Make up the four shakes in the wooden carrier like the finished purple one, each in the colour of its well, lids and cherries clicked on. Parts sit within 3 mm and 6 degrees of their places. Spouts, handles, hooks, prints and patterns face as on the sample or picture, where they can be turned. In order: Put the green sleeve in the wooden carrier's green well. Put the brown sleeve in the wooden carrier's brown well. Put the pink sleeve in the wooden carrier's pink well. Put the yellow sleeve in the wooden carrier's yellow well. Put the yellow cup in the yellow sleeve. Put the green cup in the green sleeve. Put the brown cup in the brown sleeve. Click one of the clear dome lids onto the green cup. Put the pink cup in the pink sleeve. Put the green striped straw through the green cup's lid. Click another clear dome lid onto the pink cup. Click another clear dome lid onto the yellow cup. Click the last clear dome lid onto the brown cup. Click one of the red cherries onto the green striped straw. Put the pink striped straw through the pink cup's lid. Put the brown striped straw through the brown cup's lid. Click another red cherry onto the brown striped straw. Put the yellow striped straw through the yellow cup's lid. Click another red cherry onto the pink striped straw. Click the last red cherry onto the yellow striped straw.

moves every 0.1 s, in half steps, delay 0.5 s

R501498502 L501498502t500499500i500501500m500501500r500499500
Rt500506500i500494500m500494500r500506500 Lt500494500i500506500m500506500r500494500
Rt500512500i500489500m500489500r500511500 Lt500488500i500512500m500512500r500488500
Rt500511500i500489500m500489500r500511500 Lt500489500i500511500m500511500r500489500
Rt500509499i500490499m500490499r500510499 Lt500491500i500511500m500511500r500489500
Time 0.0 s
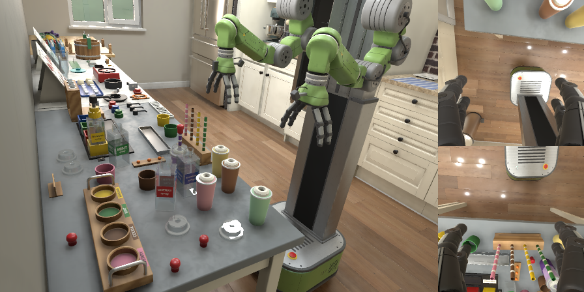C526 R511581549500600500556500417126t518426647i518574647m482574647r482426647e569544592 L573581467500600500444500583126t518574647i518426647m482426647r482574647e629544513

Rt500506500i500489500m500489500r500511500 Lt500494500i500511500m500511500r500489500
Rt500505500i500489500m500489500r500511500 Lt500495500i500511500m500511500r500489500
Rt500505500i500488500m500488500r500512500 Lt500495500i500511500m500511500r500489500
Rt500507500i500489500m500489500r500511500 Lt500493500i500511500m500511500r500489500
R503498501t500508500i500496500m500496500r500504500 L503498501t500492500i500504500m500504500r500496500
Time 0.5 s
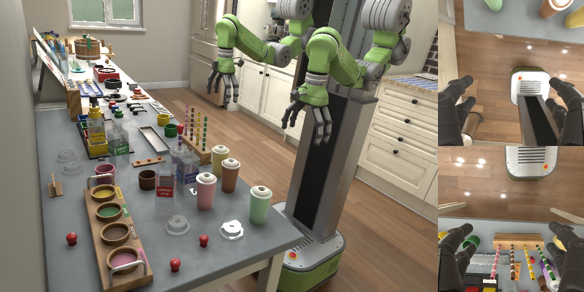C526 R511581549500600500556500417108t518438647i518562647m482562647r482438647e569544592 L573581467500600500444500583108t518562647i518438647m482438647r482562647e629544513

R504498502t500508500i500495500m500495500r500505500 L504498502t500492500i500504500m500504500r500496500
Rt500509500i500496500m500496500r500504500 Lt500492500i500504500m500504500r500496500
Rt500501500i500493500m500493500r500507500 Lt500499500i500508500m500508500r500492500
Rt500514498i500474495m500474495r500526495 Lt500486498i500527495m500527495r500473495
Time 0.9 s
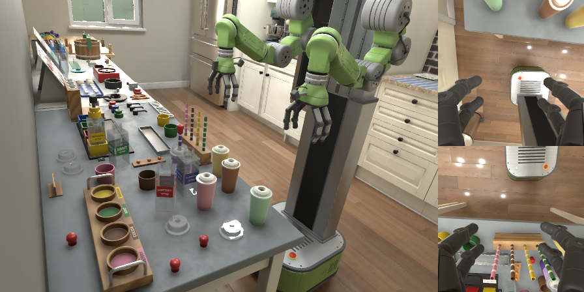C526 R511581549500600500556500417087t518445647i518548647m482548647r482452647e569544592 L573581467500600500444500583087t518555647i518451647m482451647r482549647e629544513

Rt500501500i500499500m500499500r500501500 Lt500499500i500501500m500501500r500499500
R503498501t500501500 L503498501t500493500i500502500m500502500r500498500
R503488501i500513502m500513502r500487502e500490500 L503488501t500503501i500487502m500487502r500513502e500492500
R501474502e500476500 L501474502t500501500e500478500
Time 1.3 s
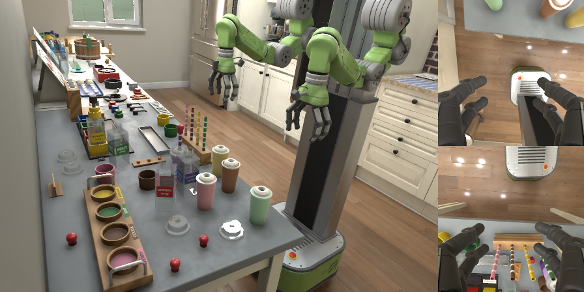C526 R511581549500600500556500417071t518456647i518542647m482542647r482458647e569544592 L573581467500600500444500583071t518545647i518457647m482457647r482543647e629543513

R501468502e500468500 L501466502t500503500e499470498
R501474502e500476500 L501474502e500476500
hold
hold
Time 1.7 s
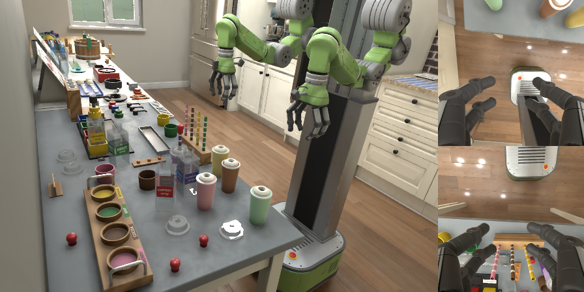C526 R511581549500600500556500417062t518459647i518537647m482537647r482463647e569543592 L573581467500600500444500583056t518539647i518466646m482466646r482534646e629543513

hold
hold
hold
B501500499
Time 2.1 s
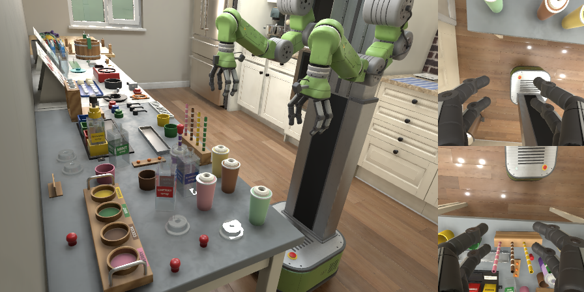C526 R511575549500600500556500417066t518459647i518541647m482541647r482459647e569538592 L573575467500600500444500583066t518541647i518460647m482460647r482540647e629538513

B507501495
B516503487
B525505479
B534507472
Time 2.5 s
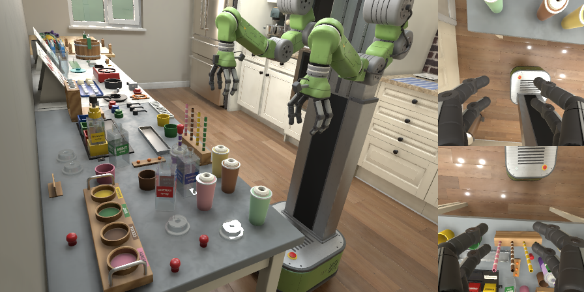C526 R511575549500600500556500417066t518459647i518541647m482541647r482459647e569539592 L573575467500600500444500583066t518541647i518460647m482460647r482540647e629538513

B542508466
B549509461
B554510456
B558510453
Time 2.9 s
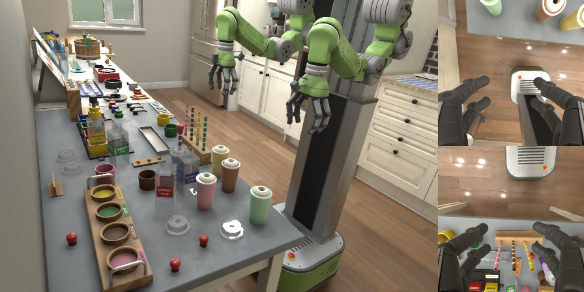C526 R508575550500600500554500416066t518459647i518541647m482541647r482459647e566539590 L569575466500600500446500584066t518541647i518460647m482460647r482540647e623538509

R501500502 B560510451
B561510451
B559510452
B557509454
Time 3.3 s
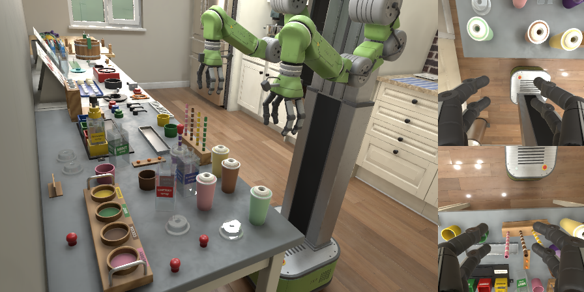C526 R493575548500600500546500411066t518459647i518541647m482541647r482459647e554539582 L545575459500600500454500589066t518541647i518460647m482460647r482540647e603538496

B552509457
B547508462
B539507467
B531506474
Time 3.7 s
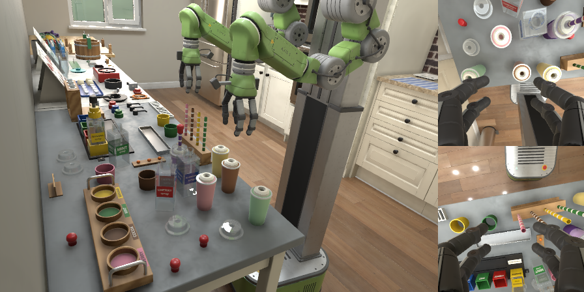C526 R472575549500600500533500406066t518459647i518541647m482541647r482459647e538539575 L511575454500600500467500594066t518541647i518460647m482460647r482540647e574538483

B523505481
B514503489
hold
hold
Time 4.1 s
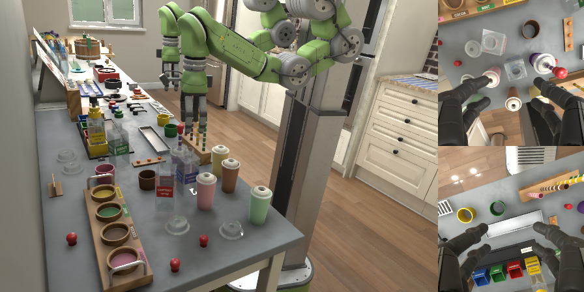C526 R455575553500600500521500402066t518459647i518541647m482541647r482459647e525538571 L482575453500600500479500598066t518541647i518460647m482460647r482540647e550538475

hold
hold
hold
hold
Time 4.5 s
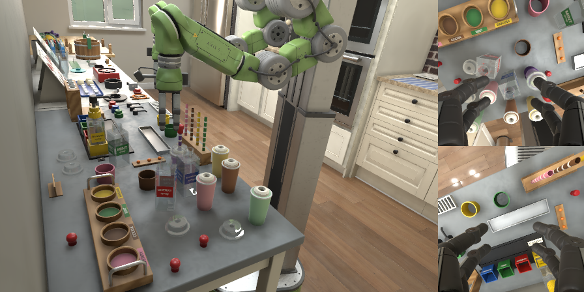C526 R448575555500600500516500401066t518459647i518541647m482541647r482459647e520538570 L470575454500600500483500599066t518541647i518460647m482460647r482540647e542538473

R488496523500504500500 L488500523500514500500
R479490549500508500500e481498506 L479498549500530500500
R471486574500514500500 L472496576500546500500
R466484589500516500500 L469498591500556500500
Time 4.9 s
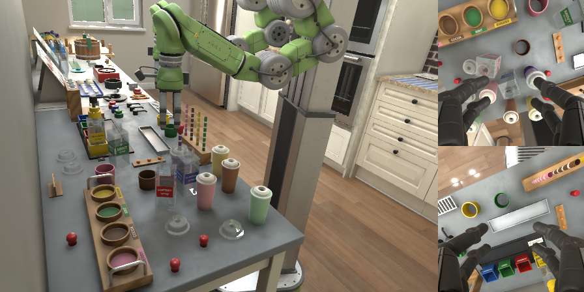C526 R450575555500600500517500401066t518459647i518541647m482541647r482459647e520538570 L472575455500600500483500599066t518541647i518460647m482460647r482540647e541538473

R465484601500518500500 L466502598500562500500
R470488605501520502500 L466506598503562501500
R479492604501520502500 L471508598503560501500
R489492605501522502500 L476512599503560501500
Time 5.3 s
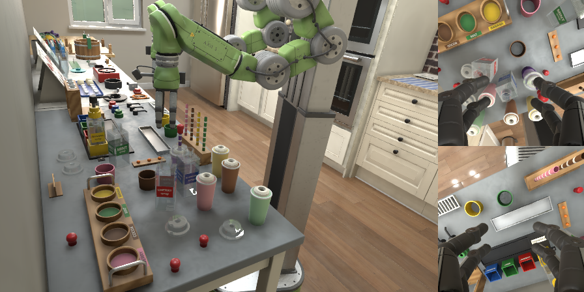C526 R446574561500600500513500401066t518459647i518541647m482541647r482459647e516538571 L468575461500600500497500600066t518541647i518459647m482459647r482540647e539538474

R502494605503522501500 L481514599501562502500
R511498604503522501500 L483516599501562502500
R522504603503522501500 L487520598503560501500e471502530
R533508601502524499500 L489524598503560501500e474494531
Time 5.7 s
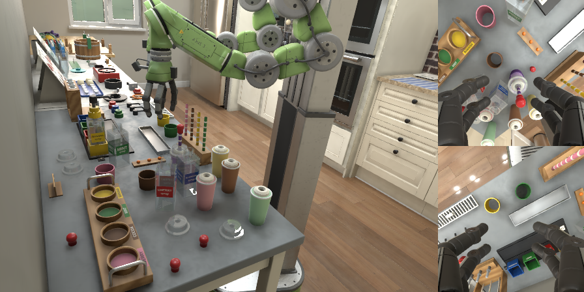C526 R438572582500600499499499400066t518459647i518541647m482541647r482459647e509535576 L460576481501600500539500592066t518541647i518459647m482459647r482540647e532539477

R543510595500522500500 L492528599503560501500e476496535
R553514589501522502500 L497532599501562502500
R562516584503520501500 L500530597503562501500
R570518578502520499500 L503528597503560501500
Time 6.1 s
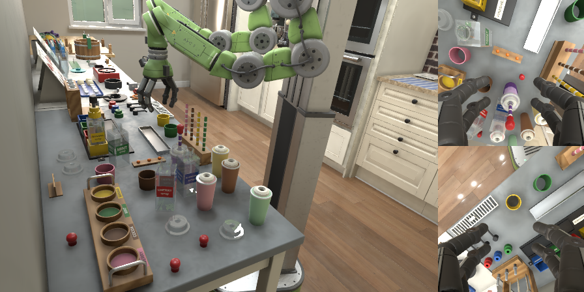C526 R438571604500600499484500401066t518459647i518541647m482541647r482459647e507535582 L456579501500600499575500566066t518541647i518459647m482459647r482540647e525541482

R576522572502520499500 L506524598503560501500
R577524566502518499500e531508505 L508522599503560501500
R573522555502516499500 L512530597503560501500
R567520545502514499500 L513544592501556502500
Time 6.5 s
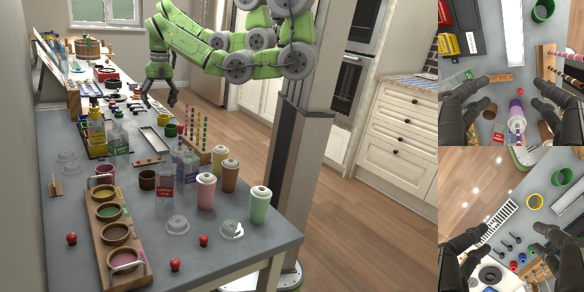C526 R447574624499600499468499405066t518459647i518541647m482541647r482459647e510537587 L454586522501600499596500528066t518541647i518459647m482459647r482541647e520541490

R553514532502510499500 L515566579501548502500
R537510520500506500500 L515582563503538501500
R519504510500504500500 L513586548503530501500
L510576538503524501500
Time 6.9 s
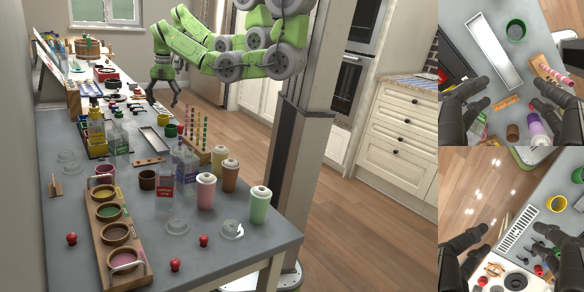C526 R462579639500600499456499410066t518459647i518541647m482541647r482459647e516539589 L454591543501600499599499485066t518541647i518459647m482459647r482541647e515543500

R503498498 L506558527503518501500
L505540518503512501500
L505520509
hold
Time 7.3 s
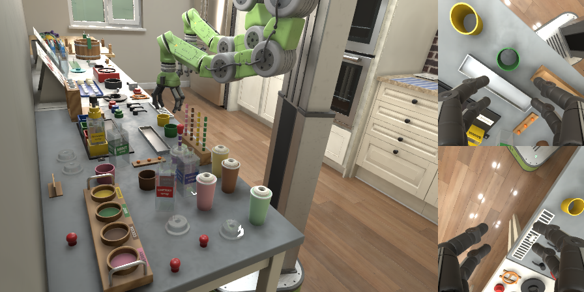C526 R471582646499600500450499414066t518459647i518541647m482541647r482459647e519541589 L457605559501600499589499454066t518541647i518459647m482459647r482541647e513547508

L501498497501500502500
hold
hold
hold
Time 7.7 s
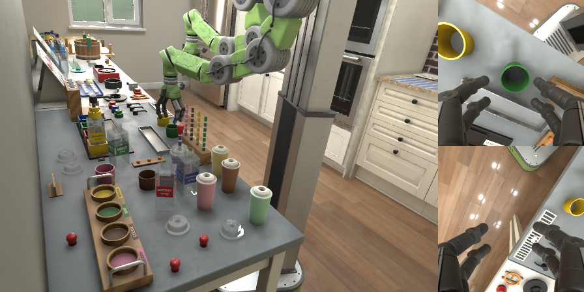C526 R471582646500600500449500414066t518459647i518541647m482541647r482459647e519541589 L458616565501600500582499443066t518541647i518459647m482459647r482541647e512548511

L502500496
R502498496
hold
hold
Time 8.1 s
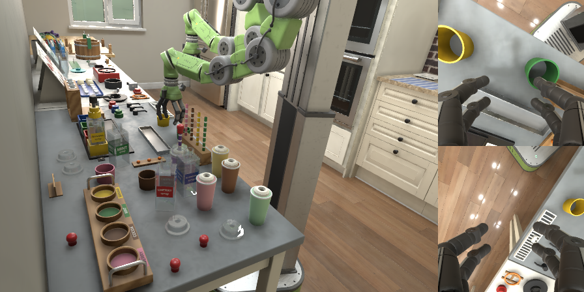C526 R472582646500600500449500414066t518459647i518541647m482541647r482459647e519541589 L458617565500600500582500443066t518541647i518459647m482459647r482541647e512548511

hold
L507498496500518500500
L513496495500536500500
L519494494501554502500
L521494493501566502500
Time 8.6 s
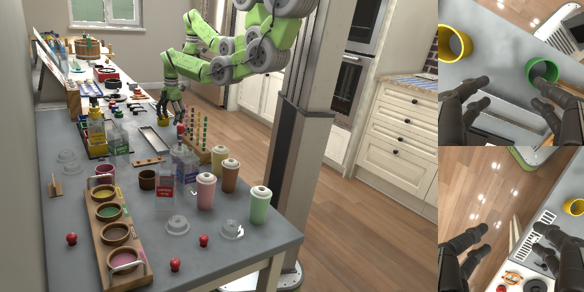C526 R472582646500600500449500414066t518459647i518541647m482541647r482459647e519541589 L458617565500600500582500443066t518541647i518459647m482459647r482541647e513549511

L523496492500574500500
L523494492500574500500
L524496493500574500500
L523498492500574500500
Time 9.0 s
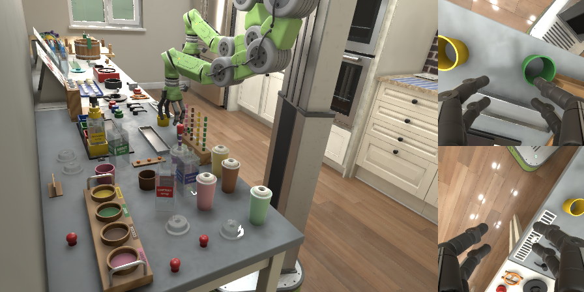C526 R471582646500600500449500414066t518459647i518541647m482541647r482459647e519541589 L460616564500600500568500426066t518541647i518459647m482459647r482541647e514550509

L523498492500572500500
L523500492500572500500
L524502493500574500500
L523502492500572500500
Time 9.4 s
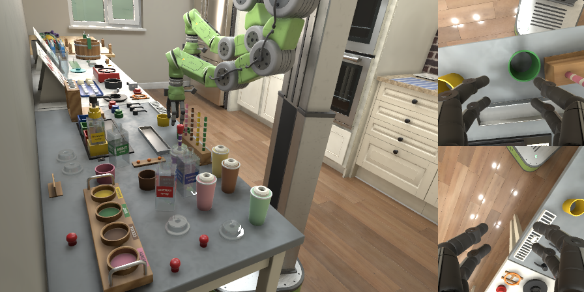C526 R472582646500600500449500414066t518459647i518541647m482541647r482459647e519541589 L464615563500600500521500402066t518541647i518459647m482459647r482541647e518553507

L521502493500566500500
L519504494500558500500
L513502495500544500500
L510500497500530500500
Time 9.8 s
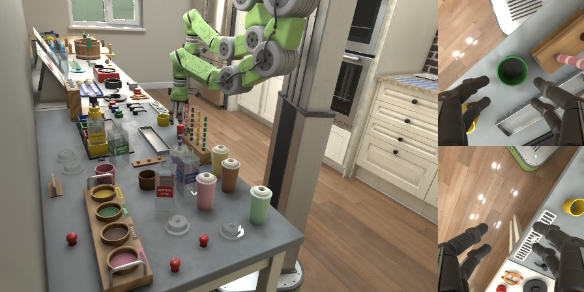C526 R472582646500600500449500414066t518459647i518541647m482541647r482459647e519541589 L468616562500600501469501405066t518541647i518459647m482459647r482541647e521555504

L507500496500516500500
Le499510503
hold
hold
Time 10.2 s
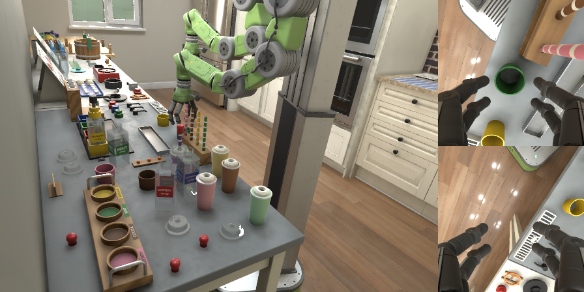C526 R472582646500600500449500414066t518459647i518541647m482541647r482459647e519541589 L472616561500600501434501425066t518541647i518459647m482459647r482541647e524557503

L502518499
L500536500t500497500i500503500m500503500r500497500
L502542499498500501500t500492500i500508500m500508500r500492500
L502534499t500495500i500504500m500504500r500496500
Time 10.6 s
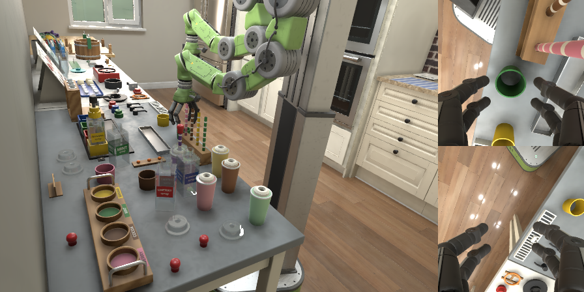C526 R472582646500600500449500414066t518459647i518541647m482541647r482459647e519541589 L473617560500600501428501430066t518541647i518459647m482459647r482541647e524558502

L503526498t500489498i500516497m500516497r500484497
L502516499t500498500i500503500m500503500r500497500
L502508499t500495500i500504500m500504500r500496500
Lt500487497i500519495m500519495r500480495
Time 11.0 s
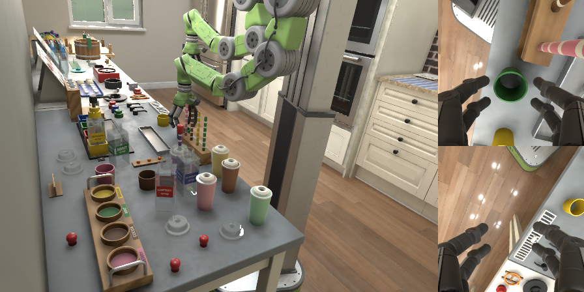C526 R472582646500600500449500414066t518459647i518541647m482541647r482459647e519541589 L472622560500600500428500430060t518538647i518462647m482462647r482538647e524559503

Lt500473490i500538484m500538484r500462484
L502500499t500469487i500544478m500544478r500456478
Lt500475490i500537484m500537484r500463484
Lt499479493i500532488m500531488r500468488
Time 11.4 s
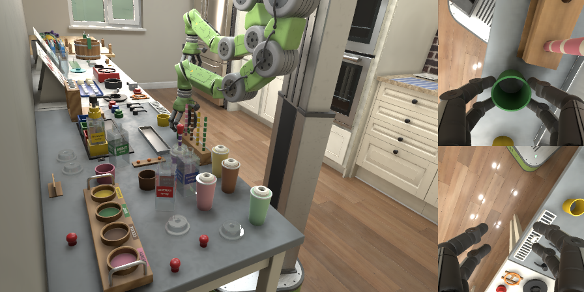C526 R472582646500600500449500414066t518459647i518541647m482541647r482459647e519541589 L472626561500600500428500430047t518532647i518469647m482469647r482532647e524560503

L502494499t499484495i500526491m500526491r500474491
L502478499t499485496i500524493m500524493r500476493
L501456497t499486496i500523493m500523493r500477493
L500430496
L495414491i500522493m500522493r500477493e494484501
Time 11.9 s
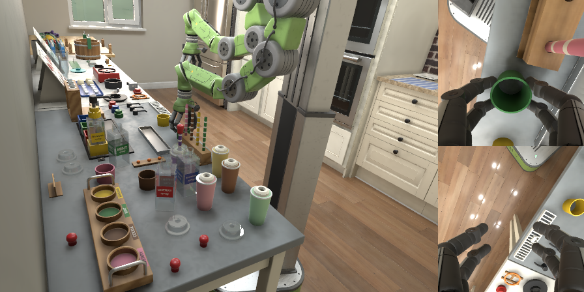C526 R471582646500600500449500414066t518459647i518541647m482541647r482459647e519541589 L472627561500600500428500430041t519528645i518471646m482472645r482528646e524560503

L481404479t500486496e487480501
L466404462e478478499
L458406450499500498500
L453410446
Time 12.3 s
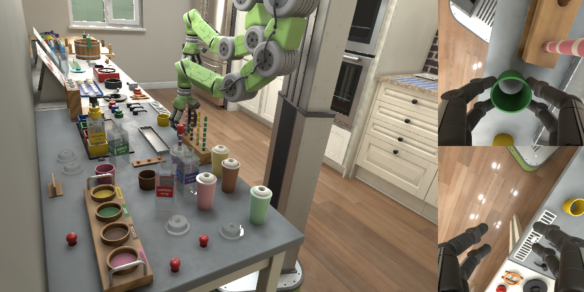C526 R471582646500600500449500414066t518459647i518541647m482541647r482459647e519541589 L472621560500600500428500430042t519529646i518471646m482472646r482529646e524559502

L449418439
L447428431
L444450422
L440466412
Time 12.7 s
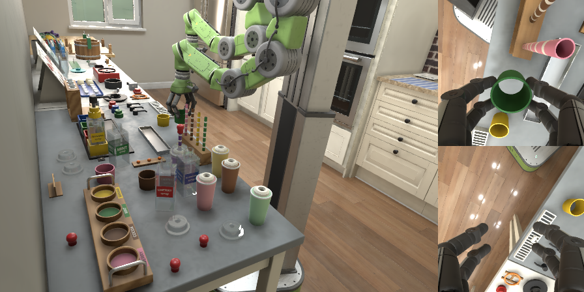C526 R472582646500600500449500414066t518459647i518541647m482541647r482459647e519541589 L468602555500600500428500430042t519529646i518471646m482472646r482529646e521554501

L441478405500498500500
L442480402
L448482401
L451480399
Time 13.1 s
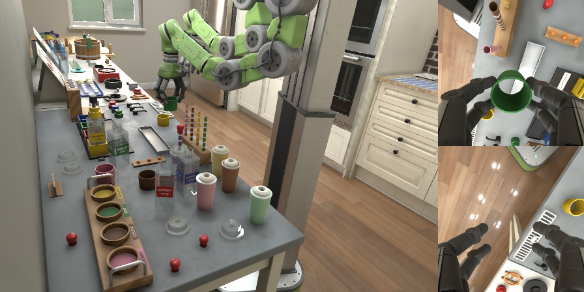C526 R471582646500600500449500414066t518459647i518541647m482541647r482459647e519541589 L457586542500600501429501430042t519529646i518471646m482472646r482529646e515547498

L456480396
L463482395
L468486392498498501500
L472490391
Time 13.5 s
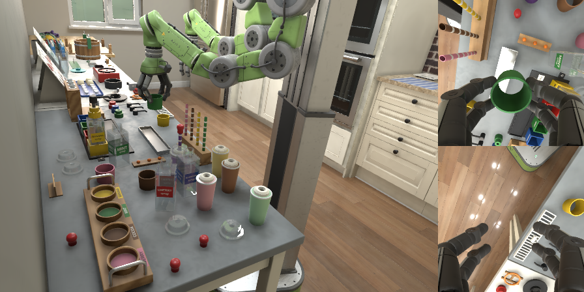C526 R471582646500600500449500414066t518459647i518541647m482541647r482459647e519541589 L445582523501600501429501430042t519529646i518471646m482472646r482529646e510545491

L477502391
L481516391
L487530392
L492538394
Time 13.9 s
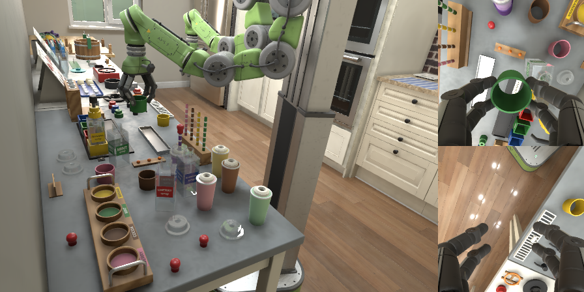C526 R472582646500600500449500414066t518459647i518541647m482541647r482459647e519541589 L436578501501600501429501430042t519529646i518471646m482472646r482529646e506542484

L498542395
L501544393
L507544395498498501500
L509544396
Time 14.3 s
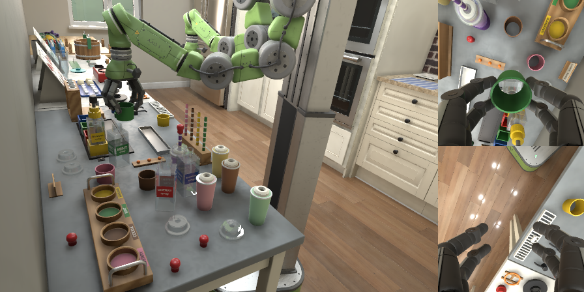C526 R472582646500600500449500414066t518459647i518541647m482541647r482459647e519541589 L431580479501600501430501429042t519529646i518471646m482472646r482529646e503545475

L513544398
L517546398
L520544399
L523544399
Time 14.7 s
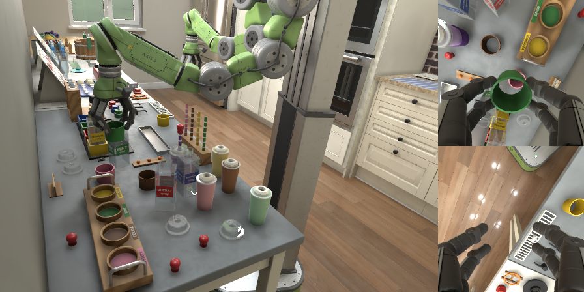C526 R472582646500600500449500414066t518459647i518541647m482541647r482459647e519541589 L430589457501600501430501429042t519529646i518471646m482472646r482529646e503551467

L523544411
L522542425
L515536450
L511530471t499486496i501522493m501522493r501478493
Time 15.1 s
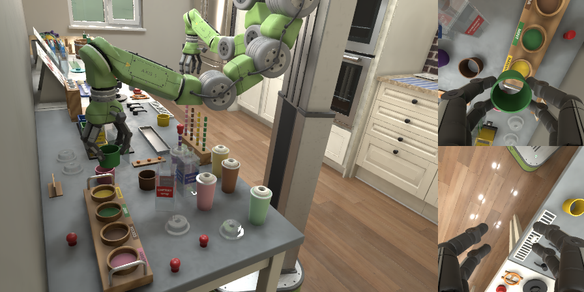C526 R472582646500600500449500414066t518459647i518541647m482541647r482459647e519541589 L433599436501600501430501428042t519529646i518471646m482472646r482529646e504554459

L506516487i501522493m501522493r501478493
Li501522493m501522493r501478493
L503500501i501522493m501522493r501477493
Li501523493m501522493r501477493
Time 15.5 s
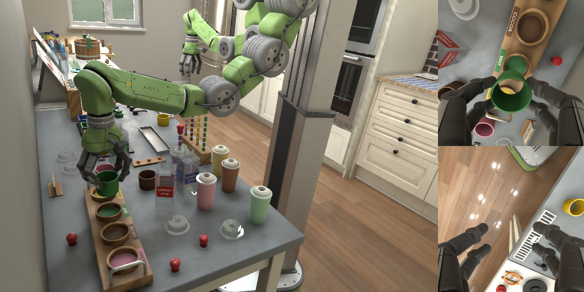C526 R472582645500600500449500414066t518459647i518541647m482541647r482459647e519541589 L438608418501600501430501428042t519529646i518471646m482472646r482529646e506555453

L501502502
L498514501i501523493m501522493r501477493
L498528501i501522493m501522493r501477493
L501534502i501522493m501522493r501477493
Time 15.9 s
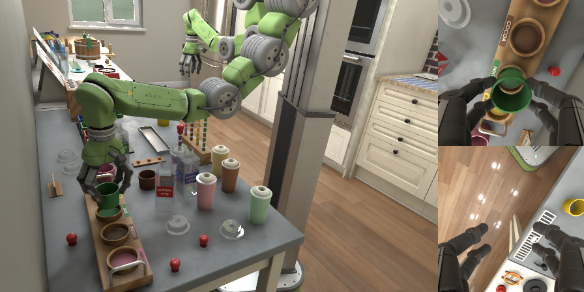C526 R472582646500600500449500414066t518459647i518541647m482541647r482459647e519541589 L439611416500600500430500428042t519529646i518471646m482472646r482529646e506556452

L501532502i501522493m501522493r501477493
L500524500i501522493m501522493r501477493
L503518501t500489497i501517495m501517495r501483495
L503510501t500496499i500506499m500506499r500494499
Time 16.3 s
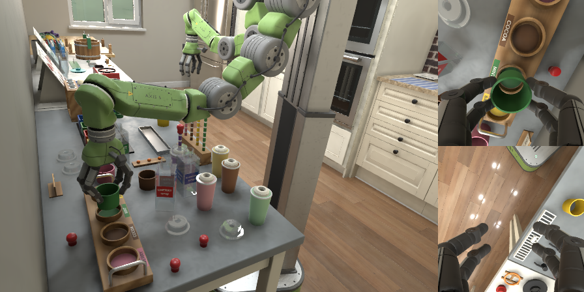C526 R472582646500600500449500414066t518459647i518541647m482541647r482459647e519541589 L438613416500600500430500428042t519529646i518471646m482472646r482529646e506556452

Lt500501500i500499500m500499500r500501500
Lt500501500i500499500m500499500r500501500
Lt500502500i500499500m500499500r500501500
L502502499t500502500i500498500m500498500r500502500
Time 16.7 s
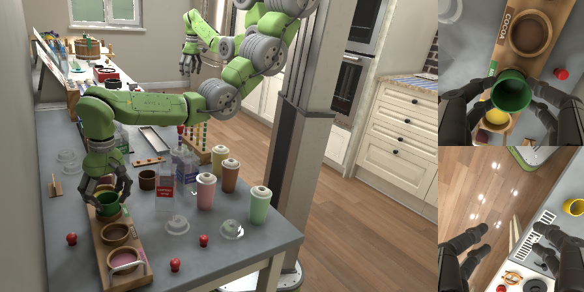C526 R472582646500600500449500414066t518459647i518541647m482541647r482459647e519541589 L438620416501600500430501428042t519529646i518471646m482472646r482529646e506556452

Lt500506500i500494500m500494500r500506500
Lt500506500i500493500m500493500r500507500
hold
Lt500502501
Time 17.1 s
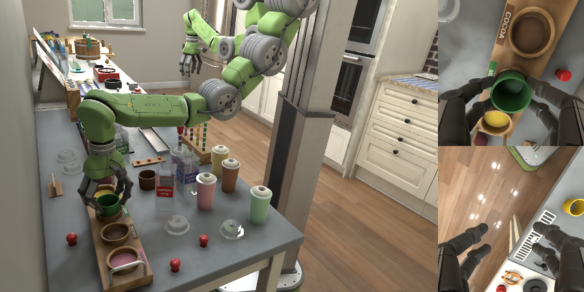C526 R472582646500600500449500414066t518459647i518541647m482541647r482459647e519541589 L438620416500600500430500428046t519531646i518469646m482469646r482531646e506557452

L503496501
L504496502r500500501
Lm500500501
hold
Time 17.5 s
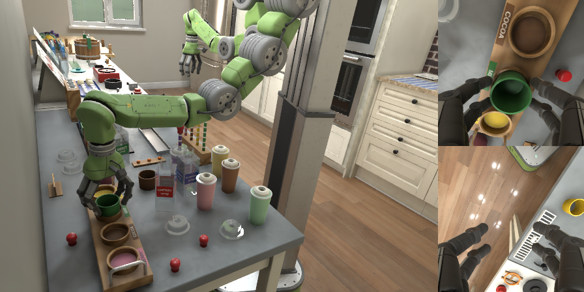C526 R472582646500600500449500414066t518459647i518541647m482541647r482459647e519541589 L438621416500600500430500428059t519537646i518463646m482463646r482537646e506557452

Li500500501
hold
L501486502
L502460503500498500500
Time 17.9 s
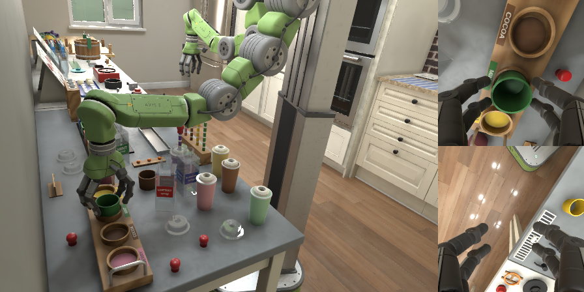C526 R472582646500600500449500414066t518459647i518541647m482541647r482459647e519541589 L438620416500600500430500428060t519538647i518462646m482462647r482538647e506557453

L508438518500496500500t500503500i500497500m500497500r500503500
L519428545500492500500
L530434568502486499500
L535444586502482499500
L538462594502482499500
L540480597502482499500
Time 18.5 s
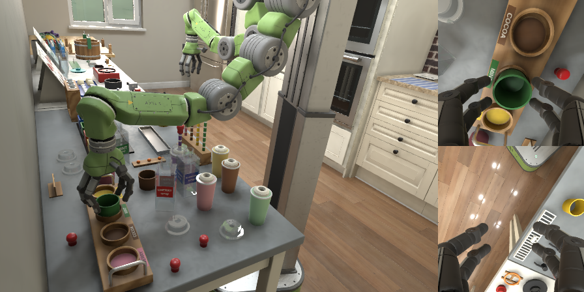C526 R471582645500600500449500414066t518459647i518541647m482541647r482459647e519541589 L438615417500600500431500428061t519538647i518462647m482462647r482538647e507557453

L539506595502482499500
L537538589501482497500
L533558578501484497500
L527560567502488499500
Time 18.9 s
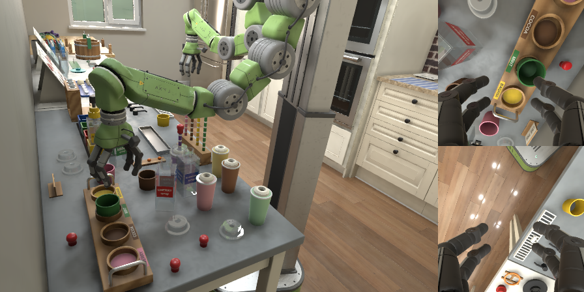C526 R472582646500600500449500414066t518459647i518541647m482541647r482459647e519541589 L444603431500600500438500421066t519541647i518459647m482460647r482541647e514559462

L522548554503490501500
L518534540503492501500
L514520524
L506510510
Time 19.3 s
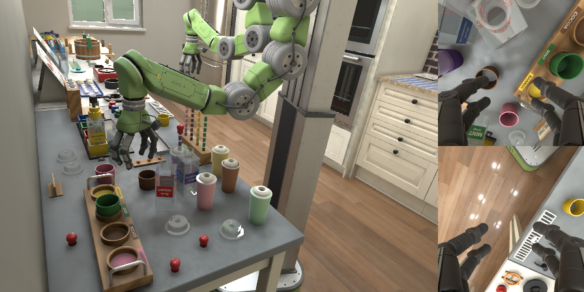C526 R472582646500600500449500414066t518459647i518541647m482541647r482459647e519541589 L451606451500600499449500414066t519541647i518459647m482459647r482541647e524563470

hold
L501500497500500500500
hold
L502508499
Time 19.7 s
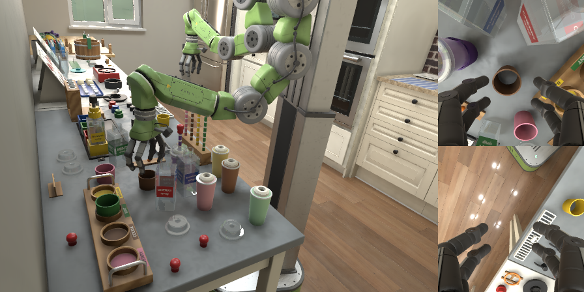C526 R471582646500600500449500414066t518459647i518541647m482541647r482459647e519541589 L455615461500600500455500411066t519541647i518459647m482459647r482541647e530565472

L498528501
L498540501t499494500i500506500m500506500r500495500
L500540500t499489500i500511500m500511500r500489500
L500532500t500496500i500504500m500503500r500496500
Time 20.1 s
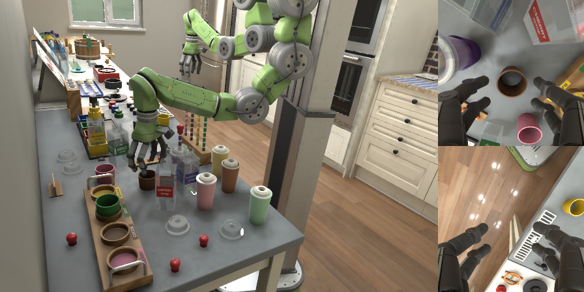C526 R471582646500600500449500414066t518459647i518541647m482541647r482459647e519541589 L455616462500600500455500411066t519541647i518459647m482459647r482541647e530565472

L502522499t500489498i500516497m500516497r500484497
L502512499t500497500i500503500m500503500r500497500
L502506499t500494499i500508499m500508499r500492499
Lt500482495i500525492m500525492r500475492
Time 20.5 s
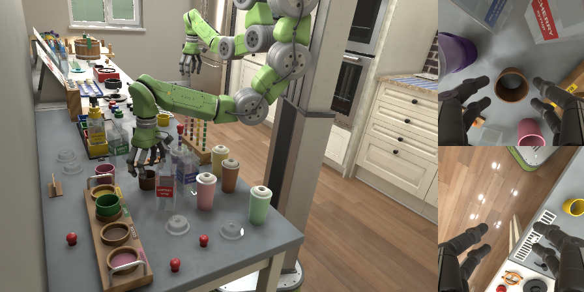C526 R472582646500600500449500414066t518459647i518541647m482541647r482459647e519541589 L454623462501600500455501411056t518535647i518464647m482464647r482537647e530566472

Lt500471489i500540482m500540482r500460482
Lt500473490i500537484m500537484r500463484
Lt500478492i500532488m500532488r500468488
Lt499481494i500528491m500528491r500473491
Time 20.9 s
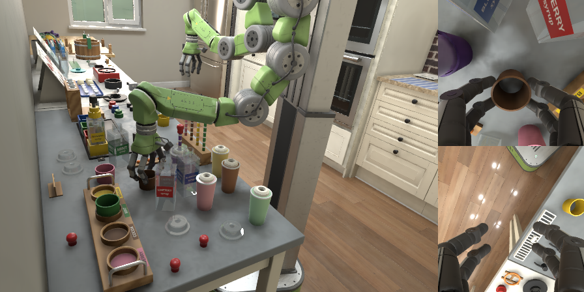C526 R472582646500600500449500414066t518459647i518541647m482541647r482459647e519541589 L454626462500600500455500411046t518531647i518469647m482469647r482530647e530567473

L501490497t499484495i500525492m500524492r500476492
L500470496i500523493m500523493r500477493
L492448486t499485496m500523493r500478493
L481432467
L470424448
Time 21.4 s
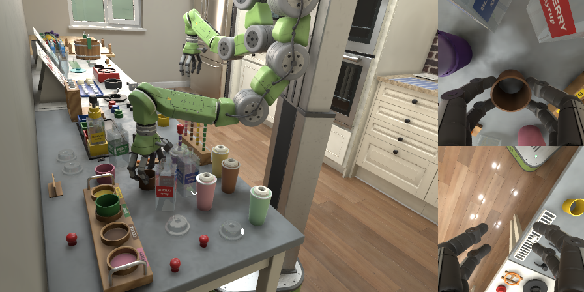C526 R471582646500600500449500414066t518459647i518541647m482541647r482459647e519541589 L454627462500600500455500411042t519529646i518471646m482472646r482528646e530567473

L461424432
L460434419
L463448408e441474462
L472464399
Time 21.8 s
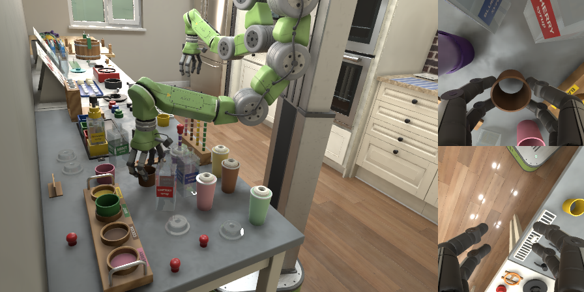C526 R472582646500600500449500414066t518459647i518541647m482541647r482459647e519541589 L453619460500600500455500411042t519529646i518471646m482471646r482528646e528565472

L480474392
L491484388
L502494386
L511500387
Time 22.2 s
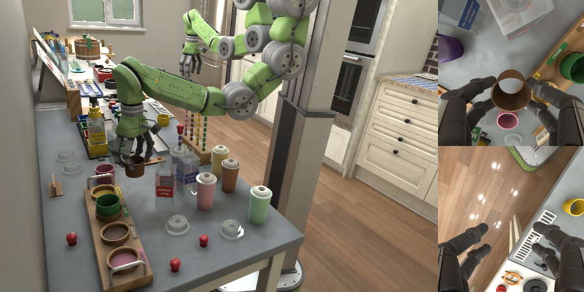C526 R471582646500600500449500414066t518459647i518541647m482541647r482459647e519541589 L445605446500600501455501411043t519529646i518471646m482471646r482528646e516559465

L523502388
L529514402
L528534424
L522548450
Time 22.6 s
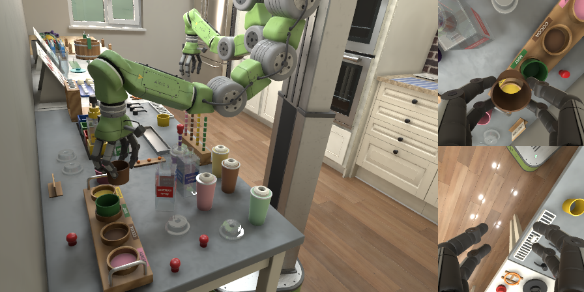C526 R471582646500600500449500414066t518459647i518541647m482541647r482459647e519541589 L442601423501600501455501411043t519529646i518471646m482471646r482528646e508554454

L515544473
L509530488
L502514496
hold
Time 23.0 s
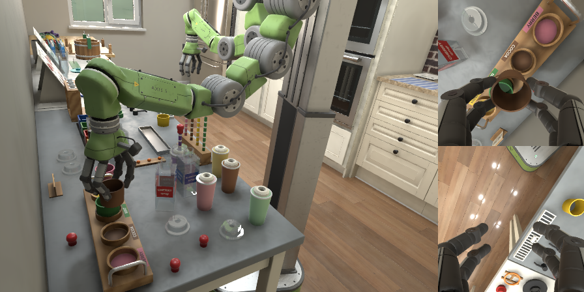C526 R472582645500600500449500414066t518459647i518541647m482541647r482459647e519541589 L446603401501600501455501411043t519529646i518471646m482471646r482528646e508552445

L501498502
hold
L501506502
L499520503
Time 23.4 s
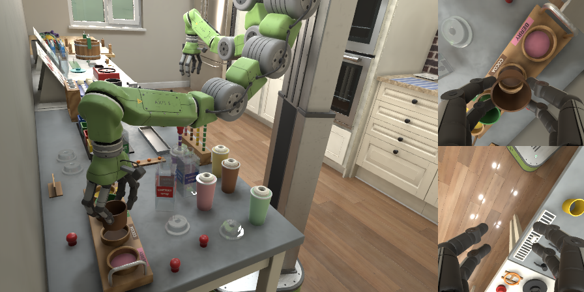C526 R472582645500600500449500414066t518459647i518541647m482541647r482459647e519541589 L449611396501600501455501411043t519529646i518471646m482471646r482528646e509554443

L499530503
L501534502
L502530499
L503522501
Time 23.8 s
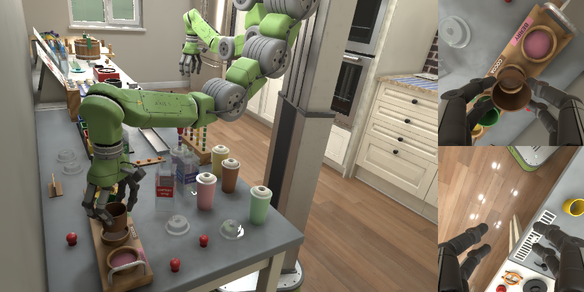C526 R472582645500600500449500414066t518459647i518541647m482541647r482459647e519541589 L449611396500600500455500411043t519529646i518471646m482471646r482528646e509554444

L502512499t500492498i500512497m500512497r500489497
L503506501t500501500i500501500m500501500r500499500
L501502502i500499500m500499500r500501500
Lt500501500i500499500m500499500r500501500
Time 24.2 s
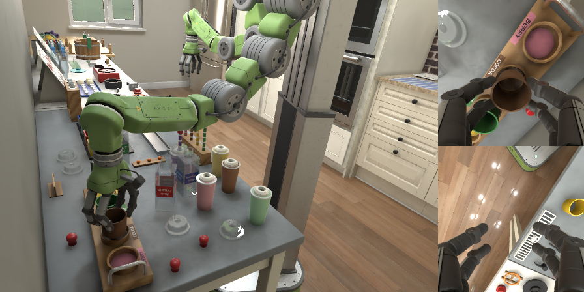C526 R472582645500600500449500414066t518459647i518541647m482541647r482459647e519541589 L448618396501600501455501411043t519529646i518471646m482471646r482528646e509555444

Lt500502500i500498500m500498500r500501500
L502500499t500502500i500498500m500498500r500502500
Lt500507500i500493500m500493500r500507500
Lt500505500
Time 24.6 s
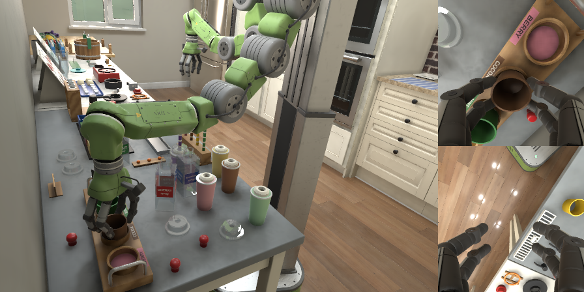C526 R472582646500600500449500414066t518459647i518541647m482541647r482459647e519541589 L448620396500600500455500411045t519531646i518470646m482470646r482530646e509555444

hold
L501488502
L502464503
L496442516500502500500t500504501i500497501m500497501r500503501
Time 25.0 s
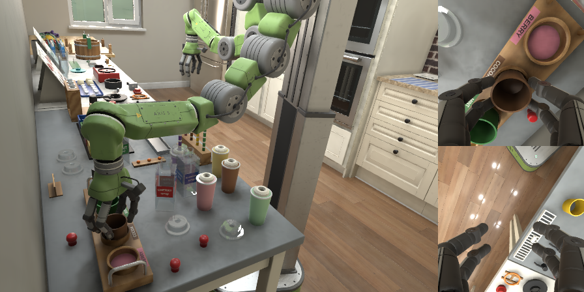C526 R472582645500600500449500414066t518459647i518541647m482541647r482459647e519541589 L448620396500600500455500411050t519533646i518468646m482468646r482532646e509555444

L485436543500506500500
L474444570500510500500t500503500
L467460591502512499500i500499500m500499500
L463476600502514499500
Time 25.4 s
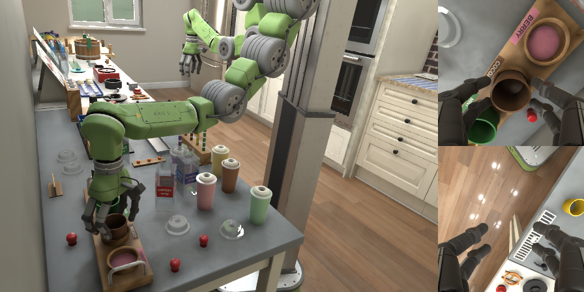C526 R472582645500600500449500414066t518459647i518541647m482541647r482459647e519541589 L448619396500600500455500411060t519537646i518462646m482462646r482538646e509555444

L462488603502514499500
L462494603502514499500
L462498603502514499500
L462504603500514500500
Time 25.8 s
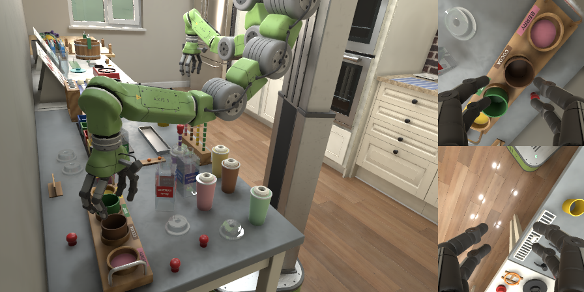C526 R472582645500600500449500414066t518459647i518541647m482541647r482459647e519541589 L444607406500600500451500413066t519541647i518459647m482460647r482540647e508554449

L462510603501514502500
L463514600501514502500
L463518600503514501500
L466524593502514499500
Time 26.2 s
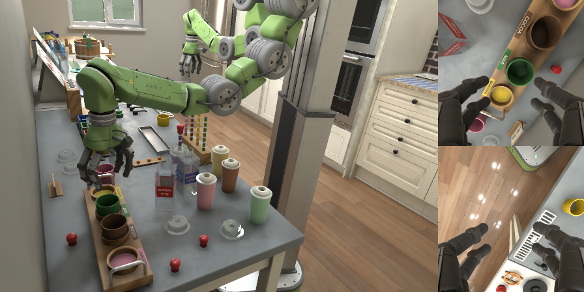C526 R471582646500600500449500414066t518459647i518541647m482541647r482459647e519541589 L436605427501600500442500418066t519541646i518459647m482459647r482540647e505554458

L470532580501512502500
L477536564501508502500
L485532543501506502500
L493522525
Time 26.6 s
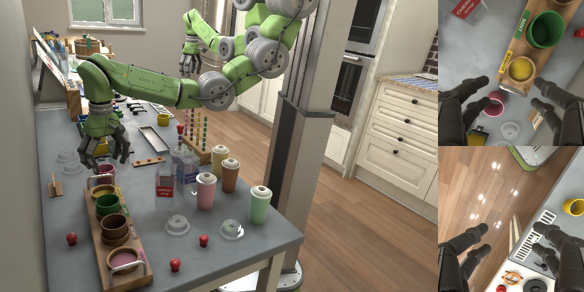C526 R472582646500600500449500414066t518459647i518541647m482541647r482459647e519541589 L427607448500600500434500425066t519541646i518459647m482459647r482540647e501553466

L499512510
hold
hold
hold
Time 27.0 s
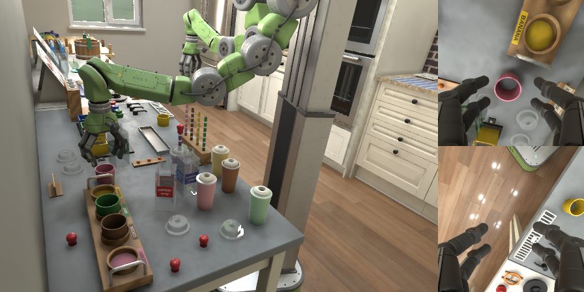C526 R471582646500600500449500414066t518459647i518541647m482541647r482459647e519541589 L420614464501600500429501430067t519541646i518459647m482459647r482540647e497552471

L502498499
L502506499
L500524500
L499538498t500495501i500504500m500504500r500496500
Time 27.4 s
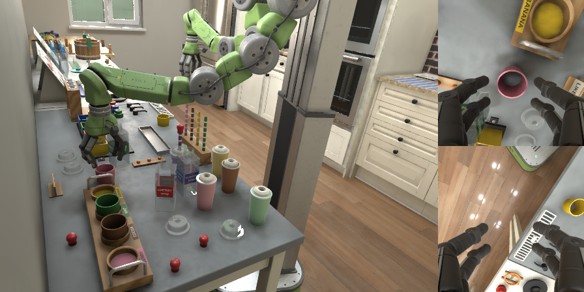C526 R472582646500600500449500414066t518459647i518541647m482541647r482459647e519541589 L420616466500600500428500430067t519541646i518459647m482459647r482540647e497553471

L499540498t500490501i500510500m500510500r500490500
L502532499t500494500i500505500m500505500r500495500
L502522499t500486497i500520496m500520496r500480496
L503514501t500496500i500503500m500503500r500497500
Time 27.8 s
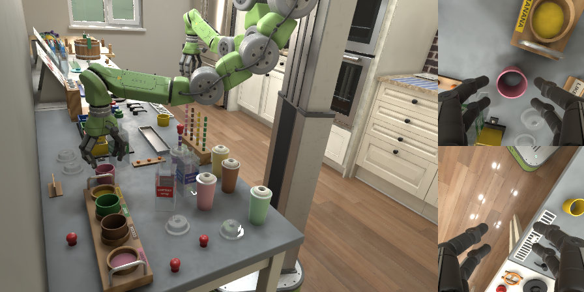C526 R472582646500600500449500414066t518459647i518541647m482541647r482459647e519541589 L419618466500600500428500430067t519541646i518459647m482459647r482540647e496553471

L502508499t500495499i500507499m500507499r500493499
Lt500482495i500526492m500525492r500473492
Lt500470488i500542481m500542481r500458480
Lt499473490i500538484m500538484r500462483
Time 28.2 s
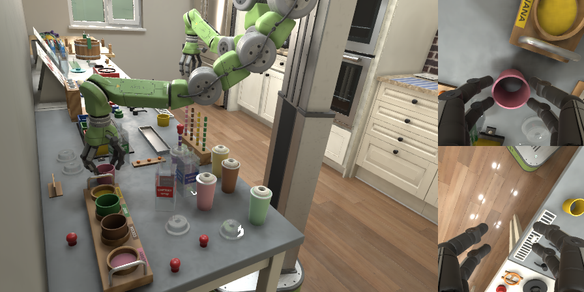C526 R471582646500600500449500414066t518459647i518541647m482541647r482459647e519541589 L419626466501600500428501430047t519531646i518468646m482469646r482531647e495553471

Lt499479493i500531489m500531489r500469488
Lt499484495i500525492m500525492r500475492
R498502489502496499500 L504492500t499488497i500520495m500519495r500481495
R487510469502490499500 L503474498t499489497i500518495m500518495r500482495
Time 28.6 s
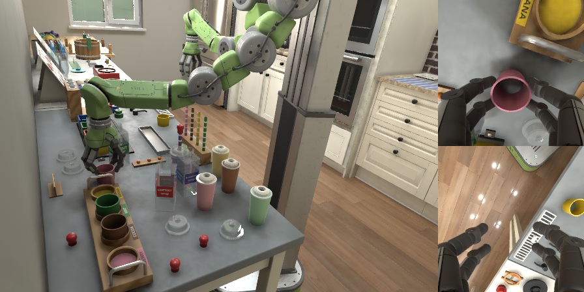C526 R472582646500600500449500414066t518459647i518541647m482541647r482459647e519541589 L419627466500600500428500430041t519528646i518471646m482472646r482528646e495553471

R473520444500480500500 L503450494t499490497i500517495m500517495r500483495
R462532422500472500500 L507426484500502500500i500516496m500516496r500484496
R455540410500468500500 L514412471
R453546407500468500500 L519406457500504500500i500517496r500483495
R455550410498468501500 L527418438500506500500t499489497i500517495m500517495r500482495
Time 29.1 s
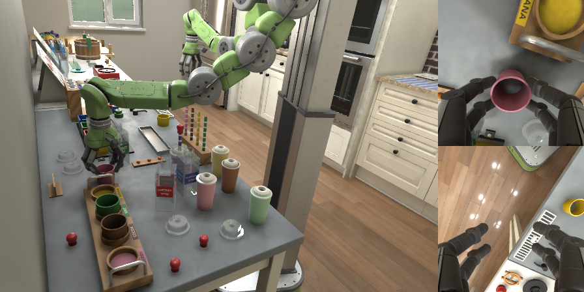C526 R471583644500600500451500413066t518459647i518541647m482541647r482459647e519542587 L419626466500600500428500430042t519528646i518471646m482471646r482528646e496553471

R456558412498468501500 L536446417499508498500
R457562414498470501500 L543474402501508497500
R458564415499470503500 L545490394501510497500
R460564422499472503500 L547496393500510500500
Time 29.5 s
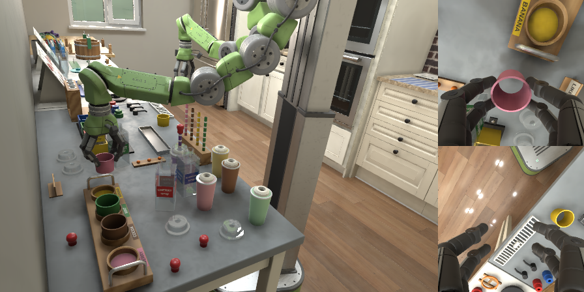C526 R463590628501600501469501405066t518459647i518541647m482541647r482459647e521547581 L421611463500600500428500431042t519529646i518471646m482471646r482529646e498552470

R465560430499476503500 L548496394500508500500
R471552445498480501500 L547494397499508498500
R480538461498486501500 L545494398499510498500
R488524475499490503500 L545496398500510500500
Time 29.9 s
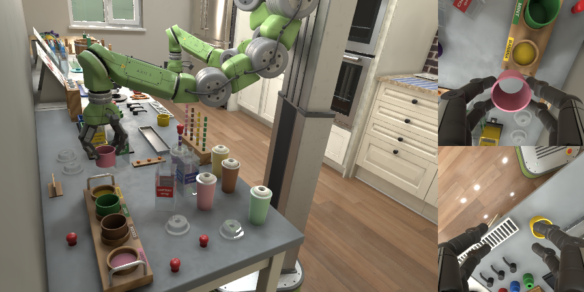C526 R454602610501600500491501400066t518459647i518541647m482541647r482459647e522553577 L428601446500600500424500435042t519529646i518471646m482471646r482529646e503552462

R495512487 L547500397498508501500
L547500397497508499500
L547502397497510499500
L545500398498510501500
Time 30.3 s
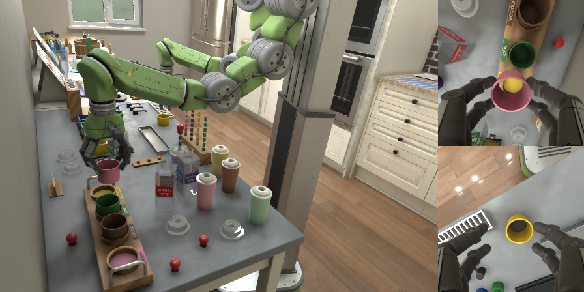C526 R447614597501600500508500400066t518459647i518541647m482541647r482459647e520557576 L438600424500600501420501440042t519529646i518471646m482471646r482529646e507553454

L545502398500508500500
L542510404500508500500
L534528423498506501500
L525544447497506499500
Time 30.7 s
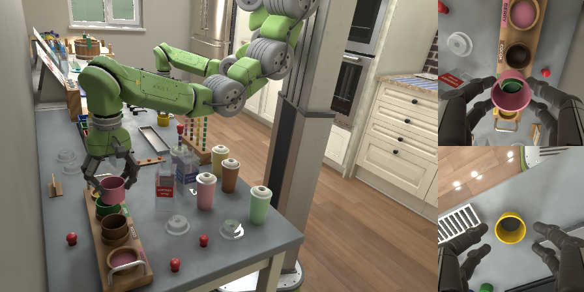C526 R445617594500600500511500401066t518459647i518541647m482541647r482459647e520558575 L447600402500600501416501446042t519529646i518471646m482471646r482529646e509552445

L515544470
L509532488
L503516498
L501502502
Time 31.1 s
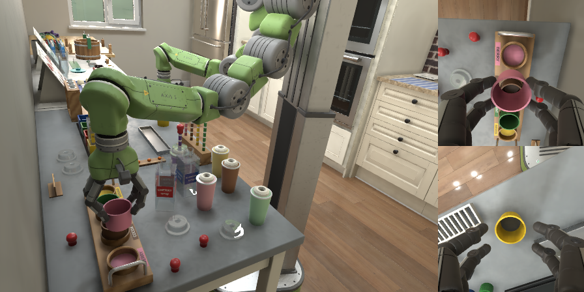C526 R445616594500600500510500401066t518459647i518541647m482541647r482459647e520558576 L456603382500600501413501451042t519529646i518471646m482471646r482529646e510549435

L500498504498500501500
hold
hold
hold
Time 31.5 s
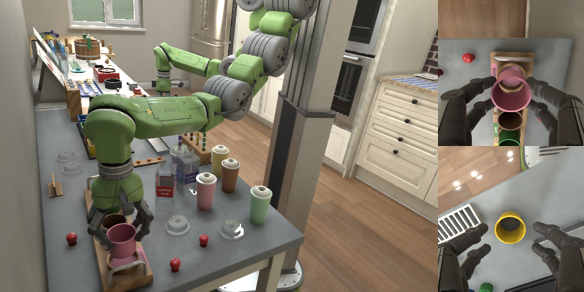C526 R445616594500600500510500401066t518459647i518541647m482541647r482459647e520558575 L459611376501600501412501453042t519529646i518471646m482471646r482529646e510549433

hold
R502500503
R500500504 L500498504
hold
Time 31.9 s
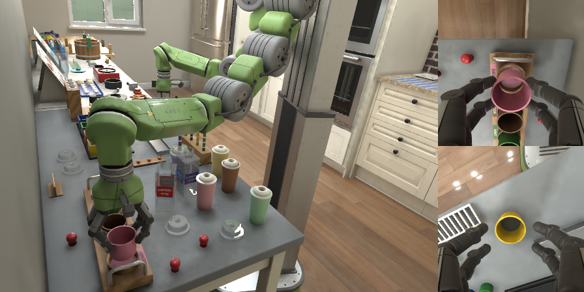C526 R445616594500600500510500401066t518459647i518541647m482541647r482459647e520558575 L459611376501600500412501453042t519529646i518471646m482471646r482529646e511550433

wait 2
R501518502 L501512502
R501536502t500503500i500497500m500497500r500503500 L502526503
R501544502t500509500i500492500m500492500r500508500 L502534503
R501536502t500512500i500488500m500488500r500512500 L501530502
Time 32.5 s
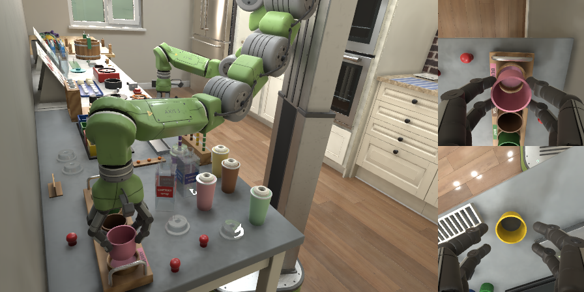C526 R445617595500600500510500401066t518459647i518541647m482541647r482459647e520558576 L459611376501600500412501453042t519529646i518471646m482471646r482529646e510550433

R501526502t500510499i500486498m500486498r500514498 L501524502
R503516501t500501500i500499500m500499500r500501500 L503516501t499491498i501513497m501513497r501486496
R503510501t500504499i500494499m500494499r500506499 L503508501t500497499i500504499m500504499r500495499
R504508502t500516496i500478494m500478494r500522494 Lt500501500i500499500m500499500r500501500
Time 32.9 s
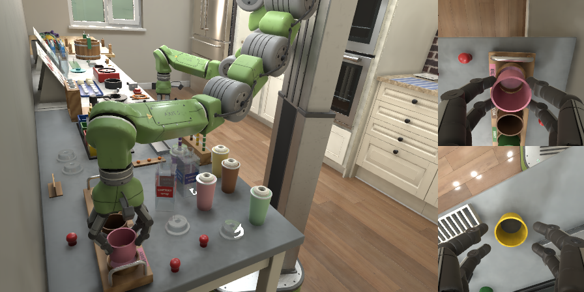C526 R445621595500600500510500401064t518460647i518540647m482540647r482460647e520560576 L459615376501600500412501453042t519529646i518471646m482471646r482529646e510550433

Rt500527491i500463485m500462485r500538485 L501500502t500501500i500499500m500499500r500501500
Rt500529488i500459481m500459481r500541481 Lt500502500i500499500m500499500r500502500
Rt499523491i500466486m500466486r500534486 Lt500502500i500498500m500498500r500502500
Rt499518495i500473491m500473491r500527491 Lt500506500i500495500m500494500r500506500
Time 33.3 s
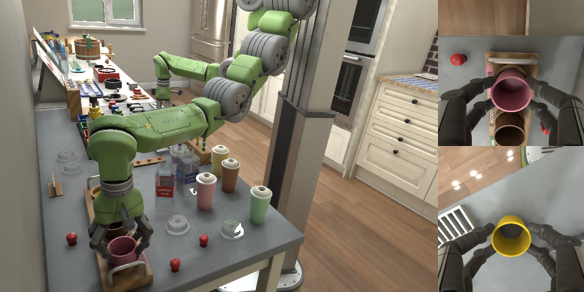C526 R445626595500600500510500401047t518469646i518531647m482531647r482469647e520561576 L459620376501600500412501453043t519529646i518471646m482471646r482529646e510551433

Rt499514496i500477493m500478493r500522493 Lt500507500i500493500m500492500r500507500
Rt499512497i500480495m500480495r500519495 Lt499505500i500495500m500495500
R503498501t499511497i500482495m500483495r500517495 L502494503r500503500
R502480499t499510498i500484496m500484496r500516496 L502474503r500501500
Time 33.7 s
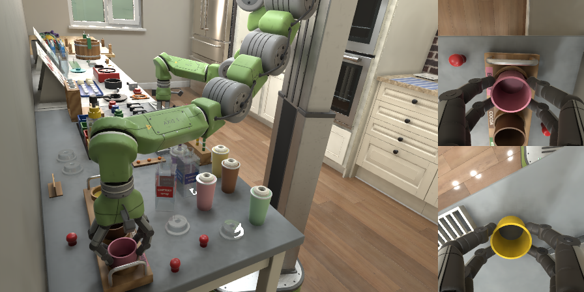C526 R445627595500600500510500401040t519473646i518528646m482528646r482472646e520561576 L459620376501600500412501453047t519531646i518468646m482469646r482531646e510551433

R500460493500498500500m500485496 L506452506t500503500i500497500m500497500r500503500
R499440478500492500500i500485496r500515496 L523438519t500503501i500497501
R499430459500486500500t500510497m500486496e500472493 L544440537500498500500e535532533
R497424439500480500500t500509498i500486497m500486497 L565460553500496500500
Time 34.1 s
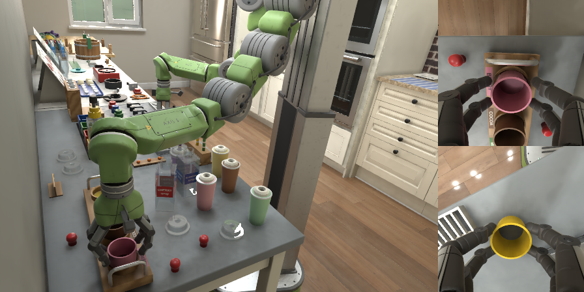C526 R445627595500600500510500401041t519472646i518529646m482529646r482471646e520561576 L459620376501600500412501453059t519538646i518463646m482463646r482538646e510551433

R497424426499476498500i500487497m500487497r500514497 L573482559
R494428418499474498500i500486497m500486497 L571502559502498499500
R495432415497474499500t499509498 L561512550502498499500
R494436413497472499500i500487497m500487497 L545516539503498498500
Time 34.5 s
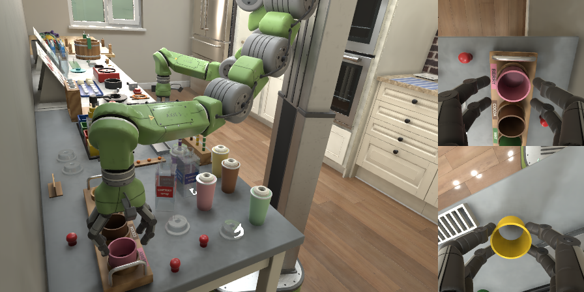C526 R445618591500600501514501401042t519471646i518529646m482529646r482471646e521558575 L461611379500600500412500453065t518541647i518460647m482460646r482540646e514554438

R495438411499472498500 L531512526503498498500
R493442407500470500500 L517506513
R495446406498470501500
R496454412497472499500 L503500501500500500500
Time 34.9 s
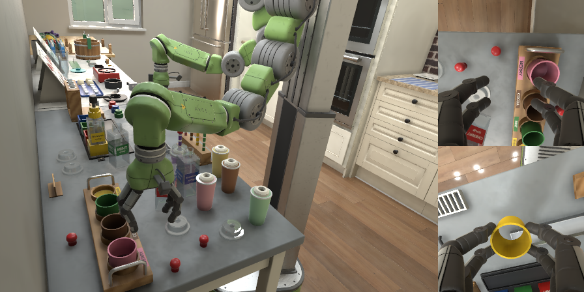C526 R444603576500600501531501405042t519471646i518529646m482529646r482471646e520552573 L475607390500600499413499451066t518541647i518459647m482460646r482541646e526562449

R497462426499476498500
R498472444499482498500t499508498i501488497m501488497r501513497
R500480461498488501500
R501488481498494501500
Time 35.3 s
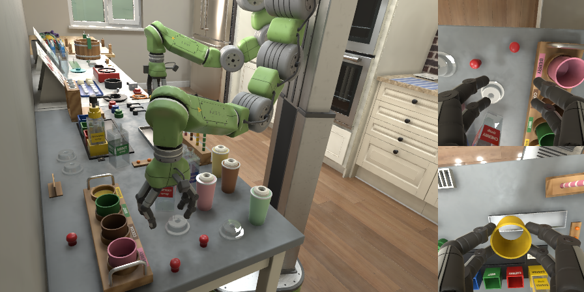C526 R443590557500600501550501413042t519471646i518529646m482529646r482471646e516546569 L480610395500600500413500450066t518541647i518459647m482460646r482541646e529564452

Rt500509498i501487497m501487497r501514497
R501500502t500510497i501486496m501486496r501515496
R501500502
hold
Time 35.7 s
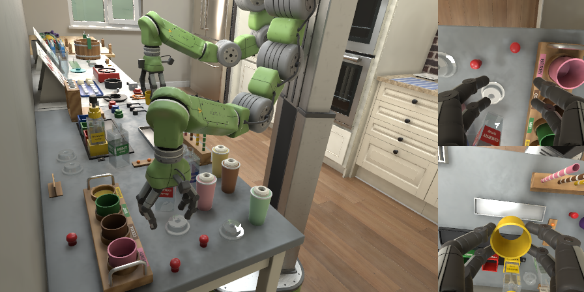C526 R442583542501600501563501422042t519471646i518529646m482529646r482471646e512542566 L480610395500600500413500450066t518541647i518459647m482460646r482541646e529564452

B500499505
Rt499511497i501484496m501484496r501517495 B500496513
Ri501483496m501483496r501517495 B501493523
Ri501483496m501483496r501517495 B502491533
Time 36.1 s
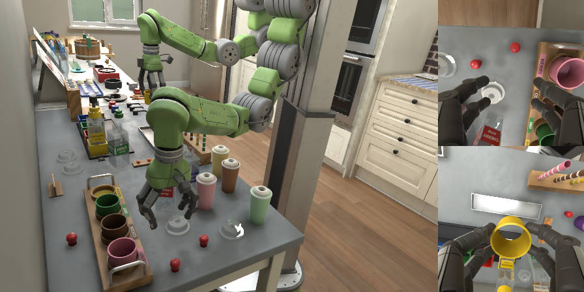C526 R442583540500600501564500423042t519471646i518529646m482529646r482471646e512542565 L480610395500600500413500450066t518541647i518459647m482460646r482541646e529564452

Rr501517495 B503488542
B504486551
B504484558
B505482565
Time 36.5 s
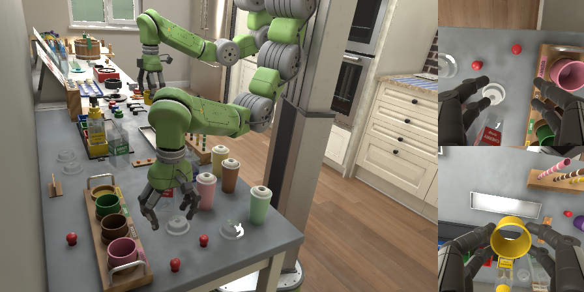C526 R442582538500600501566500425042t519471646i518529646m482529646r482471646e510542565 L483610394500600500414500448066t518541647i518459647m482460646r482541646e531564453

Ri501484496m501484496r501516496 B505480571
B506479577
B506478581
B506477583
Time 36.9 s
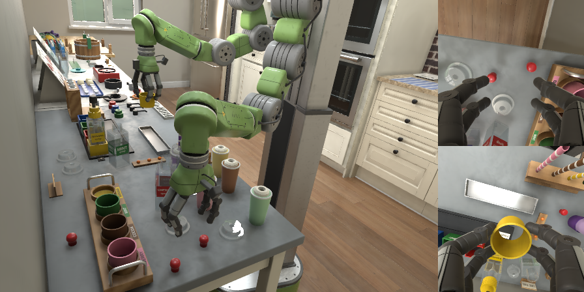C526 R439582528500600500575500434042t519471646i518529646m482529646r482471646e503542563 L499610390500600500422500438066t518541647i518459647m482460646r482541646e539564454

L499498503 B506476585
B507476586
B507477585
B506477584
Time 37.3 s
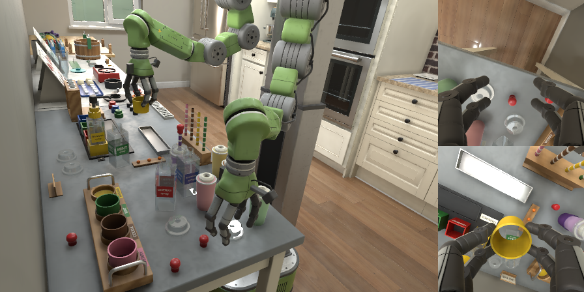C526 R438582511500600501587500451042t519471646i518529646m482529646r482471646e493542558 L525610388500600500436500423066t518541647i518459647m482460646r482541646e552564460

B506478580
B506479576
B505481571
B504482565
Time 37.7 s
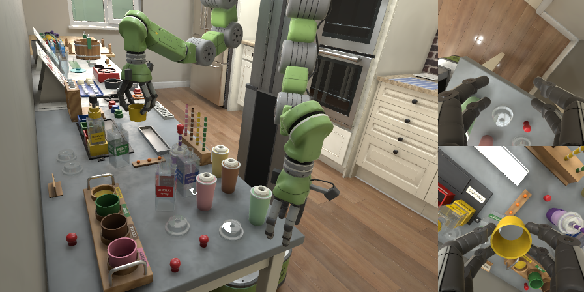C526 R441582491500600501596500473042t519471646i518529646m482529646r482471646e482542549 L555610393500600500457500410066t518541647i518459647m482460646r482541646e563564468

B504483559
B504486551
B503488543
B502491533
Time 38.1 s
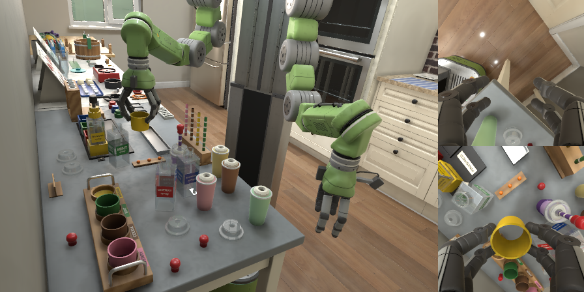C526 R448582473500600501600500496042t519471646i518529646m482529646r482471646e476542540 L581610403500600500479500402066t518541647i518459647m482460646r482541646e572564479

B501493524
B501497513
hold
hold
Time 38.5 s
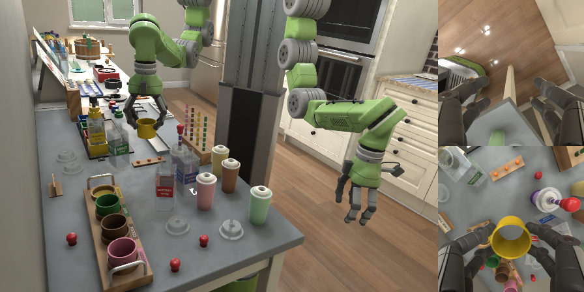C526 R455582461500600500599500512042t519471646i518529646m482529646r482471646e472542532 L598610414500600500495500400066t518541647i518459647m482460646r482541646e577564487

hold
hold
hold
R482510492500496500500
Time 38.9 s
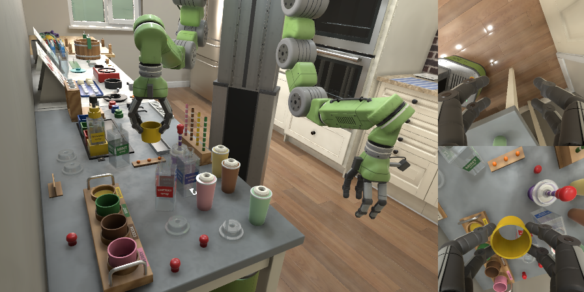C526 R459583457500600500598500518042t519471646i518529646m482529646r482471646e471542530 L604610419500600500501500400066t518541647i518459647m482460646r482541646e578564490

R462522478499490498500
R443534466499484498500
R432542458498482501500
R429550457498482501500
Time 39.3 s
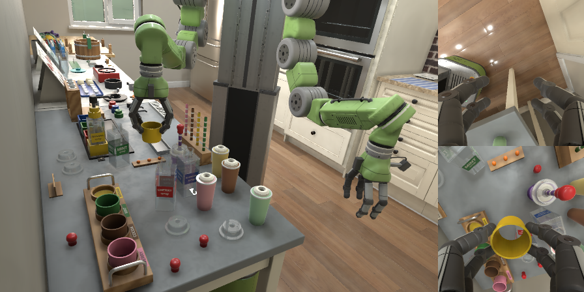C526 R459582457500600500598500518042t519471646i518529646m482529646r482471646e471542530 L604610419500600500501500400066t518541647i518459647m482460646r482541646e578564489

R430554459498482501500
R433558460498482501500
R437558462498482501500
R444558467498484501500i501484496m501484496r501516496
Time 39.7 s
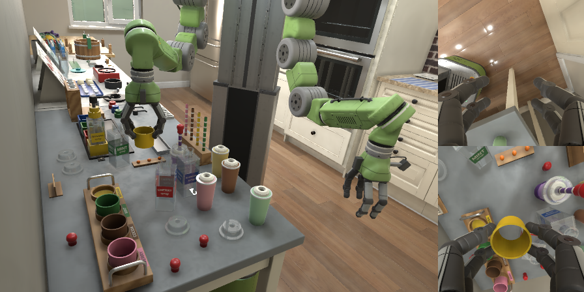C526 R451588452500600501597499526042t519471646i518529646m482529646r482471646e467544523 L604610419500600500501500400066t518541647i518459647m482460646r482541646e578564489

R455552473497488502500i501484496m501484496r501516496
R466542480497492502500i501484496m501484496r501516496
R477528488498494501500i501484496m501484496r501516496
R488514495498496501500i501484496m501484496r501516496
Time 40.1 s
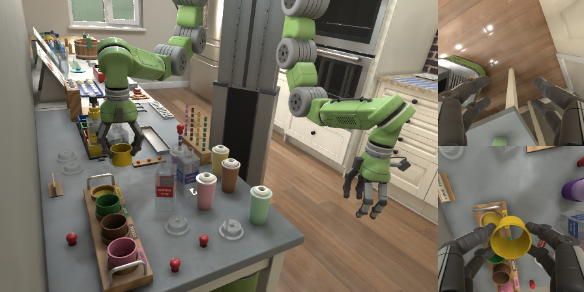C526 R437600442501600501593499538042t519471646i518529646m482529646r482471646e461546513 L604610419500600500501500400066t518541647i518459647m482460646r482541646e578564490

Ri501484496m501484496r501516496
Ri501484496m501484496r501516496
Ri501484496m501484496r501516496
Ri501484496m501484496r501516496
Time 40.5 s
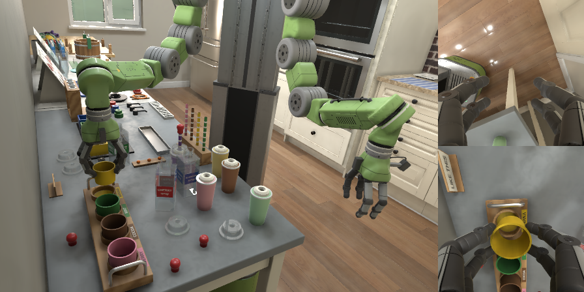C526 R428610437500600501589499545042t519471646i518529646m482529646r482471646e457546508 L604610419500600500501500400066t518541647i518459647m482460646r482541646e578564490

Ri501484496m501484496r501516496
R501508502i501484496m501484496r501516496
R503524501i501484496m501484496r501516496
R503536501i501484496m501484496r501516496
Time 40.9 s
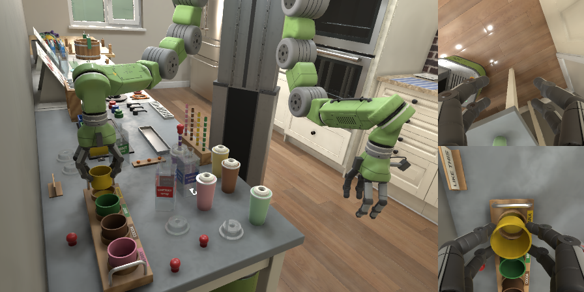C526 R427611436500600500589500546042t519471646i518529646m482529646r482471646e457546508 L604610419500600500501500400066t518541647i518459647m482460646r482541646e578564490

R503536501i501484496m501484496r501516496
R502530503i501484496m501484496r501516496
R499520503i501484496m501484496r501516496
R499514503t500506498i501492498m501492498r501508498
R501506502t500499500i500499500m500499500r500501500
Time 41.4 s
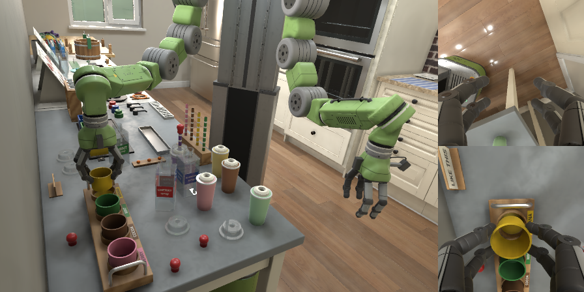C526 R428614436500600500589500546042t519471646i518529646m482529646r482471646e457548507 L604610419500600500501500400066t518541647i518459647m482460646r482541646e578564490

Ri500501500m500501500r500499500
R500502504t500499500i500501500m500501500r500499500
R499502503t500498500i500502500m500502500r500498500
Rt500497500i500503500m500503500r500498500
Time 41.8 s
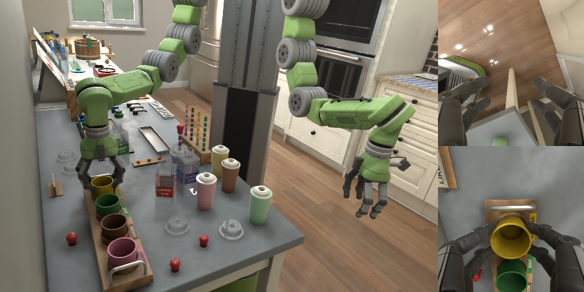C526 R428620436500600500589500546042t519471646i518529646m482529646r482471646e457549507 L604610419500600500501500400066t518541647i518459647m482460646r482541646e578564490

Rt500493500i500507500m500507500r500493500
hold
hold
Rr500498500
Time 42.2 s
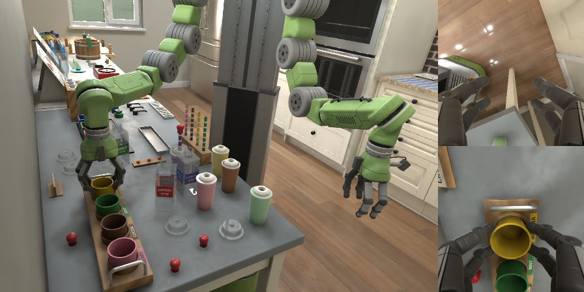C526 R428621436500600500589500546046t519469646i518531646m482531646r482469646e457549507 L604610419500600500501500400066t518541647i518459647m482460646r482541646e578564490

R502486503
R502460503
R514434504t500497500i500503500m500503500r500497500
R537416509499502498500
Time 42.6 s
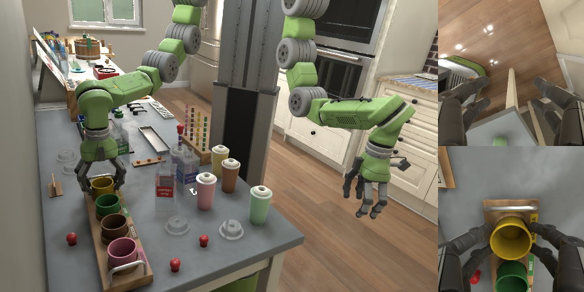C526 R428621436500600500589500546059t519463646i518537646m482537646r482463646e457549507 L604610419500600500501500400066t518541647i518459647m482460646r482541646e578564490

R564412514
R578416520500502500500
R586422522502502499500
R589428527502504499500e535474524 Le501502497
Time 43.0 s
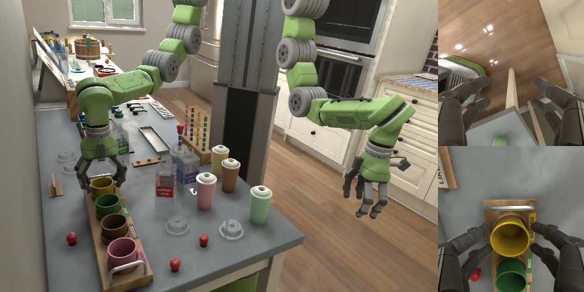C526 R428616436500600500589500546060t519462646i518538646m482538646r482462646e458548508 L604610419500600500501500400066t518541647i518459647m482460646r482541646e578564490

R591436531502504499500
R598452538502504499500
R604466544502504499500
R602474550502504499500
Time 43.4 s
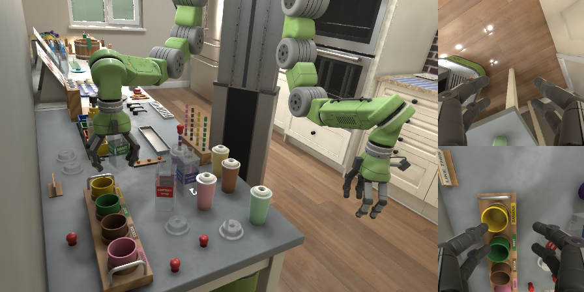C526 R441599439500600499589501545065t519459646i518540646m482541646r482460646e464546514 L604610419500600500501500400066t518541647i518459647m482460646r482541646e578564490

R602476557502504499500
R599476561503504498500
R595476565502504496500
R593478569501504497500
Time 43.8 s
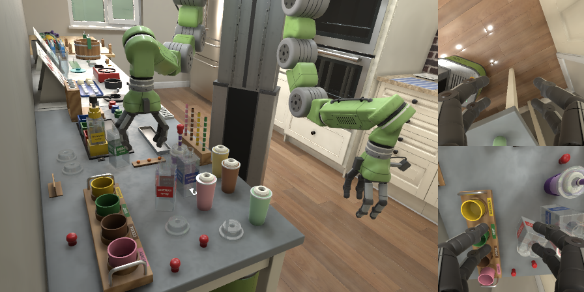C526 R461587446499600499591501542065t519459646i518541646m482541646r482459646e472543522 L604610419500600500501500400066t518541647i518459647m482460646r482541646e578564489

R588490574502504499500
R583508577502504499500
R575534575502504499500e498522549
R565562569502504499500e493536548 Le500500500
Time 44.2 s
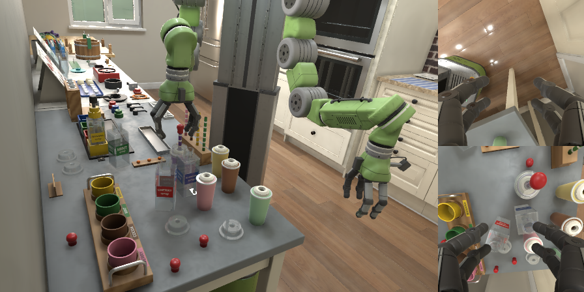C526 R481582457499600499592501540066t519459646i518541646m482541646r482459646e477542532 L604610419500600500501500400066t518541647i518459647m482460646r482541646e578564489

R553578560e489546541 Le500496500
R542576552501502497500
R534564543
R523548533
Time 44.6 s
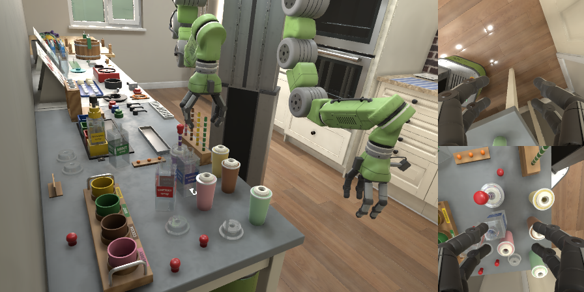C526 R499581472500600499593501537066t519459646i518541646m482541646r482459646e477545543 L604610419500600500501500400066t518541647i518459647m482460646r482541646e578564489

R515530522
R506512510
R501502506
R499500503500502500500
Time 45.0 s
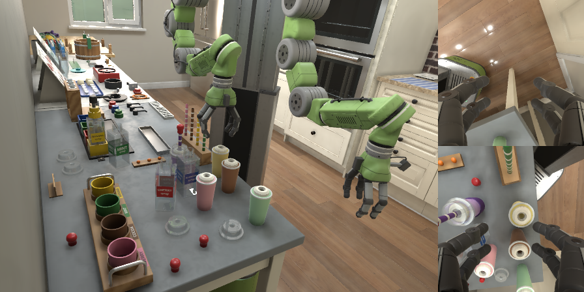C526 R509596484500600500594500535066t519459646i518541646m482541646r482459646e475554551 L604610419500600500501500400066t518541647i518459647m482460646r482541646e578564489

hold
R499498503500500500500
R498512504
R496540505
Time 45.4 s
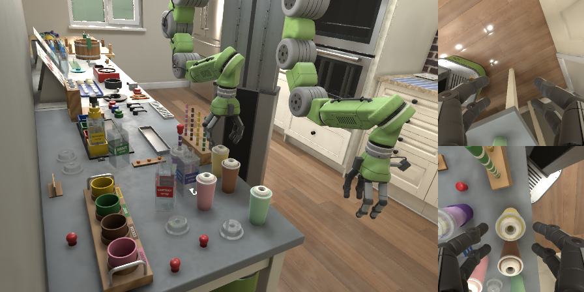C526 R512601487500600500594500535066t519459646i518541646m482541646r482459646e474556552 L604610419500600500501500400066t518541647i518459647m482460646r482541646e578564489

R496556505t499505500i500495500m500495500r500505500
R498550504t499511500i500489500m500489500r500511500
R499536503t500512500i500488500m500488500r500512500
R499522503t500508499i500487498m500487498r500513498
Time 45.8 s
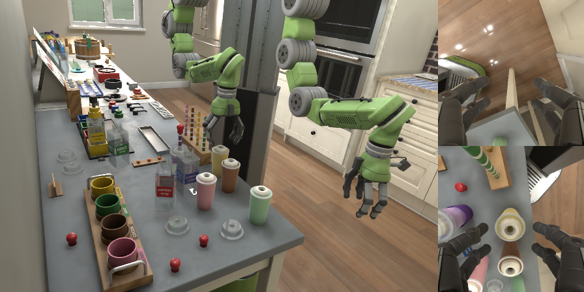C526 R512601487500600500594500535066t519459646i518541646m482541646r482459646e474556552 L604610419500600500501500400066t518541647i518459647m482460646r482541646e578564489

R499514503t500500501i500499500m500499500r500501500
Rt500507499i500490498m500490498r500510498
R498504504t500521493i500471490m500472490r500530490
R498502504t500533486i500455478m500456478r500545478
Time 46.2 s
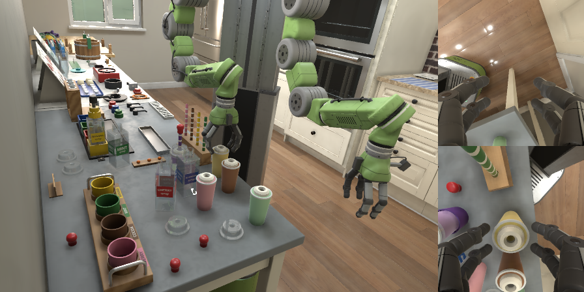C526 R512611488500600500594500535052t518467646i518534646m482534646r482466646e473560553 L604610419500600500501500400066t518541647i518459647m482460646r482541646e578564489

Rt500529488i500459481m500459481r500541481
Rt500524491i500466486m500466486r500534486
Rt499519494i500472490m500472490r500528490
R498490501t499514496i500478493m500479494r500522493
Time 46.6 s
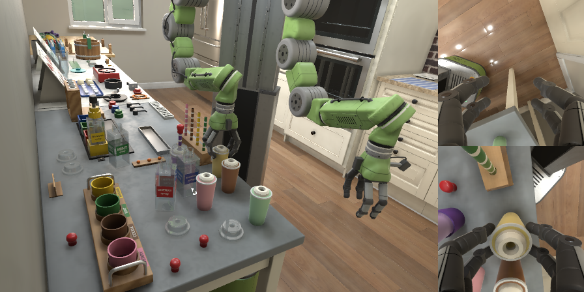C526 R512614487500600500594500535041t518471646i518528646m482528646r482471646e473561554 L604610419500600500501500400066t518541647i518459647m482460646r482541646e578564489

R498472501t499513496i500480494m500481494r500520494
R498448497t499512497i500482495m500482495r500519495
R496424489t499511497i500483495m500483495r500518495
R494406481
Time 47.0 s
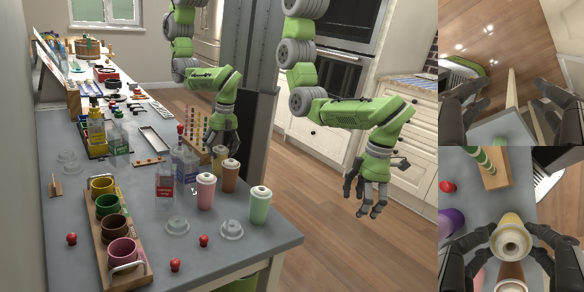C526 R512614488500600500594500535038t519473645i518527646m482527645r482473646e473561554 L604610419500600500501500400066t518541647i518459647m482460646r482541646e578564489

R490396474i500484496m500484496r500517495
R485398462t500511497e518434462 Le500502500
R478406446e520430454 Le500504500
R471416434m500485496r500516496
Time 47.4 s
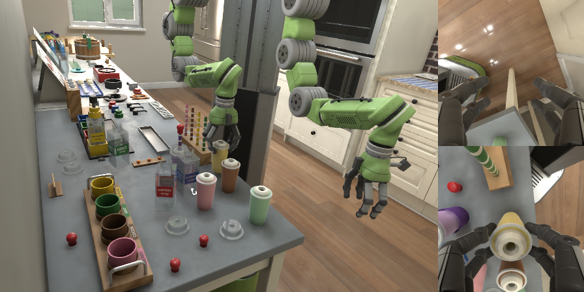C526 R511605486500600500594500535039t519472646i518527646m482527646r482472646e474558552 L604610419500600500501500400066t518541647i518459647m482460646r482541646e578564489

R463428424
R454440420t499510497i500485496r500515496e511462431
R446450418
R439464417m501486496
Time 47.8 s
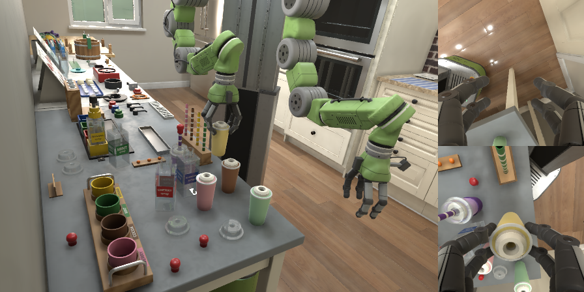C526 R508585478500600500594500535040t519472646i518528646m482528646r482472646e478546545 L604610419500600500501500400066t518541647i518459647m482460646r482541646e578564489

R429478421
R421490426m501485496
R413496432
R406498441
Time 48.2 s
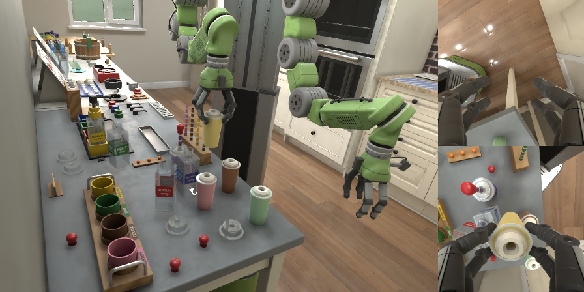C526 R500573461500600501594499535040t519472646i518528646m482528646r482472646e480537531 L604610419500600500501500400066t518541647i518459647m482460646r482541646e578564489

R400500451e468490456
R396502463e464486465
R395508473e462492474
R395522482e460506479
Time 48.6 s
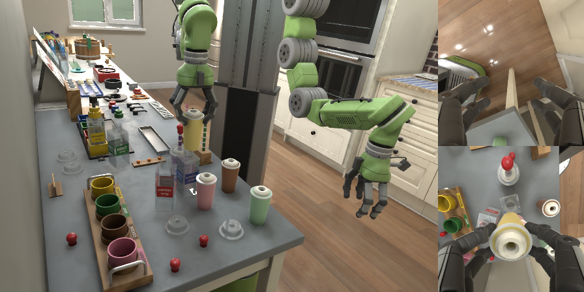C526 R485570445501600501594499535040t519472646i518528646m482528646r482472646e478533517 L604610419500600500501500400066t518541647i518459647m482460646r482541646e578564489

R398540491e462516485
R402552498
R405560504
R410558508
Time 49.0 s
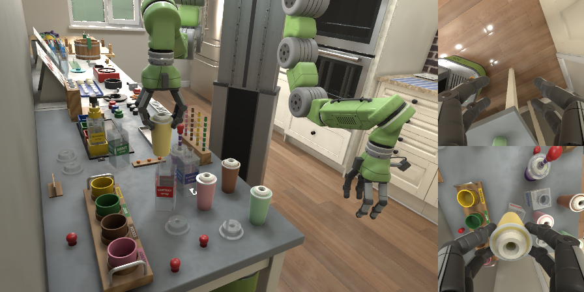C526 R464571436501600501594499535040t519472646i518528646m482528646r482472646e471530509 L604610419500600500501500400066t518541647i518459647m482460646r482541646e578564490

R419554512
R435542512
R453530511
R470518508
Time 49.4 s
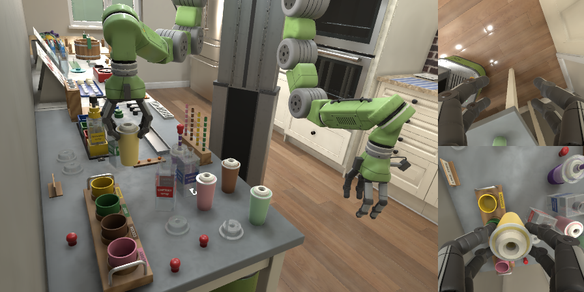C526 R443580434501600501594499535040t519472646i518528646m482528646r482472646e463533507 L604610419500600500501500400066t518541647i518459647m482460646r482541646e578565489

R488508507
R498500504
Ri501484496m501485496r501516496
hold
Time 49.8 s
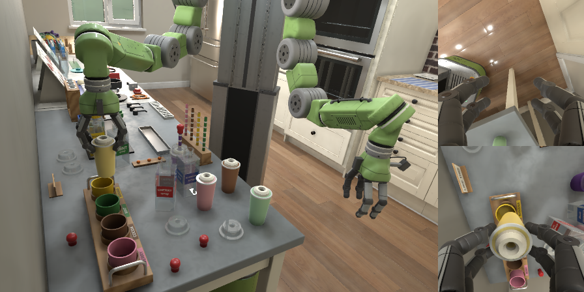C526 R429590435501600500594499535040t519472646i518528646m482528646r482472646e457537507 L604610419500600500501500400066t518541647i518459647m482460646r482541646e578565489

R501506502
R502520503
R502536503
R502550503
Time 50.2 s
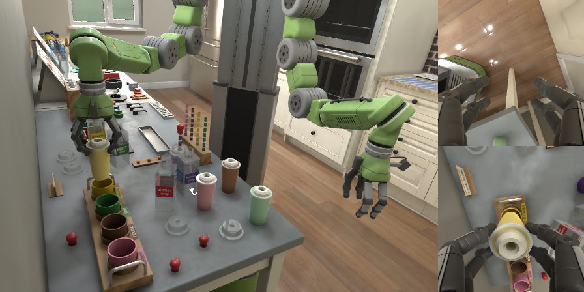C526 R428591436500600500594500535040t519472646i518528646m482528646r482472646e457538507 L604610419500600500501500400066t518541647i518459647m482460646r482541646e578565489

R501554502
R501548502
R499536503i501485496m501485496r501516496
R499524503
R499514503t500506499i501491498m501492498r501509498
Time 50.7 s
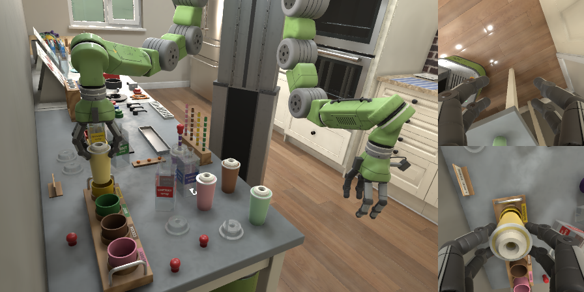C526 R428597436500600500594500535040t519472646i518528646m482528646r482472646e457541507 L604610419500600500501500400066t518541647i518459647m482460646r482541646e578565489

R501504502t500501500i500499500m500499500r500501500
Rt500499500i500501500m500501500r500499500
Rt500499500i500501500m500502500r500499500
R499502503t500498500i500502500m500502500r500498500
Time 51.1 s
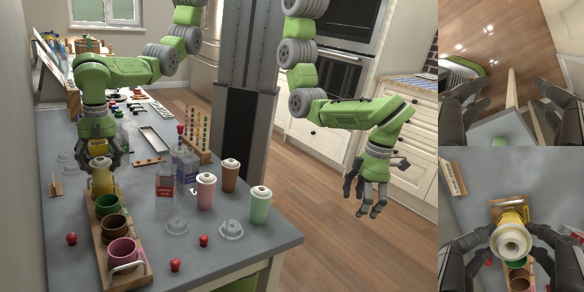C526 R428607436500600500594500535040t519472646i518528646m482528646r482472646e457545508 L604610419500600500501500400066t518541647i518459647m482460646r482541646e578565489

Rt500498500i500503500m500502500r500498500
Rt500492500i500509500m500507500r500492500
Rt500493500i500507500m500507500r500493500
hold
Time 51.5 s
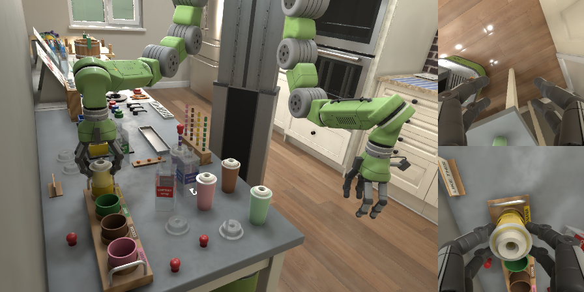C526 R428608436500600500594500535043t519470646i518529646m482529646r482470646e457545508 L604610419500600500501500400066t518541647i518459647m482460646r482541646e578564489

hold
hold
hold
R499472503
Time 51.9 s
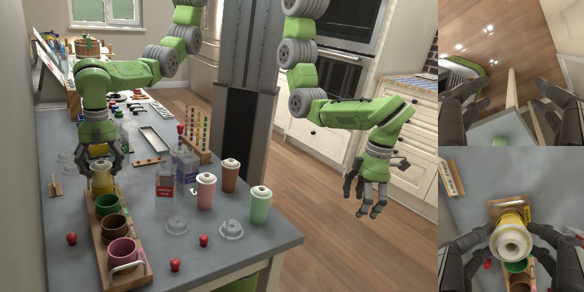C526 R428608436500600500594500535054t519465646i518535646m482534646r482465646e457545508 L604610419500600500501500400066t518541647i518459647m482460646r482541646e578564489

R502442503t499497500i500503500m500503500r500497500
R510416501i500504500m500504500
R526408501500502500500
R558422497t500499500
R586444492
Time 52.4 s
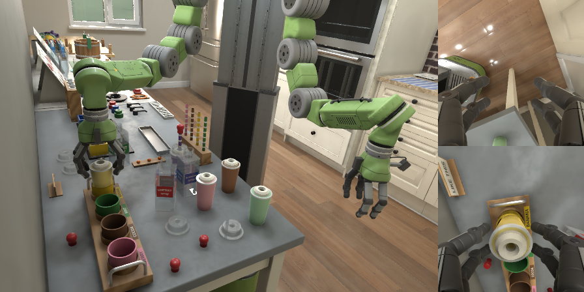C526 R428608436500600500594500535059t519462646i518537646m482537646r482462646e457545508 L604610419500600500501500400066t518541647i518459647m482460646r482541646e578565489

R603462491
R605466490e538486499
R606474492502502499500e539486496
R608478491e538490494
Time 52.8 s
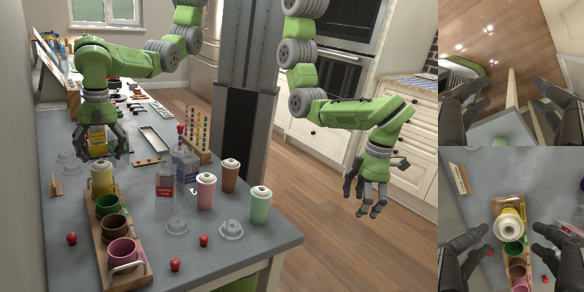C526 R432591436500600499594501534065t518460646i518541646m482540646r482460646e459539508 L604610419500600500501500400066t518541647i518459647m482460646r482541646e578564489

R608486491e537496493
R610488490499502498500e539498492
R608494491e538502490
R607500494e539502487
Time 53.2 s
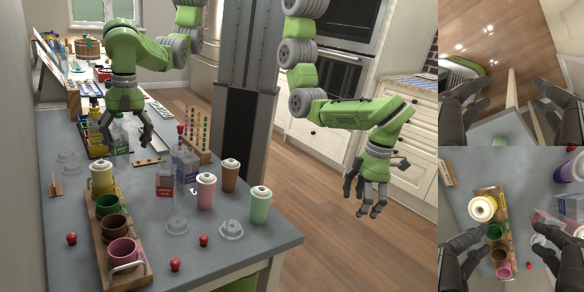C526 R452583434499600499594501534066t518459646i518541646m482541646r482460646e468536508 L604610419500600500501500400066t518541647i518459647m482460646r482541646e578564489

R608508491
R606516492
R606524492499502498500
R603528491
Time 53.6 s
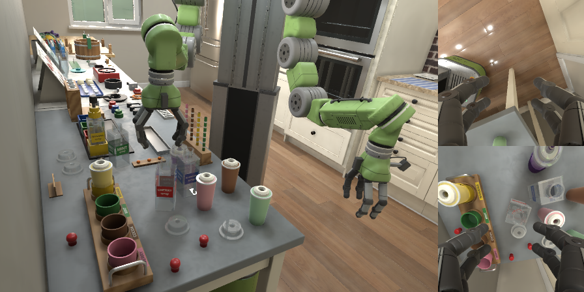C526 R475580432499600500595501532066t518459646i518541646m482541646r482460646e476536507 L604610419500600500501500400066t518541647i518459647m482460646r482541646e578564489

R603530491
R602532492
R602536492499502498500
R599538492
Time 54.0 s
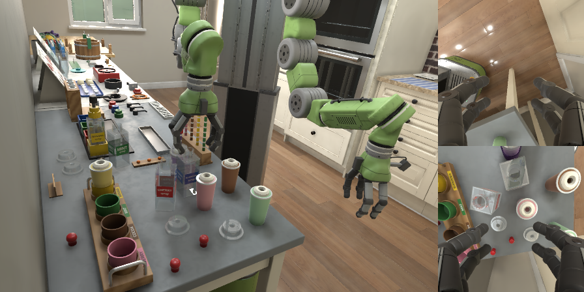C526 R498583430499600500595501532066t518459646i518541646m482541646r482459646e485538504 L604610419500600500501500400066t518541647i518459647m482460646r482541646e578564489

R587538494
R571538496
R549538497
R529532497
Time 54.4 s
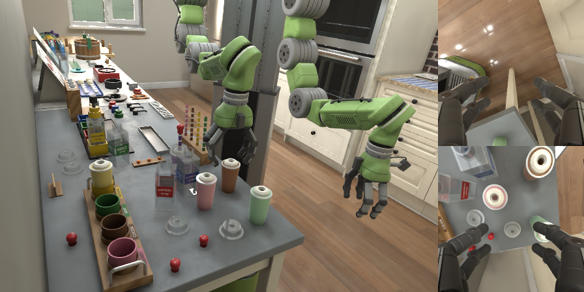C526 R520590428499600500595501531066t518459646i518541646m482541646r482459646e495539499 L604610419500600500501500400066t518541647i518459647m482460646r482541646e578564489

R512518500
hold
hold
hold
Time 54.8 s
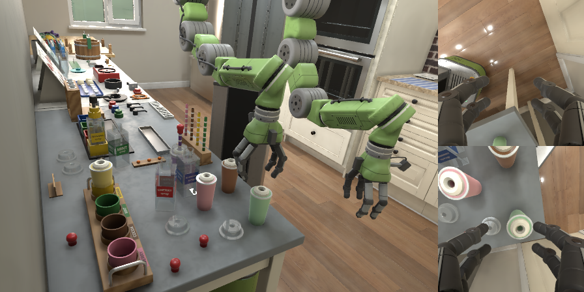C526 R537598427499600501595501530066t518459646i518541646m482541646r482459646e503538495 L604610419500600500501500400066t518541647i518459647m482460646r482541646e578564489

hold
R497498502
hold
R497498502
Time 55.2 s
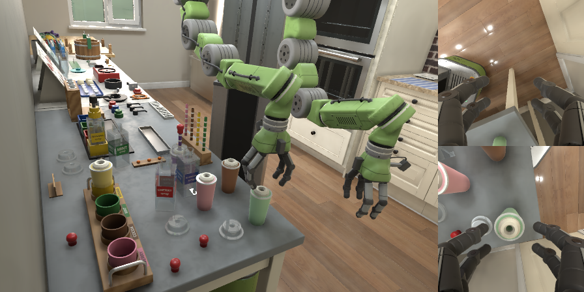C526 R540601426500600500595500530066t518459646i518541646m482541646r482459646e504538495 L604610419500600500501500400066t518541647i518459647m482460646r482541646e578564489

hold
hold
hold
R496526505
R494554506t500503500i500497500m500497500r500503500
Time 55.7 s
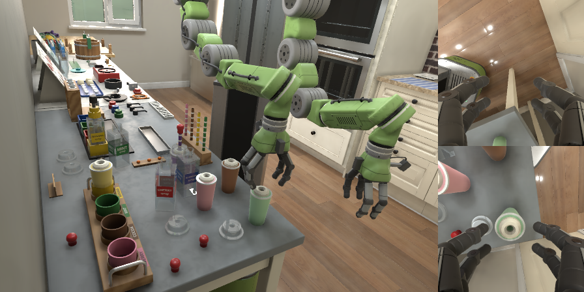C526 R540601426500600500595500531066t518459646i518541646m482541646r482459646e504538495 L604610419500600500501500400066t518541647i518459647m482460646r482541646e578564489

R494558506t500508500i500492500m500491500r500508500
R498542501t500512500i500488500m500488500r500512500
R498526501t500504500i500494500m500494500r500506500
R500516504t500516496i500476494m500477494r500524494
R499506503t500527490i500460484m500461484r500539484
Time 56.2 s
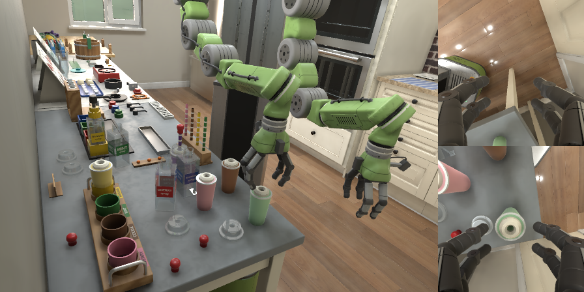C526 R539605427500600500595500531066t518459646i518541646m482541646r482460646e504540495 L604610419500600500501500400066t518541647i518459647m482460646r482541646e578564489

R498504504t500536483i500451473m500452474r500548473
R498502504t500533486i500455477m500457478r500544477
Rt500529488i500459480m500462482r500539481
Rt499526491i500462484m500466486r500534485
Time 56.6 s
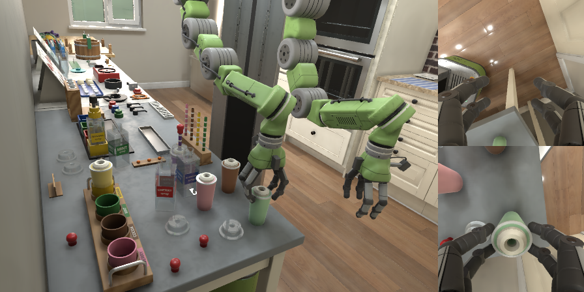C526 R539613426500600500595500531047t518469646i518532646m482531646r482469646e504541495 L604610419500600500501500400066t518541647i518459647m482460646r482541646e578564489

Rt499524492i500465486m500469488r500532487
R498498504t499522493i500467488m500472489r500529489
R498482504t499521493i500468488m500473490r500528489
R494460501i500469488
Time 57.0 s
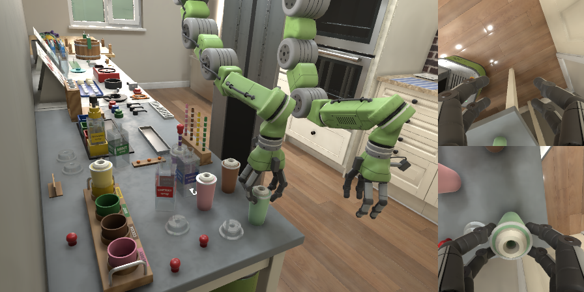C526 R539614426500600500595500530041t519472645i518529645m482526645r482474645e504541495 L604610419500600500501500400066t518541647i518459647m482460646r482541646e578564489

R483434494t499520494i500470489m500474491r500527490
R466424489
R441434478
R418452469
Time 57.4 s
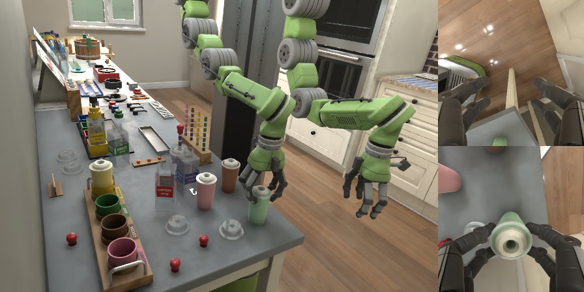C526 R539613427500600500595500531042t519471645i518529646m482526645r482474645e504541495 L604610419500600500501500400066t518541647i518459647m482460646r482541646e578564489

R404464465e459474477 Le501502497
R400466467i501471490m501475491r501526491e478482485 Le500494500
R399466473
R399466477500498500500e456478484 Le501498497
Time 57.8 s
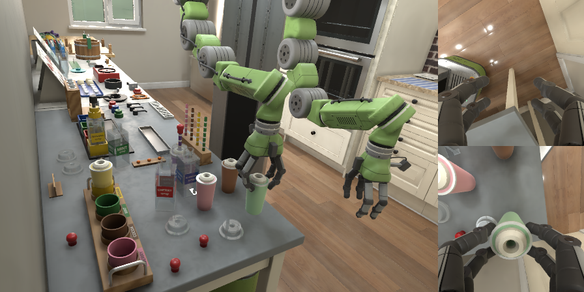C526 R532600424500600499595500531042t519471645i518529646m482526645r482474645e500539495 L604610419500600500501500400066t518541647i518459647m482460646r482541646e578564489

R397470481t499519494i501472490m501476492r501525491
R396472484
R395478489
R392482493
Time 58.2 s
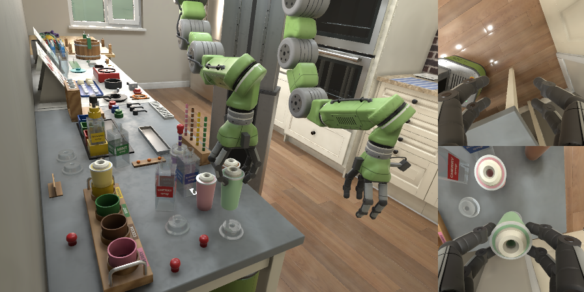C526 R512593416500600500595500531042t519471645i518529646m482526645r482474645e492536491 L604610419500600500501500400066t518541647i518459647m482460646r482541646e578564490

R392486497500498500500
R393488502
R392494509
R391500512
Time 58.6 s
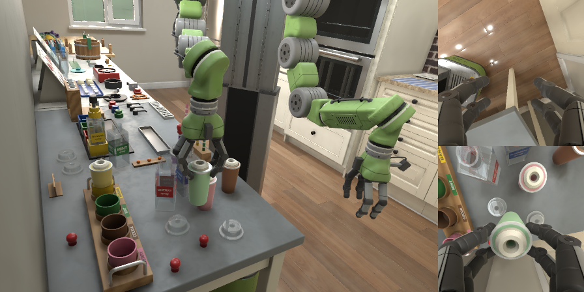C526 R491588412501600500595500531042t519471645i518529646m482526645r482474645e482532488 L604610419500600500501500400066t518541647i518459647m482460646r482541646e578564490

R393502515499498503500i501472490m501476492r501525491
R395506519i501472490m501476492r501525491
R405512522i501472490m501476492r501525491
R418514522500500500500i501472490m501476492r501525491
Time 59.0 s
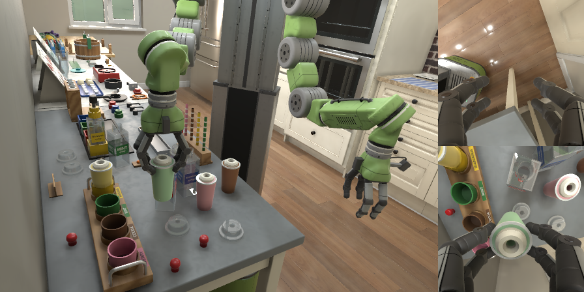C526 R469587411501600500595499532042t519471645i518529646m482526645r482474645e472531488 L604610419500600500501500400066t518541647i518459647m482460646r482541646e578564490

R439514519i501472490m501476492r501525491
R460510514i501472490m501476492r501525491
R480504509i502472490m502476492r502525491
R493498504i502472490m502476492r502525491
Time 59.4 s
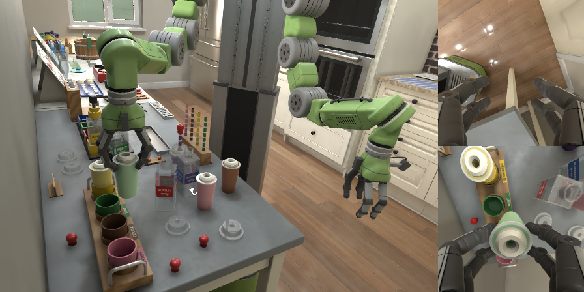C526 R447589414500600500594500533042t519471645i518529646m482526645r482474645e462532490 L604610419500600500501500400066t518541647i518459647m482460646r482541646e578564490

Ri502472490m502476492r502525491
Ri502472490m502476492r502525491
Ri502472490m502476492r502525491
Ri502472490m502476492r502525491
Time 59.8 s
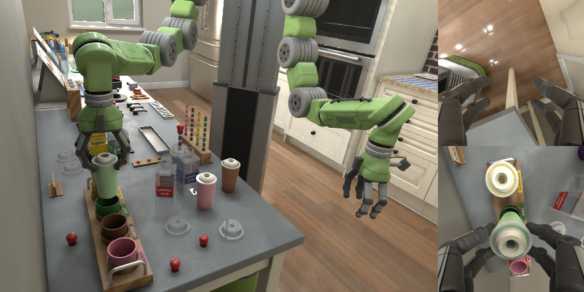C526 R438591416501600500594500533042t519471645i518529646m482526645r482474645e458533491 L604610419500600500501500400066t518541647i518459647m482460646r482541646e578564490

Ri502472490m502476492r502525491
R502498503i502472490m502476492r502525491
Ri502472490m502476492r502525491
Ri502472490m502476492r502525491
Ri502472490m502476492r502525491
Ri502472490m502476492r502525491
R499504503i502472490m502476492r502525491
R501518502i502472490m502476492r502525491
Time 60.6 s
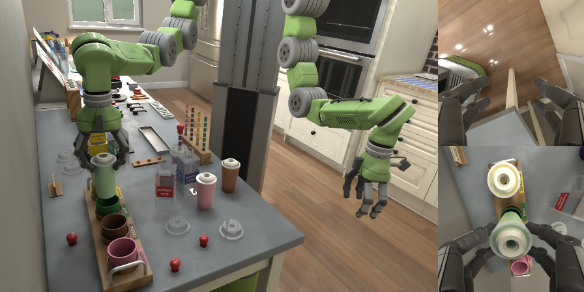C526 R438591416500600500594500533042t519471645i518529646m482526645r482474645e458533491 L604610419500600500501500400066t518541647i518459647m482460646r482541646e578564490

R501536502i502472490m502476492r502525491
R501550502i502471490m502476492r502525491
R499552503i502472490m502476492r502525491
R500546504i502472490m502476492r502525491
R500534504i502471490m502476492r502525491
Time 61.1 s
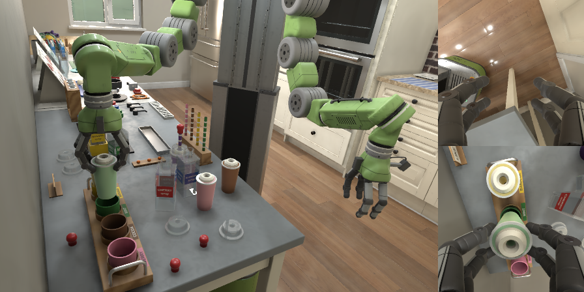C526 R438593416500600500594500533042t519471645i518529646m482526645r482474645e458533491 L604610419500600500501500400066t518541647i518459647m482460646r482541646e578564490

R499522503i502471490m502476492r502525491
R499512503t499510498i501485496m501488497r501513497
R499504503t500501500i500499500m500499500r500501500
Rt500499500i500501500m500501500r500499500
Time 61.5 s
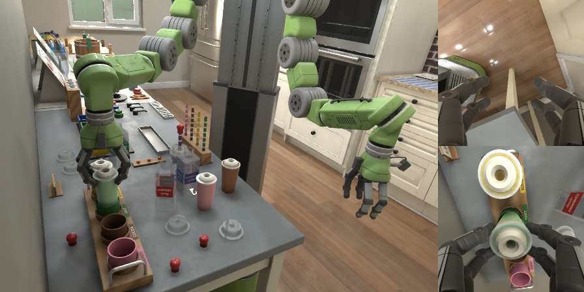C526 R438604416500600500594500533042t519471645i518529646m482526645r482474645e458537490 L604610419500600500501500400066t518541647i518459647m482460646r482541646e578564490

Rt500499500i500501500m500501500r500499500
Rt500498500i500501500m500501500r500499500
Rt500498500i500502500m500502500r500498500
Rt500493500i500507500m500509500r500491500
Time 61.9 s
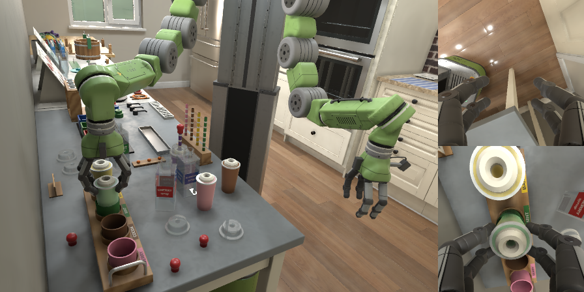C526 R438607416500600500594500533043t519470646i518530646m482527646r482473646e458538490 L604610419500600500501500400066t518541647i518459647m482460646r482541646e578564490

Rt499493500m500511500r500489500
Rt499496501m500507501r500493501
hold
hold
Ri500500501
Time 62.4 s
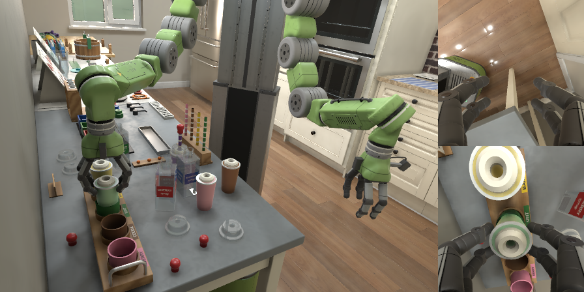C526 R438608416500600500594500533051t519466646i518533646m482531646r482469646e458538490 L604610419500600500501500400066t518541647i518459647m482460646r482541646e578564490

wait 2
R499472503 L478488515
R499446503 L454480529
R499426503 L430470543
R499424505t500502500i500498500m500498500r500502500 L418466549500502500500
R498434504t500506499i500491499m500491499r500509499 L410464552
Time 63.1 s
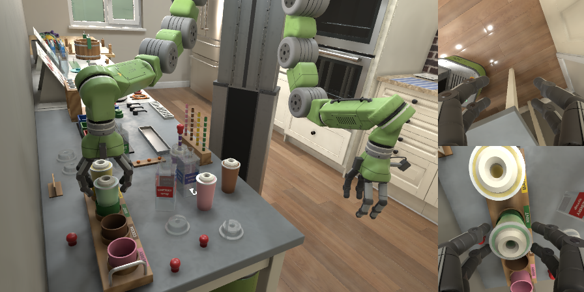C526 R438607416500600500594500533060t518462647i518538647m482538647r482462647e458538490 L604610419500600500501500400066t518541647i518459647m482460646r482541646e578564490

R499454503t500502500i500498500m500498500r500502500 L408468553
R501476502 L406472554
Ri500503500 L406476554501502502500
Rt500499500 L406480554
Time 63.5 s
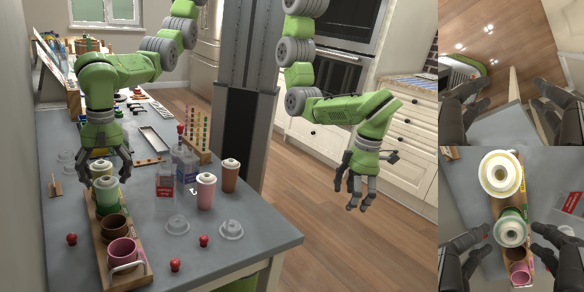C526 R439597416500600500594500533060t518462647i518538647m482538647r482462647e458535491 L594606424500600500501500400066t518541647i518459647m482460646r482541646e573565498

L405482555501502502500
R499498503 L405488555
L405492555501502502500
L405498555
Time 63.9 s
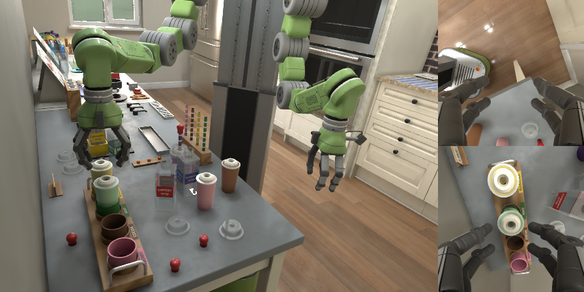C526 R438589416500600500594500533054t518465647i518535647m482535647r482465647e458532490 L575599435501600500500500400066t518541647i518459647m482460646r482541646e568562509

L403502556
L405508555501502502500
L406512554
L414518551
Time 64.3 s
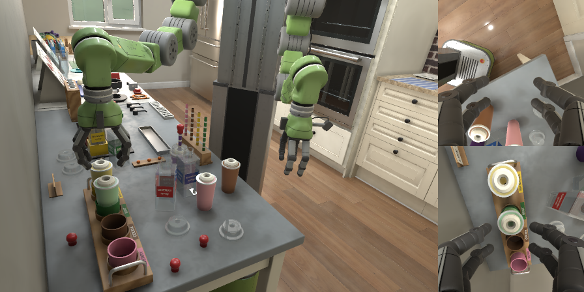C526 R438589416500600500594500533056t518464647i518536647m482535647r482464647e458532490 L555596445501600499498499400066t518541647i518459647m482460646r482541646e568559518

L426520545
L445520534
L462516522
L481508511
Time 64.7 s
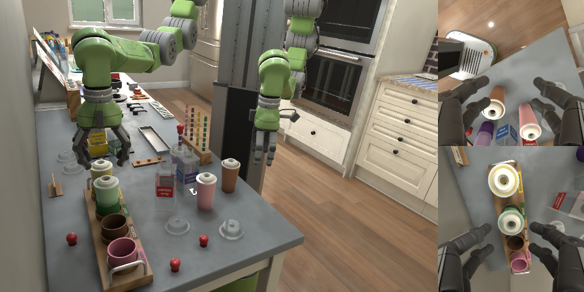C526 R438589416500600500594500533056t518464647i518536647m482535647r482464647e458532490 L535597456501600499497499400066t518541647i518459647m482460646r482541646e570558521

L494502506501502502500
hold
hold
hold
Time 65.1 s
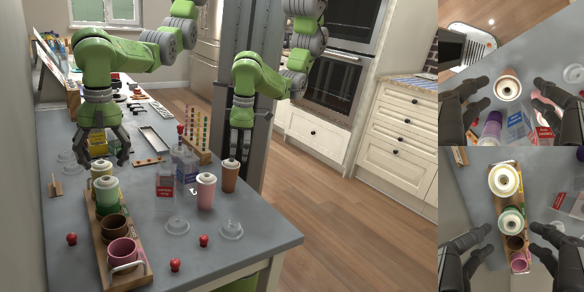C526 R438589416500600500594500533056t518464647i518536647m482535647r482464647e458532490 L522601463501600499497499400066t518541647i518459647m482460646r482541646e570559520

hold
L502500499
hold
L503500501
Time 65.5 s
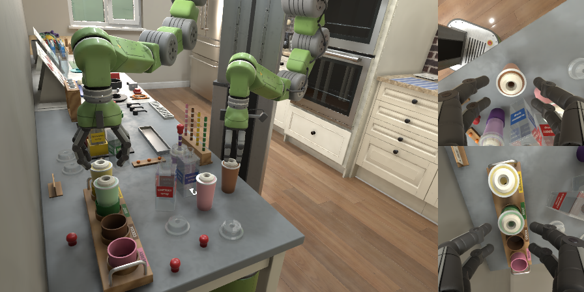C526 R438589416500600500594500533056t518464647i518536647m482535647r482464647e458532490 L520601464500600500496500400066t518541647i518459647m482460646r482541646e570559520

hold
hold
hold
L499528503
L498554504t500497500i500503500m500503501r500497501
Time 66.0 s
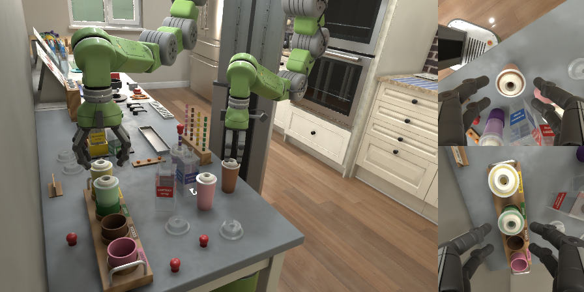C526 R438589416500600500594500533056t518464647i518536647m482535647r482464647e458532490 L520602464500600500496500400066t518541647i518459647m482460646r482541646e570559520

L498558504t500492500i500508500m500509501r500491501
L498542501t500488499i500512499m500512500r500488500
L501528502t500495499i500507499m500507499r500493499
L501516502t500483495i500525493m500524493r500475493
L501508502t500497500i500503500m500500501r500499500
L501504502t500488498i500516496m500518496r500482496
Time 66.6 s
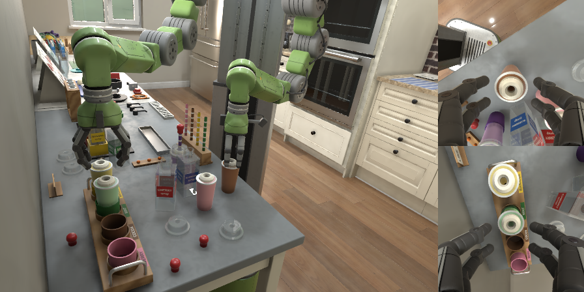C526 R438589416500600500594500533056t518464647i518536647m482535647r482464647e458532490 L520609464501600500496500400063t518539647i518461647m482461647r482540647e570562520

Lt500475492i500535486m500536485r500463485
Lt500468486i500544477m500546476r500454476
Lt500474489i500537483m500539482r500461482
Lt499481493i500529489m500531488r500468488
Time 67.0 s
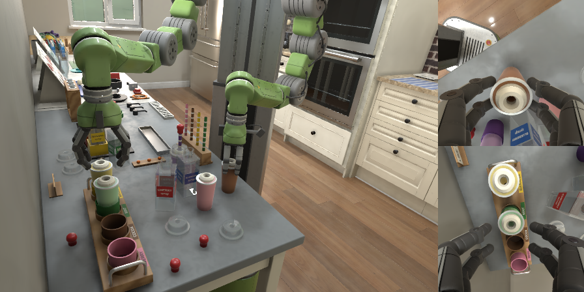C526 R438589416500600500594500533056t518464647i518536647m482535647r482464647e458532490 L520614464500600500496500400041t518529645i518472645m482471646r482529646e571563521

R500498504500498500500 L501498502t499488497i500521494m500523493r500476493
R497496518500492500500 L503482501t499490497i500518495m500520494r500479494
R491492533500484500500 L502462496t499490498i500517496m500519495r500481495
R485494550500476500500 L504440484t499491498i500515496m500518495r500482495
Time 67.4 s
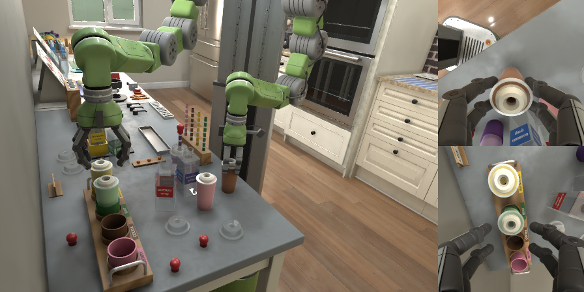C526 R438589416500600500594500533056t518464647i518536647m482535647r482464647e458532490 L520614464500600500496500400036t519526645i518474645m482472646r482528646e571563521

R481494559500470500500 L509426472m500517495
R484500560500470500500 L513418454t499492498i500514497m500516496r500484496
R485502550500474500500 L513418442i500512497m500514496r500485496
R490506538503482501500 L511420434500502500500t499493498
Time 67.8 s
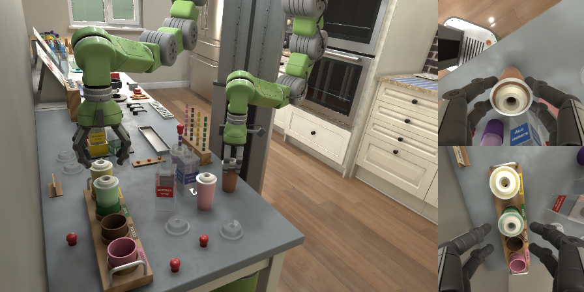C526 R437588419500600500592500539056t518464647i518536647m482535647r482464647e458533493 L520611463500600500496500400038t519527646i518473646m482472646r482529646e570562521

R492504526503488501500 L507426432i501511497m501513497r501486497
R496502514 L501440421499502498500
R500500507500496500500 L493456412499502498500i501512497m501515496r501485496
L481478407t500492498i501513497r501484496
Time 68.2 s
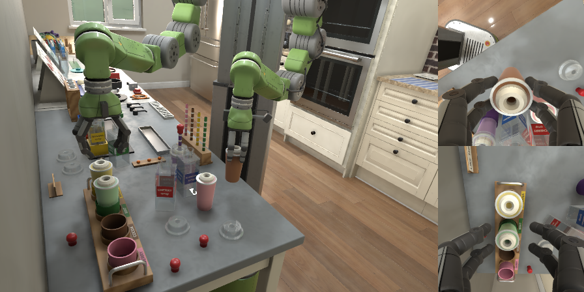C526 R434588430500600499583500556056t518464647i518536647m482535647r482464647e458537503 L522595455500600500496500400039t519528646i518473646m482471646r482529646e565556514

R501498502500500500500 L468496408498502501500
R501498502 L456512412498504501500
L451520418
L446520430
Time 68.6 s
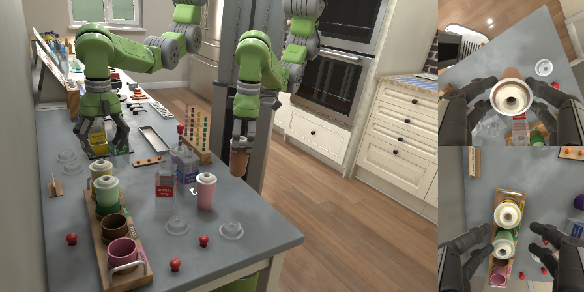C526 R432588433500600500579500561056t518464647i518536647m482535647r482464647e458538505 L523583438501600501495501400040t519528646i518473646m482471646r482529646e558547501

L448516445497502502500
L458512462i501512497m501515496r501485496
L470508476
L482504489
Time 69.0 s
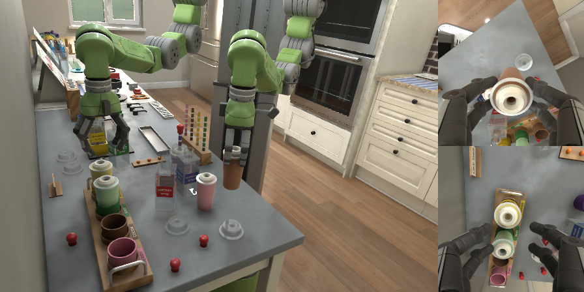C526 R432588433500600500579500561056t518464647i518536647m482535647r482464647e458538505 L515585419501600502493502400039t519528646i518473646m482471646r482529646e549546484

hold
hold
hold
hold
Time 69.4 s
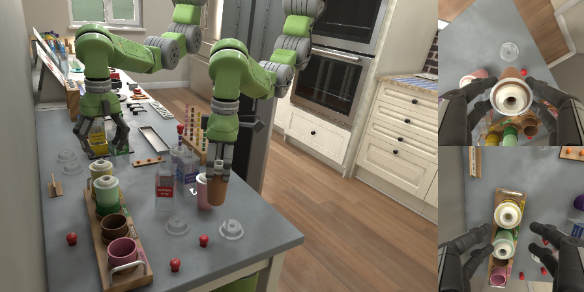C526 R432589433500600500579500561056t518464647i518536647m482535647r482464647e458538505 L507588410501600501492501400039t519528646i518473646m482471646r482529646e543545475

hold
L501498502
R503500501 Lt499493498i501512497m501515496r501485496
Li501512497m501515496r501485496
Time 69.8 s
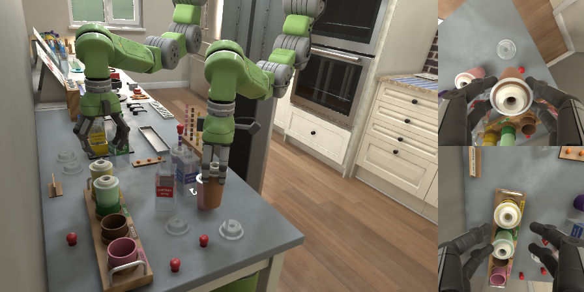C526 R432588433500600500579500561056t518464647i518536647m482535647r482464647e458538505 L506588409500600500492500400039t519528646i518473646m482471646r482529646e543545474

Li501512497m501515496r501485496
Lt499492498i501512497m501515496r501485496
Li501513497m501516496r501484496
Li501513497m501516496r501484496 B501501496
Li501513497m501516496r501484496 B504504484
Li501512497m501515496r501485496 B508509467
Li502512497m501515496r502485496 B513513450
Li502512497m502515496r502485496 B516516438
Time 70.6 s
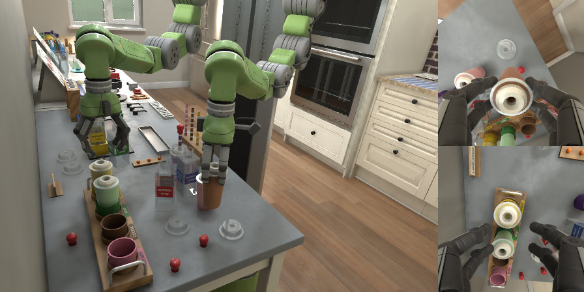C526 R432589433500600500579500561056t518464647i518536647m482535647r482464647e458538505 L506588409500600500492500400040t519528646i518473646m482471646r482529646e543545474

Li502512497m502515496r502485496 B518518431
Li502512497m502515496r502485496 B518518431
Li502512497m502515496r502485496 B517517434
R501496506 Li502512497m502515496r502485496 B515514443
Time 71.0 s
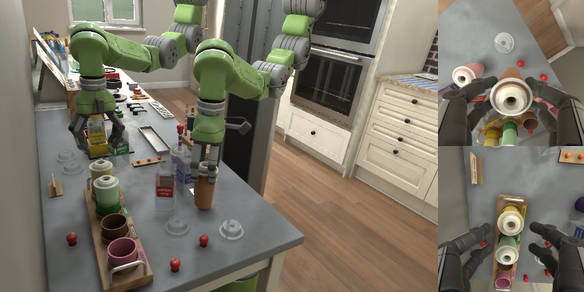C526 R425589438500600500584500554056t518464647i518536647m482535647r482464647e456538507 L496588408500600500484500401039t519528646i518473646m482471646r482529646e538545469

Li502512497m502515496r502485496 B511511457
Li502512497m502515496r502485496 B506506474
Li502512497m502515496r502485496
Li502512497m502515496r502485496
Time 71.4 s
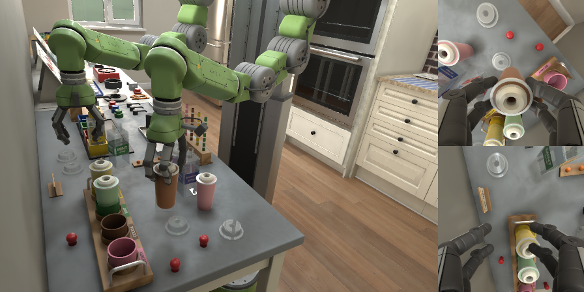C526 R408589450500600500593500537056t518464647i518536647m482535647r482464647e453538513 L472589407500600500465500406039t519528646i518473646m482471646r482529646e526545460

Li502512497m502515496r502485496
Li502512497m502515496r502485496
Li502512497m502515496r502485496
Li502512497m502515496r502485496
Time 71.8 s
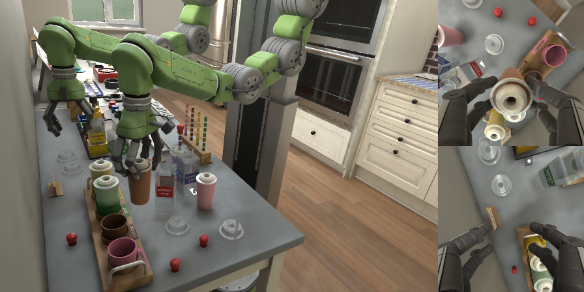C526 R401589457500600500596500529056t518464647i518536647m482535647r482464647e451538516 L461589408500600500456500410039t519528646i518473646m482471646r482529646e519545456

Li502512497m502515496r502485496
Li502512497m502515496r502485496
Li502512497m502515496r502485496
Li502512497m502515496r502485496
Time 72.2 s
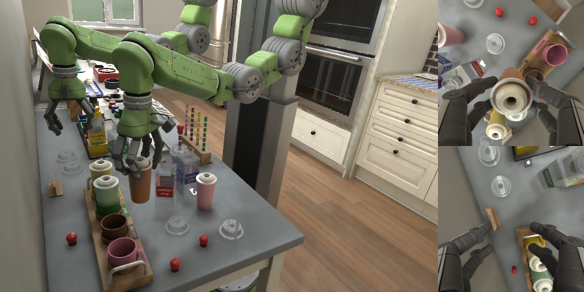C526 R402589458500600500596500529056t518464647i518536647m482535647r482464647e451538515 L461588409500600500457500410039t519528646i518473646m482471646r482529646e519545456

L503496501i502512497m502515496r502485496
R495514512 L504496484i502512497m502515496r502485496
R486534524500502500500 L508494461i502512497m502515496r502485496
R476556539 L497496442i502512497m502515496r502485496
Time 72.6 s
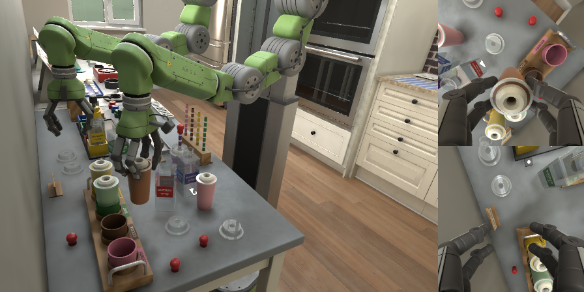C526 R401589457500600500596500529056t518464647i518536647m482535647r482464647e451538515 L461588409500600500457500410039t519528646i518473646m482471646r482529646e519545456

R470570547500504500500 L478498434i502512497m502515496r502485496
R467580551500504500500 L457504453500498500500i502512497m502515496r502485496
R469584550498504501500 L443508482i502512497m502515496r502485496
R473578545498504501500 L447510505i502512497m502515496r502485496
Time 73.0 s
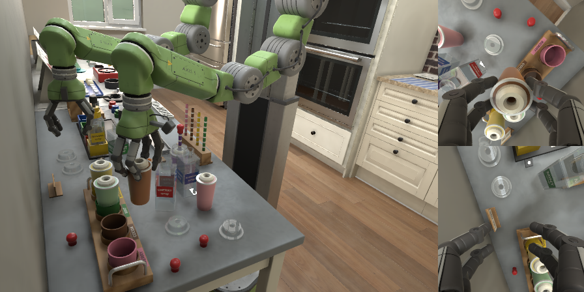C526 R400592460500600500596500529056t518464647i518536647m482535647r482464647e451540517 L462588405500600500457500410039t519528646i518473646m482471646r482529646e519544454

R477568541 L461508513i502512497m502515496r502485496
R483550531499502503500 L481504511i502512497m502515496r502485496
R490536522 L494500506498500501500i502512497m502515496r502485496
R497518511 Li502512497m502515496r502485496
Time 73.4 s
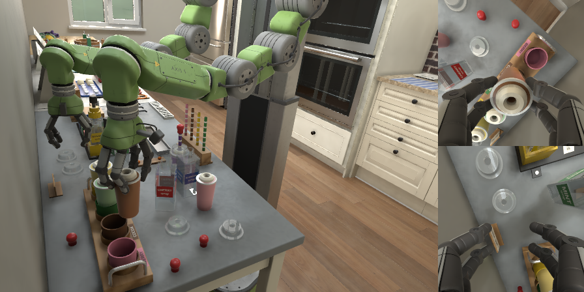C526 R393608469501600500597499526056t518464647i518536647m482535647r482464647e450546522 L454590395501600501457501410039t519528646i518473646m482471646r482529646e511538446

R500506504 Li502512497m502515496r502485496
Li502512497m502515496r502485496
L504496502i502512497m502515496r502485496
Li502512497m502515496r502485497
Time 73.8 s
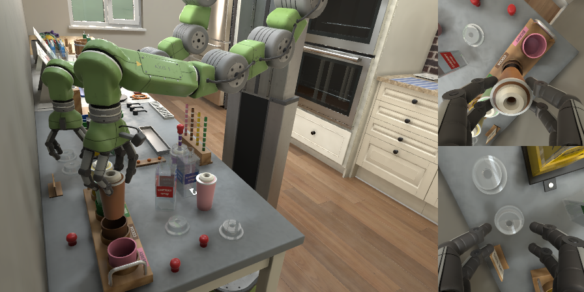C526 R389620475500600500597500525056t518464647i518536647m482535647r482464647e449550524 L449591397501600500457501410039t519528646i518473646m482471646r482529646e508536446

Li502512497m502515496r502485497
R502510503 L503508501i502512497m502515496r502485496
R501526506t500502500i500498500m500498500r500502500 L503524498i502512497m502515496r502485496
R500536504t500507500i500493500m500493500r500508500 L505542497i502511497m502515496r502485496
R499534503500500500500t500512500i500488500m500488500r500512500 L504552500i502511497m502515496r502485496
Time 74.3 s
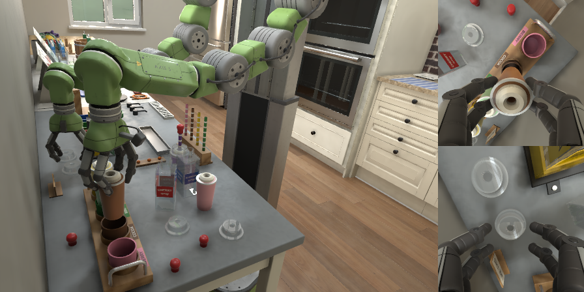C526 R389621476500600500597500525056t518464647i518536647m482535647r482464647e449551525 L449591397501600500457500410039t519528646i518473646m482471646r482529646e508536446

R501528502t500512500i500488500m500488500r500513500 L503552501i502511497m502515496r502485496
R501518502t500504499i500495499m500495499r500506499 L501544502i502512497m502515496r502485496
R503508501t500514495i500480493m500480493r500521492 L504528502i502512497m502515496r502485496
R505506501t500526488i500462482m500462481r500537481 L504520502t499494498i502510497m502513496r502487497
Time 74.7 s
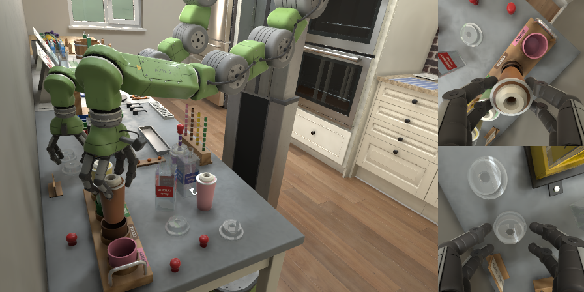C526 R388626476500600500597500525052t518466647i518534647m482533647r482466647e448552525 L449596396501600500457500410039t519528646i518473646m482471646r482529646e508537446

R504506502t500535482i500452471m500452470r500548470 L501508502t500497499i501504499m501505499r501495499
Rr500548470 L501504502t500501500i500499500m500499500r500501500
Rt499532483 Lt500501500i500499500m500499500r500501500
R504504502t499530484i500456473m500455473r500545472 Lt500502500i500498500m500498500r500502500
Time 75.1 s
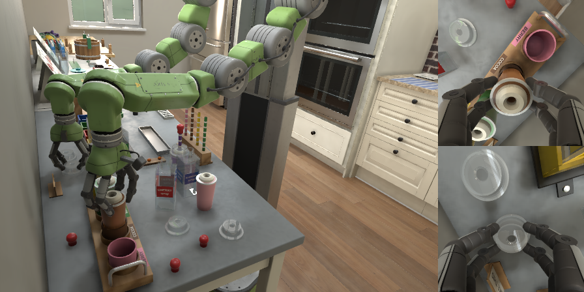C526 R388630476500600500597500524032t518477646i518524646m482524646r482477646e448552524 L449606396501600500457501410039t519528646i518473646m482471646r482529646e508539446

Rt499528485i500457474m500456474r500544473 Lt500502500i500498500m500498500r500502500
Rt499527486i500458476m500457475r500543475 Lt500505500i500495500m500496500r500504500
Ri500459476m500458475r500542475 Lt500507500i500492500m500493500r500506500
Rm500459476 Lm500494500
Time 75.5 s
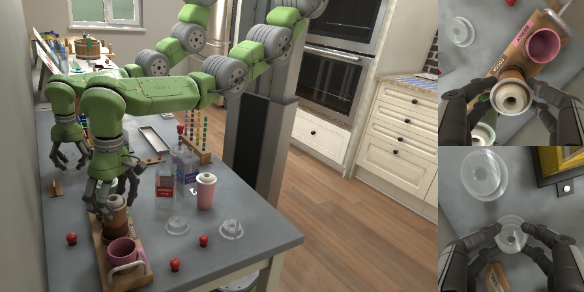C526 R388630476500600499597500524025t519481645i518522645m482522645r482479646e447552524 L449607396500600500457500410043t519529646i518471646m482470646r482531647e508539446

Rt499526487i500459477r500541476
hold
hold
R504484500 L503472501
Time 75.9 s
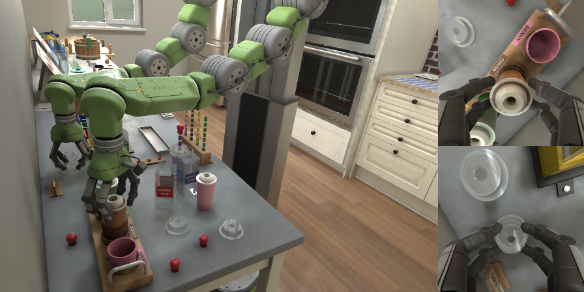C526 R388630476500600499597500524025t519481645i518522645m482522645r482479646e447552524 L449608396500600500457500410052t519534646i518467646m482466646r482535646e508539446

R509462495 L504442502t500503500i500497500m500497500r500503500
R519436480501500502500 L512414509t500504500
R532424468 L526408522r500503500
R544418452 L552424539
R551420441500498500500 L574450557
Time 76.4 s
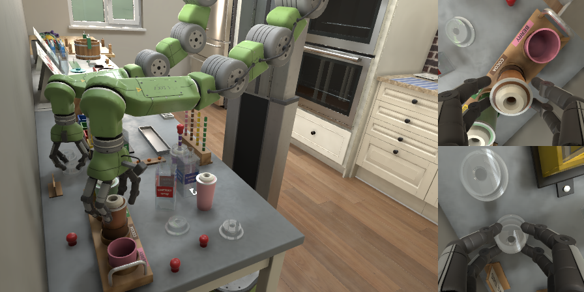C526 R388630476501600500597500524025t519481645i518522645m482522646r482479646e448552524 L449607396500600500457500410059t519537646i518462646m482462646r482538646e508539446

R554422434 L589472567502498499500
R554422434 L591482570
R554422434 L592492572
R554424434502498499500 L590500573
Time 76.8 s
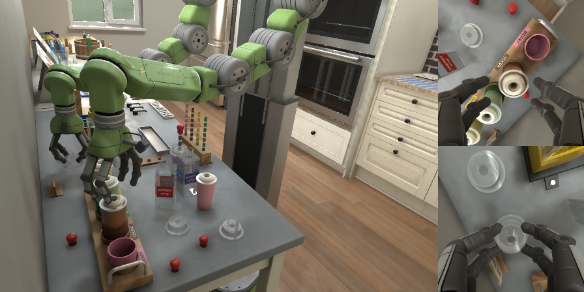C526 R392617471500600500597500524026t519481645i518522645m482522646r482479646e451550523 L452590399500600499457499410065t519541646i518460646m482460646r482540646e512540450

R557434430 L589514571
R563448425499498498500 L586526570
R567470420499498498500 L584538567
R571486415 L582546566
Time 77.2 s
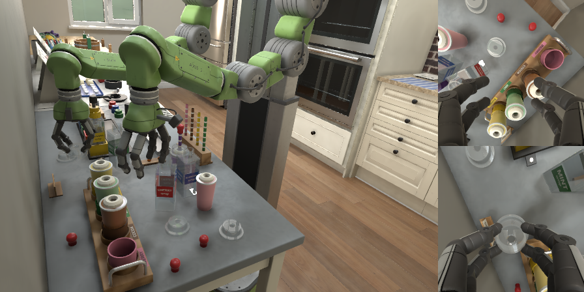C526 R404601458499600500597501525026t519481645i518522645m482522646r482479646e454544516 L469584412499600499458499409066t519541646i518460646m482459646r482541646e528546463

R572496413500498500500 L572550558
R572500413e520472442 L560550549502498499500
R564506422497498499500 L542546533
R554512434497498499500 L525538520
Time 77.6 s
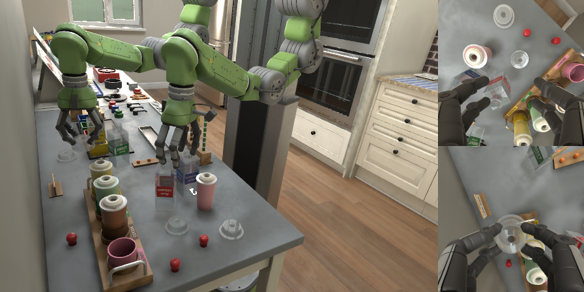C526 R416589443500600500596500526026t519481645i518522645m482522646r482479646e456538506 L487587427499600499458499409066t519541646i518460646m482459646r482541646e545551476

R539516452 L510522510
R524520470
R511514487
hold
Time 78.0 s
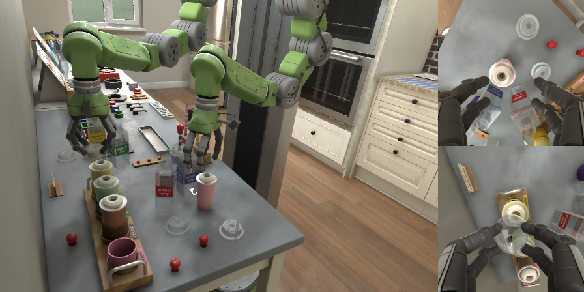C526 R431588425500600501596500528026t519481645i518522645m482522646r482479646e461532494 L500597438499600499459499409066t519541646i518460646m482459646r482541646e557558487

hold
hold
hold
hold
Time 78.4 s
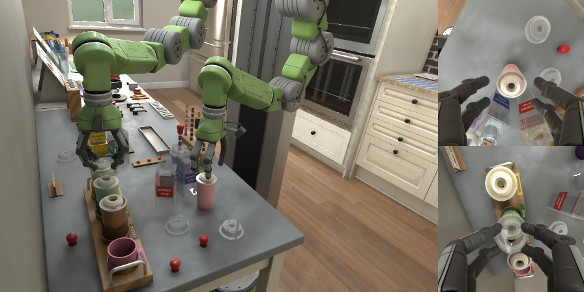C526 R438592416500600501596500528026t519481645i518522645m482522646r482479646e463531489 L502601439500600500459500409066t519541646i518460646m482459646r482541646e559559488

R499498503
hold
hold
hold
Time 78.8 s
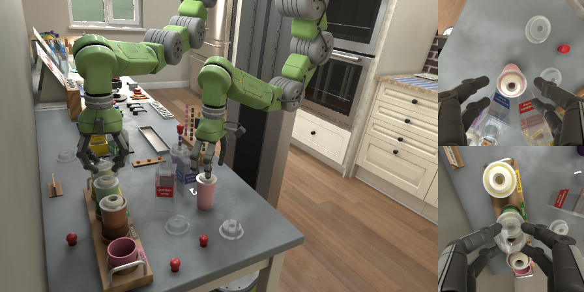C526 R439592416500600500596500528026t519481645i518522645m482522646r482479646e463531489 L502601439500600500459500409066t519541646i518460646m482459646r482541646e558559488

R500512504 L498528504
R499526505 L495554503t500497500i500503500m500503500r500497500
R499530505 L497558502t500492500i500509500m500508500r500492500
R499524503 L498542501t500488500i500512500m500512500r500488500
R501518502 L501526502t500496500i500506500m500506500r500494500
R502516503 L501516502t500484496i500523494m500524494r500476494
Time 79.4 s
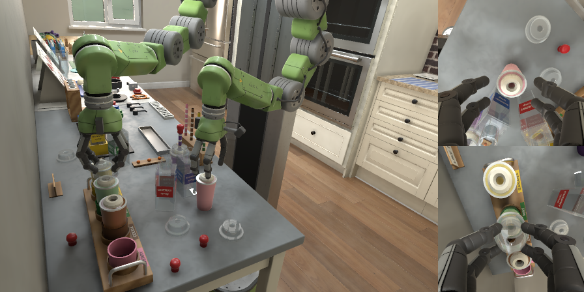C526 R438593416500600500596500528026t519481645i518522645m482522646r482479646e463531489 L502603439500600500459500409066t519541646i518460646m482459646r482541646e559559488

R501518506 L499508503t500497500i500503500m500503500r500497500
R501526506 Lt500491498i500513497m500514496r500485496
R501532506 Lt499480494i500528490m500529489r500469489
R501536506 L499504498t499472489i500538482m500540482r500459481
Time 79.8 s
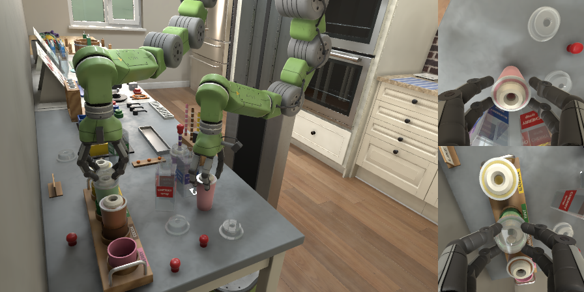C526 R438598416500600500596500528026t519481645i518522645m482522645r482479646e462533489 L501613439500600500459500409047t519532646i518469646m482469646r482532647e559563489

R502538508 Lt499475491i500535485m500536485r500462484
Rt499527486i500459477m500458476r500542475 Lt500479493i500531488m500532488r500466487
Lt500482494i500528490m500529490r500470489
Lt499483495i500525492m500526491r500472491
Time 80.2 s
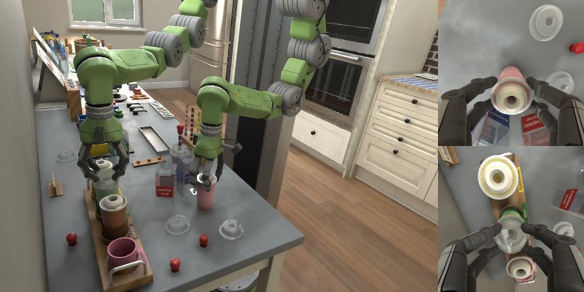C526 R438598416500600499596500528026t519481645i518522645m482522645r482478646e462533489 L501614440499600500459499409039t519528646i518473645m482472645r482529646e559563489

Lt499485496i500523493m500524493r500475492
R502542508 Lt499486496i500522493m500523493r500476492
R503546510i500458476m500458475r500543474 Lm500522493r500476493
Lt499487496i500521493r500477493
Li500521494
Rt499528485m500457475
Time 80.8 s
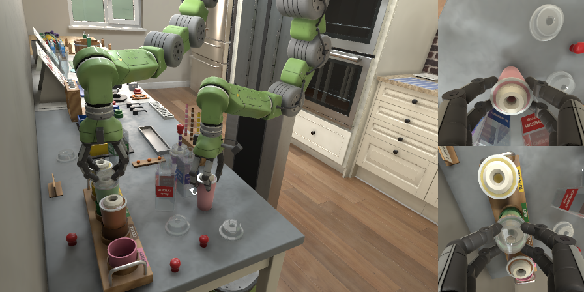C526 R438598416501600499596500528025t519481645i518522645m482522645r482478646e462533489 L501614440499600500459499409038t519527646i518473645m482473646r482528646e559563489

hold
R503548510
R502552511
R502556512
Rt499529485i500457475m500456474r500544473
R502556512t499529484i500455473m500455472r500546471
Rt499530484
Rm500454471r500547470
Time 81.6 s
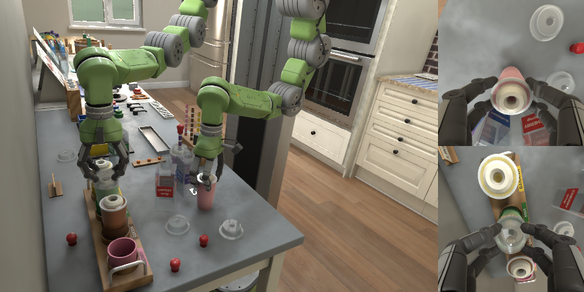C526 R438598416501600498596500528025t519481644i518522645m482522645r482478646e462533489 L502614440500600500459499409039t519528646i518473645m482472646r482529646e559563489

Ri500455472
R503558514
R503560514
R503562514
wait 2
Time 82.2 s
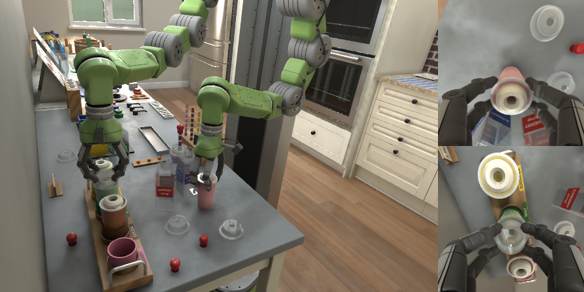C526 R438599416500600498596500528025t519481644i518522645m482522645r482478645e462533489 L502614440499600500459499409039t519528646i518473645m482472646r482529646e559563489

R502530511t499527486i500458476m500458475r500543474
R501500509t499515495i500474490m500473489r500527488
R500480504t499499501i500495499m500495499r500505499
R500464504t499493502i500503501m500503501r500496501
R503460505t499493502i500504501m500504501r500495501
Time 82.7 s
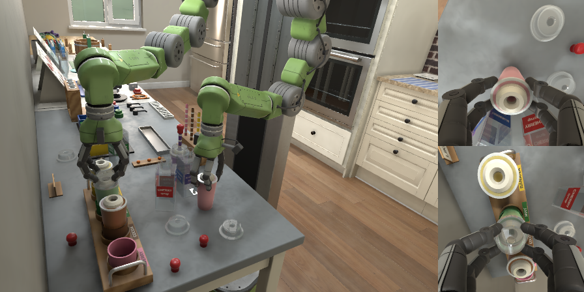C526 R438599416500600497596501528025t519481644i518522645m482522645r482478645e462533489 L502614440499600499459499409039t519528646i518473645m482472646r482529646e559563489

R504470507i500504501m500504501
R502484503t500497501i500503501
Rt500500501i500501500
Rt500501500i500499500m500499500r500501500
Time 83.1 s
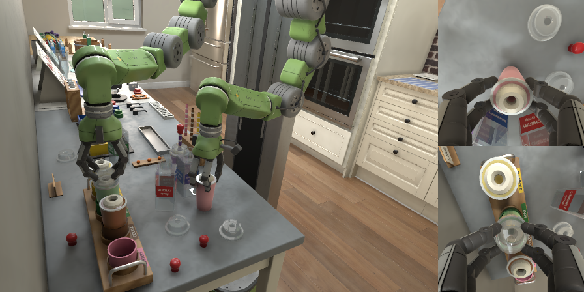C526 R438595416501600500596499528029t519477646i518523646m482523646r482476646e462533489 L501614439500600500459500409039t519528646i518473645m482472646r482528646e559563489

hold
R501500502t500498499i500502500m500502500r500498500
R501502502t500492500i500508500m500508500r500492500
R501504502t500492500i500509500m500509500r500491500
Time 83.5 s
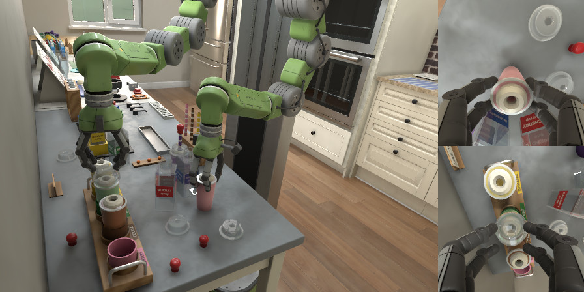C526 R438591416500600500596500528038t518473647i518527647m482527647r482474647e462531490 L501614439500600500459500409039t519528646i518473645m482472646r482529646e559563489

R501510502t500494500
R501516502
R501522502
R501524502t500503500i500497500m500497500r500503500
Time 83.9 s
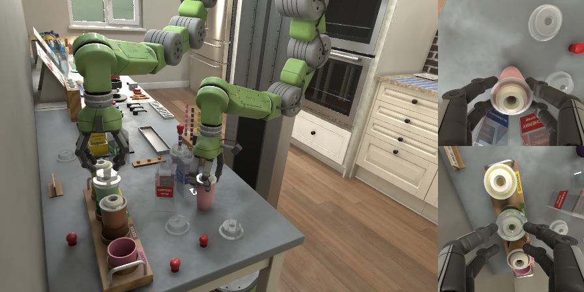C526 R438592416500600500596500528042t518471647i518528647m482528647r482472647e462531489 L501614439500600500459500409039t519528646i518473645m482472646r482529646e559563489

R502520503t500505500i500495500m500495500r500505500
R499514503t500505500m500495500
R499508503t500505500i500495500m500495500r500505500
R499504503t500502500i500499500m500498500r500501500
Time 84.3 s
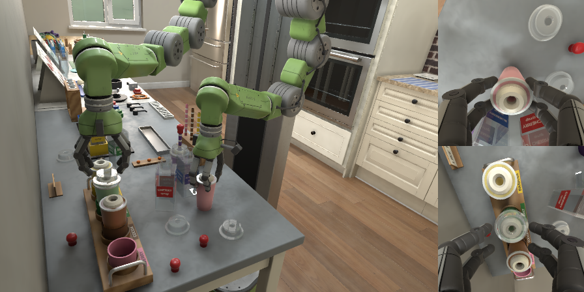C526 R438595416500600500596500528054t518465647i518535647m482535647r482465647e462532489 L501614439500600500459500409039t519528646i518473645m482472646r482529646e559563489

R501504502t500510498i500485497m500486497r500514497
R501504502t500523491i500467487m500468487r500532487
R501504502t500534484i500453475m500455475r500545475
Rt500527489i500462482m500469485r500531485
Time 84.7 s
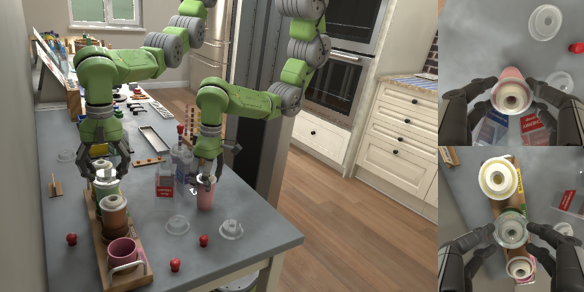C526 R438598416500600501596500528044t518470647i518530647m482530647r482470647e462533489 L501614439500600500459500409039t519528646i518473645m482472646r482529646e559563489

R500506504t500520493i500471489m500480492r500520492
Rt499513496i500479493m500487496r500512496
Rt499512497i500480494m500489497r500510497
Rt499510497i500483495m500493498r500507498
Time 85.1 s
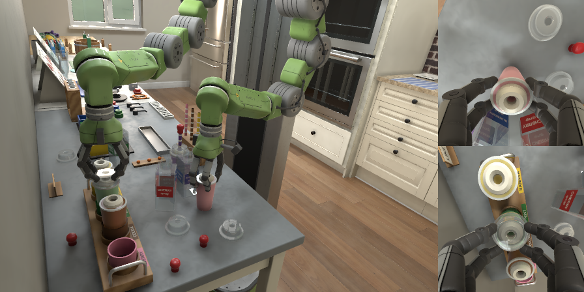C526 R438598416500600500596500528036t519474646i518526646m482519644r482481644e462533489 L501614439500600500459500409039t519528646i518473645m482472646r482529646e559563489

Rt500508498i500486497m500496499r500504499
R500502504t500507498i500488497m500498499r500502499
R501498502i500489497m500499500r500501500
R502498499t499506498i500490497m501500500r501500500 Lt500486496i500522493m500522494
R502500496i500491498m500501501r500499501
R502504496t500505499i500493499m500502501r500498501
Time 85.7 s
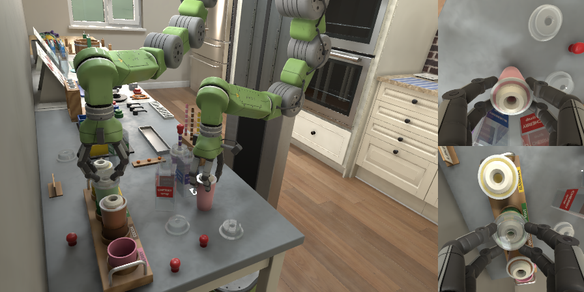C526 R438598416500600500596500528038t519473646i518527646m482519644r482481644e462534489 L501614439500600500459500409039t519528646i518473645m482472646r482529646e559563489

R502508499t500507499i500491498m501500500r500501500
R501510502i500490498m500498499r500503499
R500516504r500505498 Lt499487496i500520493m500520494r500478493
R500522504t500507498
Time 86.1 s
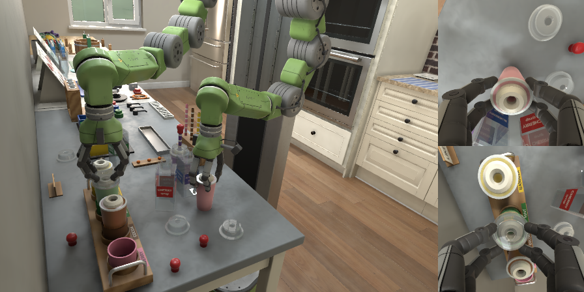C526 R438599415500600500596500528038t518473646i518527646m482519645r482480645e462533489 L501614439500600500459500409038t519528646i518473645m482472646r482529646e559563489

R501524506i500489497
R501524506m500498499 Li500521493m500521494r500477493
Rt500509498i500486497m500495499r500505499
Rt500513497i500481495m500488496r500512496
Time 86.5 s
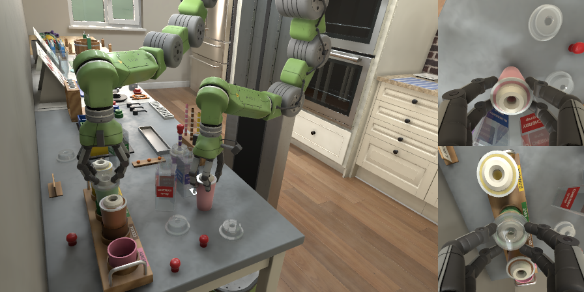C526 R439600415500600500596500528038t518473646i518527646m482520645r482480645e462533488 L501614439500600500459500409039t519528646i518473645m482473646r482529646e559563489

Rt500516495i500477493m500484494r500516494
R503520505 L500500500
R502510503t500515496i500478494m500485495r500515495 L503482498
R502500503r500514495 L509462492
R501498502499498498500 L527446478500500500500
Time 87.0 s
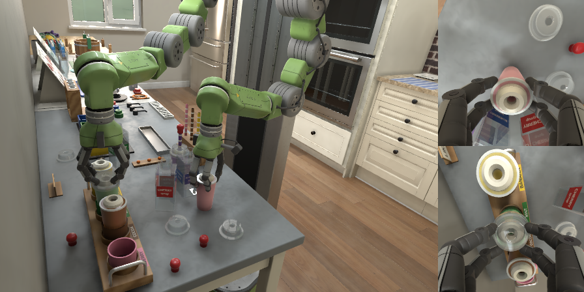C526 R438600415500600500596500528037t519474645i518527645m482520644r482481644e462533488 L501614439499600500459500409039t519528646i518473645m482473646r482529646e559563489

Rt499510497i500483496m500490496r500510496 L550442462
Rt500504499i500494499m500497499r500503499 L572446449
R503502505500500500500t500499500i500501500m500501500r500499500 L584454441499502498500
Rt500499500m500502500r500498500e499502498 L588466433e492478491
R501502502t500499500i500502500m500503500r500498500e499504498 L589476430e489476485
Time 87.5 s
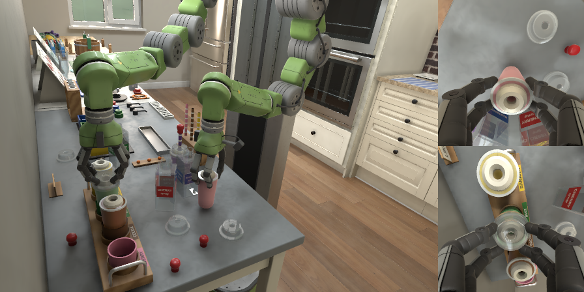C526 R438600415500600500596500529037t519474645i518527645m482519645r482481644e462533488 L504608437500600500459500409039t519528646i518473645m482472646r482529646e559561489

Rt500498500i500502500m500503500r500497500e499506498 L591484429e490478478
R502496503t500495500i500505500m500508501r500492501 L592490431499502498500
R503472505t499493501i500507501m500510502r500489502 L592498431
R508448509t499501501i500499501m500500502r500500502 L592506431499502498500
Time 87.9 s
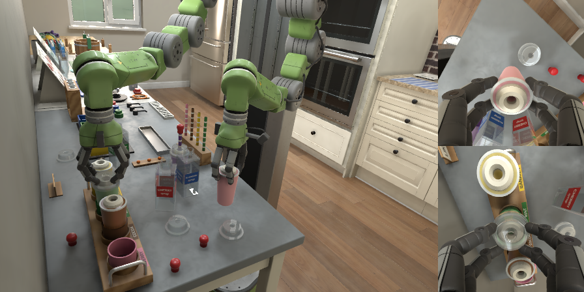C526 R439600415500600500596500529040t519472646i518528645m482520645r482480644e462533488 L520598425500600500458500409039t519528646i518473645m482472646r482529646e558558489

R530436524500494500500t499509501i500491501m500497501 L592514431
R554438543500490500500t500512500i500489500m500495500r500510500 L591518434
R574452557500486500500t500510500i500489500m500495500r500505500 L591524434
R582466566502486499500i500496500m500495500r500504500 L588526433497502499500
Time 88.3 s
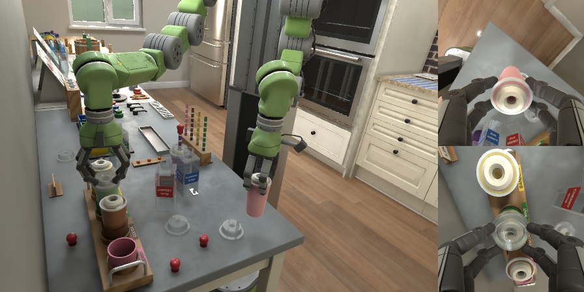C526 R439598415500600500596500529050t519467646i518533645m482527646r482473645e463534488 L539597411500600501458500409039t519528646i518473645m482472646r482529646e557555483

R587480568502484499500t500503500i500496500r500502500 L581526440
R587486568502484499500t500503499i500496499m500495499r500505499 L569522447
R587496568502484499500t500510496i500486495m500486495r500515495 L552518461
R585504569503484498500t500501500i500499500m500498500r500501500 L535512473
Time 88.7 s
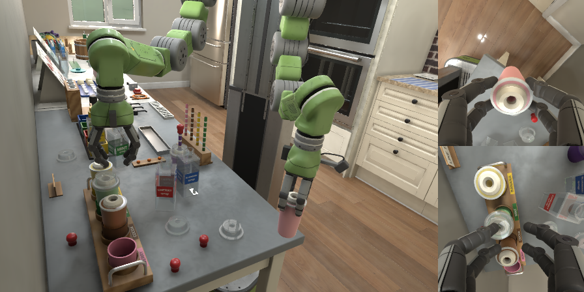C526 R448586422500600499594500535030t518478647i518524646m482523647r482479646e468537496 L558601397500600501457501410039t519528646i518473645m482472646r482529646e558557471

R578510564503486498500t500497501m500503501r500496501 L518504487
R569512555502488499500r500492503
R552510542502490499500
R536508530502492499500i500501501
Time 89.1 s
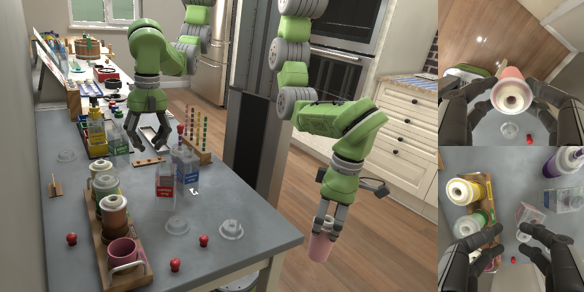C526 R466583435500600499589501545017t518484645i518517645m482516645r482485645e477543510 L573606386499600501456501410039t519528646i518473645m482472646r482529646e562558461

R519504517 L498498501
hold
hold
hold
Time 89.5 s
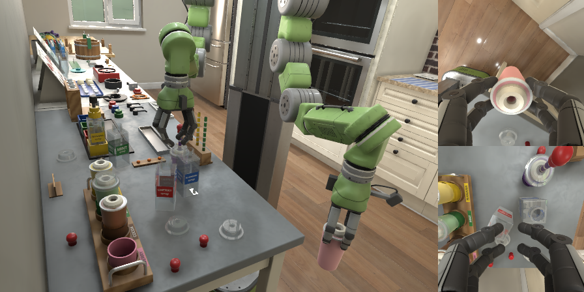C526 R480585446500600500585500553022t518481646i518519646m482518646r482481647e482546520 L575607384500600500456500410039t519528646i518473645m482472646r482529646e563558459

hold
hold
L500496504
L499496505
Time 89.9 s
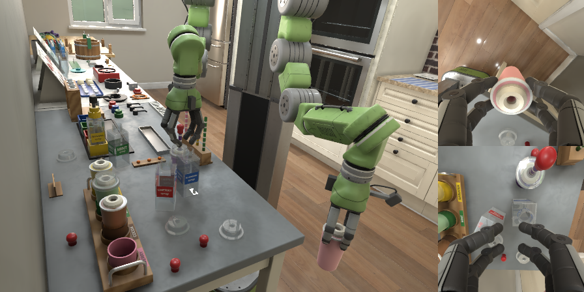C526 R482586448500600500584500554022t518481646i518520647m482518646r482481647e483547522 L575607384500600500456500410039t519528646i518473645m482472646r482529646e563558459

hold
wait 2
R499494503 L499492503
R499480503e500482500 L499478503e501480497
R499464503e500466500 L499460503e501464497
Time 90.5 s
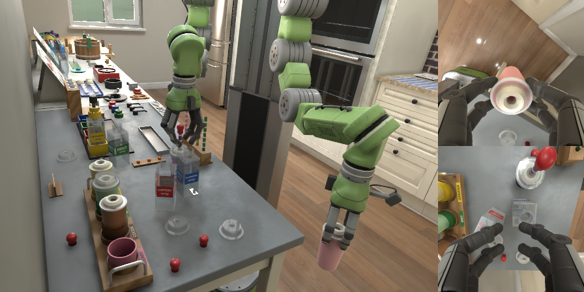C526 R482586448500600500584499554022t518481646i518519647m482518646r482481647e483547522 L575607384500600500456500410039t519528646i518473645m482472646r482529646e563558459

R499450503e501454497 L499448503e501454497
R500452504e501454497 L500450504e501456497
R500456504e500456500 L499454503e501456497
R500472504e500470500 L501470502e499466498
hold
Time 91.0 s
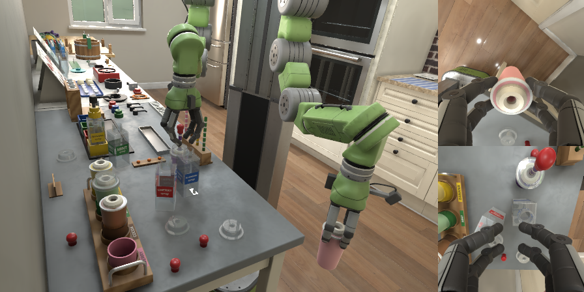C526 R482583448500600500584499554022t518481646i518519647m482518646r482481647e483543522 L575604384500600500456500410039t519528646i518473645m482472646r482529646e563555459

hold
Lr500478493
hold
hold
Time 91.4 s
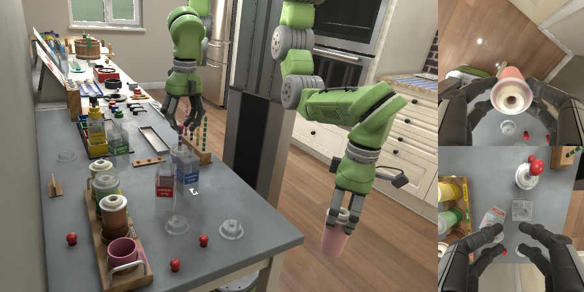C526 R482574448500600500584499554022t518481646i518519647m482518646r482481647e483534522 L575595384500600500456500410039t519528646i518473645m482472646r482529646e563546459

B500500498
B498502493
B495504483
B492507473
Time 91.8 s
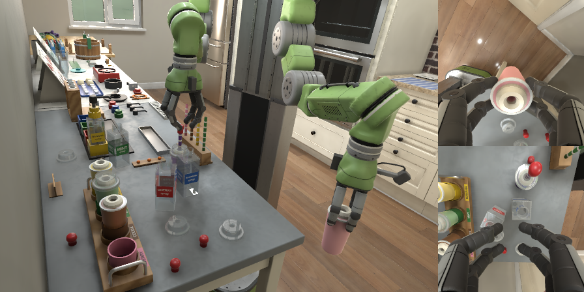C526 R482574448500600500584499554022t518481646i518519647m482518646r482481647e483534522 L575595384500600500456500410039t519528646i518473645m482472646r482529646e563546459

R504498502 B490509463
B488511455
B486513447
B484515439
B482516432
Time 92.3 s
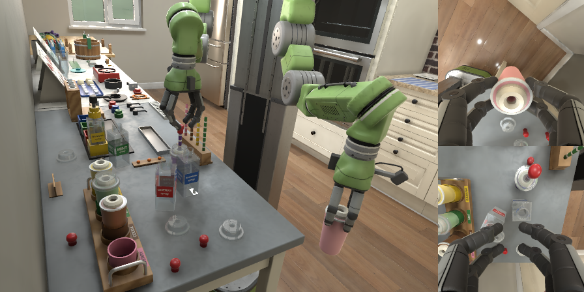C526 R481574450501600501586499551022t518481646i518519647m482518646r482481647e485534524 L571595383500600500454500411039t519528646i518473645m482472646r482529646e562546459

B481518426
B480519422
B479520419
B478521417
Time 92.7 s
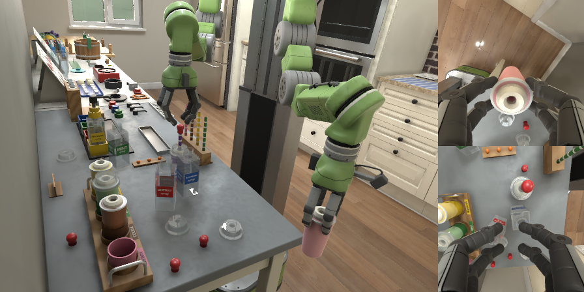C526 R477574459500600500592499539022t518481646i518519647m482518646r482481647e491534532 L558595380500600500442500419039t519528646i518473645m482472646r482529646e558546456

B477522415
B478522414
B478521415
B479520418
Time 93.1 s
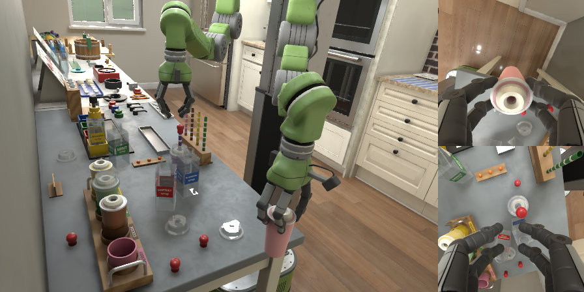C526 R473574473501600500598499519022t518481646i518519647m482518646r482481647e503534542 L535595380500600500426500433039t519528646i518473645m482472646r482529646e551546453

B479519421
B481519425
B482517431
B483515438
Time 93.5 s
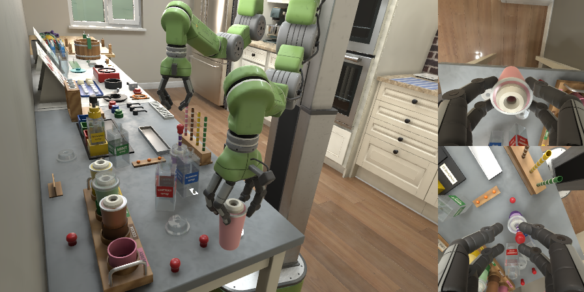C526 R473574490501600500600499494022t518481646i518519647m482518646r482481647e518534550 L510595384500600500412500453039t519528646i518473645m482472646r482529646e543546452

B485513445
L502496503 B487512453
B490510461
B492507470
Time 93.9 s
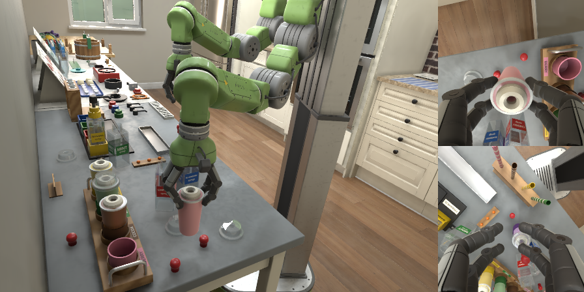C526 R475574506501600500596499472022t518481646i518519647m482518646r482481647e533534554 L488595394500600500403500474039t519528646i518473645m482472646r482529646e536546453

B495504480
B497502490
hold
hold
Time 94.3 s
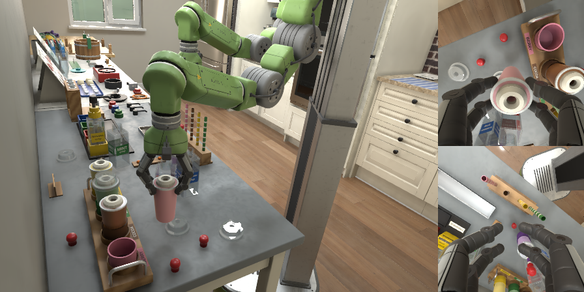C526 R480574516501600500591499458022t518481646i518519647m482518646r482481647e543534554 L475595403500600500401500489039t519528646i518473645m482472646r482529646e532546454

hold
R516504488500494500500 L511488480500494500500
R532510472501488502500e516500496 L520480454500488500500
R545518458501484502500e524506493 L520472426501480502500
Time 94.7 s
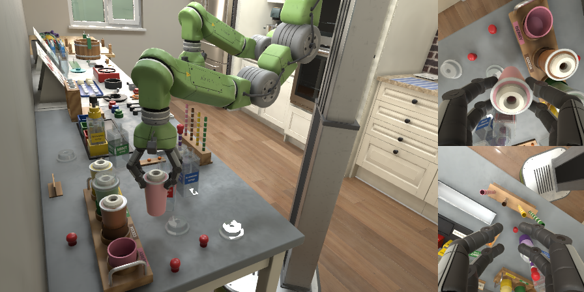C526 R481574519501600500588499453022t518481646i518519647m482518646r482481647e546534554 L471595407500600500400500494039t519528646i518473645m482472646r482529646e531546455

R552524450500482500500e523512492 L513470410501474502500
R549530453500482500500e520516495 L488476407500468500500
R542528460500484500500 L462482413497468499500
R529524474497488499500 L442494434497472499500
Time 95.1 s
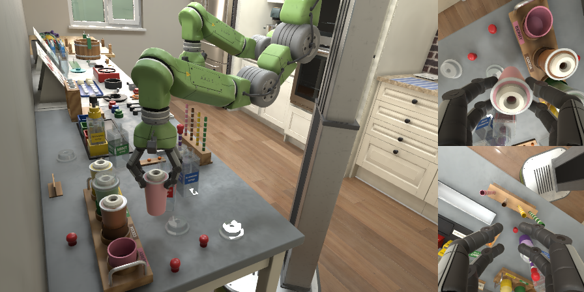C526 R483574518501600500590499456022t518481646i518519647m482518646r482481647e547535554 L472594404500600500400500491039t519528646i518473645m482472646r482529646e530545452

R521516484497492499500 L436504453498478501500
R512510493 L448508474498484501500
R506502499500498500500 L464506486498488501500
R505498501 L482502497
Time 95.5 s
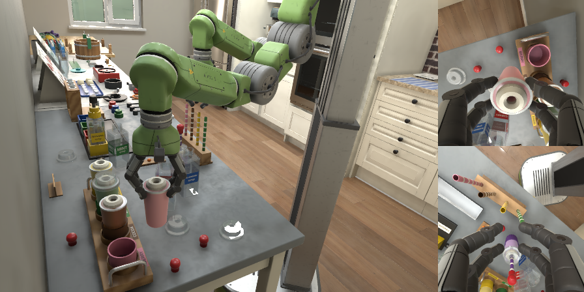C526 R493580508500600501594500467022t518481646i518519647m482519646r482481647e552537553 L472589386500600501404500472039t519528646i518473645m482472646r482529646e523539440

hold
hold
L501496502498500501500
hold
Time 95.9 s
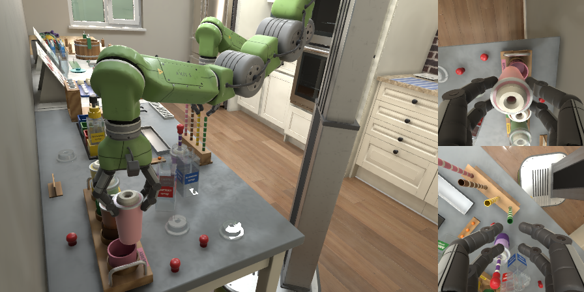C526 R496583504500600500596500472022t518481646i518519647m482519646r482481647e553539553 L461591377501600501409501458039t519528646i518473645m482472646r482529646e514532432

hold
hold
hold
R500518504 L504510502
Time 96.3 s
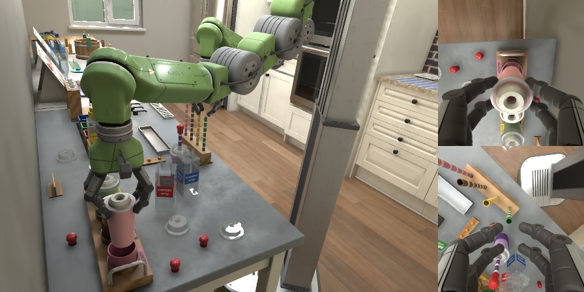C526 R496583504500600500596500472022t518481646i518519647m482519646r482481647e553539553 L459591376500600501410500457039t519528646i518473645m482472646r482529646e513532431

R499536505t500502501i500497500m500498501r500503500 L503526501
R500542504t500504501i500495500m500496501r500506500 L503542501
R501536502t500505500i500495500m500495500 L501550502
R503528501498500501500t500506500i500495500m500494500r500506500 L502550503
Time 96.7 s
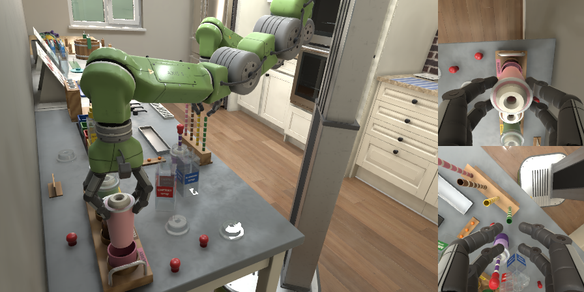C526 R496583504500600500596500472022t518481646i518519647m482519646r482481647e553539553 L459591376500600500410500457039t519528646i518473645m482472646r482529646e513532431

R503518501t500506500i500495500m500494500r500506500 L504540502498500501500
R502508503t500506500i500495500m500494500r500506500 L503524501
Rt500501500i500499500m500494500r500506500 L504516502t500490498i500516496m500516496r500483496
R504500502t500500499m500494499r500506499 L502506503t500497499i500506499m500506499r500494499
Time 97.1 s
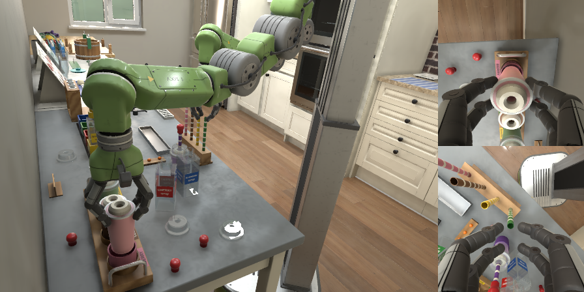C526 R496590505501600500596499472017t518484647i518516647m482516647r482484647e554542553 L459598376500600501410500457039t519528646i518473645m482472646r482529646e513534431

Rt500508497i500489496m500492496r500508496 L503502501t500501500i500499500m500499500r500501500
Rt500519492i500475488m500479488r500521488 L503500501t500501500i500499500m500499500r500501500
Rt500527485i500463477m500468477r500532477 Lt500501500i500498500m500498500r500501500
Rt500528483i500460474m500466475r500534475 Lt500502500i500498500m500498500r500502500
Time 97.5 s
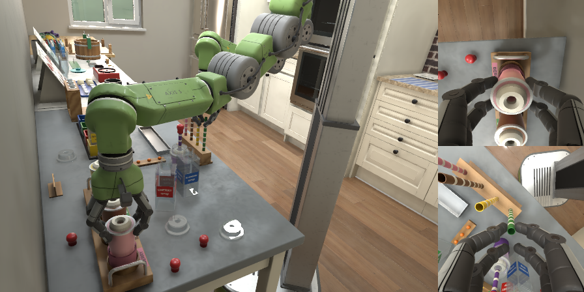C526 R495593505500600500596500472008t518489648i518513648m482510647r482491647e554543554 L459606376500600500410500457039t519528646i518473645m482472646r482529646e513535431

Ri500460473m500466476 Lt500506500i500494500m500494500r500505500
Lt499509500i500491500m500492500r500507500
Lt499506500
Li500496500r500503500
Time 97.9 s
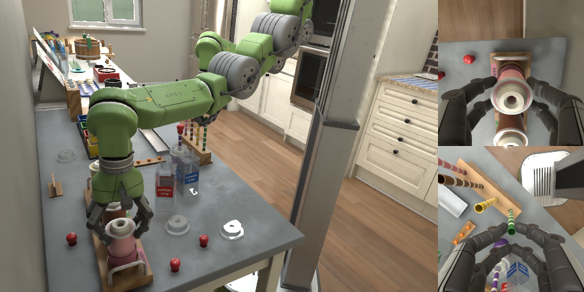C526 R496593505500600500596500472005t518491647i518512647m482506645r482495646e554543554 L459607376500600500410500457043t519530646i518471646m482470646r482531646e513535431

Lm500499500
Lt500500501i500500501
hold
hold
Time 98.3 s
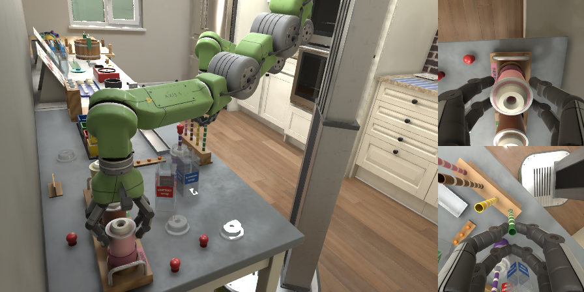C526 R495593505500600500596500472004t518492646i518512647m482505645r482496645e554543554 L459607376500600500410500457057t519537646i518465646m482464646r482536646e513535431

R501478502 L504474502
R501454502 L503448505
R501428502501500502500 L503424517500502500500
R498414501 L506418534500506500500t500498500i500502500m500502500r500498500
R474406499 L507430561500512500500t500494499i500508499m500508499r500492499
R446412499 L508452583502516499500t500498500i500501500m500502501r500499501
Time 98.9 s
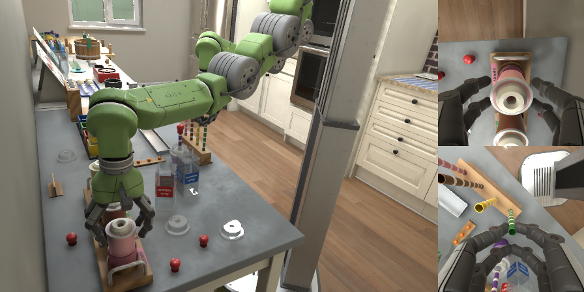C526 R495592505500600500596500472004t518492646i518512647m482505645r482496645e554543554 L459606376500600500410500457060t518538647i518462647m482462646r482538646e513535431

R421424504 L507472597502518499500m500500501r500501501
R409436511e431432475 L507482600502518499500e513512531
R406444524500498500500 L508490602502518499500t500501500i500499500m500499500r500501500
R409446538 L509496601502518499500
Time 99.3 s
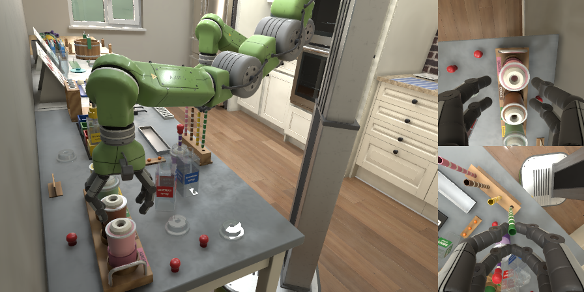C526 R493576504499600500596501472004t518492646i518512647m482505645r482496645e551535551 L460591382499600499408499461055t518536647i518465647m482464646r482535646e515535436

R418456558 L511504595502518499500
R426460572 L507504581502516499500
R442474579 L506504563502512499500
R455486574499498503500 L505504545
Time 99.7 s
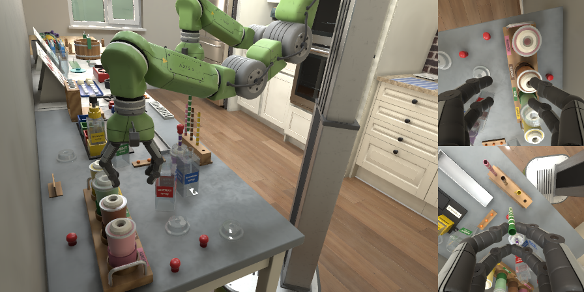C526 R475562506500600500596500472004t518492646i518512647m482505645r482496645e537521546 L460586402500600499404499472056t518535647i518464647m482465647r482536647e521539448

R471498558 L504502523502504499500
R484506541
R494506522
R501502509
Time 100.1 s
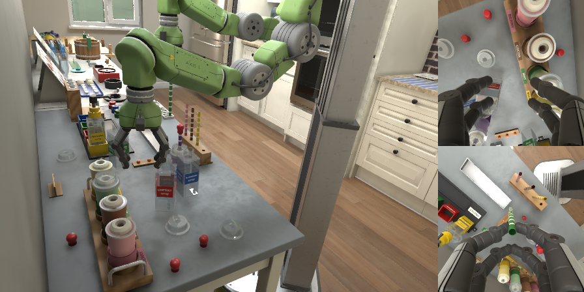C526 R459554519500600500596500473004t518492646i518512647m482505645r482496645e527514549 L461587418500600499401500483056t518536647i518464647m482464647r482536647e526542457

hold
hold
hold
hold
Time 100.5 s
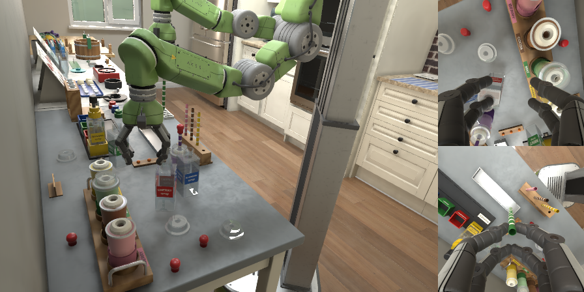C526 R454555528500600500596500474004t518492646i518512647m482505645r482496645e524514553 L461588421501600500401501485056t518536647i518464647m482464647r482536647e527542458

L501498502
L501500502
hold
L502498503
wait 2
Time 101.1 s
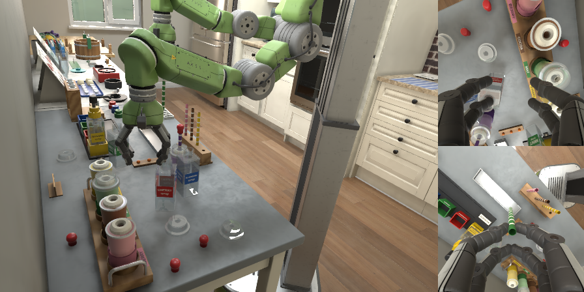C526 R454555528500600500596500474004t518492646i518512647m482505645r482496645e525514553 L461588421501600500401501485056t518536647i518464647m482464647r482536647e527542458

B501499502
B503498508
B506495518
B510492528
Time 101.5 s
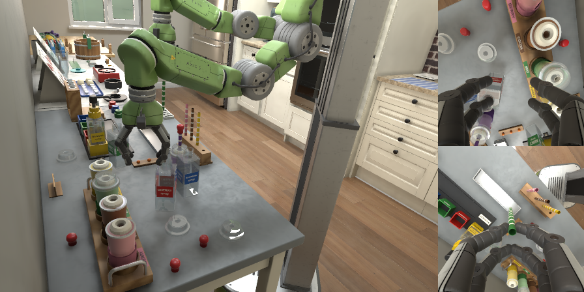C526 R454555528500600500596500474004t518492646i518512647m482505645r482496645e525514553 L461588421501600500401501485056t518536647i518464647m482464647r482536647e527542458

B514489537
B517488546
B520486554
B523484562
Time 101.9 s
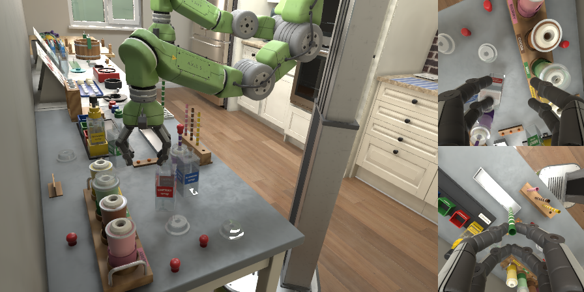C526 R453555526499600500597501476004t518492646i518512647m482505645r482496645e523514552 L463588420500600500402500483056t518536647i518464647m482464647r482536647e527542458

B525481569
B527480574
B529479578
B531479581
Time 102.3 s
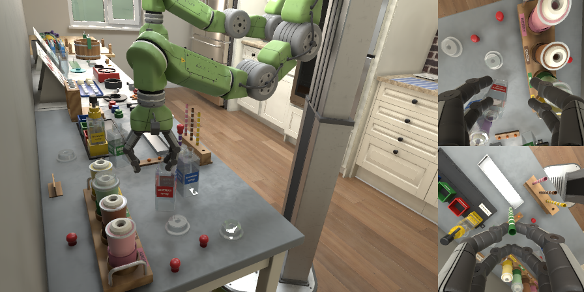C526 R447555516500600500599500488004t518492646i518512647m482505645r482496645e513514551 L470588412501600500405501470056t518536647i518464647m482464647r482536647e530542457

B531479584
B532478586
B532478586
L503498501 B532478585
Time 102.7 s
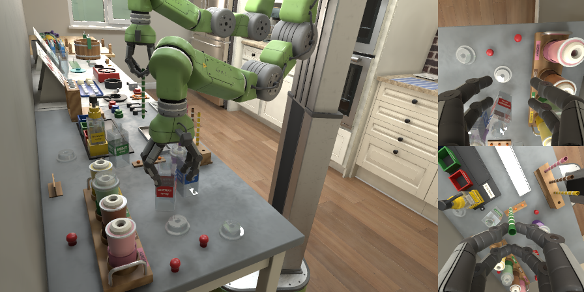C526 R441555498500600500600500509004t518492646i518512647m482505645r482496645e498514545 L485588400500600500413500451056t518536647i518464647m482464647r482536647e533542457

L501498502498500501500 B530479582
B529479579
L502498503 B527481574
B526482569
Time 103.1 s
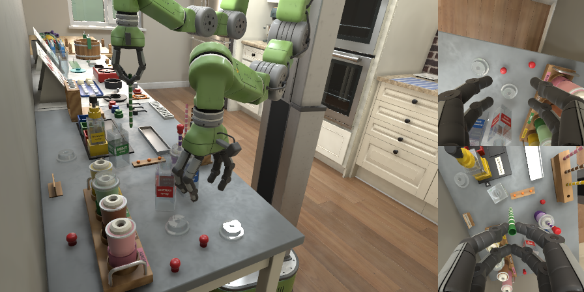C526 R438555475500600500594500533004t518492646i518512647m482505645r482496645e482514535 L505588391500600500427501431056t518536647i518464647m482464647r482536647e538542458

Rt500526485 B523484562
B520485556
B517487547
B514489539
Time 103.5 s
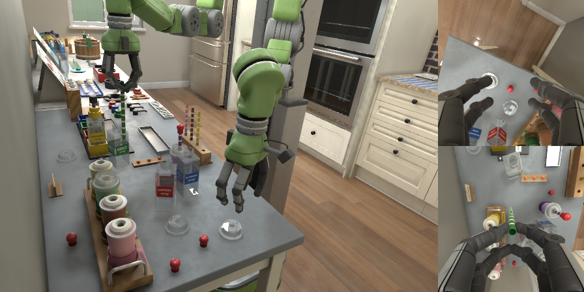C526 R441555453500600500584500554004t518492646i518512647m482505645r482496645e470514522 L525588387500600500445500417056t518536647i518464647m482464647r482536647e542542460

B510492529
B507495520
B504497510
hold
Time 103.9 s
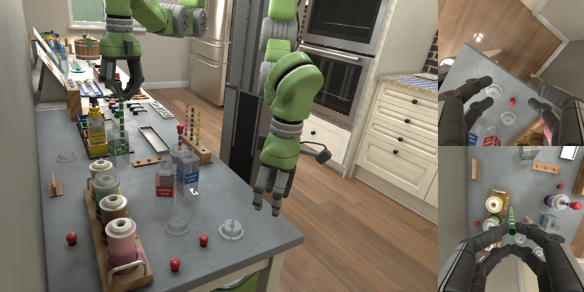C526 R446555438500600500574500567004t518492646i518512647m482505645r482496645e463514511 L539588386500600500459500409056t518536647i518464647m482464647r482536647e544543462

hold
hold
hold
hold
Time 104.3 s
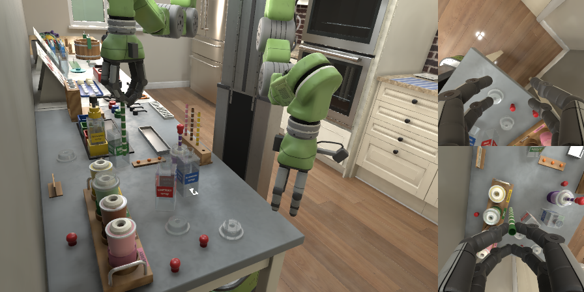C526 R448555433500600500570500572004t518492646i518512647m482505645r482496645e461514506 L545588387500600500465500406056t518536647i518464647m482464647r482536647e545543463

R492492486
R487484469
R481480446500502500500
R476484438
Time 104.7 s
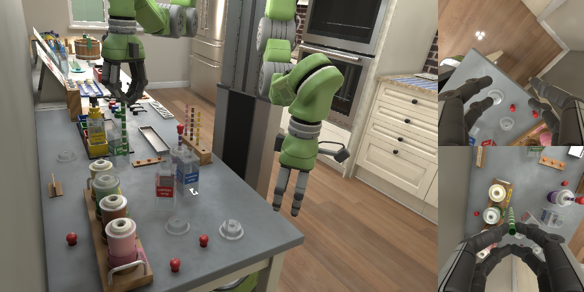C526 R448555433500600499570500571004t518492646i518512647m482505645r482496645e461514507 L545588387500600500465500406056t518536647i518464647m482464647r482536647e545543463

R476494438500502500500
R478504446
R483508459
R488506475497502499500
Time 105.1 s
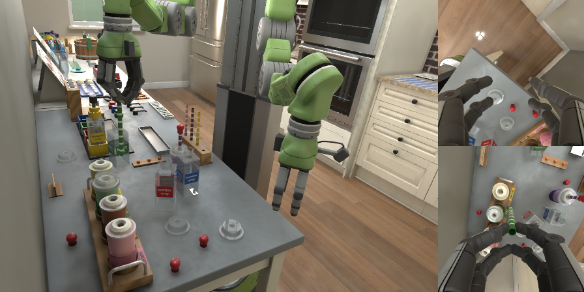C526 R446553427500600500570500571004t518492646i518512647m482505645r482496645e460510500 L545588387500600500465500406056t518536647i518464647m482464647r482536647e545543463

hold
R498498501
hold
R499500503498500501500
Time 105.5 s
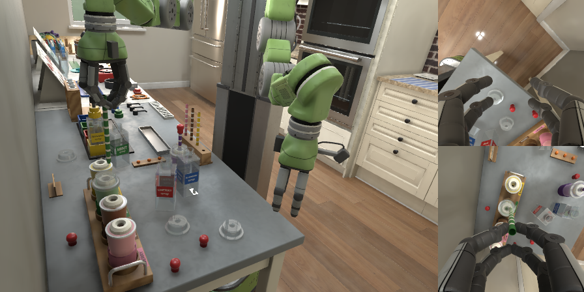C526 R442553414500600501571499571004t518492646i518512647m482505645r482496645e457505489 L545588387500600500465500406056t518536647i518464647m482464647r482536647e545543463

R499500503
R499502503
R499512503502500499500
R498526501
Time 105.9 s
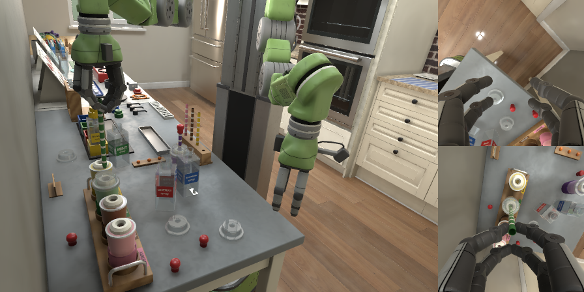C526 R441553413501600500571499570004t518492646i518512647m482505645r482496645e456504487 L545588387500600500465500406056t518536647i518464647m482464647r482536647e545543463

R498532501502500499500
R499534503i500459472
R500550504
R502572503
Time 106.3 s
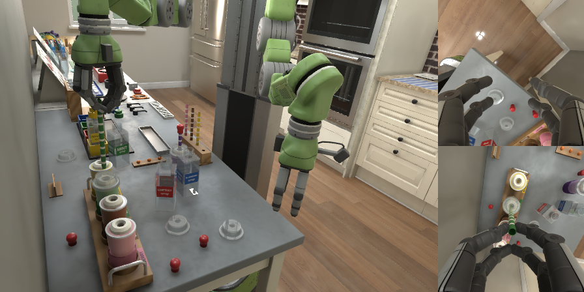C526 R441554412501600500571499570004t518492646i518512647m482505645r482496645e456505487 L545588387500600500465500406056t518536647i518464647m482464647r482536647e545543463

R501588502
R501594502
R500584504
R500566504
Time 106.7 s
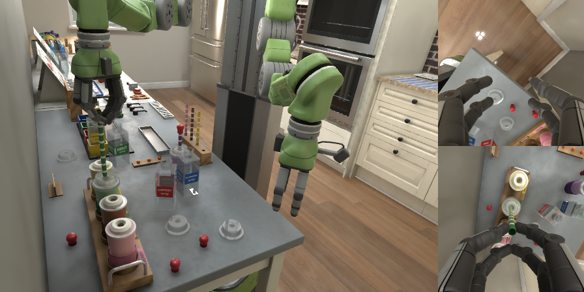C526 R441563412501600501571498570004t518492646i518512647m482505645r482496645e456508487 L545588387500600500465500406056t518536647i518464647m482464647r482536647e545543463

R499540503
R500524504
R499508503
hold
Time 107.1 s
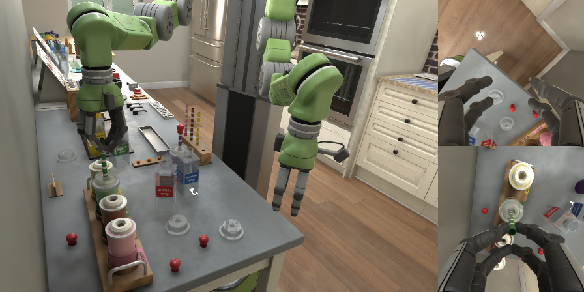C526 R441582412501600502571498570004t518492646i518512647m482505645r482496645e456515487 L545588387500600500465500406056t518536647i518464647m482464647r482536647e545543463

hold
hold
R500500504498500501500t500514493i500477489m500481490r500519490 L477504513500502500500
R500500504497500502500t500499500i500499500m500499500r500501500 L451512523
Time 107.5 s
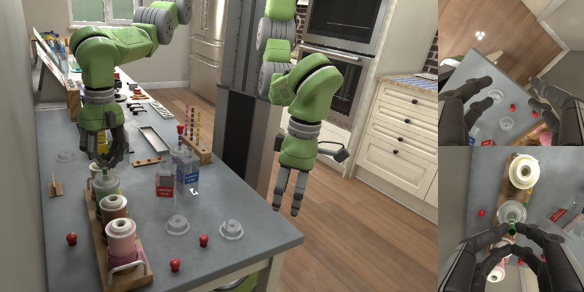C526 R441588412501600501571498570004t518492646i518512647m482505645r482496645e456517487 L545588387500600500465500406056t518536647i518464647m482464647r482536647e545542463

Ri500501500m500501500r500499500 L429520536500504500500
R500496504t500499500i500501500m500501500r500499500 L414526543500506500500
R498472504t500499499i500501499m500501499r500499499 L406532545500506500500
R492446507t500501499i500499499m500499499r500501499 L408536544500506500500
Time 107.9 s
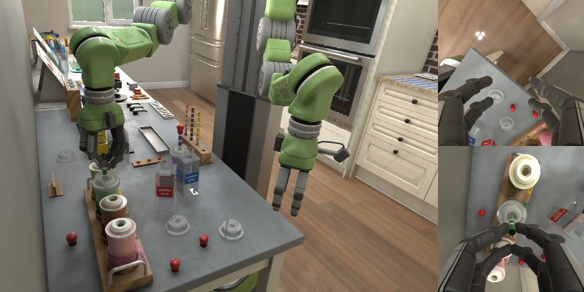C526 R441588412501600501571499570004t518492646i518512647m482505645r482495645e456517487 L544588388500600500465500406056t518536647i518464647m482464647r482536647e545543463

R468436525500502500500t500495500i500504500m500505500r500494500 L412540544500506500500
R441446545500504500500t500489500i500511500m500512501r500487501 L414544543501506502500
R420472562500506500500t500484500i500517499m500518501r500482501 L415548542501506502500
R412496571502508499500t500483500i500518500m500520501r500480501 L415552542
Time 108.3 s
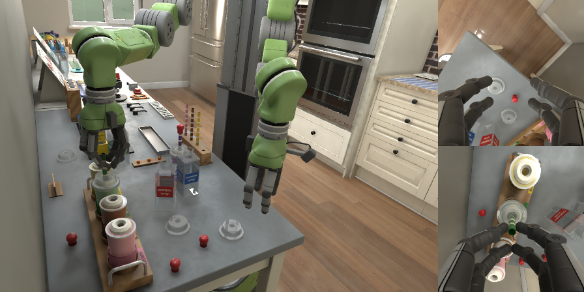C526 R441586412500600500571500570009t518489647i518514647m482508646r482493646e456518488 L527594395501600500462500408056t518536647i518464647m482464647r482536647e541545470

R410512577502508499500t500485500i500514500m500518500r500482500 L417556541498504501500
R413516578502508499500i500507500m500512500r500488500 L421558539498506501500
R418520579501508502500 L429552534499506503500
R422524581501508502500 L441548529
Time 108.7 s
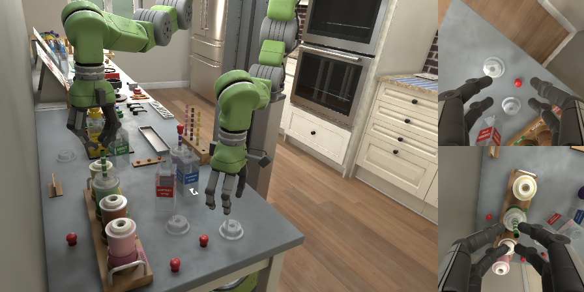C526 R430576419500600499573501568029t518479647i518523647m482518646r482482646e452519494 L509603403501600500458501409056t518536647i518464647m482464647r482536647e538548474

R429528585500508500500 L456536523499502503500
R432532587500508500500 L469524518
R435536588501506502500 L484510509500502500500
R439538590503506501500 L495502503
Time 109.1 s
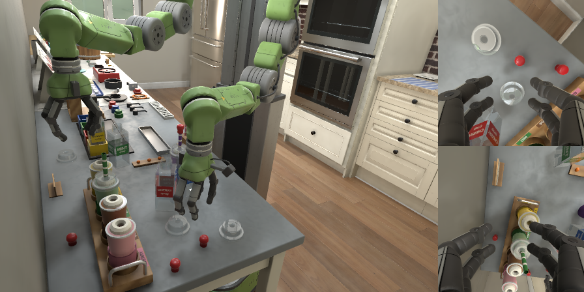C526 R412579434500600500577500564056t518464647i518536647m482535646r482465646e445525504 L492615410501600500454501411056t518536647i518464647m482464647r482536647e534550475

R443536593503508501500
R445534594501508502500e491518549
R450532598500508500500e494514550 Le498496497
R453528599500508500500
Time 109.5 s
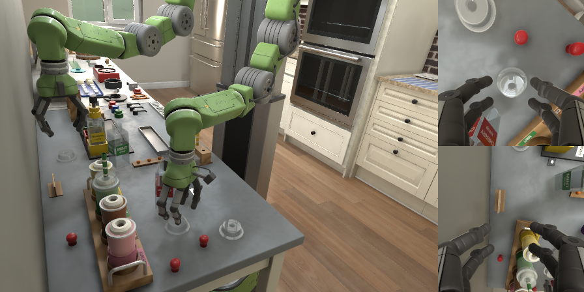C526 R397586451500600499580500560056t518464647i518536647m482535646r482465646e441531515 L485621414501600500453500412056t518536647i518464647m482464647r482536647e531550475

R457530603501508502500
R462532598501506502500
R471554581500506500500
R479576560
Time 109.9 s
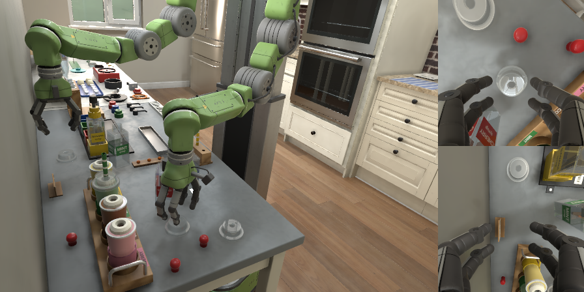C526 R385593470500600500583500555056t518464647i518536647m482535646r482465646e439535526 L485621413501600500453501412056t518536647i518464647m482464647r482536647e531550474

R490588538
R495582519501502502500
R499566510
R501544506
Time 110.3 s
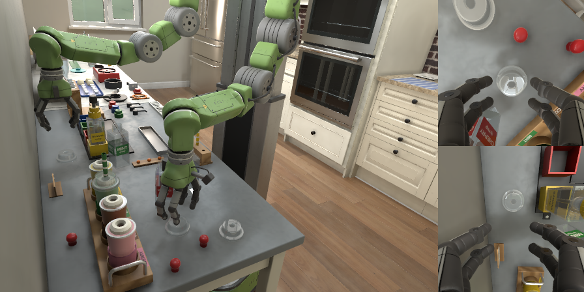C526 R377601490500600499586500551056t518464647i518536647m482535646r482465646e439540535 L485621413501600500453500412056t518536647i518464647m482464647r482536647e531550474

R502522503
R501506502
hold
hold
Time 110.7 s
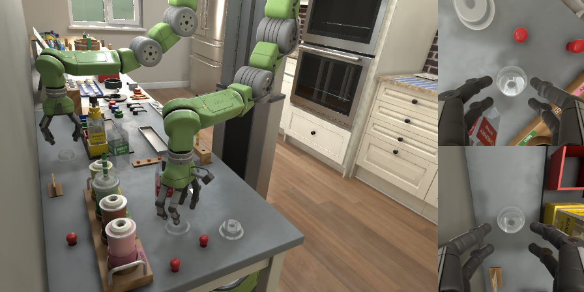C526 R374618495501600500587500550056t518464647i518536647m482535646r482465646e439544536 L485621413501600500453500412056t518536647i518464647m482464647r482536647e531550474

hold
R503498501
R504498500 L504500500
hold
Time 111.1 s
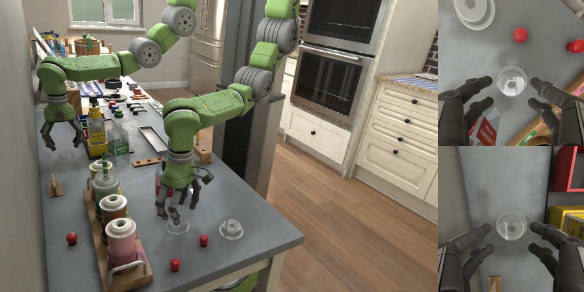C526 R374621496500600500587500550056t518464647i518536647m482535646r482465646e438544537 L485621413501600500453500412056t518536647i518464647m482464647r482536647e531550474

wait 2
L498514501
L497528502t500497500i500503500m500503500r500497500
L497534502t500492500i500509500m500505500r500491500
L498532501499500503500t500495500i500505500m500505500r500495500
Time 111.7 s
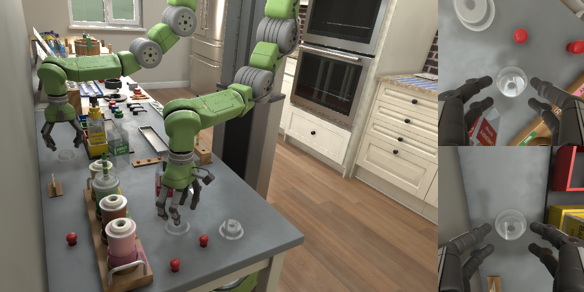C526 R375621495500600500587500550056t518464647i518536647m482535646r482465646e439544537 L485621413501600500453500412056t518536647i518464647m482464647r482536647e531550474

L501526502t500495500i500505500m500505500r500494500
L503516501t500495500i500505500m500506500r500495500
L503508501t500499500i500502500m500502500r500498500
Lt500492498i500512497m500512497r500488497
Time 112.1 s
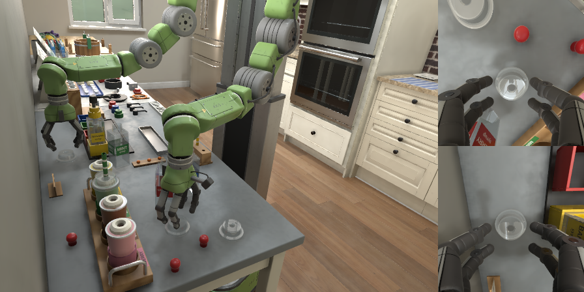C526 R375621495500600500587500550056t518464647i518536647m482535646r482465646e439544537 L484626413501600500453501412050t518533647i518467647m482466647r482533647e531550473

Lt500499500i500501500m500502500r500499500
Lt500493499i500509498m500509498r500490498
L500500500t500490497i500515496m500515496r500484495
Lt500491497i500514496m500514496r500485495
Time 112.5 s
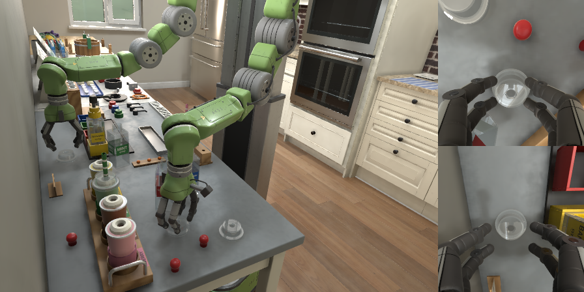C526 R375621495500600500587500550056t518464647i518536647m482535646r482465646e439544537 L484630413500600500453500412038t518527647i518473647m482472647r482527647e530551473

L501496502t500496499i500508498m500508498r500492498
L503480501t500498500i500505499m500505499r500495499
L502460499t500499500i500503499m500503499r500497499
L496436493i500502499m500502499r500497499
L489420485t500499499i500501499m500501499r500498499
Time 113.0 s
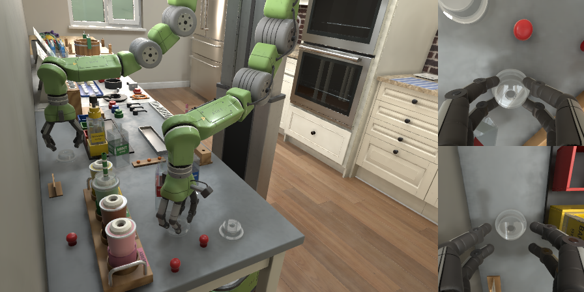C526 R375621495500600500587500550056t518464647i518536647m482535646r482465646e439544537 L484630413500600500453500412032t518524646i518476646m482475646r482524646e530551473

L479412471i500501500m500501500
L472414459t500500499i500501500m500501500r500499500
L466416448502498499500t500497499i500505499m500505499r500495499e458470446
L462418446t500494498i500511497m500511497r500490497
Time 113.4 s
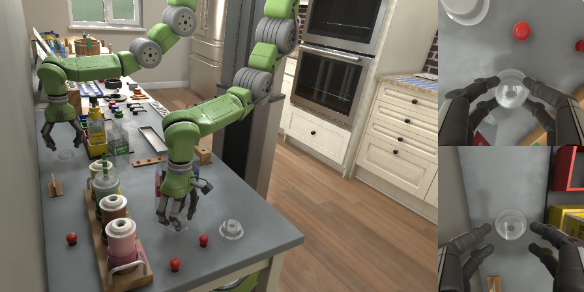C526 R375621495500600500587500550056t518464647i518536647m482535646r482465646e439544537 L484625413500600500453500412034t518525647i518475646m482475646r482525647e531550474

L460418442t500490497i500516495m500516495r500484495
L460424442t500491498i500514496m500514496
L456442435500498500500i500512496m500512496r500486496
L449462428t500494498i500510497m500510497r500489497
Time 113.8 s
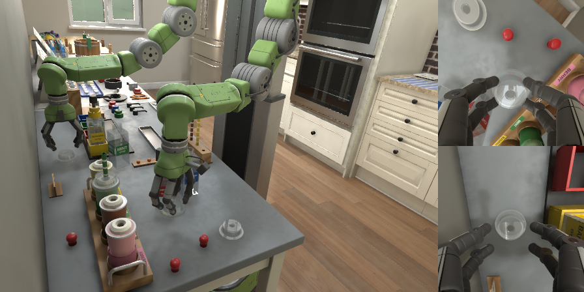C526 R375621495500600500587500550056t518464647i518536647m482535646r482465646e439544537 L479607406500600500453500412035t518525646i518474646m482474646r482525646e525545466

L449486428t500496499i500507498m500507498r500492498
L456506435498500501500t500498500i500505499m500504499r500495499
L468514452t500498500i500503499m500503500r500496499
L479512468t500498500m500502500
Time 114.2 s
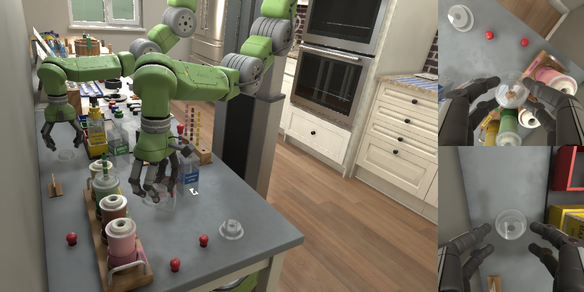C526 R375621495500600500587500550056t518464647i518536647m482535646r482465646e439545537 L471592394500600501454501411031t519524646i518477646m482476646r482524646e516535453

L490506487t500499500i500502500m500501500r500497500
L499502498i500501500r500498500
Lm500501500
L502500503498498501500t499500500i500501500r500499500
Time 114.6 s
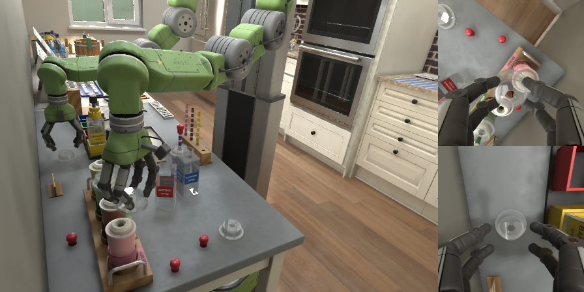C526 R375621495500600500587500550056t518464647i518536647m482535646r482465646e439545537 L461590379501600501455501411033t519525646i518476646m482476646r482525646e506524440

Lm501500500
Li500501500
R500500500 L503500501t500498499i500503499m500503499r500496499
R499512503 L503514501t500492498i500512497m500512497r500487496
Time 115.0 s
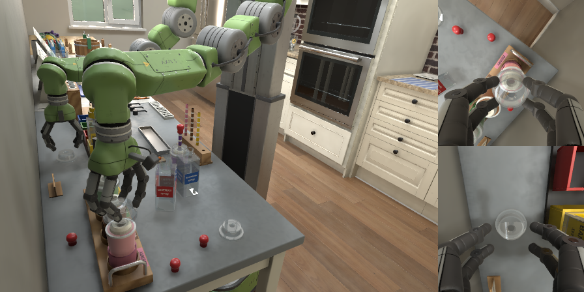C526 R375621495500600500587500550056t518464647i518536647m482535646r482465646e439545537 L459591376500600500455501411034t519525647i518475646m482475646r482525647e505522438

R499524505t500503500i500497500m500498500r500503500 L502526499t500485495i500523492m500523492r500477491
R501532506t500508500i500492500m500492500r500508500 L501530502t500479492i500531487m500530488r500469487
R502532503t500512500i500488500m500488500r500512500 L500522500t500482493i500527489m500527489r500472489
R501526502t500504499i500494499m500494499r500506499 L502520503t500485494i500523491m500523491r500476491
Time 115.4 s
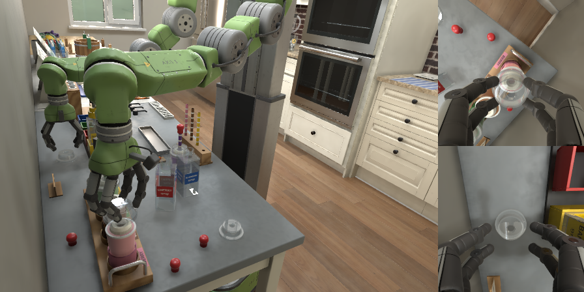C526 R375621495500600500587500550056t518464647i518536647m482535646r482465646e439545537 L459592376500600500456500410035t518525647i518475647m482474647r482526647e505522438

R501516502t500513497i500481495m500481495r500519495 L501514502t500488496i500519493m500519493r500480493
R503508501t500503500i500497500m500497500r500503500 L505518504t500490497i500517494m500516494r500483494
R503504501t500508498i500489497m500489497r500512497 L506524506t500491497i500515495m500515495r500484495
Rt500517494i500475490m500475491r500526490 L506532506m500514496r500485495
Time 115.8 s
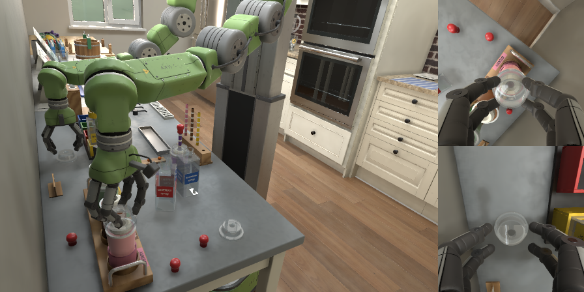C526 R374627496500600500587500550047t518469647i518532647m482531646r482469647e438545536 L459597376500600500456500410029t518522646i518477646m482477646r482523646e504522437

Rt500525489i500464482m500465483r500536482 L506538506t500489497i500516495m500516496r500482494
Rt500523491i500467485m500468485r500533484 Lt500483494i500524492m500524492r500474490
Rt500519492i500470487m500471487r500530486 L508534507t499479492i500530488m500530488r500468486
Rt499516494i500474490m500475490r500526489 Li500532487m500531487
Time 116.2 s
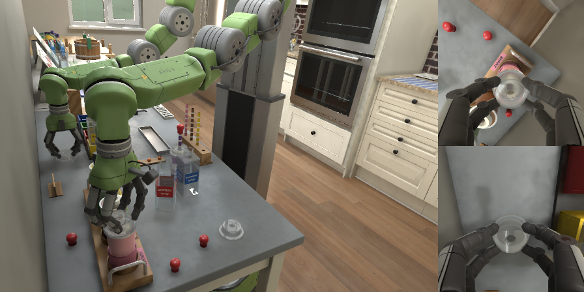C526 R374629496500600500587500550033t518476646i518524646m482524646r482476646e437545536 L459599376500600500456500410030t519523646i518477646m482477645r482523646e504521436

Rt499513496i500478492m500479492r500522492 Li500531487
R502498499t499510497i500482494m500483494r500518494 L506524506
R502482499t500509497i500484495m500484495r500516495 L505512504
R502458496t500508497i500485495m500486495r500515495 L504498502
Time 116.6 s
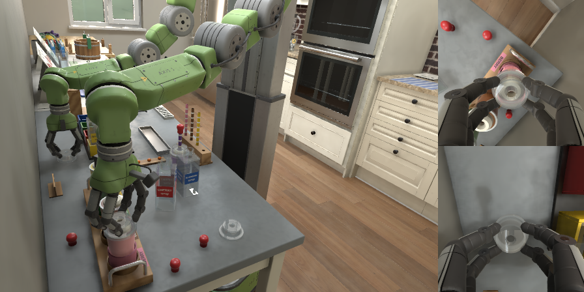C526 R374630496500600499587500550027t519479645i518522645m482521645r482478645e437545536 L459601376500600499456499410031t519522645i518476646m482475646r482524646e503520436

R500430493i500487496m500487496r500514495 L504496502
R505410493t499507498m500488496r500513496 L505496504t500485495i500524491m500524491r500476491
R507394489t499508497m500487496r500514495 L506498506t500495499i500509498m500509498r500492498
R510390481502500499500t499509497i500485495m500486495r500515495 L506500506t500501500i500499500m500499500r500501500
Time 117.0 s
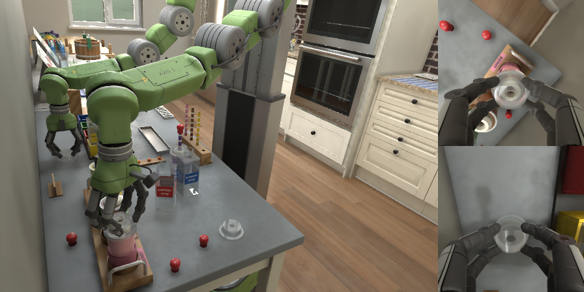C526 R374629496500600500587500550028t519478646i518522645m482521645r482478645e437546536 L459601376500600499456499410031t519522645i518476646m482475646r482524646e503521436

R517408453 Lt500501500
R526434425t500510497i500484495m500484495r500517494 Lt500502500i500498500m500498500r500502500
R539458406t500511496i500483494m500484494 Lt500502500i500498500m500498500r500502500
R546470400 L503496501t499505500i500495500m500495500r500505500
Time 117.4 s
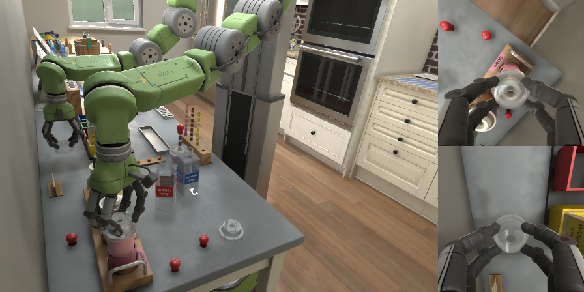C526 R374615495500600500587501550029t519477646i518522645m482522645r482478646e440544537 L459600375500600500456500410031t519522645i518475646m482475646r482524646e504522437

R554478402499498498500 L504472502t499507500i500494500m500494500r500506500
R562478407 L511446507t499504500i500497500m500497500r500503500
R569476412m500483494r500518493 L536438523500502500500t500506500i500494500m500494500r500506500
R575476418 L568450542m500496500
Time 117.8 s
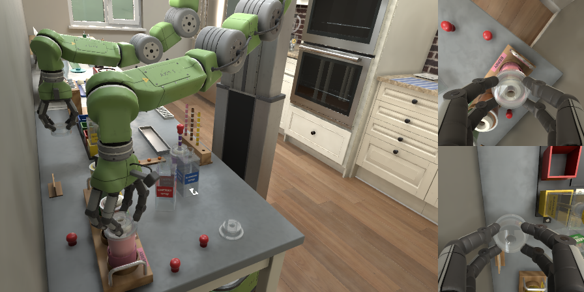C526 R379598484500600500587500550029t519477646i518522645m482522645r482478646e439539530 L459600376500600500456500410036t519525646i518473646m482473646r482526646e504522437

R581476424 L590474552
R585478428 L599498556502502499500
R588482433 L599522556t500501501r500501501
R590488437500498500500 L594538552502502499500
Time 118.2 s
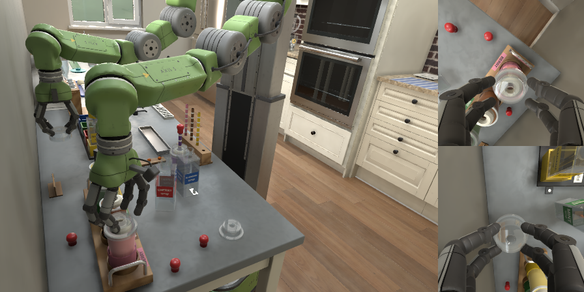C526 R390593463500600501586499550029t519478645i518522645m482522645r482478646e441536521 L460594376500600500455500410047t518531646i518468646m482468646r482531646e507525441

R586502449e530492471 L592548551502502499500
R577512461e529496481 L587554551502502499500e554546561
R558518476 L584556551e548544560
R539514484e508504493 L584560551501502497500e545540559
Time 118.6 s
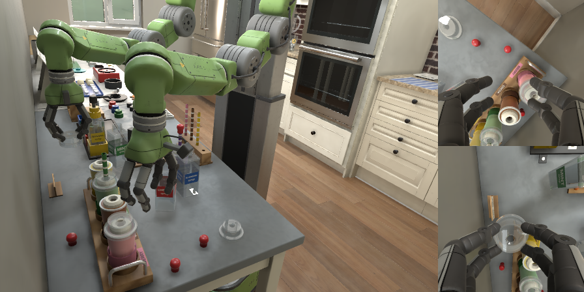C526 R407589447500600501586500550029t519478645i518522645m482522645r482478645e446533513 L478590387500600499454499411055t519535646i518464646m482465646r482535646e521536454

R521506493i501482494m501482494r501519493 L581560548
L578564548500502500500
L571560543500502500500
L560552537
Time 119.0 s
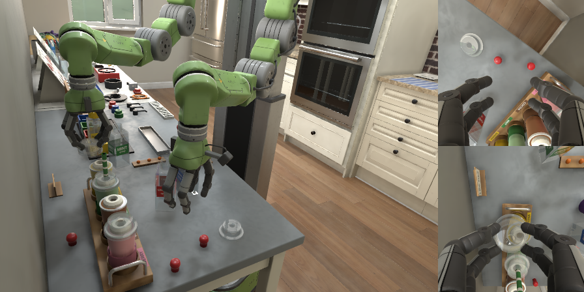C526 R424590437500600501586500551029t519478645i518522645m482522645r482478645e452533509 L496600397499600500453500412056t519536647i518464646m482465646r482536647e533546468

L546540529
L533528521
L518514511
Ri501483494m501483494r501518493
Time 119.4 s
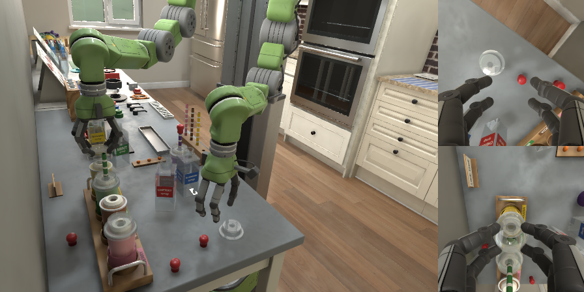C526 R428591435500600501586499551028t519478645i518522645m482522645r482478645e453533508 L512613407500600500452500412056t519536647i518464646m482465646r482536647e541552481

L499498503
hold
L499498503500502500500
hold
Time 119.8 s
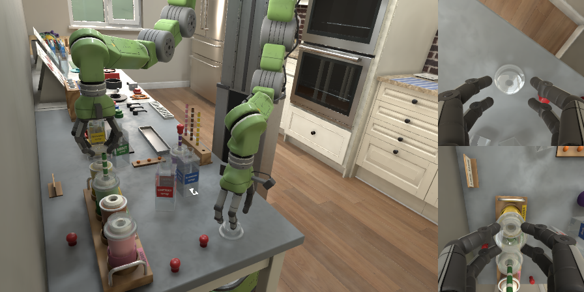C526 R428592436500600501586499551028t519478645i518522645m482522645r482478645e453533508 L521621412500600500451500413056t519536647i518464646m482465646r482536647e543554486

R500498504i501483494m501483494r501519493 L501498502500500500500
R499498505i501483494m501483494r501519493
Ri501483494m501483494r501519493
R499500503t499510497i501483494m501483494r501519493
Ri501483494m501483494r501519493
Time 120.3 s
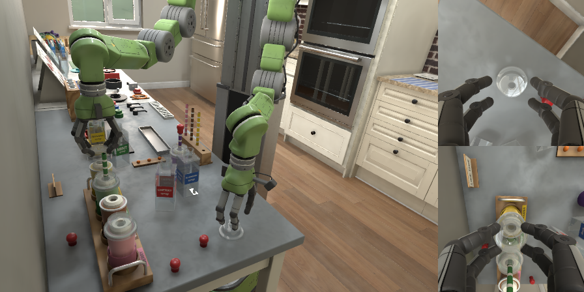C526 R428592436500600501586499551028t519478645i518522645m482522645r482478645e453533508 L521621412500600500451500413056t519536647i518464646m482465646r482536647e543554486

Ri501483494m501483494r501518493
R502506503i501483495m501483494r501518494 L498506504
R502520503i501483495m501483494r501518494 L495520503
R500528504i501483495m501483494r501518494 L495532503t500494500i500505501m500505501r500494500
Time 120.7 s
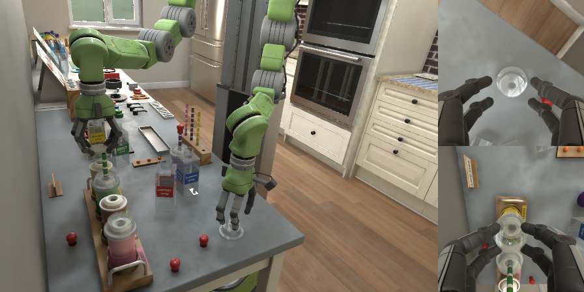C526 R428592436500600501586499551028t519478645i518522645m482522645r482478645e453533508 L521621412500600500451500413056t519536647i518464646m482465646r482536647e543554486

R499526503t499510497i501484494m501484494r501517494 L497534502t500489500i500511501m500511501r500488500
R499520503498500501500t499509497i501485494m501485494r501516494 L498530501t500489500i500512500m500511500
R501516502i501485495m501485495r501516494 L501522502t500492498i500511497m500511497r500489497
R502516503i502486495m501485495r501516494 L501512502t500498500i500502500m500503500r500498500
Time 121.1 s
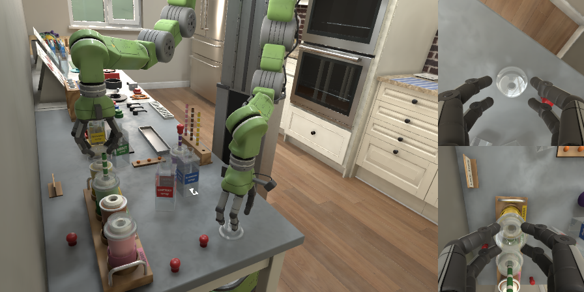C526 R428594436500600501586499551029t519478645i518522646m482522645r482478646e453534508 L521623412500600500451500413056t519536647i518464646m482465646r482536647e543554486

R501522506t500511496i501484494m501483494r501518493 Lt500496499i500504499m500505499r500495499
R501528506t500512496i501482494m501482493r501521492 L499504503t500489497i500515496m500516496r500484496
R501534506t499516495i501479493m501478492r501525490 Lt500480493i500528489m500528489r500471489
R501536509t499521491i500472488m500472488r500531486 Lt500479492i500530488m500530487r500469487
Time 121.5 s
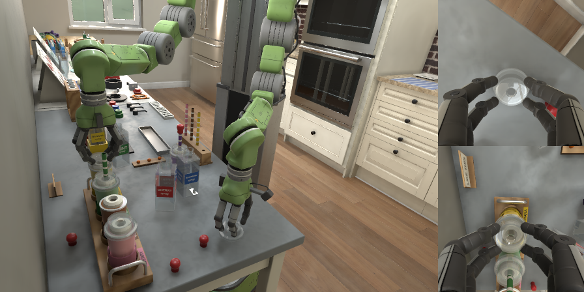C526 R428598436500600500586500551029t518477646i518522645m482522645r482478646e453535509 L520629412500600500451500413034t519525646i518475646m482475647r482525647e543555485

Rt499523491i500468486m500469486r500534485 Lt499484494i500524491m500525490r500476490
R501528509i500468486r500533485 Lt499490497i500517495m500518494r500482494
Lt499494498i500512497m500513496r500488496
Lt500496499i500508498m500509498r500491498
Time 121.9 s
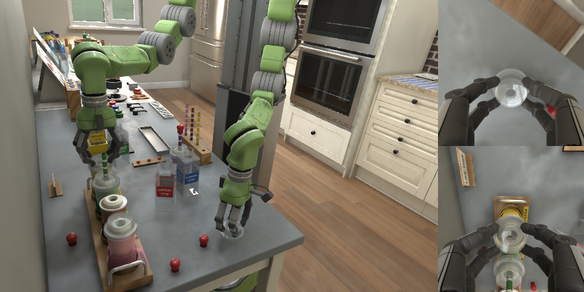C526 R428599436500600500586500551029t519477646i518522645m482522645r482477646e453535508 L521630412500600500451500413029t519522646i518477646m482477646r482523646e543555485

R500518507 L498494501t500498499i500505499m500505499r500495499
R499504505 L496476500t500498499i500503499m500504499r500496499
R499496505 L486452496t500499500m500503499r500497499
R499494505t499520492i500469486m500469486r500532486 L472432495t500497499i500504499m500505498r500495498
R500496504t500510496i500483494m500483494r500517494 L452424493t500494498i500509498m500510497r500490497
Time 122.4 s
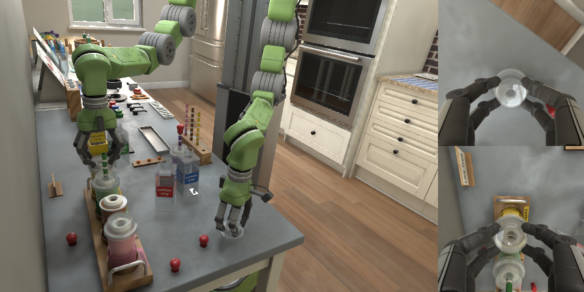C526 R428600436500600499586501551029t519478645i518523645m482522645r482477645e453536509 L521630412500600500451500413029t519522646i518477646m482477646r482523646e543555485

R500498504t500499500i500499500m500499500r500501500 L435428491t500492497i500511497m500512496r500487496
Ri500501500m500501500r500499500 L420434486t500490497i500514496m500514496r500485496
Rt500499500i500502500m500502500r500498500 L415440484m500515495r500485495
R501500502t500499500i500502500m500502500r500498500 L411442482501498502500i500514496
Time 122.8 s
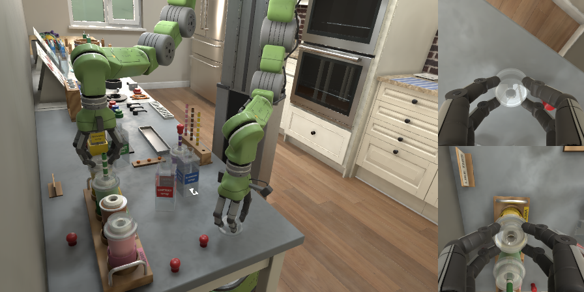C526 R428600436500600500586500551029t519478645i518523645m482523645r482477645e453536509 L518621411500600500451500413032t519524646i518476646m482476646r482524646e543554485

Rt500498500i500502500m500502500r500498500 L411442482t499492498i500513496m500513496r500487496
R502484503t499494500i500506500m500506500r500494500 L411444482500498500500t499494499i500511497m500512497r500489497
R502456508t499492501i500506501m500506501r500494501 L410448484i500510497m500510497r500490497
R508442530500506500500t499503501i500495500m500495500r500505500 L409452485t500495499i500509498m500509498r500491498
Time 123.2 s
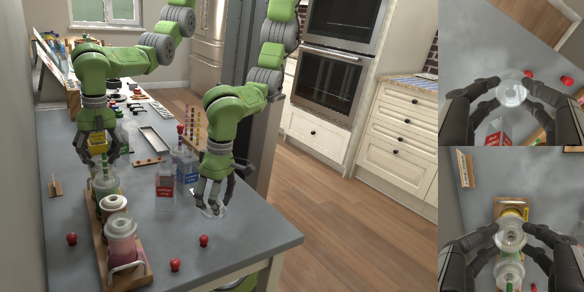C526 R428600436500600500586500551033t520476645i518525646m482524646r482475646e453536509 L503608408500600500451500413029t519522646i518477646m482477646r482523646e537550477

R515446567500514500500t500516496i500478494m500478494r500522494 L408452484t500496498i500506498m500507498r500494498
R528462597500522500500t500501500i500499500m500499500r500501500 L407456482t500498499i500504499m500505499r500495499
R536476611502526499500t500500501i500500501m500501501r500500501 L403464484499498503500i500503499m500503499r500497499
R544486613502526499500t500494502i500509503m500509503r500491503 L408482484t500497499i500505499m500505499r500494499
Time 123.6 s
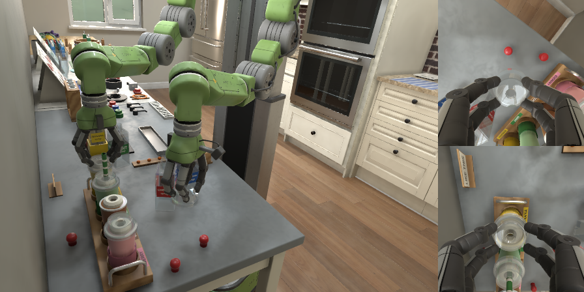C526 R428596436500600500586500551044t519470646i518530646m482529646r482470646e454535510 L484597404501600500452500412030t519522646i518477646m482477646r482523646e528543467

R551490609502526499500 L415500484t500493498i500510497m500511497r500489497
R561492603503528498500m500503501 L433514488t500491497i500513496m500514496r500486496
R567492597503528498500 L457520493
R576490592502528499500m500501500 L476518495498500501500t499492498i500512497m500512496r500488496
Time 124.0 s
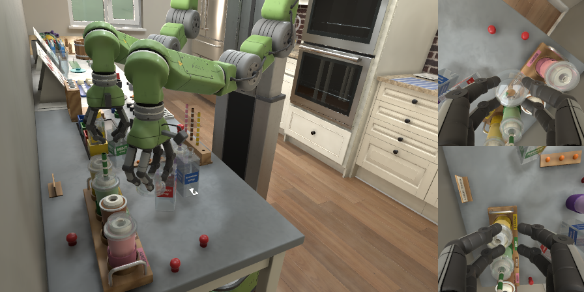C526 R433587453499600499592501539031t519475646i518522645m482522645r482478645e459539525 L464588400501600500453501412031t519523646i518476646m482477646r482524646e515535457

R583490588502528499500 Lt499494499i500510498m500510497r500489497
R589498583503526498500 L501502502i500509498r500490497
R592512576503526498500 Lt500495499i500508498m500508498r500491498
R584538562502524499500 Lt500496498i500506498m500506498r500494498
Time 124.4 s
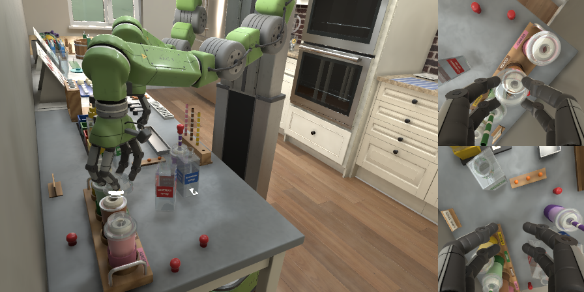C526 R444585474500600499598500521036t519474646i518526646m482526647r482474646e467543546 L450590397500600501453501412030t519522646i518477646m482477646r482523646e504529451

R568570546502518499500 Lt500498499i500504499m500504499r500495499
R551598533501512497500 Li500502499m500503499r500497499
R538610522501508497500e492522534 Li500505499m500505499r500494499
R527608515501506497500 Lt500493498i500510497m500510497r500489497
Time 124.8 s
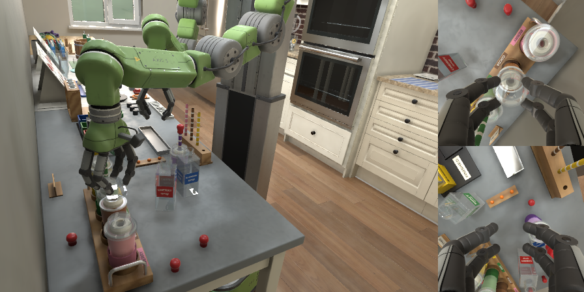C526 R461584491499600499600501502036t519474646i518526646m482526647r482474646e471544564 L449591396500600500453500412030t519523646i518477646m482477646r482523646e503529451

R520598511499504498500 Lt500491498i500513496m500513496r500486496
R514580508497504499500 Lr500487496
R510558506 Lt499493498i500511497m500511497r500489496
R504536502 Lt499496499i500508498m500508498r500492498
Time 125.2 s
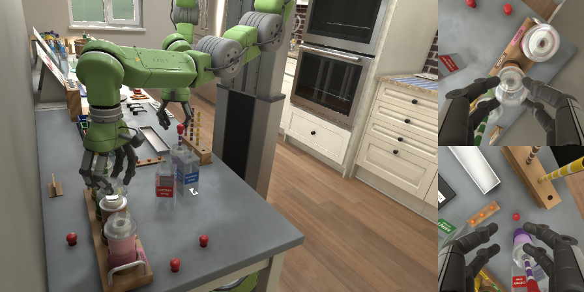C526 R472602498500600500600500492036t519474646i518526646m482526647r482474646e469551574 L449592396500600500453500412032t519523646i518476646m482476646r482524647e503529451

R501516502500500500500 Lt499497499i500506499m500506499r500494499
R501504502 Lt500498499i500504499m500504499r500496499
Lt500499499i500503499m500503499r500497499
Li500502499m500502499r500498499
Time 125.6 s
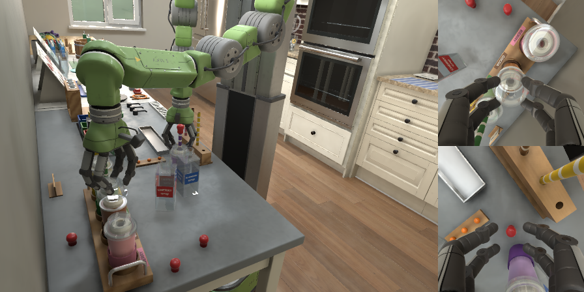C526 R475619500500600500599500489036t519474646i518526646m482526646r482474646e468553577 L449592396500600500453500412030t519522646i518477646m482477646r482523646e503529451

Lt500497499i500505499m500505499r500494498
Lt500493498i500510497m500510497r500489496
R502500499 Lt500489497i500517495m500517495r500483495
Lt499487496i500520493m500520493r500480493
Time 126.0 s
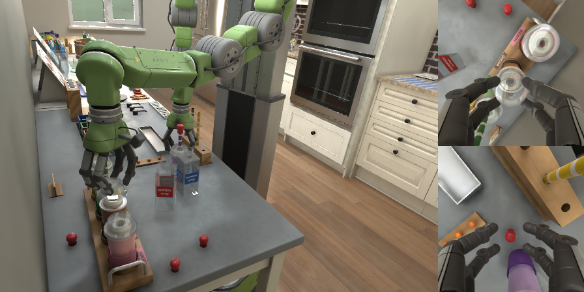C526 R475621500500600500599500489036t519474646i518526646m482526646r482474646e468554577 L449592396500600500453500412032t519524646i518476646m482476646r482524647e503529451

Lt499488496i500518494m500518494r500482494
Lt499491497i500514495m500515495r500485495
Lt500493498i500511497m500512497r500488497
R501502502 L501500502t500495499i500508498m500508498r500491498
R499514503 L501512502t500496499i500507498m500507498r500493498
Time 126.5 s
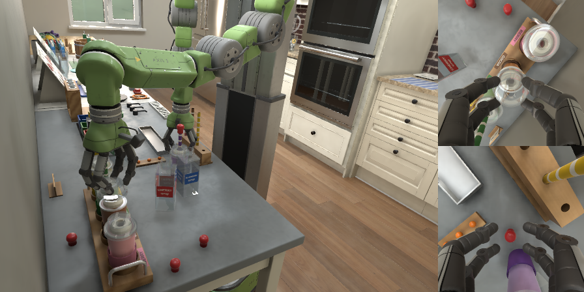C526 R475621500500600500599500489036t519474646i518526646m482526646r482474646e468554576 L449592396500600500453500412029t519522646i518477646m482477646r482523646e503529451

R499528503t500502500i500498500m500497500r500502500 L503526501t499497499i500505498m500506498r500494498
R499536503t500504500i500495500m500495500r500505500 L503530501t499498499i500504499m500504499r500495499
R499536503t500504500 L502524499i500504499m500504499r500495499
R501528502t500504500i500495500m500495500r500505500 L501518502t500494499i500508499m500508498r500491498
R501518502t500504500i500495500m500495500r500505500 L501516502t500491498i500512497m500513496r500486496
R501508502t500504500i500495500m500495500r500505500 L502518503t500490497i500514496m500514496r500485495
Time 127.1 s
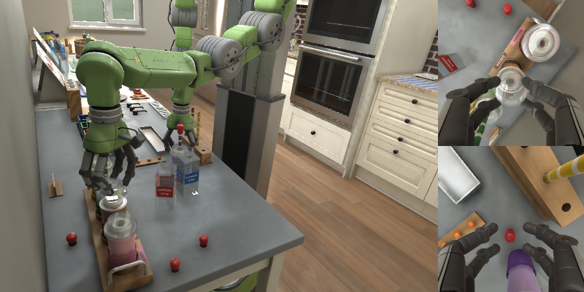C526 R475623500500600500599500489036t519474646i518526646m482526646r482474646e468554576 L449593396500600500453500412030t519523646i518477646m482477646r482523646e503529451

R501504502t500504500i500495500m500495500r500505500 L504518502t500493497i500511496m500512496r500488496
Rt500504500i500495500m500501500r500499500 L506526506t500496499i500508498m500509498r500492498
Rt500504500i500495500m500501500r500499500 L506532506t499497499i500506498m500507498r500494498
Rt500504500i500495500 L506532506t499494498i500510497m500511497r500490497
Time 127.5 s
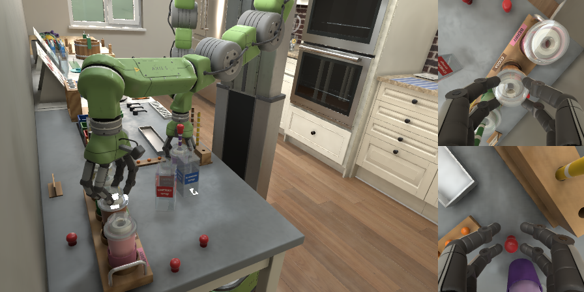C526 R475630500500600500599500489026t519479646i518520646m482520646r482480646e468555576 L449599396500600500453500412031t519523646i518476646m482477646r482524646e503530450

Rt500504500i500496500 Lt499489497i500516496m500517495r500483495
Rt500504500 Lt500484494i500524492m500525491r500476491
Rt500504498i500492497m500490497r500510497 Lt500478491i500532487m500533486r500468486
Rt500512494i500480489m500476490r500524490
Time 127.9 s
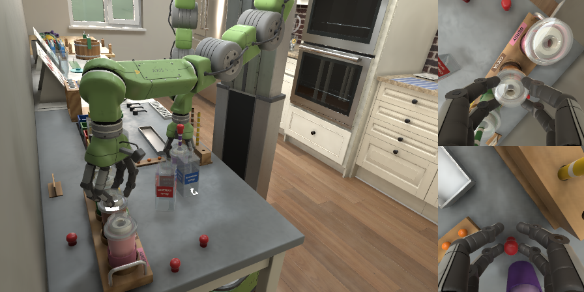C526 R475631500500600500599500489015t519484646i518515646m482519647r482481647e469555575 L449600396499600499453499412031t519523646i518476646m482476646r482523646e503530450

Rt500520488i500469480m500464481r500535481 Lr500467486
R498500497t500520488i500471480m500462478r500538478 Li500533486m500534485
R497500495t500514492i500480487m500470484r500530484
Rt500506496i500490494m500479491r500521491
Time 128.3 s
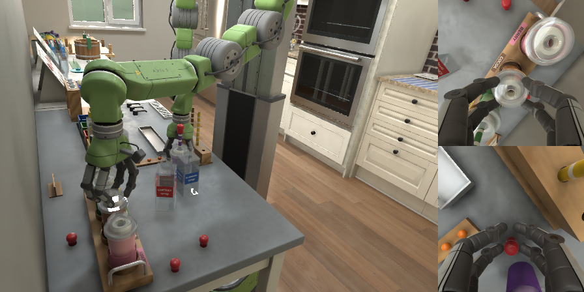C526 R475631500500600500599500489005t519489646i518510646m482519647r482481647e469555575 L449600396499600499453499412030t519522645i518476645m482476645r482523645e503530450

Rt500499499i500499499m500489496r500511496
R498502497t500494502i500507503m500497499r500504499
Rr500504499
Rt500497501i500505502
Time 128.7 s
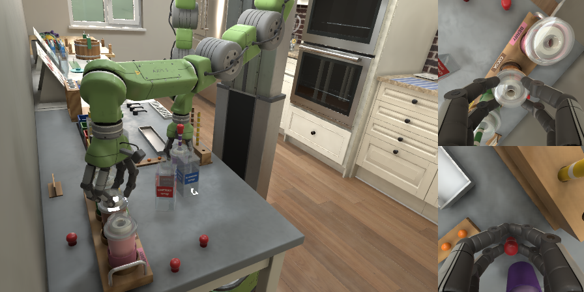C526 R475631500500600500599500489000t519493644i518502643m482516646r482483646e469555575 L449600396499600499453499412030t520521645i518476645m482476645r482523645e503530450

Rt500509496i500489494m500481493r500518493
Rt500519490i500474484m500468484r500532484
Rt500522487i500470479m500462477r500538477
Rt500516491i500478485m500466481r500534481
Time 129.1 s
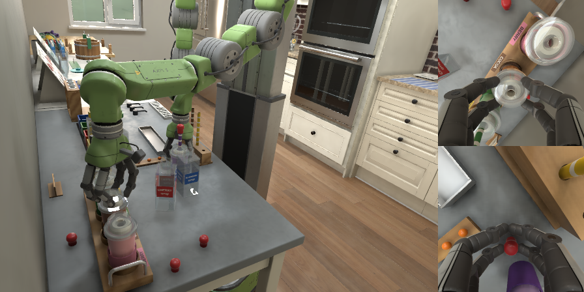C526 R475631500500600500599500489001t519488645i518506644m482518646r482482646e469555575 L449600396499600499453499412030t520521645i518476645m482476645r482523645e503530450

Rt500509495i500487492m500475488r500525488
Rt500502499i500496498m500484494r500516494
Rt500495502i500506503m500494498r500506498
Rt500493502i500508503m500497499r500503499
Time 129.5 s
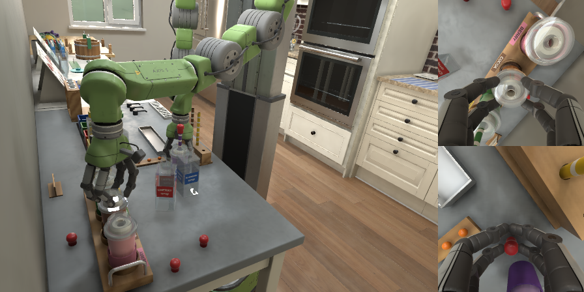C526 R475631500500600500599500489000t519492643i518503642m482516646r482484646e469555575 L449600396499600499453499412030t520522645i518476645m482476645r482523645e503530450

Ri500507503m500496499
Rt500507497i500491495m500482493r500518493
Rt500520491i500474485m500468484r500532484
Rt500523487i500469479m500462478r500538478
Rt500516491i500479486m500466481r500534481
Rt500509495i500488493m500475488r500525488
Rt500501499i500497499m500484494r500516494
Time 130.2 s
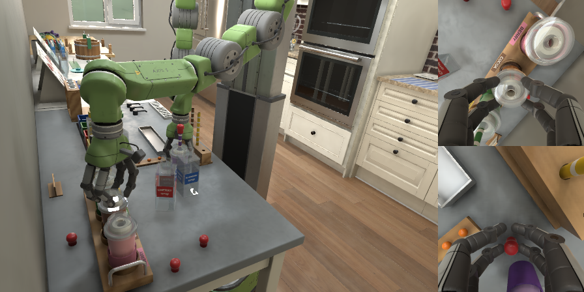C526 R475631500500600500599500489008t519486645i518509645m482518646r482482646e469555575 L449600396499600499453499412030t520522645i518476645m482476645r482523645e503530450

Rt500494502i500507503m500494498r500506498
Rt500493502i500509504m500497499r500503499
R499502498m500496499
Rt500508497i500491495m500482493r500518493
Rt499520491i500474484m500468484r500531484
Rt499523488i500469479m500462478r500537478
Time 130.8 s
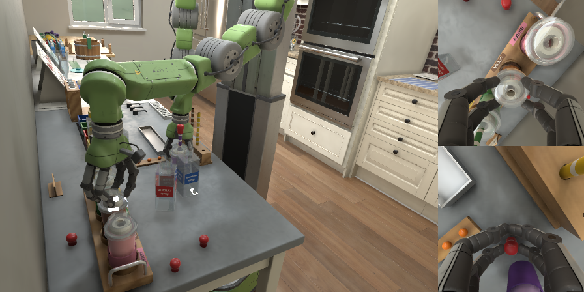C526 R475631500500600500599500489000t519491643i518503642m482517646r482483646e469555575 L449600396499600499453499412030t520522645i518476645m482476645r482523645e503530450

Rt500514492i500479487m500467482r500533482
Rt500507496i500489494m500476489r500524489
Rt500501499i500498499m500485494r500515494 L505528504
Rt500494502i500508504m500495499r500505499 L504514502
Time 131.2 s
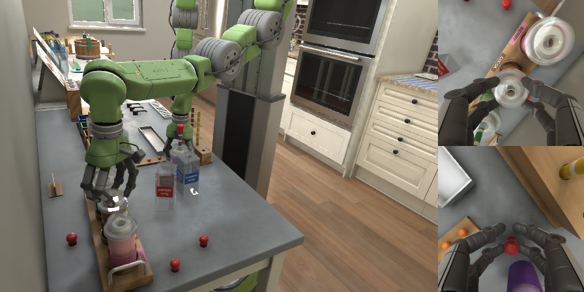C526 R475631500500600500599500489000t519490643i518505642m482517646r482483646e469555575 L449600396499600499453499412030t520521645i518476645m482476645r482523645e503530450

Rt500493502i500509504m500497499r500503499 L503498501
L503496501
R500500500t500506498i500491496m500483494r500516494 L501496502t499483494i500526490m500527489r500473489
R502482503t500519492i500475486m500470485r500530486 L502498503t500493498i500510497m500510497r500489497
R502460503t500524487i500469479m500463478r500537478 L502500503t500501500i500499500m500499500r500501500
R499432498t500516491i500478486m500466481r500534481 Lt500501500m500498500
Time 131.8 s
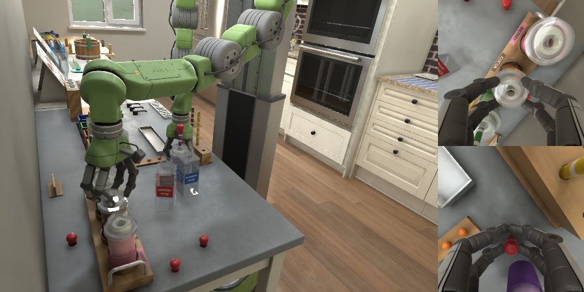C526 R475631500500600500599500489001t518489643i518506643m482517646r482483646e469555575 L449600396500600500453500412029t520521645i518476645m482477646r482523646e503530450

R497412495t500509495i500487493m500474488r500525488 Lt500502500i500498500m500498500r500502500
R494396494t500502499i500496499m500483494r500516494 Lt500502500i500498500m500498500r500502500
R492388491t500495502i500506503m500493498r500506498 L503498501t500505500i500495500m500494500r500506500
R490384487t500493503i500509504m500497499r500503500 L505474501500498500500t499507500i500494500r500507500
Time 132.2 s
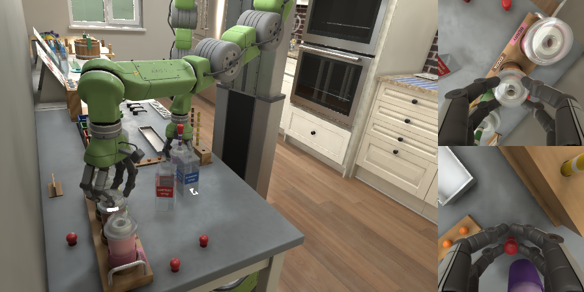C526 R475628500500600500599500489000t518492643i518502641m482516646r482484645e469554576 L449600396500600500453500412030t520522645i518476645m482477646r482523646e503530450

R486384483t500494502r500503499 L511448498t498503501i500501501m500501501r500499501
R473394469t500506497i500493496m500484493r500516493 L537432488500492500500t498502501i500509501m500509501r500491501e521502500
R459408452t500519490i500476485m500470484r500530484 L570436481502486499500t499502501i500511501m500511500r500489500
R443434433t500524487i500469479m500463478r500537478 L597452472500480500500t500490498i500512497m500512496r500488496
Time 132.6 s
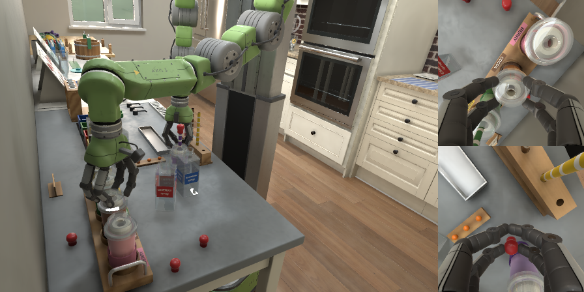C526 R474610499500600500599500489000t518491643i518503642m482517646r482484646e469552575 L449600396500600500453500412036t520525645i518474646m482474646r482526646e503530450

R434460418501502502500t500516491i500478486m500466481r500534481 L607472466500478500500t500499500i500501500m500502500r500498500
R433476407t500508496i500487493m500475488r500525488 L604490468502478499500t500495501i500501501m500500501r500499501
R435480403t500501499i500496499m500484494r500516494 L590498472502480499500t500498501i500499501
R439482401t500495502i500506503m500494498r500506498 L569502479501484497500t500496500
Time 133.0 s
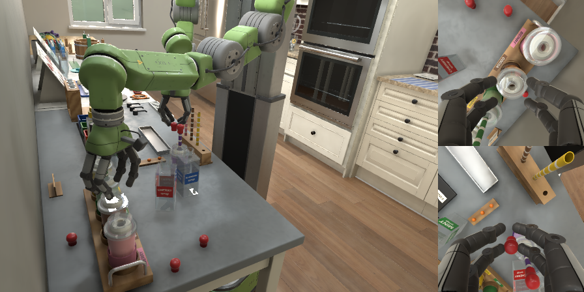C526 R469587493500600500599499489000t518490643i518505642m482516646r482484646e471545565 L453589394500600500457500410039t518530646i518475647m482475647r482525647e508531451

R445482400498502501500t500493502i500509504m500497499r500502499 L549502486501490497500t500495500
R450482397t500494502m500497499r500503499 L528502496499494498500t500491497i500513495m500513495r500487495
R457482393t500506498i500493497m500484494r500516494 L512500500t500499500i500500501m500501500r500500499
R462482390t500518492i500476486m500470485r500530485 L502500503500500500500t500500501m500498501r500502501
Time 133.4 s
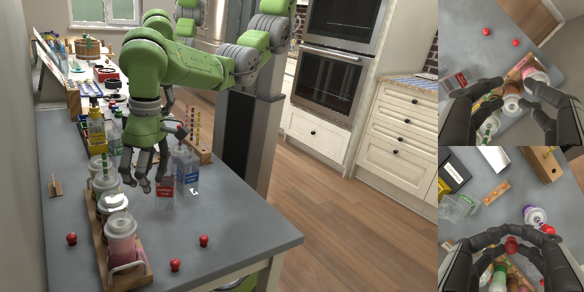C526 R456579476500600501599500488000t518492642i518503641m482516645r482484645e468540545 L474584388499600500471500404030t518526647i518480647m482480646r482520647e518533452

R469482389t500524487i500469479m500463478r500537478 Li500494502m500494502
R474484386497502502500t500516491i500478485m500466481r500534481 Lr500503501
R481486386t500509496i500487493m500475488r500525488 L501498502
R488490394t500501499i500496498m500484493r500516493
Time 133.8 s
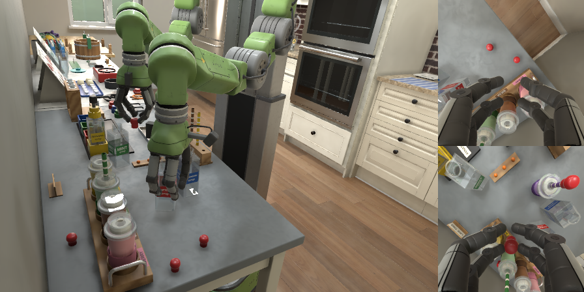C526 R445576454501600501599500487009t518485644i518510645m482517646r482483646e462535522 L483585386500600500477500403015t518518645i518487644m482486645r482514645e521534452

R493496407t500495502i500506503m500494498r500506498
R499502429t500492502i500509504m500498499r500502499
R501506453t500494502m500497499
R502504476t500506498i500493497m500484494r500515494
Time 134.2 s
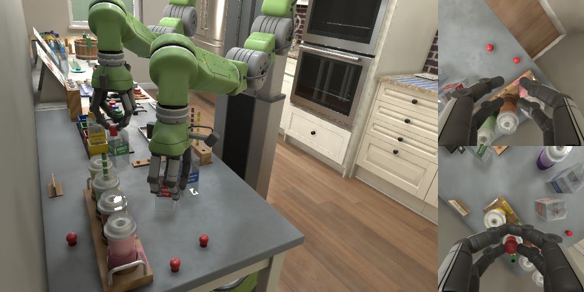C526 R439573431500600502599500487000t518492642i518502641m482515646r482485645e457526501 L483585386500600500477500403022t518519647i518482646m482481647r482519647e521534452

Rt500519491i500476486m500470485r500529485
Rt500524487i500469479m500463478r500537478
Rt500516491i500478485m500467481r500534481
Rt500508496i500487493m500475488r500525488
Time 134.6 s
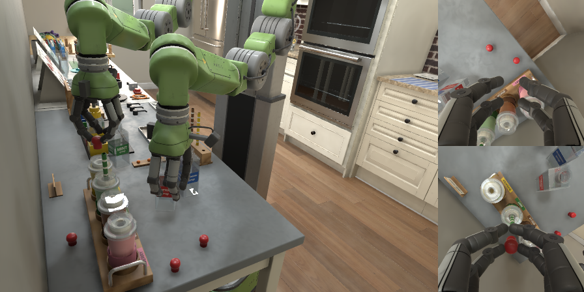C526 R437572413500600502599500487007t518486644i518509644m482517646r482483646e455515487 L483585385500600500477500403022t518519647i518481646m482481647r482519647e521534452

Rt500501499i500496498m500485493r500515494
R501500506t500495502i500506503m500494498r500506498
R502500508t500492502i500509504m500498499r500502499 L499498505
Rt500494502
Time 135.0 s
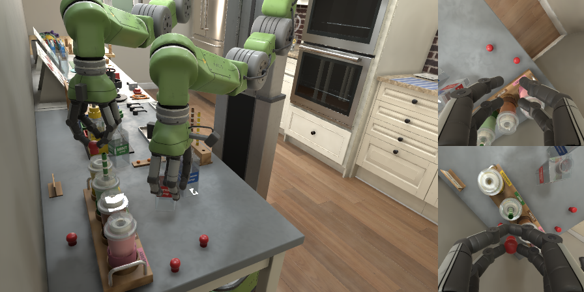C526 R438573411500600500599500487000t518493642i518502641m482515645r482485645e455515486 L483585386500600500477500403022t518519647i518481646m482481647r482519647e521534452

R501496506t500507497i500491495m500483493r500517493
Rt500520491i500474485m500470484r500530485
Rt500523488i500469480m500464479r500536479e497478495
Rt500514493i500480488m500468483r500531483
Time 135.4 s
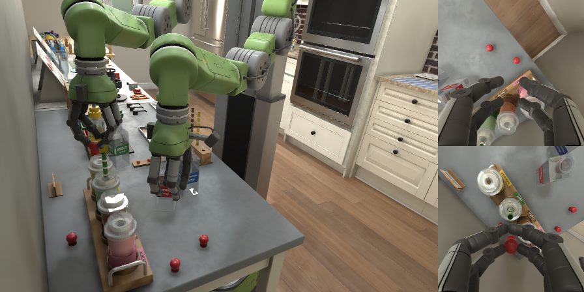C526 R438573411500600500599500487003t518488644i518507643m482516646r482484646e455516487 L483585385500600500477500403022t518519647i518481646m482481647r482519647e521534452

Rt500508496i500489494m500477489r500522489e497480495
Rt500501500i500499500m500487495r500513495
Rt500494502i500508504m500497499r500503499
Rt500493503i500509504m500498500r500502500
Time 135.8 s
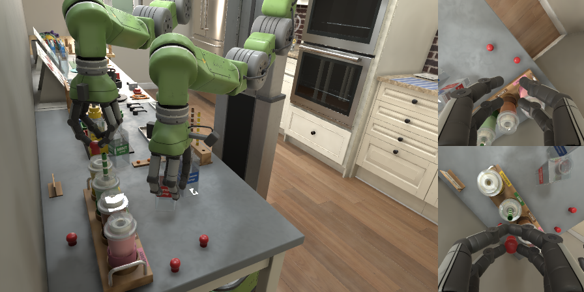C526 R438573411500600500599500487000t518492642i518502641m482515645r482485645e455515487 L483585386500600500477500403022t518519647i518481646m482481647r482519647e521534452

Rt500494502
Rt500506497i500491496m500485494r500515494
Rt500519491i500475485m500471485r500529485
R501500518t500524487i500469479m500464478r500536478
R506506550t500517491i500478485m500466480r500533481
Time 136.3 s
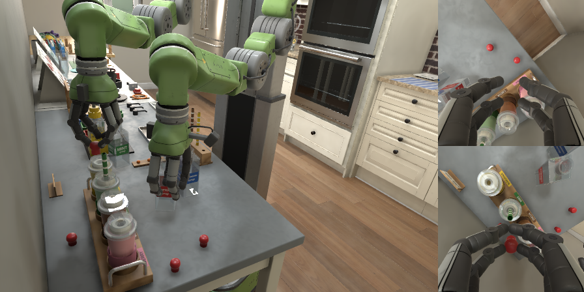C526 R438573411500600500599500487005t518487644i518508644m482516646r482484646e455515487 L483585386500600500477500403022t518519647i518481646m482481647r482519647e521534452

R507512565t500509495i500486492m500475487r500525488
R506512547t500502499i500495498m500484493r500515494
R502512520t500495502i500505503m500494498r500506498
R500516504t500493502i500510504m500499499r500501499
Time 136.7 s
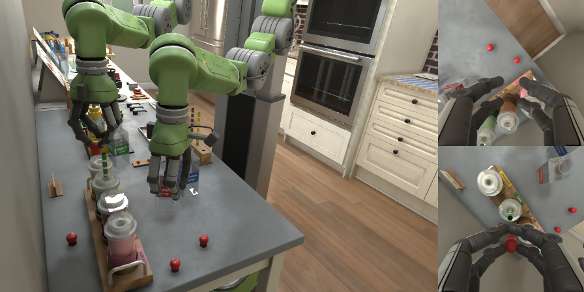C526 R438573412500600500599500487000t518492642i518502641m482515645r482486645e455516488 L483585386500600500477500403022t518519647i518481646m482481647r482519647e521534452

R498520501t500494502r500502499
R500518500t500504498i500495497m500487495r500513495
R499518503t500517492i500477487m500472487r500527487
R500514504t500524487i500468479m500464479r500535479
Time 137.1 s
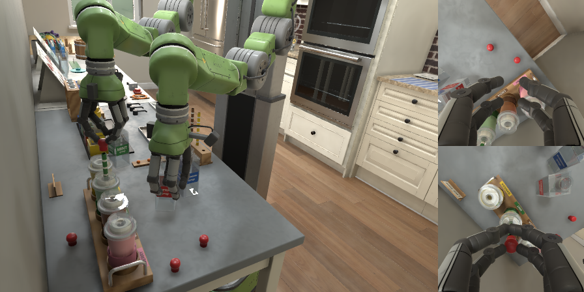C526 R439575421500600499599500487000t518490643i518503642m482515646r482485646e456524496 L483585386500600500477500403022t518519647i518481646m482481647r482519647e521534452

R500510507t500517491i500477485m500467481r500533481
R501512509t500509495i500487492m500476488r500525488
R500514507t500502499i500496498m500485494r500516494
R500514504t500496502i500505503m500494499r500506499
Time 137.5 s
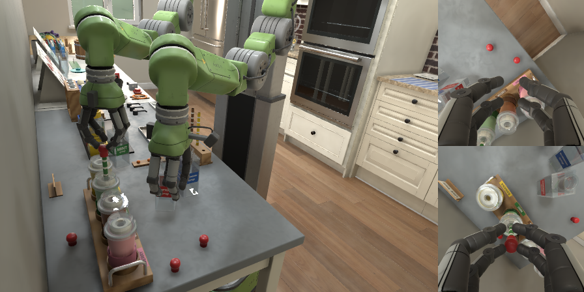C526 R439580420500600500599500487000t518491642i518503641m482515645r482485645e456525496 L483585386500600500477500403022t518519647i518481646m482481647r482519647e521534452

Rt500493503i500510505m500499500r500501500
hold
Rt500504498i500494497m500487495r500513495
Rt500514493i500480489m500476489r500524489
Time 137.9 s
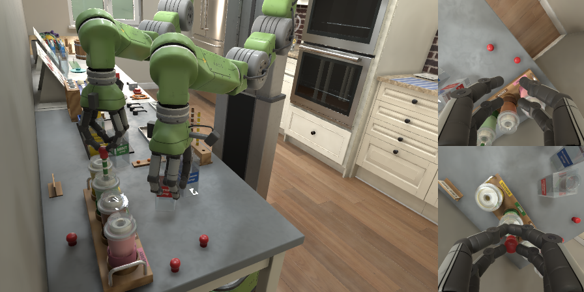C526 R439580421499600499599500487000t518491642i518502641m482515645r482486645e456526496 L483585386500600500477500403022t518519647i518481646m482481647r482519647e521534452

R500500507t500510496i500486493m500481493r500519493
R501494506t500494502i500507502m500494498r500506498
R500494504t500484504i500521505m500505501r500495501
Rt500484503i500523505m500507501r500493501
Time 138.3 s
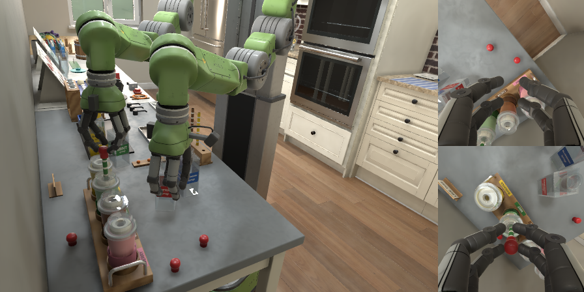C526 R439581420500600499599500487007t518486644i518509645m482517645r482483645e456526496 L483585386500600500477500403022t518519647i518481646m482481647r482519647e521534452

Rt500489502i500516503m500507501r500492501
R500496504t500497501r500495501
R500486504m500502500r500498500
R500474504t500500501i500500501m500498500r500501500
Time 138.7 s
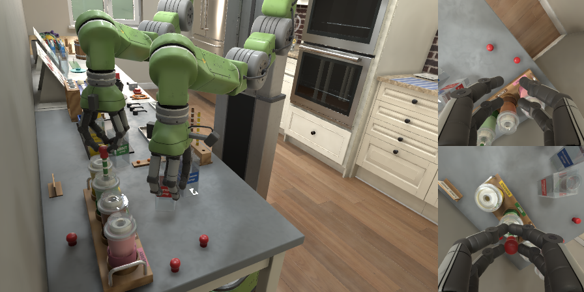C526 R439581421500600500599500487008t518485644i518509643m482518646r482483646e456526496 L483585386500600500477500403022t518519647i518481646m482481647r482519647e521534452

R499472503t500504500i500497500m500495500r500505500
R499478503t500505500i500496500
R499488503t500505500i500495500m500495500r500505500
Rt500506500i500495500m500495500r500505500
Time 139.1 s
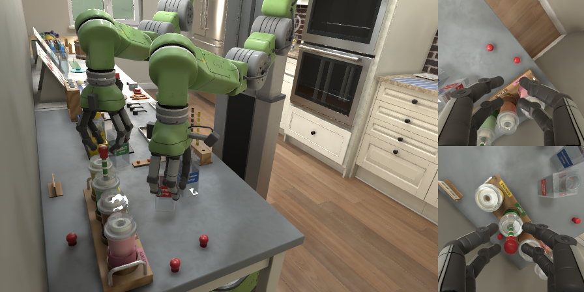C526 R439580421500600500599500487034t518475647i518525646m482524647r482476647e456526496 L483585386500600500477500403022t518519647i518481646m482481647r482519647e521534452

Rt500506500i500495500m500495500r500505500
Rt500506500i500495500m500495500r500505500
Rt500506500i500495500m500495500r500505500
R500500504t500506500i500495500m500495500r500505500
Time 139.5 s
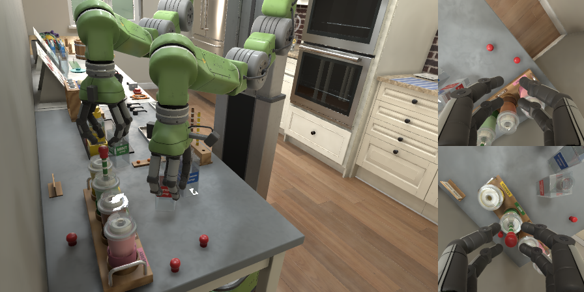C526 R439576421500600500599500487026t518479647i518522647m482519647r482480647e456524495 L483585386500600500477500403022t518519647i518481646m482481647r482519647e521534452

R500504504t500506500i500495500m500495500r500505500
R500508504t500506500i500495500m500495500r500505500
R500514504t500505500i500495500m500495500r500505500
R500524504i500495500m500495500r500505500
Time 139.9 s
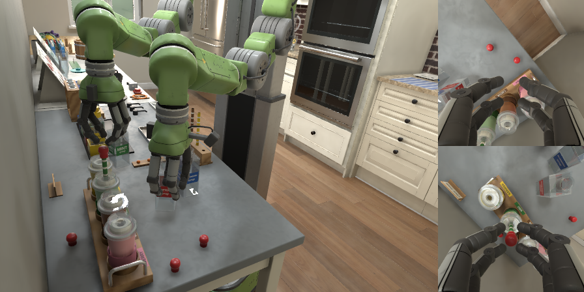C526 R439576421500600500599500487013t518487647i518516647m482513647r482486647e456524495 L483585386500600500477500403022t518519647i518481646m482481647r482519647e521534452

R501532506i500494500
R502544512t500504498i500495498m500495498r500505498
R501546513t500512494i500484492m500484492r500517492
Rt500510495i500488493m500486494r500514494
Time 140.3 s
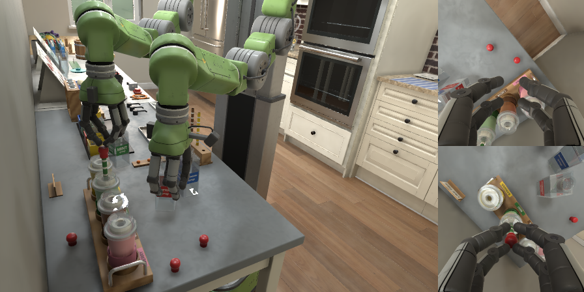C526 R439577421500600500599500487000t518494647i518510647m482508647r482492647e456525496 L483585386500600500477500403022t518519647i518481646m482481647r482519647e521534452

Rt500504498i500495497m500493498r500507498
Ri500496498
Rt500503499i500496498r500507499
hold
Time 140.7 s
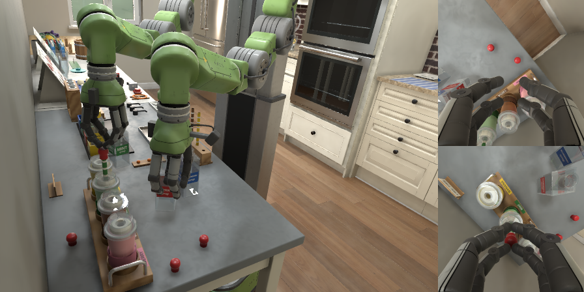C526 R439578420499600497599501487000t518496647i518507647m482508646r482491646e456526496 L483584387500600500477500403022t518519647i518481646m482481647r482519647e521534452

R501538513
R502516511t500503498
R500492507t500502498m500493499
R500488504t500497499i500500499m500497500r500502500
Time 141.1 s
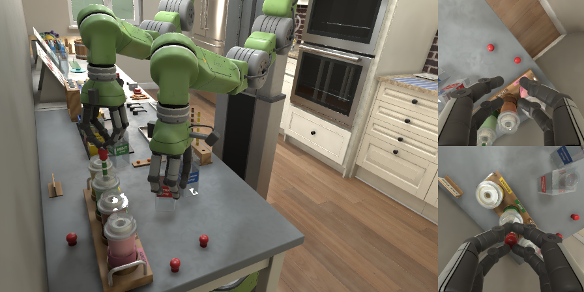C526 R439578420499600496599501487000t518496647i518508646m482509645r482491645e456526496 L483585386500600500477500403022t518519647i518481646m482481647r482519647e521534451

R499490503t500487500i500510500m500510501r500490500
R501470509502502499500t500480501i500517501m500517501r500483501
R498446517500504500500t500493501i500503501m500504501r500496501 L502494511
R482436545500510500500t500499500i500502500m500503500r500497500 L489488525500498500500
R461448577500516500500t500501500i500501500m500501500r500499500 L474480543500496500500
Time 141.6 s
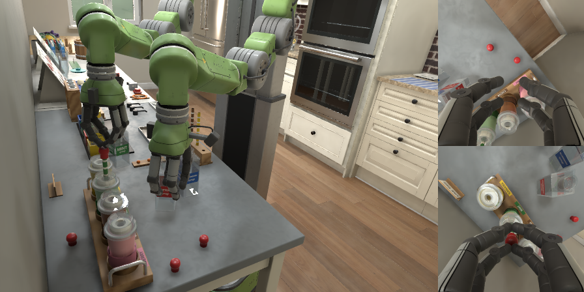C526 R438577420500600499599500487000t518495646i518508646m482507646r482493646e456525496 L483585385500600500477500403022t518519647i518481646m482481647r482519647e521534452

R448460599500522500500i500503500 L456470564500494500500
R443472606502526499500t500499500i500502500 L445464580500494500500
R444482611502526499500r500499500 L440464588500492500500
R445486610502526499500 L440470588500492500500
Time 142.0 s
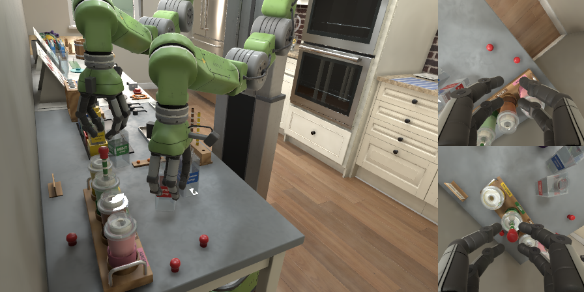C526 R437569424500600500599500483019t518482647i518517647m482516647r482484647e456523498 L482584387500600500477500403022t518519647i518481646m482481647r482519647e521534453

R447492609503526501500 L441476589502492499500
R446498607503526501500 L439482590502492499500
R444508608502526499500 L439492590502492499500
R444512608502526499500 L441500589501492502500
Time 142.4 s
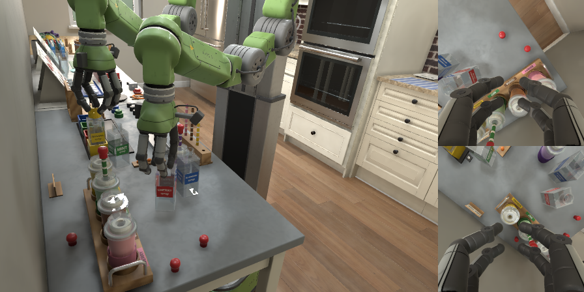C526 R426562444500600499594500467022t518481647i518519647m482519647r482481647e453526513 L471578402500600500482500402022t518519647i518481646m482481647r482519647e519533460

R444518608503526501500 L446508582501494502500
R446522607503526501500 L453514571501494502500
R452524597503524501500 L464518553
R458522584503520501500 L475516537500496500500
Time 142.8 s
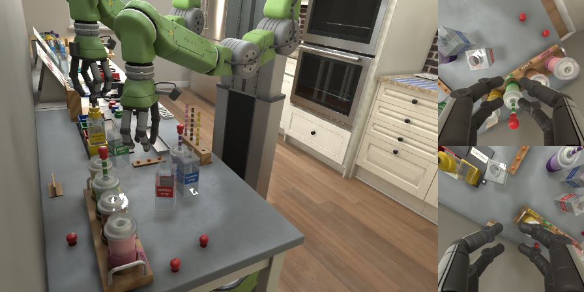C526 R414561466500600498587499450022t518481647i518519647m482519647r482481647e452527528 L458574420501600500488500401022t518519647i518481646m482481647r482519647e516530468

R468518565503514501500 L489510520
R478514547502510499500
R491508524502506499500
R499502510
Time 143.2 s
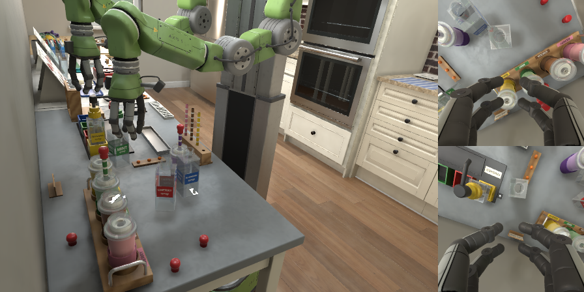C526 R403565487500600499576499435022t518481647i518519647m482519647r482481647e453531539 L448577434500600500492500400022t518519647i518481646m482481647r482519647e513530473

hold
R503498501501500502500
hold
hold
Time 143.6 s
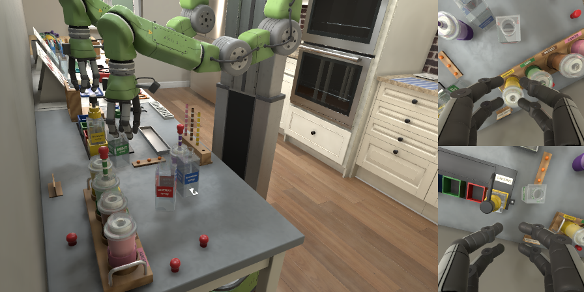C526 R398568497501600499571499430022t518481647i518519647m482519647r482481647e453533543 L446578437501600500493500400022t518519647i518481646m482481647r482519647e512531474

hold
hold
R503498498 L504498500
hold
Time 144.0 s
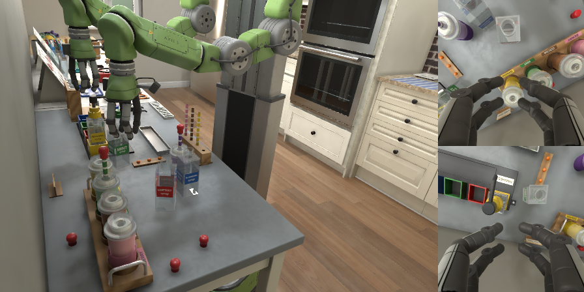C526 R397568497500600500571500429022t518481647i518519647m482519647r482481647e453533543 L446578437500600500493500400022t518519647i518481646m482481647r482519647e512531474

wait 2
B499501498
B497503492
B493506483
B488510473
R506496503 L505498501 B483514463
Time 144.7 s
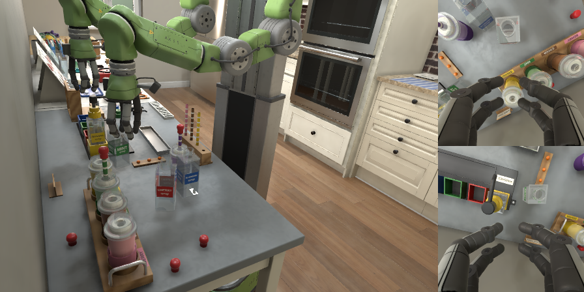C526 R398568496500600500571500429022t518481647i518519647m482519647r482481647e453533542 L446578436500600500493500400022t518519647i518481646m482481647r482519647e512531474

B480518454
B477521445
B474524438
B471526431
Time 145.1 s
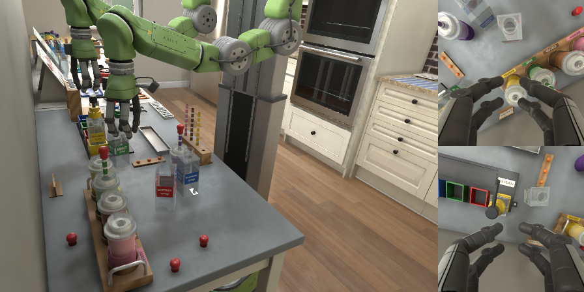C526 R399569502500600500568500426022t518481647i518519647m482519647r482481647e457533546 L445578440501600500489500401022t518519647i518481646m482481647r482519647e513531475

B469529426
B468531421
B466532417
B465533415
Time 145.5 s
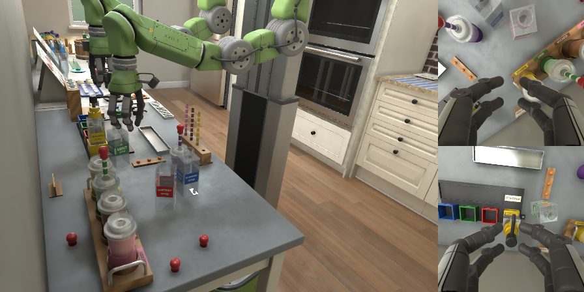C526 R407568523500600500556500417022t518481647i518519647m482519647r482481647e471533557 L444578454500600500474500404022t518519647i518481646m482481647r482519647e515531478

B465533415
B465534415
B466533416
B467532419
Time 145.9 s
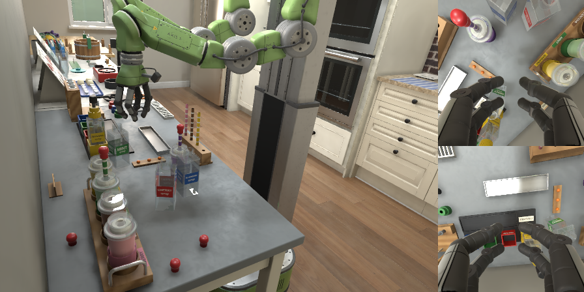C526 R424568549500600500536500407022t518481647i518519647m482519647r482481647e494533569 L444578475500600500453500412022t518519647i518481646m482481647r482519647e520531482

B468530423
B470528428
B473525434
B475522440
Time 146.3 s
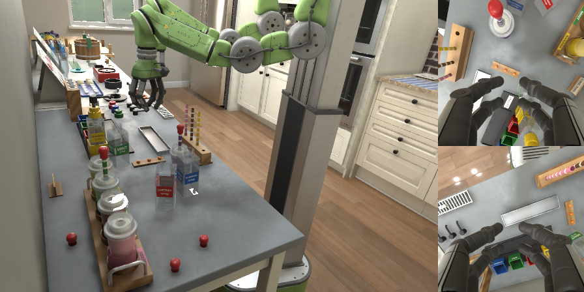C526 R450568574500600500512500401022t518481647i518519647m482519647r482481647e522533575 L451578496500600499433500426022t518519647i518481646m482481647r482519647e526531485

B478519449
B482516457
B486513466
B490509476
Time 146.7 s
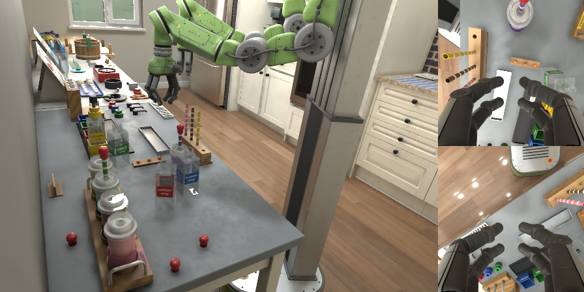C526 R476568589500600500491500400022t518481647i518519647m482519647r482481647e546533576 L461578513500600499419500442022t518519647i518481646m482481647r482519647e531531486

B494505486
hold
hold
hold
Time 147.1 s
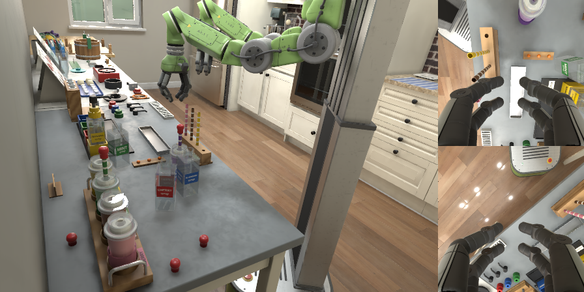C526 R493568595500600500478500402022t518481647i518519647m482519647r482481647e561533573 L468578522500600499412500453022t518519647i518481646m482481647r482519647e534531487

hold
hold
hold
hold
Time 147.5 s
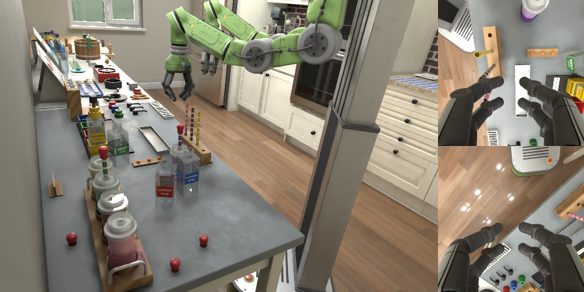C526 R496568596500600500476500403022t518481647i518519647m482519647r482481647e564533573 L469578524500600500411500455022t518519647i518481646m482481647r482519647e535531487

hold
hold
L506498519500502500500
L515498538
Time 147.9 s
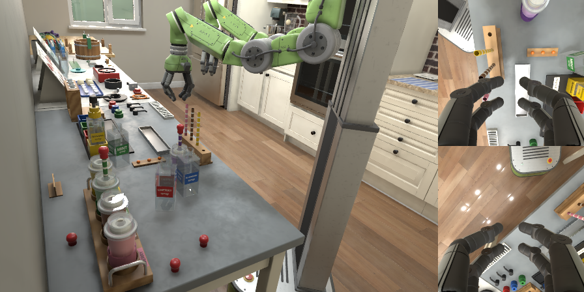C526 R496568597500600500476500403022t518481647i518519647m482519647r482481647e564533573 L469578524500600500411500455022t518519647i518481646m482481647r482519647e535531487

L521502557503504501500
L523508568503504501500
L523514568500506500500
L519518558
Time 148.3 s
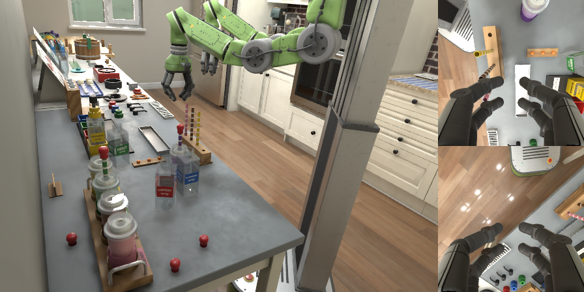C526 R496568596500600500476500403022t518481647i518519647m482519647r482481647e564533573 L470578525500600500411500455022t518519647i518481646m482481647r482519647e535531487

L515518542502504499500
L510512526
L507506512
hold
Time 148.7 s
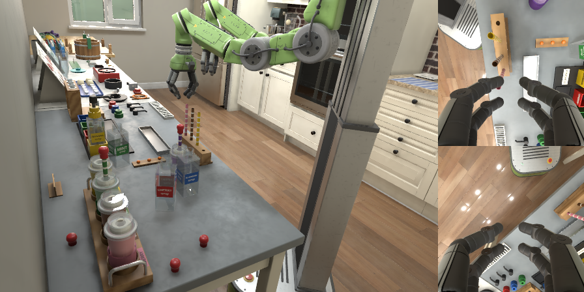C526 R496568597500600500476500403022t518481647i518519647m482519647r482481647e564533573 L473580538500600500409500458022t518519647i518481646m482481647r482519647e535530493

hold
hold
L500518496
L498536497t500496500i500502500m500503500r500497500
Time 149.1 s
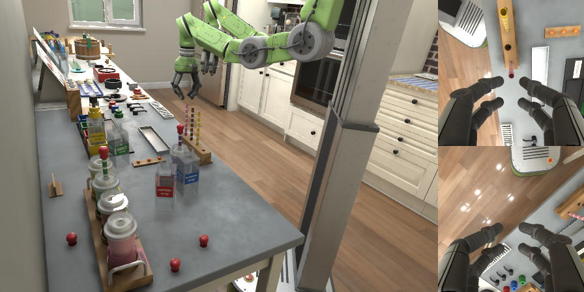C526 R496568597500600500476500403022t518481647i518519647m482519647r482481647e564533573 L475583545501600500409501459022t518519647i518481646m482481647r482519647e534530496

L498542497t500494500i500504500m500505500r500495500
L499536498t500494499i500504500m500505500
L502528496t500494500i500504500m500505500r500495500
L503516498499500503500t500495500i500505500m500505500r500495500
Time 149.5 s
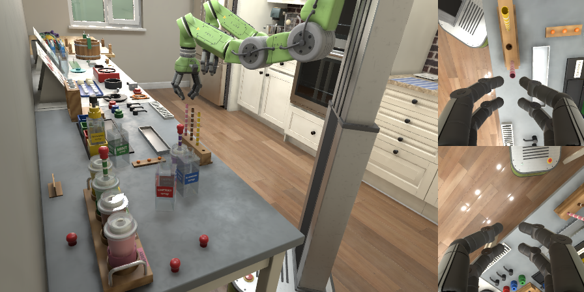C526 R496568597500600500476500403022t518481647i518519647m482519647r482481647e564533573 L475584545500600500409501459022t518519647i518481646m482481647r482519647e534531496

L503508498t500495500m500505500r500495500
Lt500499500i500499500m500505500r500495500
Li500499500m500505500r500495500
Lm500505500r500495500
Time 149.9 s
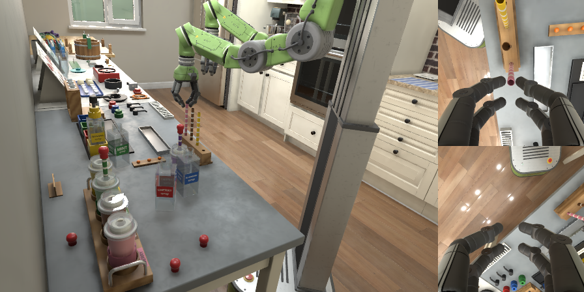C526 R496568597500600500476500403022t518481647i518519647m482519647r482481647e564533573 L475592545501600500409501459012t518513647i518485646m482486647r482514647e534533496

Lt500494497i500508497m500506497r500494497
Lt500483492i500523489m500520488r500480488
Lt500475486i500535479m500532478r500468478
Lt500473484i500538476m500534475r500466475
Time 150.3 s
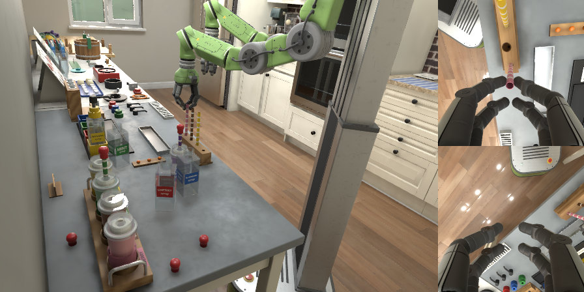C526 R496568597500600500476500403022t518481647i518519647m482519647r482481647e564533573 L475593545500600500409500460010t518510647i518485647m482492647r482508647e535534496

L501496497r500467476
L501478497m500533476
L501456497502500499500r500467477
L502430499
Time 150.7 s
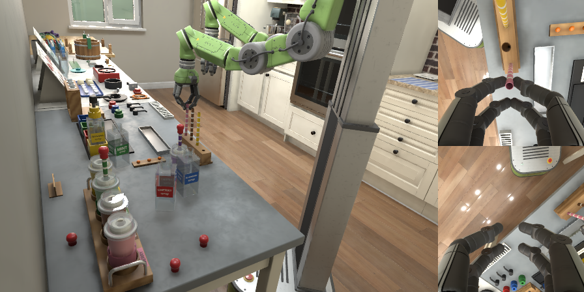C526 R496568597500600500476500403022t518481647i518519647m482519647r482481647e564533573 L475593545500600500409500460005t518507646i518487646m482495645r482505645e535534496

L500414493
L491412468
L480422440
L473438416499498498500
L469450402
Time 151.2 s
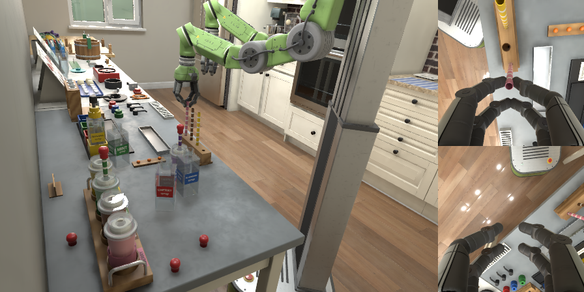C526 R496568597500600500476500403022t518481647i518519647m482519647r482481647e564533573 L475588545500600500409500459004t518507646i518487646m482495645r482505645e535531495

L468460396
L468460396
L473462396
L475462397498498501500
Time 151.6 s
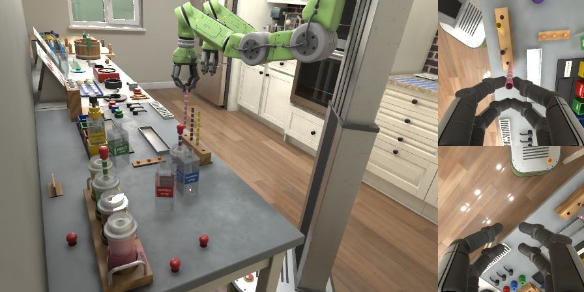C526 R496568597500600500476500403022t518481647i518519647m482519647r482481647e564533573 L472571537500600501409500459004t518507646i518487646m482495645r482505645e534525492

L475464397
L476464394
Re498502501 L478468393e491468464
L480470394499498498500
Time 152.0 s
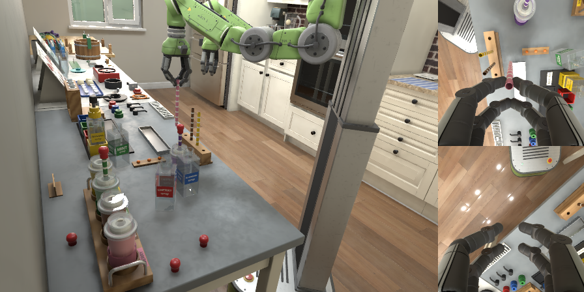C526 R496568596500600500476500403022t518481647i518519647m482519647r482481647e564533573 L466562516500600501409501459004t518507646i518487646m482495645r482505645e533521483

L481472391
L483474390
L486476391498498501500
L486478391
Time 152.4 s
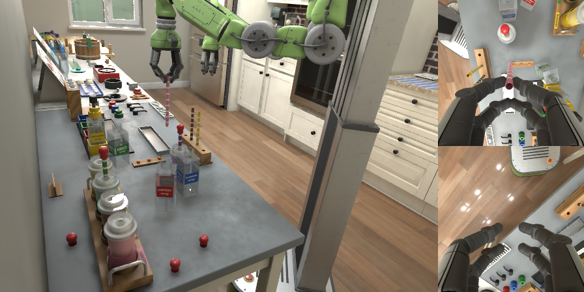C526 R496568596500600500476500403022t518481647i518519647m482519647r482481647e564533573 L461555495500600501409500458004t518507646i518487646m482495645r482505645e532516476

L489484389
L490486390
L494488388498498501500
L494490388
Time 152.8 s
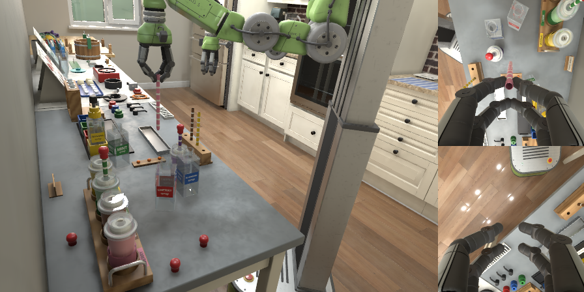C526 R496568596500600500476500403022t518481647i518519647m482519647r482481647e564533573 L457549472501600501410501457004t518507646i518487646m482495645r482505645e529512468

L496494389
L498496388
L501498389498498501500
L501500389
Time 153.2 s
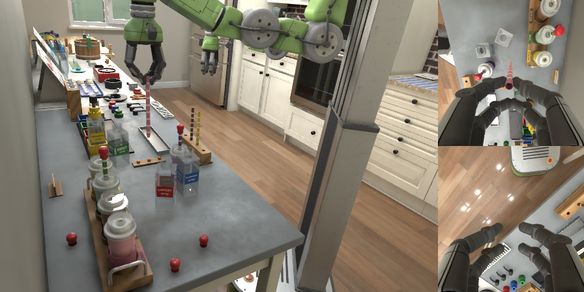C526 R496568596500600500476500403022t518481647i518519647m482519647r482481647e564533573 L455546449501600501410501456004t518507646i518487646m482495645r482505645e526510459

L504504390498498501500
L506508390
L509512391
L508514394
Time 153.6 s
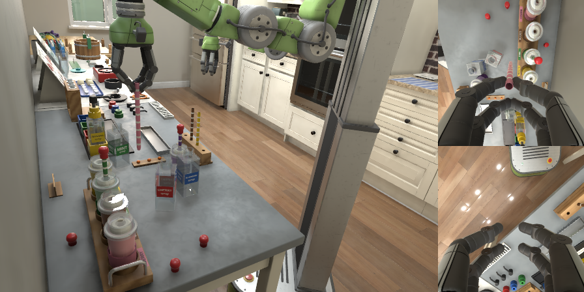C526 R496568596500600500476500403022t518481647i518519647m482519647r482481647e564533573 L454546426500600501410501456004t518507646i518487646m482495645r482505645e521509449

L509518403498498501500
L509522419
L508522442
L505520465
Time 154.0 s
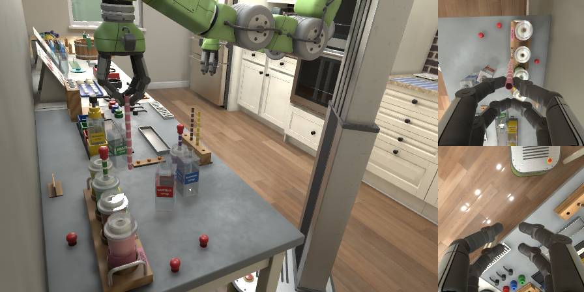C526 R496568596500600500476500403022t518481647i518519647m482519647r482481647e564533573 L455547402501600501411501455004t518507646i518487646m482495645r482505645e517509437

L504512486
hold
L502498503
hold
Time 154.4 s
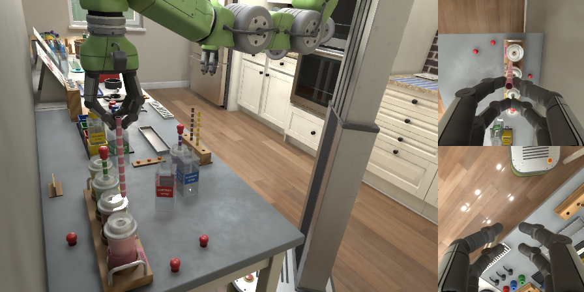C526 R496568596500600500476500403022t518481647i518519647m482519647r482481647e564533573 L456552383501600501411502454004t518507646i518487646m482495645r482505645e515509427

L501500502
L501510502
L499522503498500501500
L499528503
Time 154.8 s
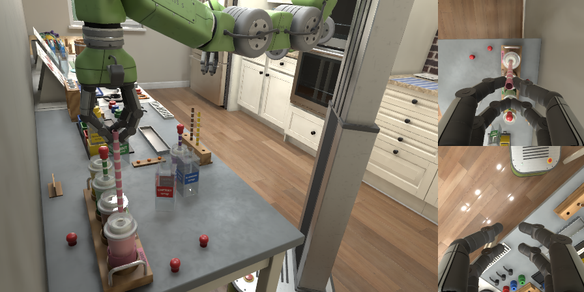C526 R496568596500600500476500403022t518481647i518519647m482519647r482481647e564533573 L457554379500600501411501454004t518507646i518487646m482495645r482505645e515510426

L501532502e500530500
L504550502e503536501
L504570502
L503586501
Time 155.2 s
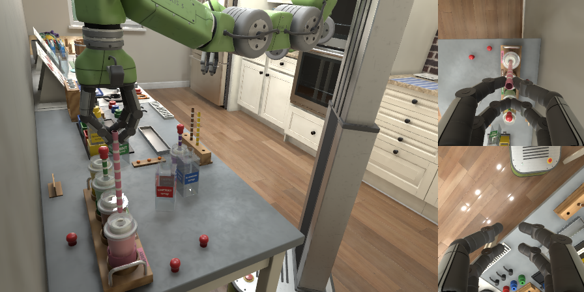C526 R496568596500600500476500403022t518481647i518519647m482519647r482481647e564533573 L456556379500600500411501454004t518507646i518487646m482495645r482505645e515512426

L503594501
L504584502
L502564503
L501540502
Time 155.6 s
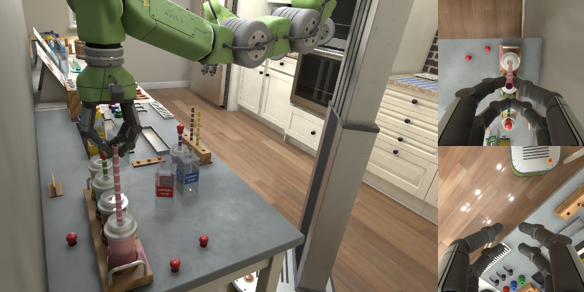C526 R496568596500600500476500403022t518481647i518519647m482519647r482481647e564533573 L456565380500600500411500454004t518507646i518487646m482495645r482505645e516518427

L503524501
hold
L504502502
hold
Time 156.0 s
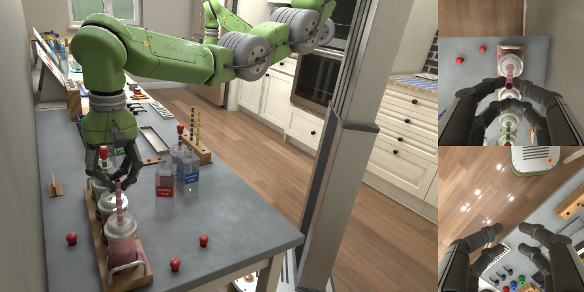C526 R496568596500600500476500403022t518481647i518519647m482519647r482481647e564533573 L456583379501600500411501454004t518507646i518487646m482495645r482505645e517524427

hold
Lt500487493i500521490m500518490r500482490
Lt500501500i500501500m500501500r500499500
Li500499500m500499500r500501500
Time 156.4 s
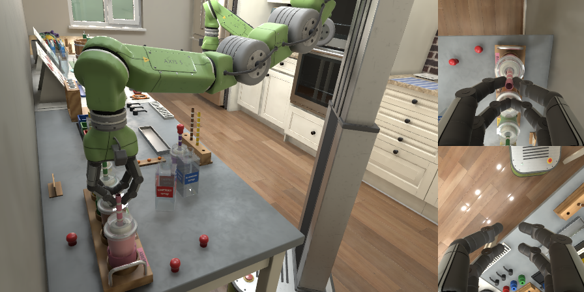C526 R496568596500600500476500403022t518481647i518519647m482519647r482481647e564533573 L456588379500600500411500454004t518507646i518487646m482495645r482505645e517525427

Lt500501500i500498500m500499500r500501500
Lt500501499m500499499r500501499
Lt500502500i500498500m500498500r500502500
Lt500509500i500492500m500491500r500509500
Lm500490501r500510501
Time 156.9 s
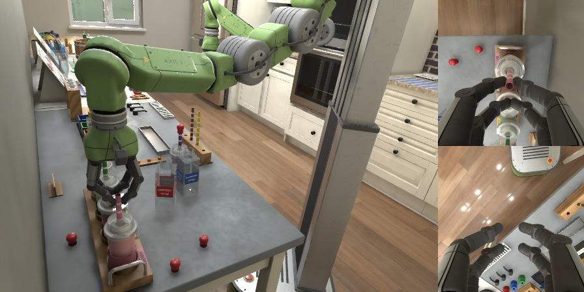C526 R496568596500600500476500403022t518481647i518519647m482519647r482481647e564533573 L456588379500600500411500454008t518509646i518486646m482494646r482507646e517525427

Li500496500m500491501
Li500501500r500505501
Li500503500
hold
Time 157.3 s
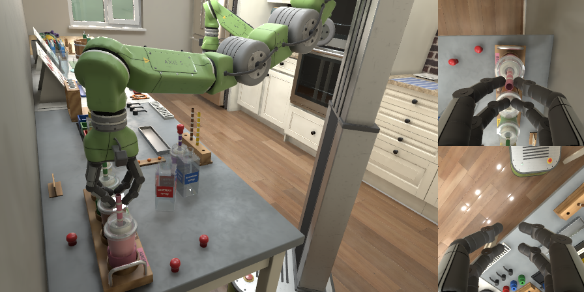C526 R496568596500600500476500403022t518481647i518519647m482519647r482481647e564533573 L456588379500600500411500454015t518513646i518482646m482490645r482510645e517525427

L502482503
L502456503
L505436520
L512430549
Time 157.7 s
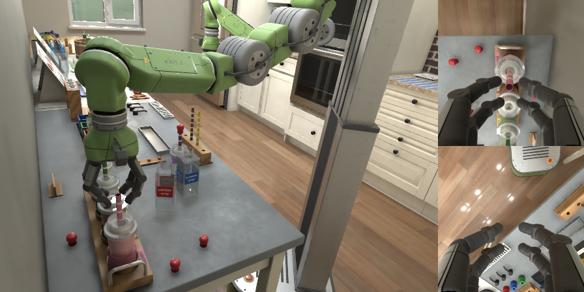C526 R496568596500600500476500403022t518481647i518519647m482519647r482481647e564533573 L456588380500600500411500454024t518519646i518479646m482482646r482518646e517525427

L518440580
L520456599
L521470610
L522478612
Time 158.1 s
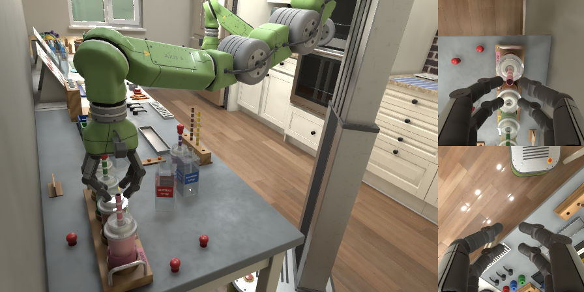C526 R496568596500600500476500403022t518481647i518519647m482519647r482481647e564533573 L456581381500600500411500454022t518519646i518481646m482482646r482518646e517525428

L521480610
L521482610
L522482612
L522484612503502498500
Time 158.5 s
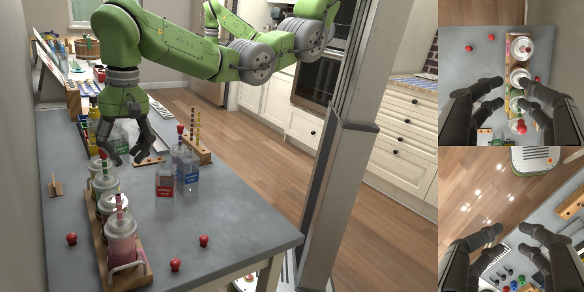C526 R496568596500600500476500403022t518481647i518519647m482519647r482481647e564533573 L459571399499600499411499454022t518519646i518481646m482482646r482518646e523528439

L522488612
L522492612
L522494612
L522496614
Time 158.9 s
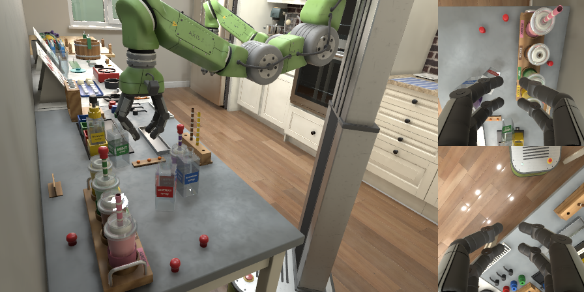C526 R496568596500600500476500403022t518481647i518519647m482519647r482481647e564533573 L463567421499600499411499454022t518519646i518481646m482482646r482518646e531529451

L522500614
L523504613502502499500
L522508612
L522510612
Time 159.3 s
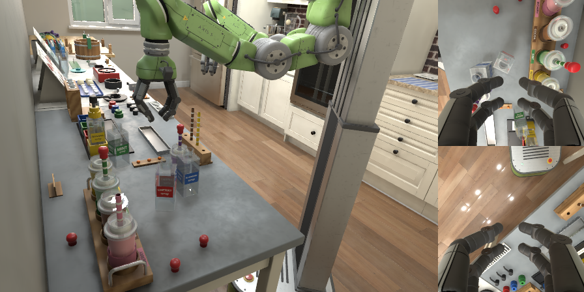C526 R496568596500600500476500403022t518481647i518519647m482519647r482481647e564533573 L467565444500600499411499454022t518519646i518481646m482482646r482518646e538528461

Re498502501 L521514610e518488524
L521518610e514494524
L520520608e507502524
L522524607e502510524
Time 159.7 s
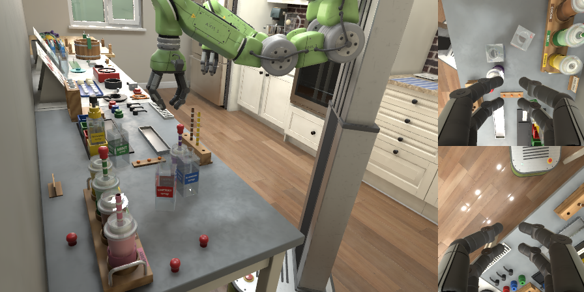C526 R496568596500600500476500403022t518481647i518519647m482519647r482481647e564533573 L471566467500600499411499455022t518519646i518481646m482482646r482518646e544527468

L521526605e499508526
L521528605e495506528
L521530605e492502530
L521530605503502501500
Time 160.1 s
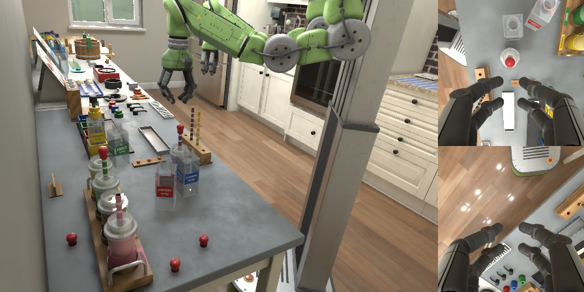C526 R496568596500600500476500403022t518481647i518519647m482519647r482481647e564534573 L474569490500600499411500455022t518519646i518481646m482482646r482518646e547526473

L521530596
L517530587
L515526570
L510520550
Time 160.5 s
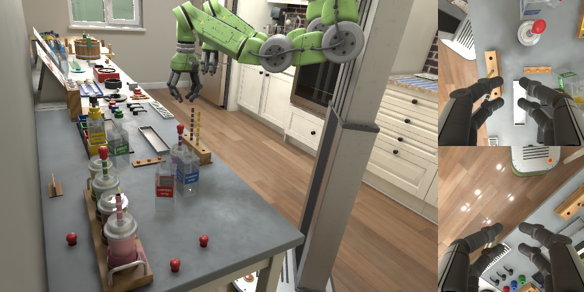C526 R496568596500600500476500403022t518481647i518519647m482519647r482481647e564534573 L478575512500600499411500455022t518519646i518481646m482482646r482518646e546527479

L507512528
L504504511
hold
hold
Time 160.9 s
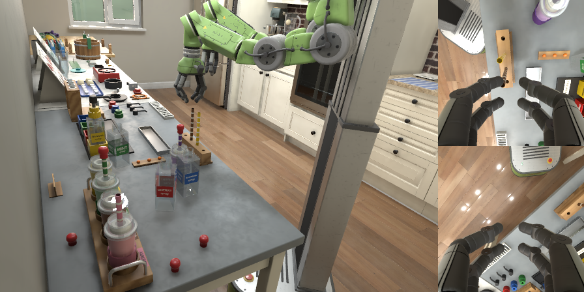C526 R496568597500600500476500403022t518481647i518519647m482519647r482481647e564534573 L481581530500600500410500456022t518519646i518481646m482482646r482518646e543528486

hold
hold
L501518497
L501536497t500498500i500502500m500502500r500498500
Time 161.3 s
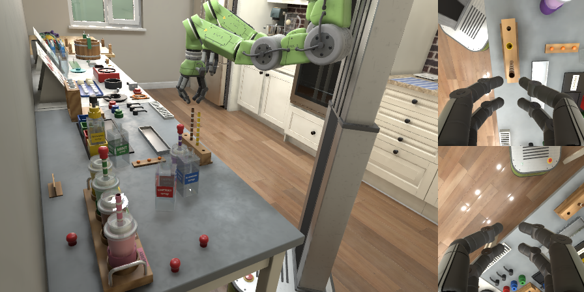C526 R496568597500600500476500403022t518481647i518519647m482519647r482481647e564534573 L482583534500600500410500456022t518519646i518481646m482482646r482518646e543528488

L501544497t500496500i500504500m500504500r500495500
L499536498i500504500m500504500
L501526497t500496500i500505500m500504500r500495500
L502516499t500496500i500505500m500504500r500495500
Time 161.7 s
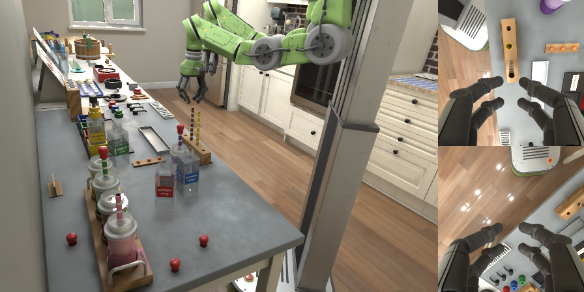C526 R496568597500600500476500403022t518481647i518519647m482519647r482481647e564534573 L482584534500600500410500456022t518519646i518481646m482482646r482518646e543529487

L503508498i500505500m500504500r500495500
L502502499t500496500i500505500m500505500r500495500
Lt500501500i500499500m500505500r500495500
Li500499500m500505500r500495500
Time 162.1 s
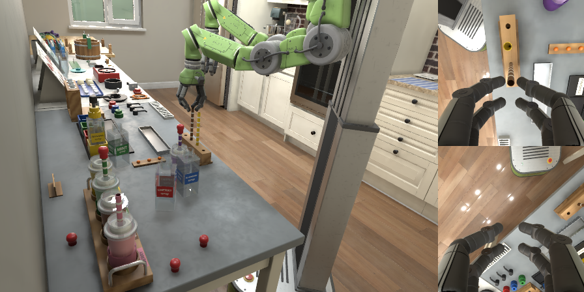C526 R496568597500600500476500403022t518481647i518519647m482519647r482481647e564534573 L481592534500600500410500456014t518515646i518485646m482486646r482514646e543532487

Lm500505500r500496500
Lt500495498i500509497m500506497r500493497
Lt500484493i500524489m500521488r500479488
Lt500475487i500535479m500532478r500467477
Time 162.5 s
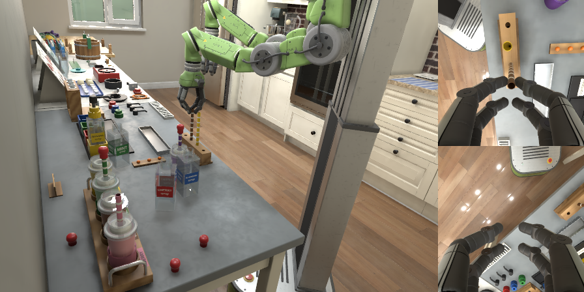C526 R496568597500600500476500403022t518481647i518519647m482519647r482481647e564534573 L481593534500600500410500456009t518512647i518488647m482491647r482508647e543533487

L503496498t500474485i500536476m500535475r500465474
L502478499t500474485
L501454497i500536476
L501426497
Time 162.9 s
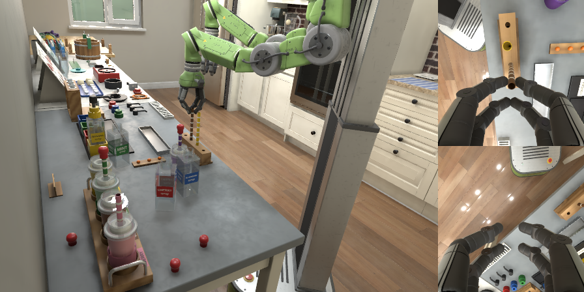C526 R496568597500600500476500403022t518481647i518519647m482519647r482481647e564534573 L481593534500600500410500456006t518512646i518490646m482494646r482505646e543533487

L498412492
L484410468
L468420440
L455436417
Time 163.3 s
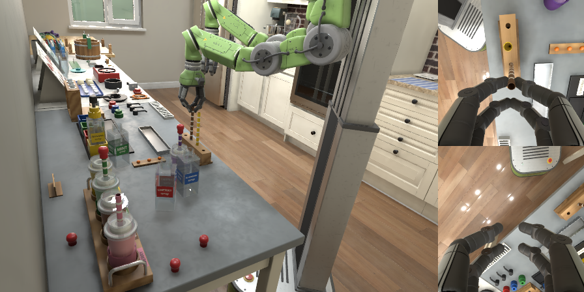C526 R496568597500600500476500403022t518481647i518519647m482519647r482481647e564534573 L481589534500600500410500456004t518510645i518490646m482495645r482504645e543531487

L451448406
L449454400
L454456400
L456458399
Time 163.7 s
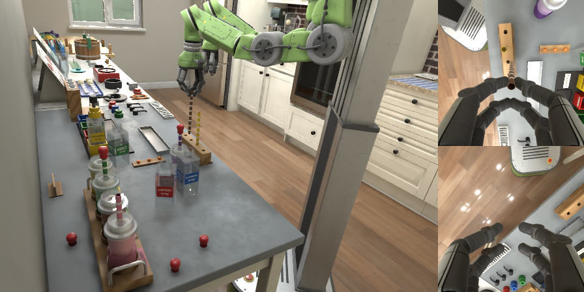C526 R496568597500600500476500403022t518481647i518519647m482519647r482481647e564534573 L478572528500600501410500456004t518510645i518490646m482495645r482504645e542524486

L458460395
L460462394
L462464393
L464468394
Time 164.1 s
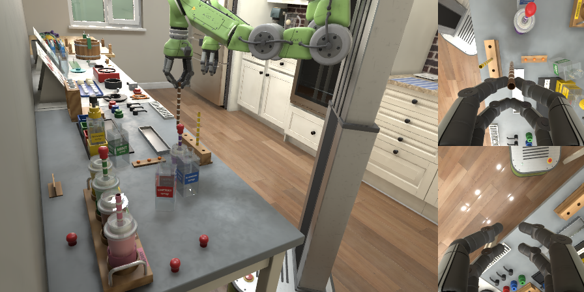C526 R496568596500600500476500403022t518481647i518519647m482519647r482481647e564534573 L468562508500600501410501456004t518510645i518490646m482495645r482504645e537519480

L466470393
L469476389
L472478387e465494463
L476482385e467492459
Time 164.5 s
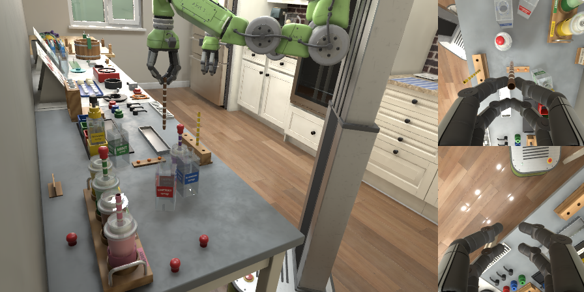C526 R496568596500600500476500403022t518481647i518519647m482519647r482481647e564534573 L459554486500600501410501456004t518510645i518490646m482495645r482504645e532514474

L478486386e471482457
Re498500501 L481490386e474472455
Re498504501 L483492385e473476453
L486496383e472488451
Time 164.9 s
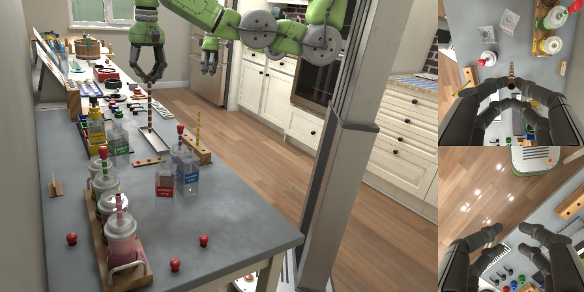C526 R496568596500600500476500403022t518481647i518519647m482519647r482481647e564534573 L453549463500600501410501456004t518510645i518490646m482495645r482504645e526511466

L489500384
L492506385
L494510386
L499516397
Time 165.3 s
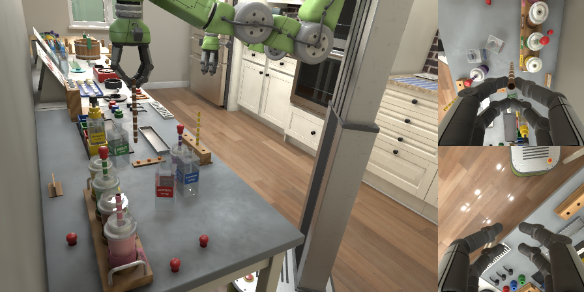C526 R496568596500600500476500403022t518481647i518519647m482519647r482481647e564534573 L448547439501600501410501456004t518510645i518490646m482495645r482504645e520506456

L499520413
L499522438
L501522462
L503514485
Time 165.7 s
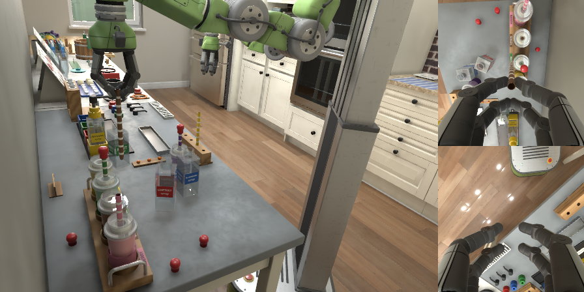C526 R496568596500600500476500403022t518481647i518519647m482519647r482481647e564534573 L446548415501600501410501456004t518510645i518490646m482495645r482504645e515505444

hold
hold
L502498503
L501500502
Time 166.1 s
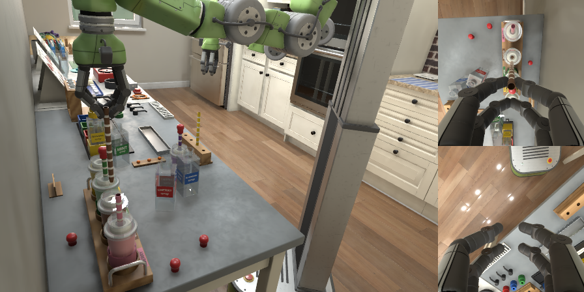C526 R496568596500600500476500403022t518481647i518519647m482519647r482481647e564534573 L446553400500600501410501456004t518510645i518490646m482495645r482504645e512506437

L503512501
L504522500499500498500
L504530500
L503534501
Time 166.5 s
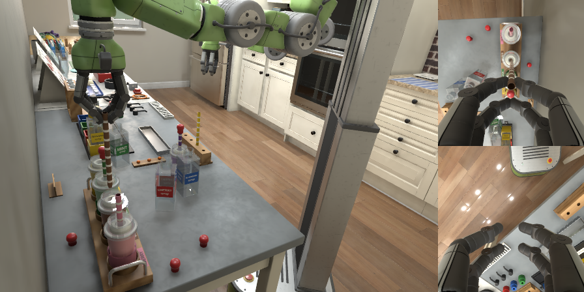C526 R496568596500600500476500403022t518481647i518519647m482519647r482481647e564534573 L446554400500600500410500456004t518510645i518490646m482495645r482504645e512507436

L504552502
L504570502
L502588503
L501594502
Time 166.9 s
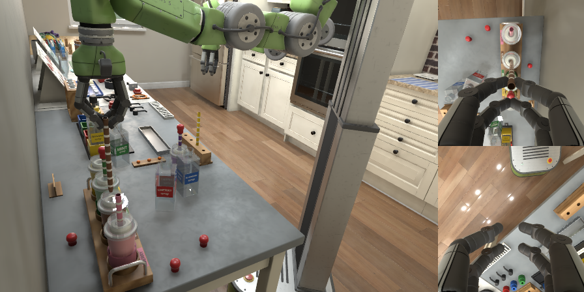C526 R496568596500600500476500403022t518481647i518519647m482519647r482481647e564534573 L446558399501600500410501456004t518510645i518490646m482495645r482504645e512509436

L503584501
L503564501
L504540502
L502522503
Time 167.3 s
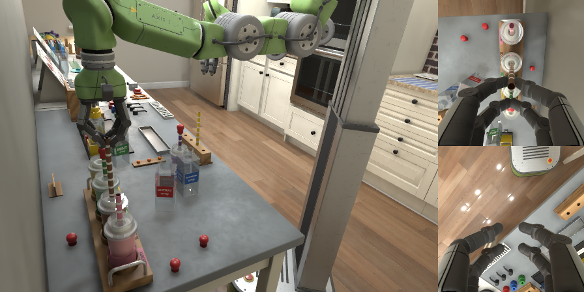C526 R496568596500600500476500403022t518481647i518519647m482519647r482481647e564534573 L446572400501600500410501456004t518510645i518490646m482495645r482504645e513516437

L502510503
hold
hold
Lt500481490i500529484m500527484r500473483
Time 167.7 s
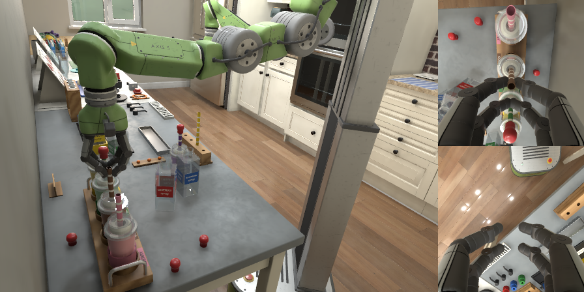C526 R496568596500600500476500403022t518481647i518519647m482519647r482481647e564534573 L446586399501600500410501456004t518510645i518490646m482495645r482504645e513522437

L503498501t500493497i500511495m500510495r500490495
L503498501499500503500t500501500i500499500m500499500r500501500
L504496500t500501500i500499500r500501500
L508486491t500502500i500499500m500499500r500501500
L512478481t500502500i500499500m500498500r500501500
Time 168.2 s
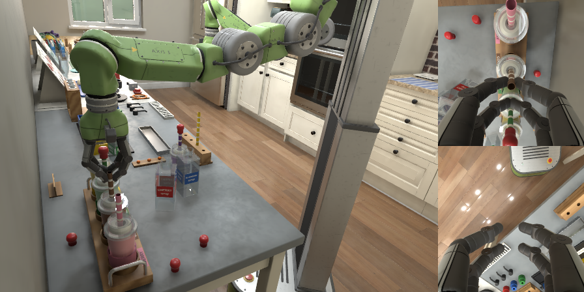C526 R496568596500600500476500403022t518481647i518519647m482519647r482481647e564534573 L446588400501600500410501456005t518510645i518490646m482495645r482504645e513522437

L512490481t500506500i500495500m500493500r500506500
L509510488t500512500i500489500m500486500r500515500
L506512494t500516500i500484500m500481500r500521500
Lt500516501i500484500m500481501r500520501
Lt500509501
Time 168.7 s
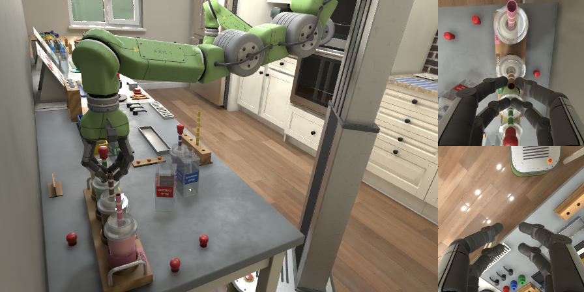C526 R496568596500600500476500403022t518481647i518519647m482519647r482481647e564534573 L447586398500600500410500456010t518513646i518488646m482492646r482507646e515522437

Lt500503500i500494500r500507500
Lm500497500
hold
L502496503
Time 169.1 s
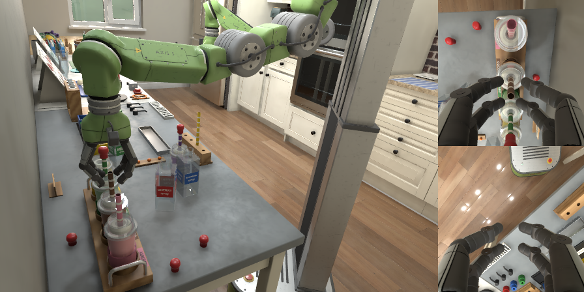C526 R496568596500600500476500403022t518481647i518519647m482519647r482481647e564534573 L448587396500600500410500456036t518527646i518476647m482477646r482523646e515523436

hold
hold
hold
L503504501
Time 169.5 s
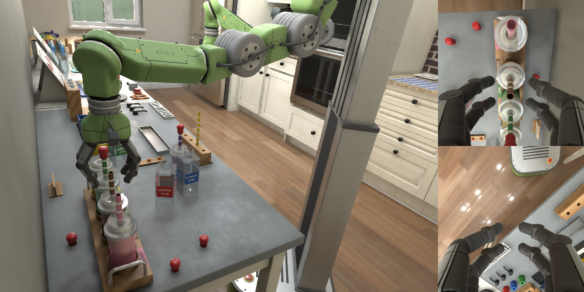C526 R496568596500600500476500403022t518481647i518519647m482519647r482481647e564534573 L448587396500600500410500456050t518533646i518468647m482467647r482532646e515523436

L503514498
L503534498
L503550501
L504550502
L503536501t500498500i500503500m500503500r500497500
L503520501t500492500i500505500m500505500r500495500
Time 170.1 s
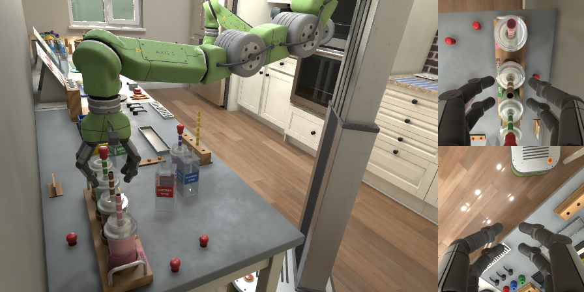C526 R496568596500600500476500403022t518481647i518519647m482519647r482481647e564534573 L448588396500600500410500456050t518533646i518467647m482467647r482533646e515523436

L504510502t500496500m500505500
L504504502t500496500i500505500m500505500r500495500
Lt500496500i500505500m500505500r500495500
L501498502i500506499m500507499r500494499
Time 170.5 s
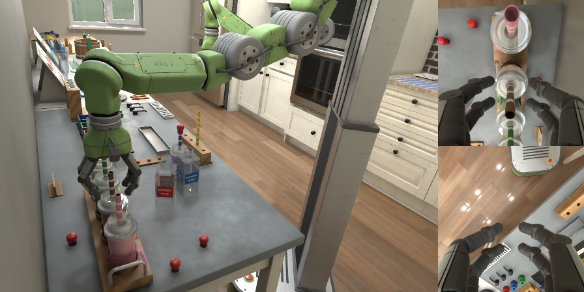C526 R496568596500600500476500403022t518481647i518519647m482519647r482481647e564534573 L448597396500600500410500456050t518533646i518468647m482467647r482533646e514525435

Lt500488496i500519494m500518494r500482494
Lt500483494i500525491m500524491r500477491
L503494501t500481493i500527489m500525490r500476490
L502494503t500483494i500526490m500524491r500477491
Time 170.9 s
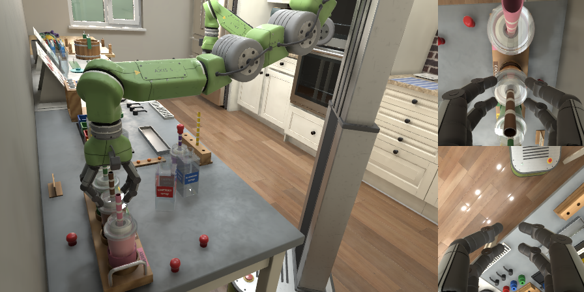C526 R496568596500600500476500403022t518481647i518519647m482519647r482481647e564534573 L449600396500600500410500456039t518527646i518473647m482473647r482527646e514525435

L501492506m500523491
L501494506t500484495i500525491m500522492r500478492
Lt500482493i500527489m500525490r500475490
L504498502t500484494i500525490m500523491r500477491
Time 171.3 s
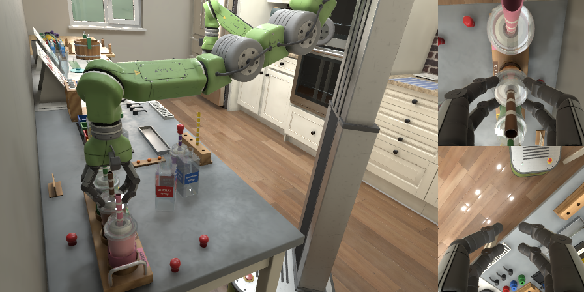C526 R496568596500600500476500403022t518481647i518519647m482519647r482481647e564534573 L448600396500600500410500456034t518524646i518475646m482477646r482523646e514525435

L503500501t499485495i500523492m500520493r500480493
hold
hold
hold
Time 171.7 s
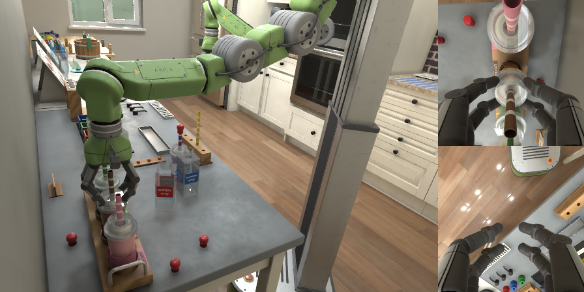C526 R496568596500600500476500403022t518481647i518519647m482519647r482481647e564534573 L448600396500600500410500456033t519524646i518475646m482477646r482523646e514526436

Lt500493498i500512497m500510497r500490497
Lt501500500i500501500m500501500r500499500
L504498502t500501500i500499500m500499500r500501500
Lt500501500i500498500m500499500r500502500
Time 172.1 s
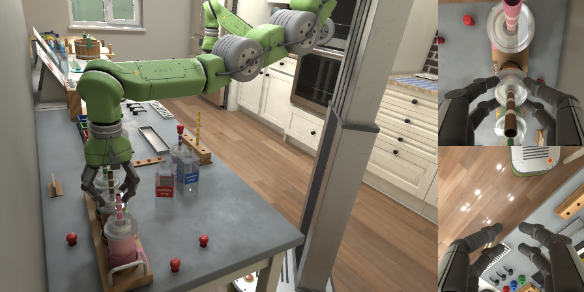C526 R496568596500600500476500403022t518481647i518519647m482519647r482481647e564534573 L448600396500600500410500456036t519526646i518474647m482475646r482524646e514526436

Lt499502500i500498500m500498500r500502500
Lt500502500i500497500m500497500r500502500
Lt500505500i500495500m500493500r500506500
Lt500505500
Lt500503500m500496500
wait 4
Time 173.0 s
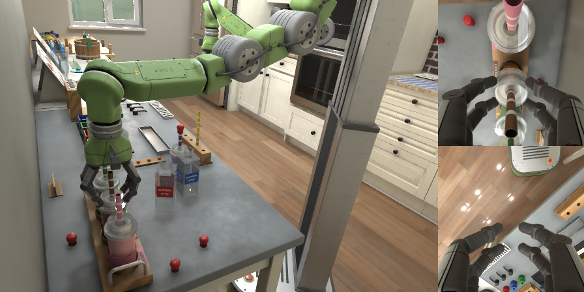C526 R496568596500600500476500403022t518481647i518519647m482519647r482481647e564534573 L448600396500600500410500456045t519530646i518470647m482471646r482529646e514526436

L503496501
L503482501
L503458501
L504430502
L504408502
L519402505
L543412507
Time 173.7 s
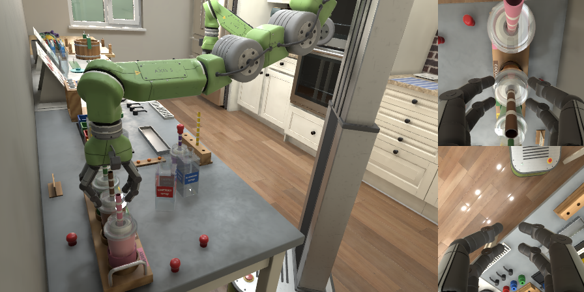C526 R496568596500600500476500403022t518481647i518519647m482519647r482481647e564534573 L448600396500600500410500456048t519532646i518468647m482468646r482531646e514526436

L570444510t500496500i500505500m500505500r500496500
L588484512
L593528514t500496500i500505500
L585558511i500504499m500504499r500497500e562556524
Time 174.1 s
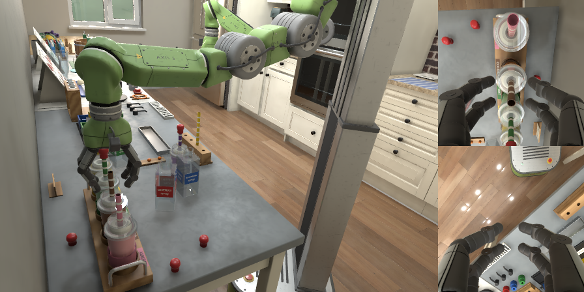C526 R496568596500600500476500403022t518481647i518519647m482519647r482481647e564534573 L449585396499600499410499456048t519532646i518468647m482468646r482531646e516522437

L575576510t500489497i500517495m500516495r500484496
L569582511501500497500t500499500i500503500m500502500r500498500
L569584511t500490497i500514496m500514496r500486496
L568582510t500504502i500492503m500493503r500507503
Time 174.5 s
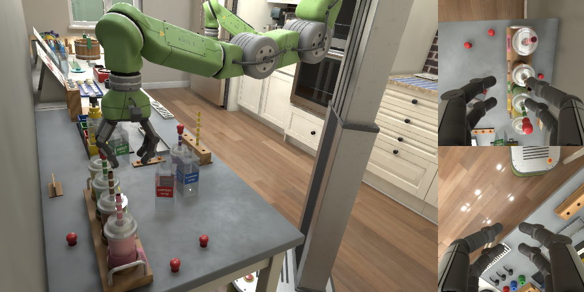C526 R496568596500600500476500403022t518481647i518519647m482519647r482481647e564534573 L463577398499600499410499456041t519529646i518472647m482472646r482528646e529528442

L569582509i500492502m500493502
L570580510r500509503
L567574508
L560568507r500501500
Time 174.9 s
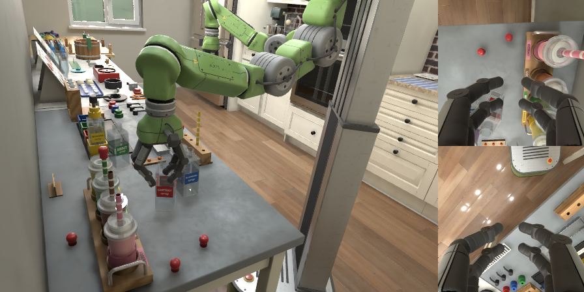C526 R496568596500600500476500403022t518481647i518519647m482519647r482481647e564534573 L478592401500600500410500456026t519523645i518481645m482480644r482520645e541539447

L545556506
L533540506
L523524503
L511510503
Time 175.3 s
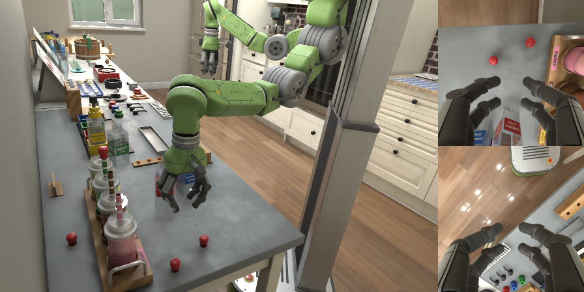C526 R496568596500600500476500403022t518481647i518519647m482519647r482481647e564534573 L492609403500600500410500456035t519525647i518475646m482475646r482525647e552546453

hold
hold
L502498499
hold
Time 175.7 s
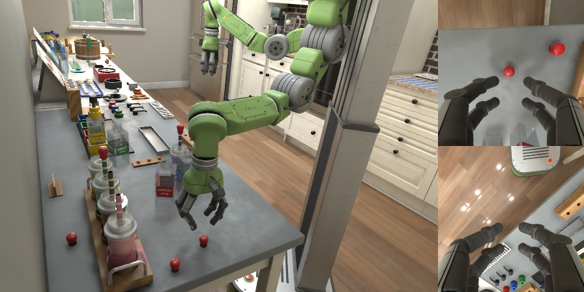C526 R496568596500600500476500403022t518481647i518519647m482519647r482481647e564534573 L500620404500600500410500456036t519526647i518474647m482474646r482526647e556549457

hold
L502500499
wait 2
L500498500
hold
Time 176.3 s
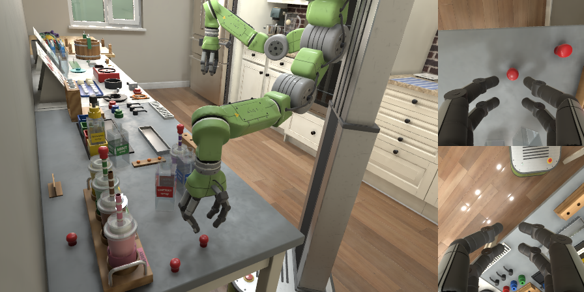C526 R496568596500600500476500403022t518481647i518519647m482519647r482481647e564534573 L501621404500600500410500456036t519526647i518474647m482474646r482526647e557549457

L500502500
L500514500
L498528501t500497500i500503500m500502500r500496500
L498534501t500495500i500505500m500504500r500494500
L499534503t500495500m500504500
L500526500t500495500i500505500m500504500r500494500
L503518501t500495500i500505500m500504500r500494500
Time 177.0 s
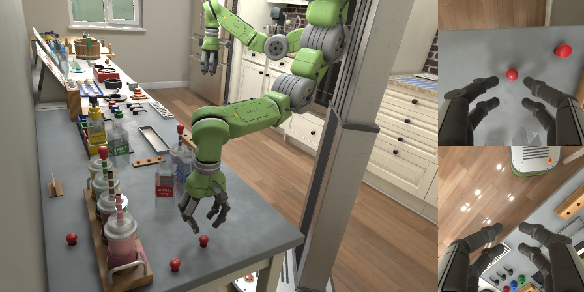C526 R496568596500600500476500403022t518481647i518519647m482519647r482481647e564534573 L501621404500600500410500456036t519526647i518474647m482474646r482526647e556550456

L503508501t500495500i500505500m500504500r500494500
Lt500495500i500505500m500504500r500494500
Lt499500500i500499500m500504501r500494500
Lm500504500
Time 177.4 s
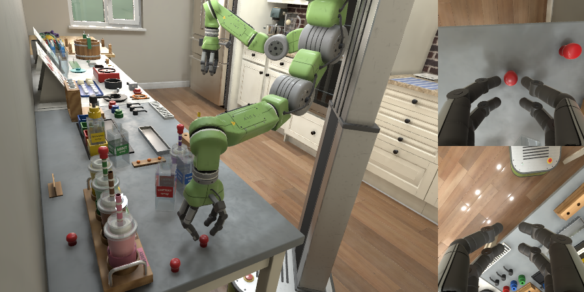C526 R496568596500600500476500403022t518481647i518519647m482519647r482481647e564534573 L500629404501600500410500456026t519521647i518478647m482478646r482520647e555551456

Li500500499m500505500
Lm500506500
Lt501494498i500507498m500507498r500492497
L502500499t501485494i500519492m500517491r500481490
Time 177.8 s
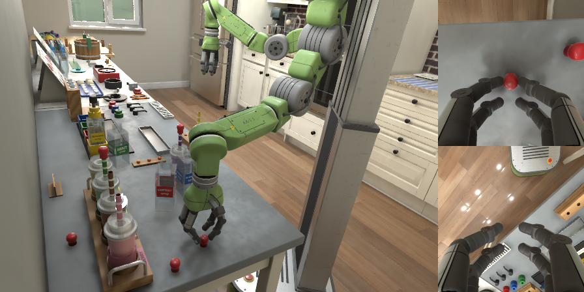C526 R496568596500600500476500403022t518481647i518519647m482519647r482481647e564534573 L500630404500600500410500456019t519517647i518482647m482482646r482513647e555551456

R502498496 L500496500i500519493m500515492r500482491
R498498473 L500480500i500519493
R494496446e509488483 L496458500t500487495i500520493m500513494r500486493e501498502
R491494415 L481438499t499486494i500521492m500514493r500485492e493488495
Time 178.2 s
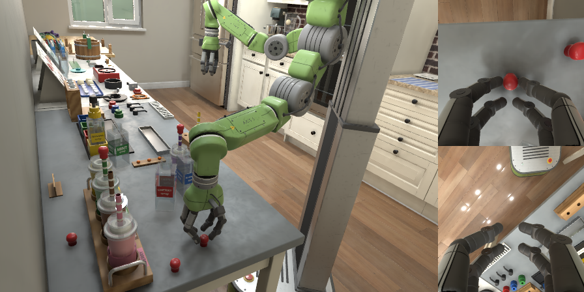C526 R496568596500600500476500403022t518481647i518519647m482519647r482481647e564534573 L500630404500600500410500456021t518517647i518481646m482488647r482510647e555551456

R489496396e508480474 L465424499t499484493i500523490m500516492r500483491e490490494
R486500388 L449416499t500481491i500526487m500520489r500479488
R485504389 L438414501t500480491i500528486m500522488r500478487
R485508389 L431414500t500478489i500532483m500525485r500475484
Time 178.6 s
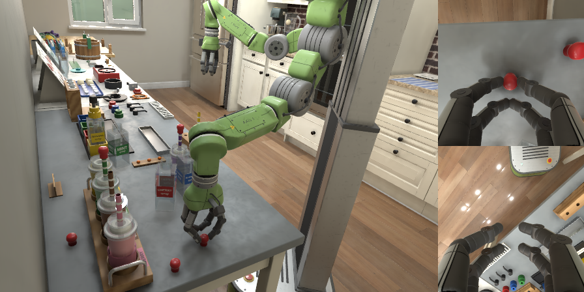C526 R495568593500600500476500403022t518481647i518519647m482519647r482481647e564533571 L500628404500600500410500456017t519515646i518482646m482493644r482504644e555551456

R485516389 L429414501t500476488i500534482m500527484r500473482
R487522392 L429414501t500475487i500535481m500528483r500472482
R487526392 L428416502m500528482r500472481
R488532394 L427418501i500536480m500529482r500471481
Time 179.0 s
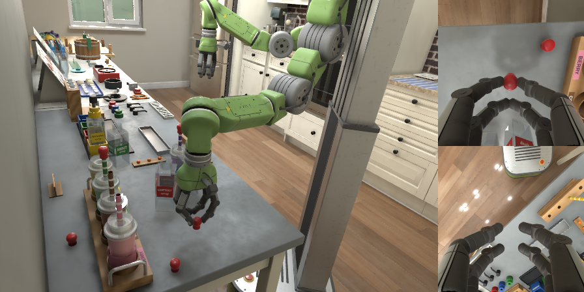C526 R493568571500600501476501403022t518481647i518519647m482519647r482481647e565531566 L492612404500600499410500456016t518515646i518483646m482493644r482503644e550547453

R489536396 L427418501t500474486m500530481r500471480
R488536407 L425418502i500537479r500470479
R489534421 L425422502i500538478m500531480r500470478e434428478
R492526442 L427440501
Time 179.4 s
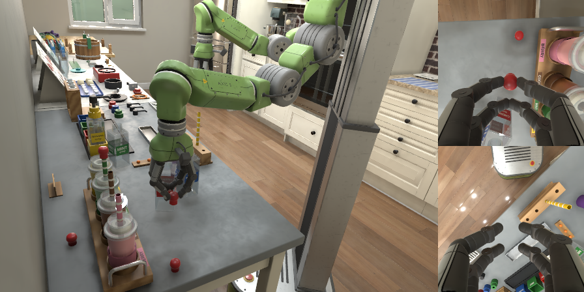C526 R490572548500600501476501403022t518481647i518519647m482519647r482481647e560535560 L477595403500600499410500456015t518514646i518483646m482493644r482502644e538539447

R496520461 L429460501501502502500
R501510481 L442484503
R501502495 L460496502
L480502502
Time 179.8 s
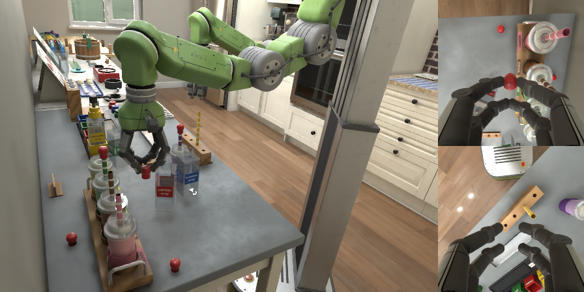C526 R487579528501600501476501403022t518481647i518519647m482519647r482481647e555540553 L461579403501600500410500456015t518514646i518483646m482493644r482502644e524527442

hold
hold
hold
hold
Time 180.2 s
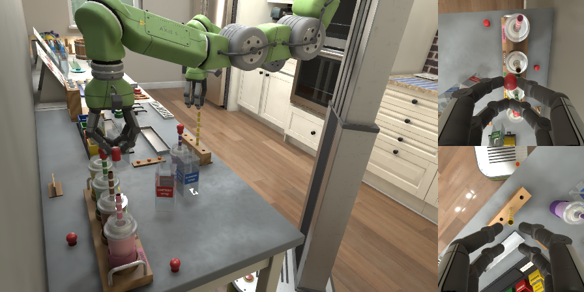C526 R486583520500600501476501403022t518481647i518519647m482519647r482481647e554541551 L447572403501600500410501457015t518514646i518483646m482493644r482502644e514518439

hold
R502500503 L502498503
L503498505
R503498505
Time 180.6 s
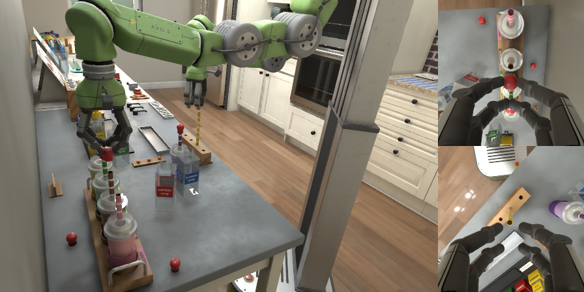C526 R486583520500600500476500403022t518481647i518519647m482519647r482481647e554541551 L445573403500600500410500457015t518514646i518483646m482493644r482502644e513518439

hold
hold
hold
R501518502 L507512489
R499538503 L512526477
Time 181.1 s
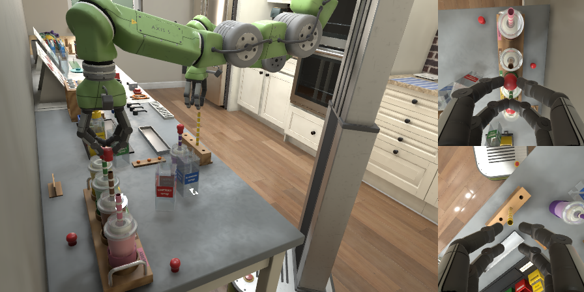C526 R486583520500600500476500403022t518481647i518519647m482519647r482481647e554541551 L445573403500600500410500457015t518514646i518483646m482493644r482502644e513518439

R500544504 L511528480
R502536503t500503500i500497500m500496500r500503500 L505522493
R502526503t500505500i500495500m500494500r500506500 L503518501
R502516503t500505500i500495500m500494500 L504518502
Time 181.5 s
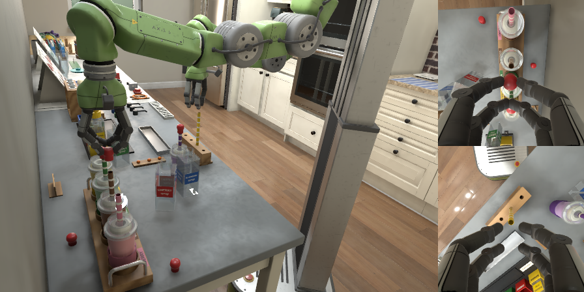C526 R486584521500600500476500403022t518481647i518519647m482519647r482481647e554542551 L445574402500600500410500457015t518514646i518483646m482493644r482502644e513518439

R503508501t500505500i500495500m500494500r500506500 L505520504
R503502501t500505500i500495500m500494500r500506500 L505524504
R503500501t500505500i500495500m500494500r500506500 L507532505
Rt500501500i500499500m500493500r500506500 L509540504
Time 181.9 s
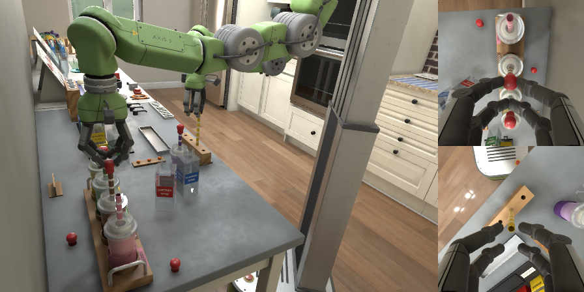C526 R486592521500600500476500403018t518484647i518517647m482516647r482484647e555545552 L446579399500600500410500457015t518514646i518483646m482493644r482502644e514520437

Rt500502499i500497499m500497499r500502499 L507538505
Rt500512495i500482492m500485492r500515492 L507538505
Rt500522488i500469482m500472481r500528482
Rt500528483i500461474m500465474r500536474
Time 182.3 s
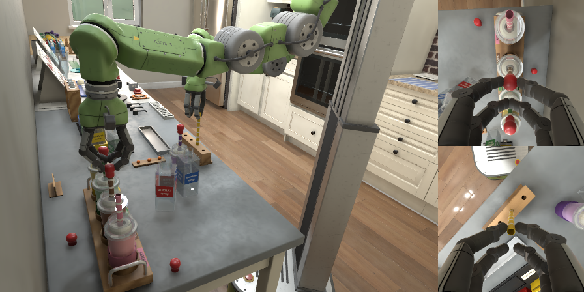C526 R486593521500600500476500403008t518489647i518513647m482509647r482491647e555546552 L446581399499600499410499457015t518514646i518483645m482493644r482502644e514521437

Rr500534476
Rr500534476
R498500497
R496500493
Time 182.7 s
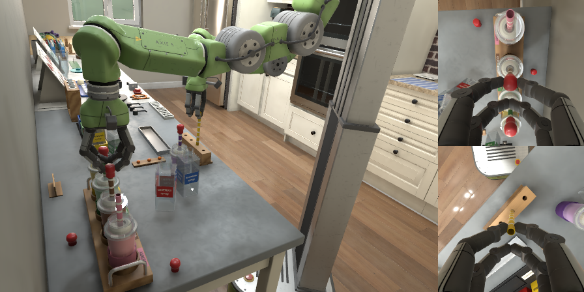C526 R486593522500600500476500403005t518490647i518511647m482505646r482494645e555546552 L446582400499600498410498457015t518514646i518483645m482493644r482502644e514522438

hold
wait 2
R499482498 L506518503t500477489i500532484m500527484r500473483
R498460497 L504502502t500490496i500515495m500512494r500488494
R497436495 L503498501t500501500i500501500m500500501r500500501
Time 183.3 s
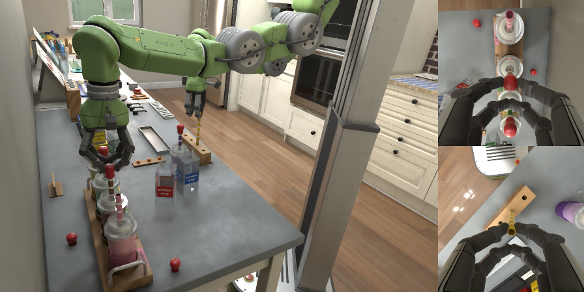C526 R486593521500600500476500403004t518491646i518511646m482504645r482495645e554545551 L446582399499600497410498457015t518514646i518483645m482493644r482502644e514522438

R496424489500498500500 Lt500501500i500499500m500499500r500501500
R487430466500494500500 Lt500501500i500499500m500499500r500501500
R478452441500490500500 L506496503t500502500i500499500m500499499r500501499
R470486432500488500500 L506476503t500504500i500496500m500496500r500504500
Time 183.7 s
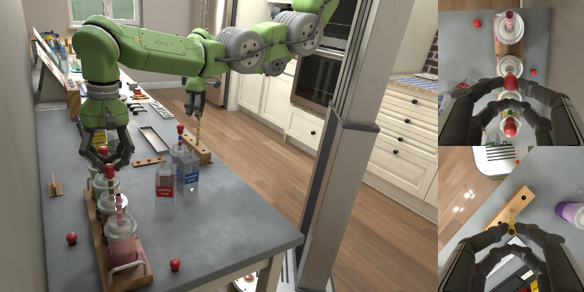C526 R486591521500600500476500403004t518491646i518511646m482504645r482495645e554544551 L446581400500600498410499457015t518514646i518483645m482493644r482502644e514521438

R469512435500488500500 L511452503500502500500t500510500i500490501m500488501r500516501
R479526452 L534440508500512500500t500507501i500492501m500487502r500518502
R488524470498496501500 L564446514500522500500i500496501
R498514488 L589466523502530499500i500501500m500494501r500508501
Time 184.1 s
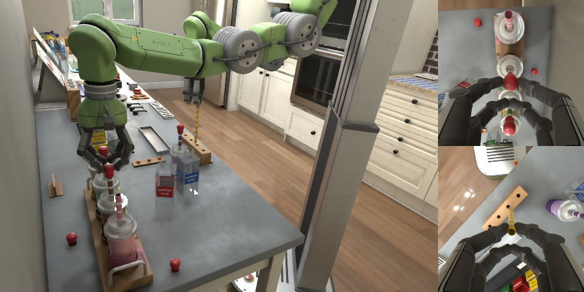C526 R483578516500600500478500402004t518491646i518511646m482504645r482495645e549537547 L446581399500600500410500457020t518517646i518481645m482490645r482505645e514521437

R503502498499498503500 L602488525502534499500i500502500
L604510525501536497500
R502500503 L603522524501536497500
L600532521501534497500r500501500
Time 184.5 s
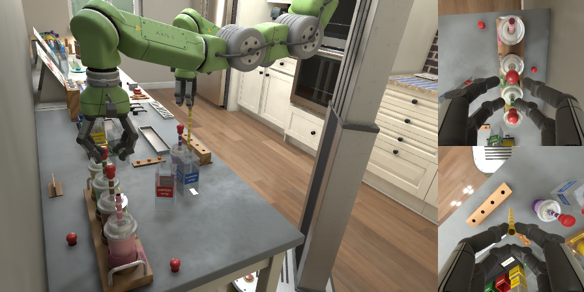C526 R478580503501600501485501401004t518491646i518511646m482504645r482495645e543536540 L450573400500600500408500462036t518525647i518473646m482479646r482519646e519521440

L597536520501534497500
L596540523501534497500
L594544522502534499500
L586544522502530499500
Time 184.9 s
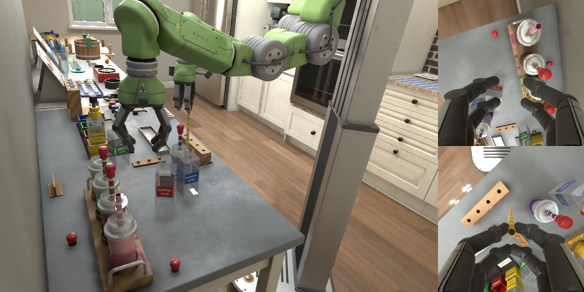C526 R478581502500600501486501401004t518491646i518511646m482504645r482495645e542536540 L470571405499600499401499484035t518525647i518475646m482475647r482524647e536529447

Re499498498 L574538517501526497500e550544531
L555528512499518498500
L537520509500512500500
L521510504500508500500
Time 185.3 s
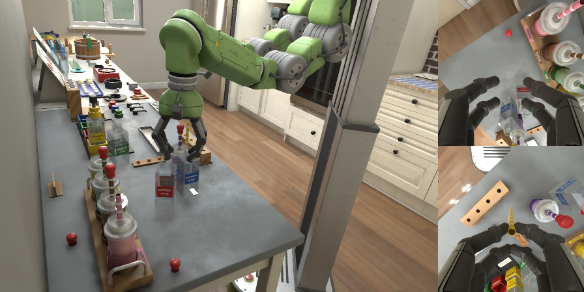C526 R477581502500600501486501401004t518491646i518511646m482504645r482495645e542536540 L489579410500600500400500508035t518525647i518475646m482475647r482525647e552538455

hold
hold
hold
L502498503
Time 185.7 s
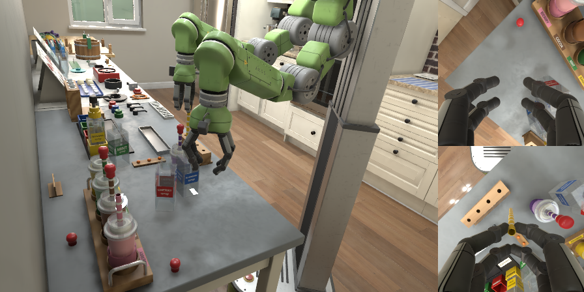C526 R478581502500600501486501401004t518491646i518511646m482504645r482495645e542536540 L503586413500600500403500525035t518525647i518475646m482475647r482525647e560545461

hold
R504498502
R506498506 L502500503
hold
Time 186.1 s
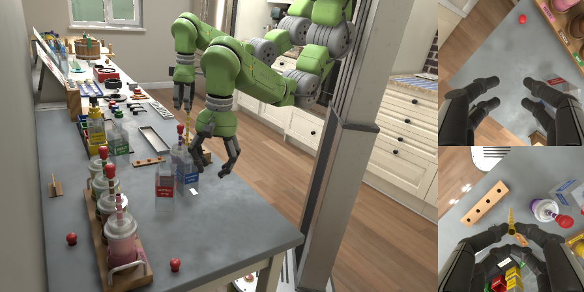C526 R477581502500600501486501401004t518491646i518511646m482504645r482495645e542536540 L504587413500600500404500527035t518525647i518475646m482475647r482525647e561547461

hold
hold
B502500502
B509500507
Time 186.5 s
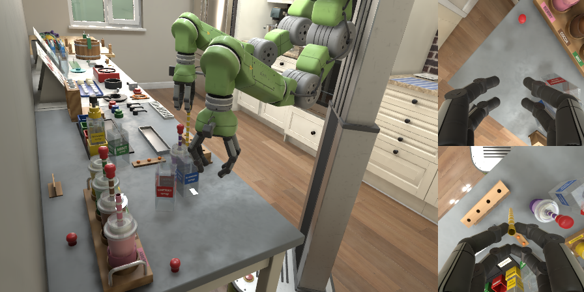C526 R478581503500600501486501401004t518491646i518511646m482504645r482495645e543536540 L504587413500600500404500527035t518525647i518475646m482475647r482525647e561547461

B519500514
B529501522
B538502529
B545502535
B551502539
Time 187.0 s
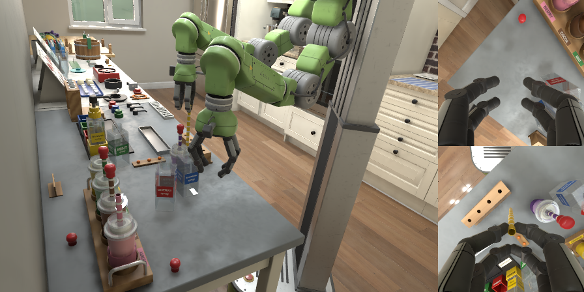C526 R478581502500600501487501401004t518491646i518511646m482504645r482495645e541536540 L504587413500600500404500527035t518525647i518475646m482475647r482525647e560547461

B554502542
B556503544
B556503544
B554503542
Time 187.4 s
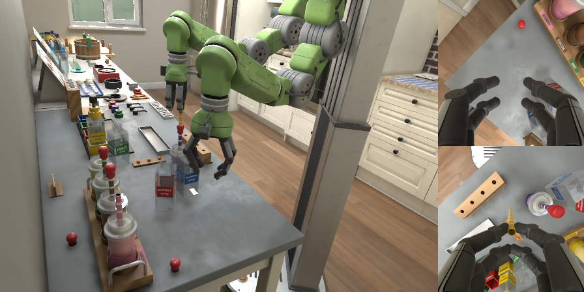C526 R467581496499600501493500400004t518491646i518511646m482504645r482495645e525536538 L499587409499600500402499520035t518525647i518475646m482475647r482525647e550547460

B550503539
B544502535
B537501529
L505496501500500500500 B529501522
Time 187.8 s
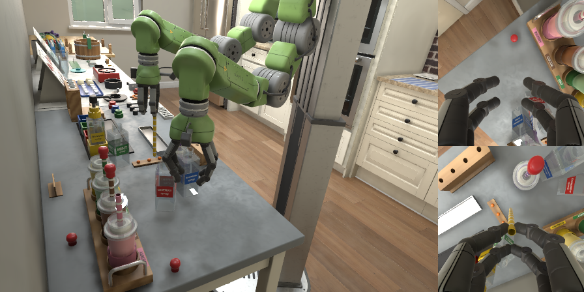C526 R446581483500600500505501400004t518491646i518511646m482504645r482495645e500536531 L489587400500600500400500508035t518525647i518475646m482475647r482525647e534547457

R507496505498500501500 B520501515
B509500508
L505498504
hold
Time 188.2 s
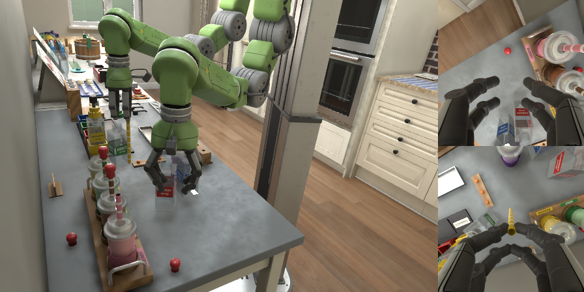C526 R430581468500600501516501401004t518491646i518511646m482504645r482495645e480536523 L482587391500600500400500497035t518525647i518475646m482475647r482525647e521547453

hold
Rt500525485i500461474
hold
hold
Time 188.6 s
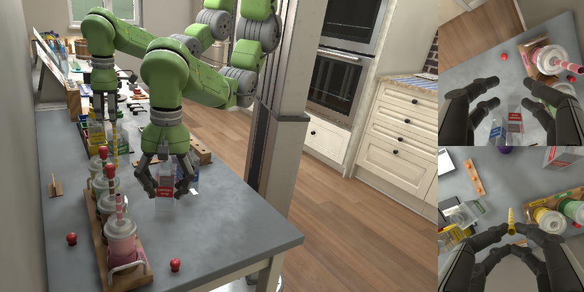C526 R425581463500600500520500402004t518491646i518511646m482504645r482495645e475536521 L480587387500600500400500493035t518525647i518475646m482475647r482525647e518547452

hold
hold
hold
R501476495 L506504499500484500500
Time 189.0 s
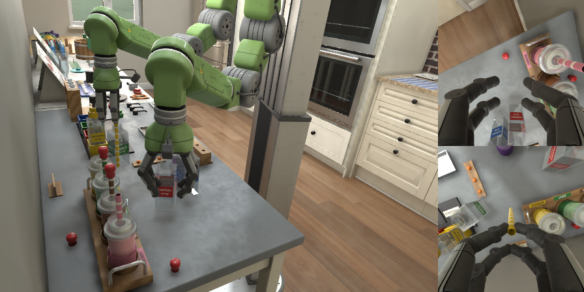C526 R426581463499600500520500402004t518491646i518511646m482504645r482495645e475536521 L481587388500600500400500494035t518525647i518475646m482475647r482525647e518547452

R500454484 L506514494500466500500
R497430474 L507524489500448500500
R498418469 L508530486498438501500
R498408464500502500500 L511538487498432501500
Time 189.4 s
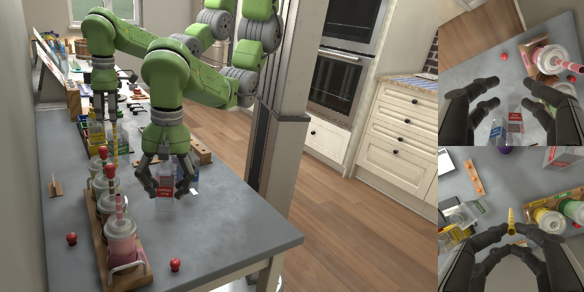C526 R426581463500600500520500402004t518491646i518511646m482504645r482495645e475536521 L480587388500600500400500494035t518525647i518475646m482475647r482525647e518547452

R500410463 L514550488500432500500
R498422453500502500500 L512572489500442500500
R496438440e480422449 L509590492498452501500
R495466431500502500500e482436448 L506592494498466501500e504514507
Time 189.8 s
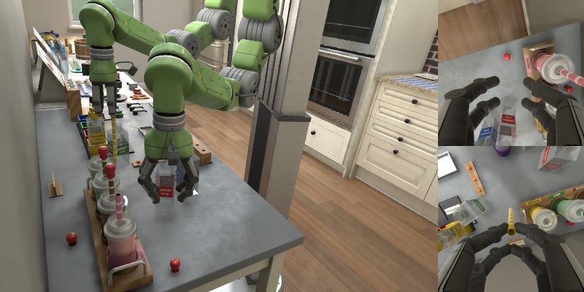C526 R425571459499600500520500402004t518491646i518511646m482504645r482495645e472529516 L482591386500600500406500467035t518525647i518475646m482475647r482525647e518547451

R494492434 L504580495498480501500
R498508448 L502562499497488499500
R498508464e495494482 L501540502497494499500e500516500
R500506484 L503520505
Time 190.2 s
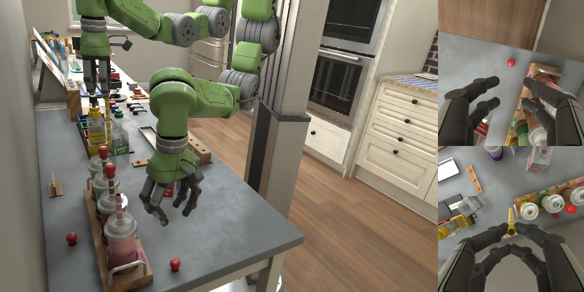C526 R425554450499600500519500402004t518491646i518511646m482504645r482495645e468514507 L484603383500600501429501429035t518525647i518475646m482475647r482525647e518550451

hold
R502496503498502501500
L501498502
hold
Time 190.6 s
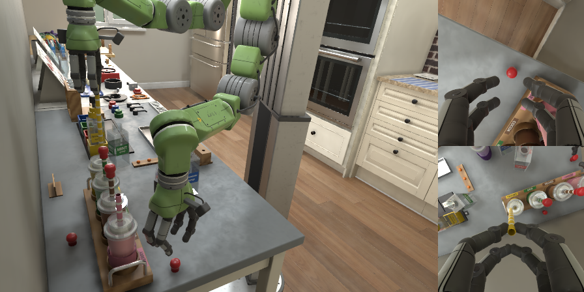C526 R424553437500600501518501402004t518491646i518511646m482504645r482495645e466508499 L484619382500600500441501419035t518525647i518475646m482475647r482525647e518553451

L501500502500498500500
hold
R502506503499500498500 L499502503
R500518504498500497500 L497508502
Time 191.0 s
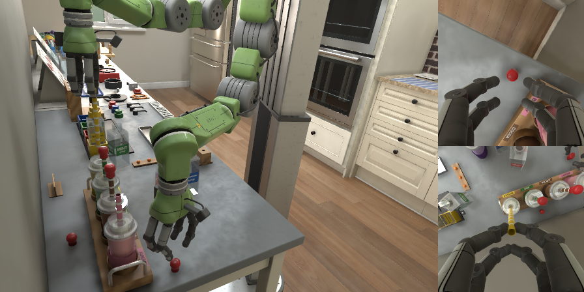C526 R424553436499600500517500401004t518491646i518511646m482504645r482495645e466508498 L484621382500600500441500419035t518525647i518475646m482475647r482525647e518553452

R499530505 L495516503
R500532504499500498500 L497518502501500502500
R502544503 L501522502
R502560503 L503528501
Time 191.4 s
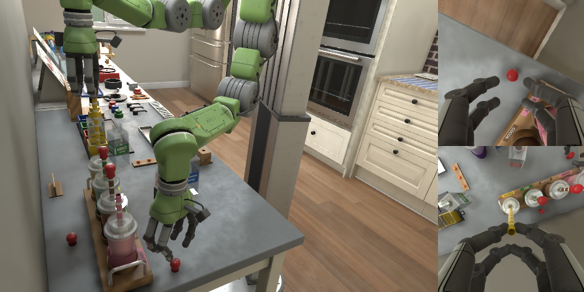C526 R424553435500600500517500401004t518491646i518511646m482504645r482495645e466509498 L484621382500600500442500419035t518525647i518475646m482475647r482525647e518553452

R504580502 L501528502t500494500i500504500m500505500r500495500
R504592502 L501520502
R504590502 L502512503t500494500i500504500m500505500r500495500
R502576503 L501506502t500494500i500504500m500505500r500495500
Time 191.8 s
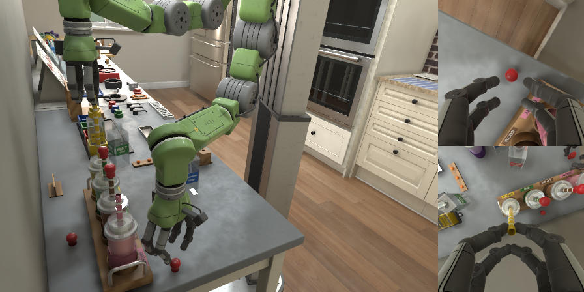C526 R423560436502600500517499401004t518491646i518511646m482504645r482495645e465512499 L483624382500600500441500419035t518525647i518475646m482475647r482525647e518554451

R502554503 Lt500494500i500504500m500505500r500495500
R502534503 Lt500494500i500504500m500505500r500495500
R503514501 Lt500500499i500499500m500505500r500495500
Lm500505500r500495500
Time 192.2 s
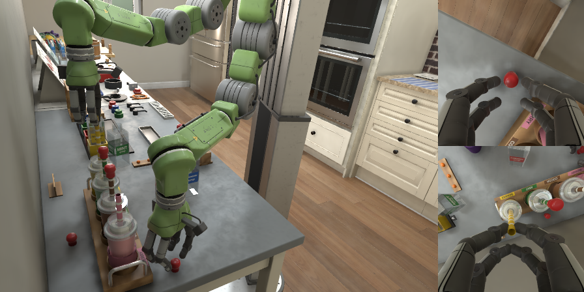C526 R423577436502600500517500401004t518491646i518511646m482504645r482495645e466519500 L483630382500600501441500419026t518520647i518478646m482479647r482521647e518555450

R502500503 Lt500498499i500502499m500502500r500498500
R502500503 Lt500486496i500517495m500514494r500486494
Lt500477490i500531486m500526485r500474485
Lt501471484i500540477m500533477r500467477
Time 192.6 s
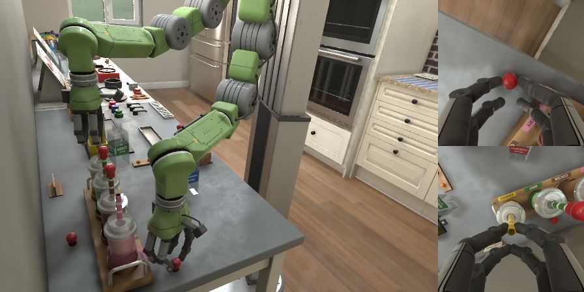C526 R423587435502600500517499401004t518491646i518511646m482504645r482495645e466521500 L483630382500600500441500419020t518515648i518479647m482485647r482516647e518555450

Lm500528481r500472481
Li500540478
Lt500473485
hold
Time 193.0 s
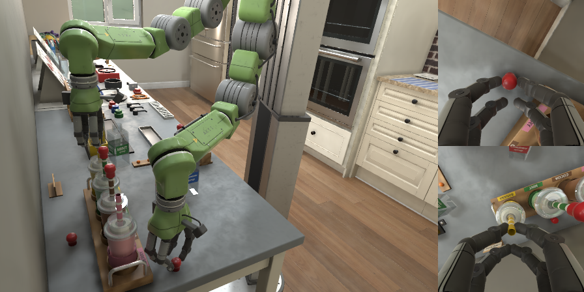C526 R423588435502600499517499401004t518491646i518511646m482504645r482495645e466521500 L483630382500600500441500419018t518514647i518480646m482494644r482507644e518555450

hold
R502498503501500502500t500513494i500478490m500481490r500519490 L502478499
Rt500500501i500499500m500499500r500501500 L500454500
R504498502499500503500t500499500i500501500m500501500r500499500 L498426501
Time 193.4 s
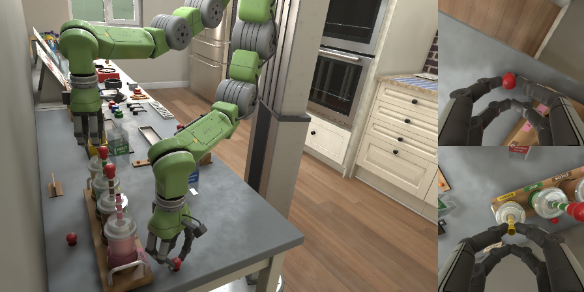C526 R423588435502600499517499401004t518491646i518511646m482504645r482495645e466521500 L483630382500600500441500419016t519513646i518481646m482495643r482505642e518555450

R502494503t500499500i500501500m500501500r500499500 L498410504
R503474505t500499499i500501499m500501499r500499499 L494394501
R502446511t500502499i500498499m500498499r500502499 L491386501
R504432535500504500500t500496499i500504499m500505499r500495499 L489384502
R506436566500510500500t500488500i500511500m500513501r500488501 L487384501
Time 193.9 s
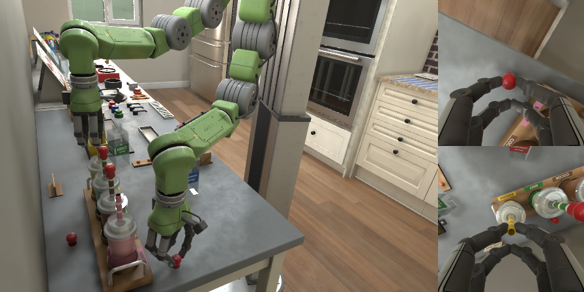C526 R423587435501600500517500401007t518490647i518512647m482506646r482493646e467522500 L483624382500600500441500419016t519513646i518481646m482495643r482505642e518554451

R505458594502514499500t500481500i500517500m500519501r500482501 L473388502
R507480609502516499500t500481500i500518500m500521501r500479501 L457394502
R506498614502516499500t500483500i500517500m500521500r500480500 L436406500
R507510613502516499500t500486500i500516500m500519500r500481500 L418422498500498500500
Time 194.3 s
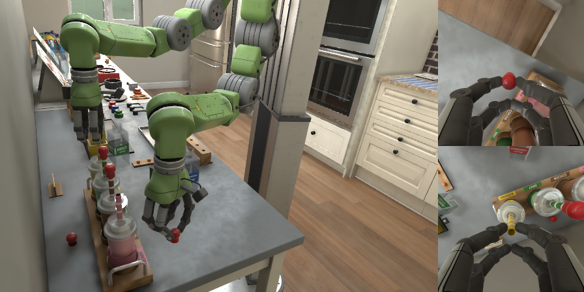C526 R424580437500600499517499401009t518489646i518514647m482507646r482492645e467523502 L482603382499600500442499419016t519513646i518481646m482495643r482505642e517548450

R506520612502516499500i500509500e515522542 L413448497e454446464
R506528607502516499500 L418472498500498500500t499473485i501540478
R506530598503514501500 L435490498i501540478
R509532587503512501500 L455504503i501540478
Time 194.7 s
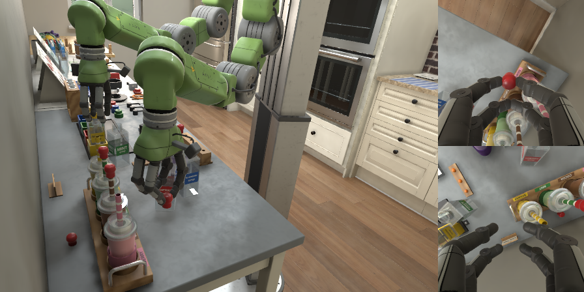C526 R424573455500600499507499400047t518468646i518531647m482527647r482473646e472532516 L475581381500600500442500419016t519513646i518481646m482495643r482505642e512538444

R506522566502510499500 L479502500i501540478
R505516548502508499500 Li501540478
R502508524 L501498502i501540477
Li501540477
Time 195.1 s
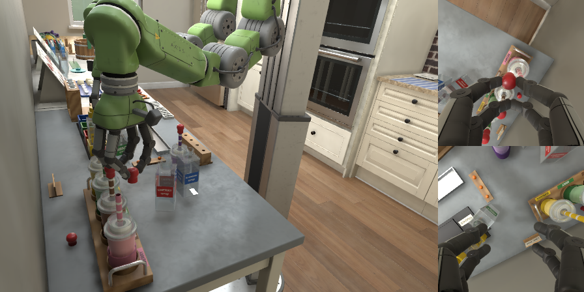C526 R425577477500600499496499400069t518457646i518542647m482542647r482458646e478539531 L457572380500600500443500418016t518513646i518481646m482495643r482505642e503530437

R501500502 Lt501473485i501539478
Li501539478
L503500501i501540478
L511514491t500473485i501540477
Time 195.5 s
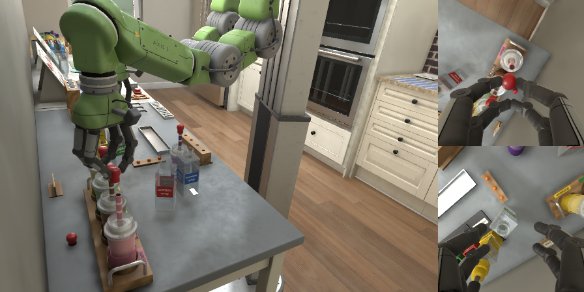C526 R425582489500600500490500401069t518457646i518543647m482542646r482457646e482542537 L453572380500600500443500418016t518513646i518481646m482495643r482505642e502530436

L517526481i501540477
L513530486i501539478
L506524494i501539478
L503520501i501540478
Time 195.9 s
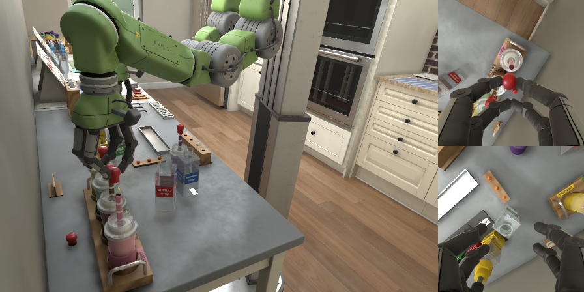C526 R425582490500600500490500401069t518457646i518543647m482542646r482457646e482542537 L453573380500600500443500418016t518513646i518481646m482495643r482505642e502530436

L502516503i501540477
L500518504i501540477
L503520505i501539478
L503524505i501539478
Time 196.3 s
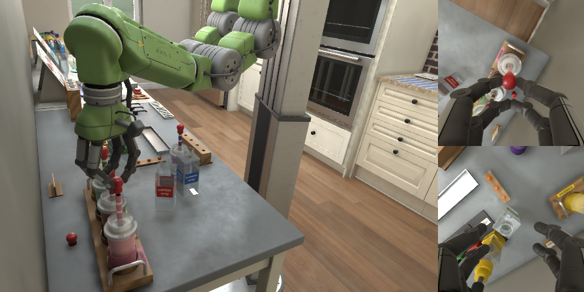C526 R425582490500600500490500401069t518457646i518543647m482542646r482457646e482542537 L455578377500600500443500418016t518513646i518481646m482495643r482505642e502533435

L506530506i502539478
L506530506
hold
hold
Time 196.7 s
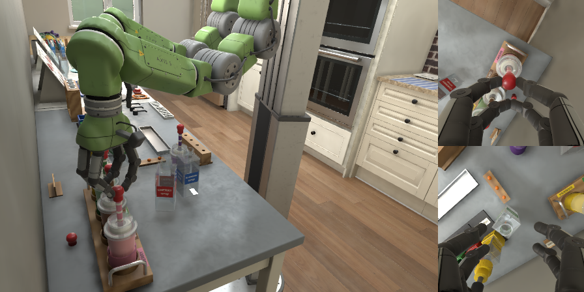C526 R425582490500600500490500401069t518457646i518543647m482542646r482457646e482542537 L455581377500600500443500418016t518513646i518481646m482495643r482505642e503535436

R511498507 L501512502t500479489i500531486m500522487r500479487
R522496518 L501500502t500493497i500511497m500508496r500492496
R531496526 L501498502t500501500i500500501m500499500r500501500
R535498528 L504498502t500501500i500499500m500499500
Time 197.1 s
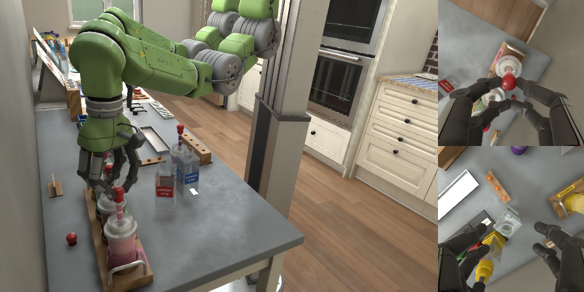C526 R426582490500600500490500401070t518457646i518543647m482542646r482457646e481542537 L455582377500600498443498418016t518512646i518481645m482495643r482505642e503535436

R532500528 Lt500501500i500499500m500499500r500501500
R522502522 L503494505t500502500i500498500m500499500r500501500
R511502512 L500472504t500506500i500495500m500493501r500507501
L492450507500502500500t500510500i500491500m500486502r500514502
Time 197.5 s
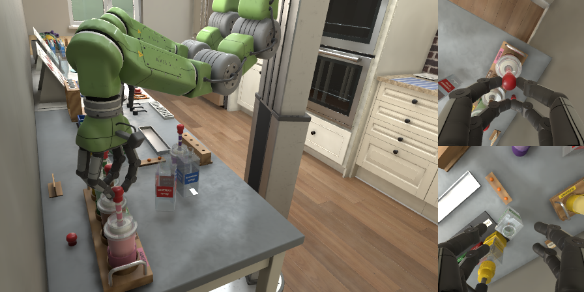C526 R428582492500600500490500401070t518457646i518543647m482542646r482457646e485543540 L455581377501600499443500418018t518514646i518480646m482495643r482506643e502535436

L468442521500512500500t500508500i500493500m500486502r500514502
L441452541500524500500t500504500i500498500m500489502r500511502
L421472555500532500500i500502500
L415496560500536500500i500504500
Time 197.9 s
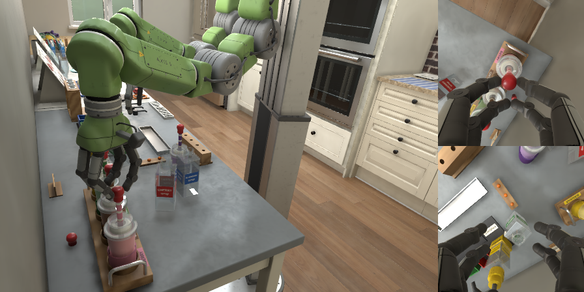C526 R433582497500600500490500401070t518457646i518543647m482542646r482457646e489544544 L455581377500600500443500418023t518516646i518478646m482492643r482508643e502534436

L415522560500536500500m500498501r500502501
L421544555501532502500
L437566543501526502500m500499500
L454586533501520502500
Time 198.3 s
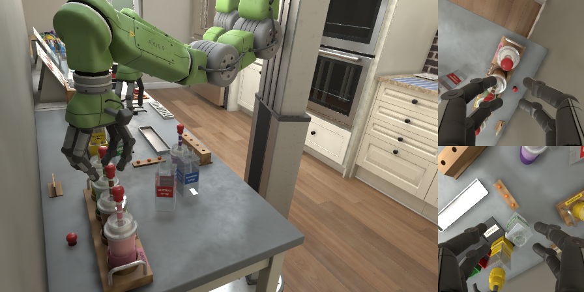C526 R433582497500600500490500401070t518457646i518543647m482542646r482457646e489544544 L446570382500600500434500425038t518525646i518471646m482478646r482522646e497528436

L472600523501512502500
L483604514499506503500
L492608509499504503500
L496606505498504501500
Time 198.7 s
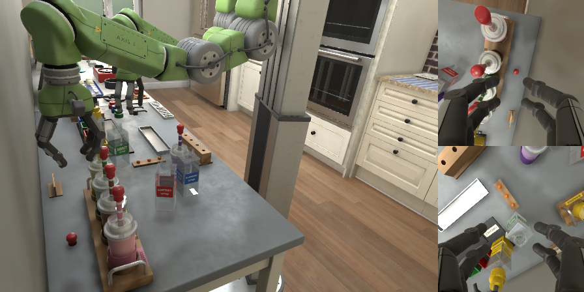C526 R433582497500600500490500401070t518457646i518543647m482542646r482457646e489544544 L429576393501600500418500443035t518525646i518475646m482475647r482525647e489531437

L498598504
L498586504499502503500
L499566503
L502546503
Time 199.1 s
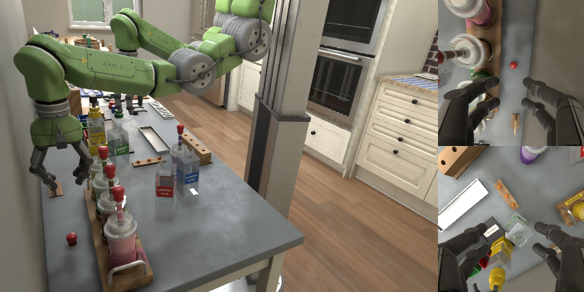C526 R433582497500600500490500401070t518457646i518543647m482542646r482457646e490544544 L422597397501600501413501450034t518525646i518475646m482475646r482525647e487538438

L501522502497500502500
hold
L503498501
hold
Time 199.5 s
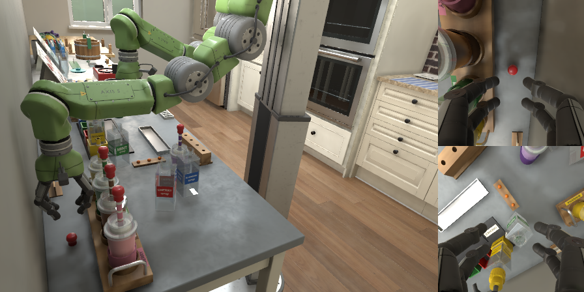C526 R433582497500600500490500401070t518457646i518543647m482542646r482457646e490544544 L421616398501600501412501452034t518525646i518475646m482475646r482525647e486542438

hold
hold
L501514502
L501528502t500498500i500502501m500502500r500497500
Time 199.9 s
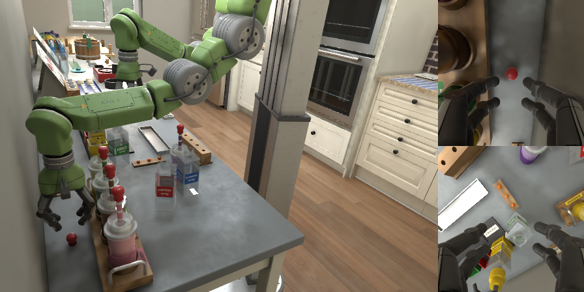C526 R433582497500600500490500401070t518457646i518543647m482542646r482457646e490544544 L421621398500600500412500453034t518525646i518475646m482475646r482525647e486542438

L504536502t500496500i500504501m500505500r500495500
L504534502t500496500r500495500
L503524501t500496500i500505500m500505500r500495500
L501514502t500496500i500506500m500505500r500495500
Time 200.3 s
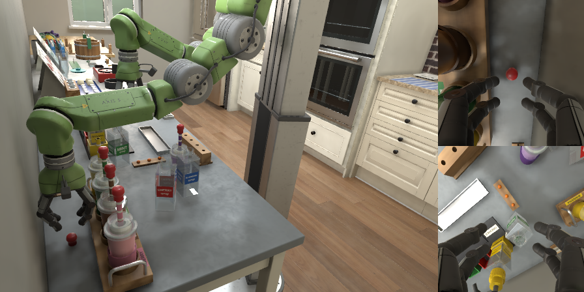C526 R433582497500600500490500401070t518457646i518543647m482542646r482457646e489544544 L421622398500600500412500452034t518525646i518475646m482475646r482525647e485542438

L501508502t500496500i500506500m500505500r500495500
Lt500496500i500506500m500505500r500494500
Lt500501500i500501500m500505500r500494500
Lm500505500r500495500
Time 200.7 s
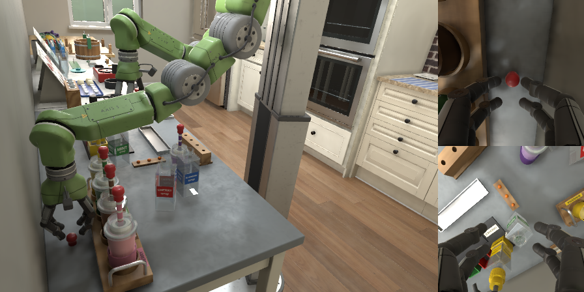C526 R433582497500600500490500401070t518457646i518543647m482542646r482457646e489544544 L421629398500600500412500452026t518520646i518479647m482480646r482520647e484543437

Lt500499500i500503499m500501500r500499500
Lt500487496i500518493m500514494r500486493
Lt500477490i500531484m500526485r500473484
Lt500471485i500540476m500533478r500466477
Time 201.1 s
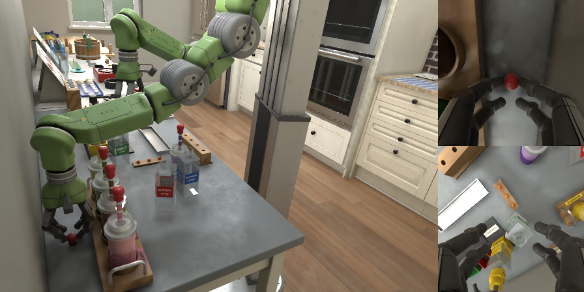C526 R433582497500600500490500401070t518457646i518543647m482542646r482457646e490544544 L421630398500600500412500452020t518518647i518483647m482486647r482514647e484543437

L502496503t500473485r500471480
L502480503t500473486m500528481
L501460502
L501434502
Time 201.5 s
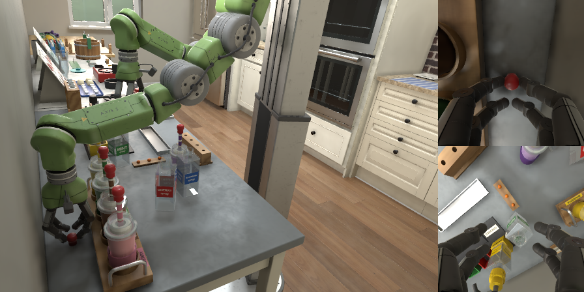C526 R433582497500600500490500401070t518457646i518543647m482542646r482457646e489544544 L421630398500600500412500452016t518516646i518484647m482494644r482505643e484543437

L503416505
L502402508
L501396509
L501394509
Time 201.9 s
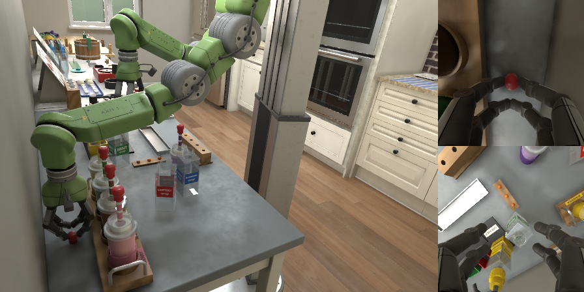C526 R433582497500600500490500401070t518457646i518543647m482542646r482457646e489544544 L421627398500600499412500452015t518516646i518485646m482494643r482504643e485543438

L501394509
L502392515
L502394524502498499500
L504404544
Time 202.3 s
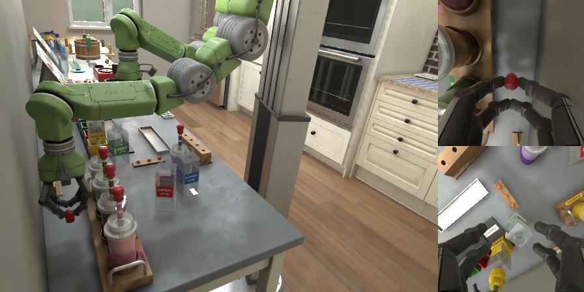C526 R433582497500600500490500401070t518457646i518543647m482542646r482457646e489544544 L421608399499600499412499452015t518516646i518485646m482494643r482504643e488541440

L506418563502498499500
L508434583501498497500
L509448592501496497500
L509468601502496499500
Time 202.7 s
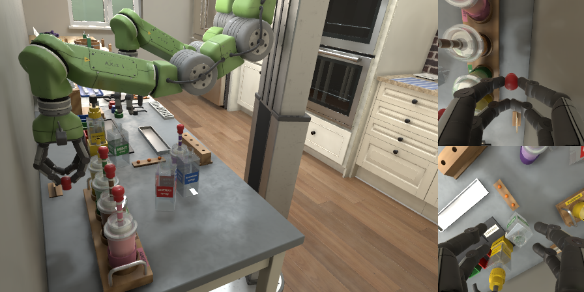C526 R433582497500600500490500401070t518457646i518543647m482542646r482457646e489544544 L421587402499600499412499452015t518516646i518485646m482494643r482504643e488535441

L510486605502496499500
L510498598
L509504585502498499500
L506508563502498499500
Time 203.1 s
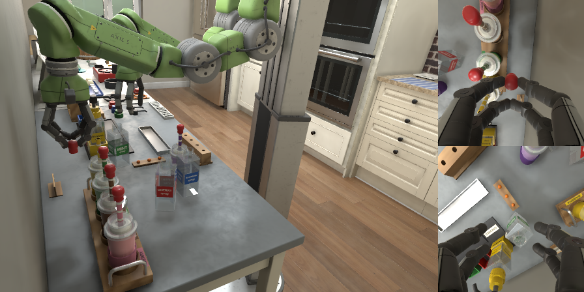C526 R433582497500600500490500401070t518457646i518543647m482542646r482457646e489544544 L422573417500600499413499450015t518516646i518485646m482494643r482504643e491530447

L505510545502498499500
L502504524
hold
L501498502
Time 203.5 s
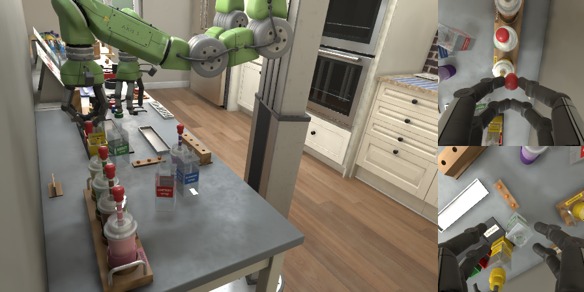C526 R433582497500600500490500401070t518457646i518543647m482542646r482457646e489544544 L424571437500600499414499448015t518516646i518485646m482494643r482504643e496529454

hold
L504502500
L509514492
L514526485
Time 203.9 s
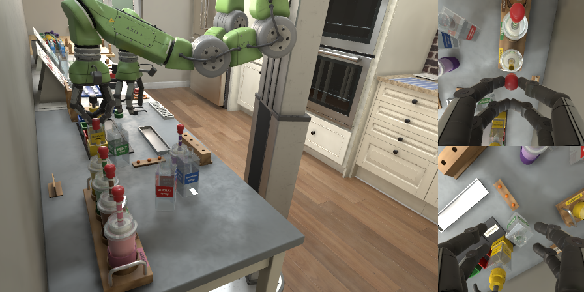C526 R433582497500600500490500401070t518457646i518543647m482542646r482457646e489544544 L424572442500600500415500448015t518516646i518485646m482494643r482504643e497529456

L511528487
L506526494
L502520499
L501518502
L504518502
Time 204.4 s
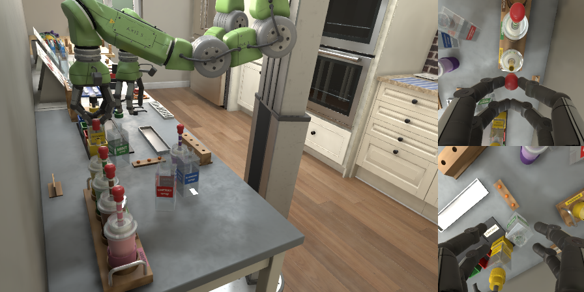C526 R433582497500600500490500401070t518457646i518543647m482542646r482457646e489544544 L425574441500600500415500448015t518516646i518485646m482494643r482504643e499531456

L504520502
L505524501
L505530501
L505530501
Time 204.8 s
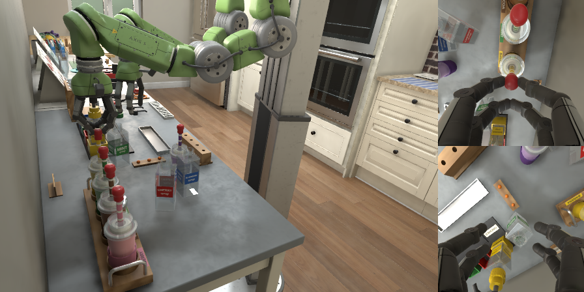C526 R433582497500600500490500401070t518457646i518543647m482542646r482457646e489544544 L426580440500600500415500448015t518516646i518485646m482494643r482504643e499533456

hold
hold
L505512501t500486494i500522491m500515492r500485492
L503500501t500500501i500501500m500501500r500499500
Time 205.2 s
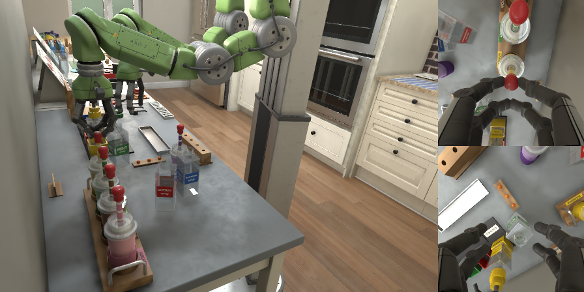C526 R434582498500600500490500401070t518457646i518543647m482542646r482457646e489544544 L426581440499600499415499448015t518516646i518485646m482494643r482504643e500534456

L503498501t500501500i500499500m500499500r500501500
Lt500501500i500499500m500499500r500501500
Lt500501499i500499500m500499499r500501499
L504496502t500502500i500498500m500498500r500502500
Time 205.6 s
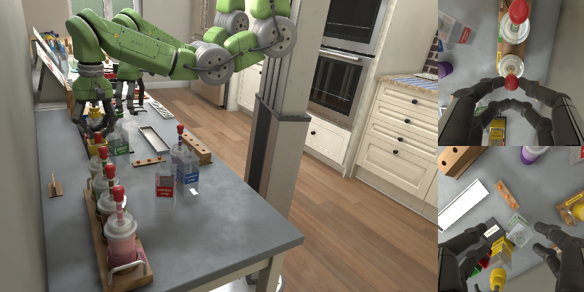C526 R434582498500600500490500401070t518457646i518543647m482542646r482457646e489544544 L425582440499600498415499448015t518516646i518485646m482494643r482504643e499534456

L503478501t500509500i500492500m500488501r500514501
L505456497t500505500i500496500m500491502r500510502
L519440485t500507500i500493500m500487502r500515502
L534436471t500510500i500490500m500485502r500516502
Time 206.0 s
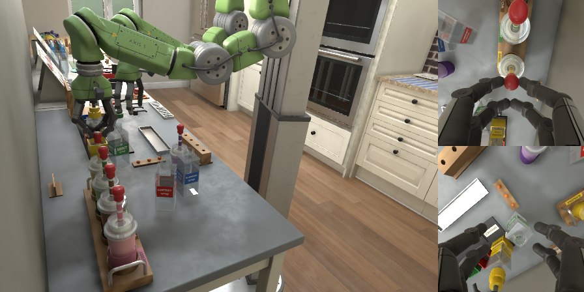C526 R433582497500600500490500401070t518457646i518543647m482542646r482457646e489544544 L425581440500600500415500448020t518518646i518483646m482492644r482506644e500534456

L550448458t500515500i500485500m500481501r500519501
L559464450t500517500i500483500m500480501r500520501
L561478449t500510500i500488500
L555488455t500504500e526500497
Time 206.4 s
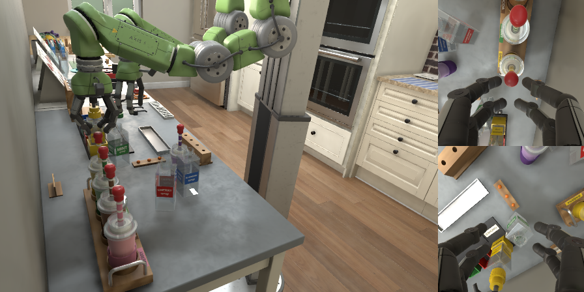C526 R433582497500600500490500401070t518457646i518543647m482542646r482457646e489544544 L426575439500600500415500448032t518525646i518477646m482483645r482516645e500530455

L540494465e518504499
L527498475e511502498
L516498488e504500500
L508500498
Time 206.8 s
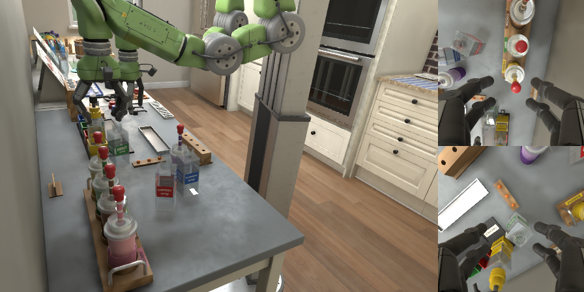C526 R433582497500600500490500401070t518457646i518543647m482542646r482457646e489544544 L436566430500600500415500448065t518542646i518461647m482462647r482538647e507526455

hold
hold
hold
hold
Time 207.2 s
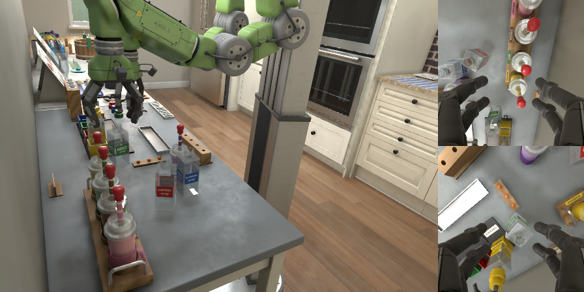C526 R433582497500600500490500401070t518457646i518543647m482542646r482457646e489544544 L444565424500600500415500448070t518544646i518457647m482458647r482543647e510527455

hold
hold
hold
hold
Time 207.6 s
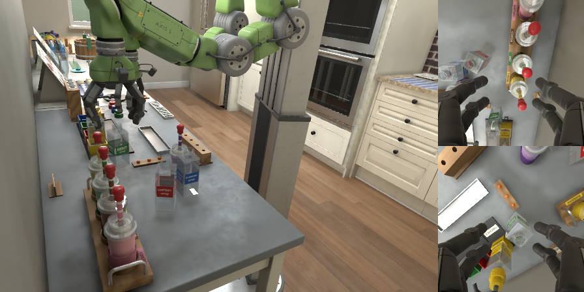C526 R433582497500600500490500401070t518457646i518543647m482542646r482457646e489544544 L444565423500600500415500448070t518544646i518457647m482458647r482543647e510527455

hold
hold
hold
hold
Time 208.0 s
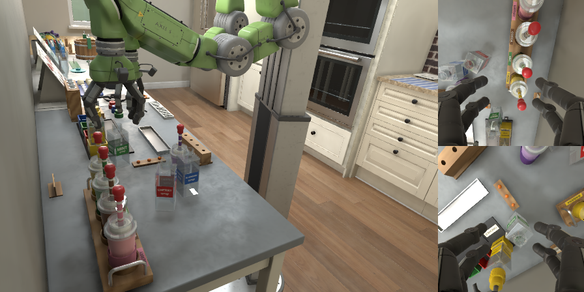C526 R433582497500600500490500401070t518457646i518543647m482542646r482457646e489544544 L444565423500600500415500448070t518544646i518457647m482458647r482543647e510527455

hold
hold
hold
hold
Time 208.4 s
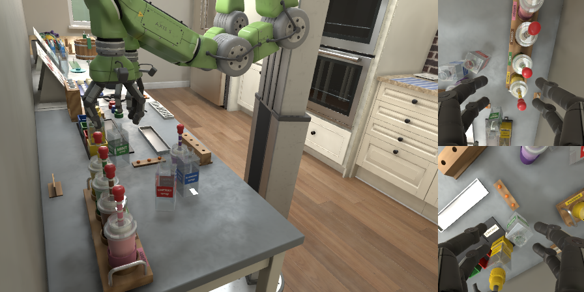C526 R433582497500600500490500401070t518457646i518543647m482542646r482457646e489544544 L444565423500600500415500448070t518544646i518457647m482458647r482543647e510527455

done
